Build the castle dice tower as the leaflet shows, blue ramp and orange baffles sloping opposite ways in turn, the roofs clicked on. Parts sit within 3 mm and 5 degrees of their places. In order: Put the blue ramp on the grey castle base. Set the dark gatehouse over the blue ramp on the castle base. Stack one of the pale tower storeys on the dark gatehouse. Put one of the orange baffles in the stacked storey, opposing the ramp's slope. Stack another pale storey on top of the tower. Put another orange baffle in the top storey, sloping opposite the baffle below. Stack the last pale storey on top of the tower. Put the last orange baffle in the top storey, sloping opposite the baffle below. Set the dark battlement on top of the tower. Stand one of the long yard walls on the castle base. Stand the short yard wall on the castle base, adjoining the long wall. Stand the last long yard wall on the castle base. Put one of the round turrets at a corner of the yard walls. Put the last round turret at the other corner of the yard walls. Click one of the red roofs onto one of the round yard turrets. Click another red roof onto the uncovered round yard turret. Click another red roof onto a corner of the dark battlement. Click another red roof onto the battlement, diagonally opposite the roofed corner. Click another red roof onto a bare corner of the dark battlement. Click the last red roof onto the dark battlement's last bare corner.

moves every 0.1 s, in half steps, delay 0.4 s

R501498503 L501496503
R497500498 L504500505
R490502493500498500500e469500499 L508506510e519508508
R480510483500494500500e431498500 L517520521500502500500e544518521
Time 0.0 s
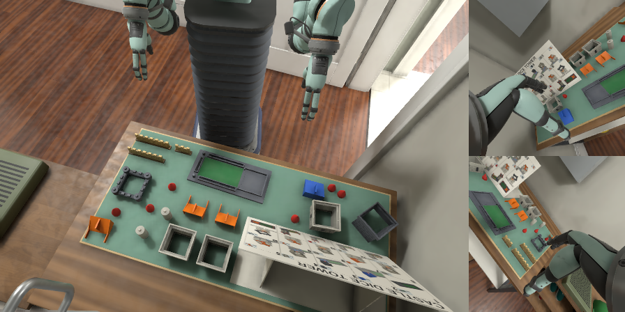C561 R445645402500600500492500400081t513490603i518589604m503590605e448659469 L549633362500600500508500600081t513510603i518411604m503410605e559643432

R467520469500492500500e395492501 L529534536500504500500e569528537
R454528456498488499500e392486501 L541548548500504500500e574536555
R444536447498484499500e415482499 L550560556500506500500
R442534446498486499500e441482495 L554566561500506500500
R451530451497488501500 L557568563502506501500
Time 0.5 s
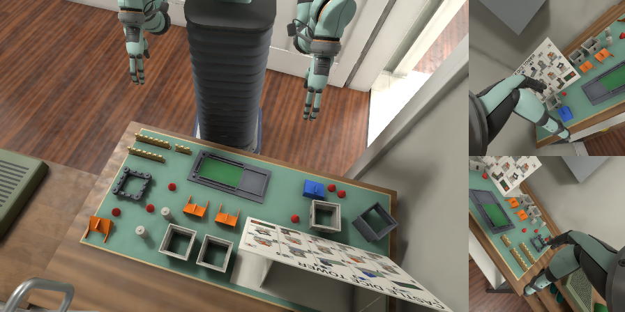C561 R442647399500600501495501400081t513490603i518589604m503590605e440659469 L552636365500600500509500600081t513510603i518411604m503410605e564645435

R465522466497490501500 L557568563502506501500
R477512480 L557568563500506500500
R489504491 L556566560500506500500
L556566560500506500500
L555568562500506500500e516502596
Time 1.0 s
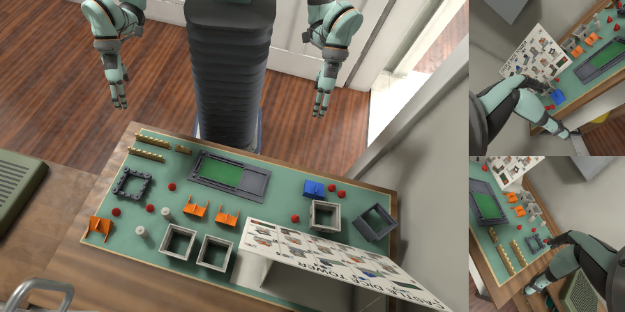C561 R428657385500600501508501400081t513490603i518589604m503590605e420655468 L566654381500600500514500599081t513510603i518411604m503410605e581656456

R501496503500498500500 L555568562502506501500e510498592
L555568562502506501500
R499498502 L556566560501506498500
L551560557
L542552549500504500500
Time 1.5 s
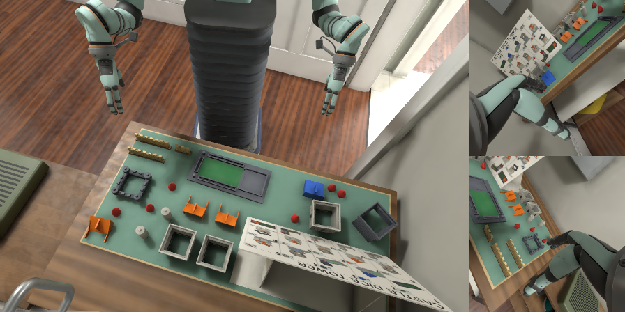C561 R426658383500600500509500400081t513490603i518589604m503590605e418654467 L581674398500600500520500598081t513510603i518411604m503410605e589659484

L532536535500504500500
L519520522
L508510510
L502502504
hold
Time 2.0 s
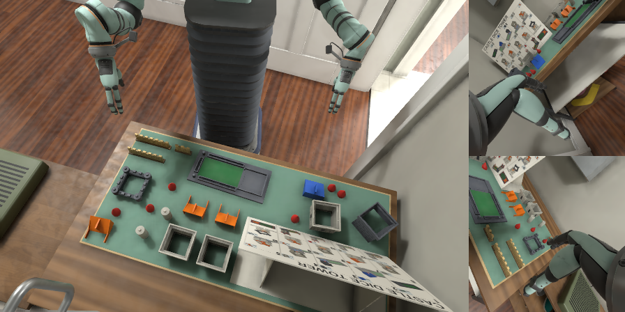C561 R426658383500600500510500400081t513490603i518589604m503590605e418653467 L595691412500600500525500597081t513510603i518411604m503410605e592656505

L499496502
hold
hold
hold
R501494503 L499494502
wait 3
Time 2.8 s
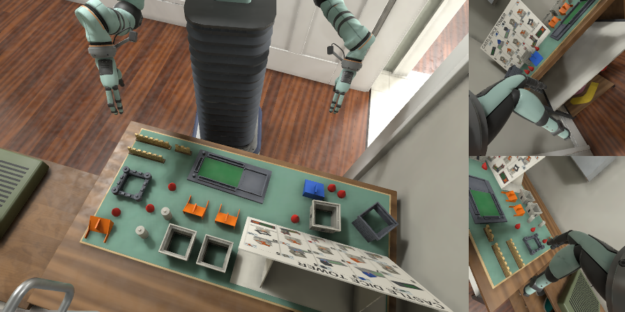C561 R426658383500600500510500400081t513490603i518589604m503590605e418653467 L597693414500600500525500597081t513510603i518411604m503410605e592655507

B504497494
B512491479
B522483462
B529477450
B530476448
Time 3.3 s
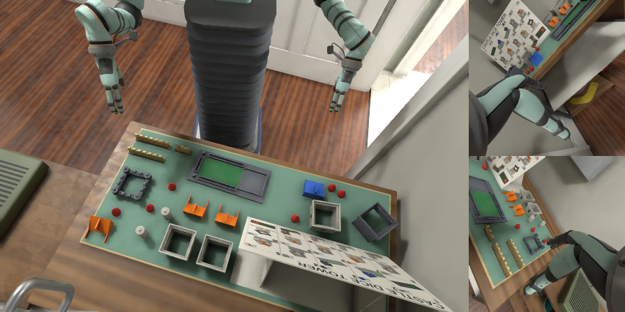C561 R426658383500600500510500400081t513490603i518589604m503590605e418653467 L596693414500600500525500597081t513510603i518411604m503410605e592655507

B525480456
B516487473
hold
hold
hold
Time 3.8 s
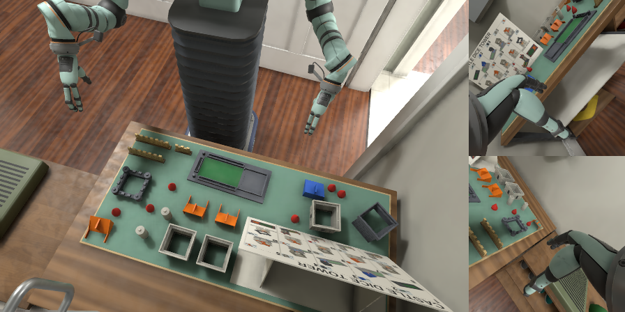C561 R396659384500600500494500400081t513490603i518589604m503590605e404653469 L570693388500600501540499592081t513510603i518411604m503410605e582655484

hold
hold
hold
hold
hold
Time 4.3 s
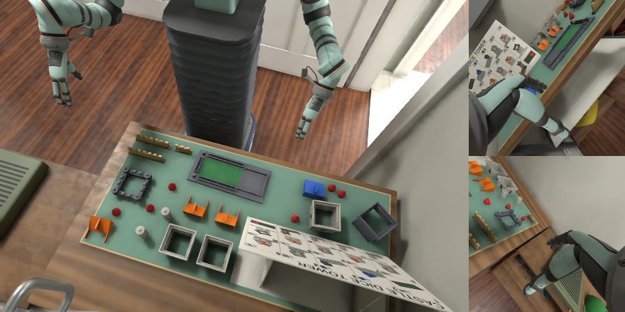C561 R393657387500600499491499400081t513490603i518589604m503590605e399654470 L566693386500600500543500590081t513510603i518411604m503410605e578654477

hold
hold
R502500501 L500500500
R498510499e485506505 L498508499e527496499
R498524499e471516508 L497522501e550498499
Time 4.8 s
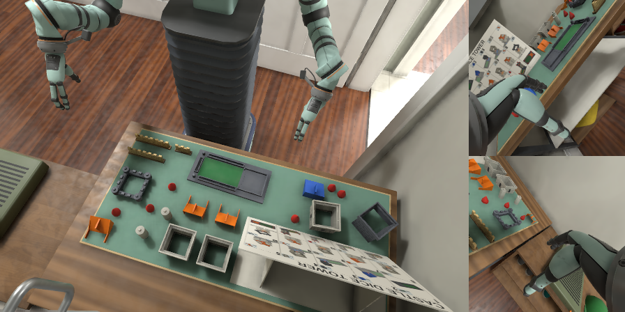C561 R391658386500600500491500400081t513490603i518589604m503590605e399653470 L565693384500600500543500590081t513510603i518411604m503410605e578655477

R497536501e468528508 L499536502e552508498
R499544502e469532511 L502544501e544514495
R501550503e471534512 L501550503e538516493
R502544501e475534505 L501542503500500500500e532518492
R500540500501500498500e476532504 L502538501e527520491
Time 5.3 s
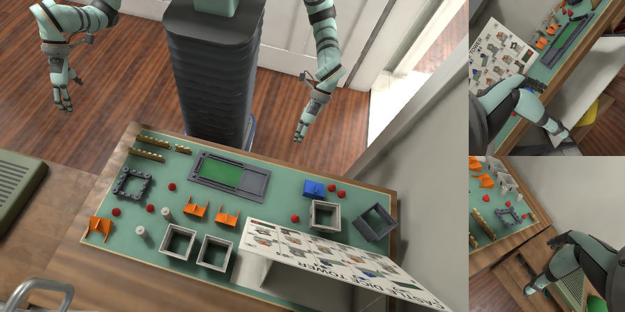C561 R392662386500600500491500400081t513490603i518589604m503590605e396655471 L565697384500600500543500590081t513510603i518411604m503410605e584654477

R499538502e477530502 L500538500e524520492
R499536502e479532503 L499536502e522520492
R499534502e477530502 L499534502e520520491
R499532502e475528503 L499532502e520520491
R501536503e473528504 L501536503e521518490
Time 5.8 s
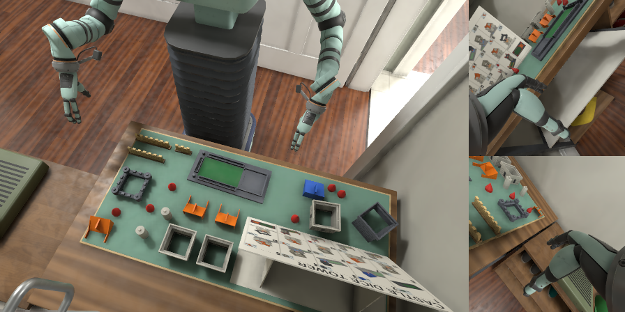C561 R392676386500600501491501400081t513490603i518589604m503590605e389664473 L565711384500600501543499590081t513510603i518411604m503410605e593659475

R501536503e472526503 L502538501e522516488
R500534500e466520504 L500536500e523514486
R499528502e461514501 L499528502e526508486
R501514503497500501500e460504500 L499516502e526500486
R501500503e468490501 L500502500e520490487
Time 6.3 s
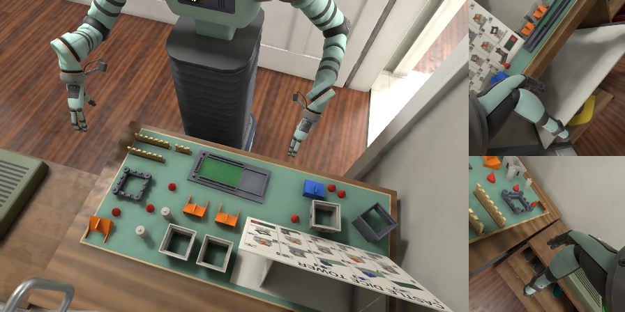C561 R392687386500600501490501400081t513490603i518589604m503590605e382673474 L565722385500600501543499590081t513510603i518411604m503410605e599665473

Re484486502
hold
hold
hold
L500490500500502500500t500497501i500503501m500503500
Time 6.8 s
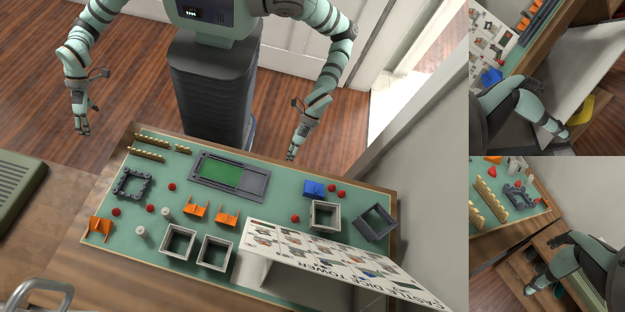C561 R392692386500600500490500400081t513490603i518589604m503590605e373675475 L565727384500600500543499590081t513510603i518411604m503410605e606666469

L499478497500504500500t500495501i500505501m500505500
L500456493500508500500m500505500
L503436488500512500500t500496501i500503500m500501500
L504428479500516500500t500488502i500507502m500504501
L504428472499522502500t500499500i500501500m500502500
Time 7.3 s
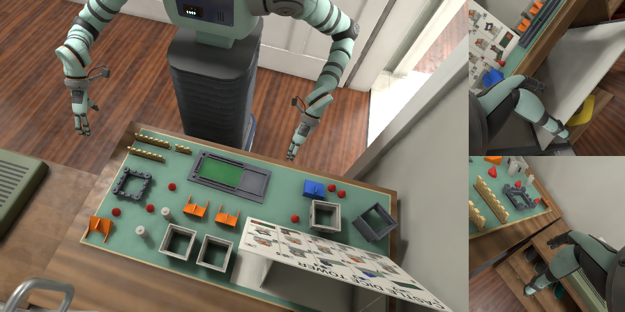C561 R392692386500600500491500400081t513490603i518589604m503590605e372674475 L565725384500600500544500590081t513509604i518412605m503412605e606665469

L504442464499528502500t500492501i500506501m500504500
L504460460500532500500t500483501i500511501m500506500e517452440
L504470457500534500500t500504499i500497499m500499500e507470438
L505478456500536500500m500498500e502482442
L506480454500536500500e495496442
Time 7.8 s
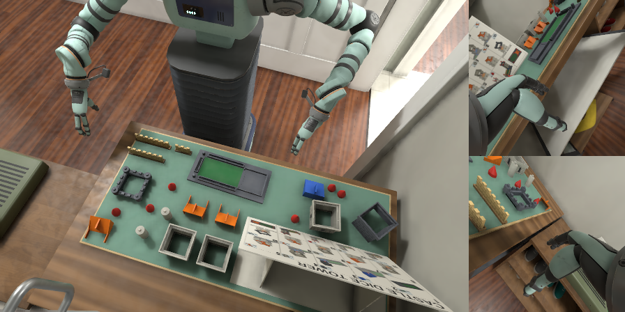C561 R392692386500600500491500400081t513490603i518589604m503590605e372674475 L566708378500600500557500582069t513500605i518419606m504417606e615650460

L506480454500536500500i500497499
L505480456499538502500
L505480456499538502500
L503480454500536500500
L503480454500536500500
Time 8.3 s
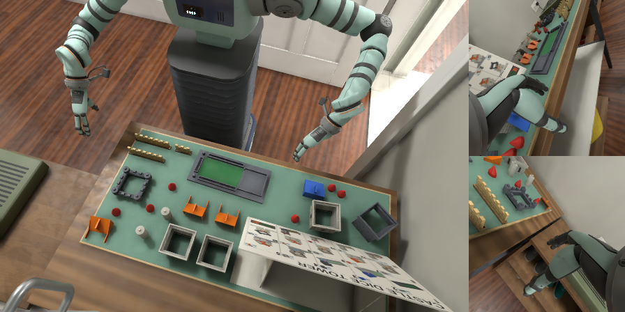C561 R392692386500600500491500400081t513490603i518589604m503590605e372674475 L567702365500600500581499558073t513503605i518418605m504418605e617642443

L505480456500536500500
L505480456498536499500
L505484456498536499500
L506488454500536500500
L506492454500536500500
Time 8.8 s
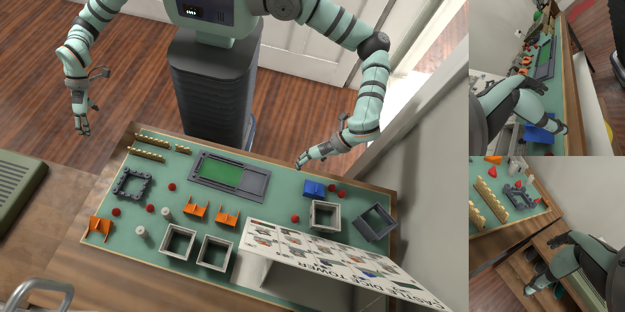C561 R392692386500600500491500400081t513490603i518589604m503590605e372674475 L569697352499600500597501526074t513504604i518417605m504417605e612645426

L505496456499536497500
L503498462499532497500
L502500471498526499500
L500500481498516499500
L501500491499510497500
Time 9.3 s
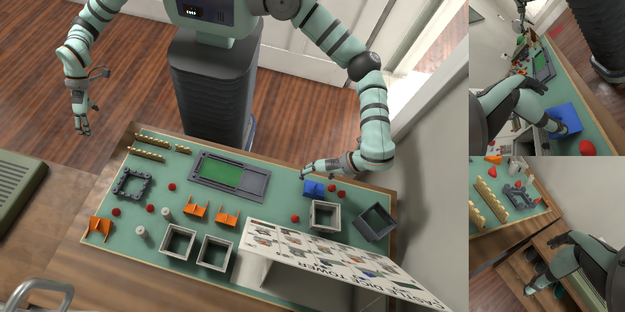C561 R392692386500600500491500400081t513490603i518589604m503590605e372674475 L571694339499600501600501490074t513504604i518417605m504417605e601647407

L501500498
hold
hold
hold
L499502502
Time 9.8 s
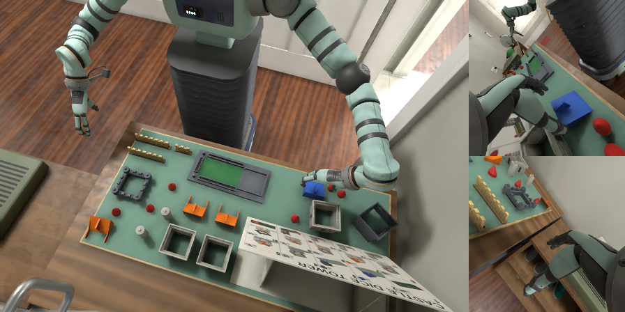C561 R392692386500600500491500400081t513490603i518589604m503590605e372674475 L571695332499600500596501472074t513504604i518417605m504417605e590646395

L499510502
L496522502
L496532502
L499536502
L501534503
L498524503
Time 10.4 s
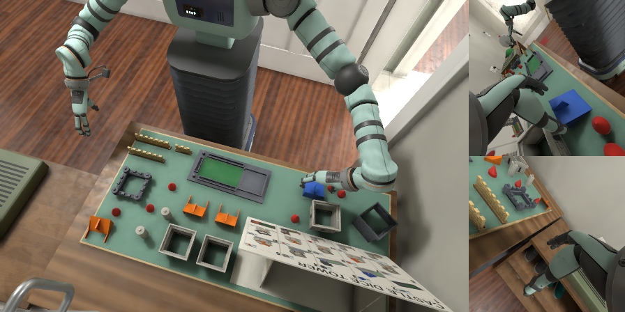C561 R392692386500600500491500400081t513490603i518589604m503590605e372674475 L571697332500600500596500472074t513504604i518417605m504417605e589647394

L501514503
hold
L498498503
hold
hold
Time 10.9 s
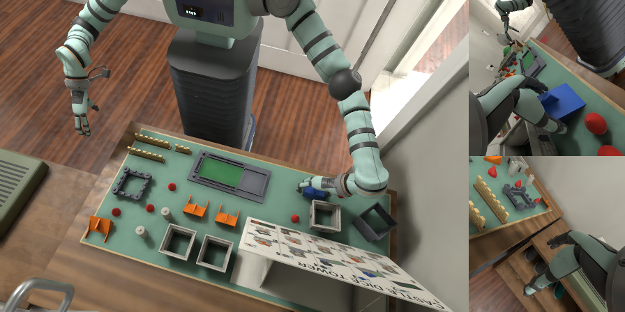C561 R392692386500600500491500400081t513490603i518589604m503590605e372674475 L571707332500600500596500472074t513504604i518417605m504417605e586651393

Lt500497500i500504500m500502500
Lt500495500i500506500m500505500
Lt500495500i500506500
Lt500495500i500506500m500505500
Lt500495500i500506500m500505500
Lt500495500i500506500m500505500
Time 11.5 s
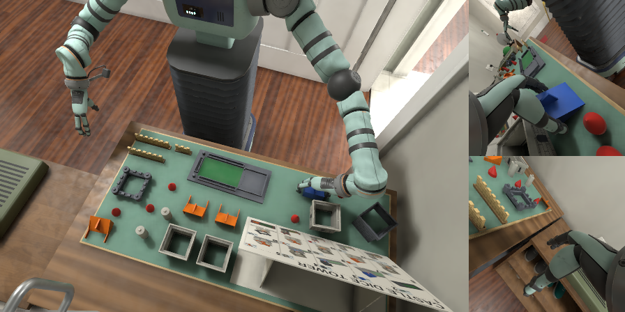C561 R392692386500600500491500400081t513490603i518589604m503590605e372674475 L571707332500600500596500472071t513503605i518420605m504418605e586651393

Lt499500500i500501500m500505500
Lt500501500m500505500
Lt500495500i500504500m500501499
Lt501485500i500509500m500502499
Lt501477498i500513499m500504499
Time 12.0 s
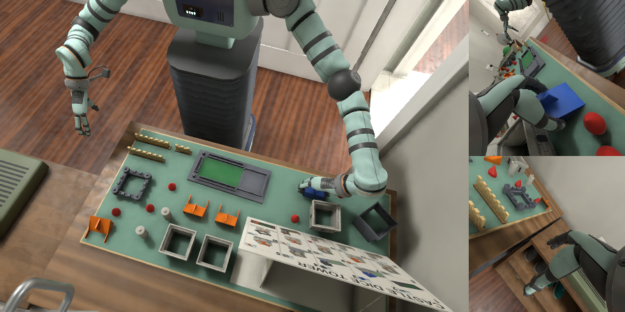C561 R392692386500600500491500400081t513490603i518589604m503590605e372674475 L571707332500600500596500472058t513497604i518427605m504426606e586651393

Lt501477498i499514499m500506499
L499494502t501477498i499516499m500508499
L499490502
L498482503500498500500
L492476505500492500500
L487474506500486500500
L480474506498480499500
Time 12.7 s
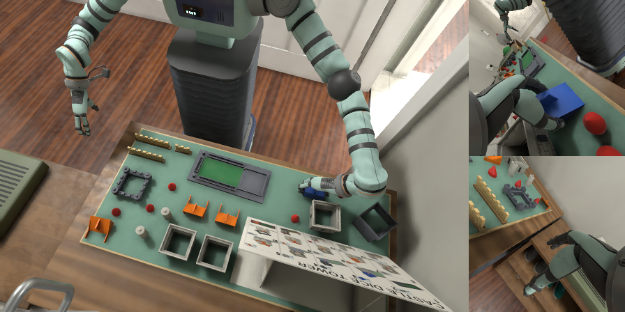C561 R392692386500600500491500400081t513490603i518589604m503590605e372674475 L571707332500600500596500472056t513495604i518428605m503427605e586651393

L473480509500472500500
L467488510499468502500
L466492509499466502500
L466494509500464500500
L464494508500464500500
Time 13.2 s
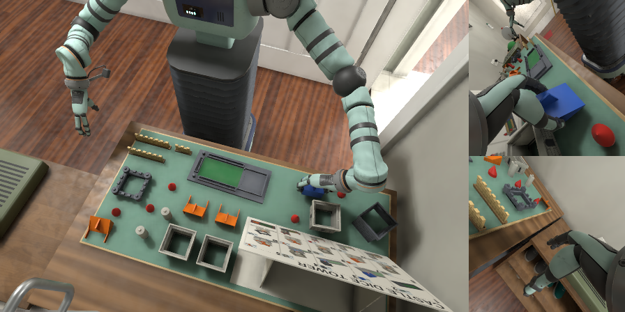C561 R392692386500600500491500400081t513490603i518589604m503590605e372674475 L568702332501600500598499482055t513496605i517428605m503427605e591651397

L466492509499464502500
L465492510499464502500
L465494510499466502500
L466494509500466500500
L466496509500464500500
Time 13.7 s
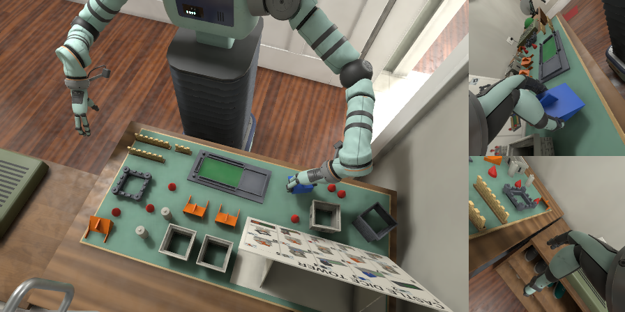C561 R392692386500600500491500400081t513490603i518589604m503590605e372674475 L559701334501600500599499515055t513496605i517428605m503427605e598652405

L464496508499464502500
L464496508499466502500
L465496510500466500500
L465496510500464500500
L466496509500464500500
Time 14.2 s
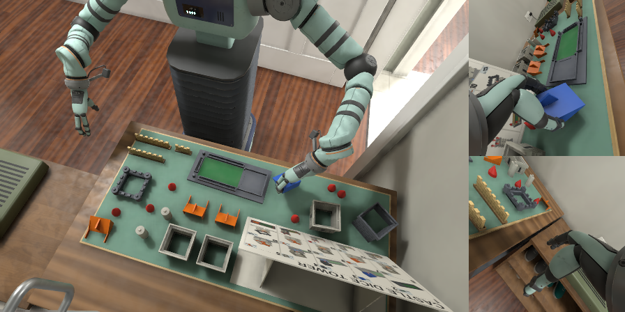C561 R392692386500600500491500400081t513490603i518589604m503590605e372674475 L549700336501600500588499548055t513496605i517428605m503427605e602651410

L464496508499464502500
L466498509499464502500
L466498509500466500500
L466498509500466500500
L470498507499470502500
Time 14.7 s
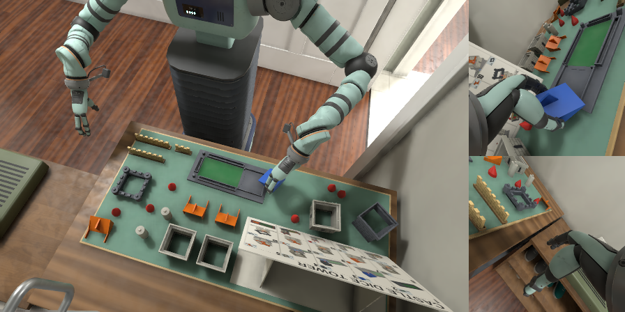C561 R392692386500600500491500400081t513490603i518589604m503590605e372674475 L539700338501600500567499575055t513496605i517428605m503427605e602651411

L477502506499476502500
L485504505500484500500
L491502503500492500500
L496500502500496500500
hold
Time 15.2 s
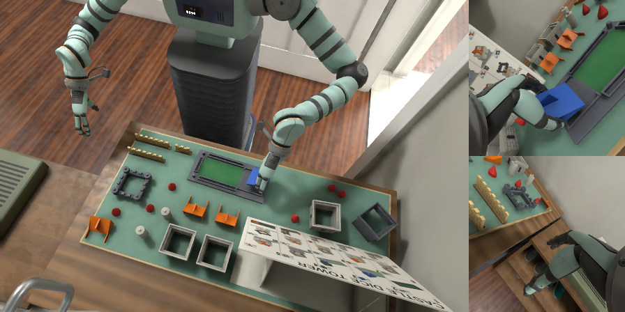C561 R392692386500600500491500400081t513490603i518589604m503590605e372674475 L530700339500600500540500592055t513496605i517428605m503427605e597658408

hold
L502502501501500506500
L502510501502498508500
L500514500
L500514500
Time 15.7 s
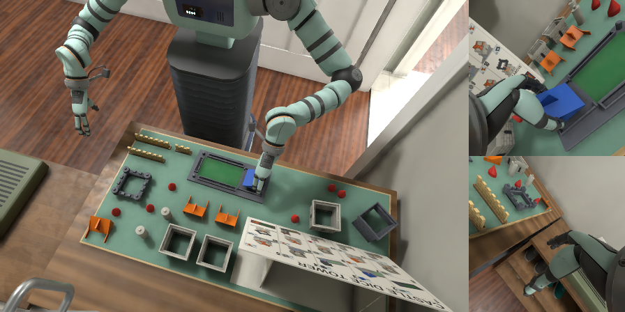C561 R392692386500600500491500400081t513490603i518589604m503590605e372674475 L527701340500600500532500595055t513496605i517428605m503427605e594660408

L501510503
L501506503
hold
hold
hold
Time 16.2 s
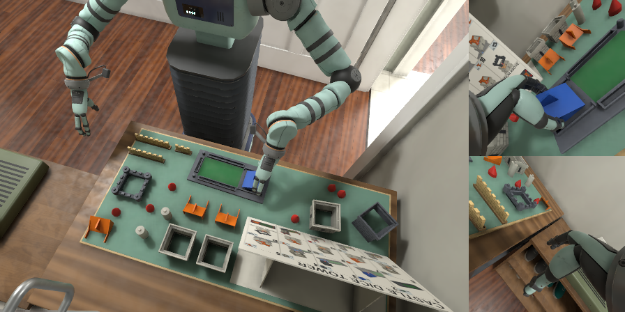C561 R392692386500600500491500400081t513490603i518589604m503590605e372674475 L527704339497600501531500595055t513496605i517428605m503427605e594662409

L501498503t501483499i500511499m500505500
L501498503500498500500t500494500i500504500m500502500
Lt500501500i500499500m500499500
L501498503500500500500t500501500i500499500m500499500
L501498503500502500500t500502500i500498500m500498500
L501496503t500502500i500498500m500498500
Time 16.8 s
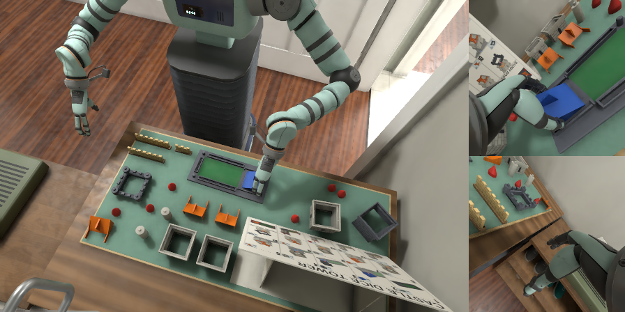C561 R392692386500600500491500400081t513490603i518589604m503590605e372674475 L527705340497600501531500595056t513496604i518428605m503427605e594663409

L501490503t500505500i500494500m500494500
L501482503t500510500i500489500m500489500
L500468500t500511499i500488499m500487500
L503456499i500492499
L510452499500496500500
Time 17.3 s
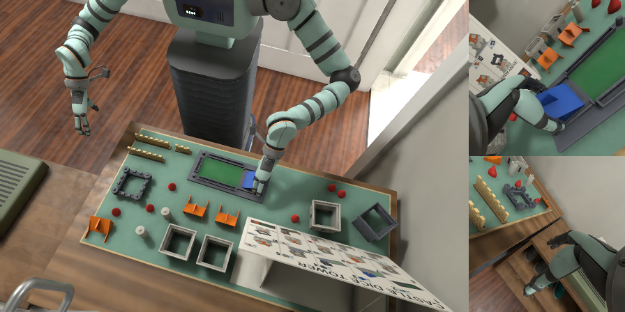C561 R392692386500600500491500400081t513490603i518589604m503590605e372674475 L527705340497600501531500595062t512499604i518425605m503424605e594662409

L519452493500492500500
L541462484500486500500
L560474477500480500500
L579482470501474498500
L591488466499470497500
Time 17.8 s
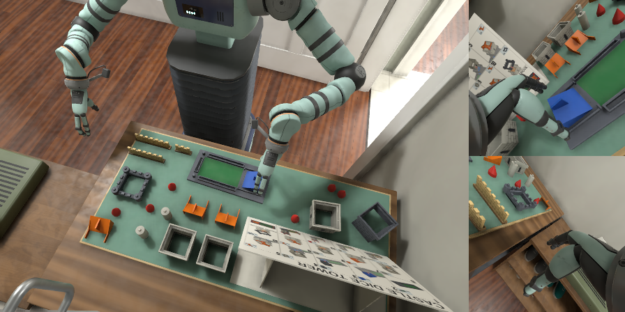C561 R392692386500600500491500400081t513490603i518589604m503590605e372674475 L529696339497600501529500596081t512510603i518411604m503411605e596658407

L595492464499468497500
L596492462499468497500
L596490462498468499500
L595490464498468499500
L595492464499468497500
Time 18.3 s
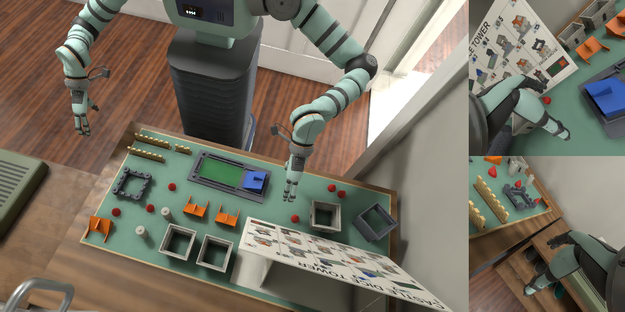C561 R392692386500600500491500400081t513490603i518589604m503590605e372674475 L549691331497600500506500600081t512510603i518411604m503410605e601651410

L596492462499468497500
L595492464501468498500
L595492464501466498500
L595494464499466497500
L590496463499468497500
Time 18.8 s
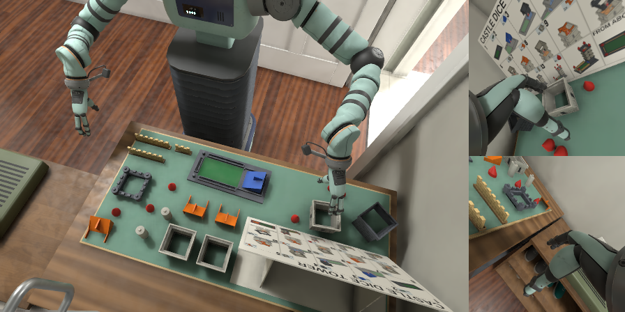C561 R392692386500600500491500400081t513490603i518589604m503590605e372674475 L576689320498600500476500597081t512510603i518411604m503410605e604646411

L577500469499474497500
L563502476499478497500
L543502485499484497500
L523502491499492497500
hold
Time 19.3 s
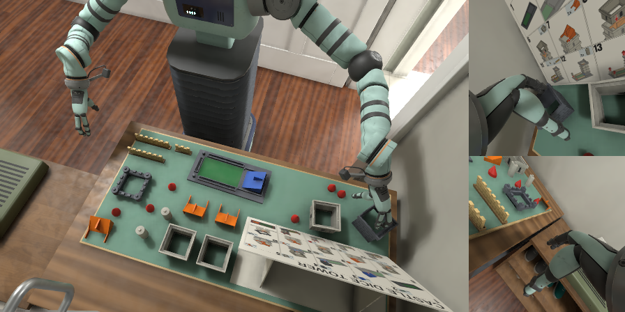C561 R392692386500600500491500400081t513490603i518589604m503590605e372674475 L602688310498600500447499585081t512510603i518411604m503410605e601644405

hold
hold
L501496503
L501494503
L499488502
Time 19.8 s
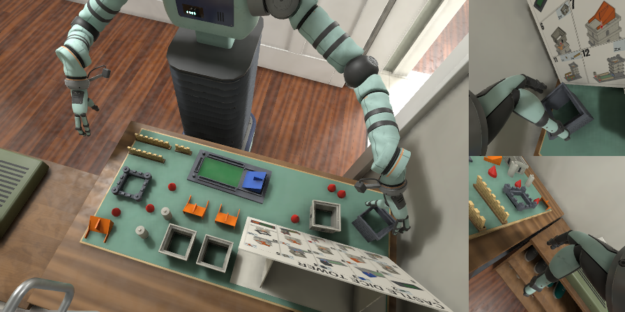C561 R392692386500600500491500400081t513490603i518589604m503590605e372674475 L610689306499600500439499580081t512510603i518411604m503410605e597644400

L499480502
L499468502
L498458503
L498454503
L501456503
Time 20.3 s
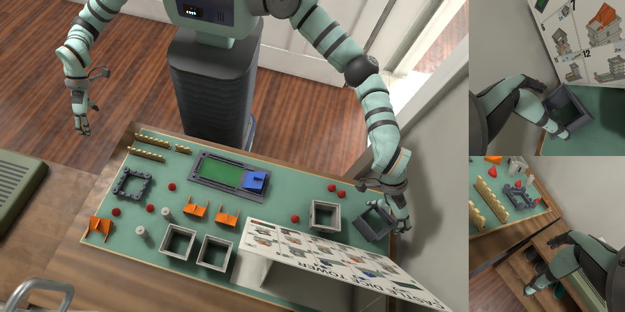C561 R392692386500600500491500400081t513490603i518589604m503590605e372674475 L610688306499600500439499580081t512510603i518411604m503410605e597644400

L499468502
L498480503
hold
hold
hold
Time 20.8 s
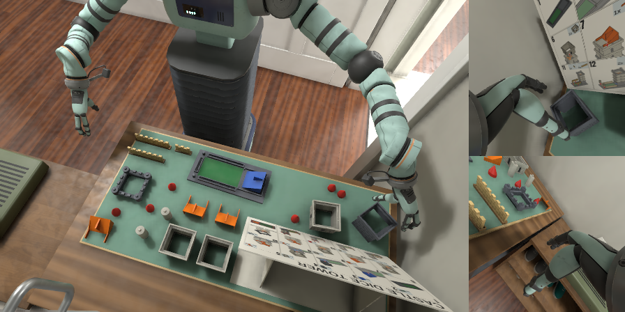C561 R392692386500600500491500400081t513490603i518589604m503590605e372674475 L611678306500600500439500580081t512510603i518411604m503410605e598640400

L499496502e492514495
Le481534492
Le470548488
Le464550486
Le459546483
Le454542482
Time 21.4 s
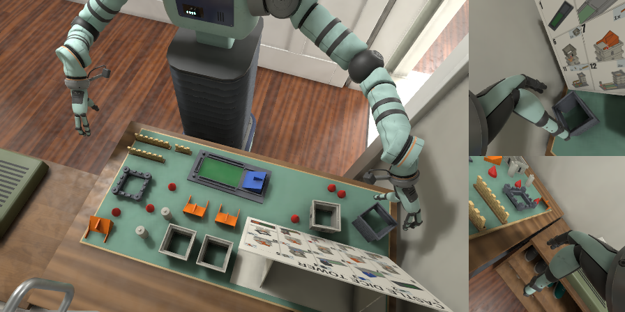C561 R392692386500600500491500400081t513490603i518589604m503590605e372674475 L610677306499600500439499580081t512510603i518411604m503410605e598640400

Le449536479
Le454528480
hold
hold
hold
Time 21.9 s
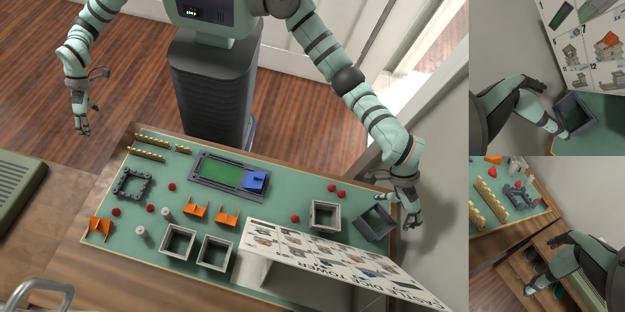C561 R392692386500600500491500400081t513490603i518589604m503590605e372674475 L611677306499600500440499580081t512510603i518411604m503410605e588653396

hold
hold
L501502503499500502500
L501508503495502504500
L501520503491504511500
L502532504486506517500
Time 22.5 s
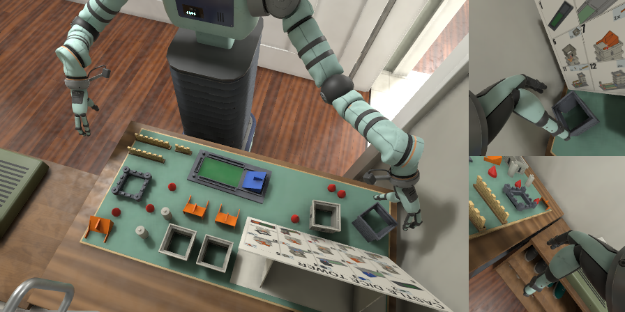C561 R392692386500600500491500400081t513490603i518589604m503590605e372674475 L610677306499600500439499580081t512510603i518411604m503410605e583657394

L504538505485508519500
L504538505485508519500
L502528504490504515500
L500516504495502508500
L500506504
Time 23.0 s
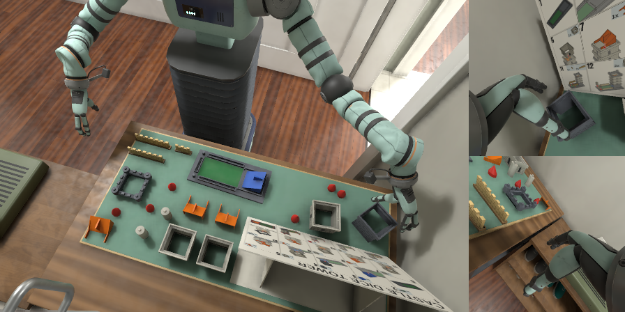C561 R392692386500600500491500400081t513490603i518589604m503590605e372674475 L611682306492599494442500581081t512510603i518411604m503410605e584660397

hold
hold
hold
hold
hold
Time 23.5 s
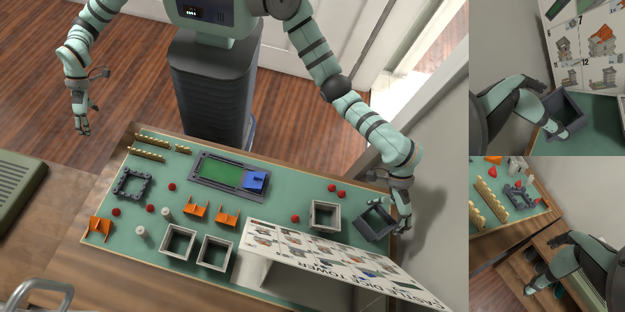C561 R392692386500600500491500400081t513490603i518589604m503590605e372674475 L611689307480597487445500584081t512510603i518411604m503410605e585663401

L496494502
hold
L499496502
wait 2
L501502503499500502500
L501508503
L499518502499502502500
L499524502
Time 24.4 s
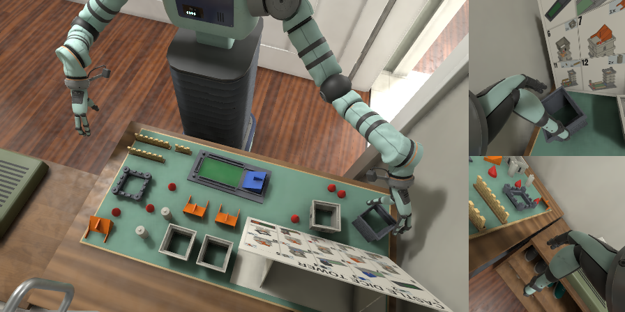C561 R392692386500600500491500400081t513490603i518589604m503590605e372674475 L611689307480597487445500584081t512510603i518411604m503410605e585663401

L499520502
L499512502
hold
hold
hold
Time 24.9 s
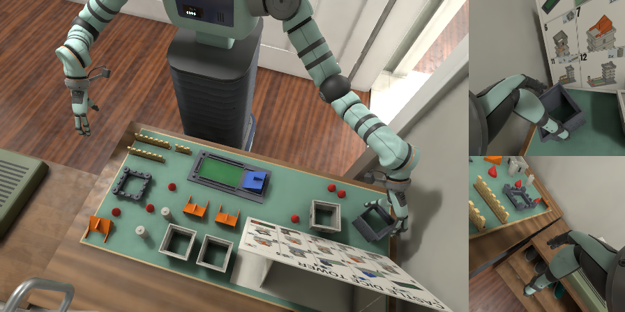C561 R392692386500600500491500400081t513490603i518589604m503590605e372674475 L611694306479597487446500584081t512510603i518411604m503410605e585664401

Lt500496501i500505501m500505500
hold
Lt500494501i500506501m500505500
Lt500498501i500500501m500505500
Lm500505500
Lt500492502i500505501m500502500
Lt501479503i500513502m500504501
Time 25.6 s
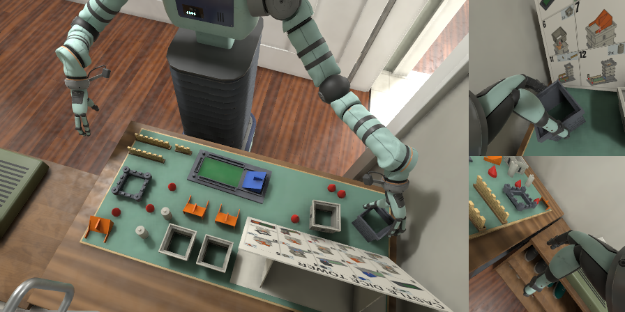C561 R392692386500600500491500400081t513490603i518589604m503590605e372674475 L611696306479597487446500584081t512508604i518415605m503414605e585665401

Lt501469502i499519502m500508501
L500494504t501467501i499519502m500510501
L498486506i499520502m500511500
L497476515498498499500t501470501
L495464530498496499500
L491456551500494500500t500470500
L488454571502490501500
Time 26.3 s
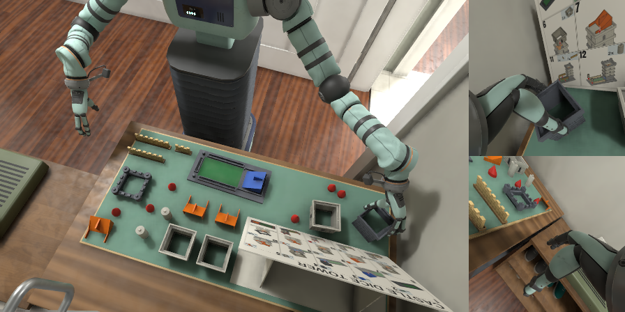C561 R392692386500600500491500400081t513490603i518589604m503590605e372674475 L611695307479597487446500584076t513505605i518416605m503416605e585665401

L482462586500488500500
L477472595500486500500e491548558
L472482599502484501500
L466490597502482501500
L456496593502478501500
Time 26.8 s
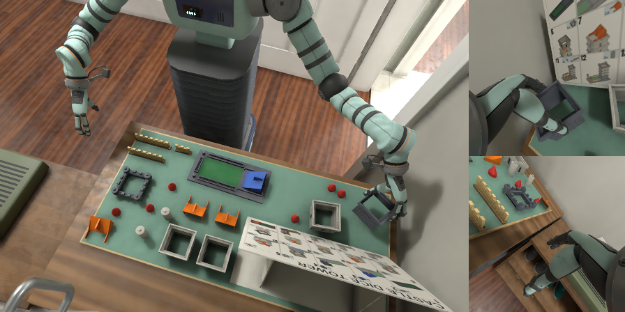C561 R392692386500600500491500400081t513490603i518589604m503590605e372674475 L609687317480597485441500581076t512504605i517416605m503416605e587671409

L446498587502476501500
L434498572503474499500
L421500556503472499500
L413506532502472501500
L407514507502472501500
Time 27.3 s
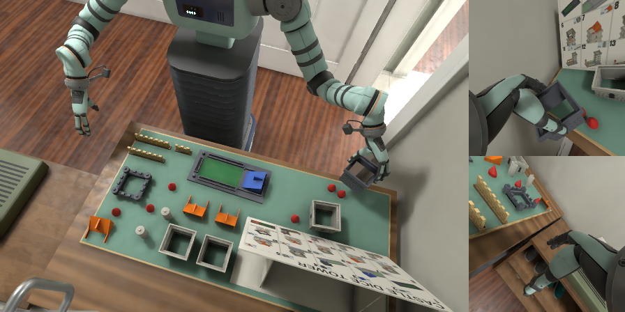C561 R392692386500600500491500400081t513490603i518589604m503590605e372674475 L600683342483597481429501570076t512504605i517416605m503416605e582684426

L407520485502474501500
L409524467502476501500e431504470
L421524461502480501500e449498469
L437522461502486501500
L455518471502490501500
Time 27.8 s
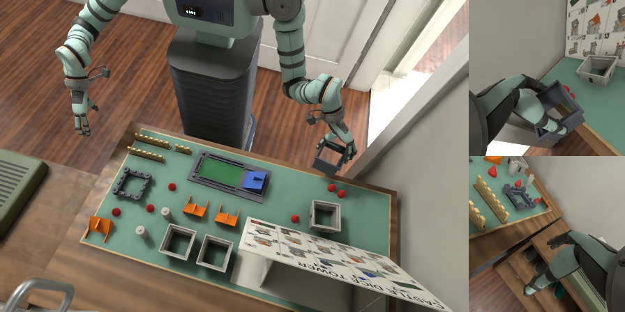C561 R392692386500600500491500400081t513490603i518589604m503590605e372674475 L579685354489597478413501549076t512504605i517416605m503416605e561694429

L473512483499494502500
L488506492
L498500499500500500500
hold
hold
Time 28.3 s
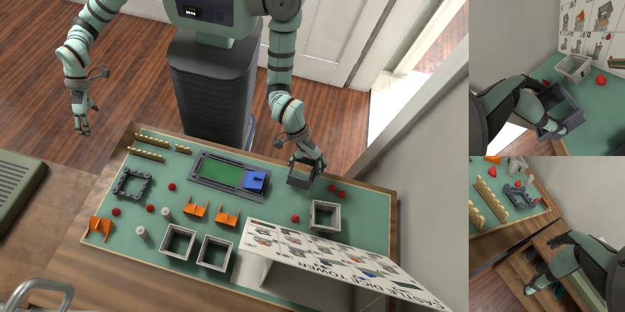C561 R391692386500600500491500400081t513490603i518589604m503590605e372674475 L559691344493597478406501533076t512504605i517416605m503416605e547694422

L502498501
L502502501499500502500
L503508502498498503500
L503510502
L502510501
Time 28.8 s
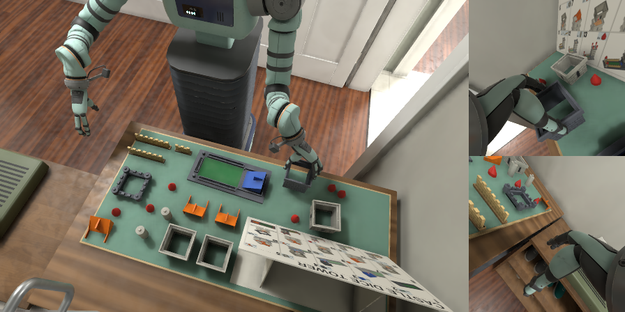C561 R392692386500600500491500400081t513490603i518589604m503590605e372674475 L558692343493597477405501532076t512504605i517416605m503416605e546693421

L502508501502500501500
hold
L501498503500500500500
hold
hold
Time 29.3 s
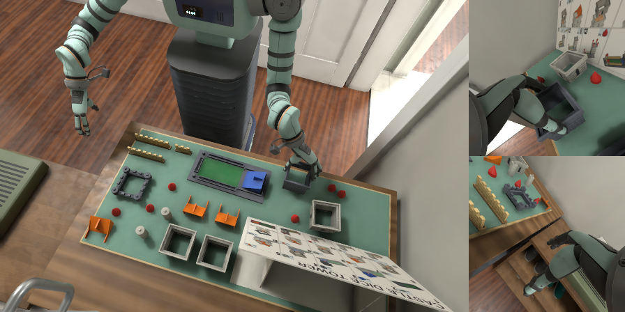C561 R392692386500600500491500400081t513490603i518589604m503590605e372674475 L558695343492597477405499531076t512504605i517416605m503416605e547694423

L502498501500498500500t500485502i500511502m500506500
Lt500499500i500500501m500500501
Lt500501500i500499500m500499500
Lt500501500i500499500m500498500
Lt500501500i500499500m500498500
Lt500501500i500498499m500497500
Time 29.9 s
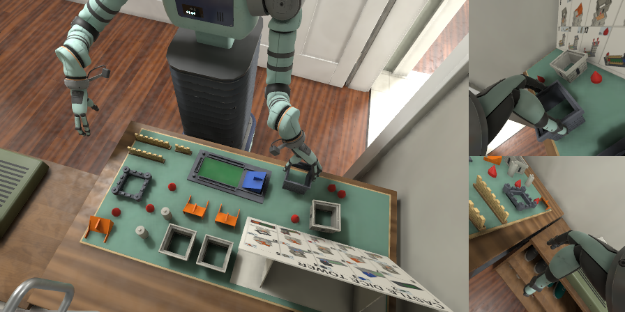C561 R392692386500600500491500400081t513490603i518589604m503590605e372674475 L558696343492597477405499530077t512505604i518416605m503415605e547694422

L502492501t500502500i500497499
L502482501499502502500m500498500
L501472503499504502500
L501468503500508500500t501501500e500494486
L502470501501516498500e512494489
L502476501501522498500e519496493
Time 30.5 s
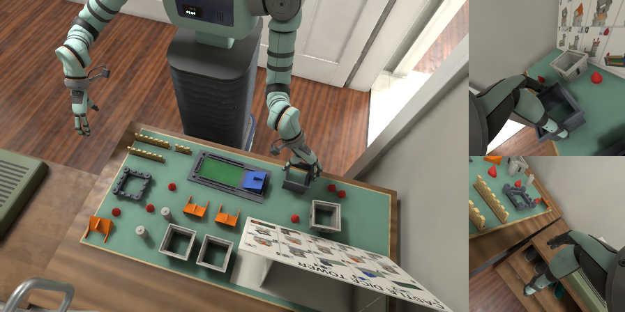C561 R392692386500600500491500400081t513490603i518589604m503590605e372674475 L558695343492597477405499530081t512509604i518413605m503412606e547694422

L502486501503530499500
L503494499503536499500
L503498499501536498500
L502498501501536498500
L502498501503538499500e548494510
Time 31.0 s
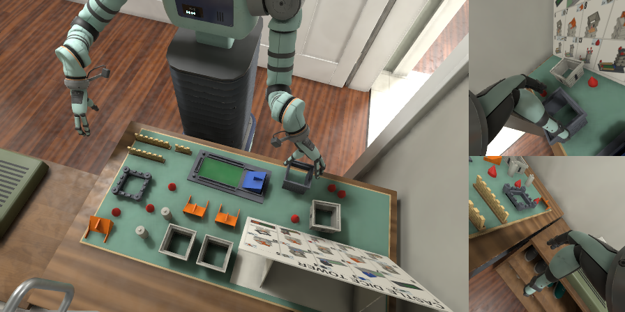C561 R391692386500600500491500400081t513490603i518589604m503590605e372674475 L558688343489597478409499541081t512510603i518410604m503411606e548693420

L502496501501538498500
L502496501501538498500
L502498501501538498500
L502498501501536498500
L502496501501536498500
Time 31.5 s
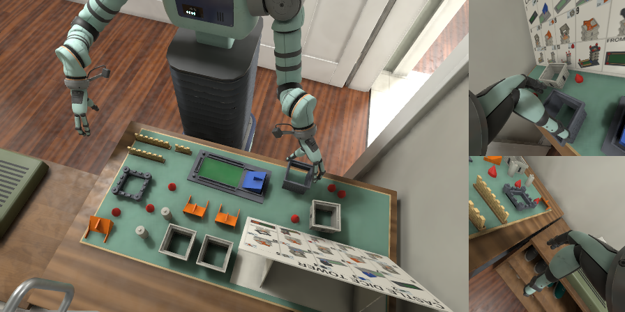C561 R392692386500600500491500400081t513490603i518589604m503590605e372674475 L558688343485598485429499570081t513510603i518410604m503411606e559692422

L502496501501538498500
L500496500501538498500
L500498500501536498500
L502498501501536498500
L502496501499538497500
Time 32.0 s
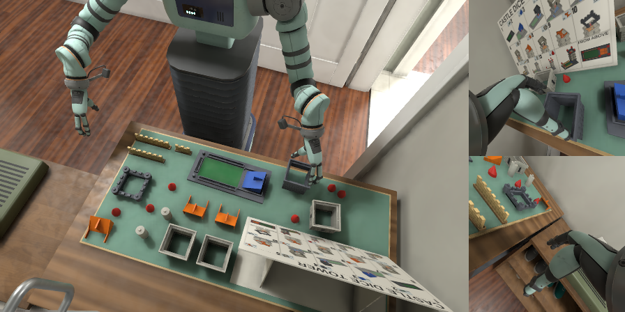C561 R392692386500600500491500400081t513490603i518589604m503590605e372674475 L558688343483598493458500591081t513510603i518410604m503411606e570690425

L502496501499538497500
L499496502499536497500
L499498502499536497500
L499498502499538497500
L500496500498536499500
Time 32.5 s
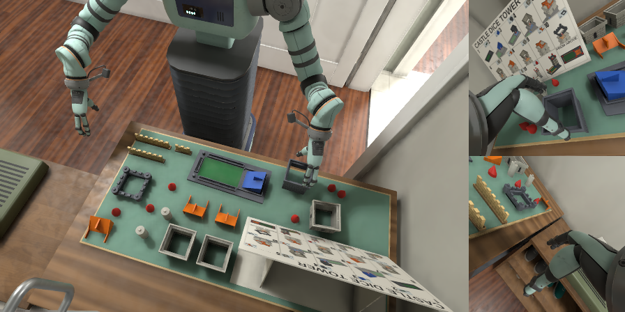C561 R392692386500600500491500400081t513490603i518589604m503590605e372674475 L558688343485599500493499600081t513510603i518410604m503411606e579686425

L500496500498536499500e506490487
L501496503499538497500
L501498503499538497500
L499498502499536497500
L499496502498536499500e500490481
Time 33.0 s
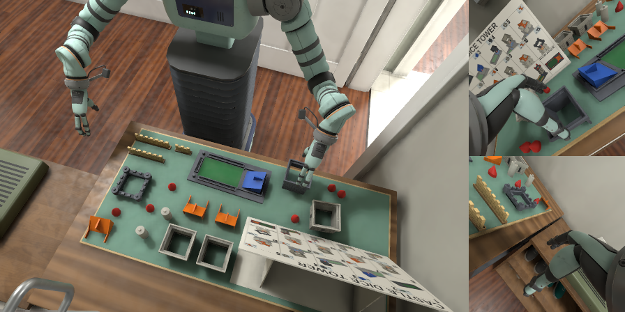C561 R392692386500600500491500400081t513490603i518589604m503590605e372674475 L558688342488599504529500596081t513510603i518410604m503411606e584682424

L499496502498536499500
L499498502497536498500
L499496502497538498500
L501496503498538499500
L501496503498536499500e498486477
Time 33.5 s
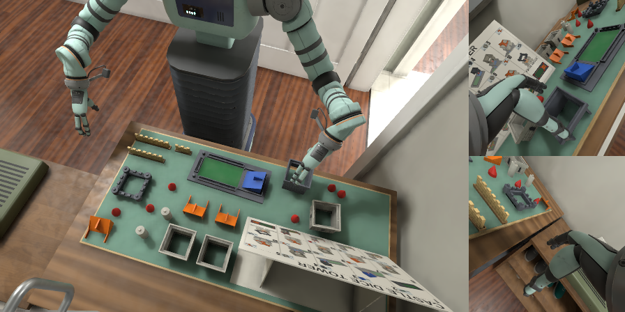C561 R392692386500600500491500400081t513490603i518589604m503590605e372674475 L558688343492599506561500579081t513510603i518410604m503411606e586679420

L499496502497536498500
L499498502497536498500
L501498503498538499500
L501496503498538499500
L499496502497536498500
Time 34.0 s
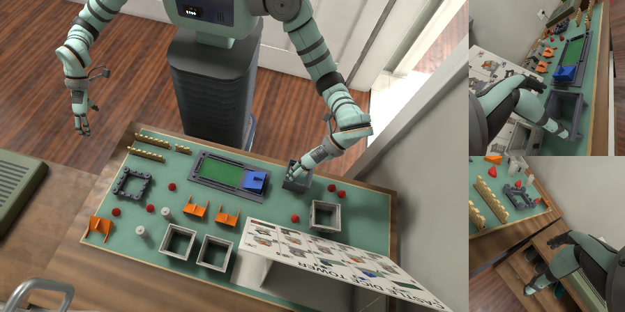C561 R392692386500600500491500400081t513490603i518589604m503590605e372674475 L558688343496600506585500553081t513510603i518410604m503411606e587675415

L499496502497536501500e494486477
L501496503497536501500
L501498503497536501500
L499496502497536501500
L499496502496536500500
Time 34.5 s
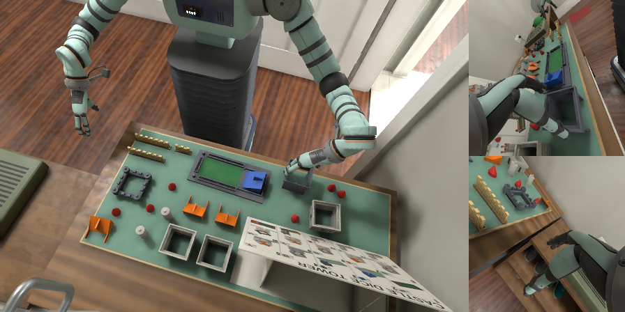C561 R392692386500600500491500400081t513490603i518589604m503590605e372674475 L558688343499600504598500519081t513510603i518410604m503411606e588670410

L501500503497532501500
L501502503498526499500e503480485
L501502503498518499500
L499500502500510500500
L499498502500504500500
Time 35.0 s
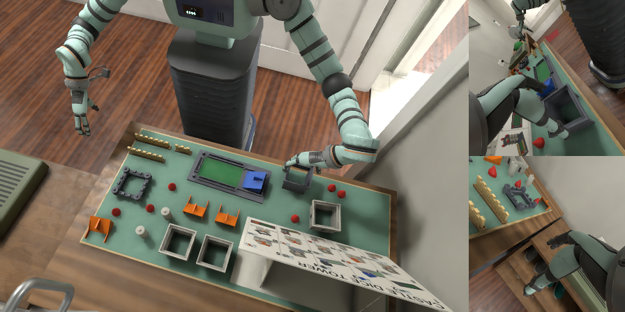C561 R392692386500600500491500400081t513490603i518589604m503590605e372674475 L558688342500600501599500484081t513510603i518410604m503411606e587665404

hold
hold
L500502504
L498510503
L498518503497502501500
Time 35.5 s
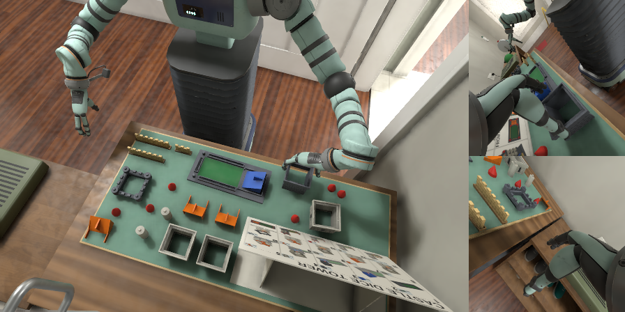C561 R392692386500600500491500400081t513490603i518589604m503590605e372674475 L558689342500600501595500469081t513510603i518410604m503411606e588662402

L497524505
L498520503
L499512502
hold
hold
hold
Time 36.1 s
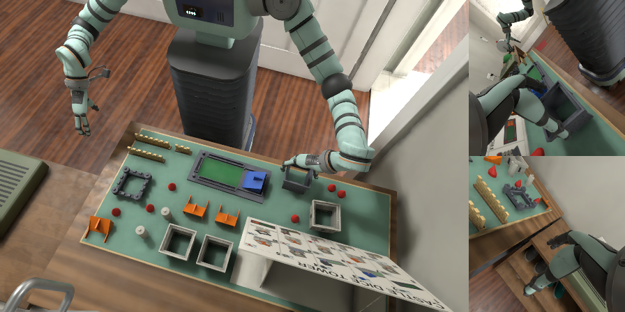C561 R392692386500600500491500400081t513490603i518589604m503590605e372674475 L558694343500600500595500468081t513510603i518410604m503411606e586665403

L501498503t500495501i500505501m500505499
hold
Lt500501500i500505501m500504500
Li500501500m500506500
Lt500491502i500505501m500503500
Lt500479503i499512502m500506500
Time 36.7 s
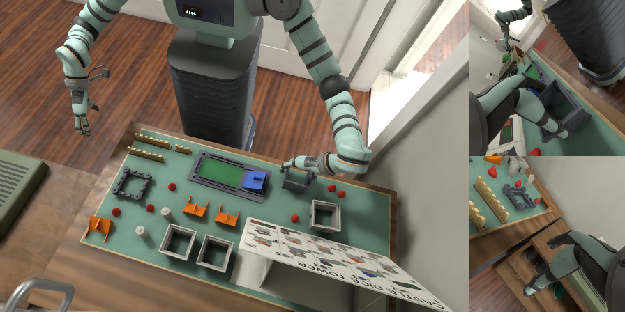C561 R392692386500600500491500400081t513490603i518589604m503590605e372674475 L558696343500600500595500468081t513510604i518412605m503412606e585666403

Lt501468502i499518502m500508500
Lt501468501i499520502m500511500
L499492502i500521502m501512501
L499486502500498500500m501513500
L496476502500494500500
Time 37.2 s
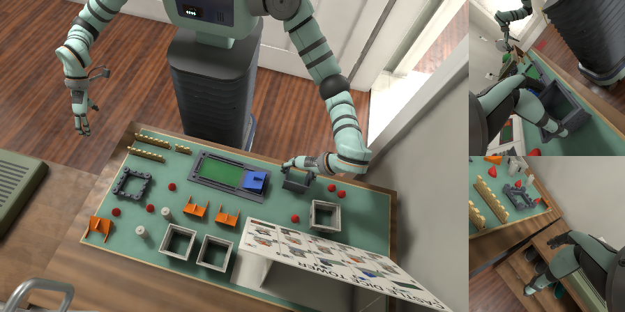C561 R392692386500600500491500400081t513490603i518589604m503590605e372674475 L558696343500600500595500468078t513507604i518416605m503417605e585666403

L491466503500488500500
L484460502499480502500
L480456501501470503500
L476456504501466503500
L475460503501464503500e499510509
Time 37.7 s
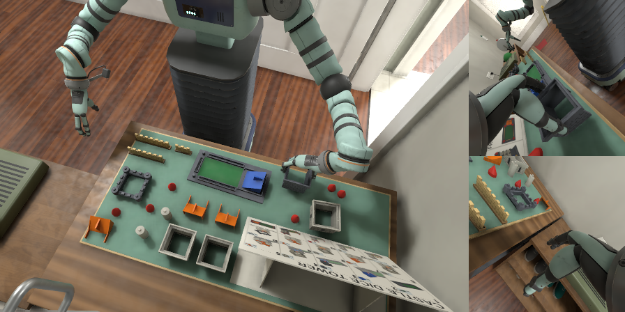C561 R392692386500600500491500400081t513490603i518589604m503590605e372674475 L557693343500600500595500470076t513505604i518417605m504417605e586665403

L473466501501464503500e495514508
L473470501501464503500e496514509
L475478503499464502500
L475486503499464502500
L473490504500464504500
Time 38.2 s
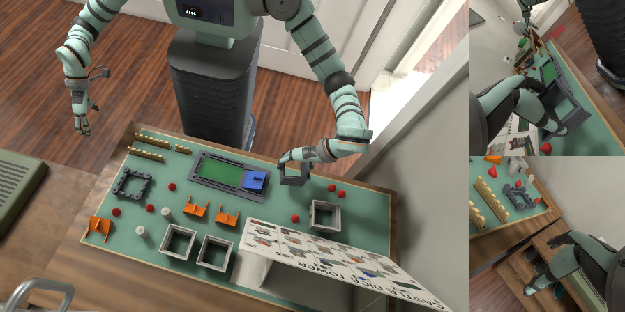C561 R392692386500600500491500400081t513490603i518589604m503590605e372674475 L552683343499600500600501498076t513505604i518417605m504417605e589665406

L473492504498464503500
L475496503499464502500e485524512
L473496501499464502500e482524510
L473496501499464502500
L475496503499464502500
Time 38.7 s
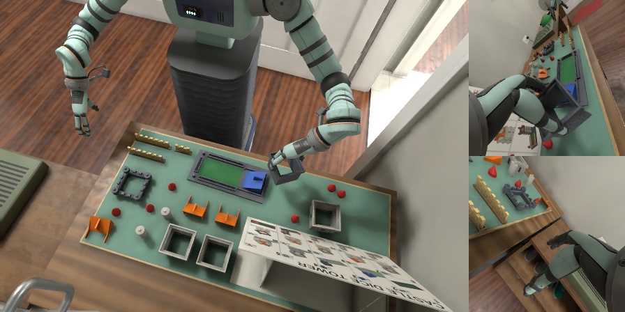C561 R392692386500600500491500400081t513490603i518589604m503590605e372674475 L544678343497600499595503532076t513505604i518417605m504417605e588669409

L473496504498464503500
L473494504498464503500e481518504
L475496503499464502500
L473496501497464501500
L473496501497464501500
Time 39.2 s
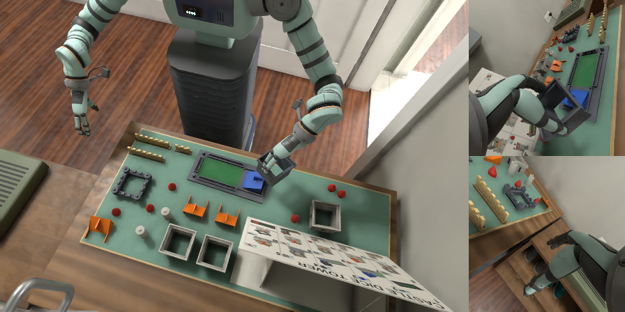C561 R392692386500600500491500400081t513490603i518589604m503590605e372674475 L537678343496600497577505563076t513505604i518417605m504417605e585674412

L475500503499464502500
L479504503499470502500
L483510504497476501500e473518501
L488514504498482499500
L493514503500490500500t501471501m499512500
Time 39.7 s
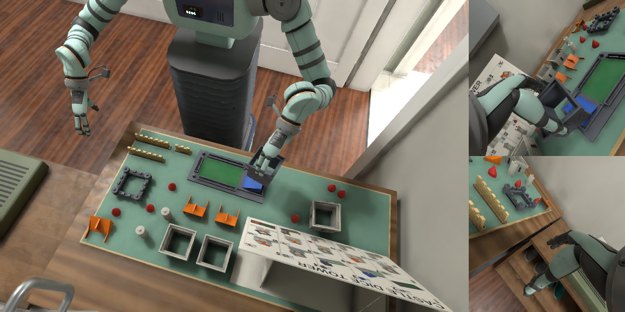C561 R392692386500600500491500400081t513490603i518589604m503590605e372674475 L529677343496600494550507586076t513505604i518417605m504417605e580678412

L499510502
hold
hold
hold
hold
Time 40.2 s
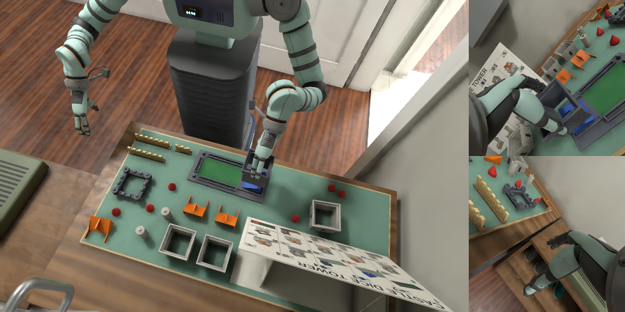C561 R392692386500600500491500400081t513490603i518589604m503590605e372674475 L525681343497600492531508595076t513505604i518417605m504417605e575682413

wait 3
L502502501
L503508502500502500500
L503510502
L502508501
L498504499
L498502496
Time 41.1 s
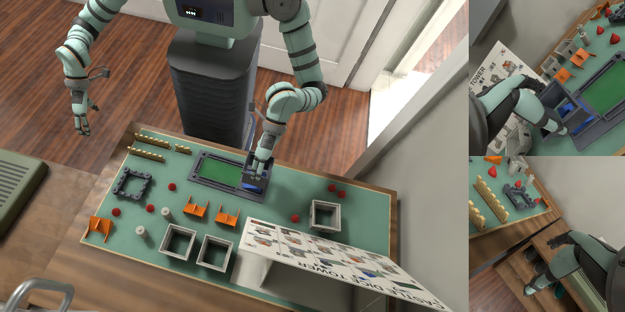C561 R392692386500600500491500400081t513490603i518589604m503590605e372674475 L525683343497600492531508595076t513505604i518417605m503417605e575682413

L497502491508500498500
L498506489515500495500
L498518496508502505500
L500526504497502515500
L501520506495500511500
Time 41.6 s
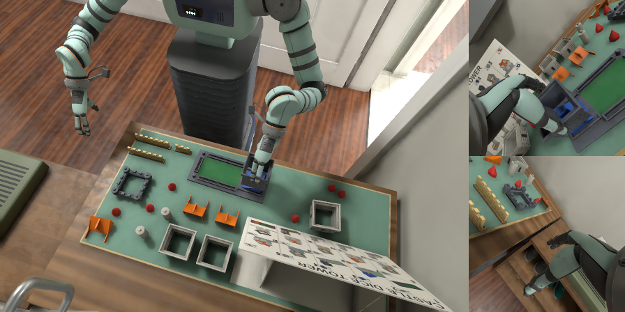C561 R392692386500600500491500400081t513490603i518589604m503590605e372674475 L525685342497600493532507594076t513505604i518417605m503417605e575683414

L502510504
L504504505t500472501i499522501m501513500
L506500506
L508498505
L508498505
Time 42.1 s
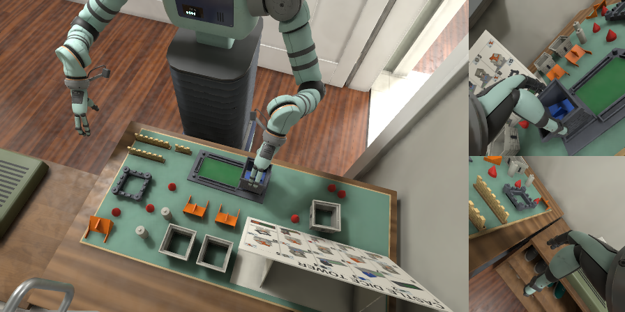C561 R392692386500600500491500400081t513490603i518589604m503590605e372674475 L524691341492600497532505594076t513505604i518417605m503417605e574684416

L502500504500500496500
L496502502504500491500
L494504501505500489500
L494504501505500489500
L496504500504500493500
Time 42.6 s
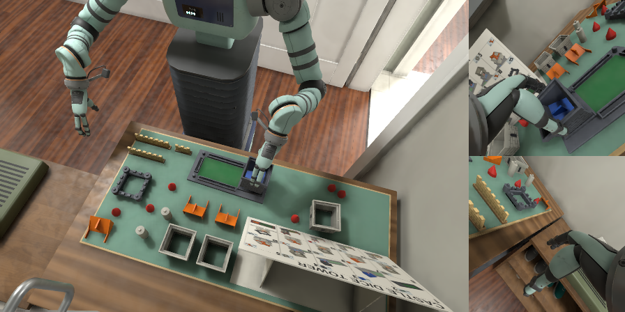C561 R391692386500600500491500400081t513490603i518589604m503590605e372674475 L525691342492600497532506594076t513505604i518417605m504417605e575684418

L497504501
L497502501
hold
L499498502
hold
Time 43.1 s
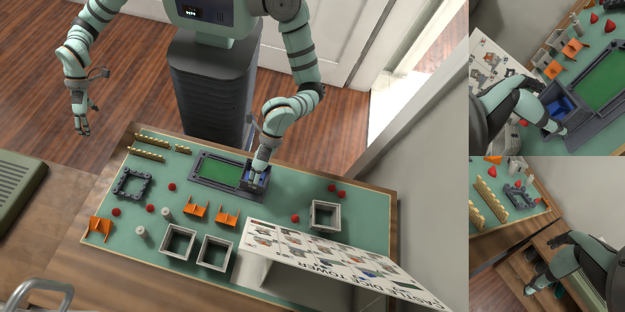C561 R392692386500600500491500400081t513490603i518589604m503590605e372674475 L524693341500600500533501595076t513506604i518417605m504417605e573683414

hold
L502498501500498500500t500479502i499516502m500509501
Lt500493501i500505501m500503500
Lt500501500i500499500m500499500
Lt500501500i500499500m500499500
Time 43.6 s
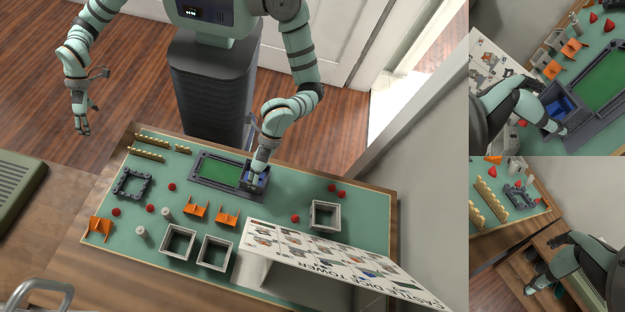C561 R392692386500600500491500400081t513490603i518589604m503590605e372674475 L523694341500600500533500595076t513506604i518417605m504417605e573683414

L503496502500502500500t500501500i500498500m500498500
Lt500501500i500498500m500498500
L502492501t500503499i500496499m500495500
L502484501t500502499
L506476499t500501500
L513470494498498499500
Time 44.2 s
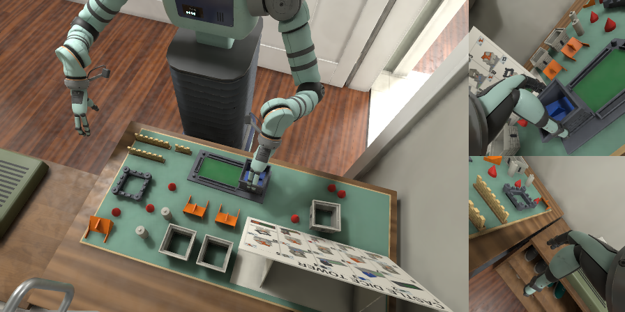C561 R392692386500600500491500400081t513490603i518589604m503590605e372674475 L524694341500600500532500595081t513509604i518415605m504415605e573683414

L529472485498496496500e504488486
L544476476497496493500e510486488
L562486466498494492500e518482490
L576498456497494491500
L583506453496492488500
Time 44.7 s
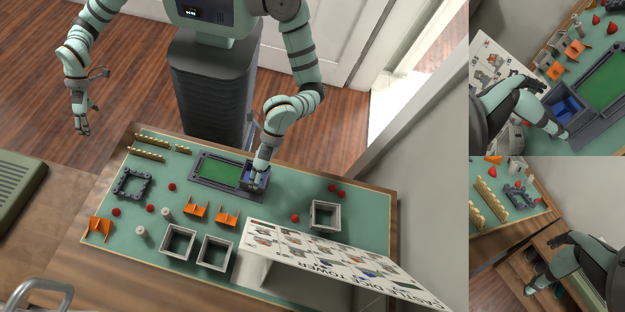C561 R392692386500600500491500400081t513490603i518589604m503590605e372674475 L525689340500600500532500595081t512511603i518411604m504410605e574682412

L584508454496492488500
L583508453496492488500
L583510453496492488500
L583510453496492488500
L580510454496492488500
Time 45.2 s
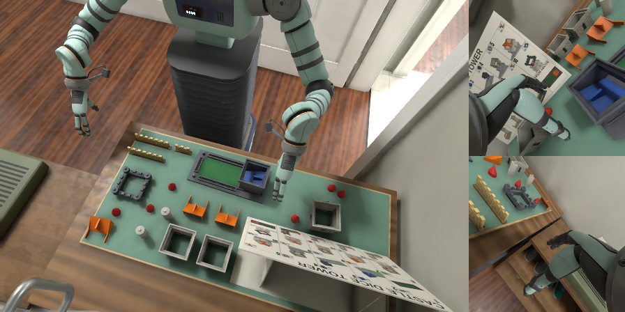C561 R392692386500600500491500400081t513490603i518589604m503590605e372674475 L543687330508600498527500596081t512511603i518411604m504410605e579677410

L568510461497494491500
L556510469497496493500
L536506481497496493500
L518502490
L508500498
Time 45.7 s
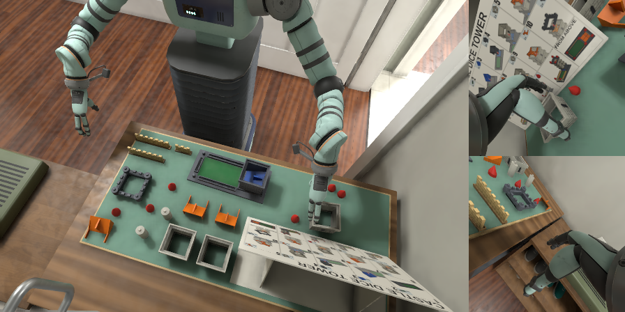C561 R392692386500600500491500400081t513490603i518589604m503590605e372674475 L566691316519598496520500598081t512511603i518411604m504410605e584671407

hold
hold
hold
hold
hold
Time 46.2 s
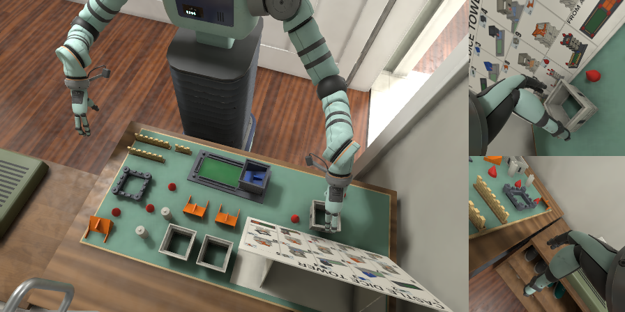C561 R392692386500600500491500400081t513490603i518589604m503590605e372674475 L576693311523597496517500599081t512511603i518411604m504410605e585668405

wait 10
L499500502
L497506501501500498500
L497516501
L497522501
L498520503
L498514503
L501506503
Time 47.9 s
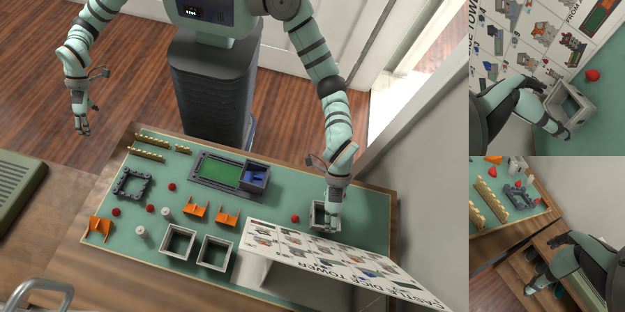C561 R392692386500600500491500400081t513490603i518589604m503590605e372674475 L575694311524597496517500599081t512511603i518411604m504410605e584669405

hold
hold
hold
hold
hold
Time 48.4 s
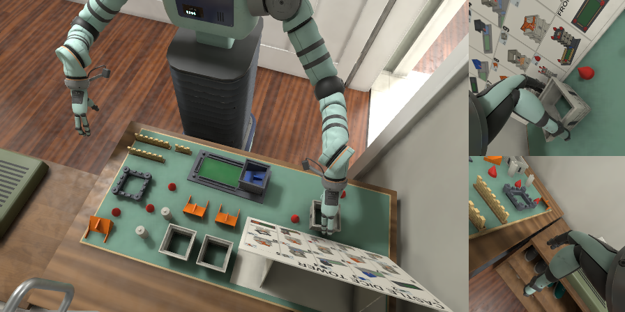C561 R392692386500600500491500400081t513490603i518589604m503590605e372674475 L575700311524597496517500599081t512511603i518411604m504410605e584670406

Lt500491501i499509501m500505500
hold
Lt500492501i500508501
Lt500499501i500501501m500505500
L499496502t500496501i500504501m499500500
Lt500484502i500511502m500502500
Lt501472501i499517501m500505500
Lt502466499i499522501m500510500
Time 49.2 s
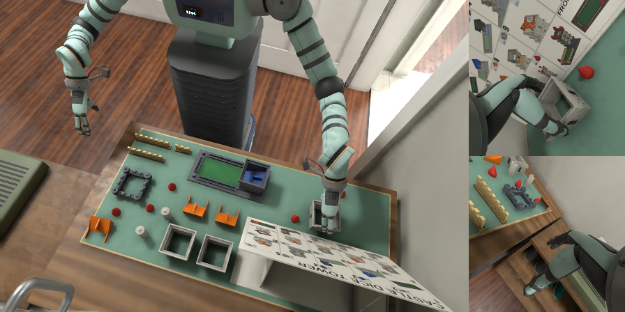C561 R392692386500600500491500400081t513490603i518589604m503590605e372674475 L575700311524597496517500599078t513506604i518415604m504415605e584670406

L501492503i499523501
L501486503
L495472504
L490454508
L479444515501502498500
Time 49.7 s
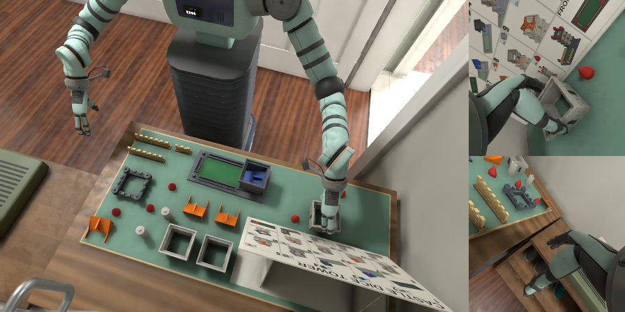C561 R392692386500600500491500400081t513490603i518589604m503590605e372674475 L575700311524597496517500599075t513503604i518416605m503415605e584670406

L463440524501504498500
L445444533501504498500e487504491
L430452543502506497500e479512491
L419458548505506496500
L415462550505506496500
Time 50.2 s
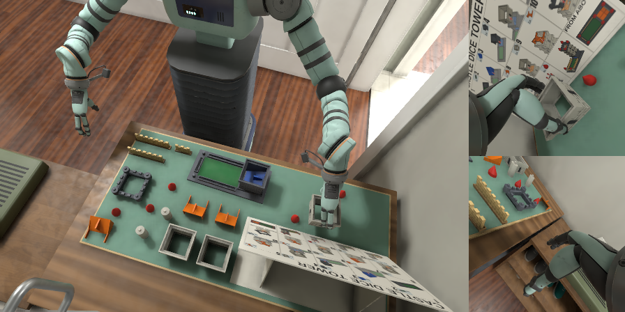C561 R392692386500600500491500400081t513490603i518589604m503590605e372674475 L571690313525597496518499598075t513503604i518416605m503415605e584669405

L414468552502508497500
L414476552502508497500
L414482552505508496500
L414490552505508496500
L419496548504506498500t500469499m501511500
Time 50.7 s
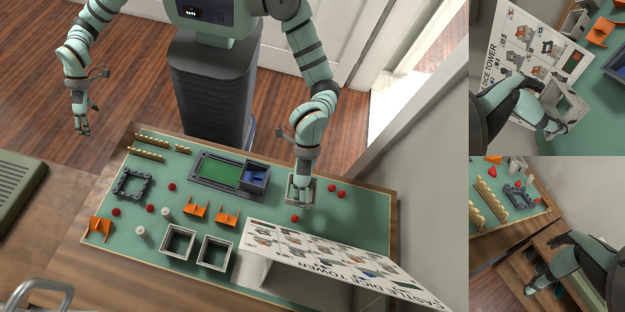C561 R392692386500600500491500400081t513490603i518589604m503590605e372674475 L551678325528596497523497597075t513503604i518416605m503415605e579671403

L433502540502504497500
L452502531501504498500
L474504519
L489504510502502501500
L497500505
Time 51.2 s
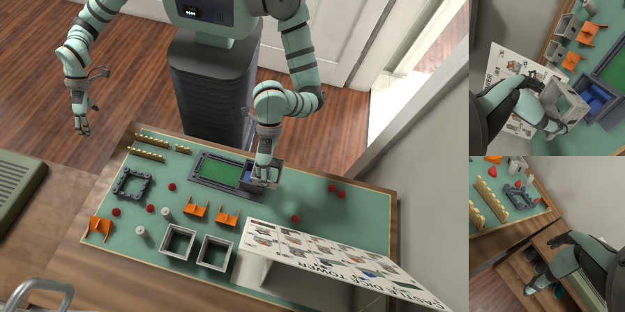C561 R392692386500600500491500400081t513490603i518589604m503590605e372674475 L528676338531595497530493595075t513503604i518416605m504415605e569675400

hold
hold
L501502503500498500500
L501508506499498497500
L502510504t502469499
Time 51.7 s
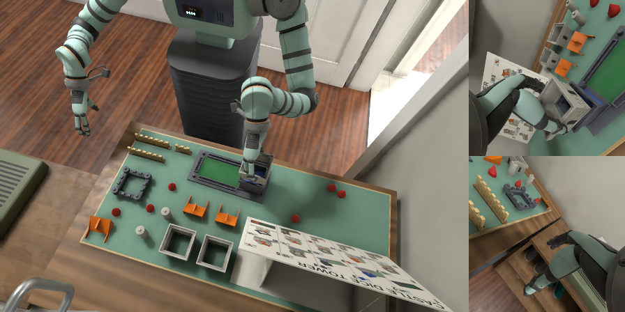C561 R392692386500600500491500400081t513490603i518589604m503590605e372674475 L523677341532595497531493595075t512503604i518416605m504415605e564677400

L501508503
L494504498
L489500495499500502500
L496500500497500505500
L504502505495500511500
L508502505494500513500
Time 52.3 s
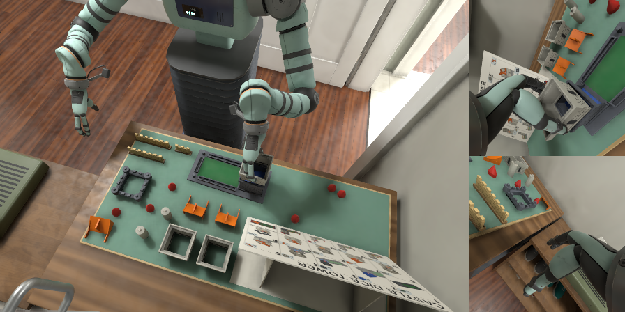C561 R392692386500600500491500400081t513490603i518589604m503590605e372674475 L523680341533594497530492595075t512503604i518416605m504415605e564678401

L508502505494500513500
L507502504
L505502503
L503500502
L502500504
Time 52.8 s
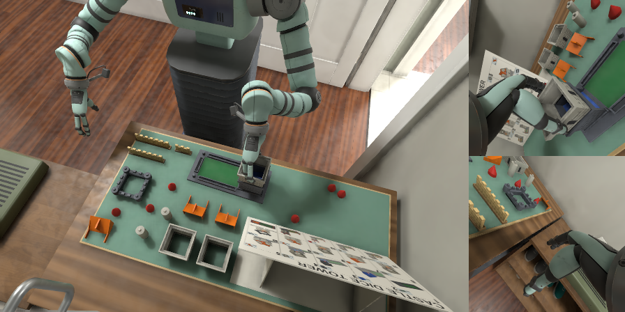C561 R392692386500600500491500400081t513490603i518589604m503590605e372674475 L522681341527596494531497595075t512503604i518416605m504415605e567678403

hold
L502498504t503470500m500511501
hold
hold
L502498501500498500500t502477501i499517502m500508501
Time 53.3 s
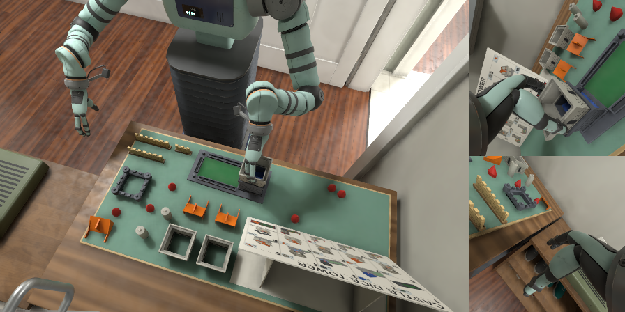C561 R391692386500600500491500400081t513490603i518589604m503590605e372674475 L523682341524597493531500595075t512503604i518416605m504415605e569679405

Lt500492501i500506501m500503500
L501498503t499500500i500499500m500499500
Lt500501500i500499500m500498500
L501498503500502500500t500501500i500498500m500498500
L501496503t500502500i500498500m500498500
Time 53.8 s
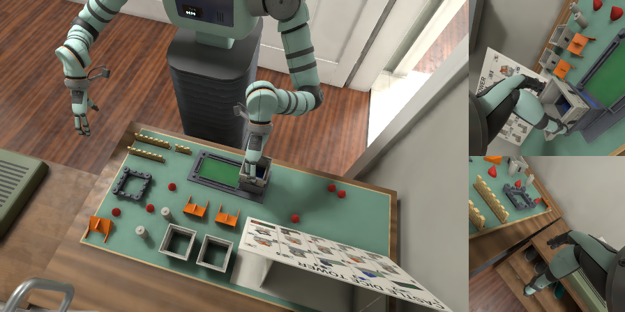C561 R392692386500600500491500400081t513490603i518589604m503590605e372674475 L523682342524597493530500595076t513504604i518416605m504415606e569679405

L502490501t501504499i500495499m500497500
L500482500i500497499m500498500
L501472503i500499500
L501468503i500501501
L502472501t500501500
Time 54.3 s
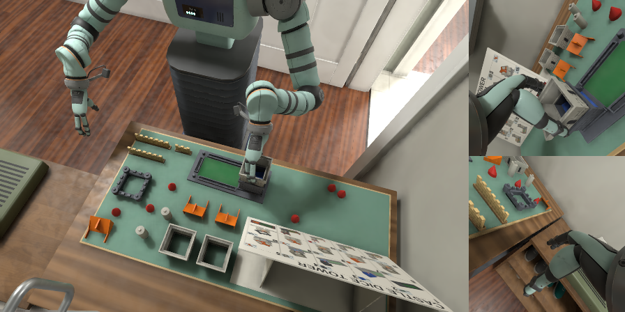C561 R392692386500600500491500400081t513490603i518589604m503590605e372674475 L523682342524597493531500595081t512507604i518411604m504412605e569679405

L502478501
L501486503i500501500
hold
hold
hold
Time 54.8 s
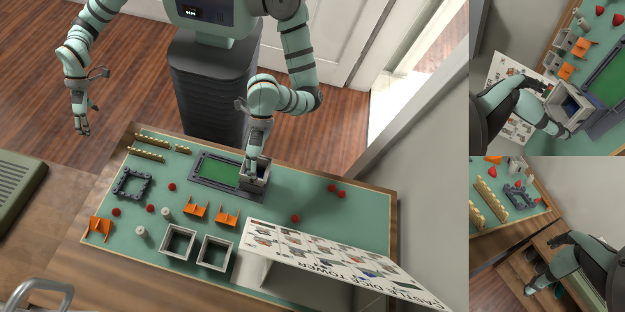C561 R392692386500600500491500400081t513490603i518589604m503590605e372674475 L523676342524597493531500595081t513511603i518410604m504411605e568677402

L498496499500496500500t500496501i500502501m500501500
L498496496501492503500t500488502i500511502m500506500
L495496492501486506500t500483501i500516501m500512499
L493496486500478507500t500486501m500511500
L489496481501472510500t500489500i500510500m500512500
L487496480501466510500t500488500i500511500m500512500
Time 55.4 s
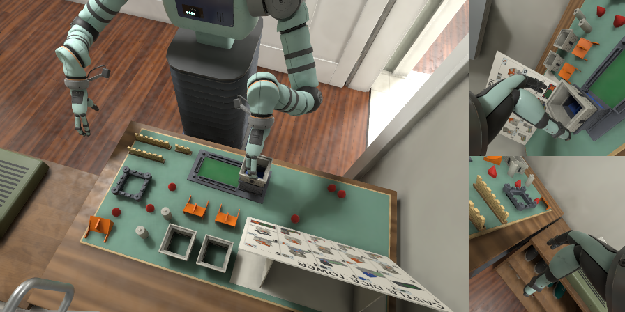C561 R392692386500600500491500400081t513490603i518589604m503590605e372674475 L523675342524597493530500596081t513510603i518411604m504411605e566677401

L485496479501464510500t500487500i500512500m500512500
L485496479500464512500t500489500i500512500m500512500
L486496477498464511500t500490500i500511500m500512500
L488496478498466511500t500497500i500505500m500511500
L487498480495466511500t500496500i500504500m500505500
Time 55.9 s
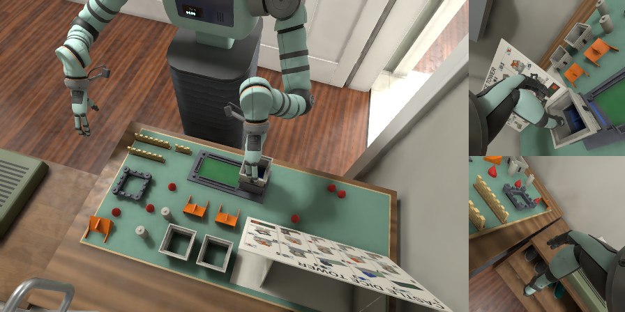C561 R392692386500600500491500400081t513490603i518589604m503590605e372674475 L520675337517599499507500600049t513491605i518431606m504427605e558677398

L487498480495464511500t500499500m499500500
L487498480495464511500t500492498i500507498m500501499
L485496479493464510500t500498500i500501500m500502500
L485498479493466510500t500493498i500504499m500503499
L487502480493466510500t501486495i499508497m500505498
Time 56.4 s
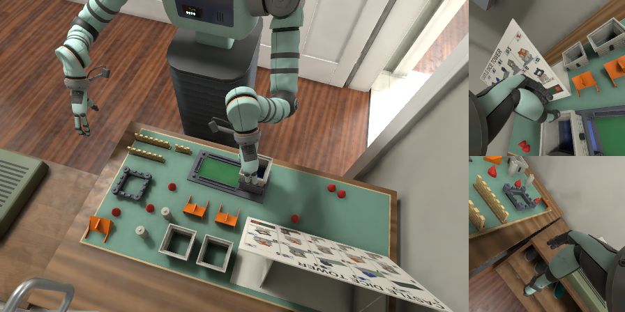C561 R391692386500600500491500400081t513490603i518589604m503590605e372674475 L516675330506600502473500596022t513479605i518444606m504444605e546677395

L487508480492464509500t500501500i500498500m500501500
L487514480491464506500
L487522480490466508500t499509503e488488492
L487528480490466508500e490488493
L487530480490464508500e483488494
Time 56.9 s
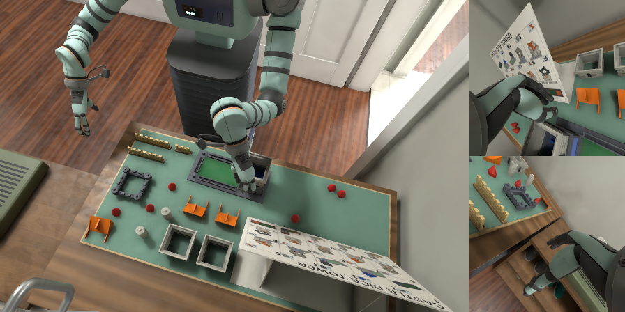C561 R391692386500600500491500400081t513490603i518589604m503590605e372674475 L511675324496600498442499582009t513470603i518451604m503446604e535674393

L486532481490464508500e480488494
L486536481490466505500
L486534481490468505500
L488534485492472505500
L493532488493478503500
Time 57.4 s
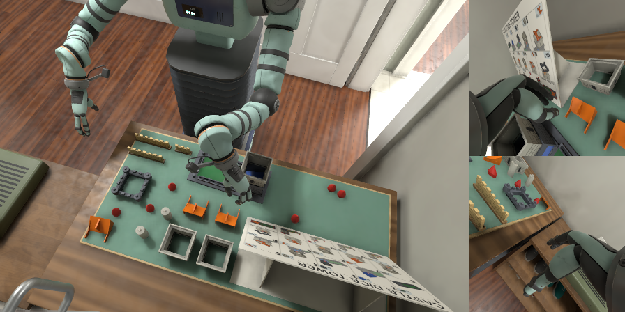C561 R391692386500600500491500400081t513490603i518589604m503590605e372674475 L507682317491599487418500557016t513475605i518446605m504446605e530671392

L497526493494486501500
L498516499496494502500
L502508501
hold
L502496501500500500500
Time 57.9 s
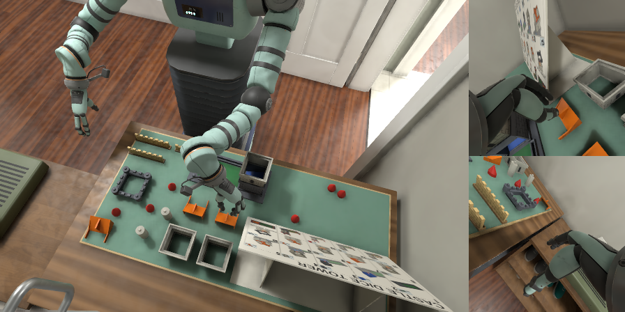C561 R391692386500600500491500400081t513490603i518589604m503590605e372674475 L503693311493597477405500531017t513476605i518446605m504446605e524668390

hold
hold
L502504504
L502512504
L501524503
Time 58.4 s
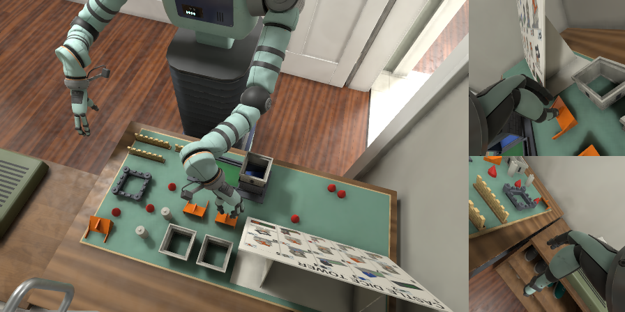C561 R391692386500600500491500400081t513490603i518589604m503590605e372674475 L503696311493597475404500528017t513476605i518446605m504446605e524667390

L501532503
L502526504
L503516502
L503506502
hold
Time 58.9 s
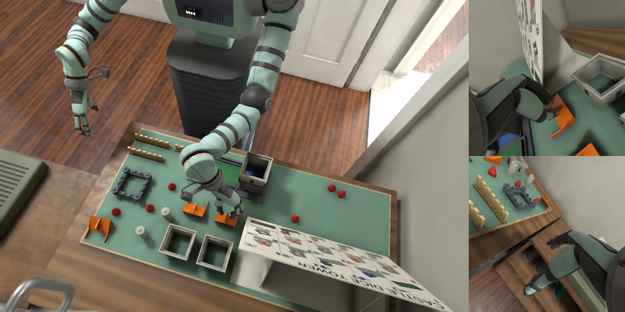C561 R391692386500600500491500400081t513490603i518589604m503590605e372674475 L502699311493597475404500528017t513476605i518446605m504446605e524668391

hold
L502498501
hold
hold
Lt500496500i500501501m500502501
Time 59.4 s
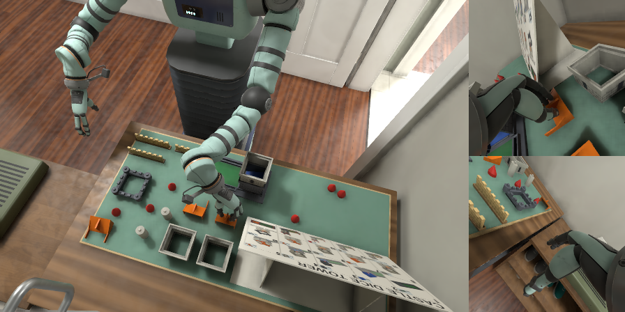C561 R391692386500600500491500400081t513490603i518589604m503590605e372674475 L502704311493597475404500528017t513476605i518446605m504446605e524669391

Lt500494500i500504501m500504501
Lt500494500i500505500m500505500
Lt500494500i500507500m500506500
Lt500495500i500507500m500506500
Lt500495500i500506500m500506500
L501496503i500505499m500502499
L502488504t501494497i499505497m500502498
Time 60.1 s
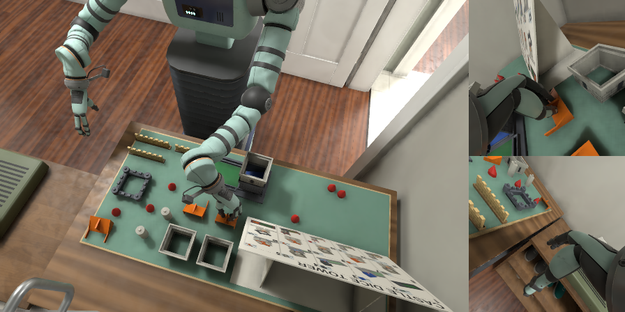C561 R391692386500600500491500400081t513490603i518589604m503590605e372674475 L502704311493597475404500528008t513470605i518450606m504450606e524669391

L502478504t501488495i499507497m500503498
L504458505500506500500t502485493i499508496m500504497e508498495
L506436509501512498500t502486495e509500497
L510416514502518497500i499509496m501505498e506500499
L512404518503522495500t501487495e503498499
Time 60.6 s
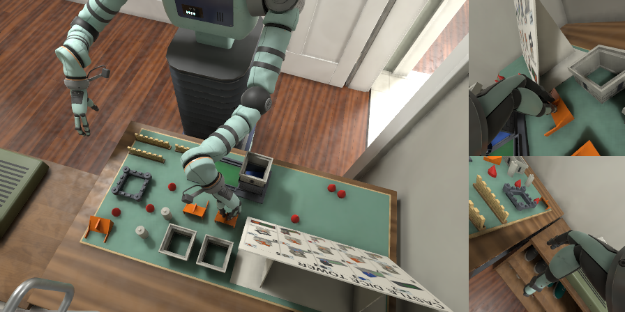C561 R391692386500600500491500400081t513490603i518589604m503590605e372674475 L502702311493597475404500528001t513468605i518455606m503454605e524669391

L513406520503526495500e502496497
L512414522503528495500e503496495
L514432523503530492500
L514454523503532492500
L515472524503532492500
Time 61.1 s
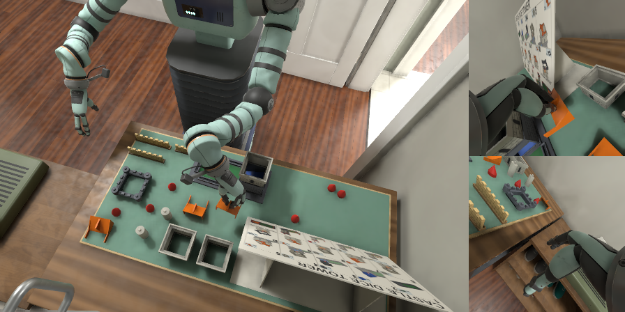C561 R391692386500600500491500400081t513490603i518589604m503590605e372674475 L504682314491597478410502543000t513466604i517455605m504454605e526670391

L515486524503534492500
L514492526502534494500
L516494527500534493500
L516496527500534493500e553512506
L514496526500536493500
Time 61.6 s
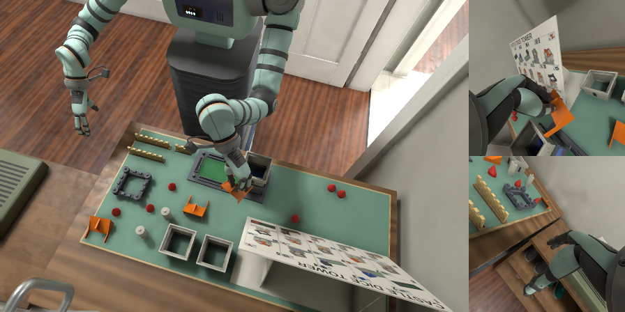C561 R391692386500600500491500400081t513490603i518589604m503590605e372674475 L507669321492598483427506568000t513466604i517455605m504454605e529671392

L517496525500536493500
L517496525500534493500
L514496526500534493500
L514496526500534493500
L516496527497534493500
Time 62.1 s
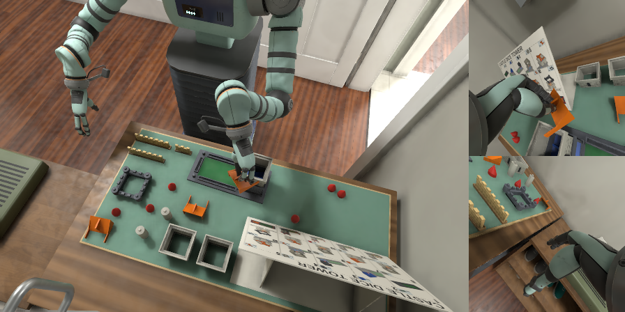C561 R391692386500600500491500400081t513490603i518589604m503590605e372674475 L511668328494599485455511589000t513466604i517455605m504454605e542676395

L515496529496536495500e564496511
L515496529497536493500e563492512
L516498527497534493500
L514498526496534495500
L514498526496534495500
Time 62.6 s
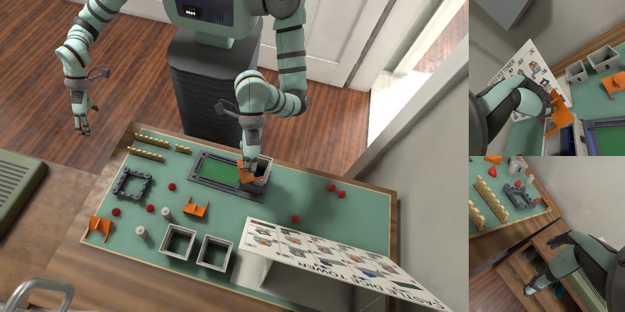C561 R391692386500600500491500400081t513490603i518589604m503590605e372674475 L515668335496599484487515598000t513466604i517455605m504454605e556677398

L514502523497530498500
L510506518497522498500
L507506512497514498500
L505506508498508499500
hold
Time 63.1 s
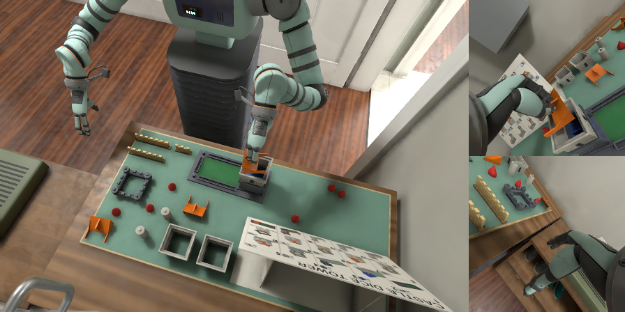C561 R392692386500600500491500400081t513490603i518589604m503590605e372674475 L519668342497598482521519596000t513466604i517455605m504454605e572676403

hold
hold
L503504502494502501500
L503510502487504501500
L503512502489504502500
L502512504
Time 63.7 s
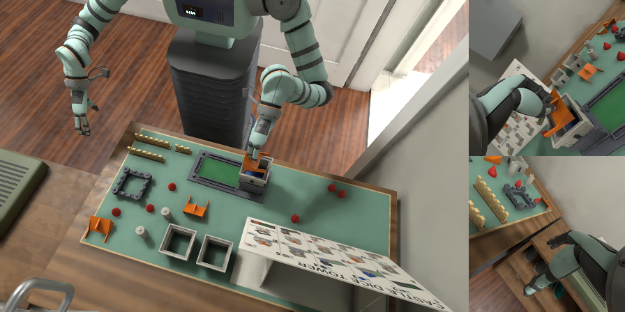C561 R392692386500600500491500400081t513490603i518589604m503590605e372674475 L520670344496598480530520593000t513466604i517455605m504454605e577677408

L502508508
L502502511503500499500
L500500504512500496500
L498502496520500494500
L495502492524500492500
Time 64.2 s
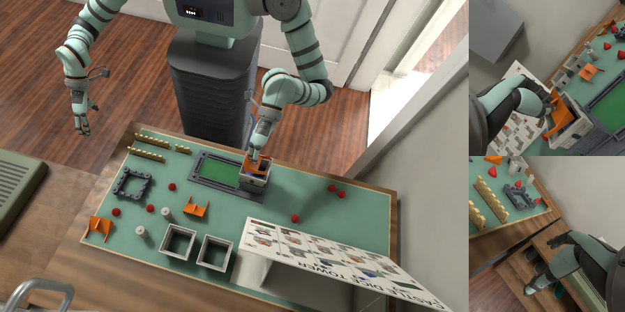C561 R392692386500600500491500400081t513490603i518589604m503590605e372674475 L521673344494596474532526591000t513466604i517455605m504454605e579679413

L498502492523500494500
L500500493518500509500
L502498497511500524500
L506500499507500526500i500509497m499506497e496516517
L507502500508500522500
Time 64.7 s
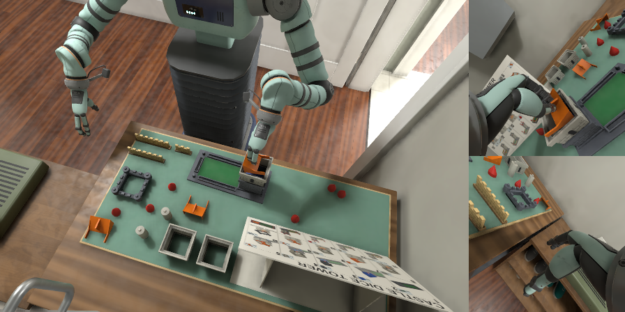C561 R392692386500600500491500400081t513490603i518589604m503590605e372674475 L520675344498599487533513593000t513466604i517455605m504454605e577677408

L506502499507500519500
L504502498505500518500m501505498
L504506500504500512500
L503506502
L502502501
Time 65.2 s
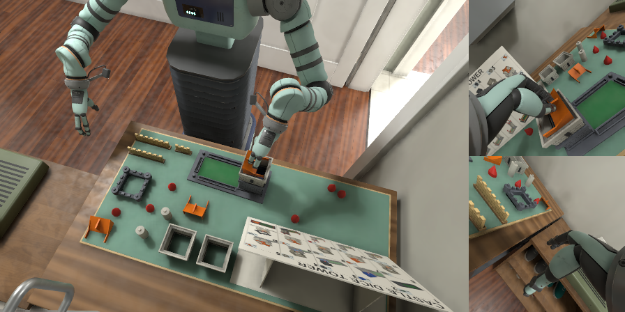C561 R392692386500600500491500400081t513490603i518589604m503590605e372674475 L520676343482598499532507594000t512466604i517455606m503455605e577678409

hold
L499498502
hold
hold
hold
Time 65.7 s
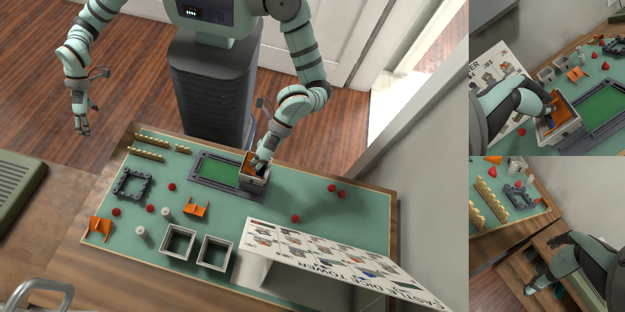C561 R392692386500600500491500400081t513490603i518589604m503590605e372674475 L521677342473596502532507595000t512466604i517455606m504454606e577679411

L504506500
L507516500
L504524500
L502526501
L502518501
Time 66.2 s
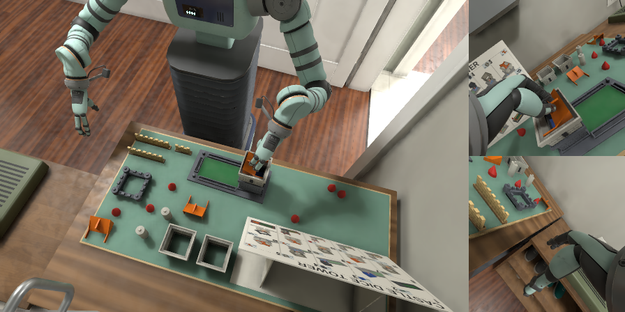C561 R392692386500600500491500400081t513490603i518589604m503590605e372674475 L521678342473596502532507595000t512466604i517455606m504454606e577679411

L502510501
hold
hold
L501498503
hold
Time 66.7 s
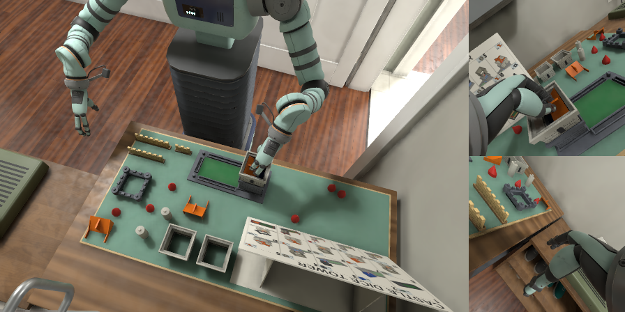C561 R392692386500600500491500400081t513490603i518589604m503590605e372674475 L522684342473596502532507595000t513466604i517455606m504454606e576682415

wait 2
R499492509500498500500 L502498501500498500500t500494498i500504499m500503499
R496486517500494500500 Lt500501500i500501500m500501500e491504499
R492478531500488500500 Li500499500m500499500
R486466548500484500500 L499498502500502500500t500501500i500498500m500498500
R482454565500480500500 Lt500501500i500497500m500497500
R480448575500474500500e473456568 L502496501t500502500i500497500m500497500
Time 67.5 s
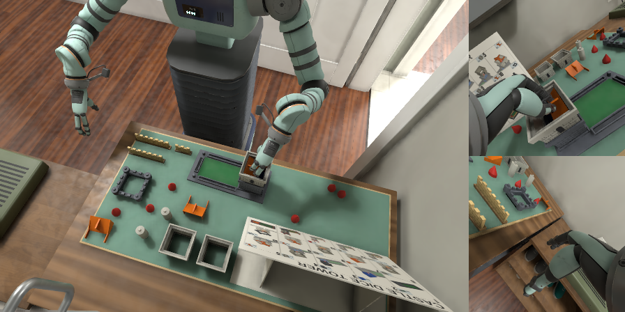C561 R391692386500600500491500400081t513490603i518589604m503590605e372674476 L522685342473596502531507595000t513467604i518455606m504454606e576682415

R478444581502472501500e479456572 L502492501t500507500i500492500m500494500
R477442583503472499500e485456574 L501486503t500505500i500494499
R477442583503472499500e492456571 L501476503i500496500
R477444583500472500500e500462569 L502470501i500499500
R477444583500470500500e505466563 L502466501m500500499
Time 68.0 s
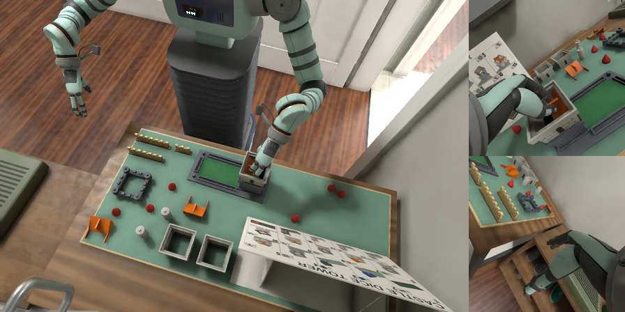C561 R387682400500600499508499400081t513490603i518589604m503590605e365666489 L522685342473596502532506595005t513469605i518452606m503451606e575683415

R478446579503472499500e506468554 L502466501i500501500
R480452568503476499500e506472542 L502474501
R485460557502480501500 L502482501
R489474538502488501500
R494484520503494499500
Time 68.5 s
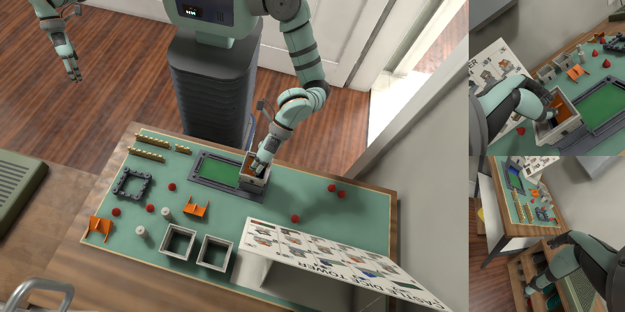C561 R381667423500600499535499406081t513490603i518589604m503590605e364655509 L522678342474596502532507595015t513474604i518446606m503447606e577680412

R498492511
R501496506500498500500
hold
R502496501
hold
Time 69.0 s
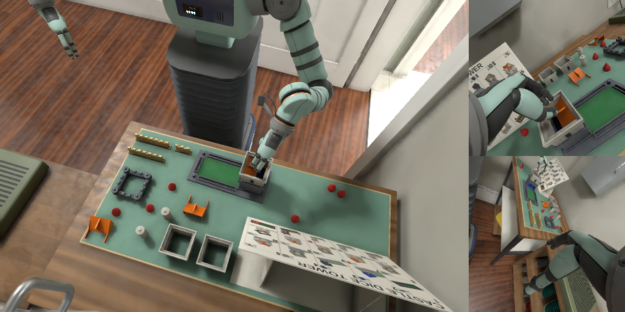C561 R377658436500600500549500413081t513490603i518589604m503590605e366650518 L522675342473596502532506595014t513474604i518447606m503447605e577678410

B504506500
B511516500
L505502496502500501500 B518527500
B524536500
B529544500
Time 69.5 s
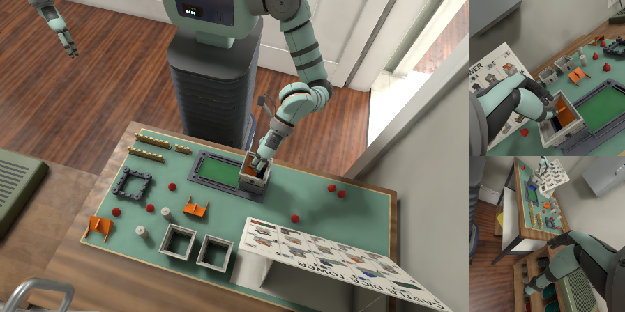C561 R377658436500600500550500413081t513490603i518589604m503590605e366650518 L522675342474596502532506595014t513474604i518447606m503447605e577678410

B532549500
B533551500
B532550501
L500494504 B530547501
B527541500
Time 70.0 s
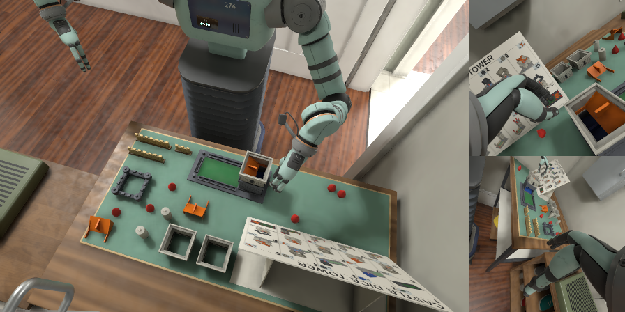C561 R392658419500600500550500413081t513490603i518589604m503590605e378649503 L537675325473596503532506595014t513474604i518447606m503447605e590678395

B522534500
B516524500
B509513500
hold
hold
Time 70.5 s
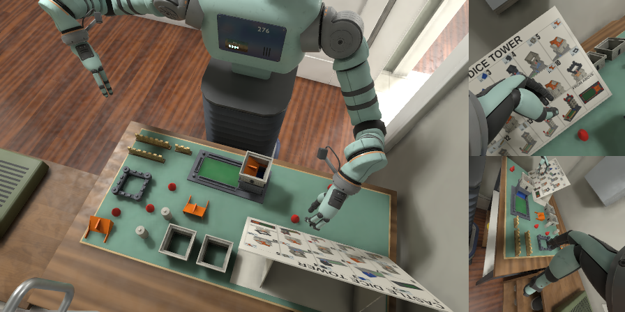C561 R412658396499600500550501413081t513490603i518589604m503590605e400650480 L557675302473596503532506595014t513474604i518447606m503447605e611678372

hold
hold
hold
hold
hold
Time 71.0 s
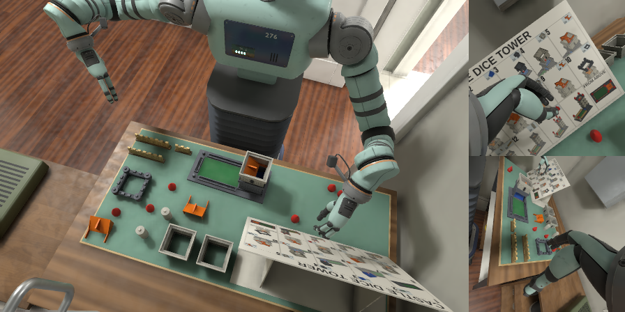C561 R415658392500600500550500413081t513490603i518589604m503590605e405650474 L560674298474596502532506595014t513474604i518447606m503447605e617678366

hold
hold
hold
R507500493500502500500
R515502484501504498500
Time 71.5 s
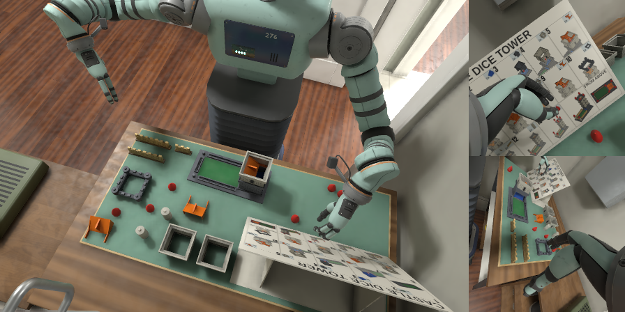C561 R416658391500600500550500413081t513490603i518589604m503590605e405650474 L561675298473596503532506595014t513474604i518447606m503447605e616678366

R525506469502506497500
R536512452503510495500
R549518436503514492500e477498444
R557522423501518491500e475498429
R562522419501518491500e475494422
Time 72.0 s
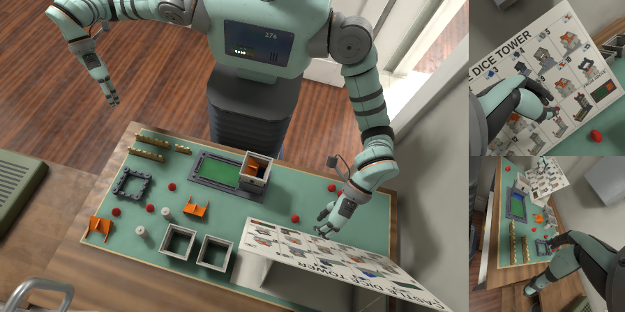C561 R418659389501600501548500412081t513490603i518589604m503590605e404650472 L561675298473596503532506595014t513474604i518447606m503447605e616678366

R562522419501518491500e479496410
R562522419501518491500e487508406
R562522419499518490500e498522401
R562522419499518490500e510534399
R560522418500518488500e520542399
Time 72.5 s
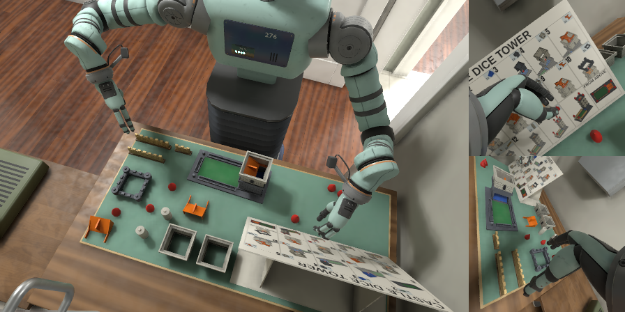C561 R432665369508600504535501406081t513490603i518589604m503590605e397647456 L561675298474596503532506595014t513474604i518447606m503447605e616678366

R562522419499518490500e533544402
R562522419499518490500e542546406
R562522419499518490500
R562524419499518490500
R562522419499518490500
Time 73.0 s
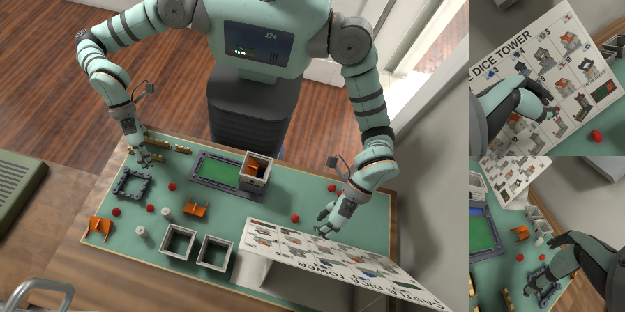C561 R449673346518598504518501402081t513490603i518589604m503590605e398652429 L561675298474596503532506595014t513474604i518447606m503447605e616678366

R561522420497518491500
R561524420497520491500
R561524420498520489500
R562524419498518489500
R561524420497518491500
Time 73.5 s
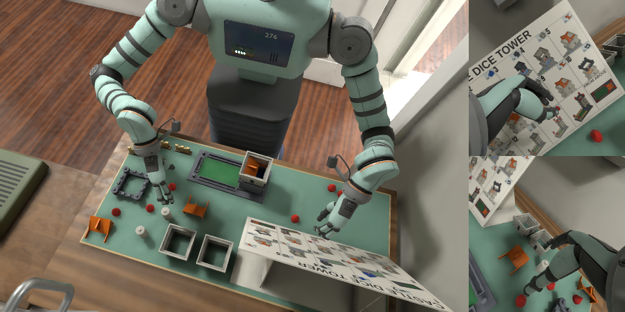C561 R466680323527596501501501400081t513490603i518589604m503590605e411662405 L561675298473596503532506595014t513474604i518447606m503447605e617678366

R560524422495518492500
R559524424497518491500
R553522432497516491500
R542520446497514493500
R527516465498510496500
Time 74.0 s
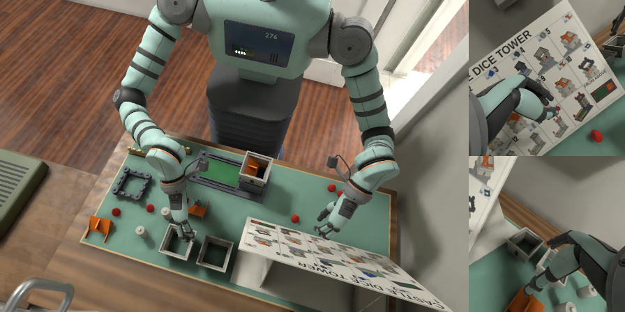C561 R483687300536593495484501401081t513490603i518589604m503590605e429667388 L561675298473596503532506595014t513474604i518447606m503447605e617678366

R516510482497506498500
R506504494
hold
hold
hold
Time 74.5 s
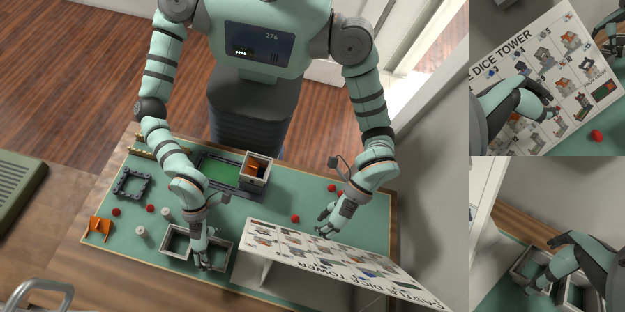C561 R494693285540591489473501404081t513490603i518589604m503590605e446666377 L561675298473596503532506595014t513474604i518447606m503447605e617678366

R501496503
R501500503
R499504502
R497512501
R497520501
R499522502
R501516503
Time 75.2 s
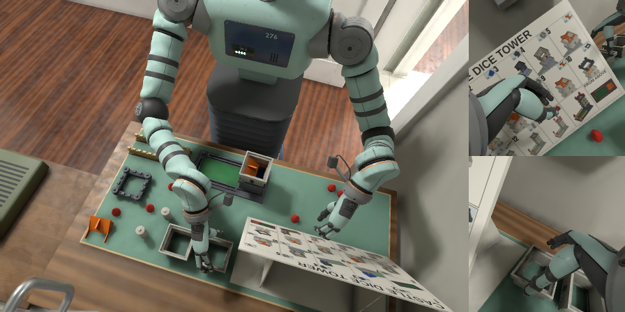C561 R495694284541591488472500404081t513490603i518589604m503590605e448666377 L561675298473596503532506595014t513474604i518447606m503447605e617678366

R499508502
hold
hold
hold
hold
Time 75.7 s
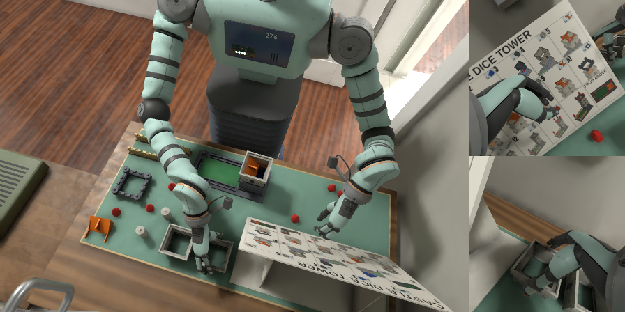C561 R495699284541591488472500404081t513490603i518589604m503590605e448667378 L561675298473596503532506595014t513474604i518447606m503447605e617678366

hold
R498496503
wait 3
Rt500505501i500495501m500495500
hold
Ri500495501m500495500
Ri500499500m500495500
Rm500499500
Rt500513502i500492501m500497500
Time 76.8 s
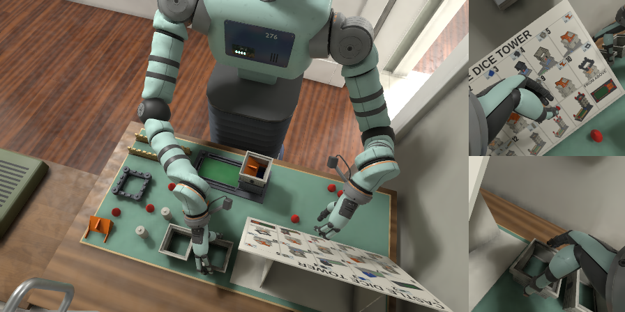C561 R495699284541591488472500404081t513491604i518588605m503589605e448667378 L561675298473596503532506595014t513474604i518447606m503447605e617678366

Rt501524502i500485502m500494500
Rt501533501i499480502m500490500
R498490503
R498482503t501531500i499479501m500488500
R498466503
R501444503
R501422503
R498404503
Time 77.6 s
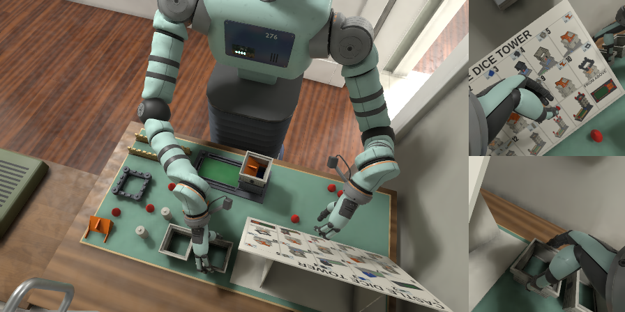C561 R495699284541591488472500404076t512496605i518584605m503584605e448667378 L561675298473596503532506595014t513474604i518447606m503447605e617678366

R498394503
R499392502
R499392502
R499390502500498500500
R499390502
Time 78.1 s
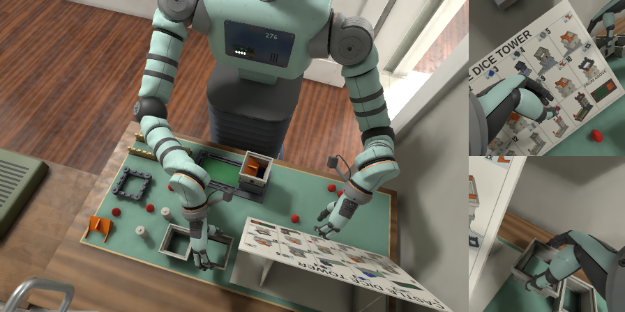C561 R495682284541591488472500404076t513496604i517584605m503584605e447663375 L561675298473596503532506595014t513474604i518447606m503447605e617678366

R500392504
R500394507
R504398512
R511416526499502502500e500450486
R520438546
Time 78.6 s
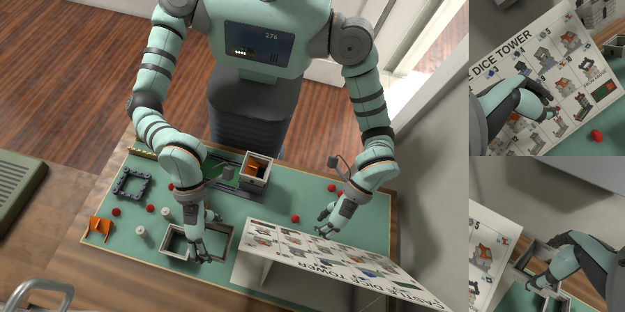C561 R495653284541591488473500404076t513496604i517584605m503584605e447649367 L561675298473596503532506595014t513474604i518447606m503447605e617678366

R528468563499500502500
R535500578498500503500
R540528585498502503500
R540544585500502504500
R541554584500500504500
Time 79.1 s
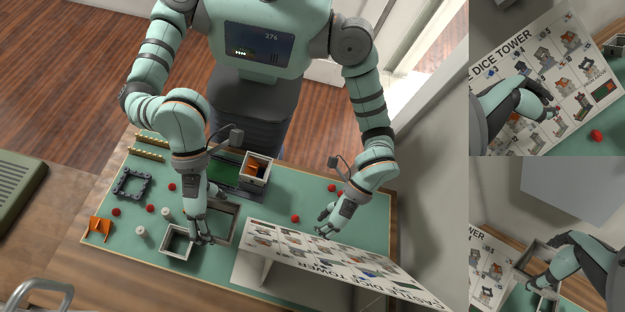C561 R498629290540591488472499404076t513496604i517584605m503584605e448635363 L561675298473596503532506595014t513474604i518447606m503447605e617678366

R539558583501500503500e502544516
R539560583501500503500e505542515
R539560583501500503500e506536513
R539560583501502503500e510530511
R538560582500502504500e513528509
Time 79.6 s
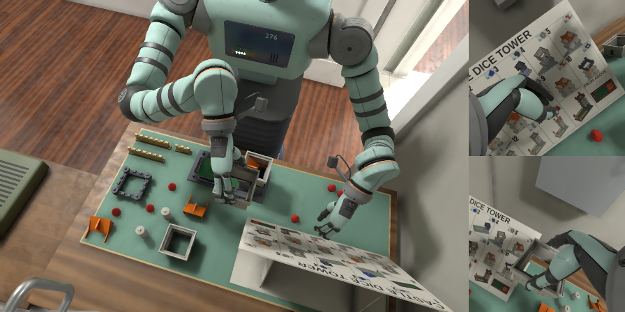C561 R508637311536592484470495405076t513496604i517584605m503584605e445643365 L561675298473596503532506595014t513474604i518447606m503447605e617678366

R534558572
R527554558501500503500
R517542540
R509528523
R504516512
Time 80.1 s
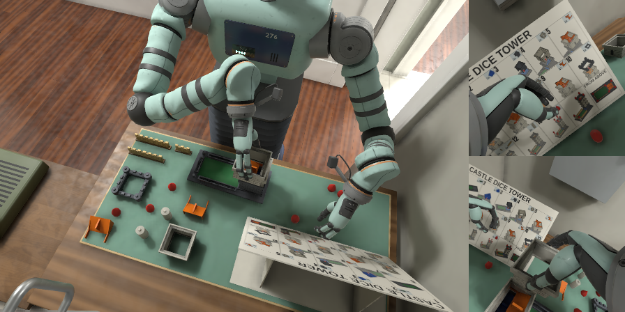C561 R519654333533593482469493405076t513496604i517584605m503584605e447652369 L561675298473596503532506595014t513474604i518447606m503447605e617678366

hold
hold
hold
R501502503499502502500
R502508504498502503500
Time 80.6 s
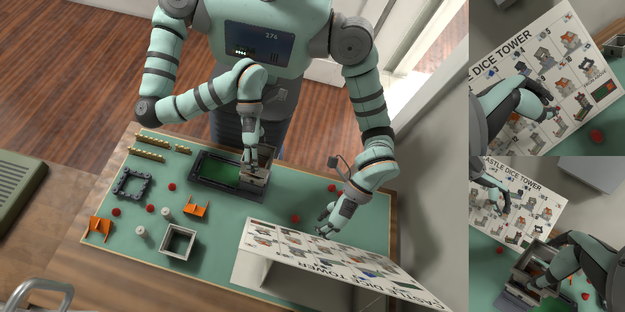C561 R523665342531593482469492405076t513496604i517584605m503584605e450658371 L561675298473596503532506595014t513474604i518447606m503447605e617678366

R501508503
R501508503
R506504506
R511500509
R506500506503500495500
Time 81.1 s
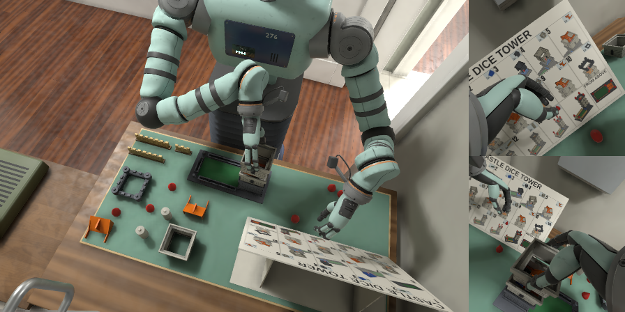C561 R524666342530594481468492406076t513496604i517584605m503584605e450658371 L561675298473596503532506595014t513474604i518447606m503447605e617678366

R496502502507500490500
R491502499506500487500
R491502499505500489500
R493502500503500492500
R494502501
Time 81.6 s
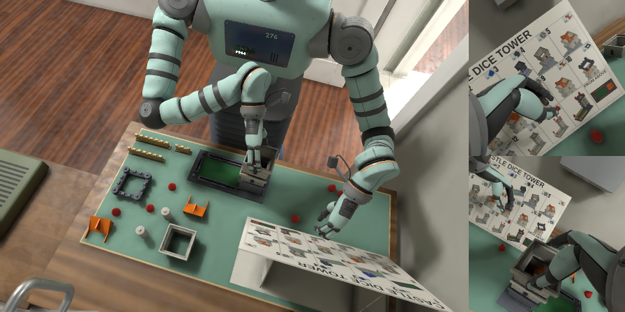C561 R525669343531593483468493405076t513496604i517584605m503584605e451660372 L561675298473596503532506595014t513474604i518447606m503447605e617678366

R494500501
R496500502
hold
Rt501529500i500478502
hold
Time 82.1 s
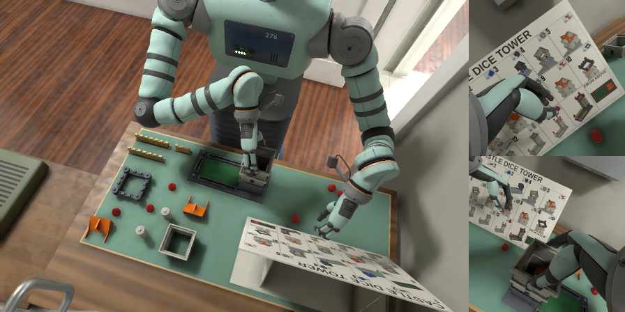C561 R524670342539591486468499405076t512496604i517584605m503584605e447662374 L561675298473596503532506595014t513474604i518447606m503447605e617678366

R499496502
Rt500522502i500484502m500491501
R498496503500498500500t500508501i500495501m500497500
Rt500500501i500501500m500501500
Rt500499500i500502500m500502500
R498498503500502500500t500499500i500502500m500502500
Ri500502500m500503500
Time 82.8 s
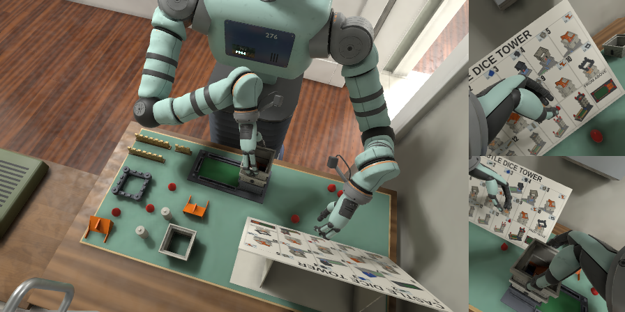C561 R524670342539591486468499405076t512495604i518583605m503584605e447662375 L561675298473596503532506595014t513474604i518447606m503447605e617678366

R501496503t500497499i500504499m500504500
R501490503m500503500
R499482502i500501499
R498474503
R498468503
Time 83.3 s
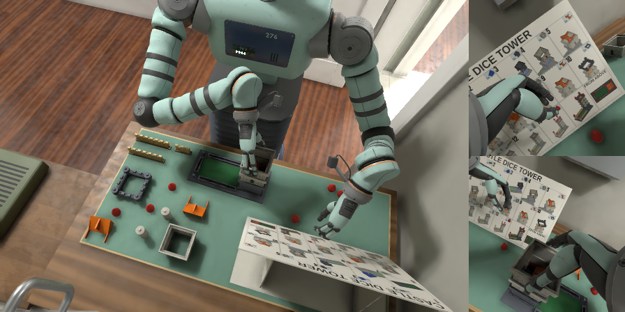C561 R523670342539591486468500405081t512492604i518587605m503587605e447662375 L561675298473596503532506595014t513474604i518447606m503447605e617678366

R499472502
R501478503
hold
R498494503i500500501
hold
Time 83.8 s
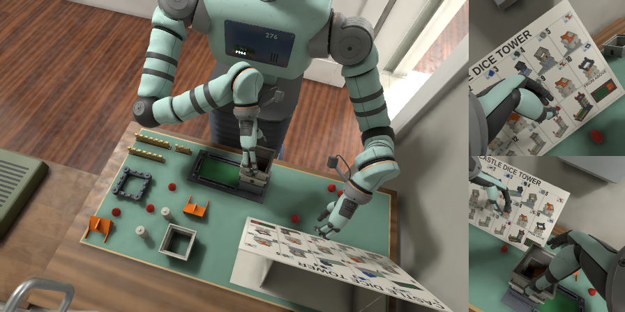C561 R523666342539591486468499405081t512489603i518589604m503590605e448659372 L561675298473596503532506595014t513474604i518447606m503447605e617678366

hold
hold
R496496502500498500500t500506501i499495501m500498500
R493496500501494503500t500512501i499490501m500493500
R486496496502486508500t500516501i500486501m500488500
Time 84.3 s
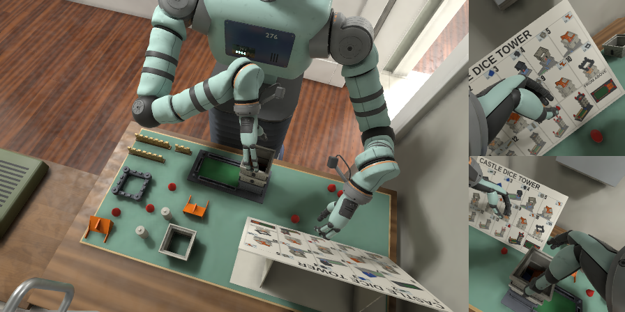C561 R523663342539591486468499405081t512489603i518590604m503590605e448657371 L561675298473596503532506595014t513474604i518447606m503447605e617678366

R479496491502480511500t500514500i500488500m500488500
R474496488501474513500t500513500i500489500m500488500
R471496486502468516500t500513500i500489500m500488500e475506513
R471498486502468516500t500514500i500488500m500488500
R469500485501468517500t500512500i500488500m500488500
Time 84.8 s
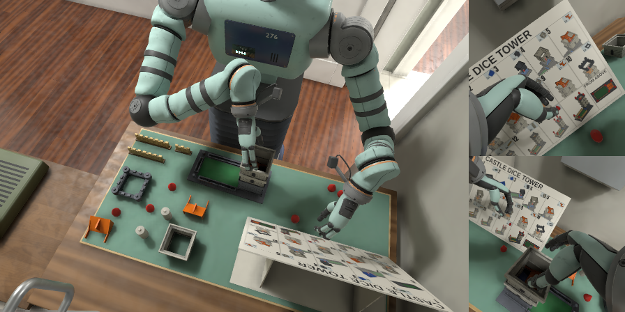C561 R521663341536593490475499403064t513502604i518577606m503581605e446657372 L561675298473596503532506595014t513474604i518447606m503447605e617678366

R469502485500468519500t500509500i500489500m500488500
R468506487498468518500t500502500i500494500m500490500
R470512488496466517500t500503500i500496500m500495500
R470518488496468517500t500501499i500497499m500499499
R470524488495468516500t501510498i500492498m500498499e486520522
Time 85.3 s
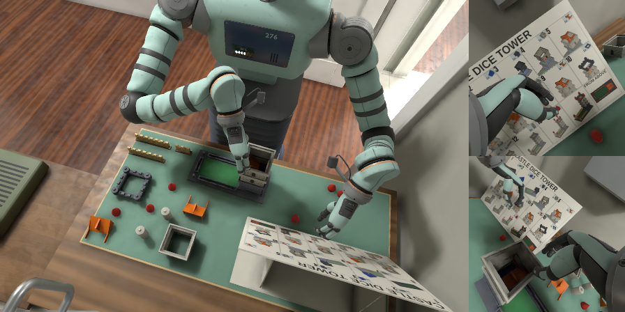C561 R513664336522598501505500400028t512521604i518560606m503563605e439658374 L561675298473596503532506595014t513474604i518447606m503447605e617678366

R470528488494466517500t501500500i500498500m500499500e486524525
R468528487492468516500t501509498i500494499m500496500e488520523
R470530488492468516500t500497501i500504501m500499501e485518524
R469532489492468516500
R469530489490468515500m500501500
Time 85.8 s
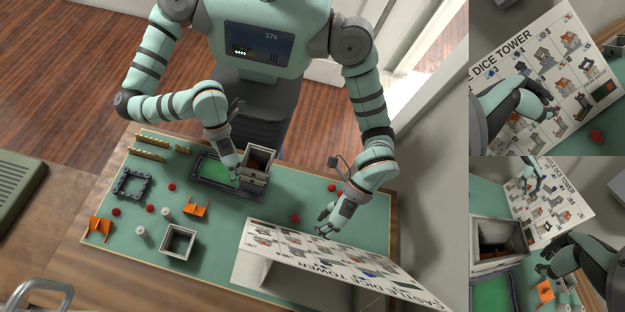C561 R504669332506600502536499407013t513527603i518551604m504555605e434660379 L561675298473596503532506595014t513474604i518447606m503447605e617678366

R470530488489466514500
R469530489487466513500
R469530489487468513500
R467530488487468513500
R469530489486468510500
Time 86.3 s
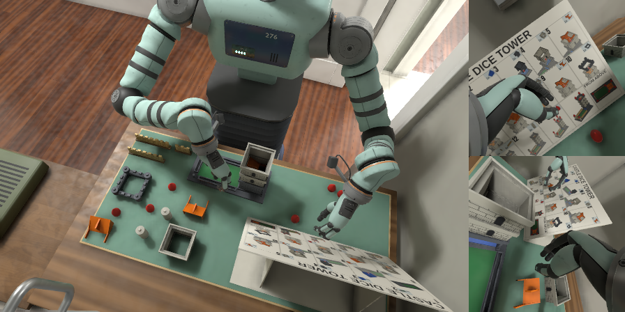C561 R496678328492599493563500422016t513526604i518554605m504554605e429665385 L561675298473596503532506595014t513474604i518447606m503447605e617678366

R469530489485468509500
R467530488485468509500e490514527
R469530489485468509500
R472526492486472507500
R476520494490476505500
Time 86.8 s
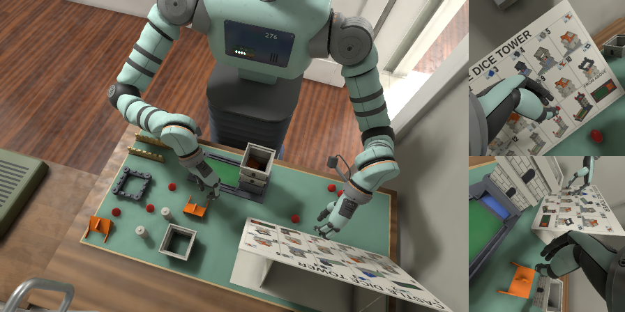C561 R487688323486596477584499446017t513525604i518554605m504554605e424668392 L561675298473596503532506595014t513474604i518447606m503447605e617678366

R484512495492484505500
R491508499494492501500
R496502502497496501500
R499498502
hold
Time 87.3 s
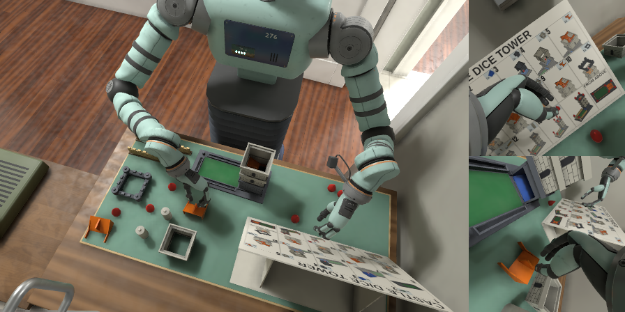C561 R479695320488592462595500469017t513525604i518554605m504554605e421670399 L561675298473596503532506595014t513474604i518447606m503447605e617678366

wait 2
R502502501
R502508501
R502522501
R503532499
R502530501
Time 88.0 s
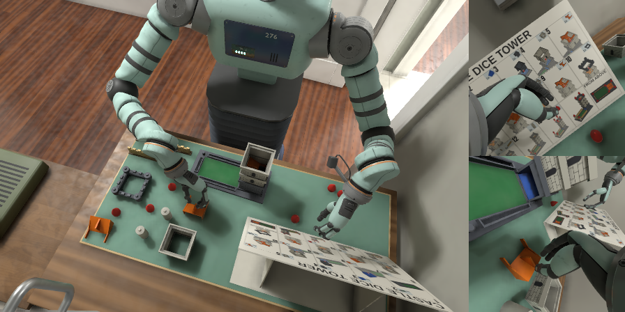C561 R479696319488591460596500472017t513525604i518554605m504554605e421670400 L561675298473596503532506595014t513474604i518447606m503447605e617678366

R499522502
hold
R501500503
hold
hold
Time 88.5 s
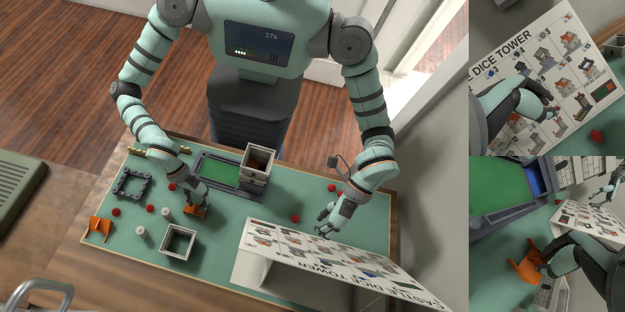C561 R479703319488591460596500472017t513525604i518554605m504554605e423673401 L561675298473596503532506595014t513474604i518447606m503447605e617678366

Rt500503500i500497500m500498500
Rt500505500i500495500m500495500
Ri500495500
Rt500504500i500494500m500495500
Rt500504500i500494500m500495500
Rt500504500i500494500m500495500
Rt500504500i500495500m500495500
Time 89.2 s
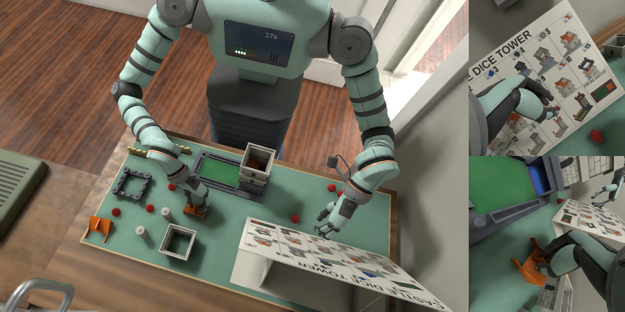C561 R479704319488591460596500472013t513527604i518552605m504552605e423674402 L561675298473596503532506595014t513474604i518447606m503447605e617678366

Rt500501500i500498499m500499500
Rt500506498i500495498m500499499
Rt501512496i499492497m500498498
R499496502t502516494i499492496m500496498
R501490503500498500500i499493497
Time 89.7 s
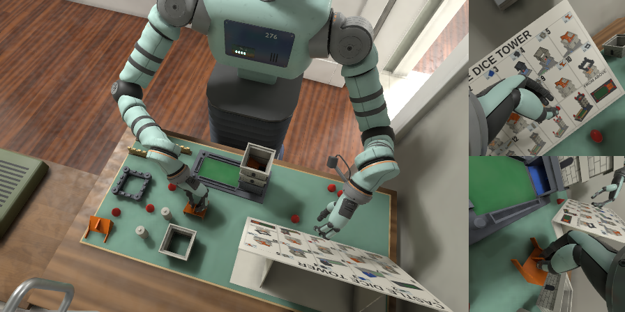C561 R479704319488591460596500472002t513531605i518545606m503546606e423674402 L561675298473596503532506595014t513474604i518447606m503447605e617678366

R502480504500496500500t502517494i499492497m500495499
R508462505500492500500
R515446510502486501500
R523432512505478503500e493464462
R530420517508470503500e496456455
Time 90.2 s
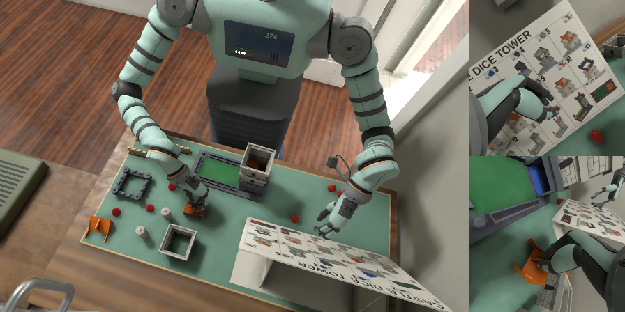C561 R479704319488591460596500472000t512531605i517542605m503545605e423673401 L561675298473596503532506595014t513474604i518447606m503447605e617678366

R536416518508466503500
R537416519507466504500
R537416519507464504500
R537418519507464504500
R536422521507464504500
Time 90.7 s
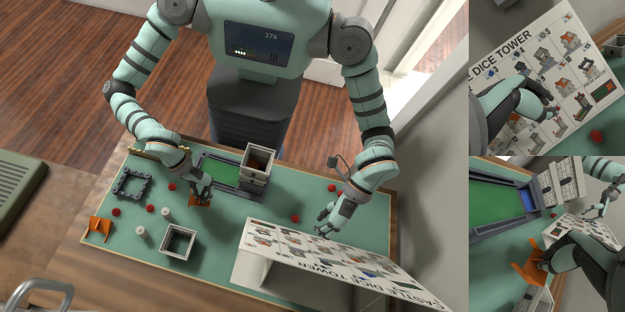C561 R485689321493592461599502489000t512531605i517542605m503544606e421665394 L561675298473596503532506595014t513474604i518447606m503447605e617678366

R537426519507466504500
R537440519506466506500
R537456519505464508500
R536474521504464505500
R536486521504466505500
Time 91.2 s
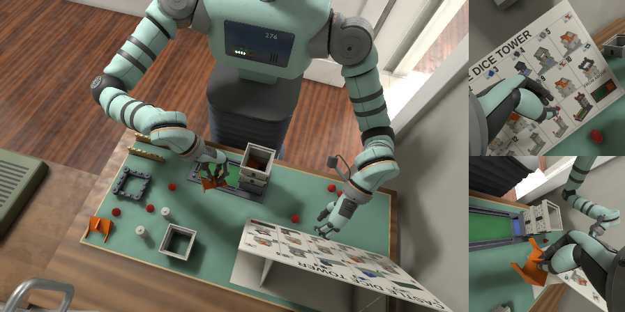C561 R495667327501594466597507523000t512531605i517542605m503544606e422648380 L561675298473596503532506595014t513474604i518447606m503447605e617678366

R537492519503466507500
R537494519502466508500
R536496521502466508500
R536496521502466508500
R536496521500466507500
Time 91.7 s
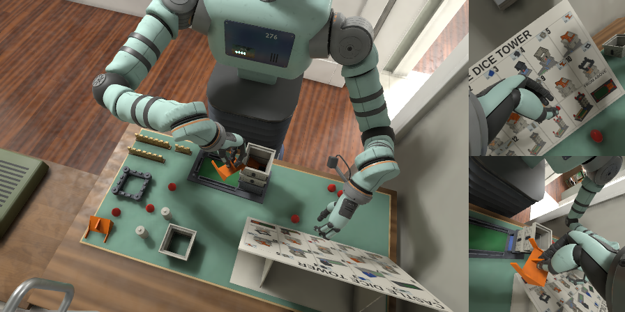C561 R506657332506596471584511554000t512531605i517542605m503544606e431637370 L561675298473596503532506595014t513474604i518447606m503447605e617678366

R536496521500466507500
R536498521500466507500
R535498520498466506500
R529502518498472506500
R524504515500478504500t503517494i500493497m501495497e536502492
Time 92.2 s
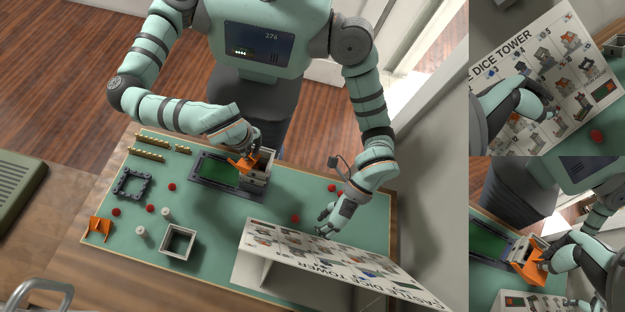C561 R516657337507597475560516578000t512531605i517542605m503544606e443631364 L561675298473596503532506595014t513474604i518447606m503447605e617678366

R515504510499486502500
R507506507499492502500
hold
hold
hold
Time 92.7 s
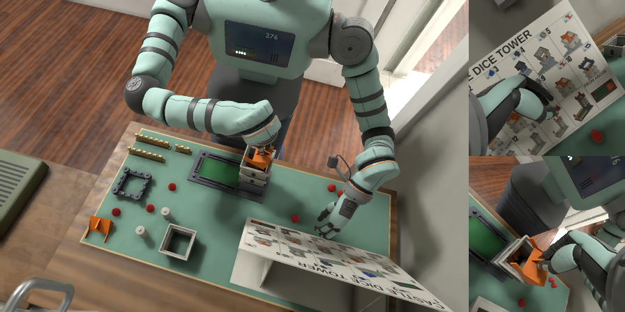C561 R525658342508597477534519592000t512531605i517542605m503544606e454628360 L561675298473596503532506595014t513474604i518447606m503447605e617678366

R495500504498508496500
R493504507495516492500
R494510506497512493500
R497512505
R500506507
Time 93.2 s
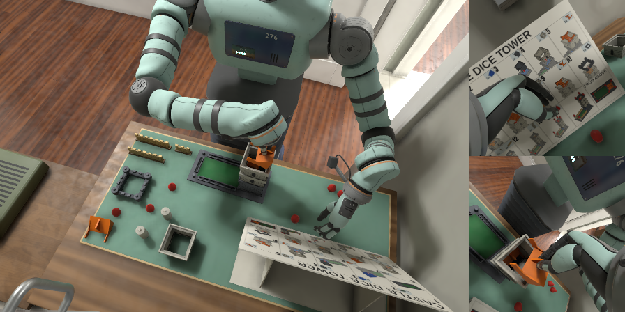C561 R527659342508597477531520593000t512531605i517542605m504544605e456629360 L561675298473596503532506595014t513474604i518447606m503447605e617678366

R502500511503500499500
R501500506512500496500
R498502496519500493500
R495502492523500491500
R495502492523500491500
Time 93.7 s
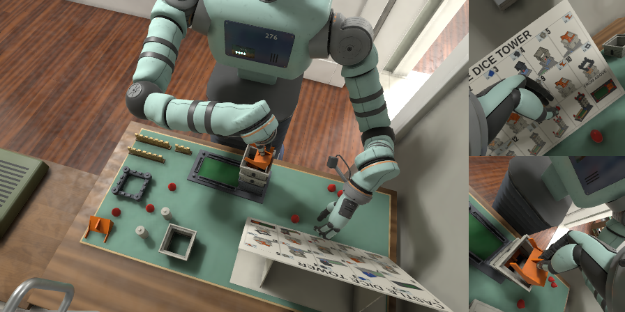C561 R526662343510596475538520590000t512531605i517542605m504544605e453634361 L561675298473596503532506595014t513474604i518447606m503447605e617678366

R496504495509500482500
R496504500496500473500t504517494i500494498
R492502502491500473500
R491504503491500477500
R491504503493500481500
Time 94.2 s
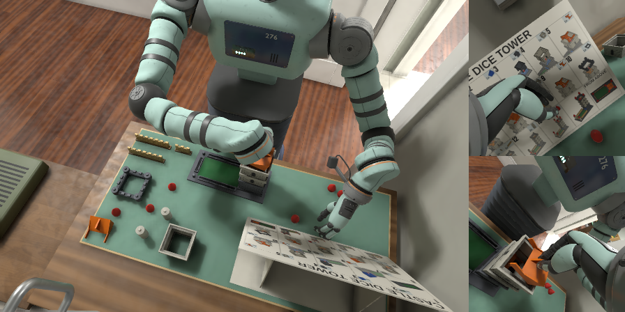C561 R526663342518598492539500592000t512531605i517542605m504544605e454635361 L561675298473596503532506595014t513474604i518447606m503447605e617678366

R493504503495500482500
R496506502496500488500
R496506502
R498504503
hold
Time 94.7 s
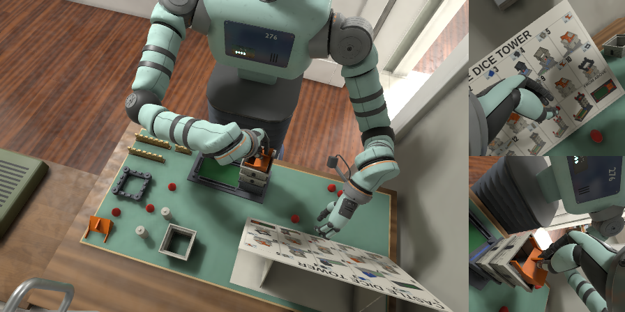C561 R525664342539591486539498592000t513532605i518543606m504544605e448647366 L561675298473596503532506595014t513474604i518447606m503447605e617678366

hold
R498492503
R498484503
R499476502
R499470502
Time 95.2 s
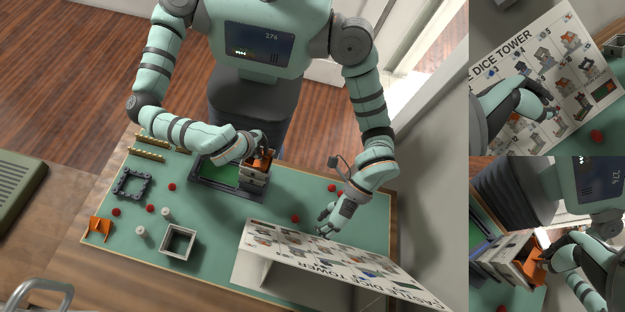C561 R525666342542589485539497592000t513532605i518543606m504545606e447650368 L561675298473596503532506595014t513474604i518447606m503447605e617678366

R500470504498500503500
R501474506496502509500
R504484505494502520500
R504492505492502528500
R506494506492502531500
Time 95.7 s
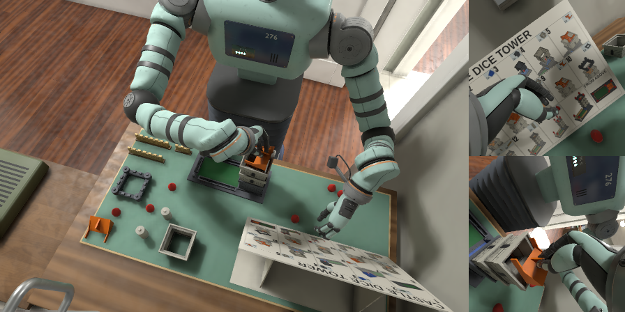C561 R525661342542590485539498592000t514532605i518544606m504544605e446647367 L561675298473596503532506595014t513474604i518447606m503447605e617678366

R506496506492502531500
R504496505492502523500
R502496504495502516500
hold
R498498503499500502500
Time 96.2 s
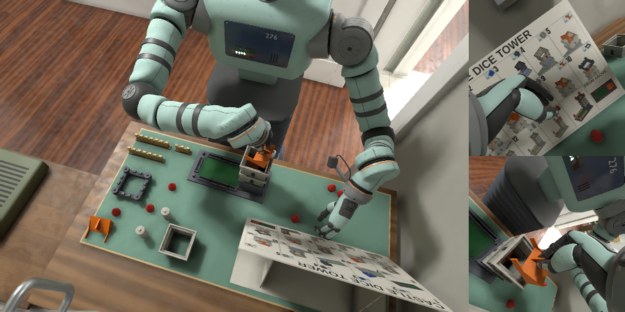C561 R525658342520595478539513591000t514532605i518544606m504544605e449636362 L561675298473596503532506595014t513474604i518447606m503447605e617678366

hold
hold
R501500503506492499500
R500506500508484498500
R500510500506488499500e514516500
R499512502e508518503
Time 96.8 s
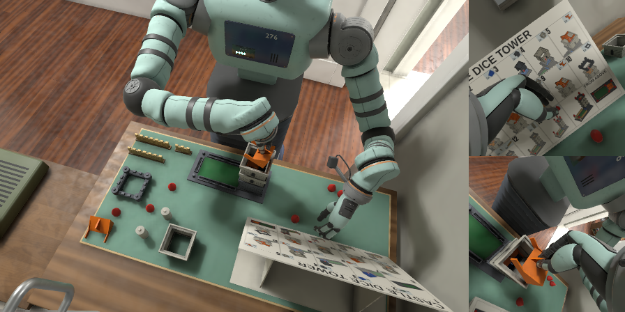C561 R526658342510596475539520590000t514532605i518544606m504544605e452630361 L561675298473596503532506595014t513474604i518447606m503447605e617678366

R500506507
R501502513501500498500
R500502507510500495500
R498502496519500493500
R497502491524500492500
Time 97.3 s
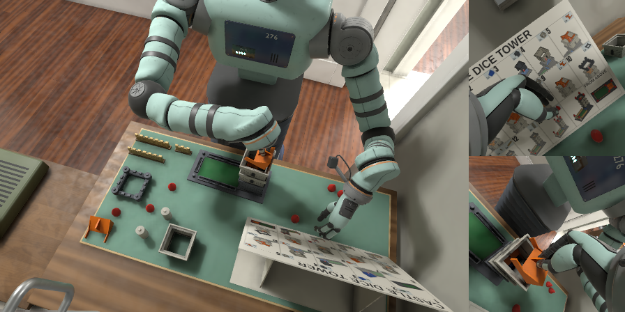C561 R526661342512597480532515594000t514532605i518544606m504544605e454633361 L561675298473596503532506595014t513474604i518447606m503447605e617678366

R497502491521500490500
R494504494508500481500
R493504500496500473500
R491504503490500475500
R491504503492500478500t501516494i499491497
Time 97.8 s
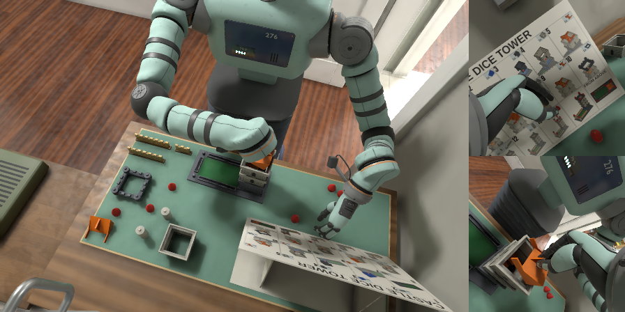C561 R526662342517598493532502595000t514532605i518544606m504544605e455634361 L561675298473596503532506595014t513474604i518447606m503447605e617678366

R493504503493500481500
R493504503493500481500
R495504504
R496506502
R499504502
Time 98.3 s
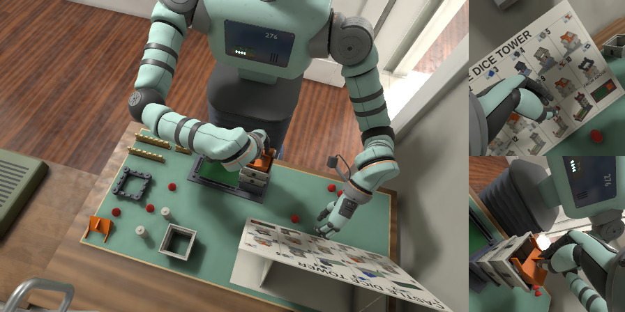C561 R525664341537593492531496595000t514532605i518544606m504544605e451644364 L561675298473596503532506595014t513474604i518447606m503447605e617678366

hold
hold
hold
R495506504
R492518505
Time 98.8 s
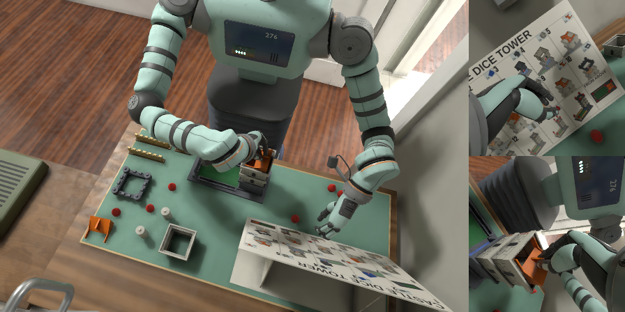C561 R525666341544589490531496595000t514532605i519544606m504544605e449649367 L561675298473596503532506595014t513474604i518447606m503447605e617678366

R495524504
R497524501
R499518502
R498510503
R498504503
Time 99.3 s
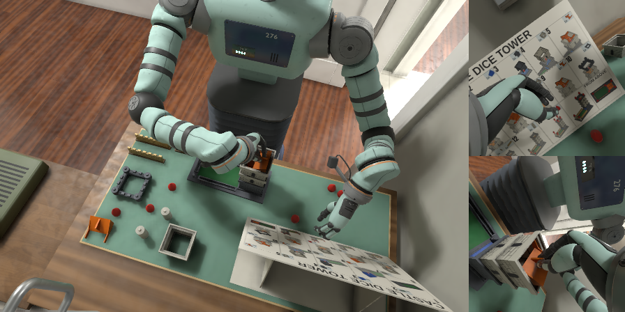C561 R524669342544589490531496595000t513532605i519544606m504544605e448650368 L561675298473596503532506595014t513474604i518447606m503447605e617678366

hold
hold
R499496502
Rt502513496i499494498m500496498
R500496504500498500500t500504498i499498499m500499499
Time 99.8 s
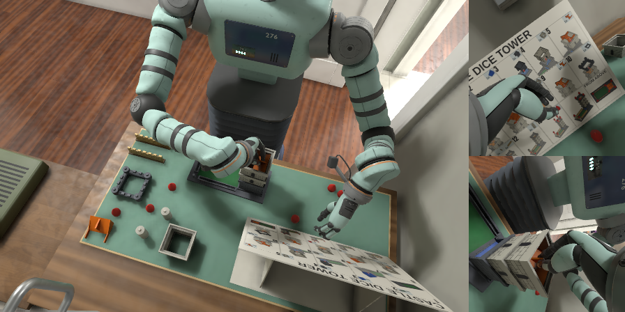C561 R524673341544589490531496595000t513532605i519544606m504544605e448653369 L561675298473596503532506595014t513474604i518447606m503447605e617678366

Rt500499500i500501500m500501500
Rt500499500i500501500m500501500
Rt500499500i500503501m500502500
R499498502500502500500t500499500i500504501m500503500
Rt500496499i500509500m500506500
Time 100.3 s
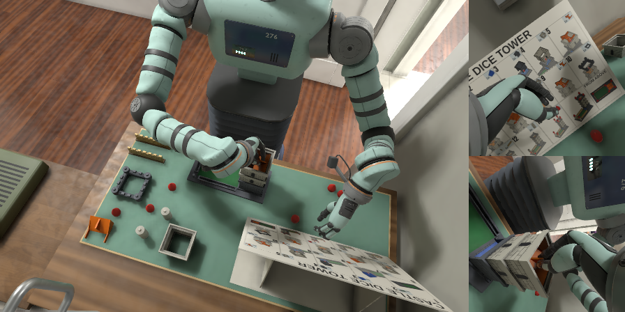C561 R524673342544589490530496595000t513531605i518544606m504545605e449653369 L561675298473596503532506595014t513474604i518447606m503447605e617678366

R498490503t500491499i500515499m500511500
R498482503t500486499i500516498m500515500
R497470501t500483500i500518499m500517500
R494462498499504502500t499482500i500517500m500518500
R487462494501510503500t499481500i500517500m500518500
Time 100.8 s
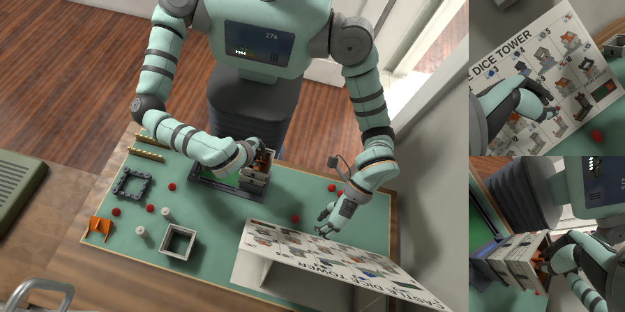C561 R524673341544589490531495595009t513528605i518548607m504549605e449653369 L561675298473596503532506595014t513474604i518447606m503447605e617678366

R478466486502516504500t500481500i500517500m500518500
R470478476503524507500t500484498i499515499m500517500
R463490469503530509500i500511499
R458496466503534509500t500495499i500506499
R458496466503534509500
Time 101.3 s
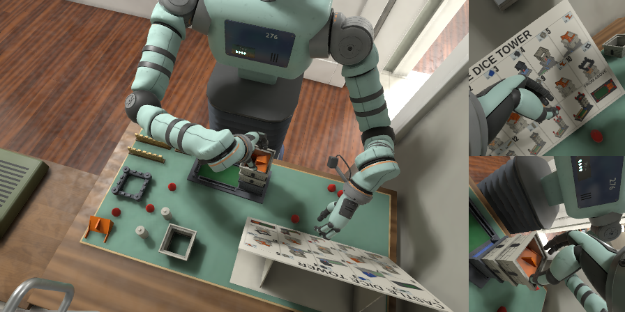C561 R522665340542590488536496593060t512503605i518575606m503575605e447648367 L561675298473596503532506595014t513474604i518447606m503447605e617678366

R458498466506534509500
R456498465506536509500e481498507
R456498465506536509500
R458502466507534507500
R459506464507534507500
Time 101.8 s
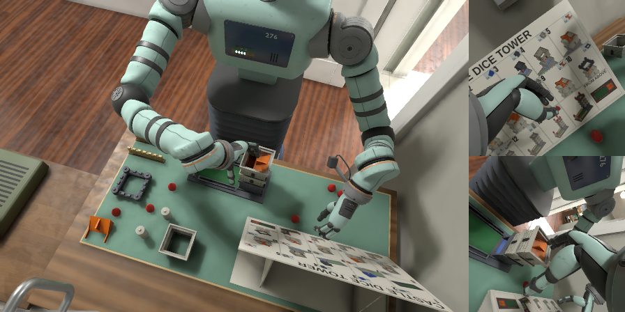C561 R511663330529594481562497578081t513489603i518589604m503589605e440644368 L561675298473596503532506595014t513474604i518447606m503447605e617678366

R456510465507534507500
R456518465507534507500
R457528463508534505500
R457534463508536505500
R457538463508536505500
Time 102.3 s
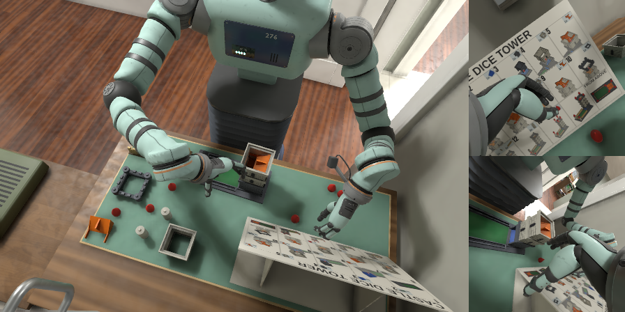C561 R499665319515597481585497553081t513489603i518589604m503589605e435642369 L561675298473596503532506595014t513474604i518447606m503447605e617678366

R456538465508534503500
R456538465508534503500
R457538463509534504500
R459538464511534502500
R459540464509536501500
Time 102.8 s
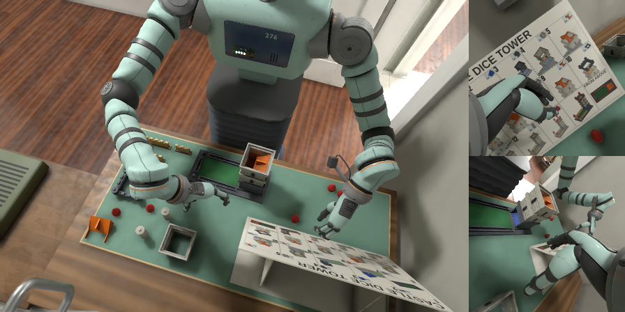C561 R487674308505599486598498522081t513489603i518589604m503589605e433644371 L561675298473596503532506595014t513474604i518447606m503447605e617678366

R459540464509534501500
R463536469507530500500
R471530474504524500500
R479520484502516501500
R490510493502508501500
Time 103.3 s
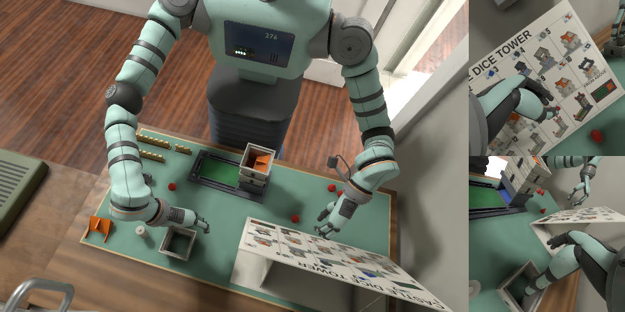C561 R475686297500600496599499488081t513489603i518589604m503589605e435645370 L561675298473596503532506595014t513474604i518447606m503447605e617678366

R496502500500504500500
hold
hold
R501502503
R501510503
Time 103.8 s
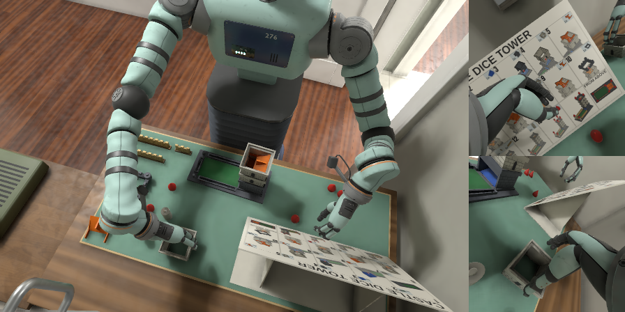C561 R469693292500600500596500472081t513489603i518589604m503589605e440645368 L561675298473596503532506595014t513474604i518447606m503447605e617678366

R501518503
R501524503
R501518503
R500510504
R500504504
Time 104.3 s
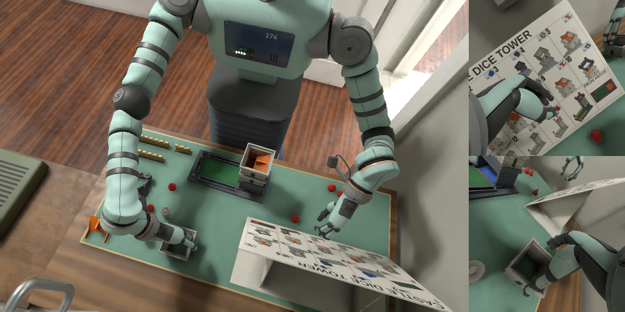C561 R469695292500600500596500472081t513489603i518589604m503589605e440645368 L561675298473596503532506595014t513474604i518447606m503447605e617678366

hold
hold
Rt500502501i500495501m500498500
Rt500505501i500492501m500495500
Ri500493501
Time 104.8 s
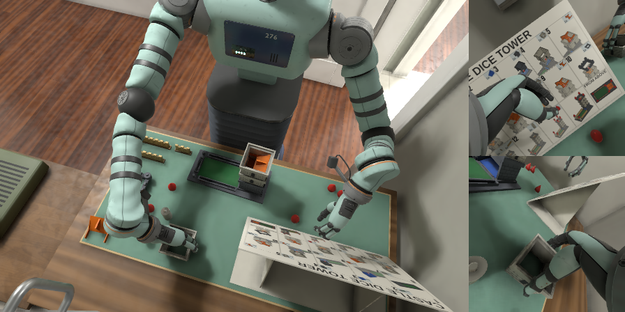C561 R469700292500600500596500472081t513489603i518589604m503589605e443647368 L561675298473596503532506595014t513474604i518447606m503447605e617678366

Rt500501500i500499500m500495500
Rm500495500
Rm500499500
Rt500511503i499491501m500498500
Rt500522504i499484502m500494500
Rt501531504i499479502m500490501
R501490506m500490500
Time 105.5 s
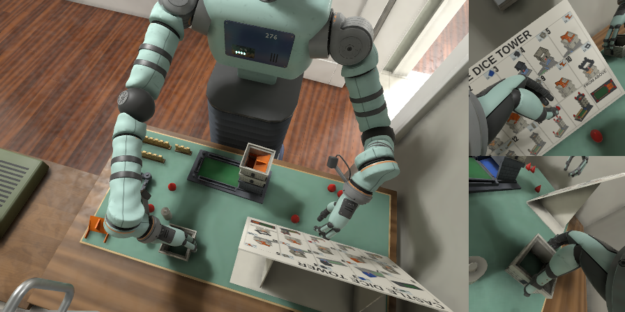C561 R469700291500600500596500472081t513490603i518585605m503584605e443647368 L561675298473596503532506595014t513474604i518447606m503447605e617678366

R503480507500504500500t501529502i500479501m500489500
R508464513500510500500i500478501
R517450521500516500500
R528440530502524501500
R535434537503532499500
R541432543503536499500
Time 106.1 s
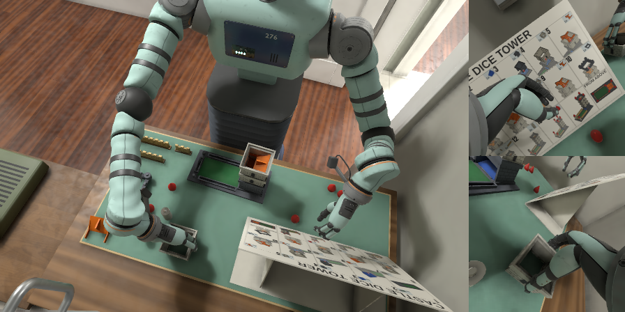C561 R470697292500600500595500469077t513494604i518583605m503583605e441647368 L561675298473596503532506595014t513474604i518447606m503447605e617678366

R544432543503536499500
R542432542503536499500
R542432542504536498500
R545434541504536498500
R543434540504538498500
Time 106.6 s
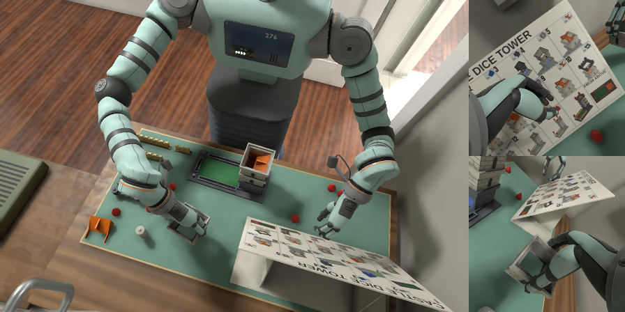C561 R479681301498600502583502445077t512493604i518582605m503583605e427646375 L561675298473596503532506595014t513474604i518447606m503447605e617678366

R542436542504538498500
R542442542503536499500
R542454542503536499500
R542464542504538498500
R542476542504538498500
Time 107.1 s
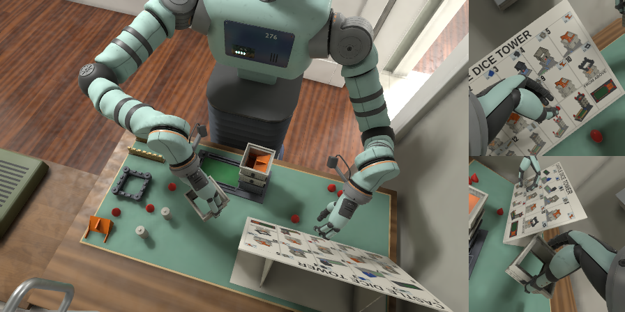C561 R491663312500600504559503419077t512493604i518582605m503583605e421634376 L561675298473596503532506595014t513474604i518447606m503447605e617678366

R542484542504538498500
R542490542502538497500
R542492542502536497500
R542492542503536499500
R542492542503538499500
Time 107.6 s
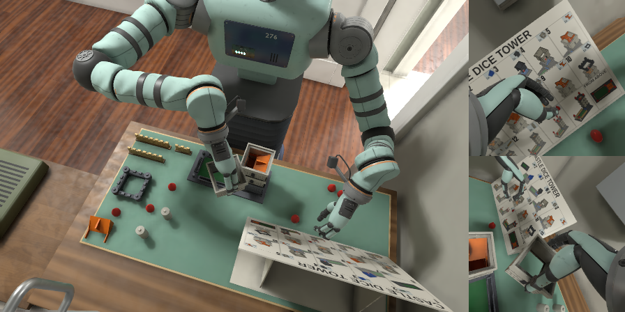C561 R503654323503600506527505404077t512493604i518582605m503583605e426621371 L561675298473596503532506595014t513474604i518447606m503447605e617678366

R542494542502538497500
R540496541502536497500
R534498536501532498500
R526502529501526498500
R516504520501516498500
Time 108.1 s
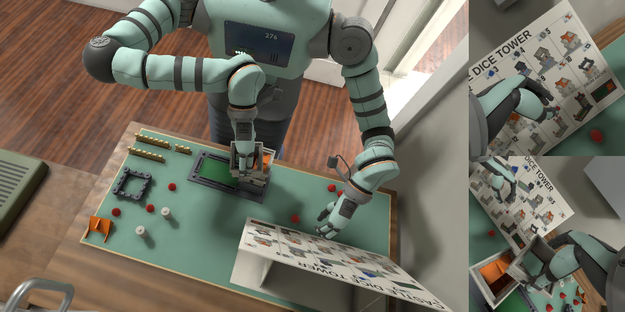C561 R515653334506600506491507401077t512493604i518582605m503583605e438607365 L561675298473596503532506595014t513474604i518447606m503447605e617678366

R508504513501508498500t500528502
hold
hold
hold
R499502502498502499500
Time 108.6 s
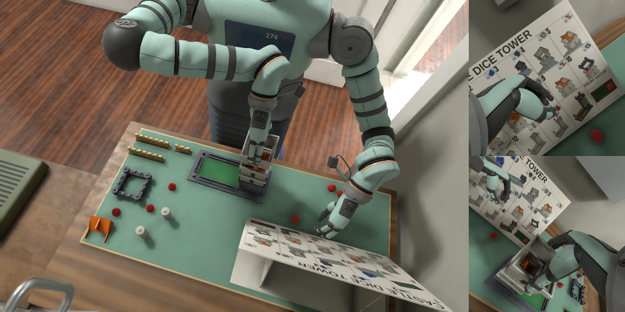C561 R523654341509599505468508405077t512493604i518582605m503583605e452596363 L561675298473596503532506595014t513474604i518447606m503447605e617678366

R498506499498504499500
R497508501
R496508502
R491504499499500497500
R486500496498500499500
R491500499497500505500t501527503i499479501
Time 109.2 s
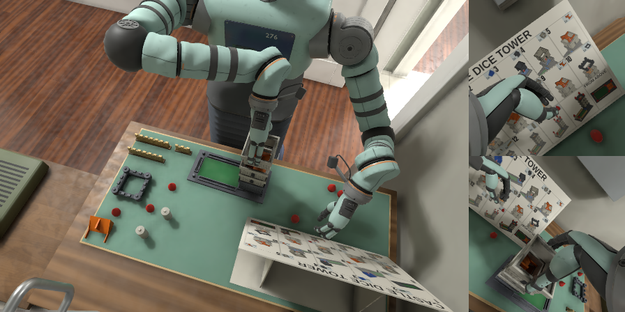C561 R523655341510599505466508406077t512493604i518582605m503583605e453596363 L561675298473596503532506595014t513474604i518447606m503447605e617678366

R501502506495500511500
R507502507494500513500
R508502505493500510500
R504502505496500507500
R501502506
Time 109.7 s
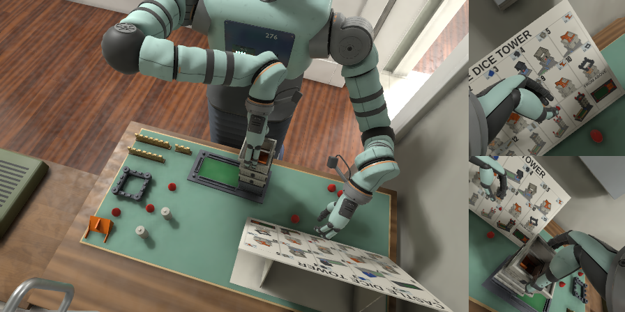C561 R521657340509600504466507406077t512493604i518582605m504583605e452597363 L561675298473596503532506595014t513474604i518447606m503447605e617678366

R501502506e505512496
R502500504
R502498504
hold
hold
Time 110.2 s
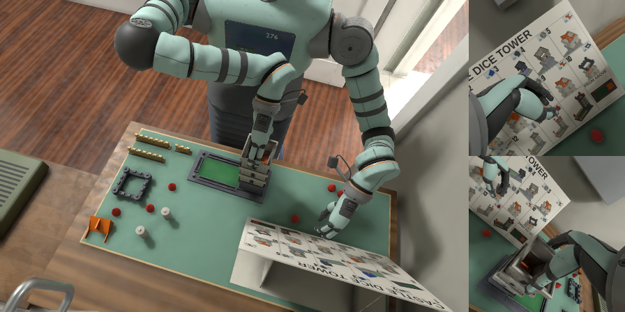C561 R523659341501600500466500406077t512492604i518582605m503582605e458594363 L561675298473596503532506595014t513474604i518447606m503447605e617678366

Rt502528503
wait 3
R498498503
hold
hold
Rt501520503i499485501m500492500
R498498503500498500500t500507502i500495501m500497500
R498498503500500500500t500499500i500501500m500501500
Rt500499500i500501500
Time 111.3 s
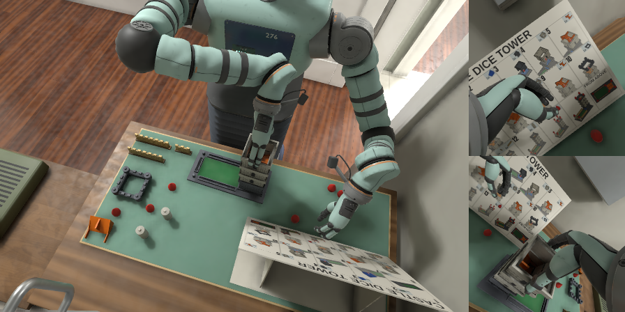C561 R523659341501600500466500406077t512493604i518582605m503582605e459596362 L561675298473596503532506595014t513474604i518447606m503447605e617678366

Rt500499500i500502500m500502500
Ri500502500m500502500
R498490503i500502500m500504500
R498482503m500503500
R501474503i500503499m500503500
R501468503m500502500
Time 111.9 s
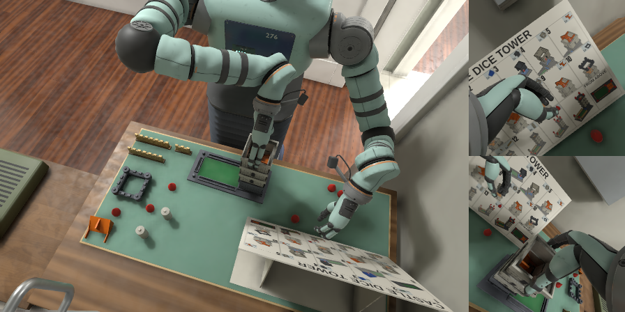C561 R523659341501600500466500406081t512490603i518585605m503585605e459596362 L561675298473596503532506595014t513474604i518447606m503447605e617678366

R499472502
R498480503
R498488503
R499494502
R499496502
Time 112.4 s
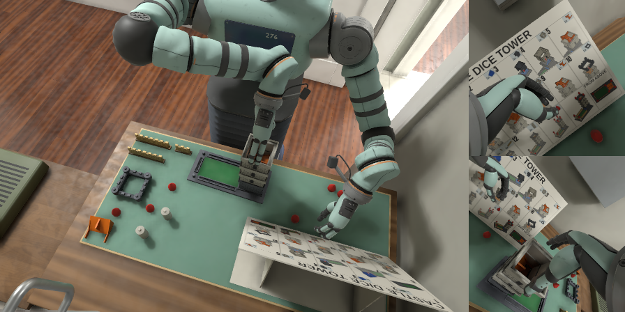C561 R523654341501600500466500406081t512490603i518589604m503589605e458592363 L561675298473596503532506595014t513474604i518447606m503447605e617678366

hold
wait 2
R492496497498502499500t500509501i499491501m500495500
R482496488498506499500t500514501i499485501m500490500
R464496474500510500500t500515501i500485501m500488500
R448496462500516500500t500512500i500488500m500488500e458516502
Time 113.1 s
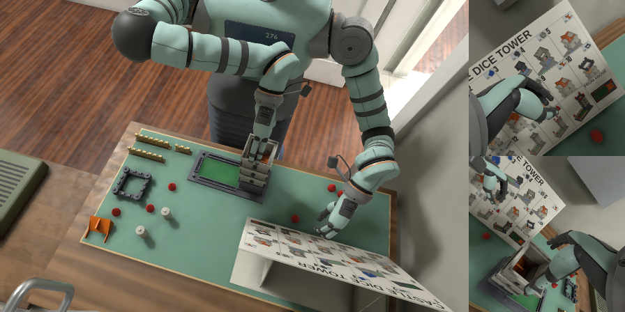C561 R523652341501600500466500406081t512490603i518589604m503589605e458590364 L561675298473596503532506595014t513474604i518447606m503447605e617678366

R431496448499520497500t500512500i500488500m500488500e450522503
R419498441499524497500t500513500i500488500m500488500e445524507
R415502440498526499500t500512500i500488500m500488500
R414504442497528501500t500510500i500489500m500488500
R413510443496528500500t500509500i500494500m500488500
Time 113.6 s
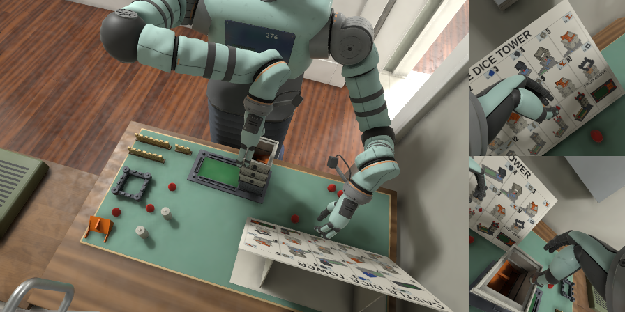C561 R514652334502600500457500410054t512507605i518571605m503575605e452592365 L561675298473596503532506595014t513474604i518447606m503447605e617678366

R413518446497528498500t500504500i500496500m500494500
R413526451498528499500t501500500m500499500
R413532453498530499500t501507498i500494499m500498499
R411536457496530500500t500502500i500499500m500498500
R410538463496530500500t500507498i500495499m500496499
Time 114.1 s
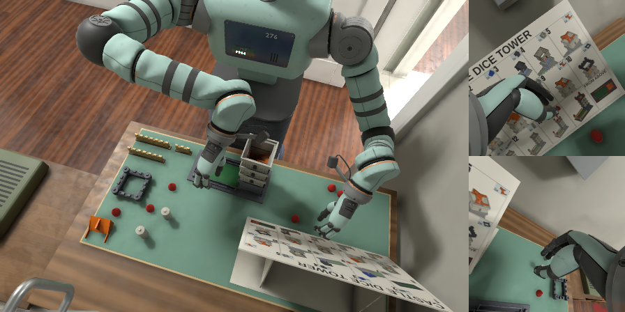C561 R491654317503600498435500424022t512522605i518556605m504557606e439597367 L561675298473596503532506595014t513474604i518447606m503447605e617678366

R409540467496532500500t500498500i500502500m500499500
R410542470496532500500
R408542476496534500500t500497501
R409544482497536501500
R409546489497536501500
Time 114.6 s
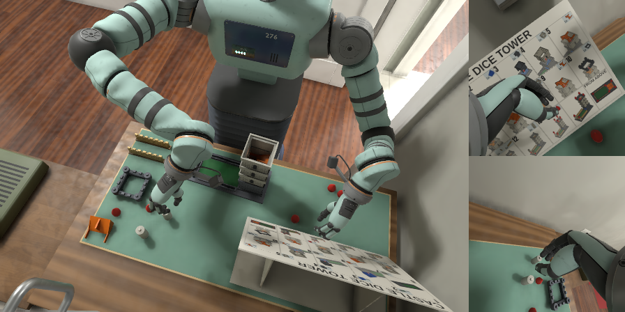C561 R466664304504600495416501446012t513527604i518551605m504554605e431605369 L561675298473596503532506595014t513474604i518447606m503447605e617678366

R410546496496536500500
R411546502496536500500
R412546510496536500500
R415546517496536502500
R421544523496534502500
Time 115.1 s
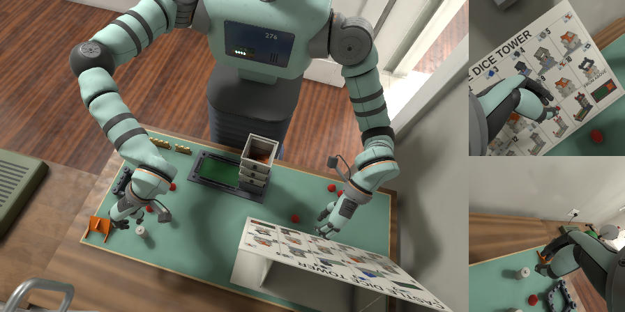C561 R441678297502600492403500476017t513525604i518554605m504554605e427614370 L561675298473596503532506595014t513474604i518447606m503447605e617678366

R432538525497532501500
R444530523497526501500
R464520519499516502500
R480510513499510502500
R491502506
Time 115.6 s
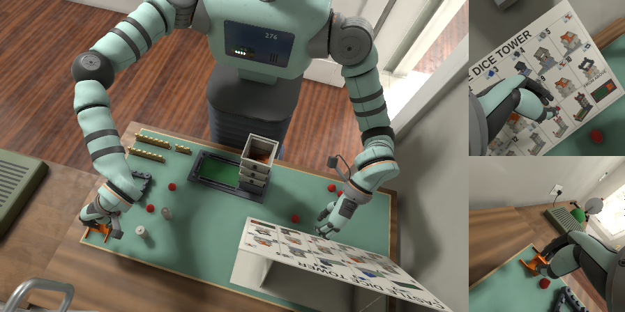C561 R417691301499599489401500510017t513525604i518554605m504554605e424623372 L561675298473596503532506595014t513474604i518447606m503447605e617678366

hold
hold
hold
hold
hold
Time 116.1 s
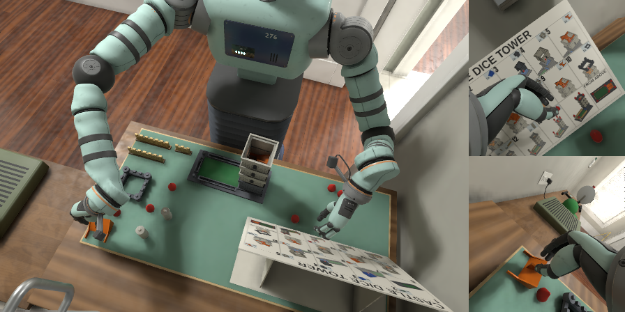C561 R410695304497599488403500522017t513525604i518554605m504554605e422626373 L561675298473596503532506595014t513474604i518447606m503447605e617678366

R503496502
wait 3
R498502503
R496510502
R496522502501498498500
R499530502
R499530502
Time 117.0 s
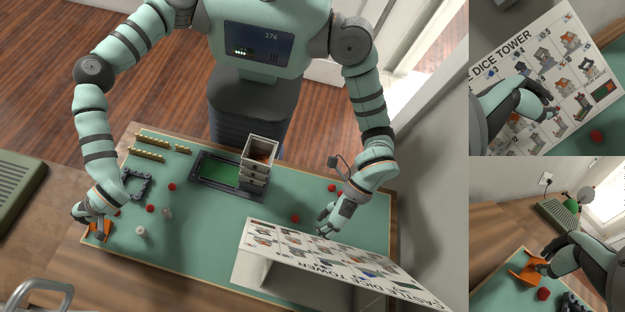C561 R410695303497599488402499522017t513525604i518554605m504554605e423626373 L561675298473596503532506595014t513474604i518447606m503447605e617678366

R499520502
R501508503
hold
R500498504
hold
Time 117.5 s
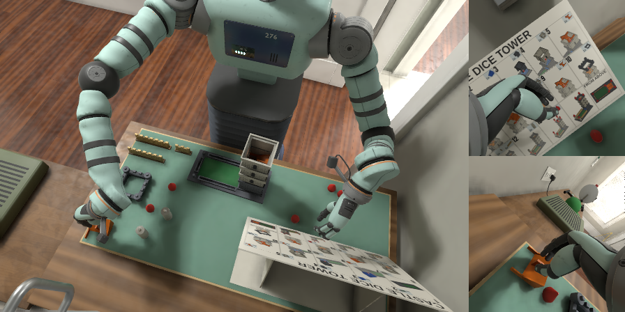C561 R410702303498599489402500521017t513525604i518554605m504554605e425631373 L561675298473596503532506595014t513474604i518447606m503447605e617678366

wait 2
Rt500505500i500496500m500496500
hold
Rt500505500i500496500m500496500
Rt500505500i500495500m500496500
Rt500504500m500496500
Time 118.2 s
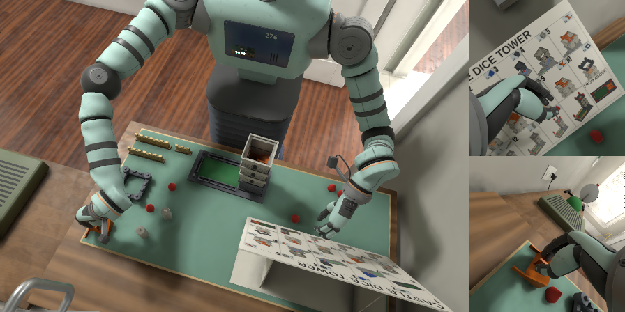C561 R409704303498599488402500521017t513525604i518554605m504554605e425632373 L561675298473596503532506595014t513474604i518447606m503447605e617678366

Rt500505500i500495500m500496500
Rt500499500i500495500m500496500
Ri500498500m500495500
Rt500505499i500498499m500500499
Rt501512496i500496498m500500499
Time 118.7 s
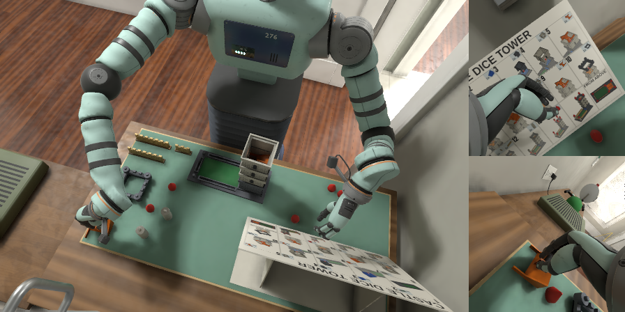C561 R409704303498599488402500521004t513531605i518547605m504548605e425632373 L561675298473596503532506595014t513474604i518447606m503447605e617678366

Rt501517494i499493497m500499498
Ri499491496m500496498
R501492503
R501486503
R502474504498498499500t502511496i500493497m500497499
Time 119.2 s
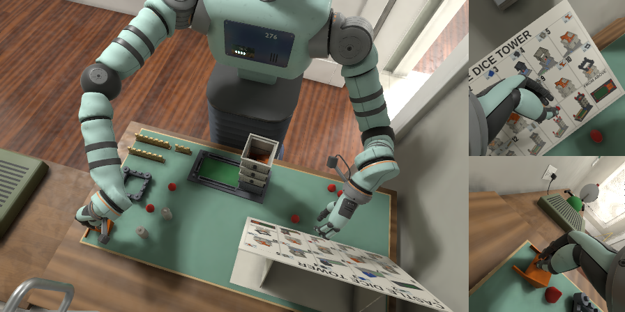C561 R409704303498599488402500521001t513532605i518545605m504546605e425632373 L561675298473596503532506595014t513474604i518447606m503447605e617678366

R506456506500496500500t501509497i500494498
R515440507500490500500
R527434510500484500500t501510497
R538436515503476499500t502511496i499492497m500496498
R547442519503468499500t502513495i499491496
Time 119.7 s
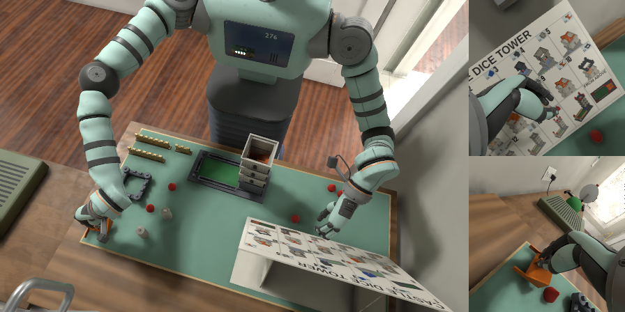C561 R410701303498599488402500521000t513534604i518545605m503546605e423630373 L561675298473596503532506595014t513474604i518447606m503447605e617678366

R555448519503464499500
R557450518504462500500
R559452519504462500500
R556450520503462499500
R556450520503462499500
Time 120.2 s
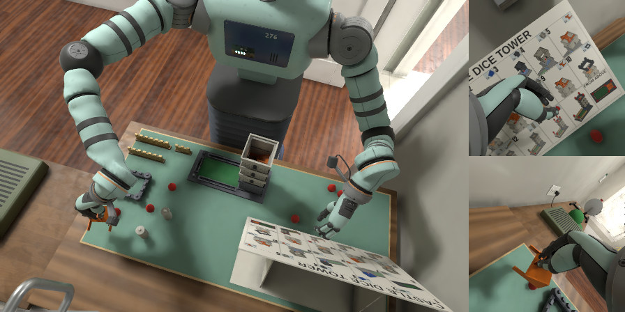C561 R418685306500599488400500502000t513534604i518545605m503546605e416619378 L561675298473596503532506595014t513474604i518447606m503447605e617678366

R559452519504462500500
R557452518504462500500
R556450520503464499500
R556450520503464499500
R556452520503462499500
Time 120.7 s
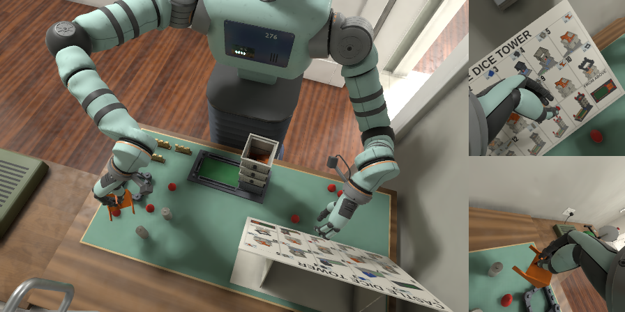C561 R434672311503600492406500466000t513534604i518545605m503546605e413610383 L561675298473596503532506595014t513474604i518447606m503447605e617678366

R559452519502462501500
R556450520503462502500
R556450520503462502500
R556450520502464501500
R556452520502464501500
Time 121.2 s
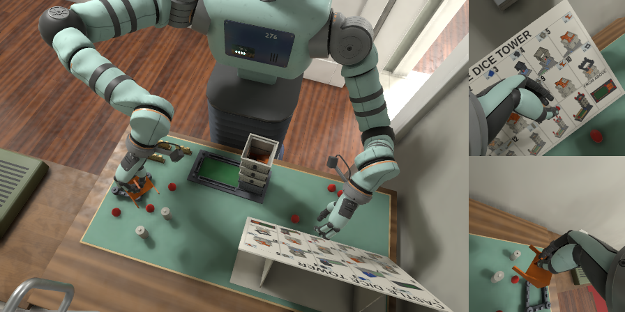C561 R450659316504600496424500435000t513534604i518545605m503546605e412604385 L561675298473596503532506595014t513474604i518447606m503447605e617678366

R556452520502462501500
R557452518502462501500
R559450519502464501500
R554454520502466501500
R544460517499470502500
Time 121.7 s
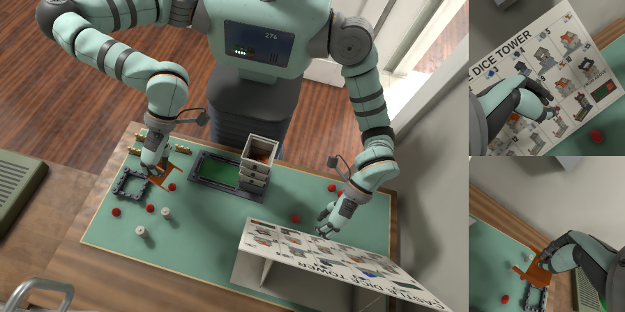C561 R466646321503600499452500412000t513534604i518545605m503546605e414598385 L561675298473596503532506595014t513474604i518447606m503447605e617678366

R535470513500478500500
R521480509500486500500
R508488505500492500500
R502494504
hold
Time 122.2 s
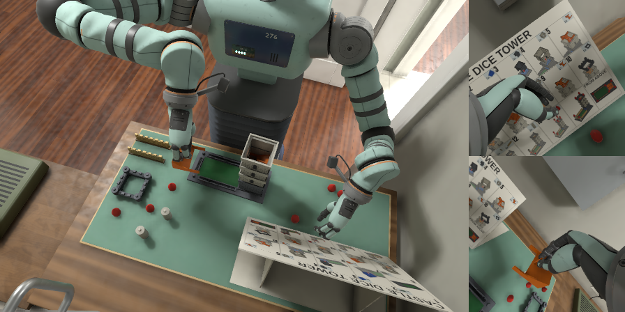C561 R481634326501600500484500401000t513534604i518545605m503546605e417594383 L561675298473596503532506595014t513474604i518447606m503447605e617678366

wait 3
R498498503
hold
R498498503
hold
hold
L504496505
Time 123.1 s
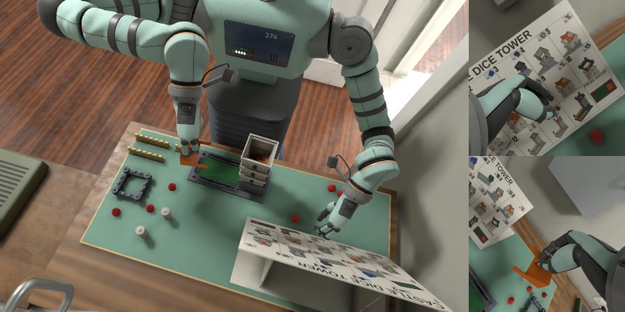C561 R484632327501600500491500400000t513534604i518545605m503546605e418593383 L561675298473596503532506595014t513474604i518447606m503447605e617678366

L512498510499502497500
L526504519499502494500
L539512525498504492500
L555522533499504487500
L567528541498506484500e535508556
L572532544498506484500e531510566
L572536544498506484500e529508569
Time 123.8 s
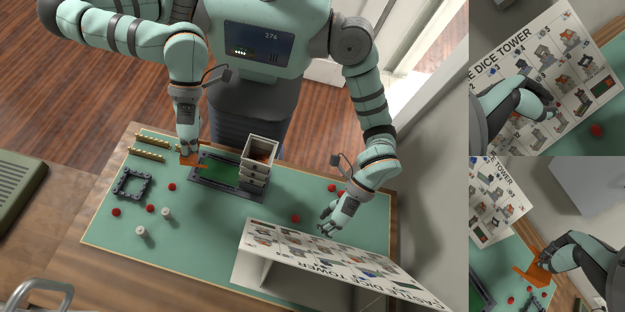C561 R484632327501600500491500400000t513534604i518545605m503546605e418593383 L564676300475597503533506594014t513474604i518447606m503447605e619678368

Ri499490496m501495498 L570538543498506484500e525508571
L568536542498506484500e520506568
L559530538497506486500e514504559
L545522529498504489500e508502546
Rt501509497i499493497m500497498 L530514520500502493500e504500527
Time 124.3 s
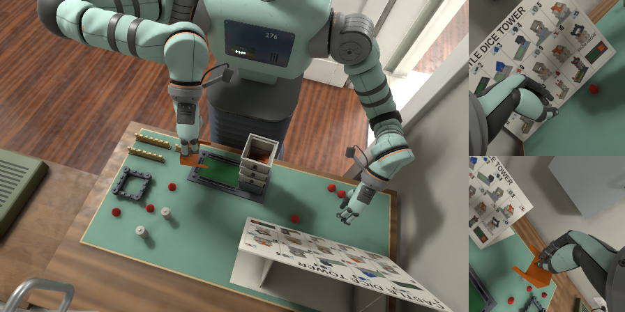C561 R484632327501600500491500400000t513534604i518545605m503546605e418593383 L582684310488599501538503592014t513474604i518447606m503447605e628680385

L516506513500502496500
hold
L501498503
hold
L499496502
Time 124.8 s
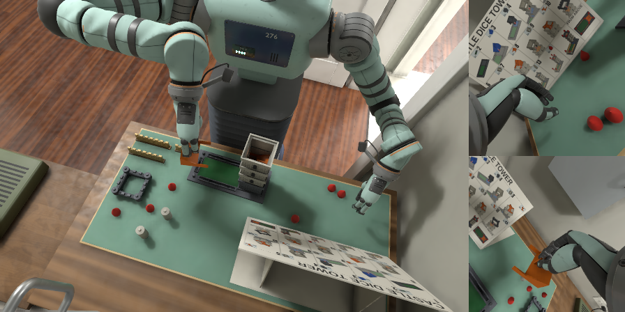C561 R484632327501600500491500400000t513533604i518545605m504546605e418593383 L597693319499600500542501591014t513474604i518447606m503447605e632681400

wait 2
B497497500
B488488500
B478477500
B471469500
R489492517 B469468500
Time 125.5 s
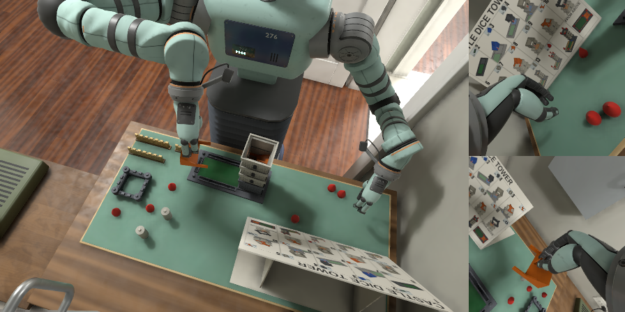C561 R484632327501600500491500400000t513533604i518545605m504546605e418593383 L598693319500600500543500590014t513474604i518447606m503447605e632681401

B474474500
B485485500
hold
hold
hold
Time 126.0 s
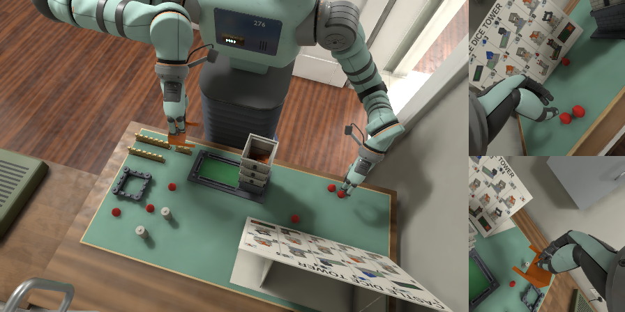C561 R474632343501600500491500400000t513533604i518545605m504546605e408593398 L589692335500600499543500590014t513474604i518447606m503447605e624681417

hold
hold
hold
hold
hold
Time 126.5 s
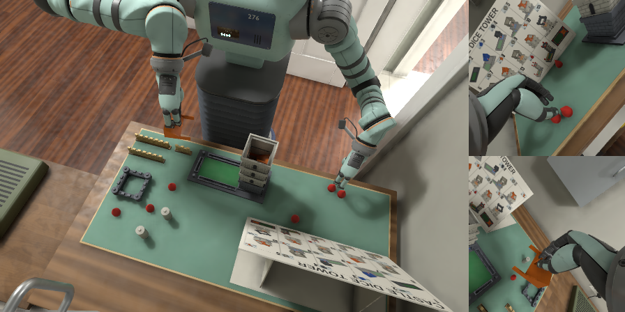C561 R473633345500600501491501400000t513533604i518545605m504546605e406594402 L587694337500600501543500590014t513474604i518447606m503447605e621681420

hold
hold
R507498504499502497500
R515500503500504496500
R533506500503506492500
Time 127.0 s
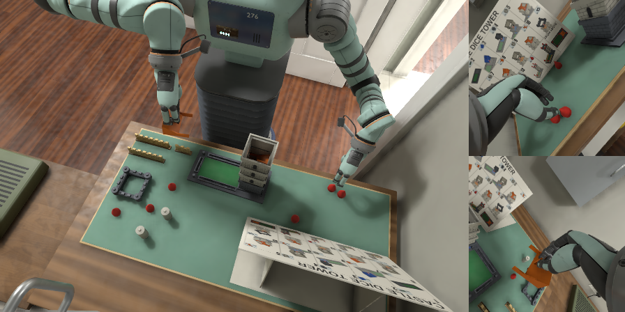C561 R472632347501600500491500400000t513533604i518545605m504546605e406594402 L587693339500600500543500590014t513474604i518447606m503447605e621681421

R554512494504508486500
R572516492506512480500t502510497m500497499
R585520491506516476500t502512496i499492497
R591520492506516476500t502513495m500496498
R593522493505516474500t502513495i499491496
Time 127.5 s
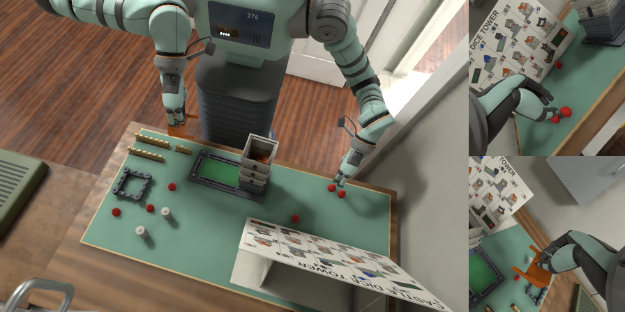C561 R477633346504600501488502401000t513533604i518545605m504546605e409593400 L587693339500600500543500590014t513474604i518447606m503447605e621681421

R591524492503516473500
R585524493505516474500
R573522495502514478500e549532472
R557520496501510484500
R534516498500506488500
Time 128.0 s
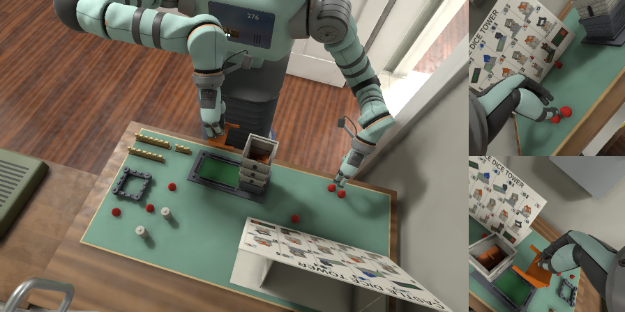C561 R501639343525597506476512404000t513534604i517546605m504546605e424595389 L587693339500600500543500590014t513474604i518447606m503447605e621681421

R516512501500504493500
R506504502t502511496i500492497
Rt501508497i501493498m500497499
hold
hold
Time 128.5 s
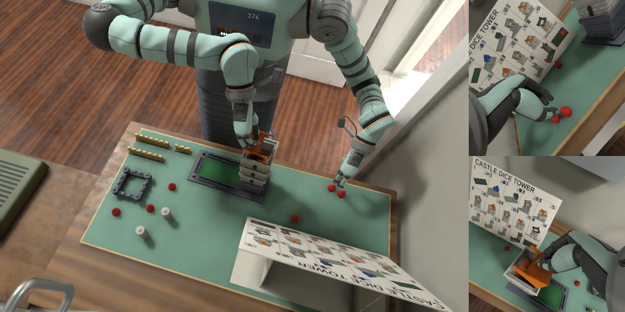C561 R520646341542591505468520407000t513534604i516545605m504546604e436601382 L587693339500600500543500590014t513474604i518447606m503447605e621681421

Rt501509497i499493497
hold
hold
R497496505
hold
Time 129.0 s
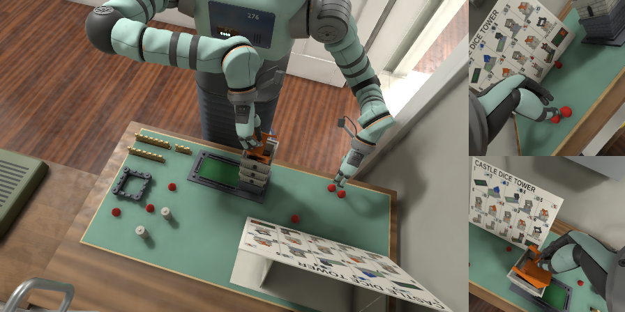C561 R521647341543590504467520408000t513533604i518545605m503546605e437602382 L587693339500600500543500590014t513474604i518447606m503447605e621681421

hold
hold
R498502503496500500500
R500508504493500500500
R500512504494500501500
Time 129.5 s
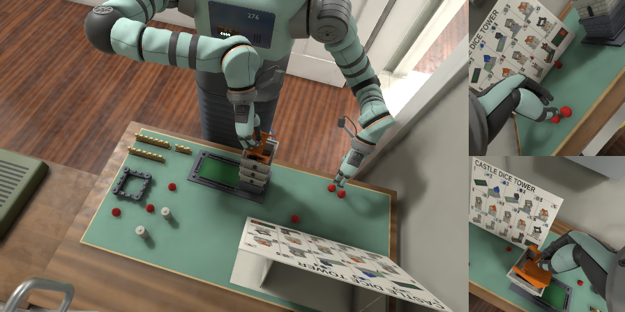C561 R520646341543590504468520408000t513533604i517545605m503546605e437602382 L587693339500600500543500590014t513474604i518447606m503447605e621681421

R498514503497500501500
R495508497
R494500494497500501500
R497498501489500502500
R501502510480500506500
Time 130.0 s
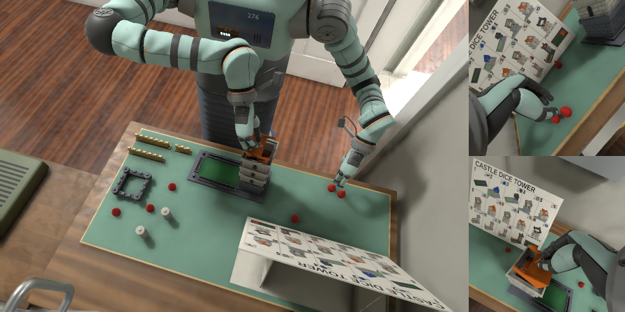C561 R520649341543590501467516407000t513533604i517545605m503546605e437603382 L587693339500600500543500590014t513474604i518447606m503447605e621681421

R501504513476500508500
R501502513478500512500
R502502511490500520500
R503500507504500527500
R505500503510500525500
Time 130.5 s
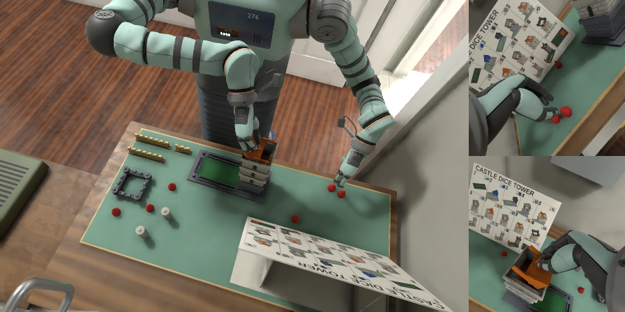C561 R520651341540591491467505406000t513533604i517545605m503546605e437604382 L587693339500600500543500590014t513474604i518447606m503447605e621681421

R507502504508500522500
R505502503506500520500
R504500500505500518500
R503502502505500510500
R500506504
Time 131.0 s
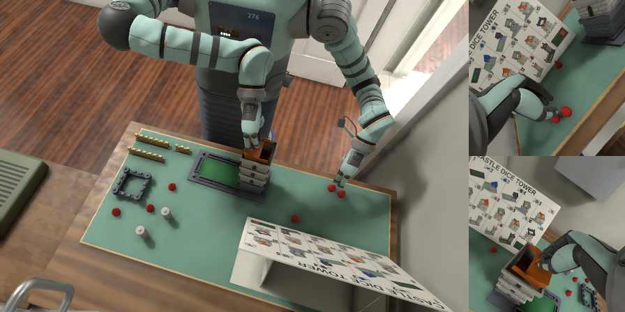C561 R521652342521597489468496405000t513533604i517545605m503546605e445599381 L587693339500600500543500590014t513474604i518447606m503447605e621681421

R498504503
hold
hold
R502506501
R504518500
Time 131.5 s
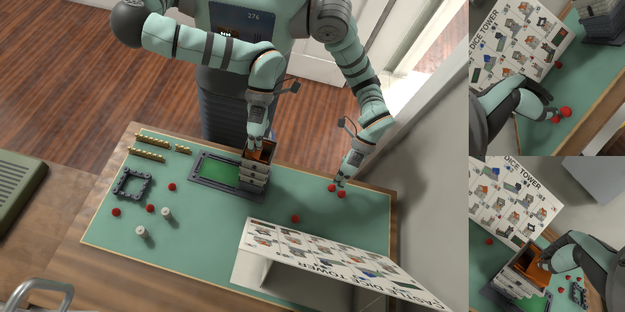C561 R522654342511599493468497405000t513533604i517545605m503546605e452597381 L587693339500600500543500590014t513474604i518447606m503447605e621681421

R503524502
R501524503
R499518502
R499510502
hold
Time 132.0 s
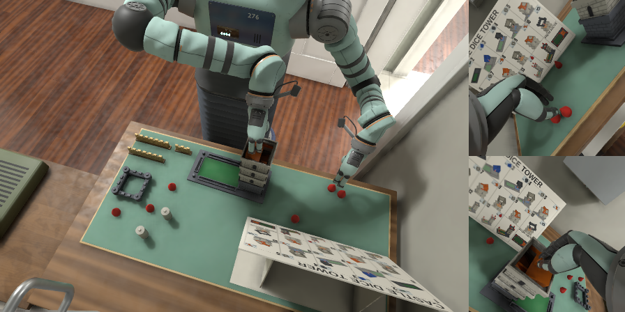C561 R522657342511599493468497405000t513533604i517545605m503546605e452598380 L587693339500600500543500590014t513474604i518447606m503447605e621681421

R498498503
hold
hold
Rt500507498i500495498m500498499
R499498502500498500500t500502499i500498499m500499499
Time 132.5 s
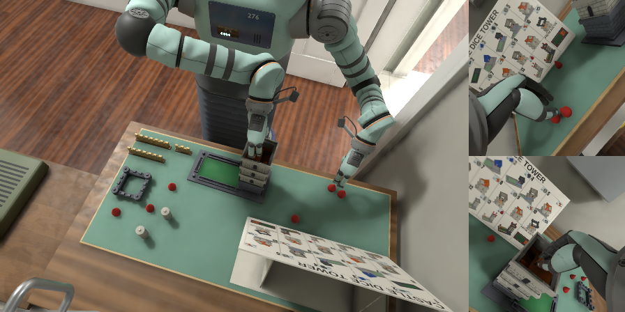C561 R522661342511599493468497405000t513533604i517545605m503546605e453601380 L587693339500600500543500590014t513474604i518447606m503447605e621681421

Rt500499500i500501500m500501500
R499496502498502499500t500499500i500501500m500502500
Rt500498500i500502500m500502500
Rt500498500i500503500m500503500
R498490503t500494500i500506500m500506500
R498482503t500490500i500511500m500511500
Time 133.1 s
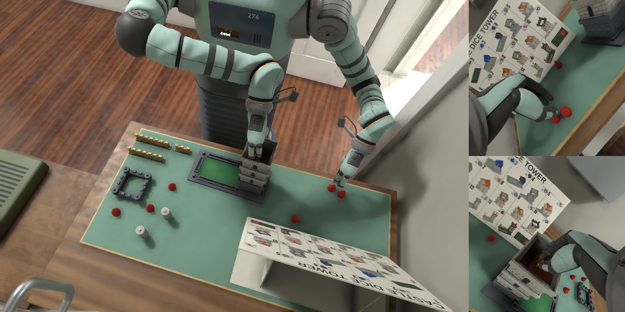C561 R522661342511599493468497405002t513531605i517546605m503546605e453602380 L587693339500600500543500590014t513474604i518447606m503447605e621681421

R493470503
R487462501
R469464499502500501500
R448468495
R426482493501498503500
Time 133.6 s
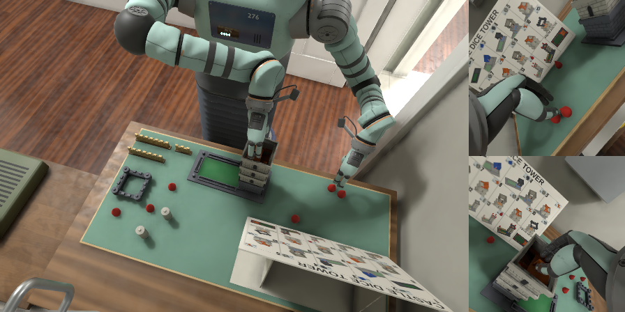C561 R522659342511599492468496405018t512524605i517554605m503555605e453600380 L587693339500600500543500590014t513474604i518447606m503447605e621681421

R408500491502498504500
R401516491502500504500
R402526489502500504500e419536519
R407536490502498504500e424540522
R408544491502498504500e429544525
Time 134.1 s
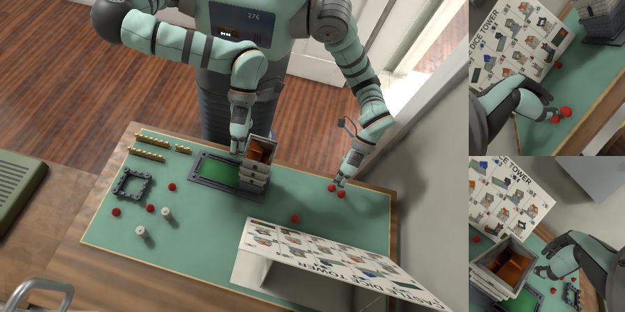C561 R509652340510599493469496405026t512521605i517558605m503559605e442596382 L587693339500600500543500590014t513474604i518447606m503447605e621681421

R408548491502500504500e434542529
R408550491502500504500
R408550491
R408550491501500503500
R408550491502498504500
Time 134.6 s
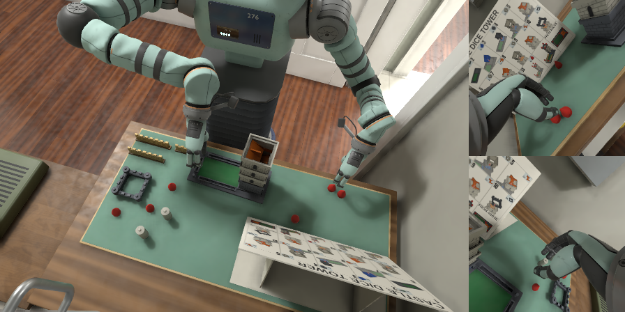C561 R482662336507600496470498405026t512521605i517558605m503559605e420605388 L587693339500600500543500590014t513474604i518447606m503447605e621681421

R410550492502498504500
R408550491
R409550489501500503500
R411550490502500504500
R414550492e482520524
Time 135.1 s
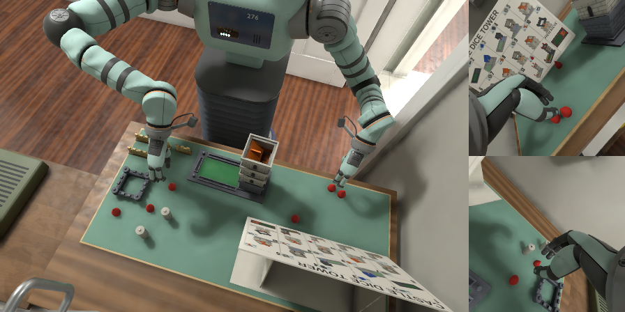C561 R457677333504600498471499404026t512521605i517558605m503559605e404615399 L587693339500600500543500590014t513474604i518447606m503447605e621681421

R428546494500498504500
R444540495
R463530498
R483518501
R494508501
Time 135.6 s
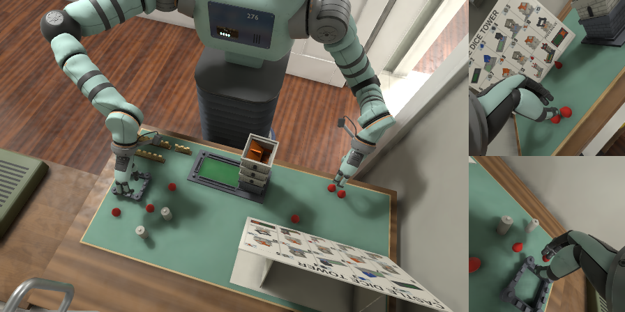C561 R433692330502600500472500404026t512521605i517558605m503559605e395623408 L587693339500600500543500590014t513474604i518447606m503447605e621681421

hold
hold
hold
hold
hold
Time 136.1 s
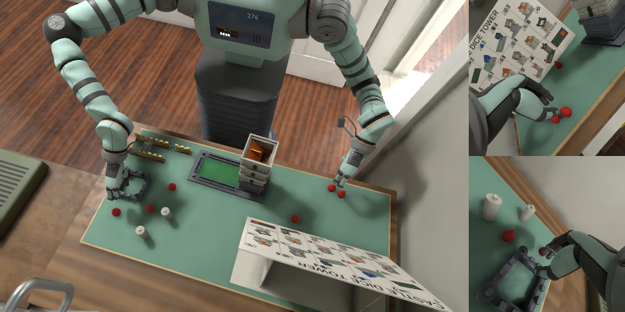C561 R426699329500600499472500404026t512521605i517558605m503559605e394626410 L587693339500600500543500590014t513474604i518447606m503447605e621681421

R502496501
hold
R502498501
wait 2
R499504502502500501500
R498514503
R499526502
R499534502
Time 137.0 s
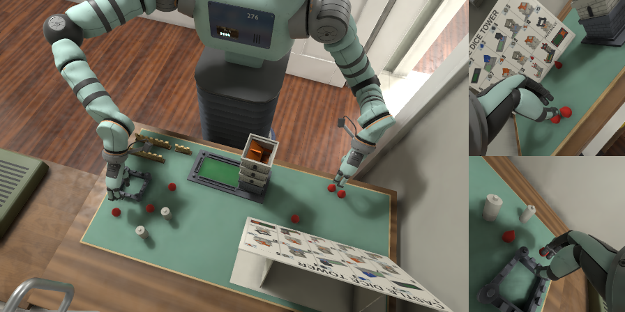C561 R426699329500600499472499404026t512521605i517558605m503559605e394627410 L587693339500600500543500590014t513474604i518447606m503447605e621681421

R499528502
R501518503
R501508503
hold
hold
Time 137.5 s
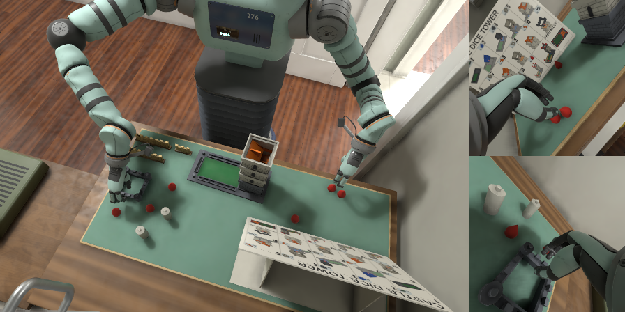C561 R426705329500600500472500404026t512521605i517558605m503559605e395630409 L587693339500600500543500590014t513474604i518447606m503447605e621681421

hold
Rt500506500i500495500m500496501
hold
Rt500506500i500495500m500496500
Rt500505500i500495500m500494500
Rt500505500i500495500m500494500
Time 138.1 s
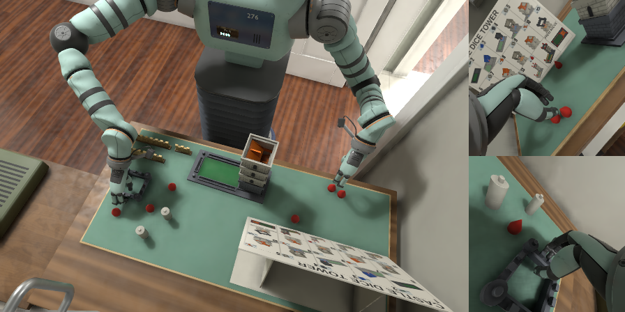C561 R426708329500600500472500404026t512521605i517558605m503559605e396632409 L587693339500600500543500590014t513474604i518447606m503447605e621681421

Rt500505500i500495500m500495500
Rt500503500i501500500m500494500
Rt500504498i500497499m500498499
Rt501510496i500494498m500497498
Rt502516494i499490496m500496497
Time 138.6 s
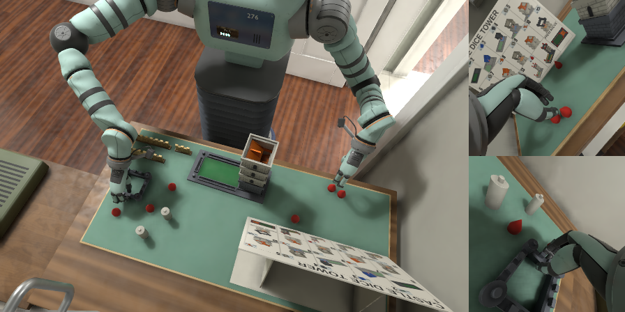C561 R426707329500600500472500404010t513528605i517551606m503551606e396632409 L587693339500600500543500590014t513474604i518447606m503447605e621681421

R499492502
R499484502m501495498
R503470502
R511452502
R523438501502500501500e502462489
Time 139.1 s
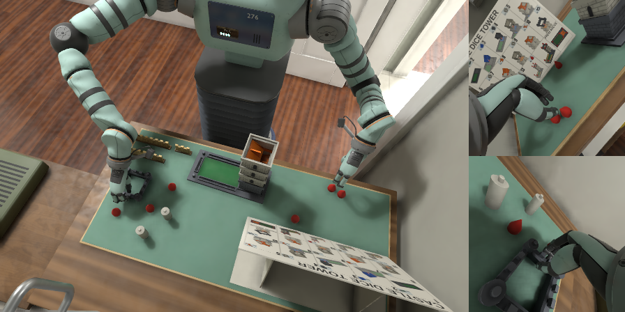C561 R426707329500600500472500404007t513530604i518549605m503550605e396632409 L587693339500600500543500590014t513474604i518447606m503447605e621681421

R541430503e508458484
R559428505502502501500e513462480
R573430505502502501500e524466470
R580436504504502500500e531468463
R583436504e538466460
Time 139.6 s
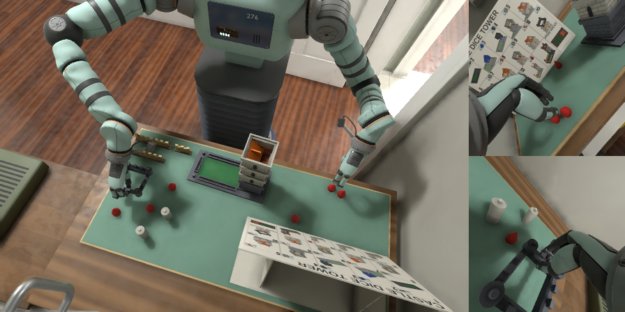C561 R429696329499600500472500404007t513530604i517549605m504550605e395626409 L587693339500600500543500590014t513474604i518447606m503447605e621681421

R583438504503500502500
R582434506
R582436506502502501500
R582436506503502499500
R582436506503502499500
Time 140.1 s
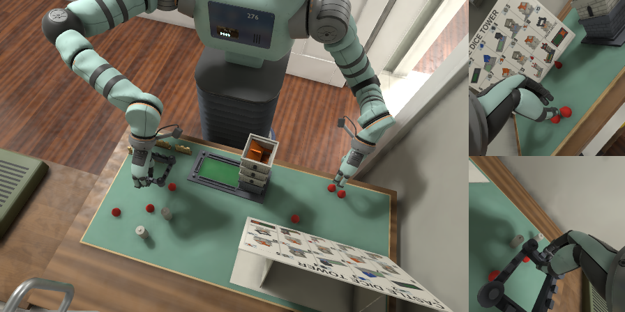C561 R450678330499600503471502404007t513529604i517549605m504550605e402616400 L587693339500600500543500590014t513474604i518447606m503447605e621681421

R582436506503502502500
R583440504
R585446505503500499500
R588454507503500499500
R591466507502500501500
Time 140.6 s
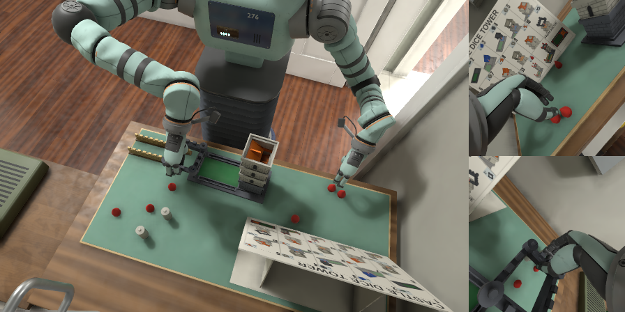C561 R474661331497600505469504405007t513529604i517549605m504550605e416605390 L587693339500600500543500590014t513474604i518447606m503447605e621681421

R594478506502502501500
R597488505503502499500
R589496505
R575502506500500500500
R552506505502500501500
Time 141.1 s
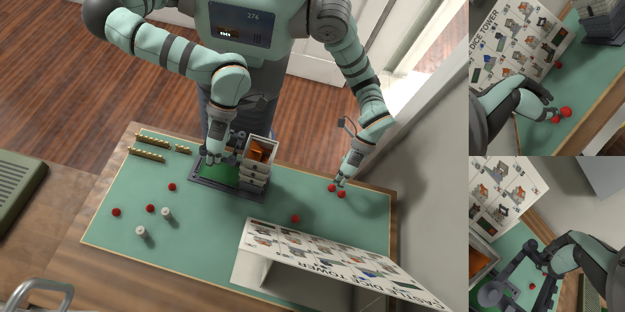C561 R499650332496600508469506405007t513529604i517549605m504550605e438595384 L587693339500600500543500590014t513474604i518447606m503447605e621681421

R528506504
R511504505
hold
hold
R499496502
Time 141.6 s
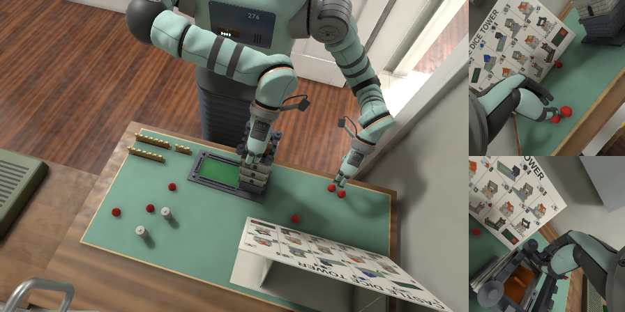C561 R519651333494599510468508406007t513529604i517549605m504549605e460595381 L587693339500600500543500590014t513474604i518447606m503447605e621681421

hold
hold
R500502504505498496500
R502508504509498494500
R501508503508498495500
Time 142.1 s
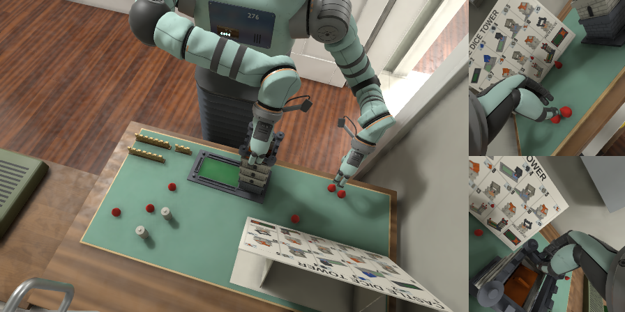C561 R520651333495599510468508406007t513529604i517549605m504549605e462595381 L587693339500600500543500590014t513474604i518447606m503447605e621681421

R501506503
R502504497
R503500492498500499500
R501500498489500495500
R498502506481502492500
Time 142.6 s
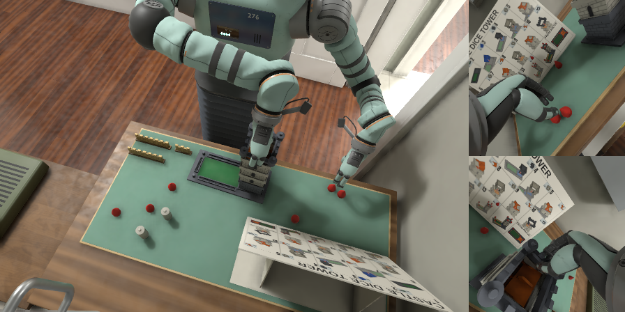C561 R521653333498599515469513406007t513529604i517549605m504549605e461597381 L587693339500600500543500590014t513474604i518447606m503447605e621681421

R495502508485502493500
R496502507
R497500505
R497500505
hold
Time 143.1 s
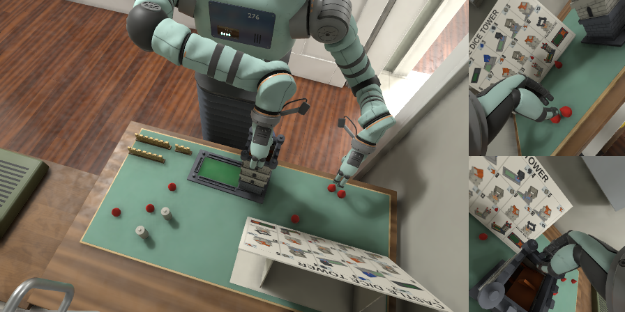C561 R521655332501600506469506405007t513529604i517549605m504550605e460598380 L587693339500600500543500590014t513474604i518447606m503447605e621681421

hold
hold
hold
R498498503
R497498505
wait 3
R498498503500498500500t501508498i500496499m500498499
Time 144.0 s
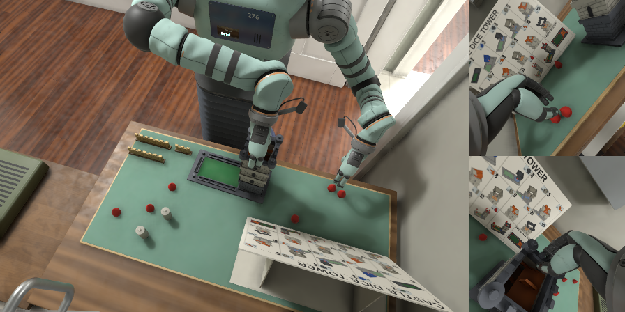C561 R521656333502600505469506405007t513529604i517549605m504550605e458598380 L587693339500600500543500590014t513474604i518447606m503447605e621681421

Rt499500500i500499500m500499500
Rt500499500i500501500m500501500
R498498503500502500500t500498500i500502500m500502500
Rt500498500i500502500m500503500
R498496503t500497500i500503500m500503500
R498490503t500494500i500506500m500506500
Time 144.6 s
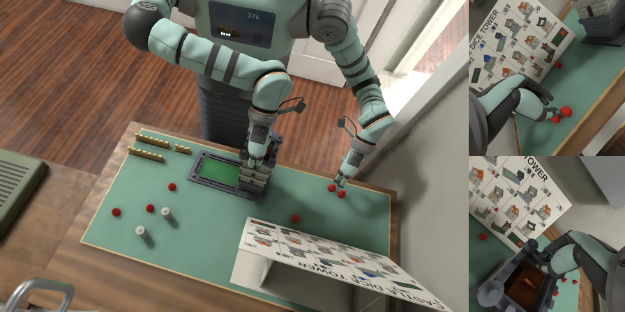C561 R521656333502600505470506405008t513529605i518550605m504550605e457598380 L587693339500600500543500590014t513474604i518447606m503447605e621681421

R498482503i500505500
R498468503
R494456506498500499500
R478454512
R458458518498500496500
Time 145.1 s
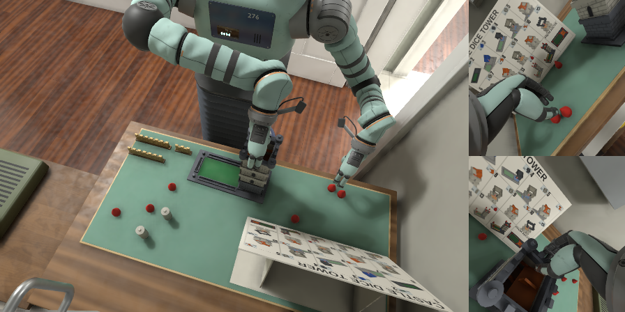C561 R520655333502600505469506405017t513525605i518554605m504554605e457598380 L587693339500600500543500590014t513474604i518447606m503447605e621681421

R436472525499500494500
R417490532497500493500
R409512534496500495500
R408528536496500495500e405522522
R412544536499500494500e404538526
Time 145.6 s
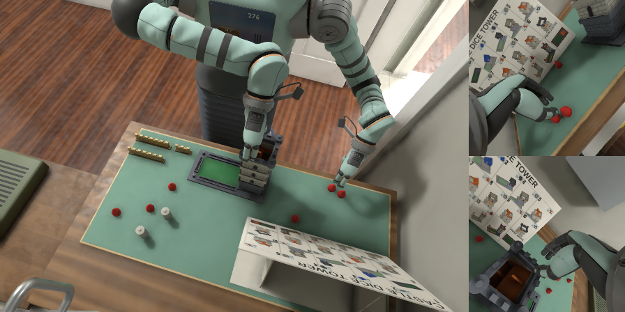C561 R516645335503600504469505405024t513521605i518557605m504558605e451591383 L587693339500600500543500590014t513474604i518447606m503447605e621681421

R416554534499500494500
R417560532498500496500
R419562533498500496500
R419560533497500493500
R419560533497500493500
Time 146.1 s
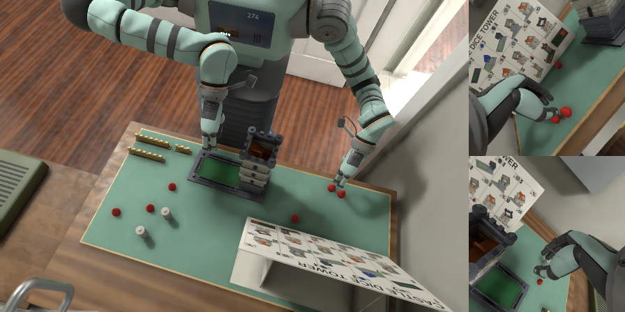C561 R493650343510600500470503405024t513521605i518557605m504558605e425594389 L587693339500600500543500590014t513474604i518447606m503447605e621681421

R419562533498500496500
R420562532498500496500
R420560532496500495500
R419560533496500495500
R419560533497500493500
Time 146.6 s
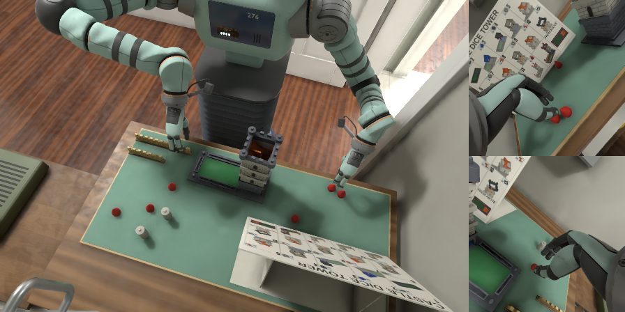C561 R470668351515599498470502405024t513521605i518557605m504558605e402607402 L587693339500600500543500590014t513474604i518447606m503447605e621681421

R421560530497500493500
R432554528498500496500
R444546523498500496500
R464532515
R480520509
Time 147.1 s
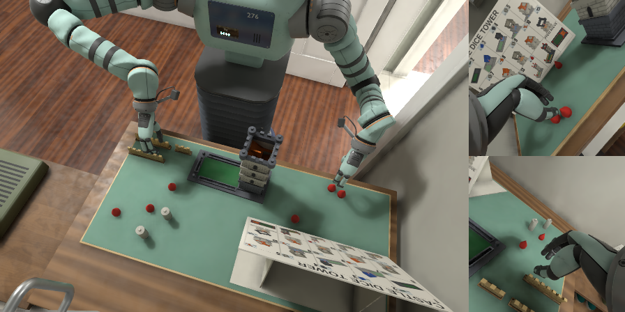C561 R448685360520598495471501404024t513521605i518557605m504558605e386618423 L587693339500600500543500590014t513474604i518447606m503447605e621681421

R492508505
R499500502
hold
hold
hold
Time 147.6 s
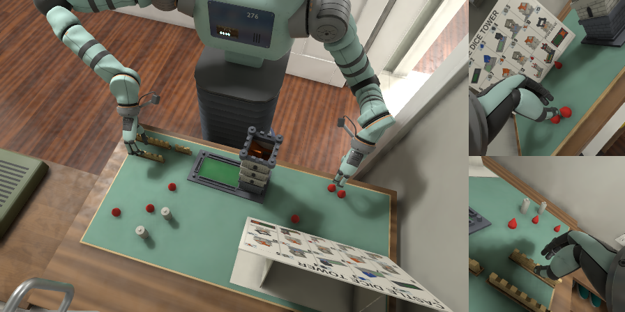C561 R435697365523597493471500404024t513521605i518557605m504558605e382621435 L587693339500600500543500590014t513474604i518447606m503447605e621681421

hold
R502496501
R503496499
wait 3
R499504502500498500500
R499512502
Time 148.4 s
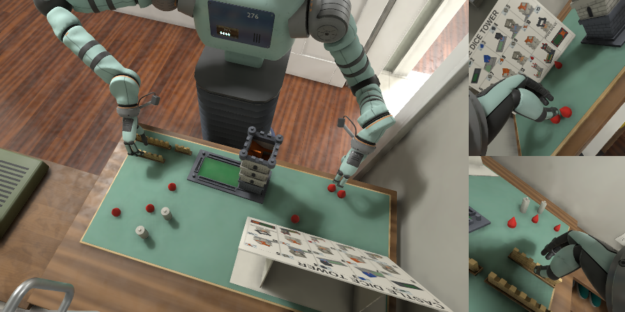C561 R435697364523597493471500404024t513521605i518557605m504558605e382622435 L587693339500600500543500590014t513474604i518447606m503447605e621681421

R500524500497498501500e502512489
R500532500e503518488
R502526501e502520494
R501516503
R499506502
R501500503
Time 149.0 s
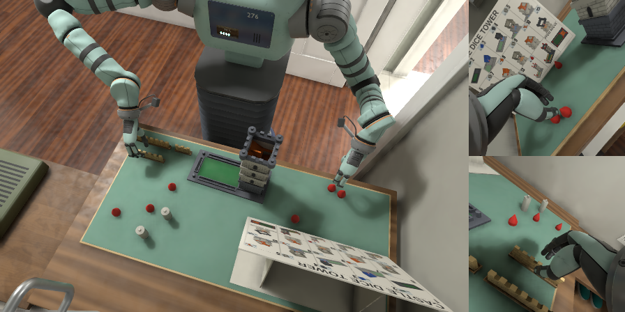C561 R435701364523597493472500404024t513521605i518557605m504558605e382623434 L587693339500600500543500590014t513474604i518447606m503447605e621681421

hold
hold
Rt500505500i500498500m499497500
Rt500507500i500496500m499495500
Ri500496500m500495500
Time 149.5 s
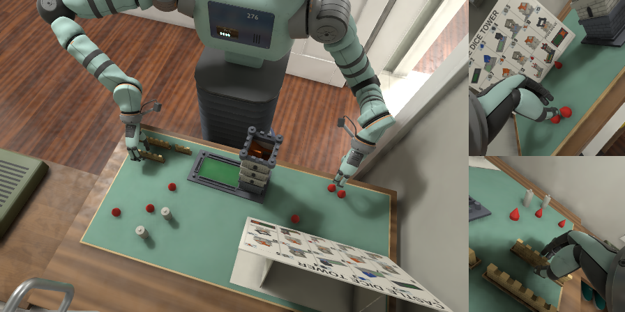C561 R435705364523597492472499404024t513521605i518557605m504558605e383626433 L587693339500600500543500590014t513474604i518447606m503447605e621681421

Rt500506500i500495500m500495500
Rt500505500i500495500m500495500
Rt500505500i500495500m500495500
Rt500505500i500495500m500495500
Rt500506500i500495500m500495500
Rt500501500i500495500m500499500
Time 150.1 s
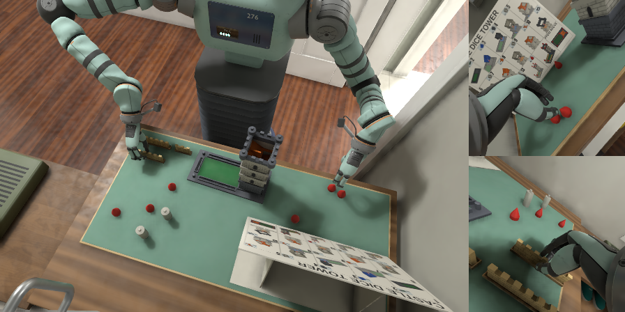C561 R435705364523597493472499404012t513528605i518553605m503552605e383627433 L587693339500600500543500590014t513474604i518447606m503447605e621681421

Rt500505498i500498499m500498499
Rt501508497i500497498m500498498
R499494502
R500488500t501509498i500495499m500496499
R504480500t500508498
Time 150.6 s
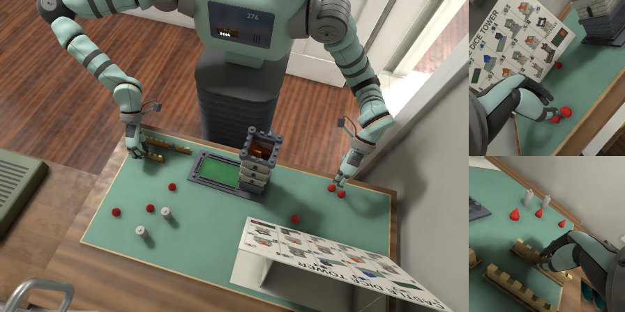C561 R435705364523597492472499404003t513532606i518547606m503547606e383626434 L587693339500600500543500590014t513474604i518447606m503447605e621681421

R510474499
R525470490501500498500
R544470481499500497500
R565476473498502496500
R581480467499502494500
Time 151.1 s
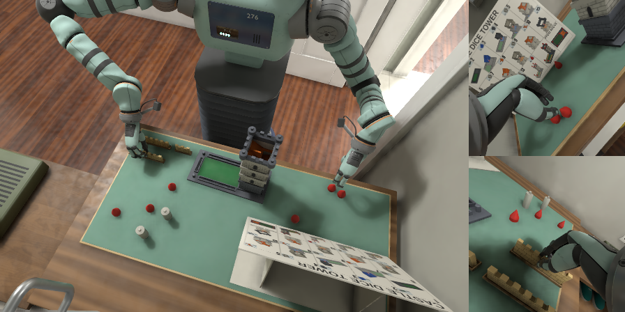C561 R435703364523597493472499404002t513533605i518548606m503547606e383625434 L587693339500600500543500590014t513474604i518447606m503447605e621681421

R590482463499502494500e538522422
R593482463497502493500e547520421
R593482463497502493500e552522424
R593484463497502493500e558524425
R590484463497502493500e561520432
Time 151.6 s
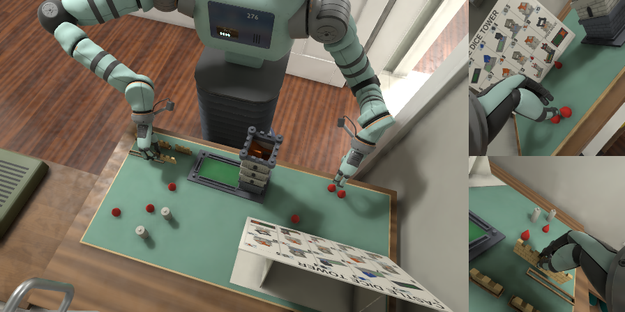C561 R449697358526596492471500404002t513533605i518547606m503547606e387628423 L587693339500600500543500590014t513474604i518447606m503447605e621681421

R588486464499502494500
R579494470498500496500
R568504475498500496500
R550512482
R534518488
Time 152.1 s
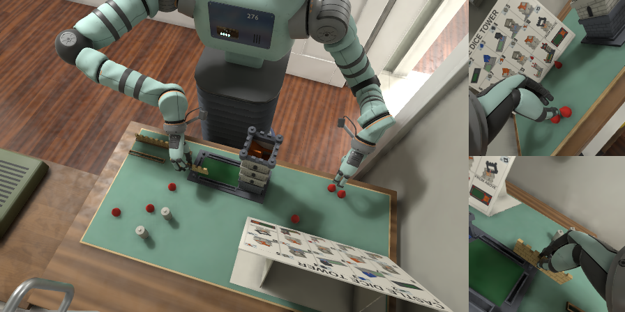C561 R475693347531594490469500405002t513533605i518547606m503547606e402633402 L587693339500600500543500590014t513474604i518447606m503447605e621681421

R520516494
R511510498
hold
hold
hold
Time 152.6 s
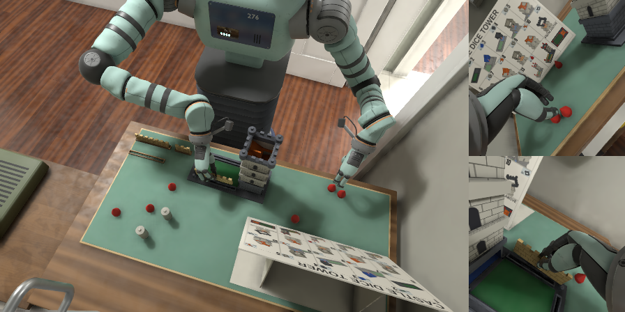C561 R493696340534594490469501405002t513533605i518547606m503547606e416639392 L587693339500600500543500590014t513474604i518447606m503447605e621681421

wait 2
R498498503
hold
R498496503
Re501492498
hold
R499498502498500499500
R500502504492500497500
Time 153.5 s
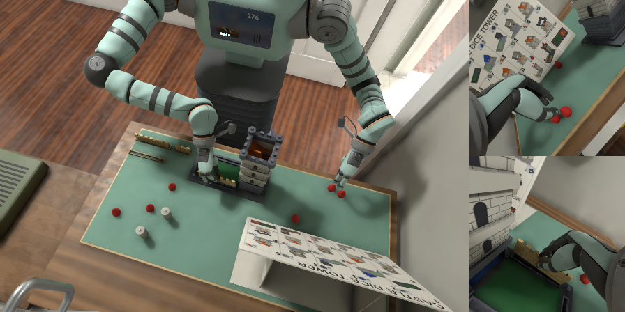C561 R494697339534594489469500405002t513533605i518547606m503547606e418641391 L587693339500600500543500590014t513474604i518447606m503447605e621681421

R498504506485498497500
R500506504487498499500
R498506503
R498504503
R501502503
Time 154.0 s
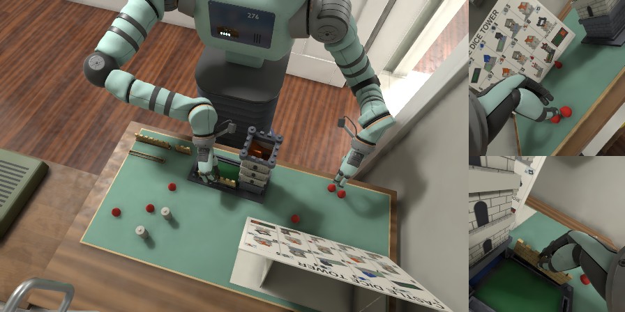C561 R494698340535593487469498405002t513533605i518547606m503547606e417641392 L587693339500600500543500590014t513474604i518447606m503447605e621681421

R499500502
R497502501
R497502501
R498502503
R495500504502500501500
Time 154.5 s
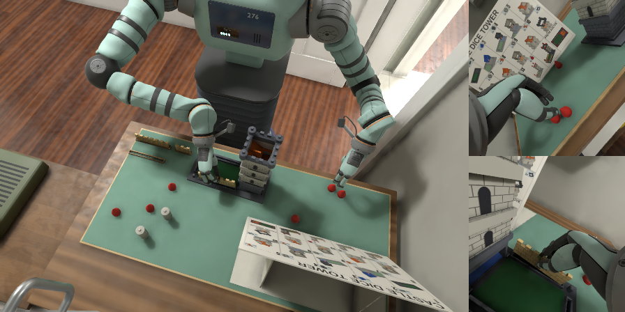C561 R494700340535592482470493405002t513533605i518547606m503547606e417644393 L587693339500600500543500590014t513474604i518447606m503447605e621681421

R495500504502500504500
R501504503503500514500
R506508502506500520500
R504506500505500515500
R502502501
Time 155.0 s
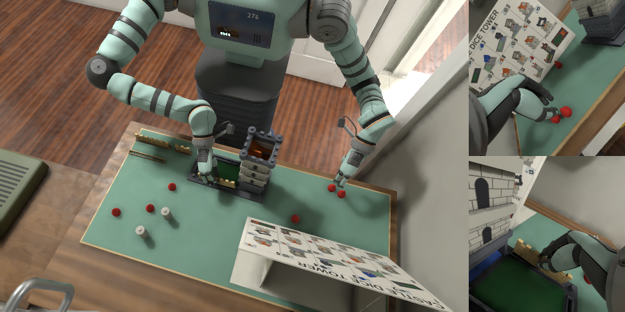C561 R494701340535592483470494405002t513533605i518547606m503547606e417645394 L587693339500600500543500590014t513474604i518447606m503447605e621681421

hold
hold
hold
hold
R499496502500498500500t500504499i499497499m500498499
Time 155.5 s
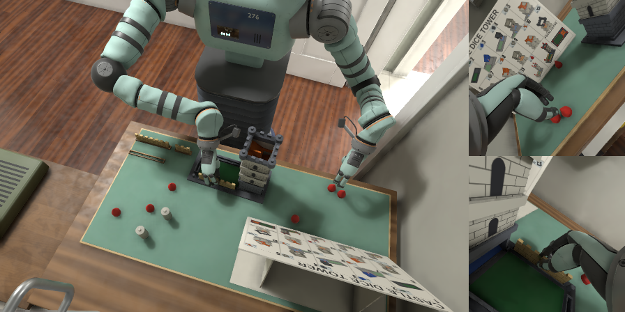C561 R494703340524596486471493405002t513533605i518547606m503547606e421644391 L587693339500600500543500590014t513474604i518447606m503447605e621681421

Rt501500500i500499500m500499500
R498496503498500499500t500499500i500501500m500501500
R498498503498502499500t500499500i500502500m500502500
R499498502t500498500i500503500m500503500e503494495
R499496502t500497500i500503500m500503500e502492494
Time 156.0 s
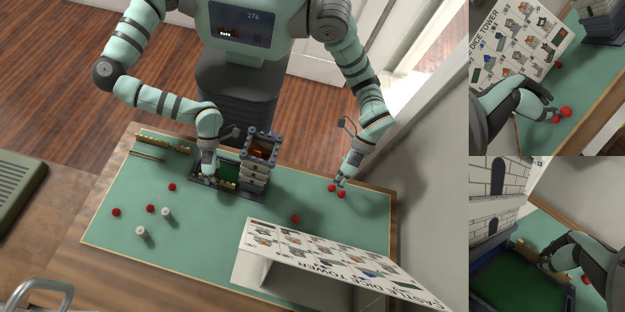C561 R494703340524596486471493404003t513532605i518547606m503547606e421644391 L587693339500600500543500590014t513474604i518447606m503447605e621681421

R499490502t500492499i500507499m500507499
R499482502t500491499i500508499m500509499
R496470507502500501500m501507499
R490462512
R476464525504500505500
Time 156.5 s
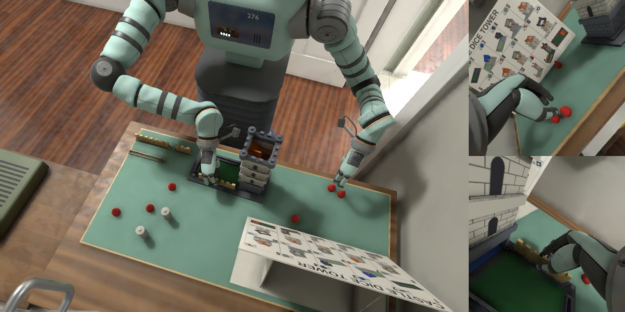C561 R494703340525596485470493405009t513529606i518551606m503550606e421644390 L587693339500600500543500590014t513474604i518447606m503447605e621681421

R462472540505500510500
R447482556507500514500e462472518
R435494570511500516500e455472526
R428502578512500518500e453476532
R428506578511500519500e455482533
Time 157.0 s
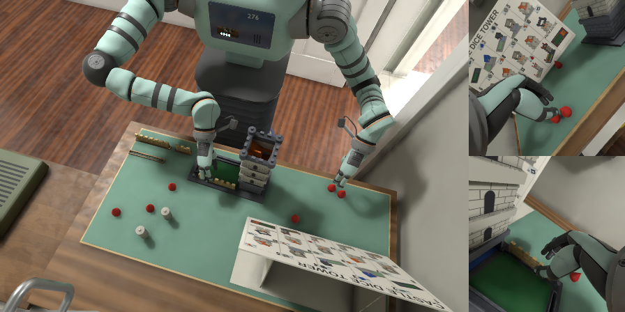C561 R490695344522597487471494405025t513521605i518558605m504558605e418639391 L587693339500600500543500590014t513474604i518447606m503447605e621681421

R437508569511500516500e460488532
R448510555508500513500e468492527
R463508538505500510500
R480506523505500508500
R491502511
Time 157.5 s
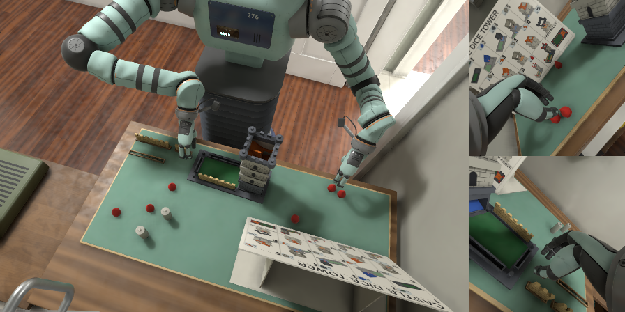C561 R472695362507600496472498404025t513521605i518558605m504558605e406633398 L587693339500600500543500590014t513474604i518447606m503447605e621681421

hold
hold
R501498503
hold
R501504503
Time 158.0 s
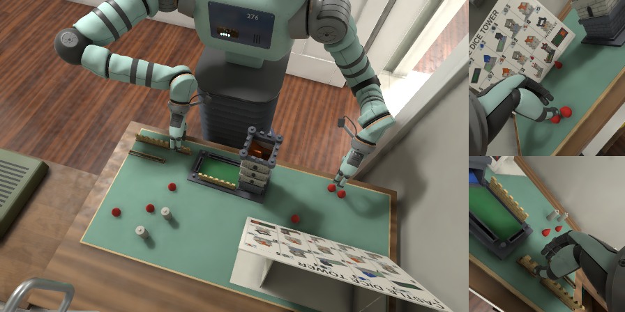C561 R465697369500600500472500404025t513521605i518558605m504558605e401632403 L587693339500600500543500590014t513474604i518447606m503447605e621681421

R499514502
R498526503
R500532504
R499526502
R499518502
hold
R501500503
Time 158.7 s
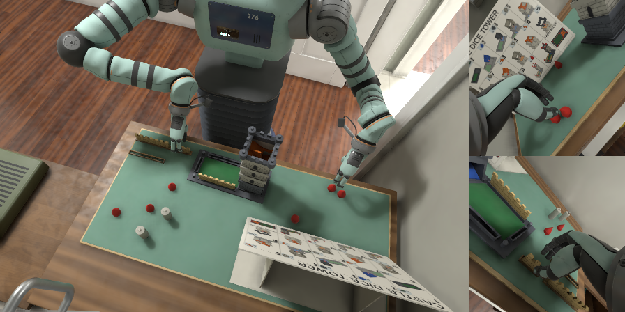C561 R465701370500600500472500404025t513521605i518558605m504558605e401634403 L587693339500600500543500590014t513474604i518447606m503447605e621681421

hold
hold
Rt500504500i500497500m500497500
Rt500506500i500495500m500495500
hold
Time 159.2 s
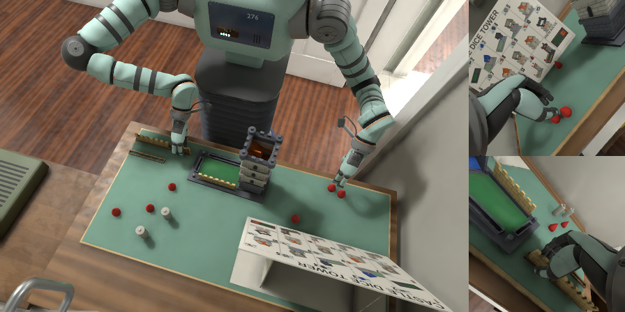C561 R465705370500600500472500404025t513521605i518558605m504558605e402638403 L587693339500600500543500590014t513474604i518447606m503447605e621681421

Rt500505500i500495500m500495500
Rt500505500i500495500m500495500
Rt500505500i500495500m500495500
Rt500505500i500495500m500495500
Rt500505500i500495500m500495500
Rt500505500i500494500m500495500
Rt500503499i499498499m500499499
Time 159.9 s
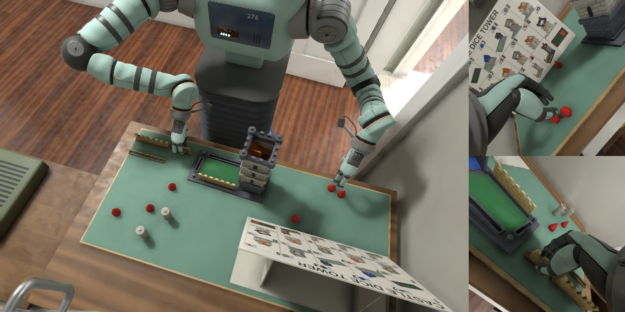C561 R465705370500600500472500404011t513528605i518552605m504552605e402638403 L587693339500600500543500590014t513474604i518447606m503447605e621681421

Rt500507497i499497498m500499499
hold
Rt500508498i500495499m500497499
R499492502i500494499m500496499
R499486502
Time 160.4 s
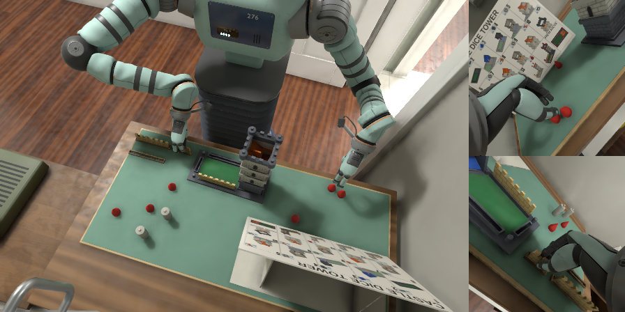C561 R465705370500600500472500404003t513531606i518546606m504547606e402638403 L587693339500600500543500590014t513474604i518447606m503447605e621681421

R500480500
R499474494500496500500
R498470482500490500500
R497470467501484503500e495464497
R496476455501476503500e497464498
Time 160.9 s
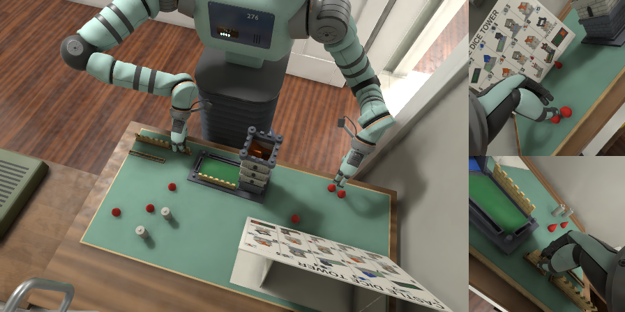C561 R465704370500600500472500404002t513532605i518546606m503547606e401637403 L587693339500600500543500590014t513474604i518447606m503447605e621681421

R494480446501470503500e494468501
R495482445500466504500
R498482448500464504500
R501484455500464504500
R501484458498464503500
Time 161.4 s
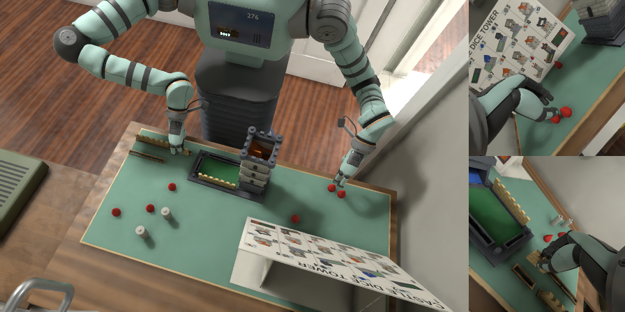C561 R465698362499600501484500401002t513532605i518546606m503547606e400629403 L587693339500600500543500590014t513474604i518447606m503447605e621681421

R504486464498466503500
R504490472497466505500
R507494478497464505500
R508496484498464503500
R510496492498464503500e507484493
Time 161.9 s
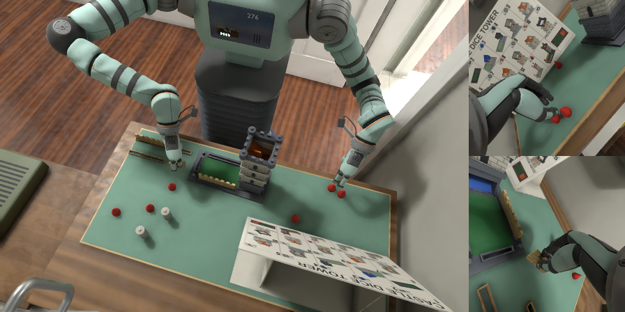C561 R464694348494600500517500402002t513532605i518546606m503547606e400623403 L587693339500600500543500590014t513474604i518447606m503447605e621681421

R513498499498466503500
R515498503497466505500t502508497
R516500508495464504500
R516500515496464502500
R517500521496466502500
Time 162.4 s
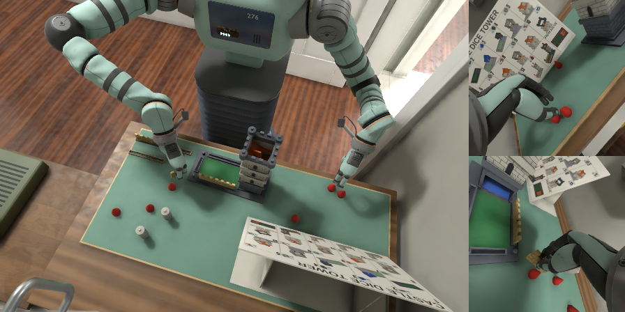C561 R467693342491599495549500413002t513532605i518546606m503547606e401620401 L587693339500600500543500590014t513474604i518447606m503447605e621681421

R520500527498466503500
R523500534498464503500
R524502540496464502500
R525506542496466502500
R522510540497472501500
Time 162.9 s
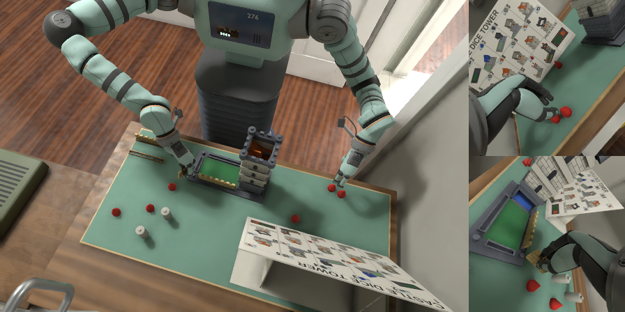C561 R471694344490599488575499434002t513532605i518546606m503546606e402617400 L587693339500600500543500590014t513474604i518447606m503447605e621681421

R517512532497478501500
R511512524499486502500
R506510513500492500500
R503504507
hold
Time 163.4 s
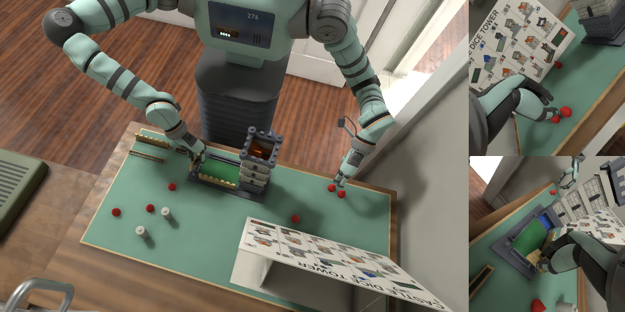C561 R478695354493598482592500461002t513532605i518546606m503546606e403615399 L587693339500600500543500590014t513474604i518447606m503447605e621681421

hold
R498504503498496496500t500508498
R498510503497492491500
R498510503495494492500
R499506502
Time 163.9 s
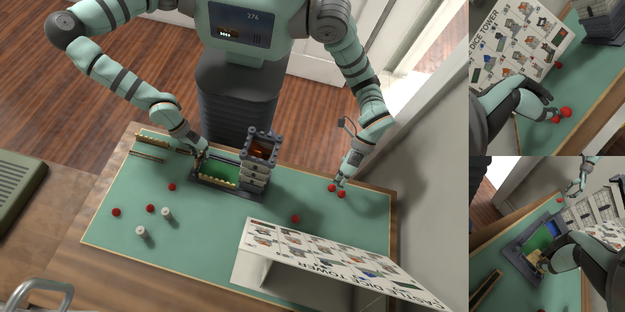C561 R480698357494598481595500468002t513532605i518546606m503546606e404617399 L587693339500600500543500590014t513474604i518447606m503447605e621681421

R498504503
hold
R499500502
R502502501
hold
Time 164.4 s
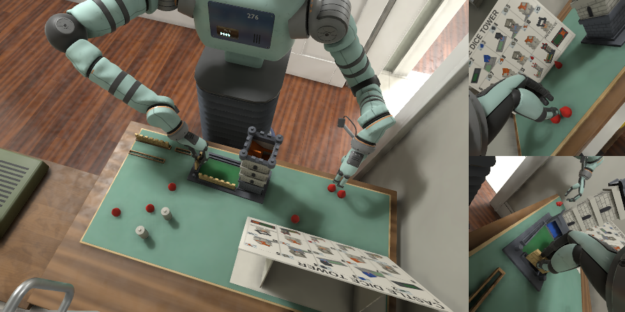C561 R480700357499598478596495472002t513532605i518546606m503546606e403619400 L587693339500600500543500590014t513474604i518447606m503447605e621681421

R500502504
R500502507504500498500
R502500508508500498500
R501500503514498497500
R498502499518498495500e540446468
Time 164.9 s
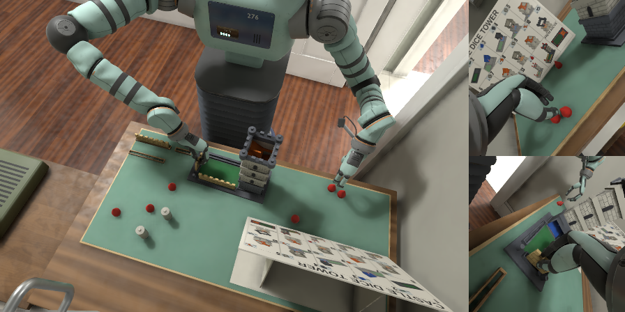C561 R480701357499598478596495472002t513532605i518546606m503546606e403620400 L587693339500600500543500590014t513474604i518447606m503447605e621681421

R495502492518502495500
R498502492519502493500
R498502496516500494500
R496502500
hold
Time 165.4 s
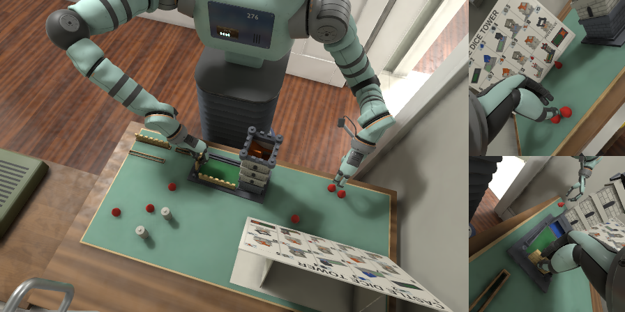C561 R480703357502599488596495473002t512532605i518546606m503546606e408613395 L587693339500600500543500590014t513474604i518447606m503447605e621681421

hold
R499500502t501505499i499496499m500498499
R496498502500498500500t500502500i500499500m500499500
R498498503500500500500t500499500i500501500m500501500
Rt500499500i500501500m500502500
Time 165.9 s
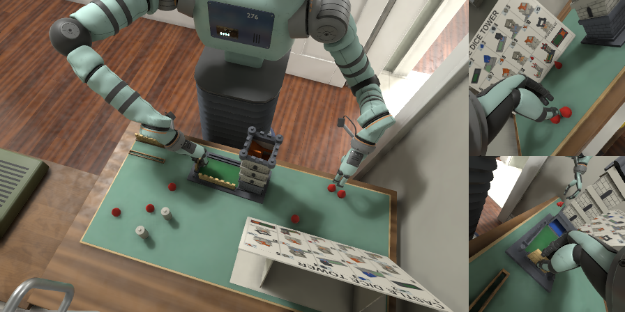C561 R479703356505600499596495471002t513532605i518546606m503546606e406620397 L587693339500600500543500590014t513474604i518447606m503447605e621681421

Rt500498500i500502500m500502500
Rt500498500i500503500m500503500
R501490503t500494499i500506499m500506499
R499482502t500491499i500510499m500510499
R498472503i500508499m500508499
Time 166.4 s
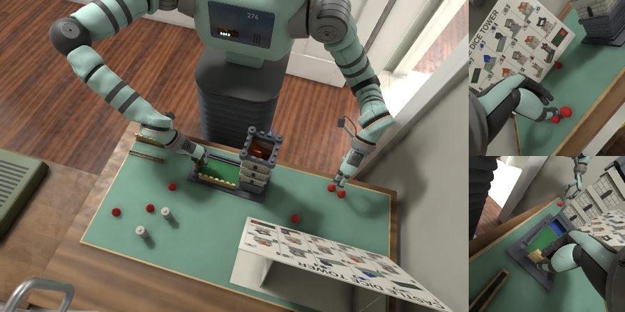C561 R479704356505600499596495471005t513530606i518548606m503548606e405620397 L587693339500600500543500590014t513474604i518447606m503447605e621681421

R497464505500496500500m500504500
R491464506500490500500t500498500
R486470510500484500500
R480482513499476502500
R476492515499468502500
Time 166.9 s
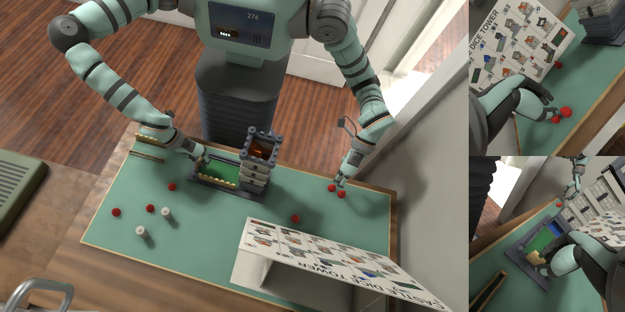C561 R479700356505600499596495471021t513523605i518556605m503557605e405618398 L587693339500600500543500590014t513474604i518447606m503447605e621681421

R472496518502466501500
R472496518502464501500
R472498518500464500500
R472500518500464500500e499508502
R472500518499464502500
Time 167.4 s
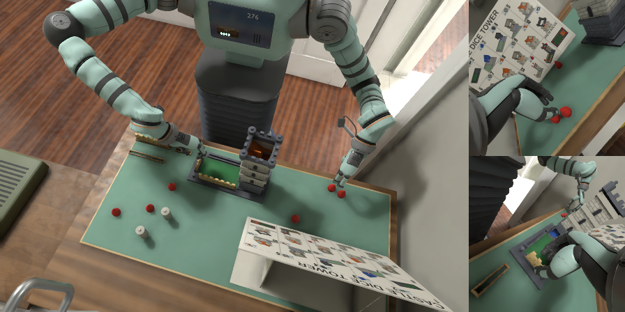C561 R475694359504600499599496490025t513520605i518558605m503558605e400620402 L587693339500600500543500590014t513474604i518447606m503447605e621681421

R472500518501464503500
R472500518501464503500
R472500518499466502500
R471498519499466502500
R471498519499464502500
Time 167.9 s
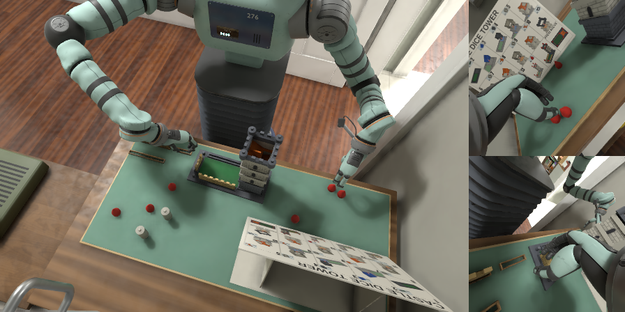C561 R467695363504600500597496525025t513520605i518558605m503558605e398623404 L587693339500600500543500590014t513474604i518447606m503447605e621681421

R472500518501464503500
R472500518501464503500
R472498518499464502500e504492493
R472498518499464502500
R472500518499464502500
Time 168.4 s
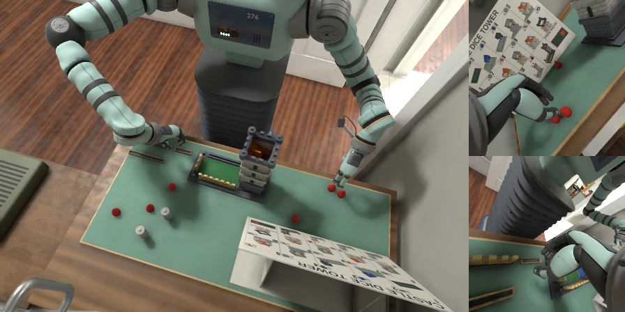C561 R459695368503600501583498556025t513520605i518558605m503558605e398624404 L587693339500600500543500590014t513474604i518447606m503447605e621681421

R472500518499464502500
R472500518499464502500
R472500518499466502500
R476502515500470500500
R481502514500476500500
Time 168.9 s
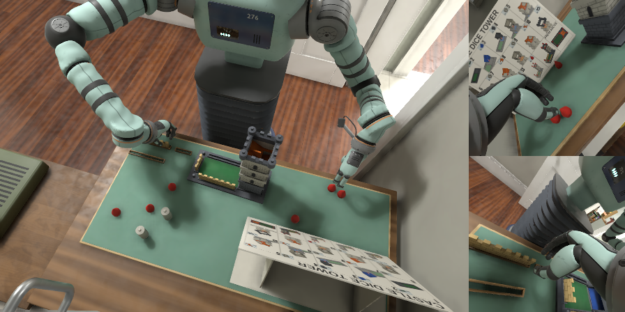C561 R451696372501600500559499581025t513520605i518558605m503558605e399623404 L587693339500600500543500590014t513474604i518447606m503447605e621681421

R486504510499484502500
R491504506499490502500
hold
hold
hold
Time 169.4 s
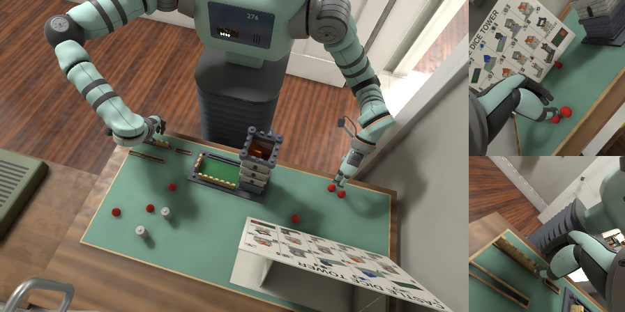C561 R444697376501600500532500595025t513520605i518558605m503558605e398623404 L587693339500600500543500590014t513474604i518447606m503447605e621681421

hold
hold
R502498501
hold
R501498503
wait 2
R499504502
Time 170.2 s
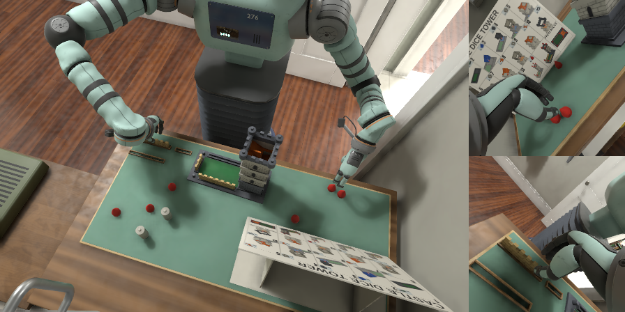C561 R443697376500600500528500596025t513520605i518558605m503558605e398624404 L587693339500600500543500590014t513474604i518447606m503447605e621681421

R498512503
R498522503
R501530503
R501526503
R499516502500500500500
R499506502
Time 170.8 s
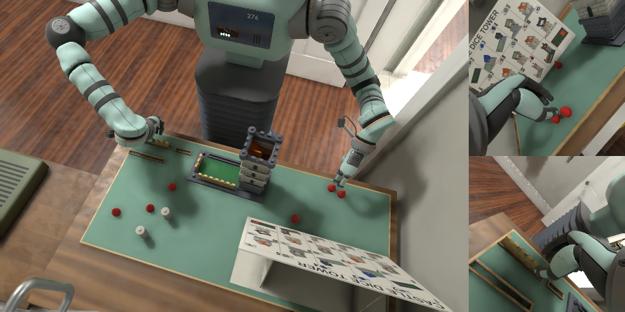C561 R443699376500600500528500596025t513520605i518558605m503558605e399625404 L587693339500600500543500590014t513474604i518447606m503447605e621681421

hold
hold
Rt500504500i500498500m500497500
Rt500506500i500496500m500495500
Rt500506500
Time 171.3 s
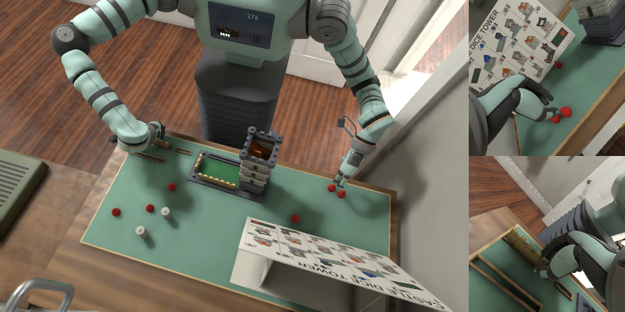C561 R443705376500600500528500596025t513520605i518558605m503558605e399629404 L587693339500600500543500590014t513474604i518447606m503447605e621681421

Rt500505500i500496500m500495500
Rt500505500i500496500m500495500
Rt500505500i500496500m500495500
Rt500505500i500495500m500495500
Rt500505500i500495500m500495500
Ri500495500m500495500
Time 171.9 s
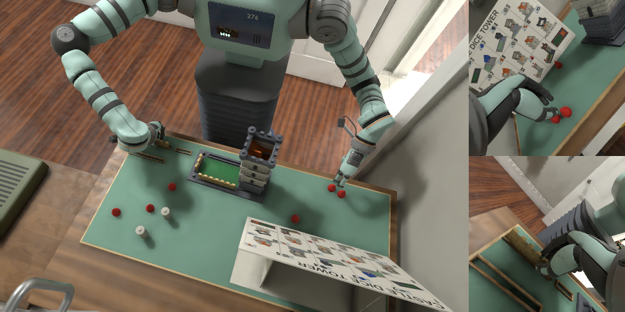C561 R443705376500600500528500596014t513526605i518554605m503552605e399629404 L587693339500600500543500590014t513474604i518447606m503447605e621681421

Rt500500499i500495500m500500499
Ri500495500
Rt500507498i499498499m500497499
Rt500511497i499498498m500496499
R501494503
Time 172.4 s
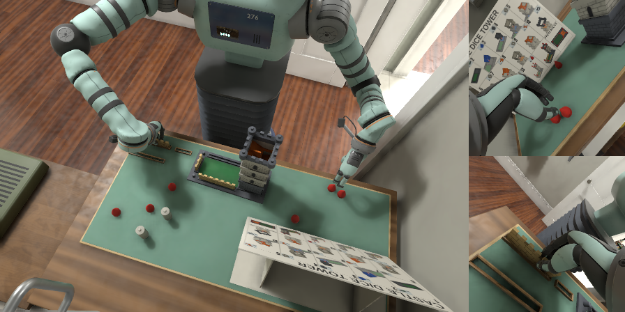C561 R443705376500600500528500596004t513531605i518548605m503547606e399629404 L587693339500600500543500590014t513474604i518447606m503447605e621681421

R501488503t501508498
R501480503500502500500i500496498
R502474501500504500500i500496499m501496498e499478497
R506472499500512500500
R510476499501520498500
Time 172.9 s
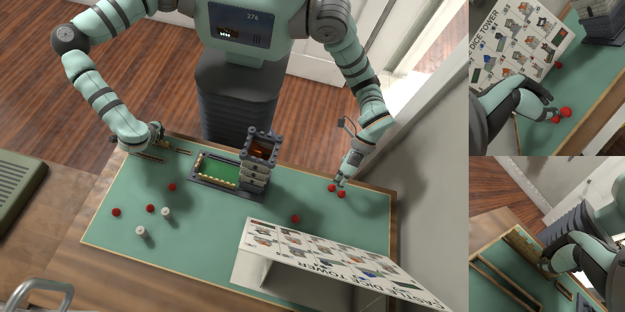C561 R443705376500600500528500596002t513532605i518547605m503547606e399629404 L587693339500600500543500590014t513474604i518447606m503447605e621681421

R514484500501526498500
R516490498498532499500
R518492498498536499500
R518492498499536497500
R519492496499536497500
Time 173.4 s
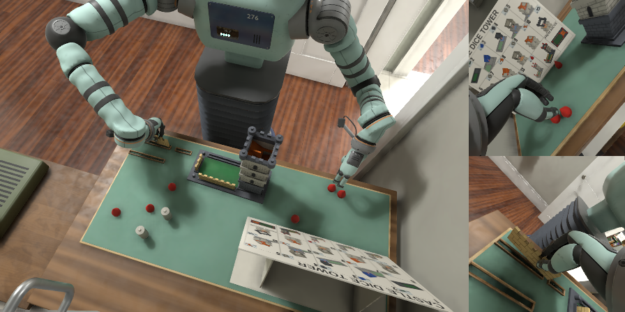C561 R444699376500600500537500593002t513532605i518547605m504546605e398624404 L587693339500600500543500590014t513474604i518447606m503447605e621681421

R519492496498536499500
R518492498498538499500
R518492498498538499500
R518494498498536499500
R518494498498536499500e492492512
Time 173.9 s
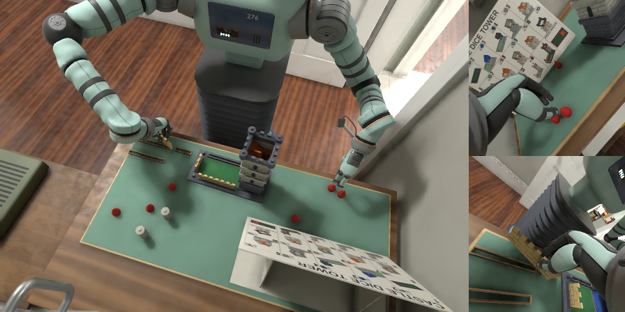C561 R450697375501600499565500576002t513532605i518547605m504546605e396624407 L587693339500600500543500590014t513474604i518447606m503447605e621681421

R518492498498536499500
R521492497498536499500
R521492497498536499500
R518492498498538499500
R518492498498538499500
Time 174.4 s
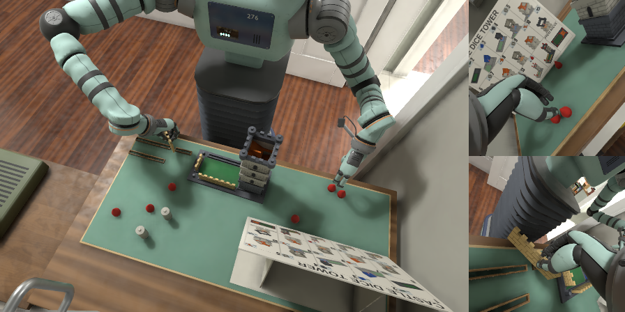C561 R455696373501600498588500548002t513532605i518547605m504546605e393623411 L587693339500600500543500590014t513474604i518447606m503447605e621681421

R518492498498536499500
R518492498498536499500
R521492497498536499500e502478497
R521492497498536499500
R518494498497536501500
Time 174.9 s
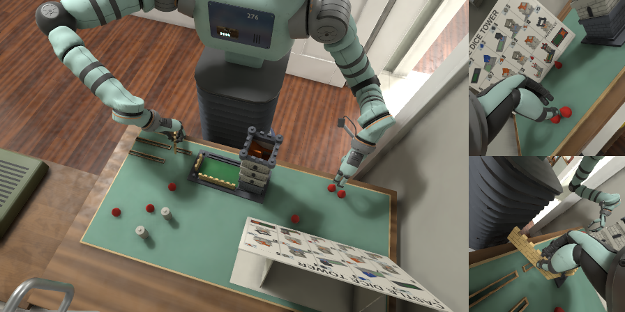C561 R460695372500600496599500514002t513532605i518547605m504546605e391621414 L587693339500600500543500590014t513474604i518447606m503447605e621681421

R518494498497536501500
R521492497499536502500t499507498m500496498
R522492500500536500500
R520492499498538499500
R519492496497538501500
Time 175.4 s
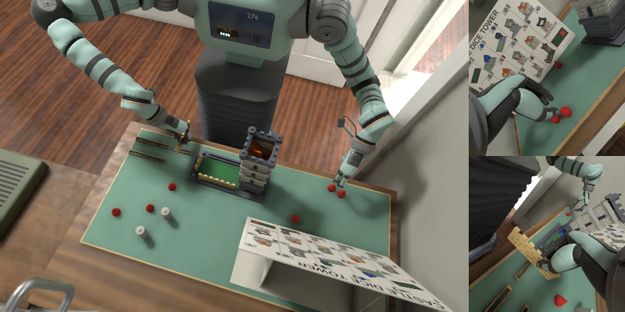C561 R466694370499600495598500480002t513532605i518547605m504546605e392615414 L587693339500600500543500590014t513474604i518447606m503447605e621681421

R519492496497538501500
R519492496497538501500
R519492496497538501500
R519492496500538500500
R519492496500538500500
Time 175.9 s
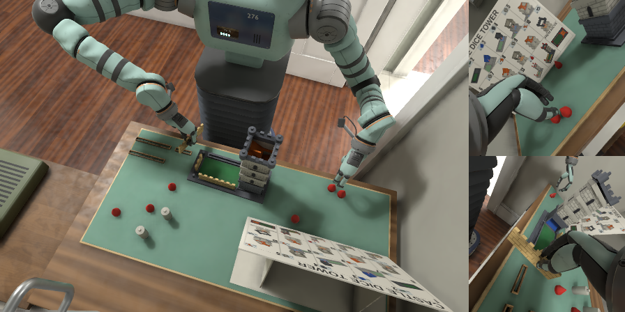C561 R471692369496600494585500447002t513532605i518547605m504546605e393617412 L587693339500600500543500590014t513474604i518447606m503447605e621681421

R521494497499538502500
R521494497499536502500
R519494496499536502500
R518494498499538502500
R520496499499538502500
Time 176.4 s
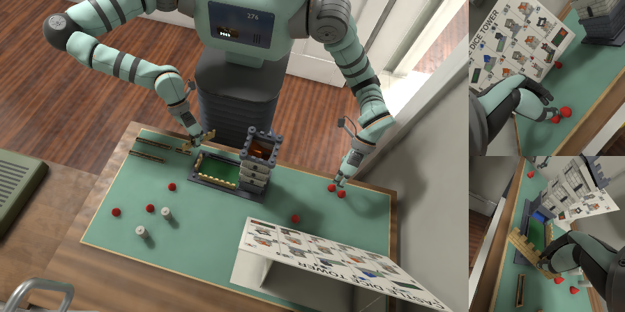C561 R477691368493600495561500421002t513532605i518547605m504546605e396625407 L587693339500600500543500590014t513474604i518447606m503447605e621681421

R521498497499536502500
R519498496499536502500
R518498498499538502500
R518498498499538502500
R519500496499536502500
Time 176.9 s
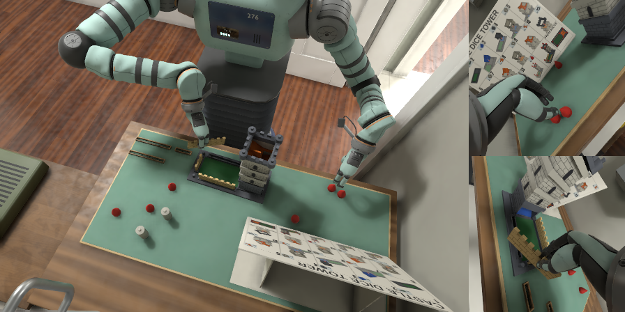C561 R482690366491600498529501404002t513532605i518547605m504546605e406630397 L587693339500600500543500590014t513474604i518447606m503447605e621681421

R519498496499536502500
R518500498499534502500
R521506497500530500500
R525512495500524500500
R526518493500514500500
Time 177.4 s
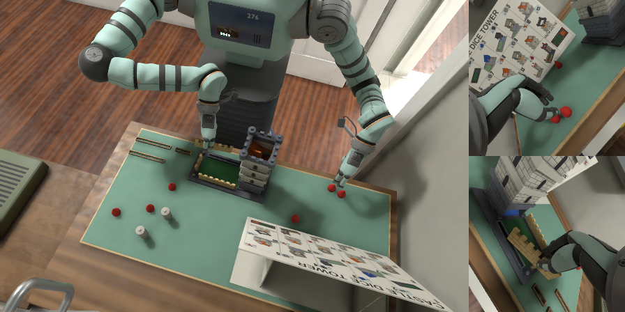C561 R488690365489599501494500400002t513532605i518547605m504546605e421632387 L587693339500600500543500590014t513474604i518447606m503447605e621681421

R523522494500506500500
R517516496
R511510498
hold
R501498503
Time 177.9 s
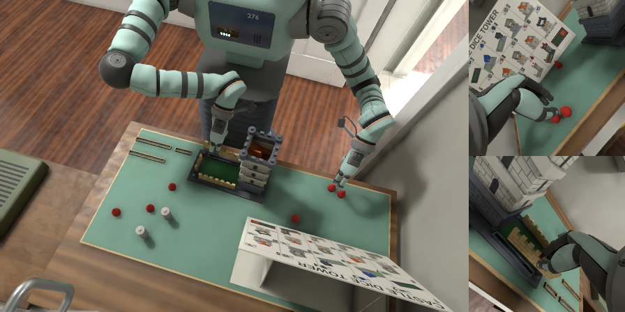C561 R495694363488599504470500405002t513532605i518547605m504546605e434631382 L587693339500600500543500590014t513474604i518447606m503447605e621681421

hold
hold
R497502501495494497500
R493506500493488493500
R494508501494490494500
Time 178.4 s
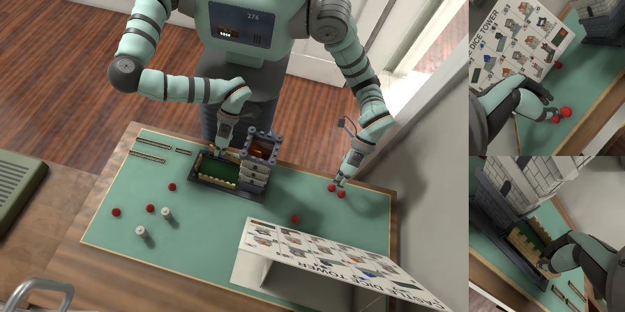C561 R498697362488599504469500405002t513532605i518547605m504546605e438634381 L587693339500600500543500590014t513474604i518447606m503447605e621681421

R498506503
R500504504
R500502504
R499502502
R498502499
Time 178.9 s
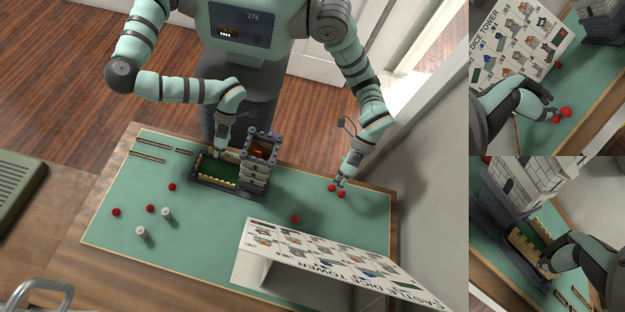C561 R497699361492600500475498403002t513532605i518547605m504546605e434637383 L587693339500600500543500590014t513474604i518447606m503447605e621681421

R498502499
R501502503
R503502502499500497500
R503502502498500496500
R499502502495500492500
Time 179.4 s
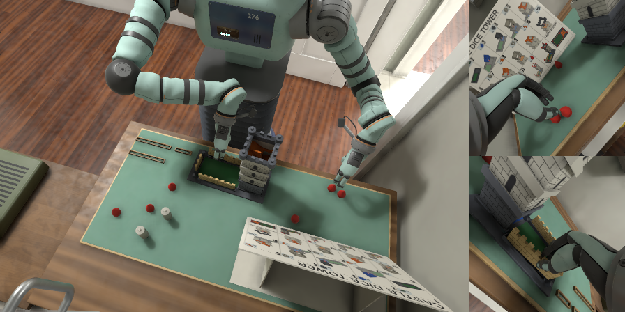C561 R497700361492600500475497403002t513532605i518547605m504546605e434638383 L587693339500600500543500590014t513474604i518447606m503447605e621681421

R495504504496500488500
R494506506497500486500
R495506504496500488500
R495504504
R496502502
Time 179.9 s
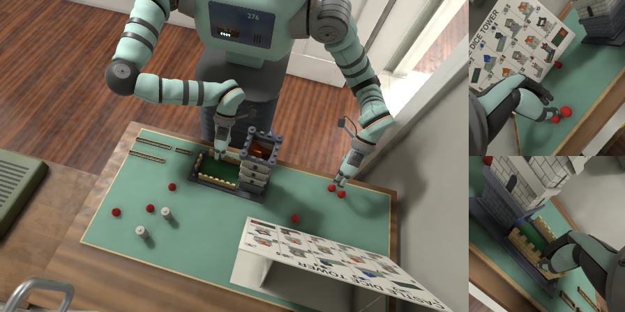C561 R498702361496600498475497403002t513532605i518547605m504546605e433640384 L587693339500600500543500590014t513474604i518447606m503447605e621681421

hold
hold
hold
Rt500504499i500498499m500498499
R499498502500498500500t499500500i500499500m500499500
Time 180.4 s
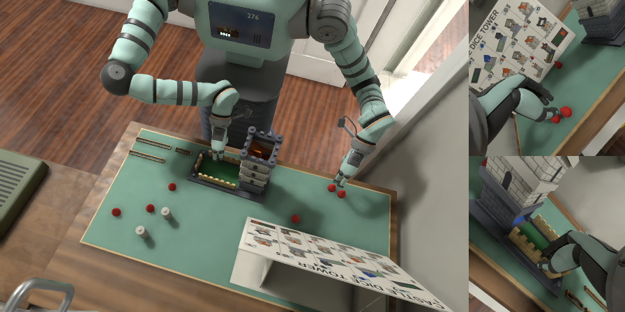C561 R497703361503600496474497403002t513532605i518547605m504546605e429642386 L587693339500600500543500590014t513474604i518447606m503447605e621681421

R499498502500500500500t500499500i500501500m500501500
Rt500498500i500502500m500502500
Rt500498500i500503500m500503500
R499496502t500497500i500503500m500503500
R499490502t500492499i500508500m500508500
R498484503t500488499i500513500m500513500
R497472501t500486499i500515500m500515500
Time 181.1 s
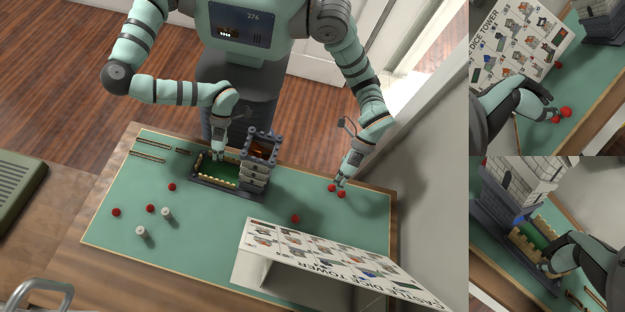C561 R497703361503600496474497403006t513530605i518548605m504547605e429642386 L587693339500600500543500590014t513474604i518447606m503447605e621681421

R493464496i500510500
R480464483
R467466467500498500500
R453474451500496500500
R440484438502494501500
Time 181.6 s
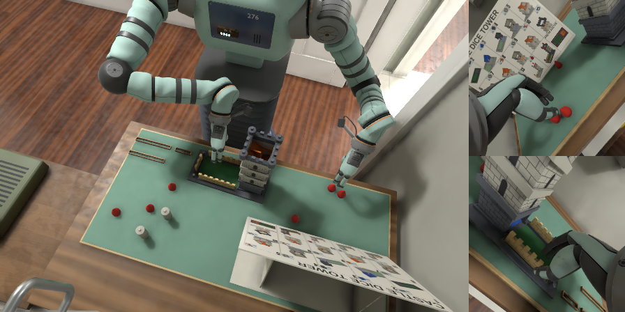C561 R497699361503600496474497403033t513517604i518563606m504562605e429640386 L587693339500600500543500590014t513474604i518447606m503447605e621681421

R436488430502494501500
R432488428500494500500e461480520
R431488427499494502500
R431488427499494502500
R431490427500494500500
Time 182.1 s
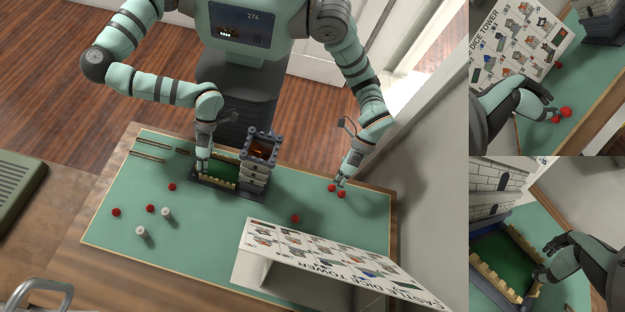C561 R485693348502600497478498403040t512513604i518565605m504565605e419634389 L587693339500600500543500590014t513474604i518447606m503447605e621681421

R432492428502492501500
R432494428501492503500
R432496428499494502500
R432498428500494500500e512498493
R436498430499494502500
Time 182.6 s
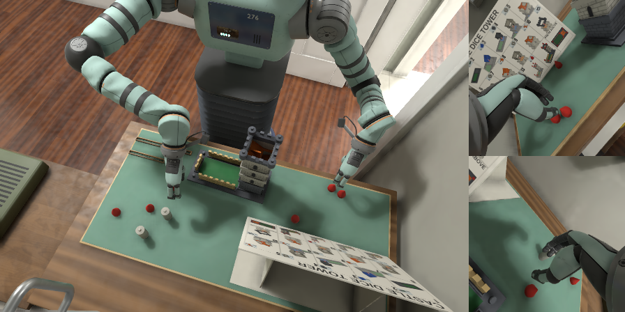C561 R466691327502600499484499401040t512513604i518565605m504565605e410630394 L587693339500600500543500590014t513474604i518447606m503447605e621681421

R444498440499496502500
R455502452500496500500
R472504470
R485504486499498502500
R493500496
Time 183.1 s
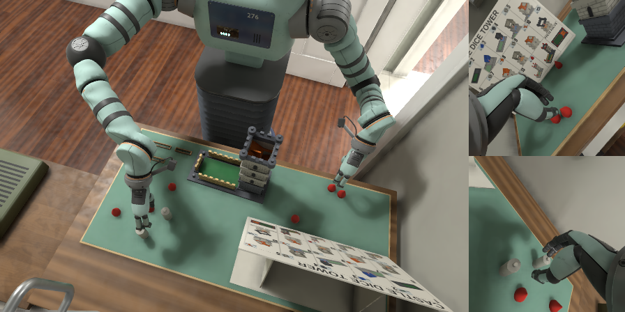C561 R448690306501600500490500401040t512513604i518565605m504565605e412629392 L587693339500600500543500590014t513474604i518447606m503447605e621681421

hold
R501498503
hold
hold
R501504503
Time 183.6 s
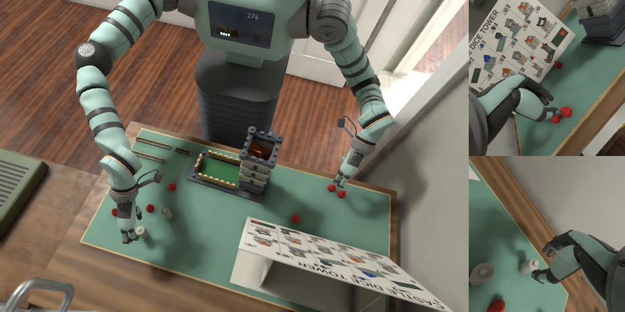C561 R442692299500600500492500400040t512513604i518565605m504565605e416631390 L587693339500600500543500590014t513474604i518447606m503447605e621681421

R499514502
R499526502
R499532502
R499528502
R499518502
R499506502
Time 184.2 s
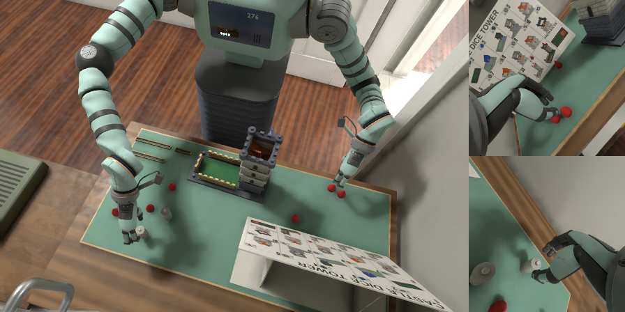C561 R442694299500600500492500400040t512513604i518565605m504565605e417632390 L587693339500600500543500590014t513474604i518447606m503447605e621681421

R500500504
hold
hold
R499496502
hold
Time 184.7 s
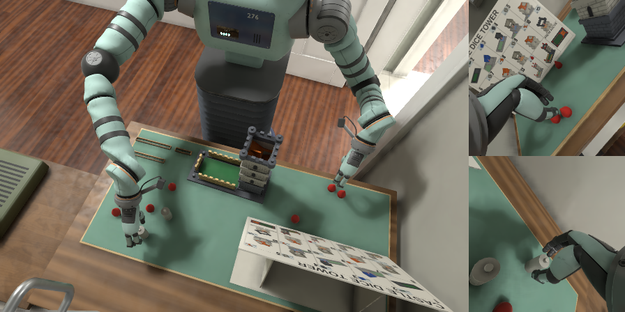C561 R442700299500600500492500400040t512513604i518565605m504565605e419636390 L587693339500600500543500590014t513474604i518447606m503447605e621681421

Rt500505500i500495500m500495500
hold
Rt500505500i500495500m500495500
Rt500504500i500494500m500495500
Rt500504500i500495500m500495500
Ri500494500m500495500
Rt500504500i500494500m500495500
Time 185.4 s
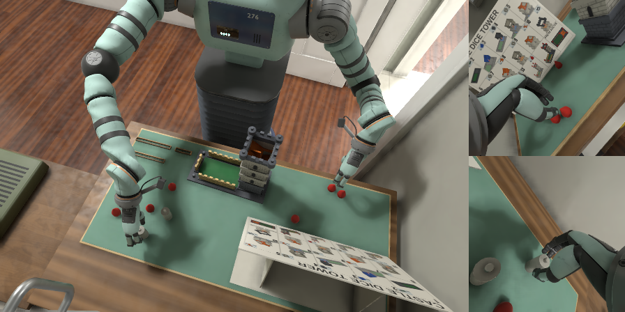C561 R442700299500600500492500400032t513517604i518561605m504561605e419636390 L587693339500600500543500590014t513474604i518447606m503447605e621681421

Rt500504500i500494500m500495500
Rt500499500i500499500m500495500
Rm500497500
Rt501506498i499495498m500499499
Rt501513497i499491497m500499498
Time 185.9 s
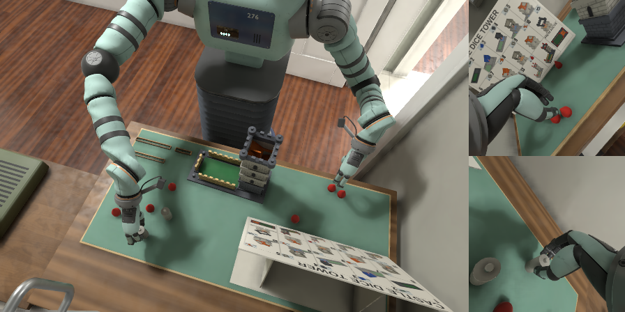C561 R442700299500600500492500400021t513521604i518554606m504554605e419636390 L587693339500600500543500590014t513474604i518447606m503447605e621681421

Ri499492498m500499499
Rm500498499
R500492504t501510498m500497499
R498486503
R500470504500498500500t501510498i500492497
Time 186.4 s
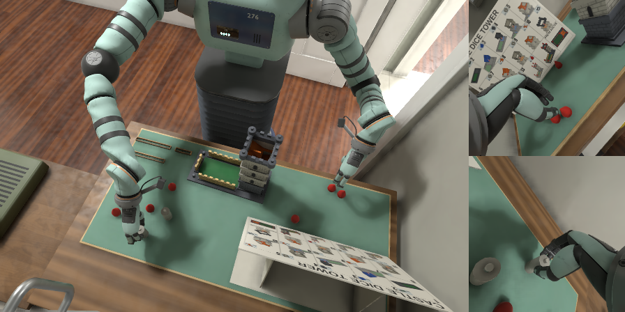C561 R442700299500600500492500400019t513521604i518552605m504553605e419636390 L587693339500600500543500590014t513474604i518447606m503447605e621681421

R503450509t501511498
R508432517500496500500i500492497e477460506
R513420528497492501500t501512497e468450513
R522422540496486502500t501513497i499491498m500497499
R530434557494482501500t501514496i499490497m500496499
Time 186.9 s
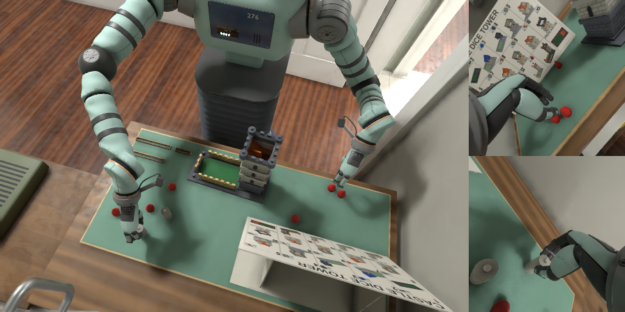C561 R442696299500600500493500400018t513521604i518552605m503552605e418635390 L587693339500600500543500590014t513474604i518447606m503447605e621681421

R537456572496478500500
R544474583494474501500
R547490590493470500500
R549500594493470500500
R551504595493470500500
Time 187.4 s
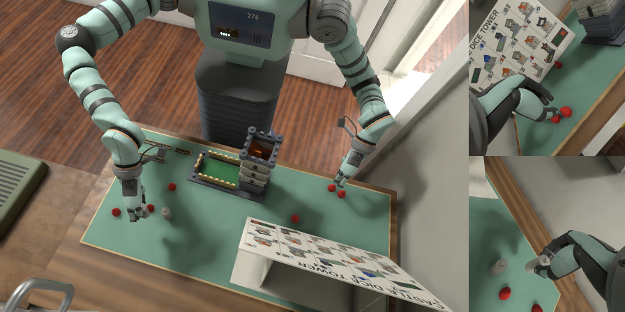C561 R448678310499600496504496400018t512522604i518552606m503552605e408623395 L587693339500600500543500590014t513474604i518447606m503447605e621681421

R552506593492470497500
R550508592492470497500
R550508592494470498500e481510526
R549508594494470498500e485512524
R549510594492470497500e488520523
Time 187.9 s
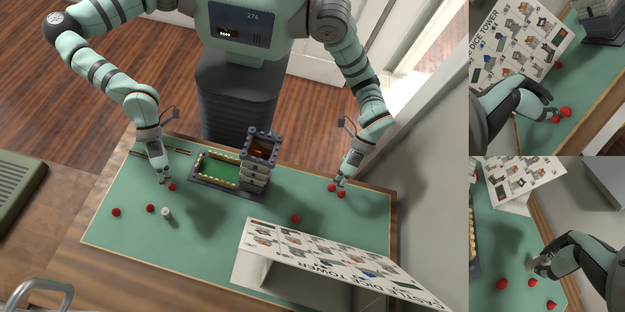C561 R461676334500599487531488406018t512522604i518552606m503552605e397623406 L587693339500600500543500590014t513474604i518447606m503447605e621681421

R547516585493472496500
R540528574495474497500
R530540557497480498500
R518546538497488498500
R510542521499494497500
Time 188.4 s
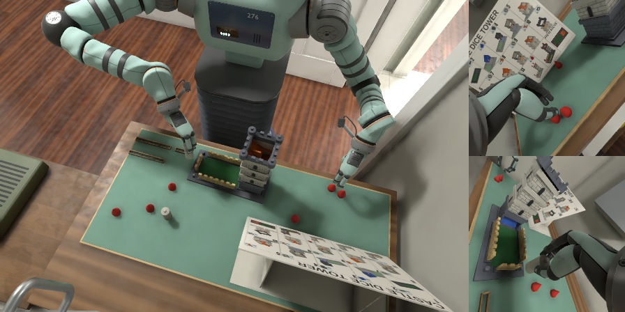C561 R475679358506598480555480419018t512522604i518552606m503552605e392627413 L587693339500600500543500590014t513474604i518447606m503447605e621681421

R503532509
R502518504500498500500
R501506503
hold
hold
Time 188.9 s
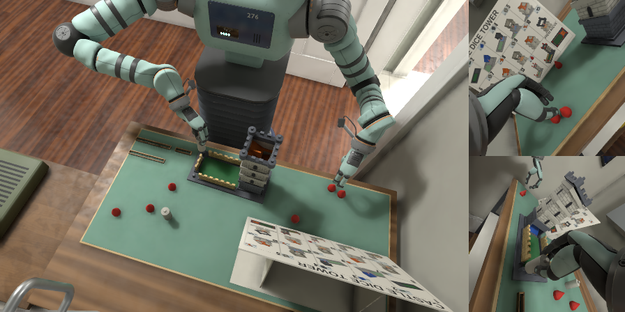C561 R481691369511597479565477427018t512522604i518552606m503552605e392639418 L587693339500600500543500590014t513474604i518447606m503447605e621681421

R500502500499500497500
R501506498499500494500
R500506500
R502506501
R503502499
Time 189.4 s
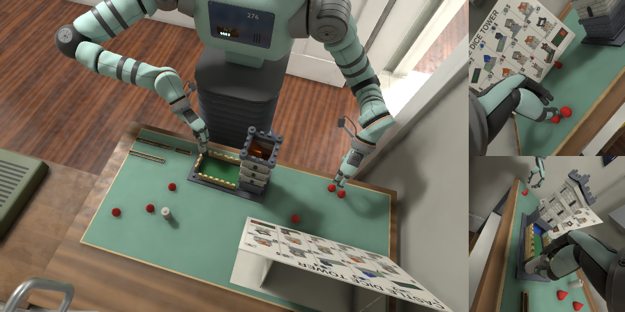C561 R481693369511597479565477428018t512522604i518552606m503552605e392641418 L587693339500600500543500590014t513474604i518447606m503447605e621681421

R503498495502500501500
R504498491511500505500
R506498487521500511500
R509500487526500515500
R509498487527500513500
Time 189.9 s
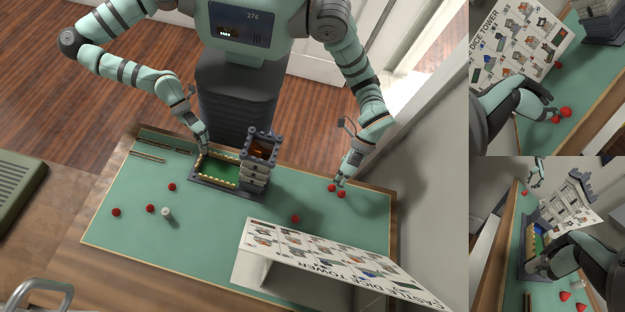C561 R482695369513597479565475428018t512522604i518552606m503552605e392643419 L587693339500600500543500590014t513474604i518447606m503447605e621681421

R504498493516500508500
R501502503
R498510506500500500500
R498518503
R499512502
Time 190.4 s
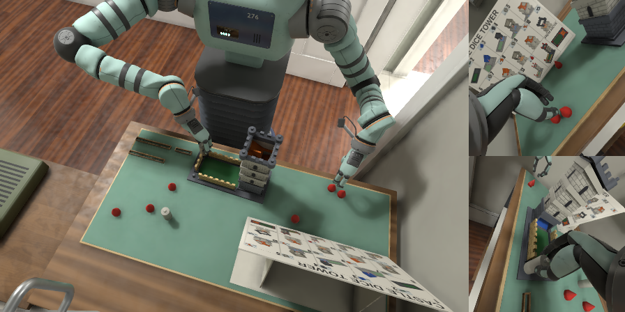C561 R483695365503600499566497425018t512522604i518552606m503552606e398634407 L587693339500600500543500590014t513474604i518447606m503447605e621681421

hold
hold
Rt501510498i500492498m500497499
R499496502500498500500t500503499i500497499m500499499
R499496502500500500500t500499500i500501500m500501500
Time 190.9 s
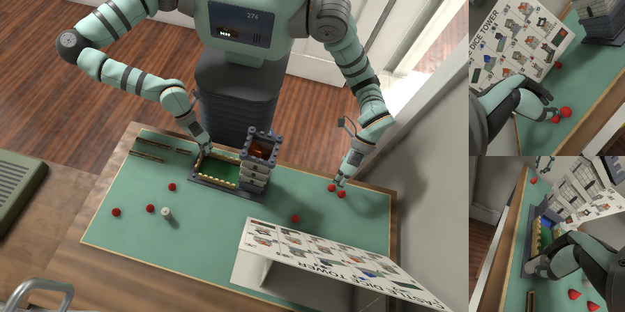C561 R483698366502600500566498425018t512522604i518552606m503552605e399635406 L587693339500600500543500590014t513474604i518447606m503447605e621681421

Rt500499500m500501500
Rt500499500i500502500m500502500
R499496502t500498500i500503500m500503500
R499492502t500495500i500507500m500507500
R499484502t501491500i500512500m500511500
R500472500t501493500i500509500
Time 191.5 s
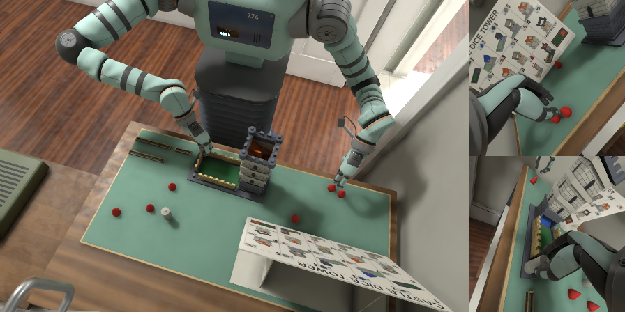C561 R483698366502600500566498425021t512520604i518553606m503553605e399635406 L587693339500600500543500590014t513474604i518447606m503447605e621681421

R496464495500502500500t501497500
R490464482500504500500e500464493
R482468465500506500500
R472480444499508502500
R463490428499512502500
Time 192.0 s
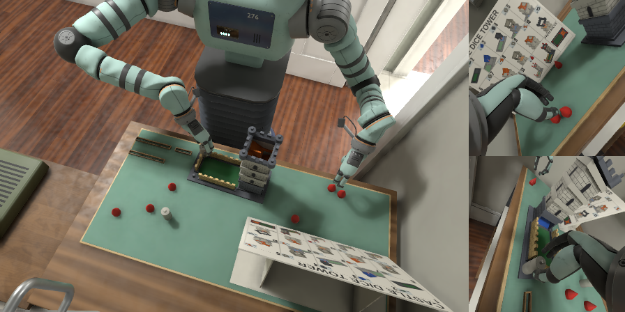C561 R483695366502600500566498425038t512513604i518564606m503564605e398633406 L587693339500600500543500590014t513474604i518447606m503447605e621681421

R458496418500514500500
R457500412499514502500
R456500410499514502500
R455500411499514502500
R455502411499514502500
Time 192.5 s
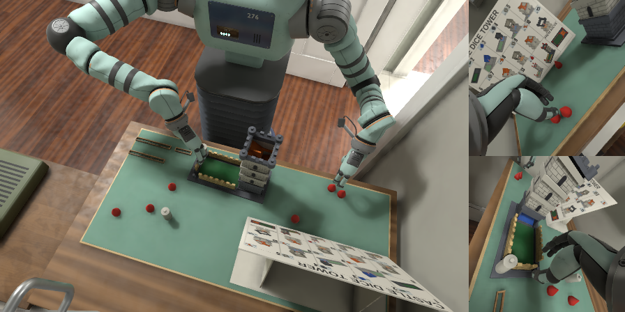C561 R477689353502600500561499421040t513513604i518565606m503566605e399625404 L587693339500600500543500590014t513474604i518447606m503447605e621681421

R457502415499514502500
R462504426499512502500
R469506442499510502500
R479504463
R489502481497504501500
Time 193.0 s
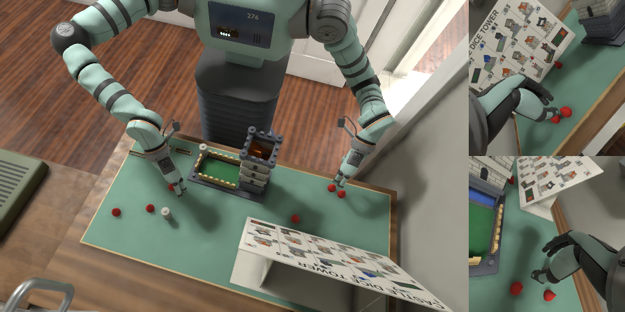C561 R465690328501600500550500413040t513513604i518565606m503566605e404624399 L587693339500600500543500590014t513474604i518447606m503447605e621681421

R495500492
hold
hold
hold
R498506503
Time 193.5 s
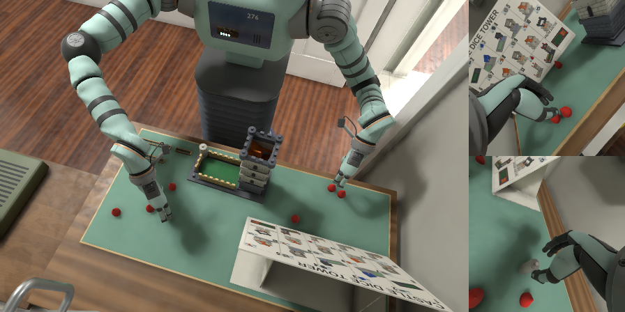C561 R458691313500600500543500410040t513513604i518565606m503566605e410627394 L587693339500600500543500590014t513474604i518447606m503447605e621681421

R498514503
R501526503e509512494
R501534503500498500500
R501528503
R500518504
R500508504
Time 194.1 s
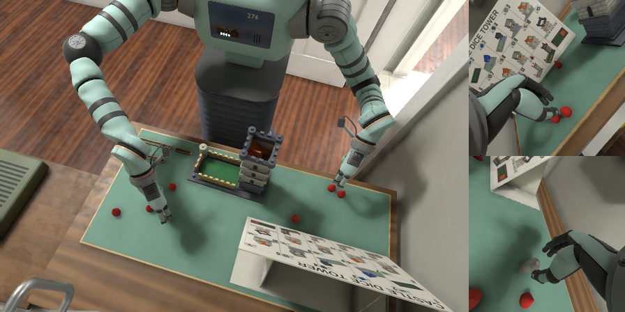C561 R458693313500600500543500410040t513513604i518565606m503566605e410628394 L587693339500600500543500590014t513474604i518447606m503447605e621681421

hold
hold
R499496502t500503500i500496499m501497500
Rt500505500i500494500m501495500
Rt500505500m500495500
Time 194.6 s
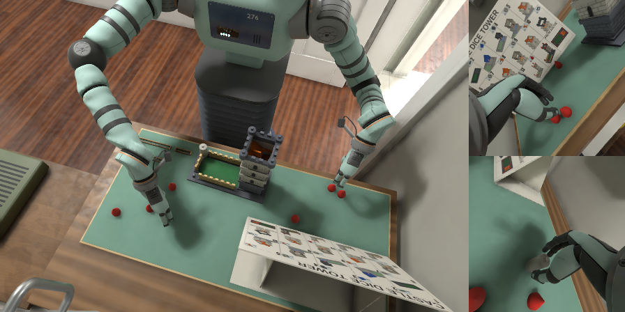C561 R458700313500600500544500410040t513513604i518565606m503566605e411632393 L587693339500600500543500590014t513474604i518447606m503447605e621681421

Rt500505500i500495500m500495500
Rt500504500i500494500m500495500
Rt500504500i500494500m500495500
Rt500504500i500494500m500495500
Rt500504500i500494500m500495500
Rt500499500i499498500m500495500
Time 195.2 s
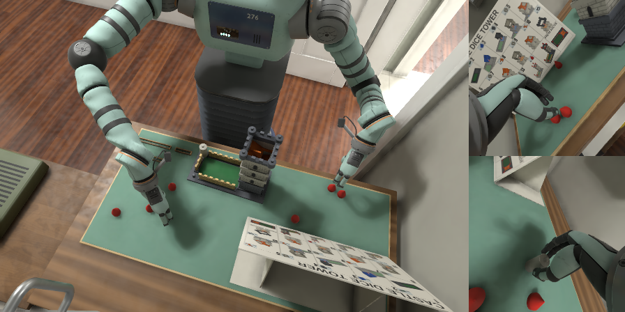C561 R458700313500600500544500410030t513517604i518559606m503560605e411632393 L587693339500600500543500590014t513474604i518447606m503447605e621681421

Rt500499500m500495500
Rt500504499i499495498m500499499
Rt501511498i500492498m500499499
Rt501516496i500490497m500498498
Rt501517496i500490497m500497499
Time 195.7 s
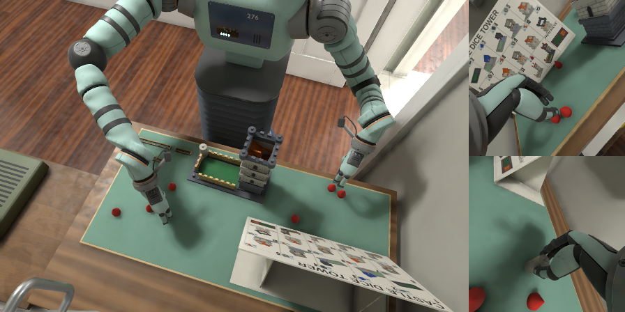C561 R458700313500600500544500410021t513520605i518553606m504553606e411632393 L587693339500600500543500590014t513474604i518447606m503447605e621681421

Ri499489496m500496498
R500490504t502515496
R502482508
R509470523500496496500
R517462537503490492500
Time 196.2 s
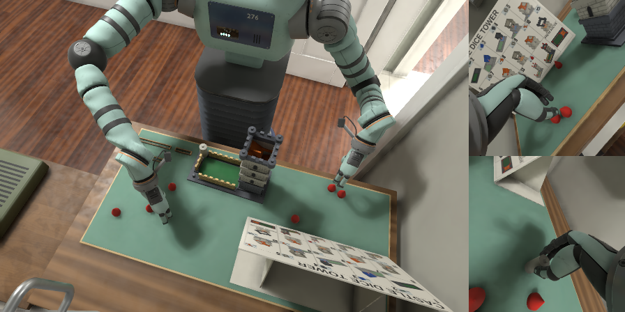C561 R458700313500600500544500410019t512521604i518552606m503552605e411632393 L587693339500600500543500590014t513474604i518447606m503447605e621681421

R523458556503484488500
R531460573505482484500
R537474583506480483500
R538490584508478481500
R533504574506480483500
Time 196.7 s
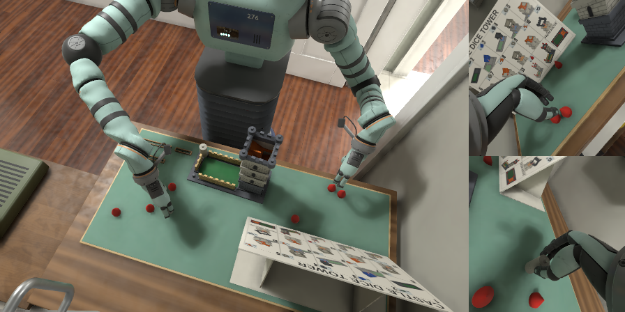C561 R460695317503600500547499412018t512521604i518552606m503552605e408629395 L587693339500600500543500590014t513474604i518447606m503447605e621681421

R527512561507484485500
R519512544507488490500
R510508525503494495500
R504502512
hold
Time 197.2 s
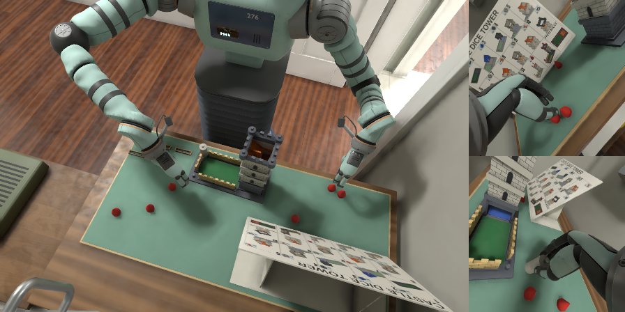C561 R470690338517598507562495421018t512521604i518552606m503552605e399628404 L587693339500600500543500590014t513474604i518447606m503447605e621681421

hold
hold
R502502501502498497500
R503508499503498492500
R502510501e504508498
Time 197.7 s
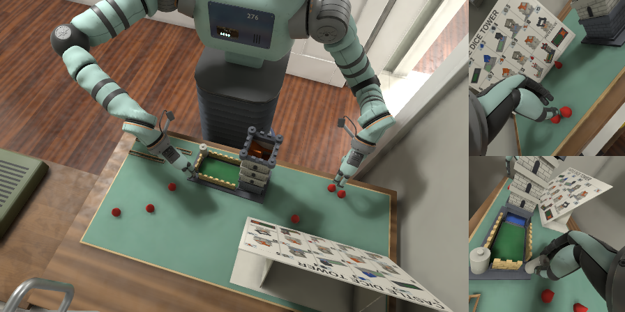C561 R473692344521597511565494425018t512521604i518552606m503552605e398631406 L587693339500600500543500590014t513474604i518447606m503447605e621681421

R501506503
R504500505
R507500507501500503500
R512498508494500513500
R513498509489498524500
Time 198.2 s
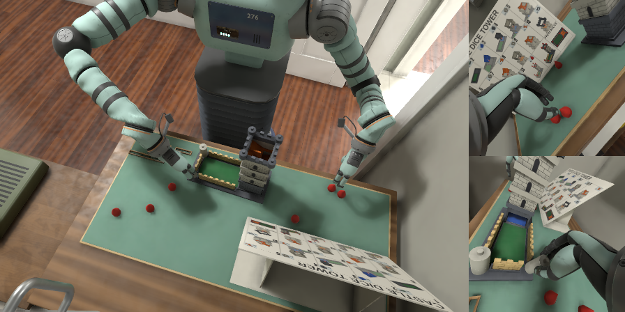C561 R473694344524596512566493425018t512521604i518552606m503552605e398632406 L587693339500600500543500590014t513474604i518447606m503447605e621681421

R515498510487498527500
R513498509485500526500
R507498504490502515500
R502502501497500505500
R499512502
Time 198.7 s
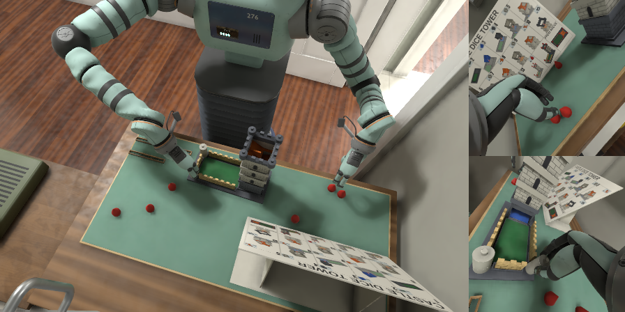C561 R476695345512599507567497426018t512521604i518552606m503552605e400629403 L587693339500600500543500590014t513474604i518447606m503447605e621681421

R498518503
R499512502
R499502502
hold
hold
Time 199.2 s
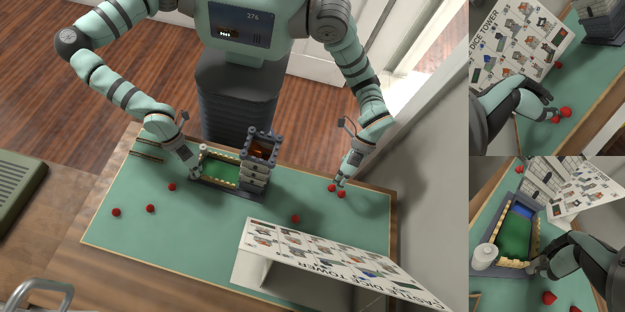C561 R477697345502600502567500426018t512521604i518552606m503552605e402629401 L587693339500600500543500590014t513474604i518447606m503447605e621681421

R499498502500498500500t502512498i500492498m500498500
Rt501504499i500497499m500499500
Rt500499500i500501500m500501500
R501498503t500499500
Rt500499500i500502500m500502500
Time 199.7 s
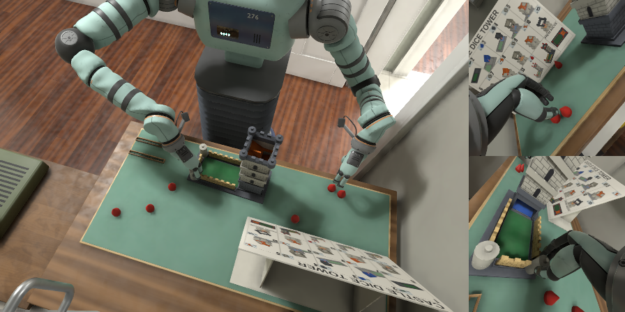C561 R477698345503600502567500426018t512521604i518552606m503552605e402630401 L587693339500600500543500590014t513474604i518447606m503447605e621681421

R501496503t500498500i500503500m500503500
R499490502t500495500i500508500m500507500
R499482502t501493500i500512500m500510500
R496470500500502500500t501496500i500509500
R490460493500504500500t501499500m500505500
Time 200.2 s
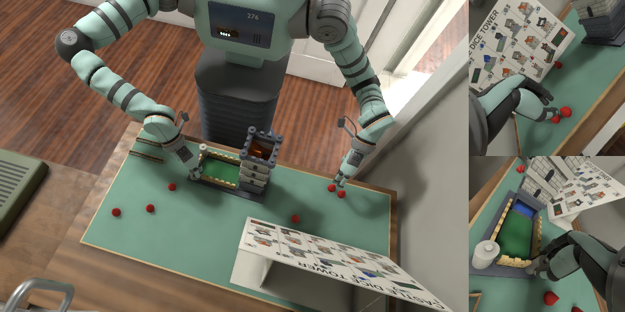C561 R477698345502600502568500427023t512518605i518553606m503554605e402630401 L587693339500600500543500590014t513474604i518447606m503447605e621681421

R476464482500510500500
R459474468500518500500
R439492454499526502500
R424508444499530502500
R418518440499532502500
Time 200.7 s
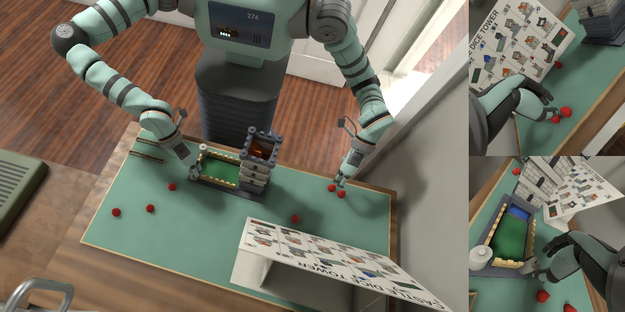C561 R475692344502600502566500425039t512513605i518565606m503564605e401626401 L587693339500600500543500590014t513474604i518447606m503447605e621681421

R417522437498534503500
R427522443498530503500
R439520454498524503500
R457516470498518503500
R476510485499510502500
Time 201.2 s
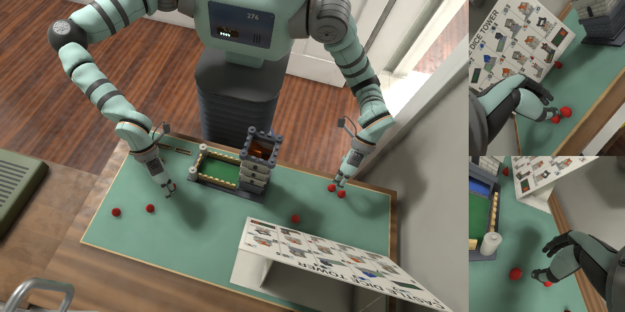C561 R456693329502600501544500410038t513514605i518565606m503564605e400625403 L587693339500600500543500590014t513474604i518447606m503447605e621681421

R490502493
R497498501497502501500
hold
R501498503500500500500
hold
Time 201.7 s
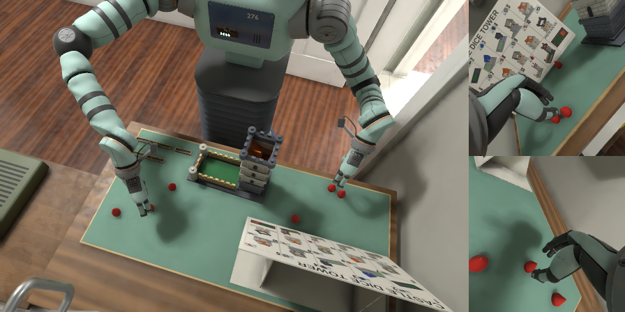C561 R444698319500600501528501404038t513514605i518565606m503564605e402629401 L587693339500600500543500590014t513474604i518447606m503447605e621681421

hold
R499506502e505500496
R499516502
R499530502
R499540502
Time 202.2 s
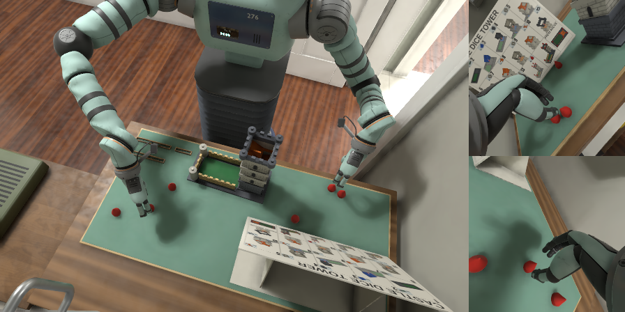C561 R444698319500600500527500404038t513514605i518565606m503564605e402629401 L587693339500600500543500590014t513474604i518447606m503447605e621681421

R500534500
R499522502
R501510503
hold
hold
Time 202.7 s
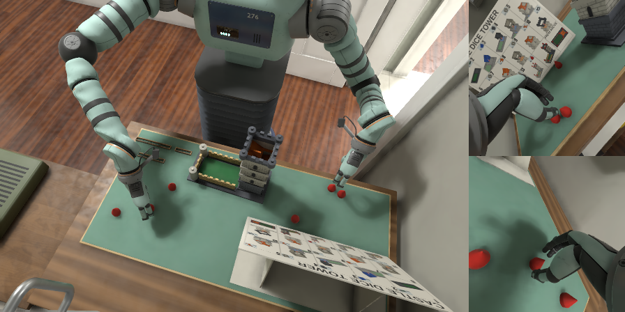C561 R444706319500600500528500404038t513514605i518565606m503564605e403633400 L587693339500600500543500590014t513474604i518447606m503447605e621681421

Rt500505500i500496500m500498500
Rt500507500i500494500m500495500
Ri500494500
Rt500505500i500494500m500495500
Rt500505500i500494500m500495500
Rt500505500i500494500m500495500
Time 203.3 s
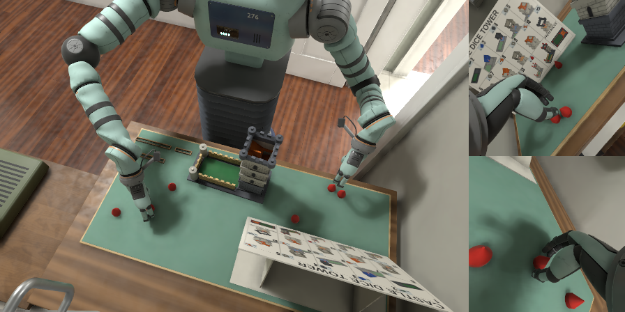C561 R444708319500600500527500404035t513516605i518563606m503563605e404635400 L587693339500600500543500590014t513474604i518447606m503447605e621681421

Rt500505500i500493500m500495500
Rt500500499i500499499m500495500
Rm500495500
Rt500504499i500495499m501500500
Rt501509499i499492499
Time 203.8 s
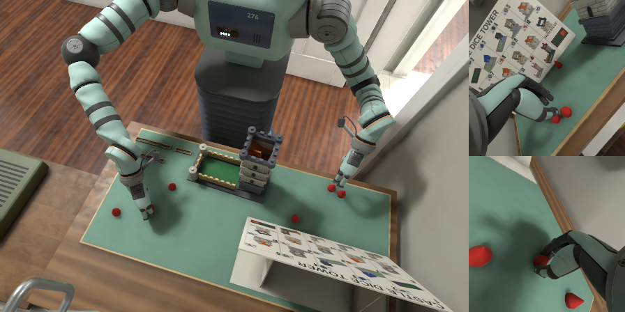C561 R444708319500600500527500404021t513522605i518555606m503555605e404635400 L587693339500600500543500590014t513474604i518447606m503447605e621681421

Rt501512498i499491498m500500499
R501496503m500498499
R501492503
R504482505502500501500
R516468513505498503500
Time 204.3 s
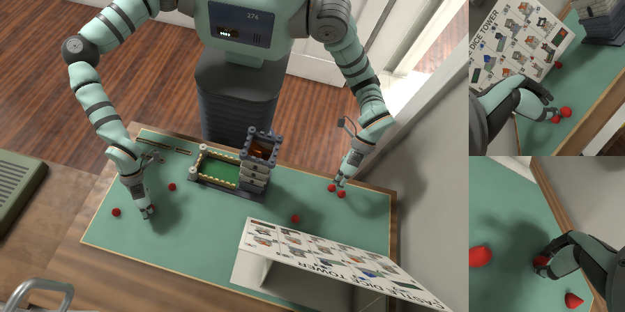C561 R444708319500600500527500404019t513522605i518553606m504553605e404635400 L587693339500600500543500590014t513474604i518447606m503447605e621681421

R528458523509494504500
R545450534514490504500
R558446542520486506500t502511497i500492498
R567448548523484508500t502513496i500491497
R572454551524482511500i500490497m500498499e532452468
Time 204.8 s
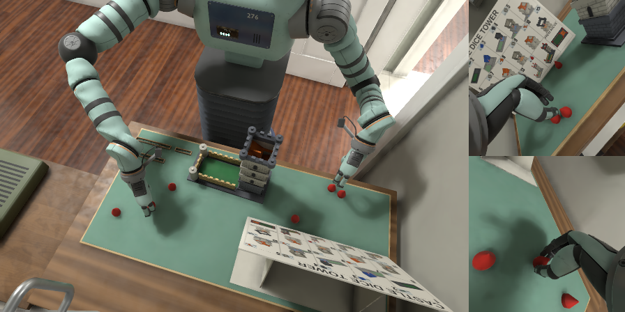C561 R446704320499600503529503404018t512523605i518553606m504553605e404632400 L587693339500600500543500590014t513474604i518447606m503447605e621681421

R575462553526482512500
R575470553526484512500
R565482547522486510500
R550494537516488508500
R532502523511492505500
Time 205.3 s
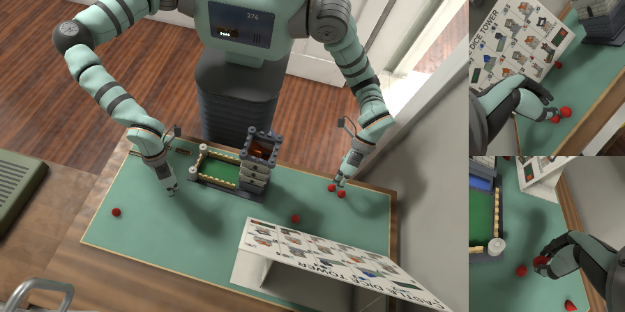C561 R463691333489597521541524412017t512524604i518553606m504553605e407620395 L587693339500600500543500590014t513474604i518447606m503447605e621681421

R517504514506496502500
R505502508
hold
hold
hold
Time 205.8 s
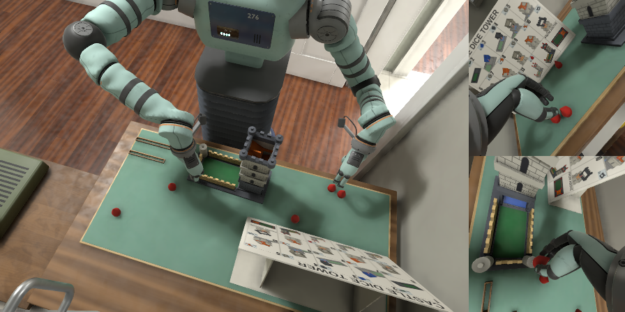C561 R477689343479592534547540421017t512524604i519553606m504553605e418615388 L587693339500600500543500590014t513474604i518447606m503447605e621681421

R499502502499500497500
R499508502498498496500
R498510503
R498506503
R497502505
R496500509498500499500
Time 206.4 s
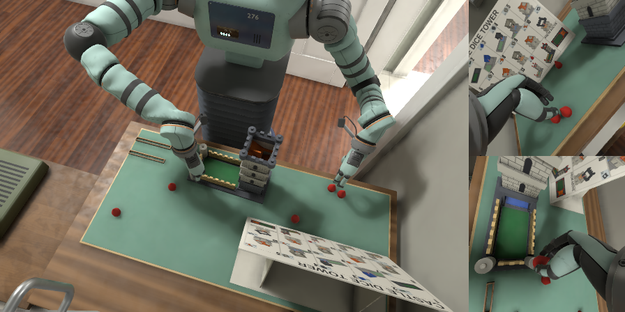C561 R477689343479592534548540422017t512524604i519553606m504553605e418616388 L587693339500600500543500590014t513474604i518447606m503447605e621681421

R493498510487500491500
R492496512475500484500
R492496512470500480500
R493498510470500480500t503512497i499489496
R493498510470500480500
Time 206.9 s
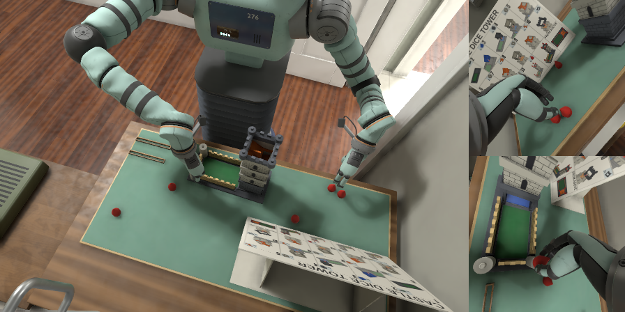C561 R477692344480592533549539422017t512524604i519553606m504553605e417618389 L587693339500600500543500590014t513474604i518447606m503447605e621681421

R496498509471500482500
R498504506483500489500
R499506502
R500504500498500499500
hold
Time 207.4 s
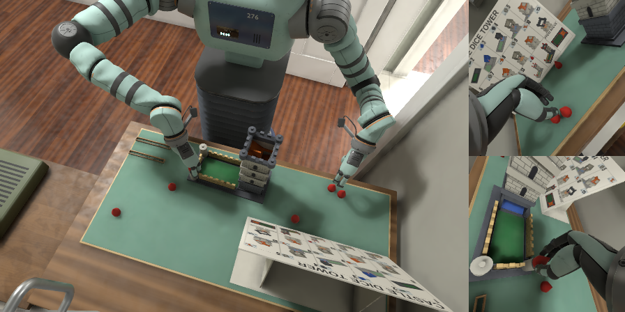C561 R476692345497600507553508415017t513523604i519553606m504552605e404623398 L587693339500600500543500590014t513474604i518447606m503447605e621681421

hold
hold
R499498502500498500500t501506499i499494499m500499500
Rt500499500i500499500m500499500
Ri500501500m500501500
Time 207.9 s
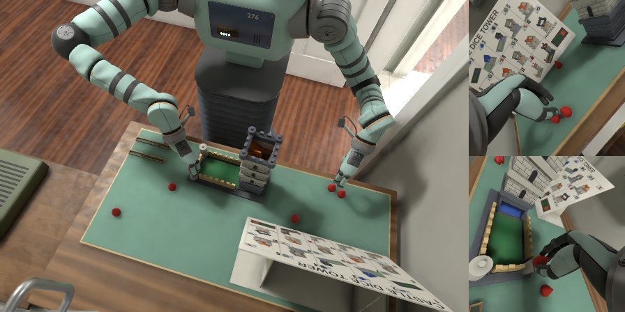C561 R476693345502600499553498415017t513523604i519553606m504552604e401627401 L587693339500600500543500590014t513474604i518447606m503447605e621681421

R501498503t500499500i500502500m500502500
R501498503500502500500t500499500m500503500
R499496502t500497500i500503500m500504500
R499490502501500503500
R501484503t500498500
R502488504502500501500t500501500i499502500
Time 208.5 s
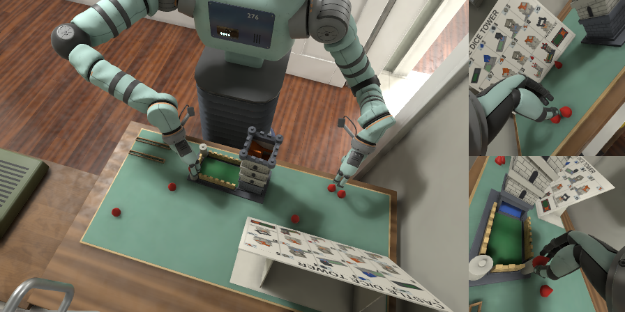C561 R476693345502600499554498416020t513521605i519555606m503553604e401627401 L587693339500600500543500590014t513474604i518447606m503447605e621681421

Rm500501501
R499496502
hold
Rt500504500i500494499m500497500
R498498503499498502500t500506500i500492499m500495500
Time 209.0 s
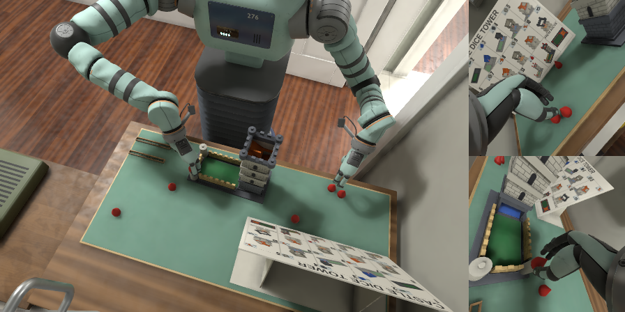C561 R476691346501600500553500415026t513519605i519558606m503557604e402625401 L587693339500600500543500590014t513474604i518447606m503447605e621681421

Rt500506500m500495500
R499496502t500505500i500495500m500495500
R499496502500502500500t500505500i500495500m500495500
Rt500500499i499500500m500495500
Ri500501500m500494500
Rt500507498i500495499m500499499
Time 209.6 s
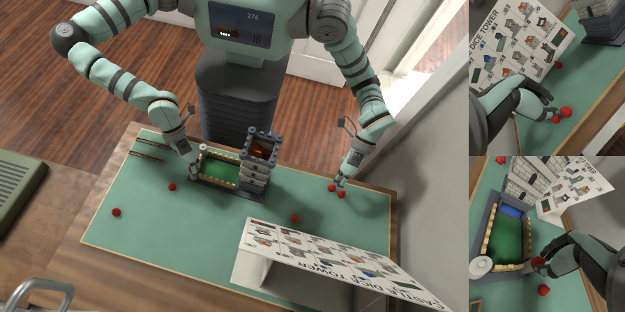C561 R476691346500600500554500416015t513525605i518552605m503554605e402625401 L587693339500600500543500590014t513474604i518447606m503447605e621681421

R499500502t501516496i500490497m500497498
R499508502t500511498i500493498m500499498
R500516504t501509498i499494498m500497498
R498522503
R499528502m501498500
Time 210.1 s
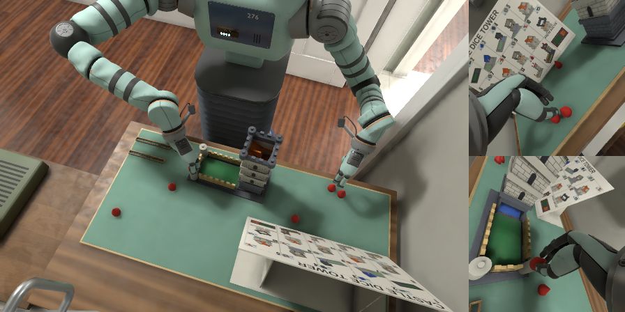C561 R476691345500600500553500415012t513525604i518551606m503548606e402625401 L587693339500600500543500590014t513474604i518447606m503447605e621681421

hold
R496526502
Rm500497499
hold
R496522502t501508498i500496498m500498499
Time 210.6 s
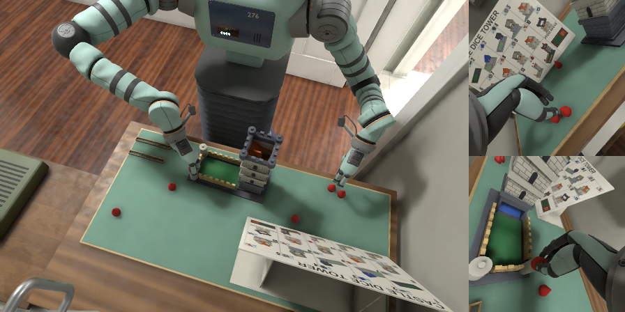C561 R476692345500600499553499415011t512526605i518549605m503550604e402626401 L587693339500600500543500590014t513474604i518447606m503447605e621681421

R496510502t501503500i500499500m500499500
R497496501499500502500t500499500i500501500m501500500
R497490501500500500500t500498500i500501500m500501500e501488498
R498490503t500498500i500502500m500503500
Rt500497500i500502500m500504500
R500494504t501495500i500507500m500506500
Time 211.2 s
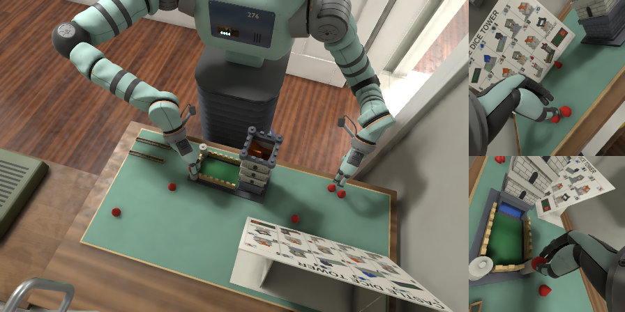C561 R476692346500600499553500415012t511526604i518550605m503551605e402626401 L587693339500600500543500590014t513474604i518447606m503447605e621681421

Rt501496500i500507500m500506500
hold
Ri500502500
hold
R501494503t500496500i500504500m500504500
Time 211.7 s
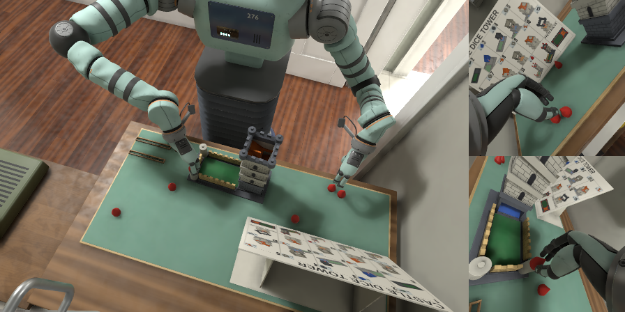C561 R476690346500600500553500415019t512522605i518553605m503554605e402624401 L587693339500600500543500590014t513474604i518447606m503447605e621681421

R501488503t500494500i500506500m500506500
R496478502500502500500
R494468501
R486468496500506500500
R474478488500512500500
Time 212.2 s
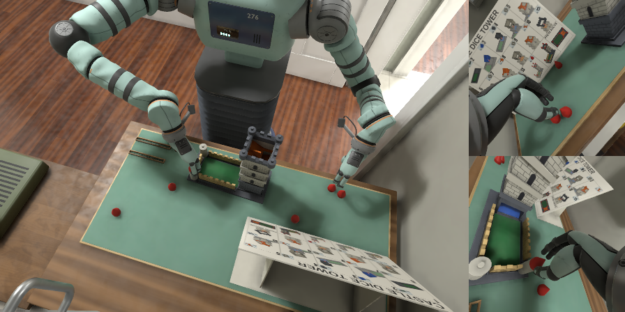C561 R476690345500600500553500415027t512519605i518559605m503559605e402624401 L587693339500600500543500590014t513474604i518447606m503447605e621681421

R460500481500520500500
R446528477501526498500
R446548477501526498500
R452554478500522500500
R465546484499516502500
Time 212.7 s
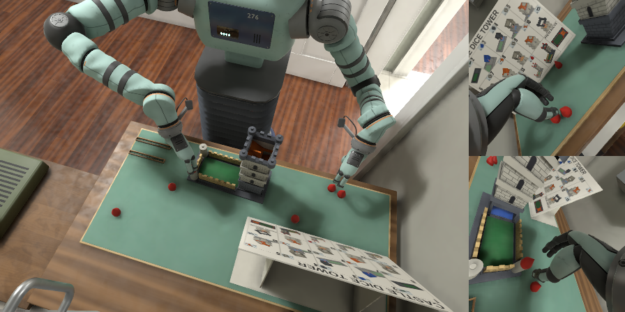C561 R473684344500600500549500413038t512514605i518564605m503564605e400620402 L587693339500600500543500590014t513474604i518447606m503447605e621681421

R479530491499510502500
R489514498500506500500
hold
R499498502
hold
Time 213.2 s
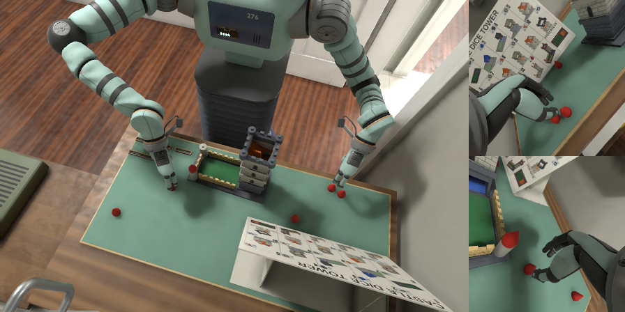C561 R460696338500600501529501404038t512514605i518564605m503565605e399627404 L587693339500600500543500590014t513474604i518447606m503447605e621681421

hold
R502506501
R502516501497500501500
R500530500
R499542502
R499536502
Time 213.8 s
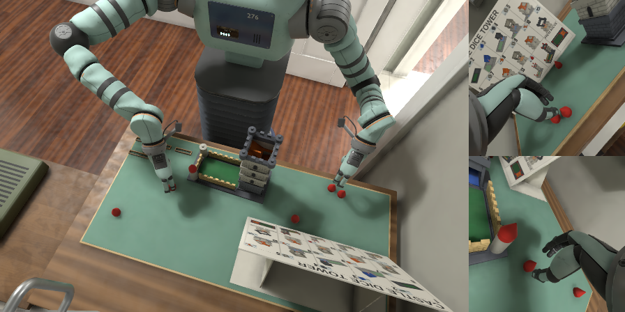C561 R459698337500600501527501404038t512514605i518564605m503565605e399629405 L587693339500600500543500590014t513474604i518447606m503447605e621681421

R499522502e508510495
R501510503e505502496
hold
hold
R499496502
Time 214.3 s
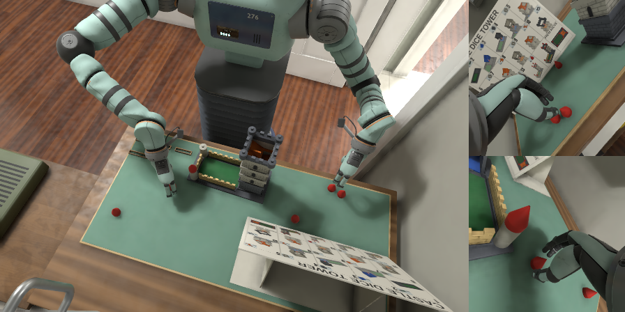C561 R459707336500600500527500404038t512514605i518564605m503565605e400635404 L587693339500600500543500590014t513474604i518447606m503447605e621681421

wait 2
Rt501506500i500495500m500495500
hold
Rt500506500i500495500m500495500
Rt500505500i500495500m500495500
Rt500505500i500495500m500495500
Rt500504500i500494500m500495500
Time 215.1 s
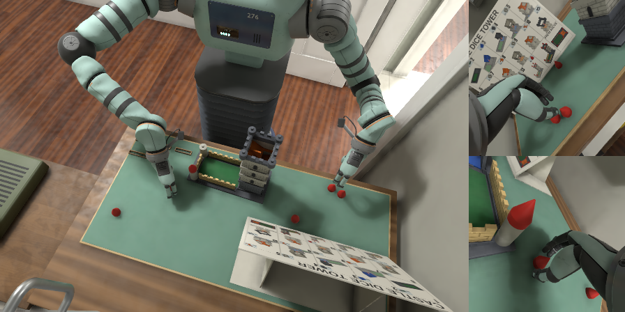C561 R459708336500600500527500404036t512515605i518564605m503564605e401635404 L587693339500600500543500590014t513474604i518447606m503447605e621681421

Rt500504500i500494500m500495500
Rt500499500i500499500m500495500
Rt500503499i500497499m500499500
Rt501508498i499495498m500500499
Rt501513497i499493498m500499499
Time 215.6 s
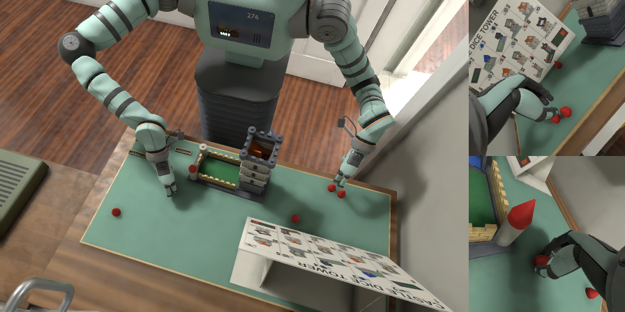C561 R459708336500600500527500404021t513523605i518556606m503556605e401635404 L587693339500600500543500590014t513474604i518447606m503447605e621681421

Rt501510498i499495499
R499494502i500494499
R501486503
R502470504502498501500i500493498
R506448509
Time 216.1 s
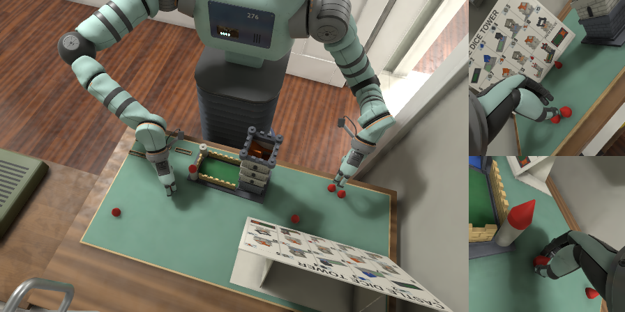C561 R459708337500600500527500404018t513523605i518554605m503554605e401635404 L587693339500600500543500590014t513474604i518447606m503447605e621681421

R512428515504496500500
R517414518508494503500t501509497
R524414525512492503500t501510497i499492498m501497499
R532426535516490505500t501511497
R543446547520488506500t501512497i499491497
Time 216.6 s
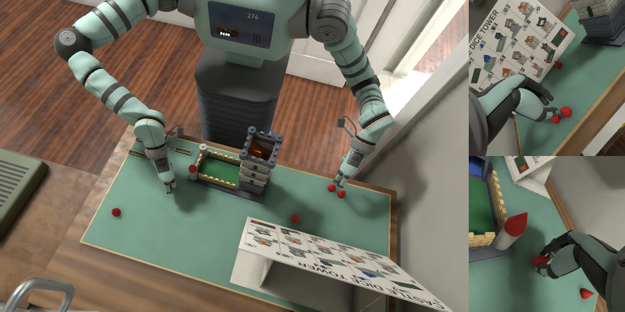C561 R460702337499600500528501404017t513524605i518554606m503554605e400631404 L587693339500600500543500590014t513474604i518447606m503447605e621681421

R554466556523484508500m500497499
R558488561527480510500
R559508564527480513500
R555522559524484511500
R547528549519486508500
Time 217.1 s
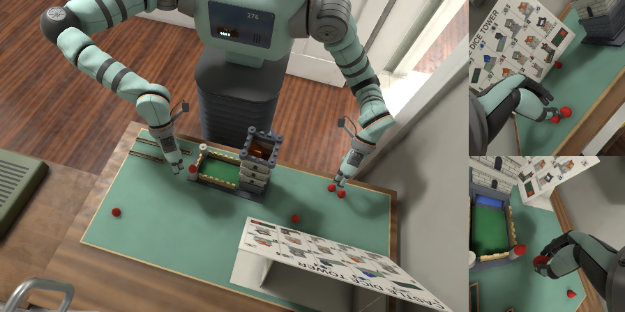C561 R467682346495599512535513407017t513524604i518554606m504554605e401615401 L587693339500600500543500590014t513474604i518447606m503447605e621681421

R532528535513490506500
R517522521507494504500
R507514512503498502500
R501504506
hold
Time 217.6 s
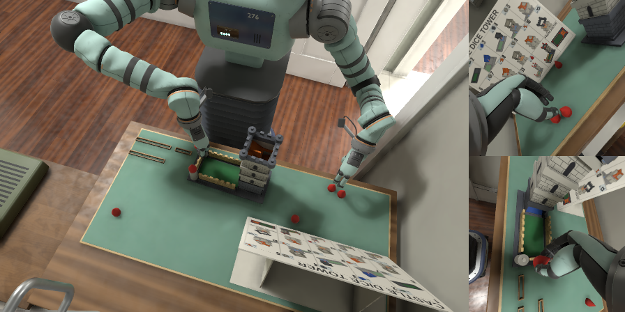C561 R482685362481593532547537419017t512524604i518554605m503553605e412613392 L587693339500600500543500590014t513474604i518447606m503447605e621681421

hold
R497502501
R497508501499500497500
R499508502
R498506503
R497502505
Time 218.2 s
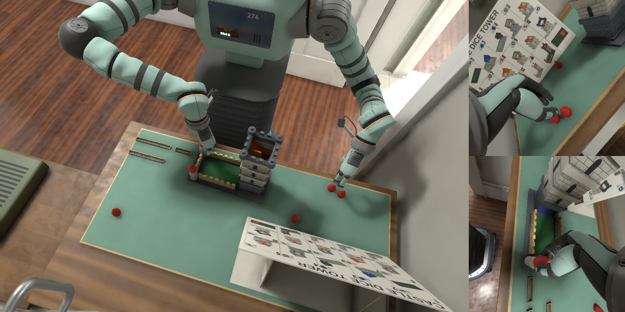C561 R484689365478591534548541422017t512524604i518554605m503553605e415614390 L587693339500600500543500590014t513474604i518447606m503447605e621681421

R495500508498500499500
R493498510487500491500
R492498512474500485500
R492498512470500483500
R492498512470500480500
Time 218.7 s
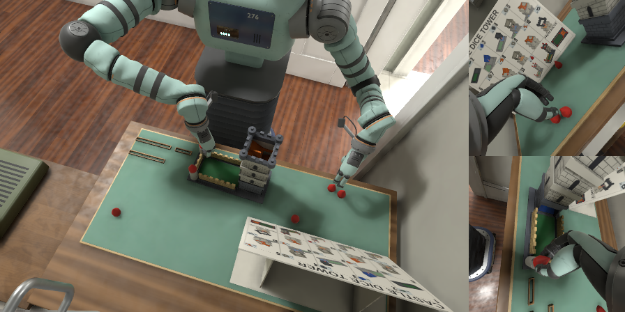C561 R484691365480592534548540422017t512524604i518554605m503553605e415616390 L587693339500600500543500590014t513474604i518447606m503447605e621681421

R495498511470498480500
R496500509470500483500e464536537
R497502505482500488500
R500504500
R501504498
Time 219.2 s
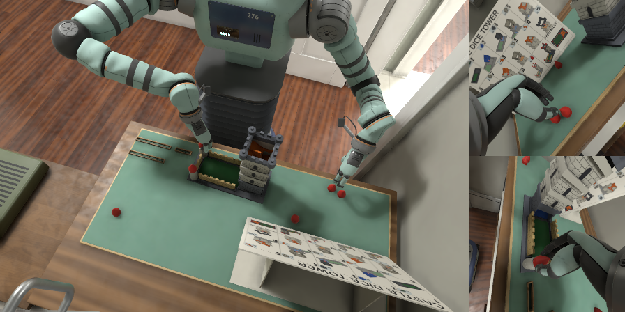C561 R483692366492599514552516416017t512524604i518554605m503553605e405622398 L587693339500600500543500590014t513474604i518447606m503447605e621681421

hold
hold
hold
R499498502500498500500t501506498i500496499m500498499
R499496502t500499500i500499500m500499500
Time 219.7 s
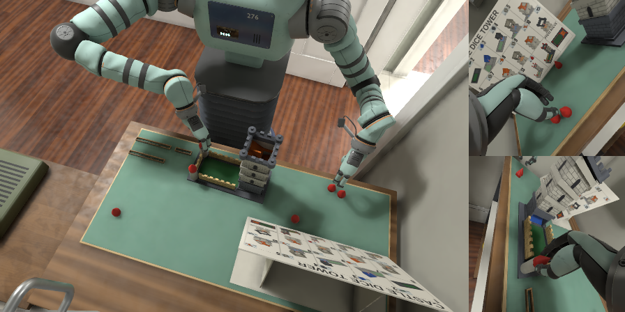C561 R483693366501600500553499415017t512524605i518554605m503553605e400628403 L587693339500600500543500590014t513474604i518447606m503447605e621681421

Ri500501500m500501500
Rt500499500i500502500m500502500
Rt500499500i500503500m500503500
Rt500498500i500503500m500504500
R499490502t500498500m500503500
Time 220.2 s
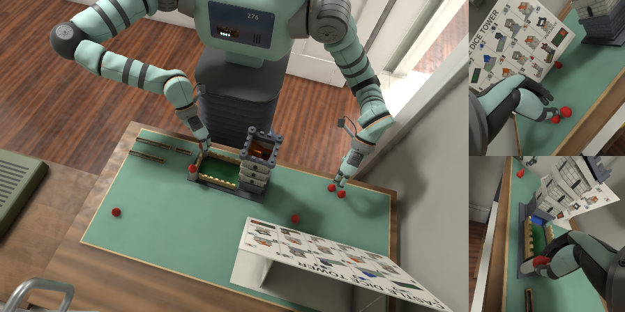C561 R483693366501600500554499416019t512523605i518554606m503553605e400628403 L587693339500600500543500590014t513474604i518447606m503447605e621681421

R499484502
R501488503
hold
hold
hold
R499498502501500503500t500506500i500494500m500495500
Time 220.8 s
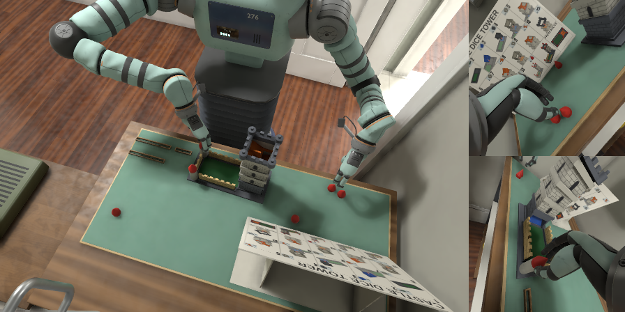C561 R483691366501600500554499416025t512520605i518558606m503558605e400626403 L587693339500600500543500590014t513474604i518447606m503447605e621681421

hold
Rt500506500i500493500
R501498503500502500500t500505500i500493500m500495500
Rt500505500i500493500m500495500
R499498502500502500500t501500500i500499499m500495500
hold
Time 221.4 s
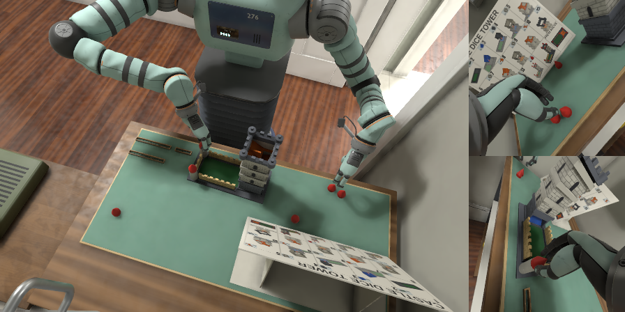C561 R483691366500600500554500416018t512524605i518554606m503555605e400626402 L587693339500600500543500590014t513474604i518447606m503447605e621681421

Rt501511497i499491497m500498499
R499506502t502519494i499486496m500497498
R499516502t501519494
R498522503t502520493i499486495m501495498
R498526503t503522492i499485494m501494498
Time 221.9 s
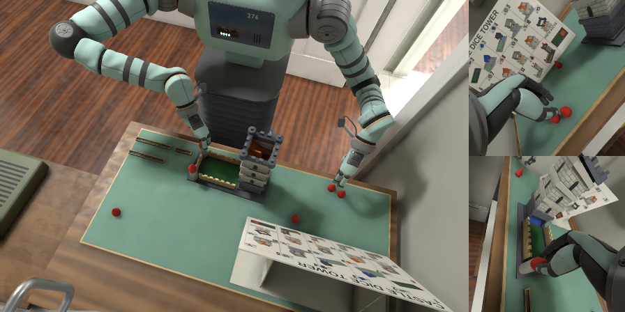C561 R483691366500600501553501415013t513525605i518551606m503549606e401626402 L587693339500600500543500590014t513474604i518447606m503447605e621681421

R496528502t503524491i499484493m501494498
Ri498484493
hold
hold
R498510503502500501500t502512496i500491497m501496498
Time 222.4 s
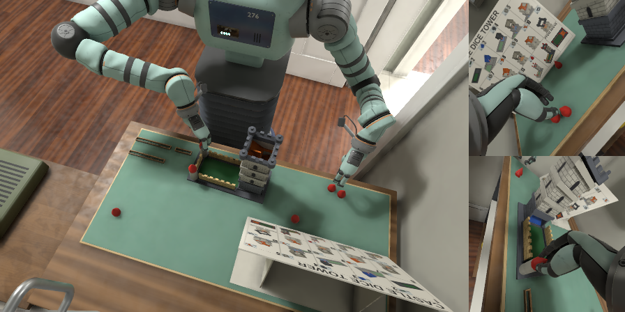C561 R483692366500600499553499415010t512526605i518548606m503550604e401627402 L587693339500600500543500590014t513474604i518447606m503447605e621681421

R496498502t501500500i502498500m500499500
R497494501t501499500i502500500m500500499
R496490502t501498500i501501500m500502500
Rt501498500i501502499m500503500
Rt501497500i501503499m500504500
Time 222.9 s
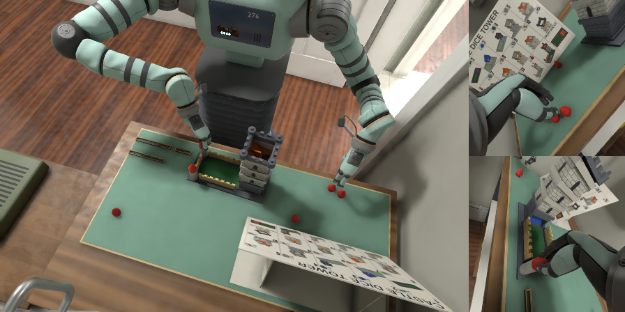C561 R483692367499600500553500415010t511527605i518548606m503551605e401627402 L587693339500600500543500590014t513474604i518447606m503447605e621681421

Rt501494500i500510500m500507500
Rt500496499i499509500m500505500
Ri498506500
Rt500501500i498500500m500500501
R501494503t500496500i498504500m500505500
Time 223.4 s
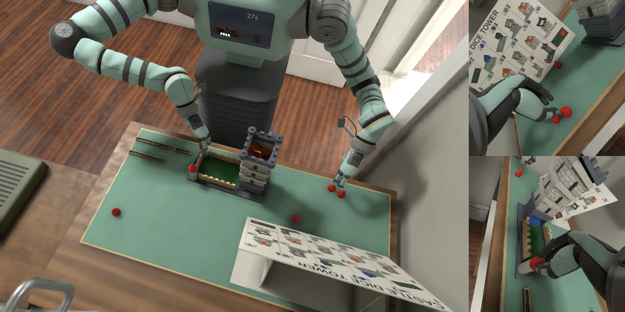C561 R483690366499600500553500415016t512523605i520550605m503553605e400626402 L587693339500600500543500590014t513474604i518447606m503447605e621681421

R501486503t500494500i499506500m500507500
R497478501
R494470498500502500500
R485466490500504500500
R469468478500508500500
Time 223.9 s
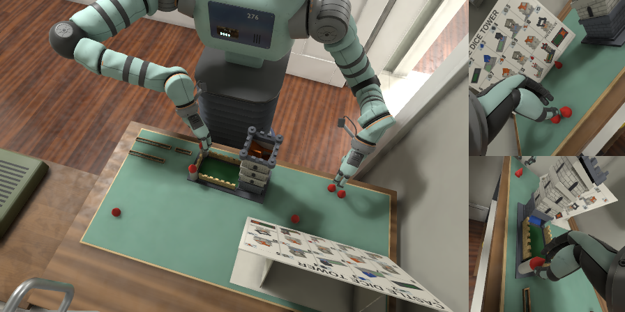C561 R483690366499600500553501415026t512520604i518558605m503558605e401626402 L587693339500600500543500590014t513474604i518447606m503447605e621681421

R451478466501514498500
R435490453500518500500
R424500444500522500500
R421508442500522500500
R421514442498522499500e490500515
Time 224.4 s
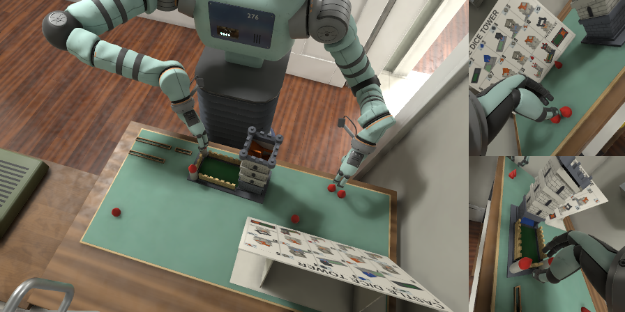C561 R479683363499600500550500413038t512514604i518564605m503565605e399619404 L587693339500600500543500590014t513474604i518447606m503447605e621681421

R422518440497522501500
R422520440499522502500
R421522442500522500500
R421524442498522499500
R422522440497524501500
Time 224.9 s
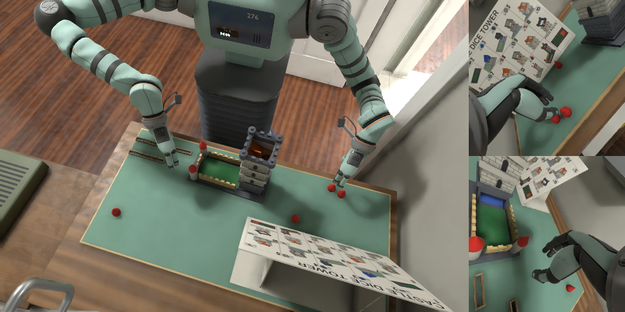C561 R459684348500600501532501405038t512514604i518564605m503565605e393617410 L587693339500600500543500590014t513474604i518447606m503447605e621681421

R424522441499524502500
R425524442499522502500
R431522448499518502500
R442518458499516502500
R460516469497512501500
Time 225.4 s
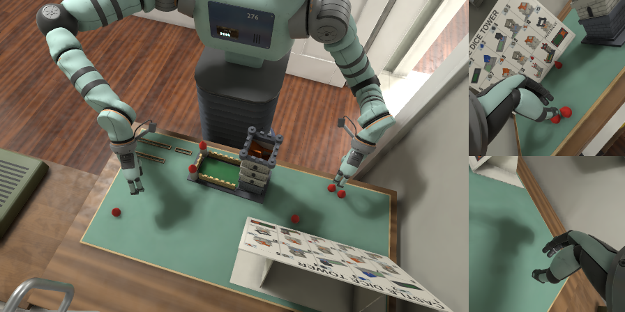C561 R437691330501600500511500401038t512514604i518564605m503565605e394621410 L587693339500600500543500590014t513474604i518447606m503447605e621681421

R478510483497508501500
R488504492
R497500498
hold
hold
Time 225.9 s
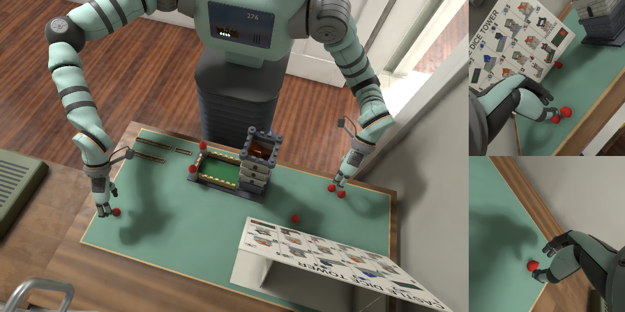C561 R420697317501600500494501400038t512514604i518564605m503565605e398626405 L587693339500600500543500590014t513474604i518447606m503447605e621681421

hold
R502506501500502500500e507500493
R502516501
R500530500
R499540502
R501534503
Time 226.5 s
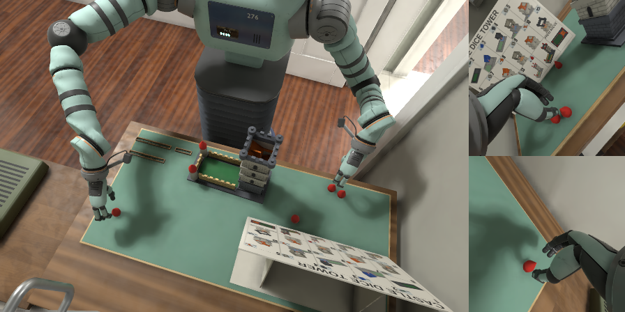C561 R419698316500600500493500400038t512514604i518564605m503565605e398627405 L587693339500600500543500590014t513474604i518447606m503447605e621681421

R501522503
R501510503
hold
hold
hold
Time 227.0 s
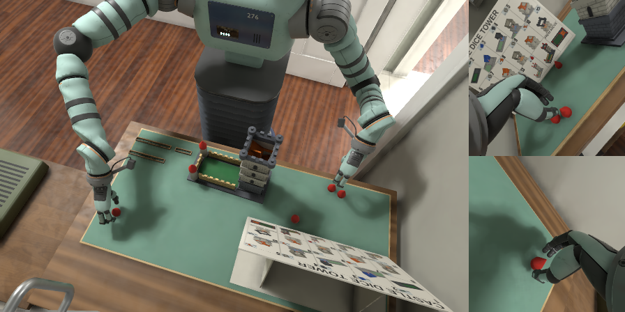C561 R419707315501600500492500400038t512514604i518564605m503565605e400631403 L587693339500600500543500590014t513474604i518447606m503447605e621681421

Rt501505500i500495500m500495500
hold
Ri500495500
Rt500504500i500495500m500495500
Rt500503500i500495500
Rt500503500i500495500m500495500
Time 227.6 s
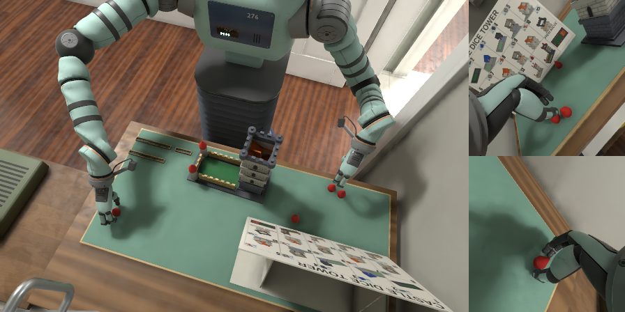C561 R419708315500600500492500400034t512516604i518562605m503562605e401633403 L587693339500600500543500590014t513474604i518447606m503447605e621681421

Rt500503500i500495500m500495500
Rt500503500i500495500m500495500
Rt500499500i500499500m500495500
Ri500500499m500495500
Rt500504500i500496499m501500500
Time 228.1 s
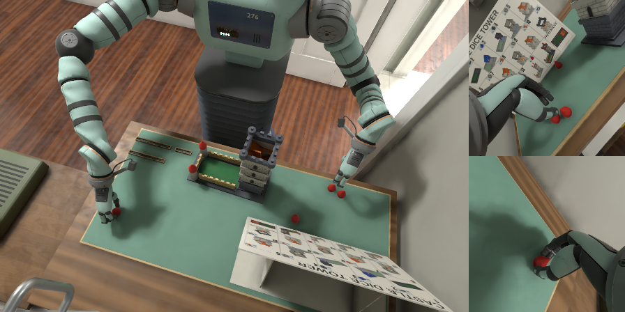C561 R419708315500600500492500400022t513521604i518555605m503556605e401633403 L587693339500600500543500590014t513474604i518447606m503447605e621681421

Rt500510498i500494498m500500499
Rt500509498i500495499m500501499
Rt500507498
R501494503m500498499
R502488501502500501500t501507499i499495499
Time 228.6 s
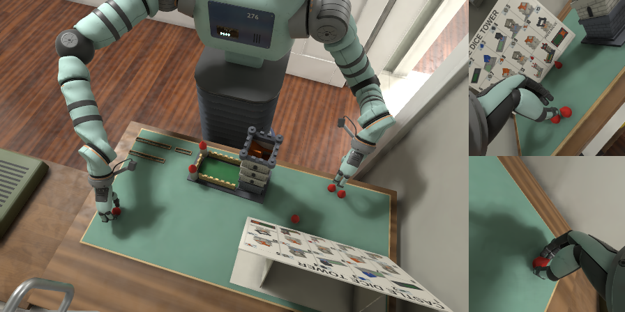C561 R419708315500600500492500400019t513520605i518552605m503552606e401632403 L587693339500600500543500590014t513474604i518447606m503447605e621681421

R511476502
R526462507503500499500
R543448511506502499500i500495499m500497500
R559438512507502500500
R570436514510502499500t501507498i500494498
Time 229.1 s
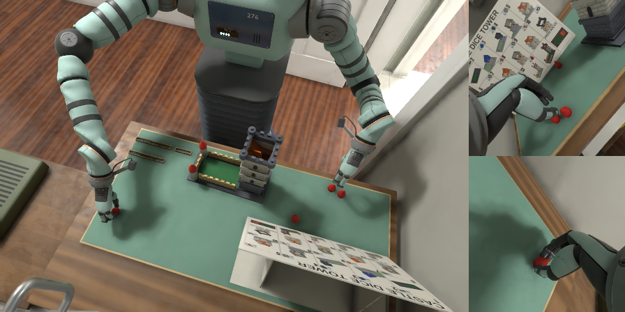C561 R420707315500600501492501400016t512523604i518551605m503552605e401632403 L587693339500600500543500590014t513474604i518447606m503447605e621681421

R576436516511502498500e520454477
R580434516511502498500
R581434514510502499500m501497499
R578436515510500499500
R578436515511500498500
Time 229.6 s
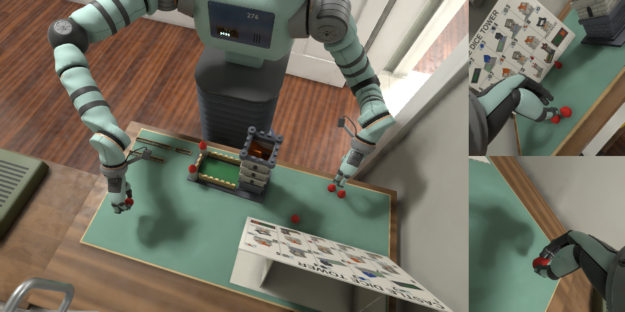C561 R434692318501600507490507401015t512523604i518550605m503551605e401623401 L587693339500600500543500590014t513474604i518447606m503447605e621681421

R580434516513502499500
R580434516513502499500
R578436515511502498500
R578436515510502499500
R578436515510502499500
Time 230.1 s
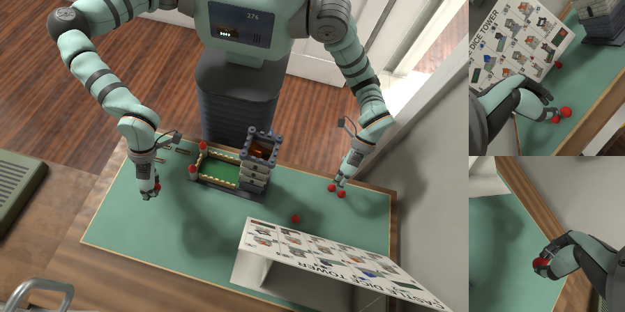C561 R457675322502599517489517402015t512523604i518550605m504551605e409611394 L587693339500600500543500590014t513474604i518447606m503447605e621681421

R577436517511502498500t502508499i499495499
R577436517509502497500
R578438515508502498500
R582448517511502498500
R585458517511502498500
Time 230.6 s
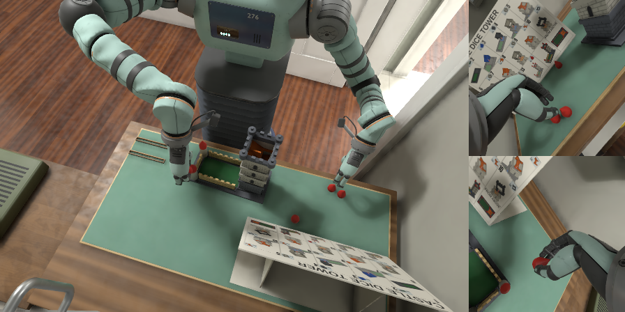C561 R479657327503596527487527405015t513523604i518550605m504551605e424599388 L587693339500600500543500590014t513474604i518447606m503447605e621681421

R578472515510502499500
R567488515508502498500
R549498513507500497500
R526502507
R511502505
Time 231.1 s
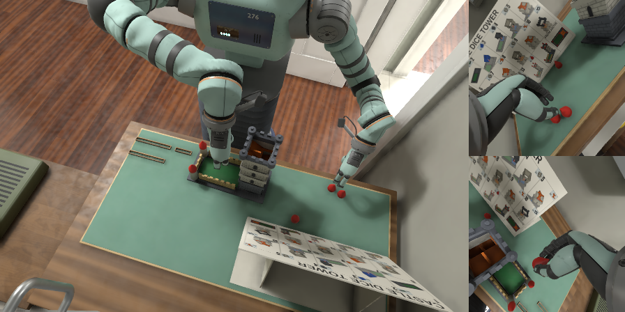C561 R502644331505593536486537408015t514523605i518551606m504551605e442591384 L587693339500600500543500590014t513474604i518447606m503447605e621681421

hold
hold
hold
hold
hold
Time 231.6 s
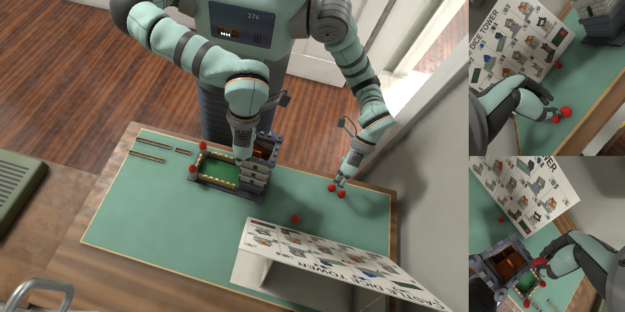C561 R512644333506591540486541410015t514523605i518551606m504551605e453591383 L587693339500600500543500590014t513474604i518447606m503447605e621681421

R495496504
hold
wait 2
R499504502496502500500
R497510501490502501500
R496508502493500500500
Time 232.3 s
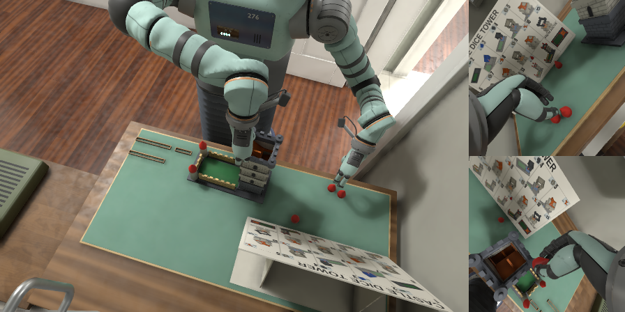C561 R512644333506591540486541410015t514523605i518551606m504551605e453591383 L587693339500600500543500590014t513474604i518447606m503447605e621681421

R498504503t500507498
R499502509498500499500
R500500512496500500500
R500498512484500502500
R500496512472500506500
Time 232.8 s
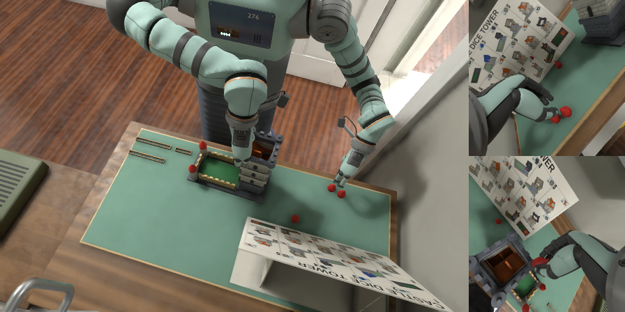C561 R512646333506593536485537408015t514523605i518551606m504551605e451591383 L587693339500600500543500590014t513474604i518447606m503447605e621681421

R500494514465500506500
R500496514463500505500e496470514
R501496513465500506500e503470514
R501498510468500505500
R498502506479500503500
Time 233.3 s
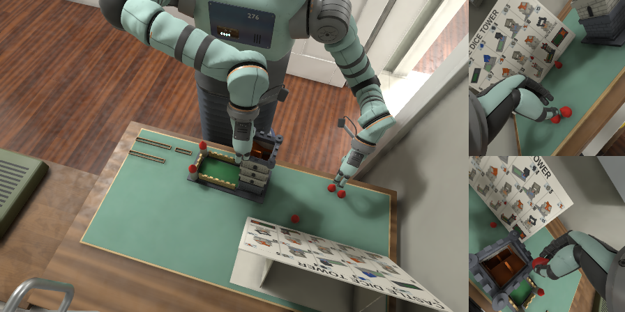C561 R512647334504598521484522404015t513523604i518550606m504551605e449588384 L587693339500600500543500590014t513474604i518447606m503447605e621681421

R497506501
hold
hold
hold
R498498503500498500500t500504499i500497499m500499499
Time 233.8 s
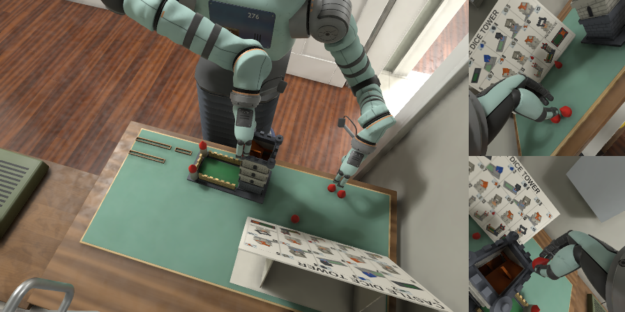C561 R512647335500600495484495401015t513523604i518550606m504551605e449582387 L587693339500600500543500590014t513474604i518447606m503447605e621681421

Rt500500501i500499500m500499500
R499498502t500499500i500501500m500501500
R499496502500502500500t500499500i500502500m500502500
Rt500498500i500503500m500503500
Rt500497500i500503500m500504500
R497492505506500499500
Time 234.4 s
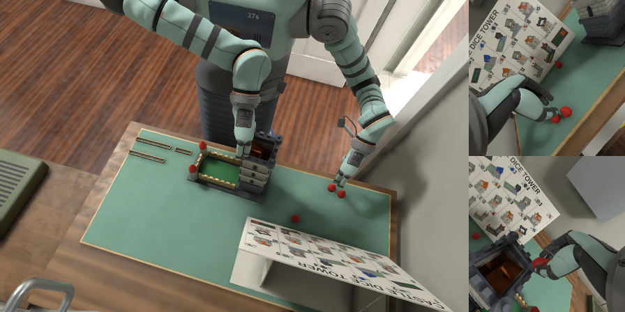C561 R512647335500600495485495401016t513522605i518551606m504551605e448582387 L587693339500600500543500590014t513474604i518447606m503447605e621681421

R496488507512500500500
R496490507t500501500i500504500m500502500
R498494506503500499500t500503500i500503500
hold
R499498502
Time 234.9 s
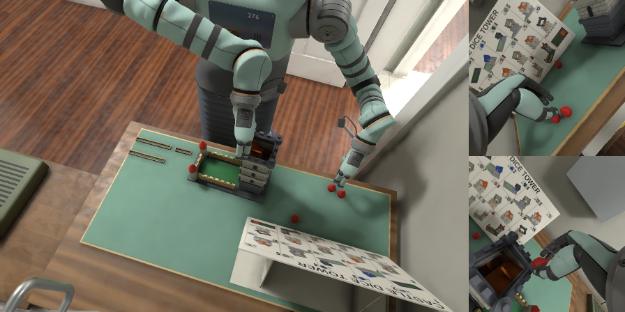C561 R512647335500600496484497401023t513519605i518554606m504555605e448582387 L587693339500600500543500590014t513474604i518447606m503447605e621681421

Rt500504500i500495500m500497500
R497498501t500506500i500493500m500495500
R496498500498498499500t500506500i500493500m500495500
R497496501498500499500t500506500i500493500m500495500
Rt500501500i500498500m500495500
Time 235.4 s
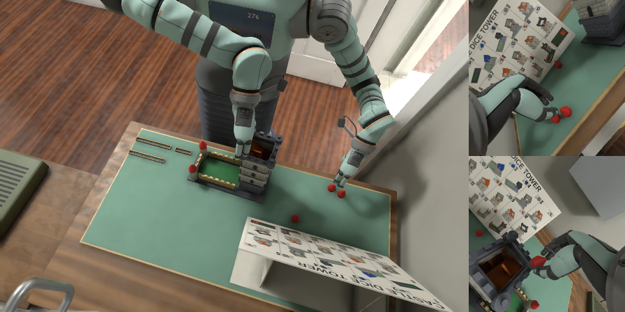C561 R512646336500600500484500401024t513521605i518557606m504557605e448581387 L587693339500600500543500590014t513474604i518447606m503447605e621681421

R498498503500502500500i500498499m500495500
Rm500494500
Rt500509498i499493498m500499499
R498500503t501516496i499489497m500497498
R498506503
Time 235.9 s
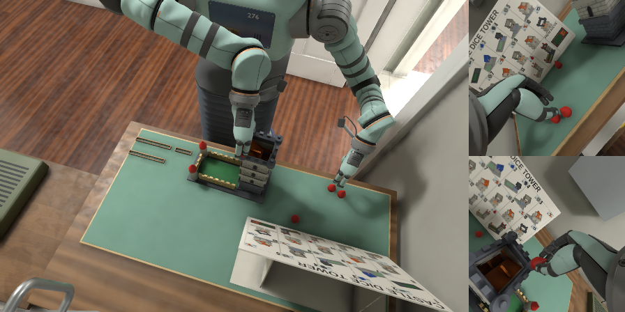C561 R511646335500600500484500401013t513525605i518551607m504550606e448582387 L587693339500600500543500590014t513474604i518447606m503447605e621681421

R500514504t501514496m500496498
R500522504
R500528504
hold
R501526506
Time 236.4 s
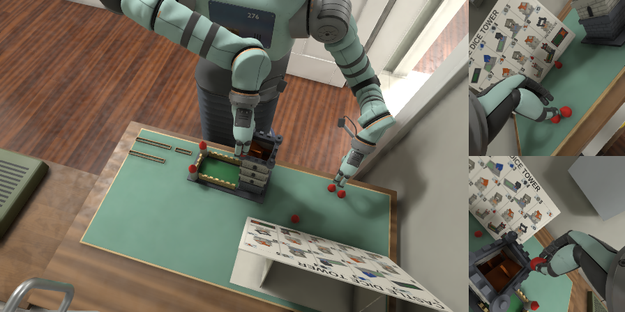C561 R511646335500600500484500401010t513526605i518549606m503549606e448582387 L587693339500600500543500590014t513474604i518447606m503447605e621681421

hold
hold
R501510503t502511497i500492497m501497499
R499498502500500500500t501504499i500497499m500499499
R499492502500500500500t500499500i500501500m500501500
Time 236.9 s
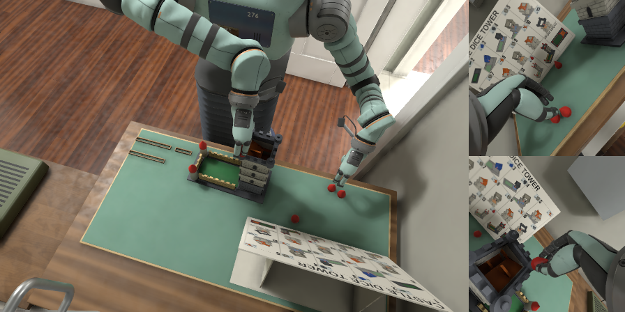C561 R511647336500600499483499401011t512526605i518549606m503550605e448582387 L587693339500600500543500590014t513474604i518447606m503447605e620681421

R499490502t500498500i499501500
Rt500498500i499502500m500503501
R498494506t500498500i500503500m500503500
Rt500495500i500507500m500506500
Ri500509500m500507500
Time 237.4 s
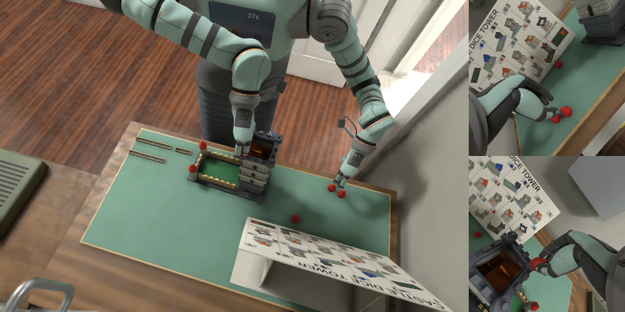C561 R511646335500600499484499401012t512525605i518550606m503550605e448582387 L587693338500600500543500590014t513474604i518447606m503447605e621681421

Rt501497499i500506499
hold
Rt501502500i500498500m500499500 Lt500501500
R498492503t500497500i500503500m500503500 L500498500t500506500i500494500m500494500
R499488502t500497500 L504500498t500512500i500489500m500489500
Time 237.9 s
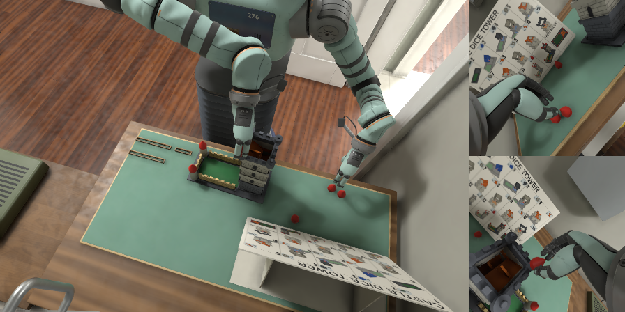C561 R511646335500600499484499401025t512520605i517558606m503557605e448581387 L587693339500600500543500590014t513474604i518447606m503447605e621681421

R496478502 L513504492i500489500
R493468503 L520508484500498500500
R481464507502498501500 L522510481
R465466513 L523512479500498500500m500499500
R442472520 L520510484
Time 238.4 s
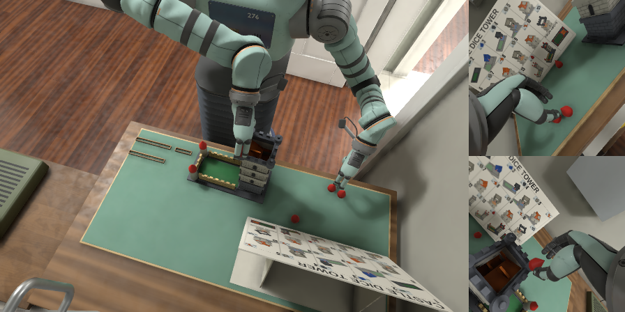C561 R511644335500600499483499401030t512518604i518561605m503561605e448581388 L588694338500600500543500590029t512481605i518440606m503440605e621681421

R423480524500498500500 L511506490
R410486525 L505502496
R403490528500496500500
R402492530
R403492528502498501500
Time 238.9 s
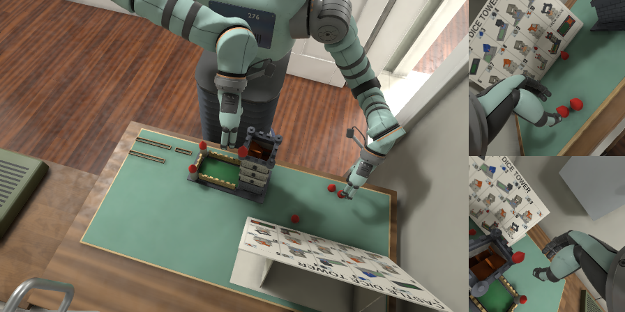C561 R502636338500600500485500401032t512517604i518562605m503561606e440576392 L594698332499600500542500591038t512486604i518435606m503436605e620681419

R402492527502498501500
R402492527502496501500
R402492530
R403490528502498501500
R414492526502498501500
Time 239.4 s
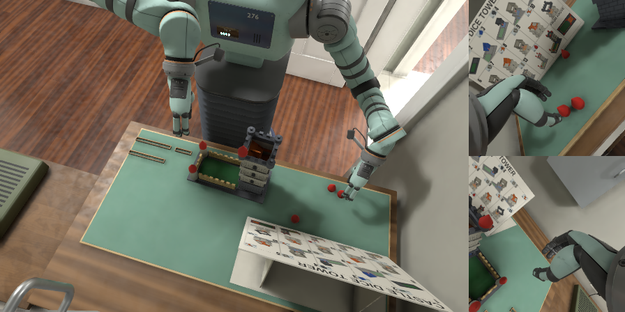C561 R476634345500600499488500401032t512517604i518562605m503561606e416577404 L594698332500600500542500591038t512486604i518435606m503436605e620681418

R429494521502498501500
R450494515
R470494509
R487496506500500500500
R495498504
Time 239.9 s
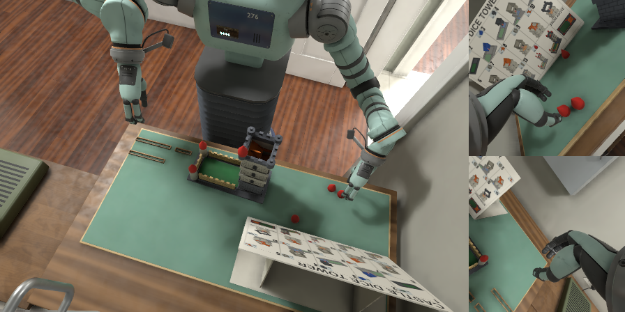C561 R450632351500600500491500400032t512517604i518562605m503561606e397583422 L594698332500600500542500591038t512486604i518435606m503436605e620681418

hold
hold
hold
hold
hold
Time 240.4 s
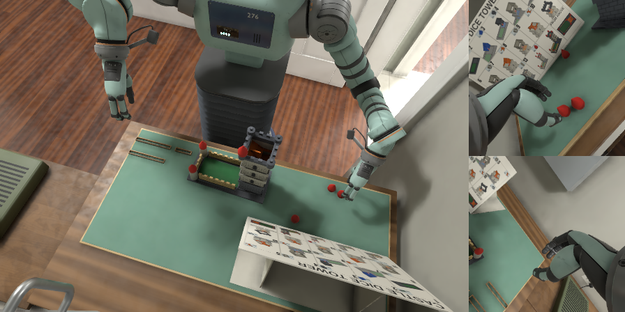C561 R444632353500600501491501400032t512517604i518562605m503561606e393585429 L594698332500600500542500591038t512486604i518435606m503436605e620681418

R502496501
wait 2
R501498503 L499498502
L501506503
L502516501498498499500
L500530500e478520508
L499540502e475522510
L499534502e480516509
L501522503e488510504
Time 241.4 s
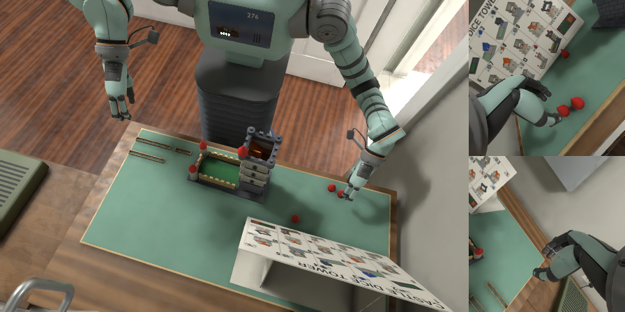C561 R445632353500600501491501400032t512517604i518562605m503561606e393585429 L594699332500600500542500591038t512486604i518435606m503436605e620681419

Le494504501
L501500503
hold
hold
Lt500497500i500504500m500502500
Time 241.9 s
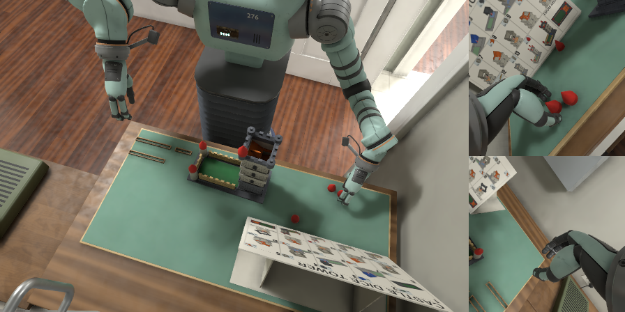C561 R444632353500600501491501400032t512517604i518562605m503561606e393585429 L594708332500600500541500591038t512486604i518435606m503436605e615686421

Lt500495500i500506500m500504500
Lt500495500i500506500m500504500
Lt500495500i500506499m500504500
Lt500496500i500507500m500504500
Lt500496500i500506500m500504500
Lt500496500i500505500m500504500
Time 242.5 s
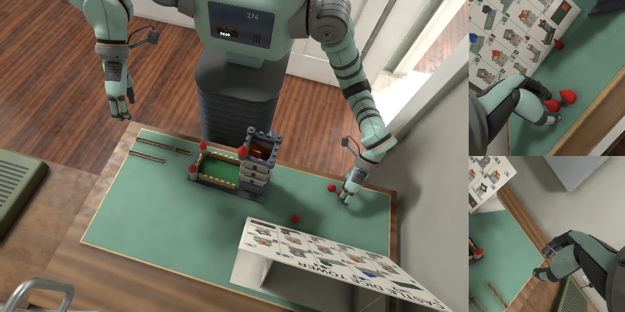C561 R444632353500600501491501400032t512517604i518562605m503561606e393585429 L594708332500600500541500591032t513483605i518439606m503438605e615686422

Lt500501500i500501500m500504500
Lt500501500m500504501
Lm500504500
Lm500505500
Lm500506500
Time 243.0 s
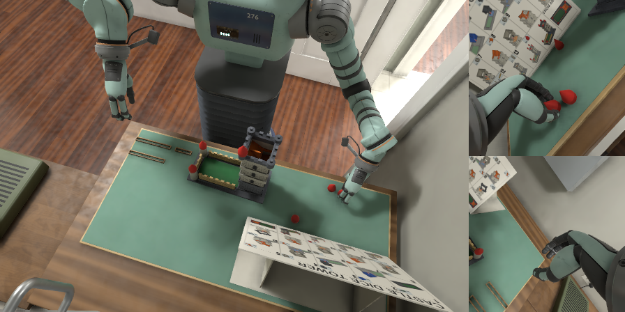C561 R444632353500600501491501400032t512517604i518562605m503561606e393585429 L594708332500600500541500591021t513479605i518446606m503444605e615686422

Lt500497500i500502500m500501500
Lt501492499i500505499m500501499
Lt501488497i500507498m500501498
Lt501490497
Lt500491498m500502499
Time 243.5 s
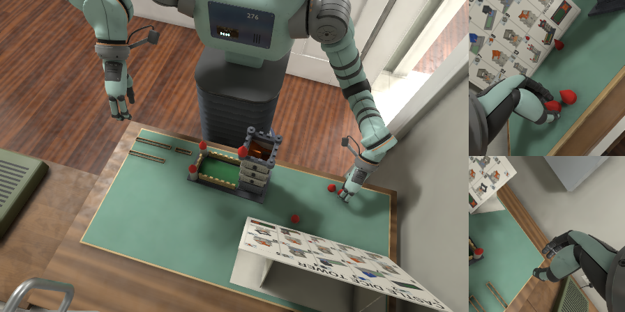C561 R444632353500600501491501400032t512517604i518562605m503561606e393585429 L594708332500600500541500591020t513481605i518446606m503450606e615686421

L500490500t500492498i499505498
L500478500
L499456502
L495436504500502500500
L485420505503506499500e534466465
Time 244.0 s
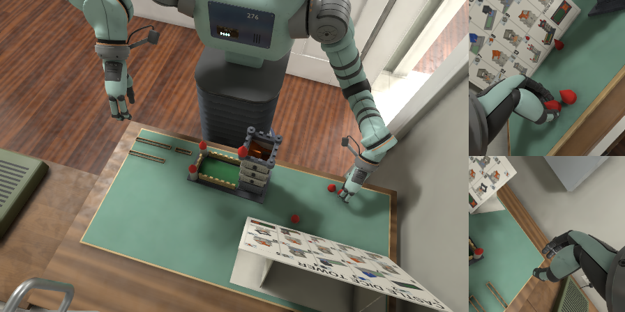C561 R444632353500600501491501400032t512517604i518562605m503561606e393585429 L594708332500600500541500591017t513478604i518448605m503449605e615686422

L472410506506510499500e539454451
L456410509508516495500t501491498i500506498m500503499e542442442
L442414512510522495500t501490498i500507498e542432432
L435416515510524495500t501489498m500504499e534422425
L431418518512524493500i500508498e526414419
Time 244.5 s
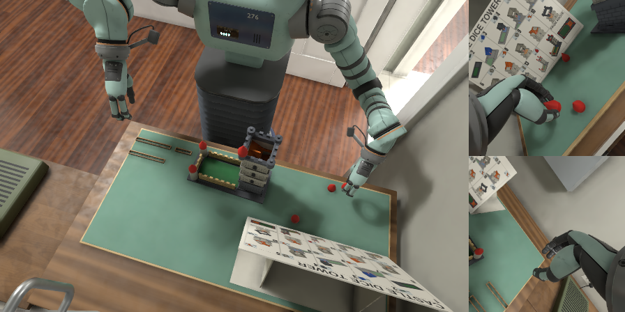C561 R445632353500600501491501400032t512517604i518562605m503561606e393585429 L592692332501600501544499590017t512478604i517448605m503449605e621680417

L429418518512526493500t501489497e514408416
L429418518512526493500e502404416
L430418516512526493500e488404416
L430418516510526492500e474410419
L429418518510524492500e461416420
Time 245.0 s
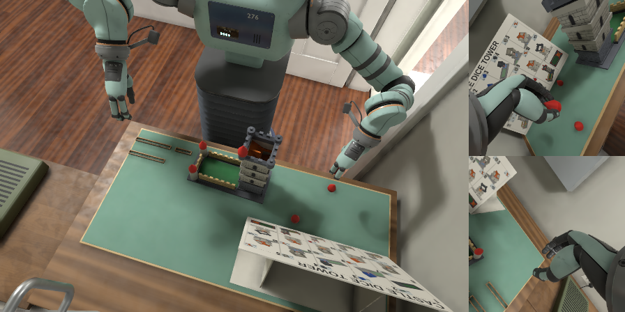C561 R445632353500600501491501400032t512517604i518562605m503561606e393585429 L576670336509599509561487578016t512478605i518448605m503449605e631660398

L429420518510524492500e449424424
L424428518508526491500e436436425
L421440518508528491500e426446431
L422464521509528489500e421464437
L425486520507526490500e422480447
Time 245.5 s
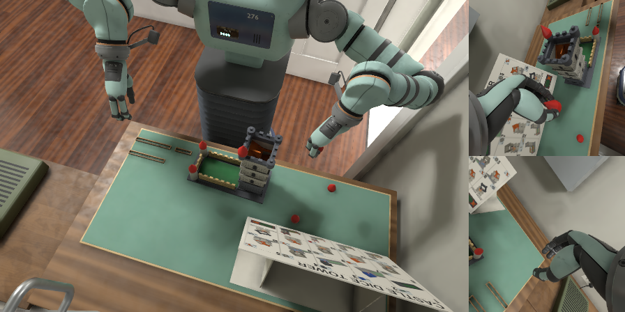C561 R445632353500600501491501400032t512517604i518562605m503561606e393585429 L557648340521597516575474560016t512477604i519448606m503449605e627634375

L441508517505522492500t501493498i499506498e438502463
L461522513503516495500t501491498
L480524509501508498500t501492498
L495520504
L501510503
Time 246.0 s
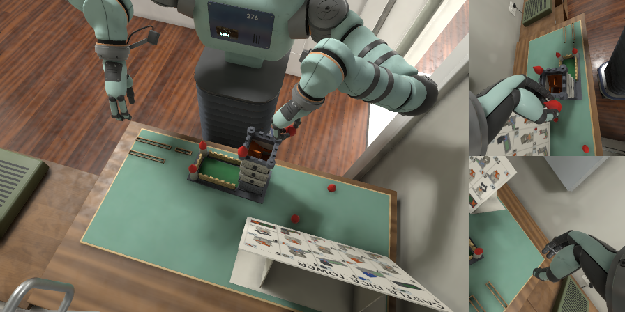C561 R444632353500600501491501400032t512517604i518562605m503561606e393585429 L537639345535592516584461538016t512477604i519448606m503449605e608621358

hold
hold
L496504502496502502500
L493508503491502506500
L495508504
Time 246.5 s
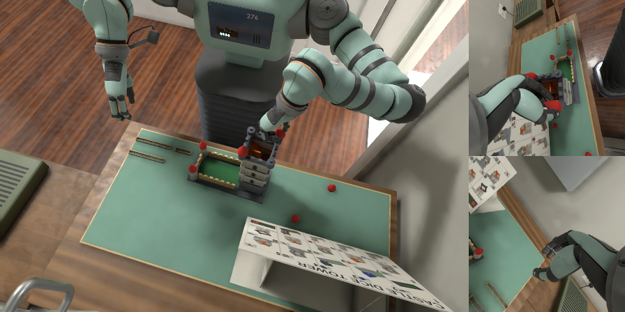C561 R444632353500600501491501400032t512517604i518562605m503561606e393585429 L533644346538591515585459533016t512478604i518448605m503450605e602624355

L501506503497500501500
L505502503
L508500505499500502500
L508498505495500516500
L510496507489500528500e525556524
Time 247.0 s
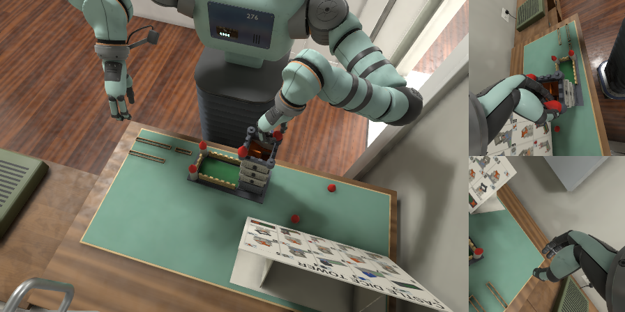C561 R444632353500600501491501400032t512517604i518562605m503561606e393585429 L532646346536593511587463533016t512478604i518448605m503450605e602627355

L510496507488500533500
L511498505488500533500
L511500505487500532500
L508500505488500530500
L504502505492500519500
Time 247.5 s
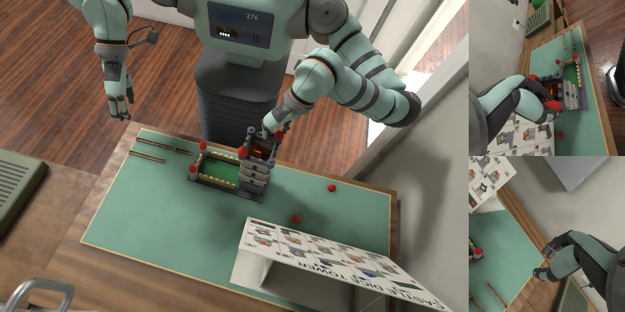C561 R444632353500600501491501400032t512517604i518562605m503561606e393585429 L533646347522597505591478535016t512478604i518448605m503450605e607634358

L501506503
hold
hold
Lt500490498m501503499
Lt501489498i499507498
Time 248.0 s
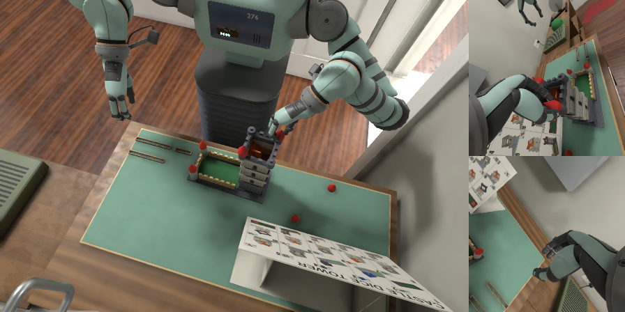C561 R445632353500600501491501400032t512517604i518562605m503561606e393585429 L534647347497600496593504536016t512478604i518448605m503450605e612651368

Lt500491498i499505498
Lt500497500i500502500m500501500
L499498502500498500500t500501500i500499500m499500500
Lt500502500i500499500m499499500
L500498500500502500500t500502500i500498500m500498500
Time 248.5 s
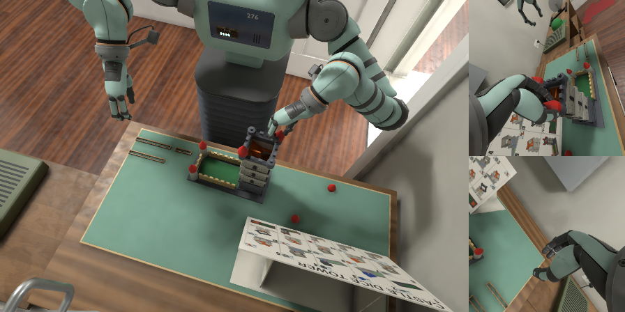C561 R444632353500600501491501400032t512517604i518562605m503561606e393585429 L534648347498600496593504536016t512478604i518448605m504450605e612651368

Lt500502500i500497500m500497500
L501496503t500502500m500497500
L502492504504500498500t500502500e494492494
L502486504508500495500t500501500i500497500m500497500
L502488504505500496500t501498500m500496500
Lt501497500
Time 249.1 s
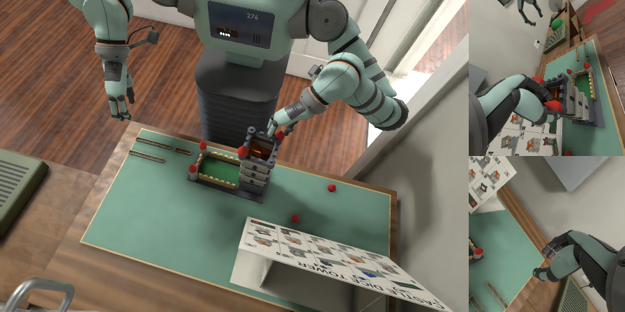C561 R444632353500600501491501400032t512517604i518562605m503561606e393585429 L534648347498600496593504536022t512481605i518446606m503448605e612651368

hold
hold
Lm501500500
hold
hold
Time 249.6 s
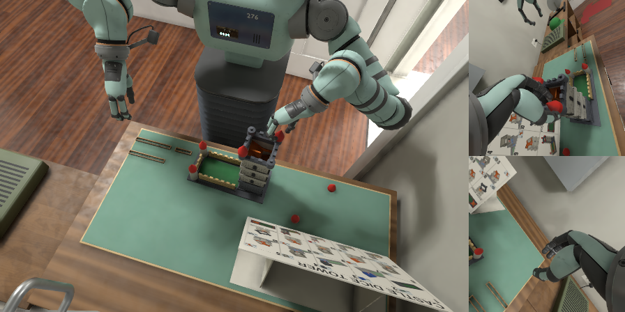C561 R444632353500600501491501400032t512517604i518562605m503561606e393585429 L535646347500600499593500536025t513481605i518442606m503443605e612648366

hold
L501498503503498499500t500494500i500506500m500505500
hold
Li500506500m500505500
Lt500495500i500506500m500506500
Lt500499500i500506500m500505500
Lt500498499i500502499m500501499
Lt501490496i499506497m500502498
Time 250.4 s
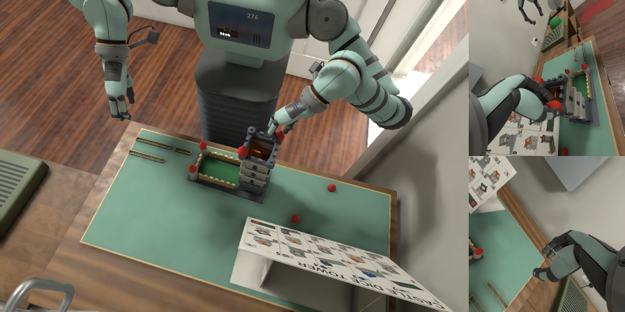C561 R444632353500600501491501400032t512517604i518562605m503561606e393585429 L535646347500600501593500537016t513475605i518447606m504446605e612648366

Lt502481493i499510495m500504497
L499506502t502477491i499514494m500507497
L497514501t502479492
L497520501
L497526498
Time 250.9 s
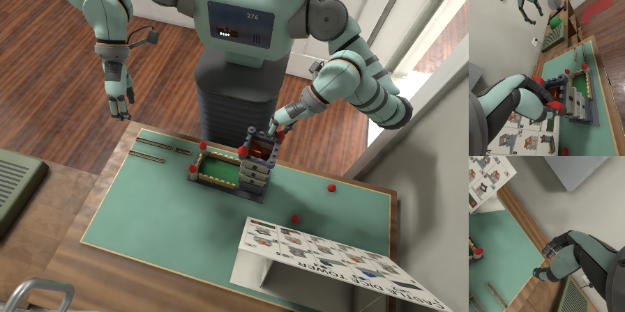C561 R444632353500600501491501400032t512517604i518562605m503561606e393585429 L535646347500600501593500537011t513474604i518450605m504449605e612648366

L497526498
hold
hold
hold
L500510500t502482494i499508497m501504499
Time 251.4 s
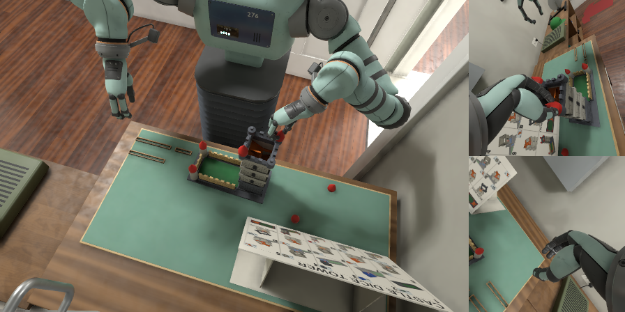C561 R445632354500600500491500400032t512517604i518562605m503561606e393585429 L534647348500600500593500537011t512475604i518453604m503450604e612649367

L501496503500500500500t501494499i500503499m500501500e500502500
L502492501t500501500i500500499m500500499
L503490502500502500500t500502500i500499500m500499499
L505490503t500503500i500498500m500498500
Lt500503500i500497500m500497500
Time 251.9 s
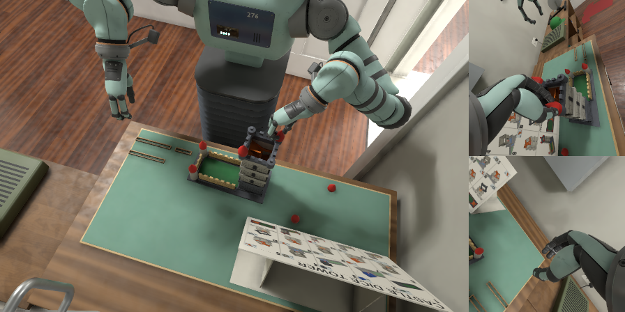C561 R444632353500600501491501400032t512517604i518562605m503561606e393585428 L534647347500600500593500537011t513474604i518452604m503450604e612648366

Lt500505500i500493500m500494501
L499498502i500492501m500494501
Lt500502500m500494501
Li500496501
L501494503t500503500i500495500m500495501
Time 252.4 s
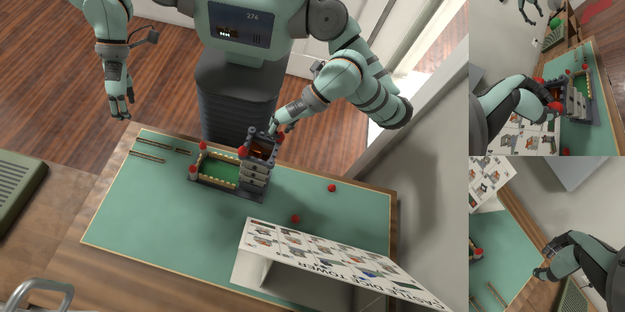C561 R444632353500600500491500400032t512517604i518562605m503561606e393585429 L535645347500600500593500536017t512478604i518449604m503448603e612647366

L501488503t500505500i500493500m500494501
L502478501
L503468495
L510468485500504500500
L519478467500508500500e494496494
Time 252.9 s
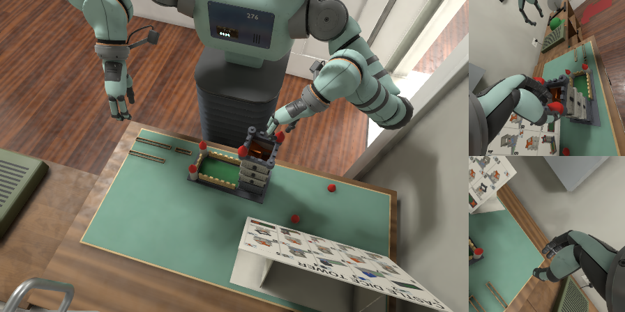C561 R444632353500600501491501400032t512517604i518562605m503561606e393585429 L535645347500600500593500536029t512482604i518440605m503440605e612647366

L529498452500512500500e491518499
L536524437500514500500e490536508
L538548434500514500500e487550513
L535570442498512499500e482560517
L529584452498510499500e478566519
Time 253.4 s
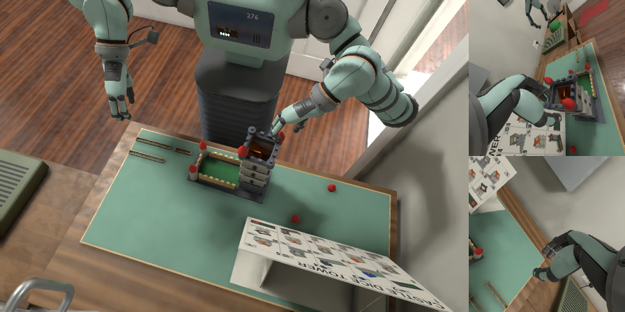C561 R444632353500600501491501400032t512517604i518562605m503561606e393585429 L538639341500600500595500532037t512485604i518435605m503436605e612642364

L523592460498510499500e473568523
L520598465498508499500e469566525
L519598467498506499500e467562526
L518598469499506497500e461556523
L518600469499508497500e458548521
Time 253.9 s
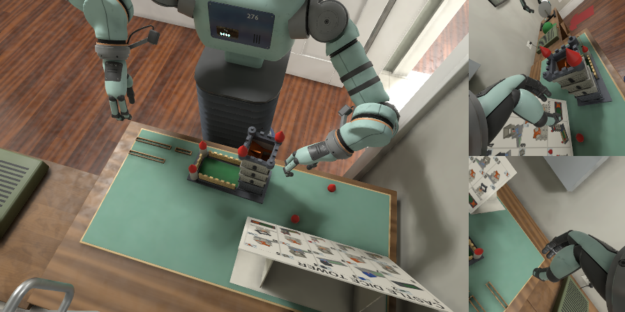C561 R445632353500600501491501400032t512517604i518562605m503561606e393585429 L547657325499600501598501520037t512485604i518435605m503436605e609656368

L517594470498508499500e460540517
L514582475498506499500e464530512
L512566482e470522509
L509544489497502498500
L505522496
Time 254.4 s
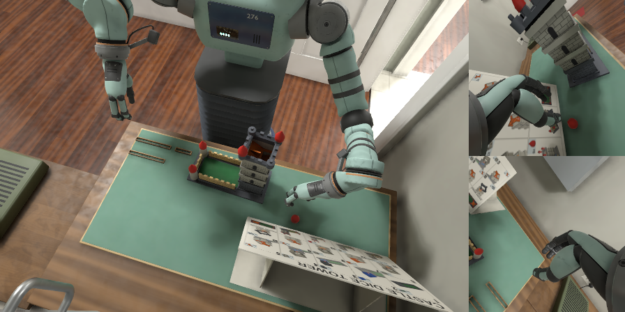C561 R444632353500600500491501400032t512517604i518562605m503561606e393585429 L552684315499600502599500513037t512485604i518435605m503436605e600672375

L500506500
hold
hold
hold
hold
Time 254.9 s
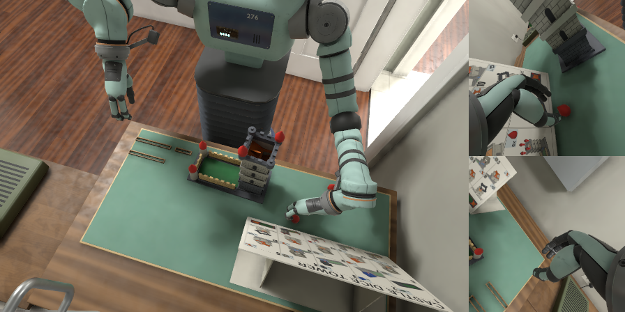C561 R444632353500600501491501400032t512517604i518562605m503561606e393585429 L555698311500600501599500510037t512485604i518435605m503436605e594677377

L502506501
L502516501
L501528503
L499538502
L499532502
L501520503
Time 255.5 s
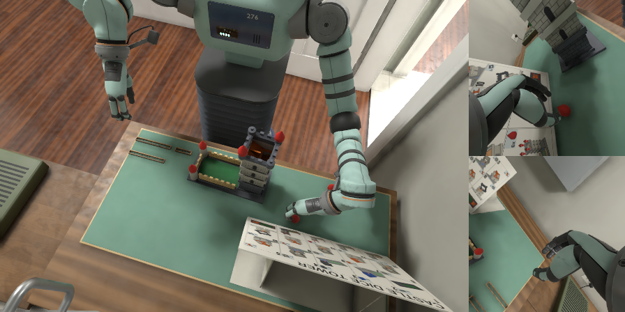C561 R444632353500600501491501400032t512517604i518562605m503561606e393585429 L555699311500600500599500510037t512485604i518435605m503436605e593678378

L501508503
L501500503
hold
hold
hold
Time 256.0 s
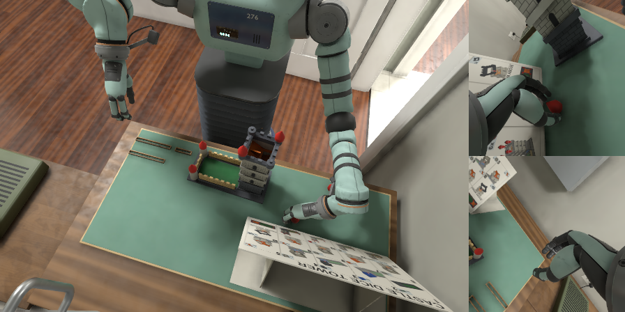C561 R444632353500600501491501400032t512517604i518562605m503561606e393585429 L555708311500600500599500510037t512485604i518435605m503436605e591680380

hold
Lt501495500i500505500m500506500
hold
Lt500495500i500505500m500506500
Lt500496500i500505500m500506500
Lt500496500i500505500m500506500
Li500505500m500506500
Lt500496500i500505500m500506500
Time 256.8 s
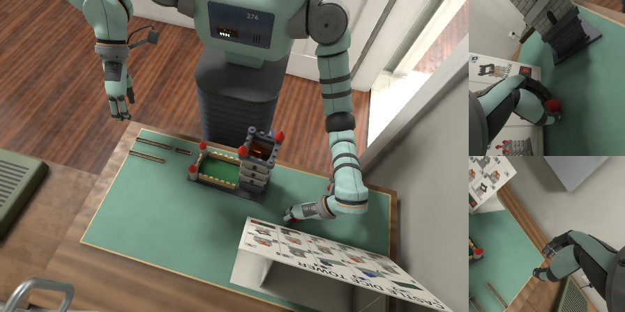C561 R444632353500600501491501400032t512517604i518562605m503561606e393585429 L555708311500600500599500510030t513482604i518439605m503440606e591681380

Lt500496500i500505500m500506499
Lt500501500i500503500m500501499
Lt500496499i500502499m500502499
Lt501491498i499504499m501502499
Lt501489497i499504498m501503499
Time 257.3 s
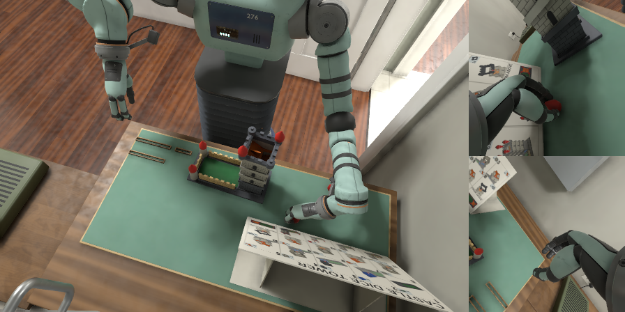C561 R444632353500600501491501400032t512517604i518562605m503561606e393585429 L555708311500600500599500510019t513478604i518446605m503448606e591681380

L499494502t500492498
L499486502t500492498i500505499m500504499
L498470503500502500500i500505499
L494450506499502497500e504486486
L489430510500502496500e509480479
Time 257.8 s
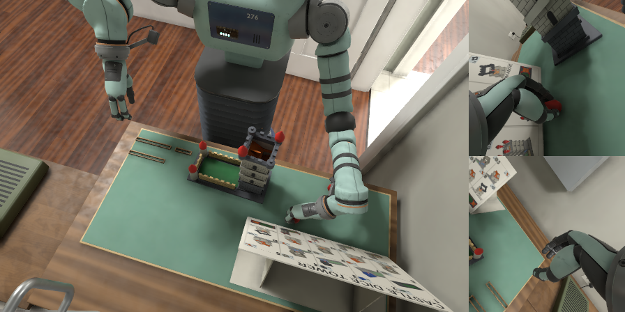C561 R444632353500600501491501400032t512517604i518562605m503561606e393585429 L555708311500600500599500510016t513477604i517447605m504449605e591681380

L482412512502502494500e517468470
L479404515501502491500t500491498i500506498e521456464
L479400515501502491500t500489497i500507498m500504498e522446459
L477398516501502491500e519438455
L477398516501502491500m500505498e517430456
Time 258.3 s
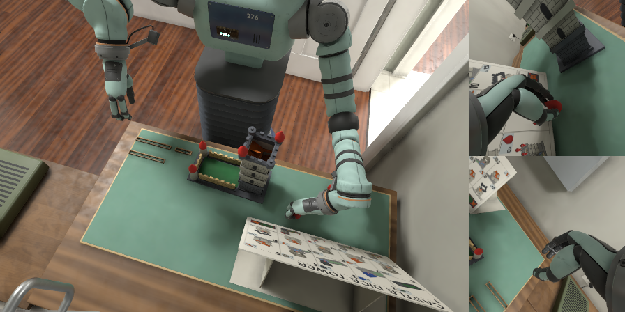C561 R444632353500600501491501400032t512517604i518562605m503561606e393585429 L553698312502600500600498509016t513477604i518447605m503449606e593678377

L477398516501502491500t501489497e512422455
L476398515503502492500e507418457
L472404518502502489500e499416457
L466410523501502487500e490416460
L455426528501504484500
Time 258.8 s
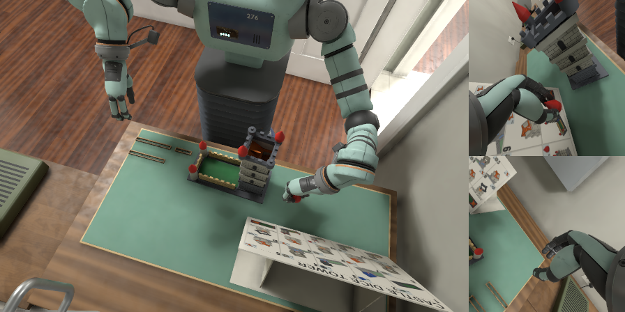C561 R444632353500600501491501400032t512517604i518562605m503561606e393585429 L547671316511599500599489507015t513477604i518448605m503450605e599662366

L443444537501504479500
L442466539502504478500
L448488536501504479500
L460502529500504486500
L477506516500504493500
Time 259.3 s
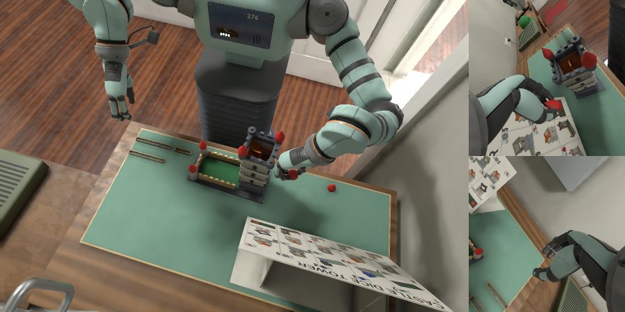C561 R444632353500600501491501400032t512517604i518562605m503561606e393585429 L538647321524597501597476505015t513477604i518448605m503450605e598639355

L490504508499502497500
hold
hold
hold
L499502502500502504500
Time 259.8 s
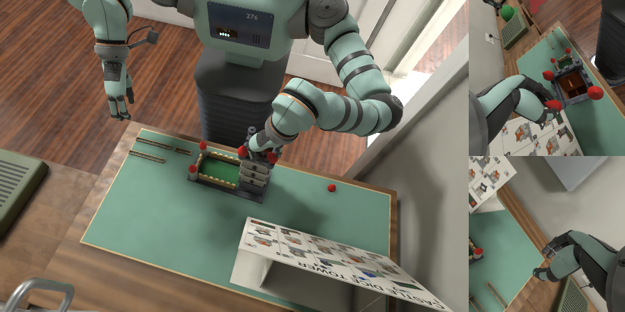C561 R444632353500600501491501400032t512517604i518562605m503561606e393585429 L526644329540592500592460501015t513477604i518448605m503450605e590628350

L499508502498504506500e493530503
L499508502500504504500e493526503
L501506503499502502500
L505502503
L509500504499500502500
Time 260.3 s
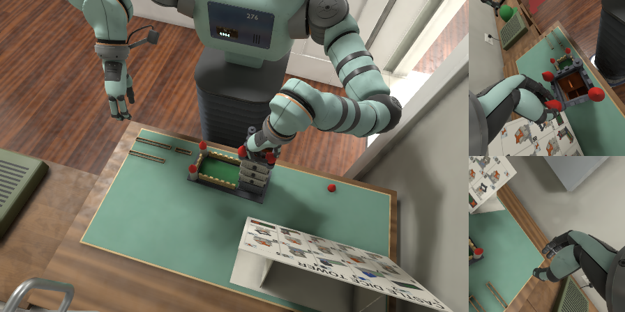C561 R444632353500600501491501400032t512517604i518562605m503561606e393585429 L526644329539592500592461500015t513477604i518448605m503450605e589629350

L511498502499500516500
L511496502500500529500
L512498500502500534500
L512498500500500536500
L511498502500500536500e505566525
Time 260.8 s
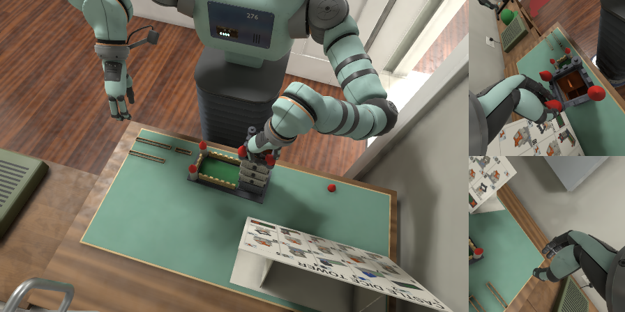C561 R444632353500600501491501400032t512517604i518562605m503561606e393585429 L526646329537593498593463499015t513477604i518448605m503450605e590633351

L511498502500500533500e501564524
L506502502501500520500
L501506503
hold
L500500504
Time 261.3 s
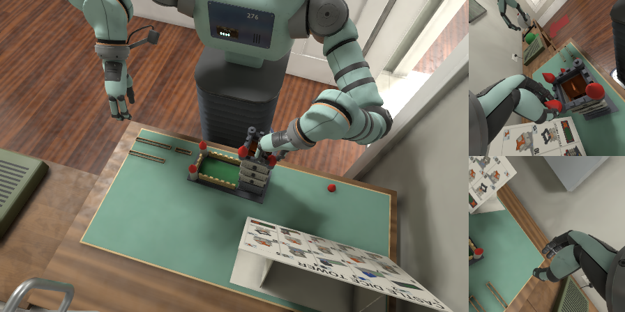C561 R444632353500600501491501400032t512517604i518562605m503561606e393585429 L528647329506600499600494499015t513476604i518448605m503450605e595648357

hold
hold
L501498503500498500500t501492498i499506498m501503499
Lt500497500i500502500m500501500
L501498503t500501500i500499500m500499500
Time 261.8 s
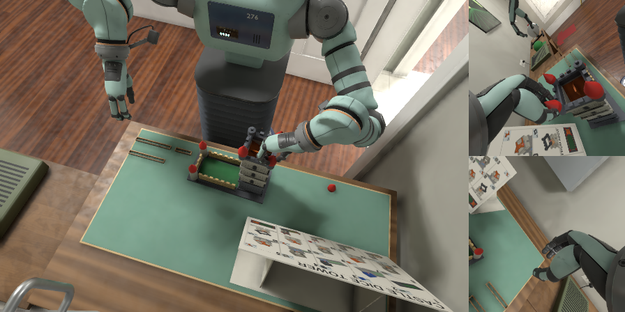C561 R444632353500600501491501400032t512517604i518562605m503561606e393585429 L528648329497600499600503499015t513477604i518448605m503450605e595653359

L501498503500502500500t500501500i500499500m500499500
Lt500502500i500498500m500498500
L501496503t500502500i500497500m500497500
L502492501502500497500t500503500i500497500m500497500
L503486502502500494500
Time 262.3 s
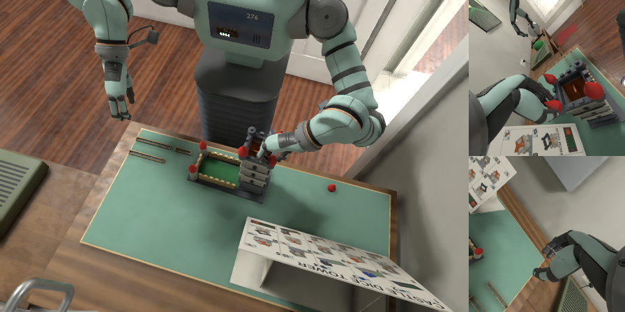C561 R444632353500600501491501400032t512517604i518562605m503561606e393585429 L528647329497600499600503500017t512478604i518447606m503449606e595653359

L503488502500500496500t501500500i500498500m500495500
Lt500498500
hold
hold
L499498502501498498500t500497500i500504500m500504500
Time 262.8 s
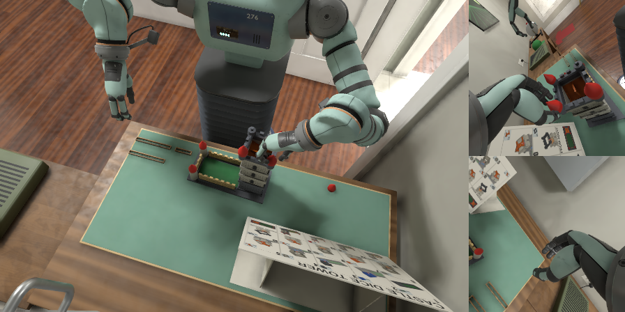C561 R444632353500600501491501400032t512517604i518562605m503561606e393585429 L529646329499600500600501499024t512481604i518443606m503446606e596651358

L497498501t500495500i500506500m500506500
L497498501498500499500t500495500i500506500
Lt500496500i500506500m500506500
L501498503500502500500t500496500i500506500m500506500
Lt500501500i500501500m500506500
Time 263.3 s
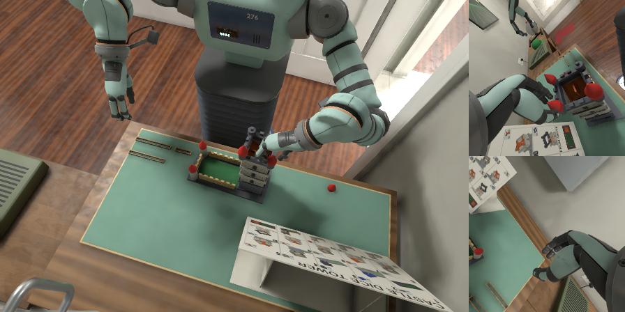C561 R444632353500600501491501400032t512517604i518562605m503561606e393585429 L529646329500600501600500500022t513478604i518444606m503444606e596650358

Lm500506499
Lt500497499i499504499m501501499
L501506503t501488497i499510497m501503498
L501514503t501490498i499508498
L501520503i500506498
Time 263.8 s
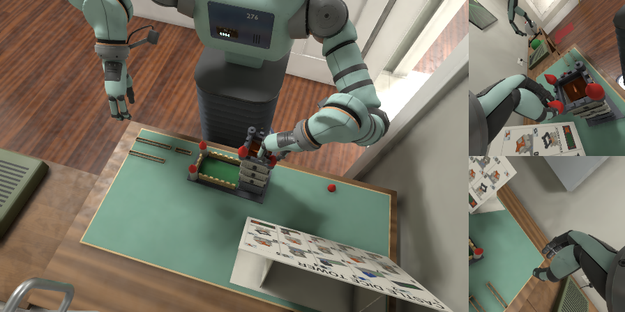C561 R444632353500600501491501400032t512517604i518562605m503561606e393585429 L528646329501600500600499499012t512476605i518449606m503452606e596650358

L499526502
L499526502
hold
Li499505499
L502522501
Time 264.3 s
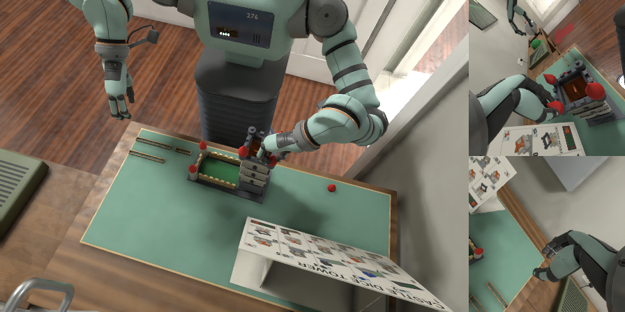C561 R444632353500600500491500400032t512517604i518562605m503561606e393585429 L528647329500600500600500499012t512477605i518452605m503453605e596651358

L502520501t502491499i499503499m500502500
L502510501t501497500i500501500m500501500
L501498503t500501500i501499500m500499500e494502498
L502490501i501499500
L504488500t500502500i500498500m500497500
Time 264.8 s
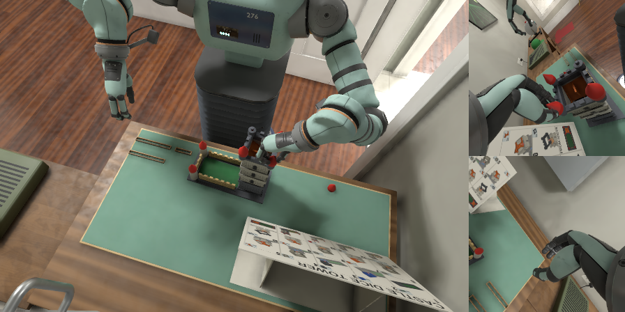C561 R444632353500600501491501400032t512517604i518562605m503561606e393585428 L528647329500600500600500499012t511478605i518453605m503453605e595651358

L505490503t500503500i500498500m500497500
Lt501505500i500493500m500492500
Lt501502499i500492499m500492500
Lt502499500i500493500
Lt501498500m500496501
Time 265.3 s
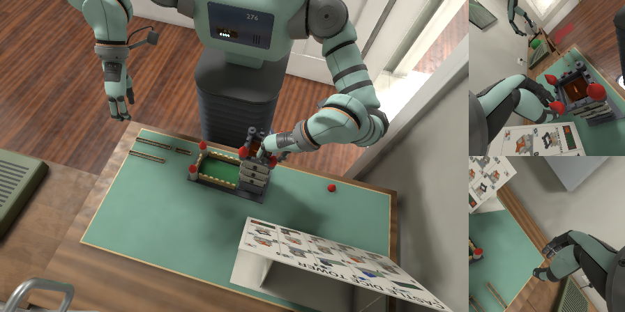C561 R444632353500600501491501400032t512517604i518562605m503561606e393585429 L528646329501600501600499499016t511480605i518451606m503451605e595650358

L501494503t501501500i499495500m500495500
L501488503t501505500i499493500m500493500
L501476503m500494500
L503460502
L511450502500498500500
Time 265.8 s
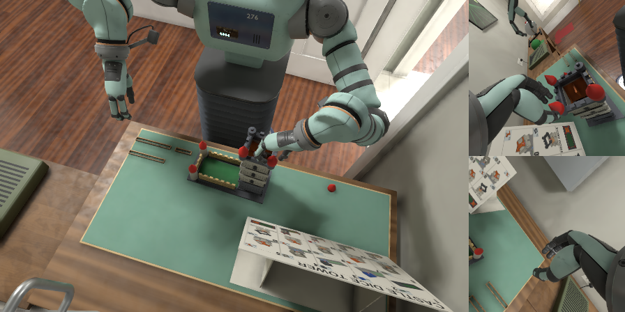C561 R444632353500600501491501400032t512517604i518562605m503561606e393585429 L528645329501600500600499499026t512481605i518442605m503442605e595649358

L526448505500494500500
L547458509500488500500e535476508
L571478512499484502500
L582504513500482500500
L585530512500482500500
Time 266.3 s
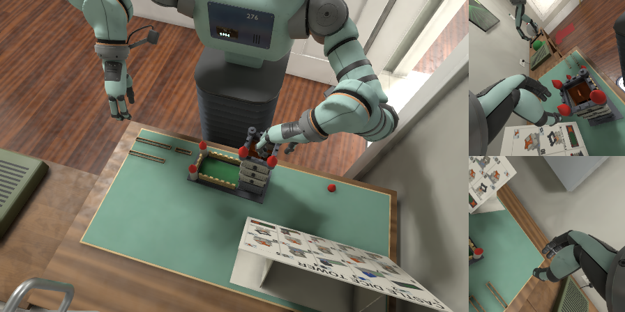C561 R444632353500600501491501400032t512517604i518562605m503561606e393585429 L530636329501600500600499500038t513486605i517436605m503436605e597643356

L579552511500484500500e552550555
L567572510501486498500e537568557
L561582509501486498500e528574563
L561586509501486498500e519574567
L560586510501488498500e510572569
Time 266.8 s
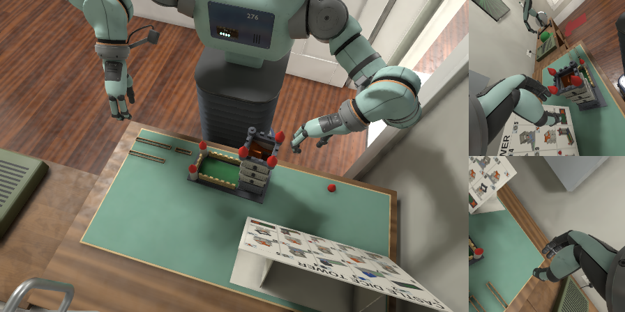C561 R445632353500600501491501400032t512517604i518562605m503561606e393585429 L550637332500600500599501516038t513486605i517436605m503436605e613642364

L557586511499488497500e503572569
L557586511498486499500e494570568
L558588509501486498500e487566568
L558588509501488498500e478562564
L556588510499488497500e468558560
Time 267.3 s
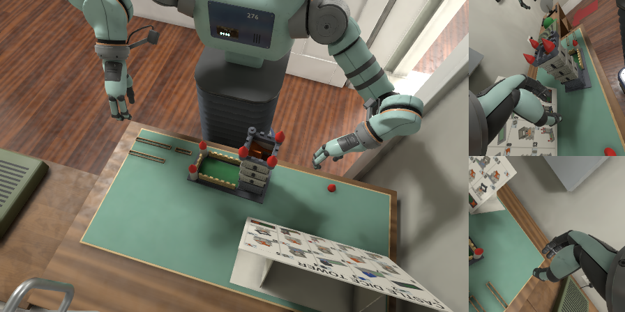C561 R445632353500600501491501400032t512517604i518562605m503561606e393585429 L567661334499600500596501528038t513486605i517436605m503435605e620662383

L547584509499490497500e463552550
L536576507500492500500e459544538
L523562505500494500500e462534525
L511542502
L503522502
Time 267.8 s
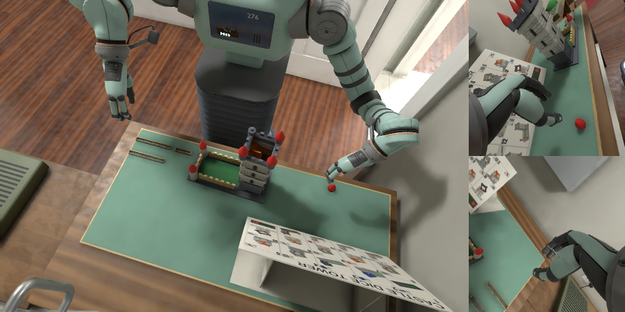C561 R445632353500600501491501400032t512517604i518562605m503561606e393585429 L583685336500600500592500540038t513486605i517436605m503435605e616680402

hold
L499498502
hold
hold
hold
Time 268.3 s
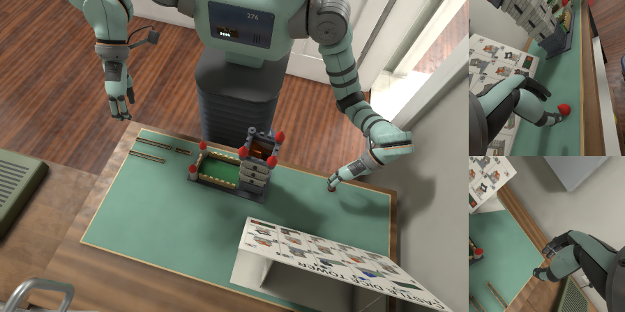C561 R444632353500600501491501400032t512517604i518562605m503561606e393585429 L588698337499600500590501543038t513486605i517436605m503435605e608687409

hold
L499496502
hold
L500496500
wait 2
L498500503
L498504503
L498514503
L496524502
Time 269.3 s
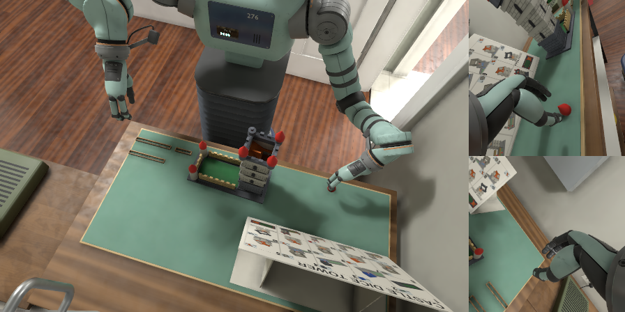C561 R445632353500600501491501400032t512517604i518562605m503561606e393585429 L588698337500600500590500543038t513486605i517436605m503435605e608687408

L496532502
L499534502499500497500e468516505
L501524503e473512501
L501514503
hold
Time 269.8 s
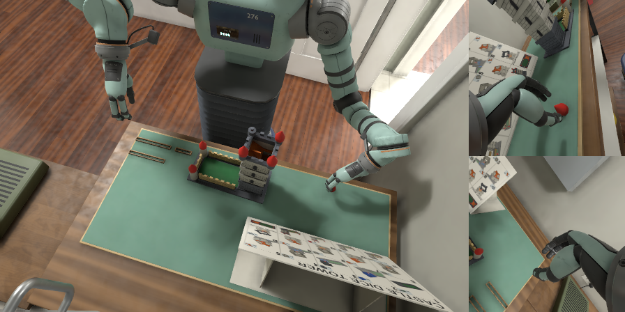C561 R445632353500600501491501400032t512517604i518562605m503561606e393585429 L587702337500600500590500543038t513486605i517436605m503435605e605689409

hold
hold
L499498502t500493500i500505500m500505500
hold
Li500505500m500505500
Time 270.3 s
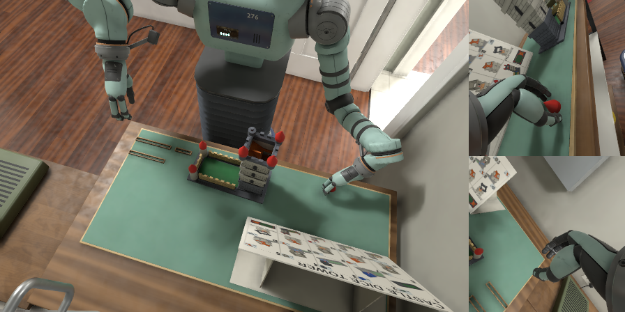C561 R444632353500600501491501400032t512517604i518562605m503561606e393585429 L587708337501600500590500543038t513486605i517436605m503435605e600692411

Lt500494500i500505500m500505500
Lt500495500i500505500m500505500
Lt500495500i500505500m500505500
Lt500497500m500505500
Lt500500499i500500499m500505500
Lt500495498i500503499m500501499
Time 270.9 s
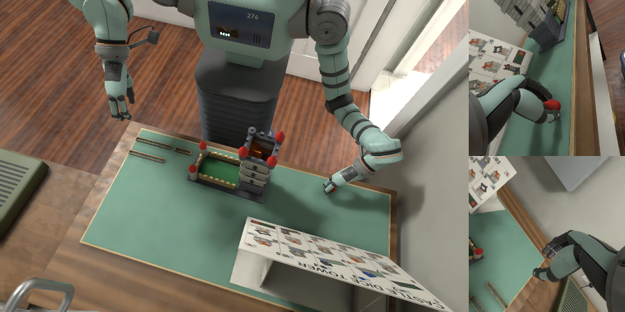C561 R444632353500600501491501400032t512517604i518562605m503561606e393585429 L587708337501600500590499543025t513479605i517441605m503441605e600692411

Lt500490498i500506499m500501499
Lt501488497i500507499
Lt501491498i500505499
L499494502t501491498m500502499
L499486502i500506498
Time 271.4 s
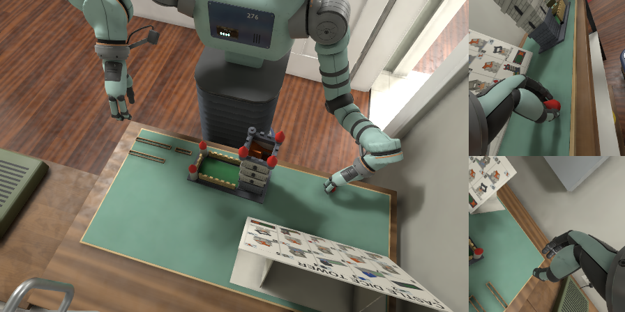C561 R444632353500600501491501400032t512517604i518562605m503561606e393585429 L587708337501600500590499543019t513477604i517445605m503446605e600692411

L493470503m500503499
L485452505501500498500t501491498
L477434506502500497500e535478480
L466418509502502497500t501489497i499507498e544468469
L459410509503502495500t501488497i499508498m501503499e552454460
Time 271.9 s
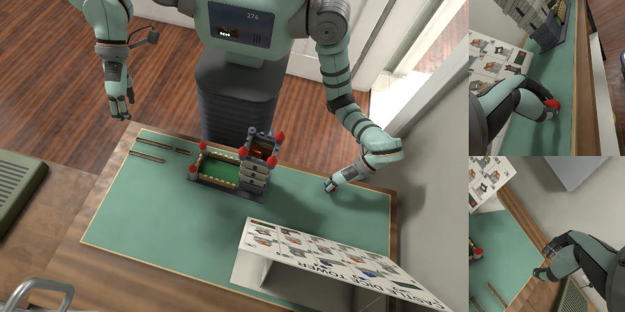C561 R444632353500600501491501400032t512517604i518562605m503561606e393585429 L587706337501600500590499543017t513475605i518445605m503446605e601691411

L455408511503502495500e553444451
L452406512503502495500e549434443
L454406513503502495500e543426437
L455406511503502495500e536416433
L453406510503502495500e527410429
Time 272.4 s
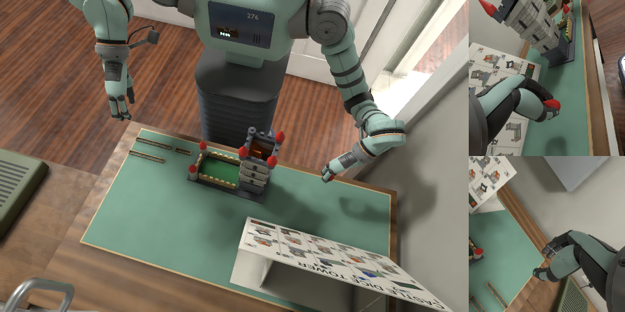C561 R444632353500600501491501400032t512517604i518562605m503561606e393585429 L578686339506600502590494542016t513475605i518445605m503446605e612683404

L452406512503502495500e515404429
L452406512503502495500e506400432
L449408512504502493500e493398434
L444414514504502493500e477402435
L434424514504502493500e463412436
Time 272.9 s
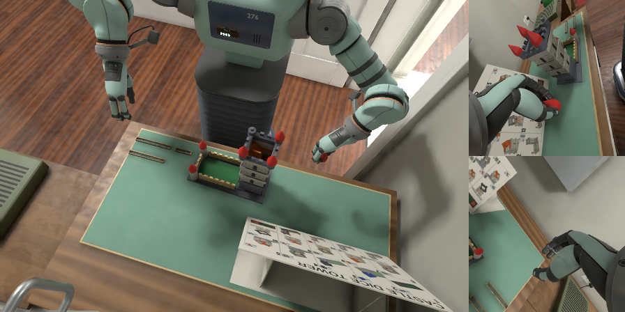C561 R445632353500600501491501400032t512517604i518562605m503561606e393585429 L565661342512599505591487540016t513474605i518445605m504446605e624661387

L424442518505502492500e447424435
L413460520505504489500e428438434
L403478521505504489500e413454436
L400494521506504487500e408468443
L402510522506504487500e401482450
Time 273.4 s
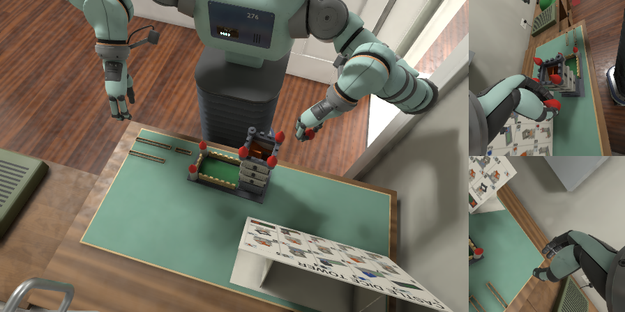C561 R445632353500600501491501400032t512517604i518562605m503561606e393585429 L550639345521597509590477538016t513474605i518445605m504446605e621634369

L413518520504504491500e410496463
L430526516503504492500e425508475
L452528512502502494500e448514485
L473522509e467518493
L490512505
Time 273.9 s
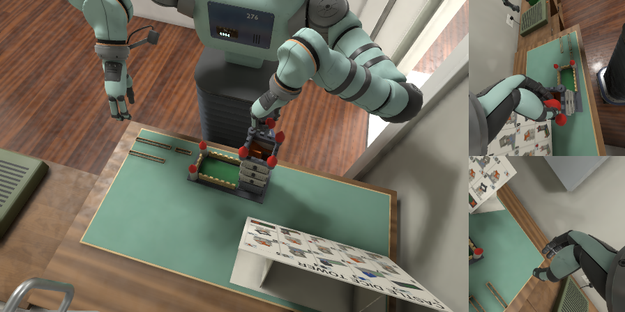C561 R444632353500600501491501400032t512517604i518562605m503561606e393585429 L524638350534593513587463533016t513474605i518445605m504446605e598621353

L498502503
hold
hold
L502502501
L504508500t502489497i499509497m500503499
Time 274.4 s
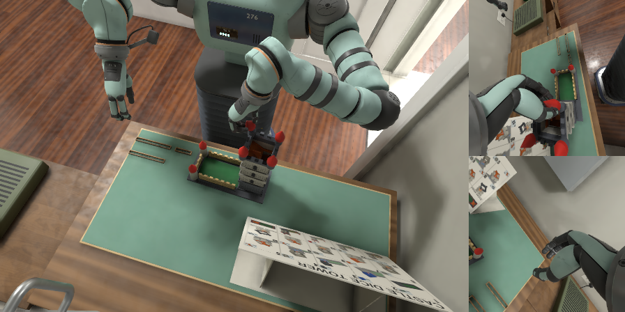C561 R444632353500600501491501400032t512517604i518562605m503561606e393585429 L515644352538591514586459532016t513474605i518445605m504446605e586623349

L504508500
L503506502
L507504504
L508500505500500504500
L511496505495500516500
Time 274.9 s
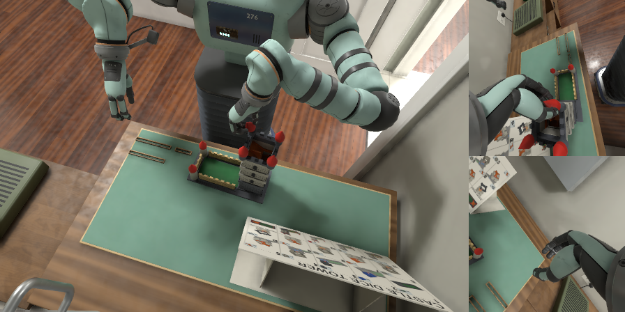C561 R444632353500600501491501400032t512517604i518562605m503561606e393585429 L515645352538592514586460532016t513475605i517445605m504446605e586625349

L511496505490500527500
L511498505488500533500
L511498505487502535500e529576526
L510498507487500535500e523582531
L508500505489500531500
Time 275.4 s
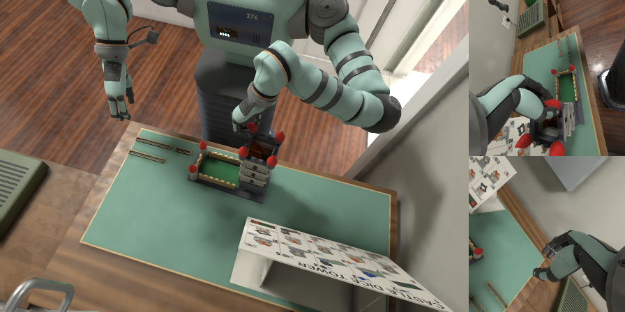C561 R444632353500600501491501400032t512517604i518562605m503561606e393585429 L517646352530595511589468533016t514475605i517445605m504446605e589628350

L505504503492500519500
L498506503
L496504502
hold
hold
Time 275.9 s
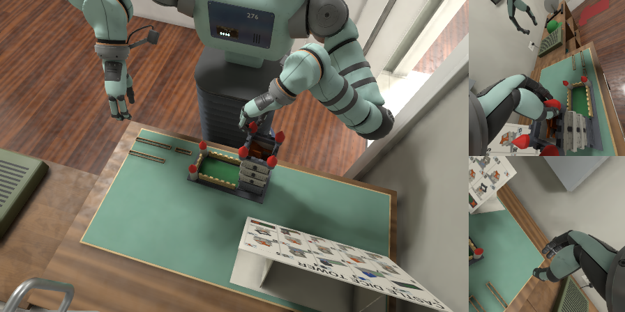C561 R444632353500600501491501400032t512517604i518562605m503561606e393585429 L518647353499600500594500534016t514475605i517445605m504446605e597647358

hold
Lt500494499i500505499m500501500
L500498500500498500500t500499500i500501500m500501500
L499498502500500500500t500501500i500499500m500499500
L501498503t500501500i500498500m500498500
Lt500502500i500497500m500497500
Lt500502500i500497500m500496500
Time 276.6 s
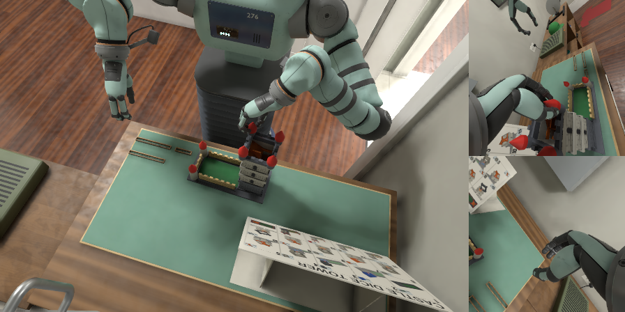C561 R444632353500600501491501400032t512517604i518562605m503561606e393585429 L518648353499600499594502535017t514475605i517445605m503446605e597650359

L499490502501500498500t500503500m500498500
L498484503502500497500i499500500
L500488504i500501500
Lt500500499
Lt499500499
hold
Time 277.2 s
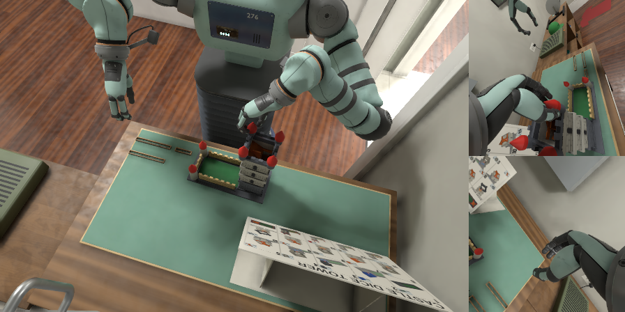C561 R444632353500600501491501400032t512517604i518562605m503561606e393585429 L518647353499600500594501535024t514479605i517442605m503443605e597649358

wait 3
L501498503
hold
hold
Lt500498500i500503500m500502500
L502496501497498501500t500496500i500505500m500505500
L502496501497500501500t500496500i500505500
L502498501500502500500t500496500i500506500m500505500
Lt500496500i500506500m500505500
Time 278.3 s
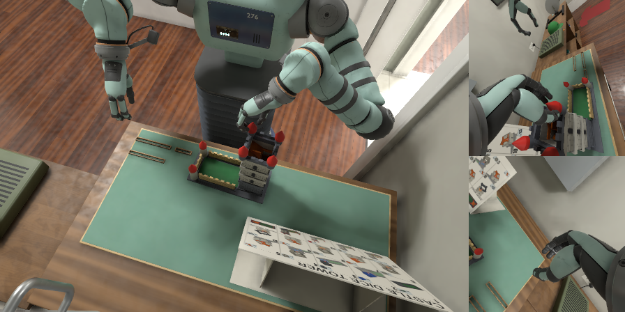C561 R444632353500600501491501400032t512517604i518562605m503561606e393585429 L517646353500600500594500535024t513480604i517443605m503443605e597647358

Li500506500m500505500
Lt500501500i500500499m500505500
L501498503t500496499i500504498m500501499
L501506503t501487496i500509497m500503498
L502516504t501483495i500511497m500503498
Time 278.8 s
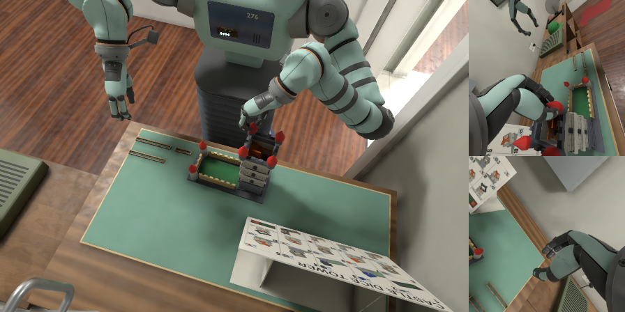C561 R444632353500600501491501400032t512517604i518562605m503561606e393585429 L518646353500600500594500534013t513475604i517450606m503450605e597647358

L503520502t501483495m500505498
L503524499t502482494i499512495e496532509
L501524498t502480493i498513494m501507497
Lt502479492i498514494
L505522496
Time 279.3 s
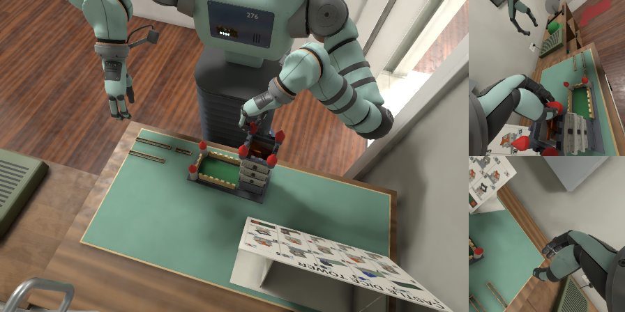C561 R444632353500600500491500400032t512517604i518562605m503561606e393585429 L517647354500600499594501534010t513474604i518452605m503450605e597648358

hold
hold
L503510499t501489497i499508497m500504499
L502498501500500500500t500499500i500501500m500501500
L503492499t500501500i500499500m500499500
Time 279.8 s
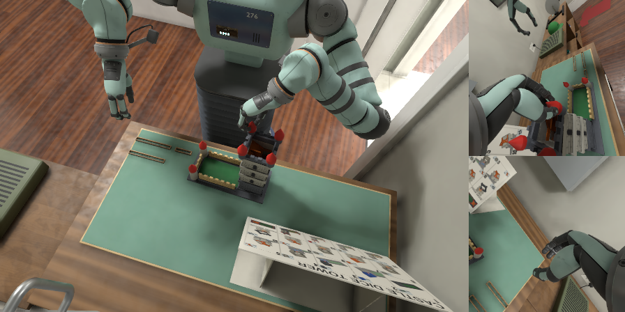C561 R444632353500600500491500400032t512517604i518562605m503561606e393585428 L517647354499600499594501535010t513473604i519451605m503450605e597650358

L503488499501500498500t500502500i500498500m500498500
L503490502t500502500i500498500m500497500
Lt500503500i500497500m500496500
Lt500505500i500492500m500494500
Lt500503500i499493500
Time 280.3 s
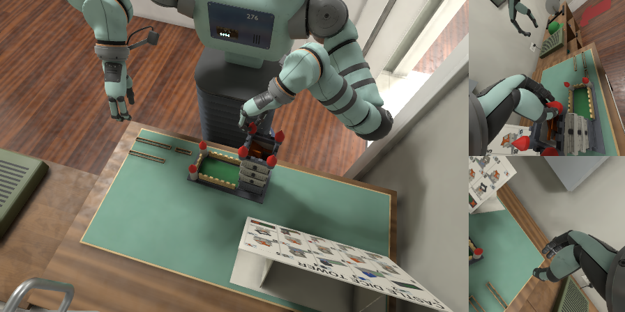C561 R444632352500600501491501400032t512517604i518562605m503561606e393585428 L517646353500600499594501535013t513475604i519450606m503449605e597648357

Lm501496500
L500494500t500502500i499496500m501496500
L501488503t500504501i500496500m500496500
L502478504
L503464507
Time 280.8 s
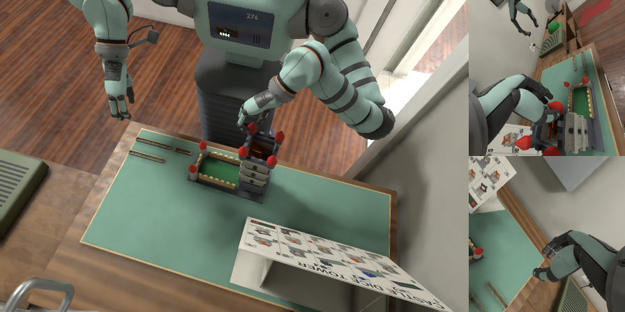C561 R444632353500600500491501400032t512517604i518562605m503561606e393585429 L518645353500600500594500535024t513479604i518443606m503443605e597646357

L507448512t500501500e499460487
L513434520
L521424530
L529416543
L533416548e523422505
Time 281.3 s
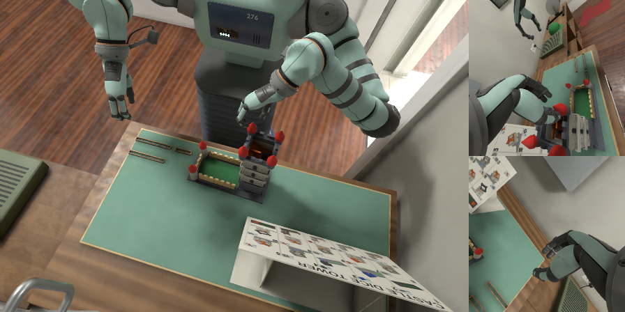C561 R444632353500600501491501400032t512517604i518562605m503561606e393585429 L518640354500600500594500535032t513483605i518438606m503438605e597642356

L529426543
L523442534
L514460523
L508478513
L504490505
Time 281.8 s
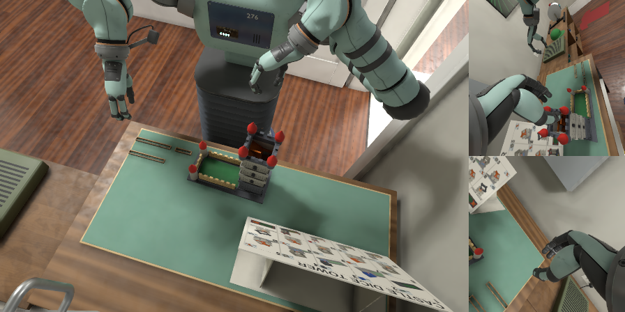C561 R444632353500600501491501400032t512517604i518562605m503561606e393585429 L525618364500600499594500535032t513483605i518438606m503438605e602621355

L501496503
hold
hold
hold
hold
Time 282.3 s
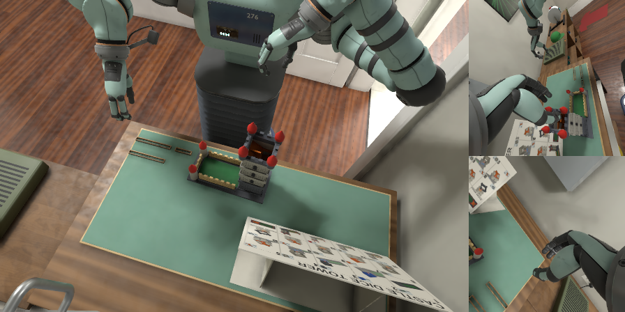C561 R444632353500600501491501400032t512517604i518562605m503561606e393585429 L527611367500600500594500535032t513483605i518438606m503438605e605611357

hold
hold
hold
hold
hold
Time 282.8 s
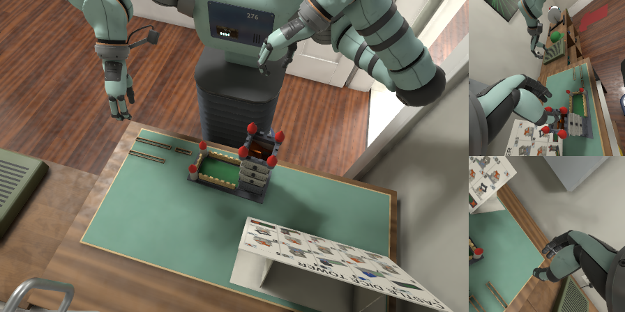C561 R444632353500600501491501400032t512517604i518562605m503561606e393585429 L527611368500600500594500535032t513483605i518438606m503438605e605611357

hold
hold
hold
hold
hold
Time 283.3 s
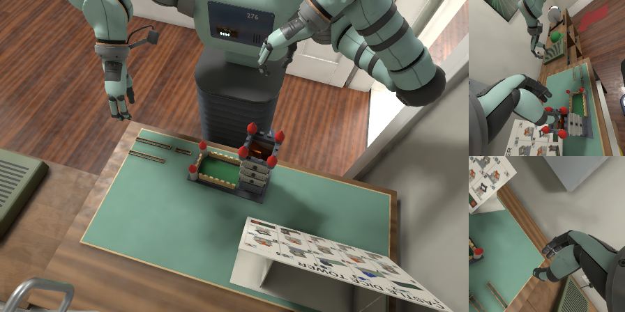C561 R444632353500600501491501400032t512517604i518562605m503561606e393585429 L527611368500600500594500535032t513483605i518438606m503438605e605611357

done
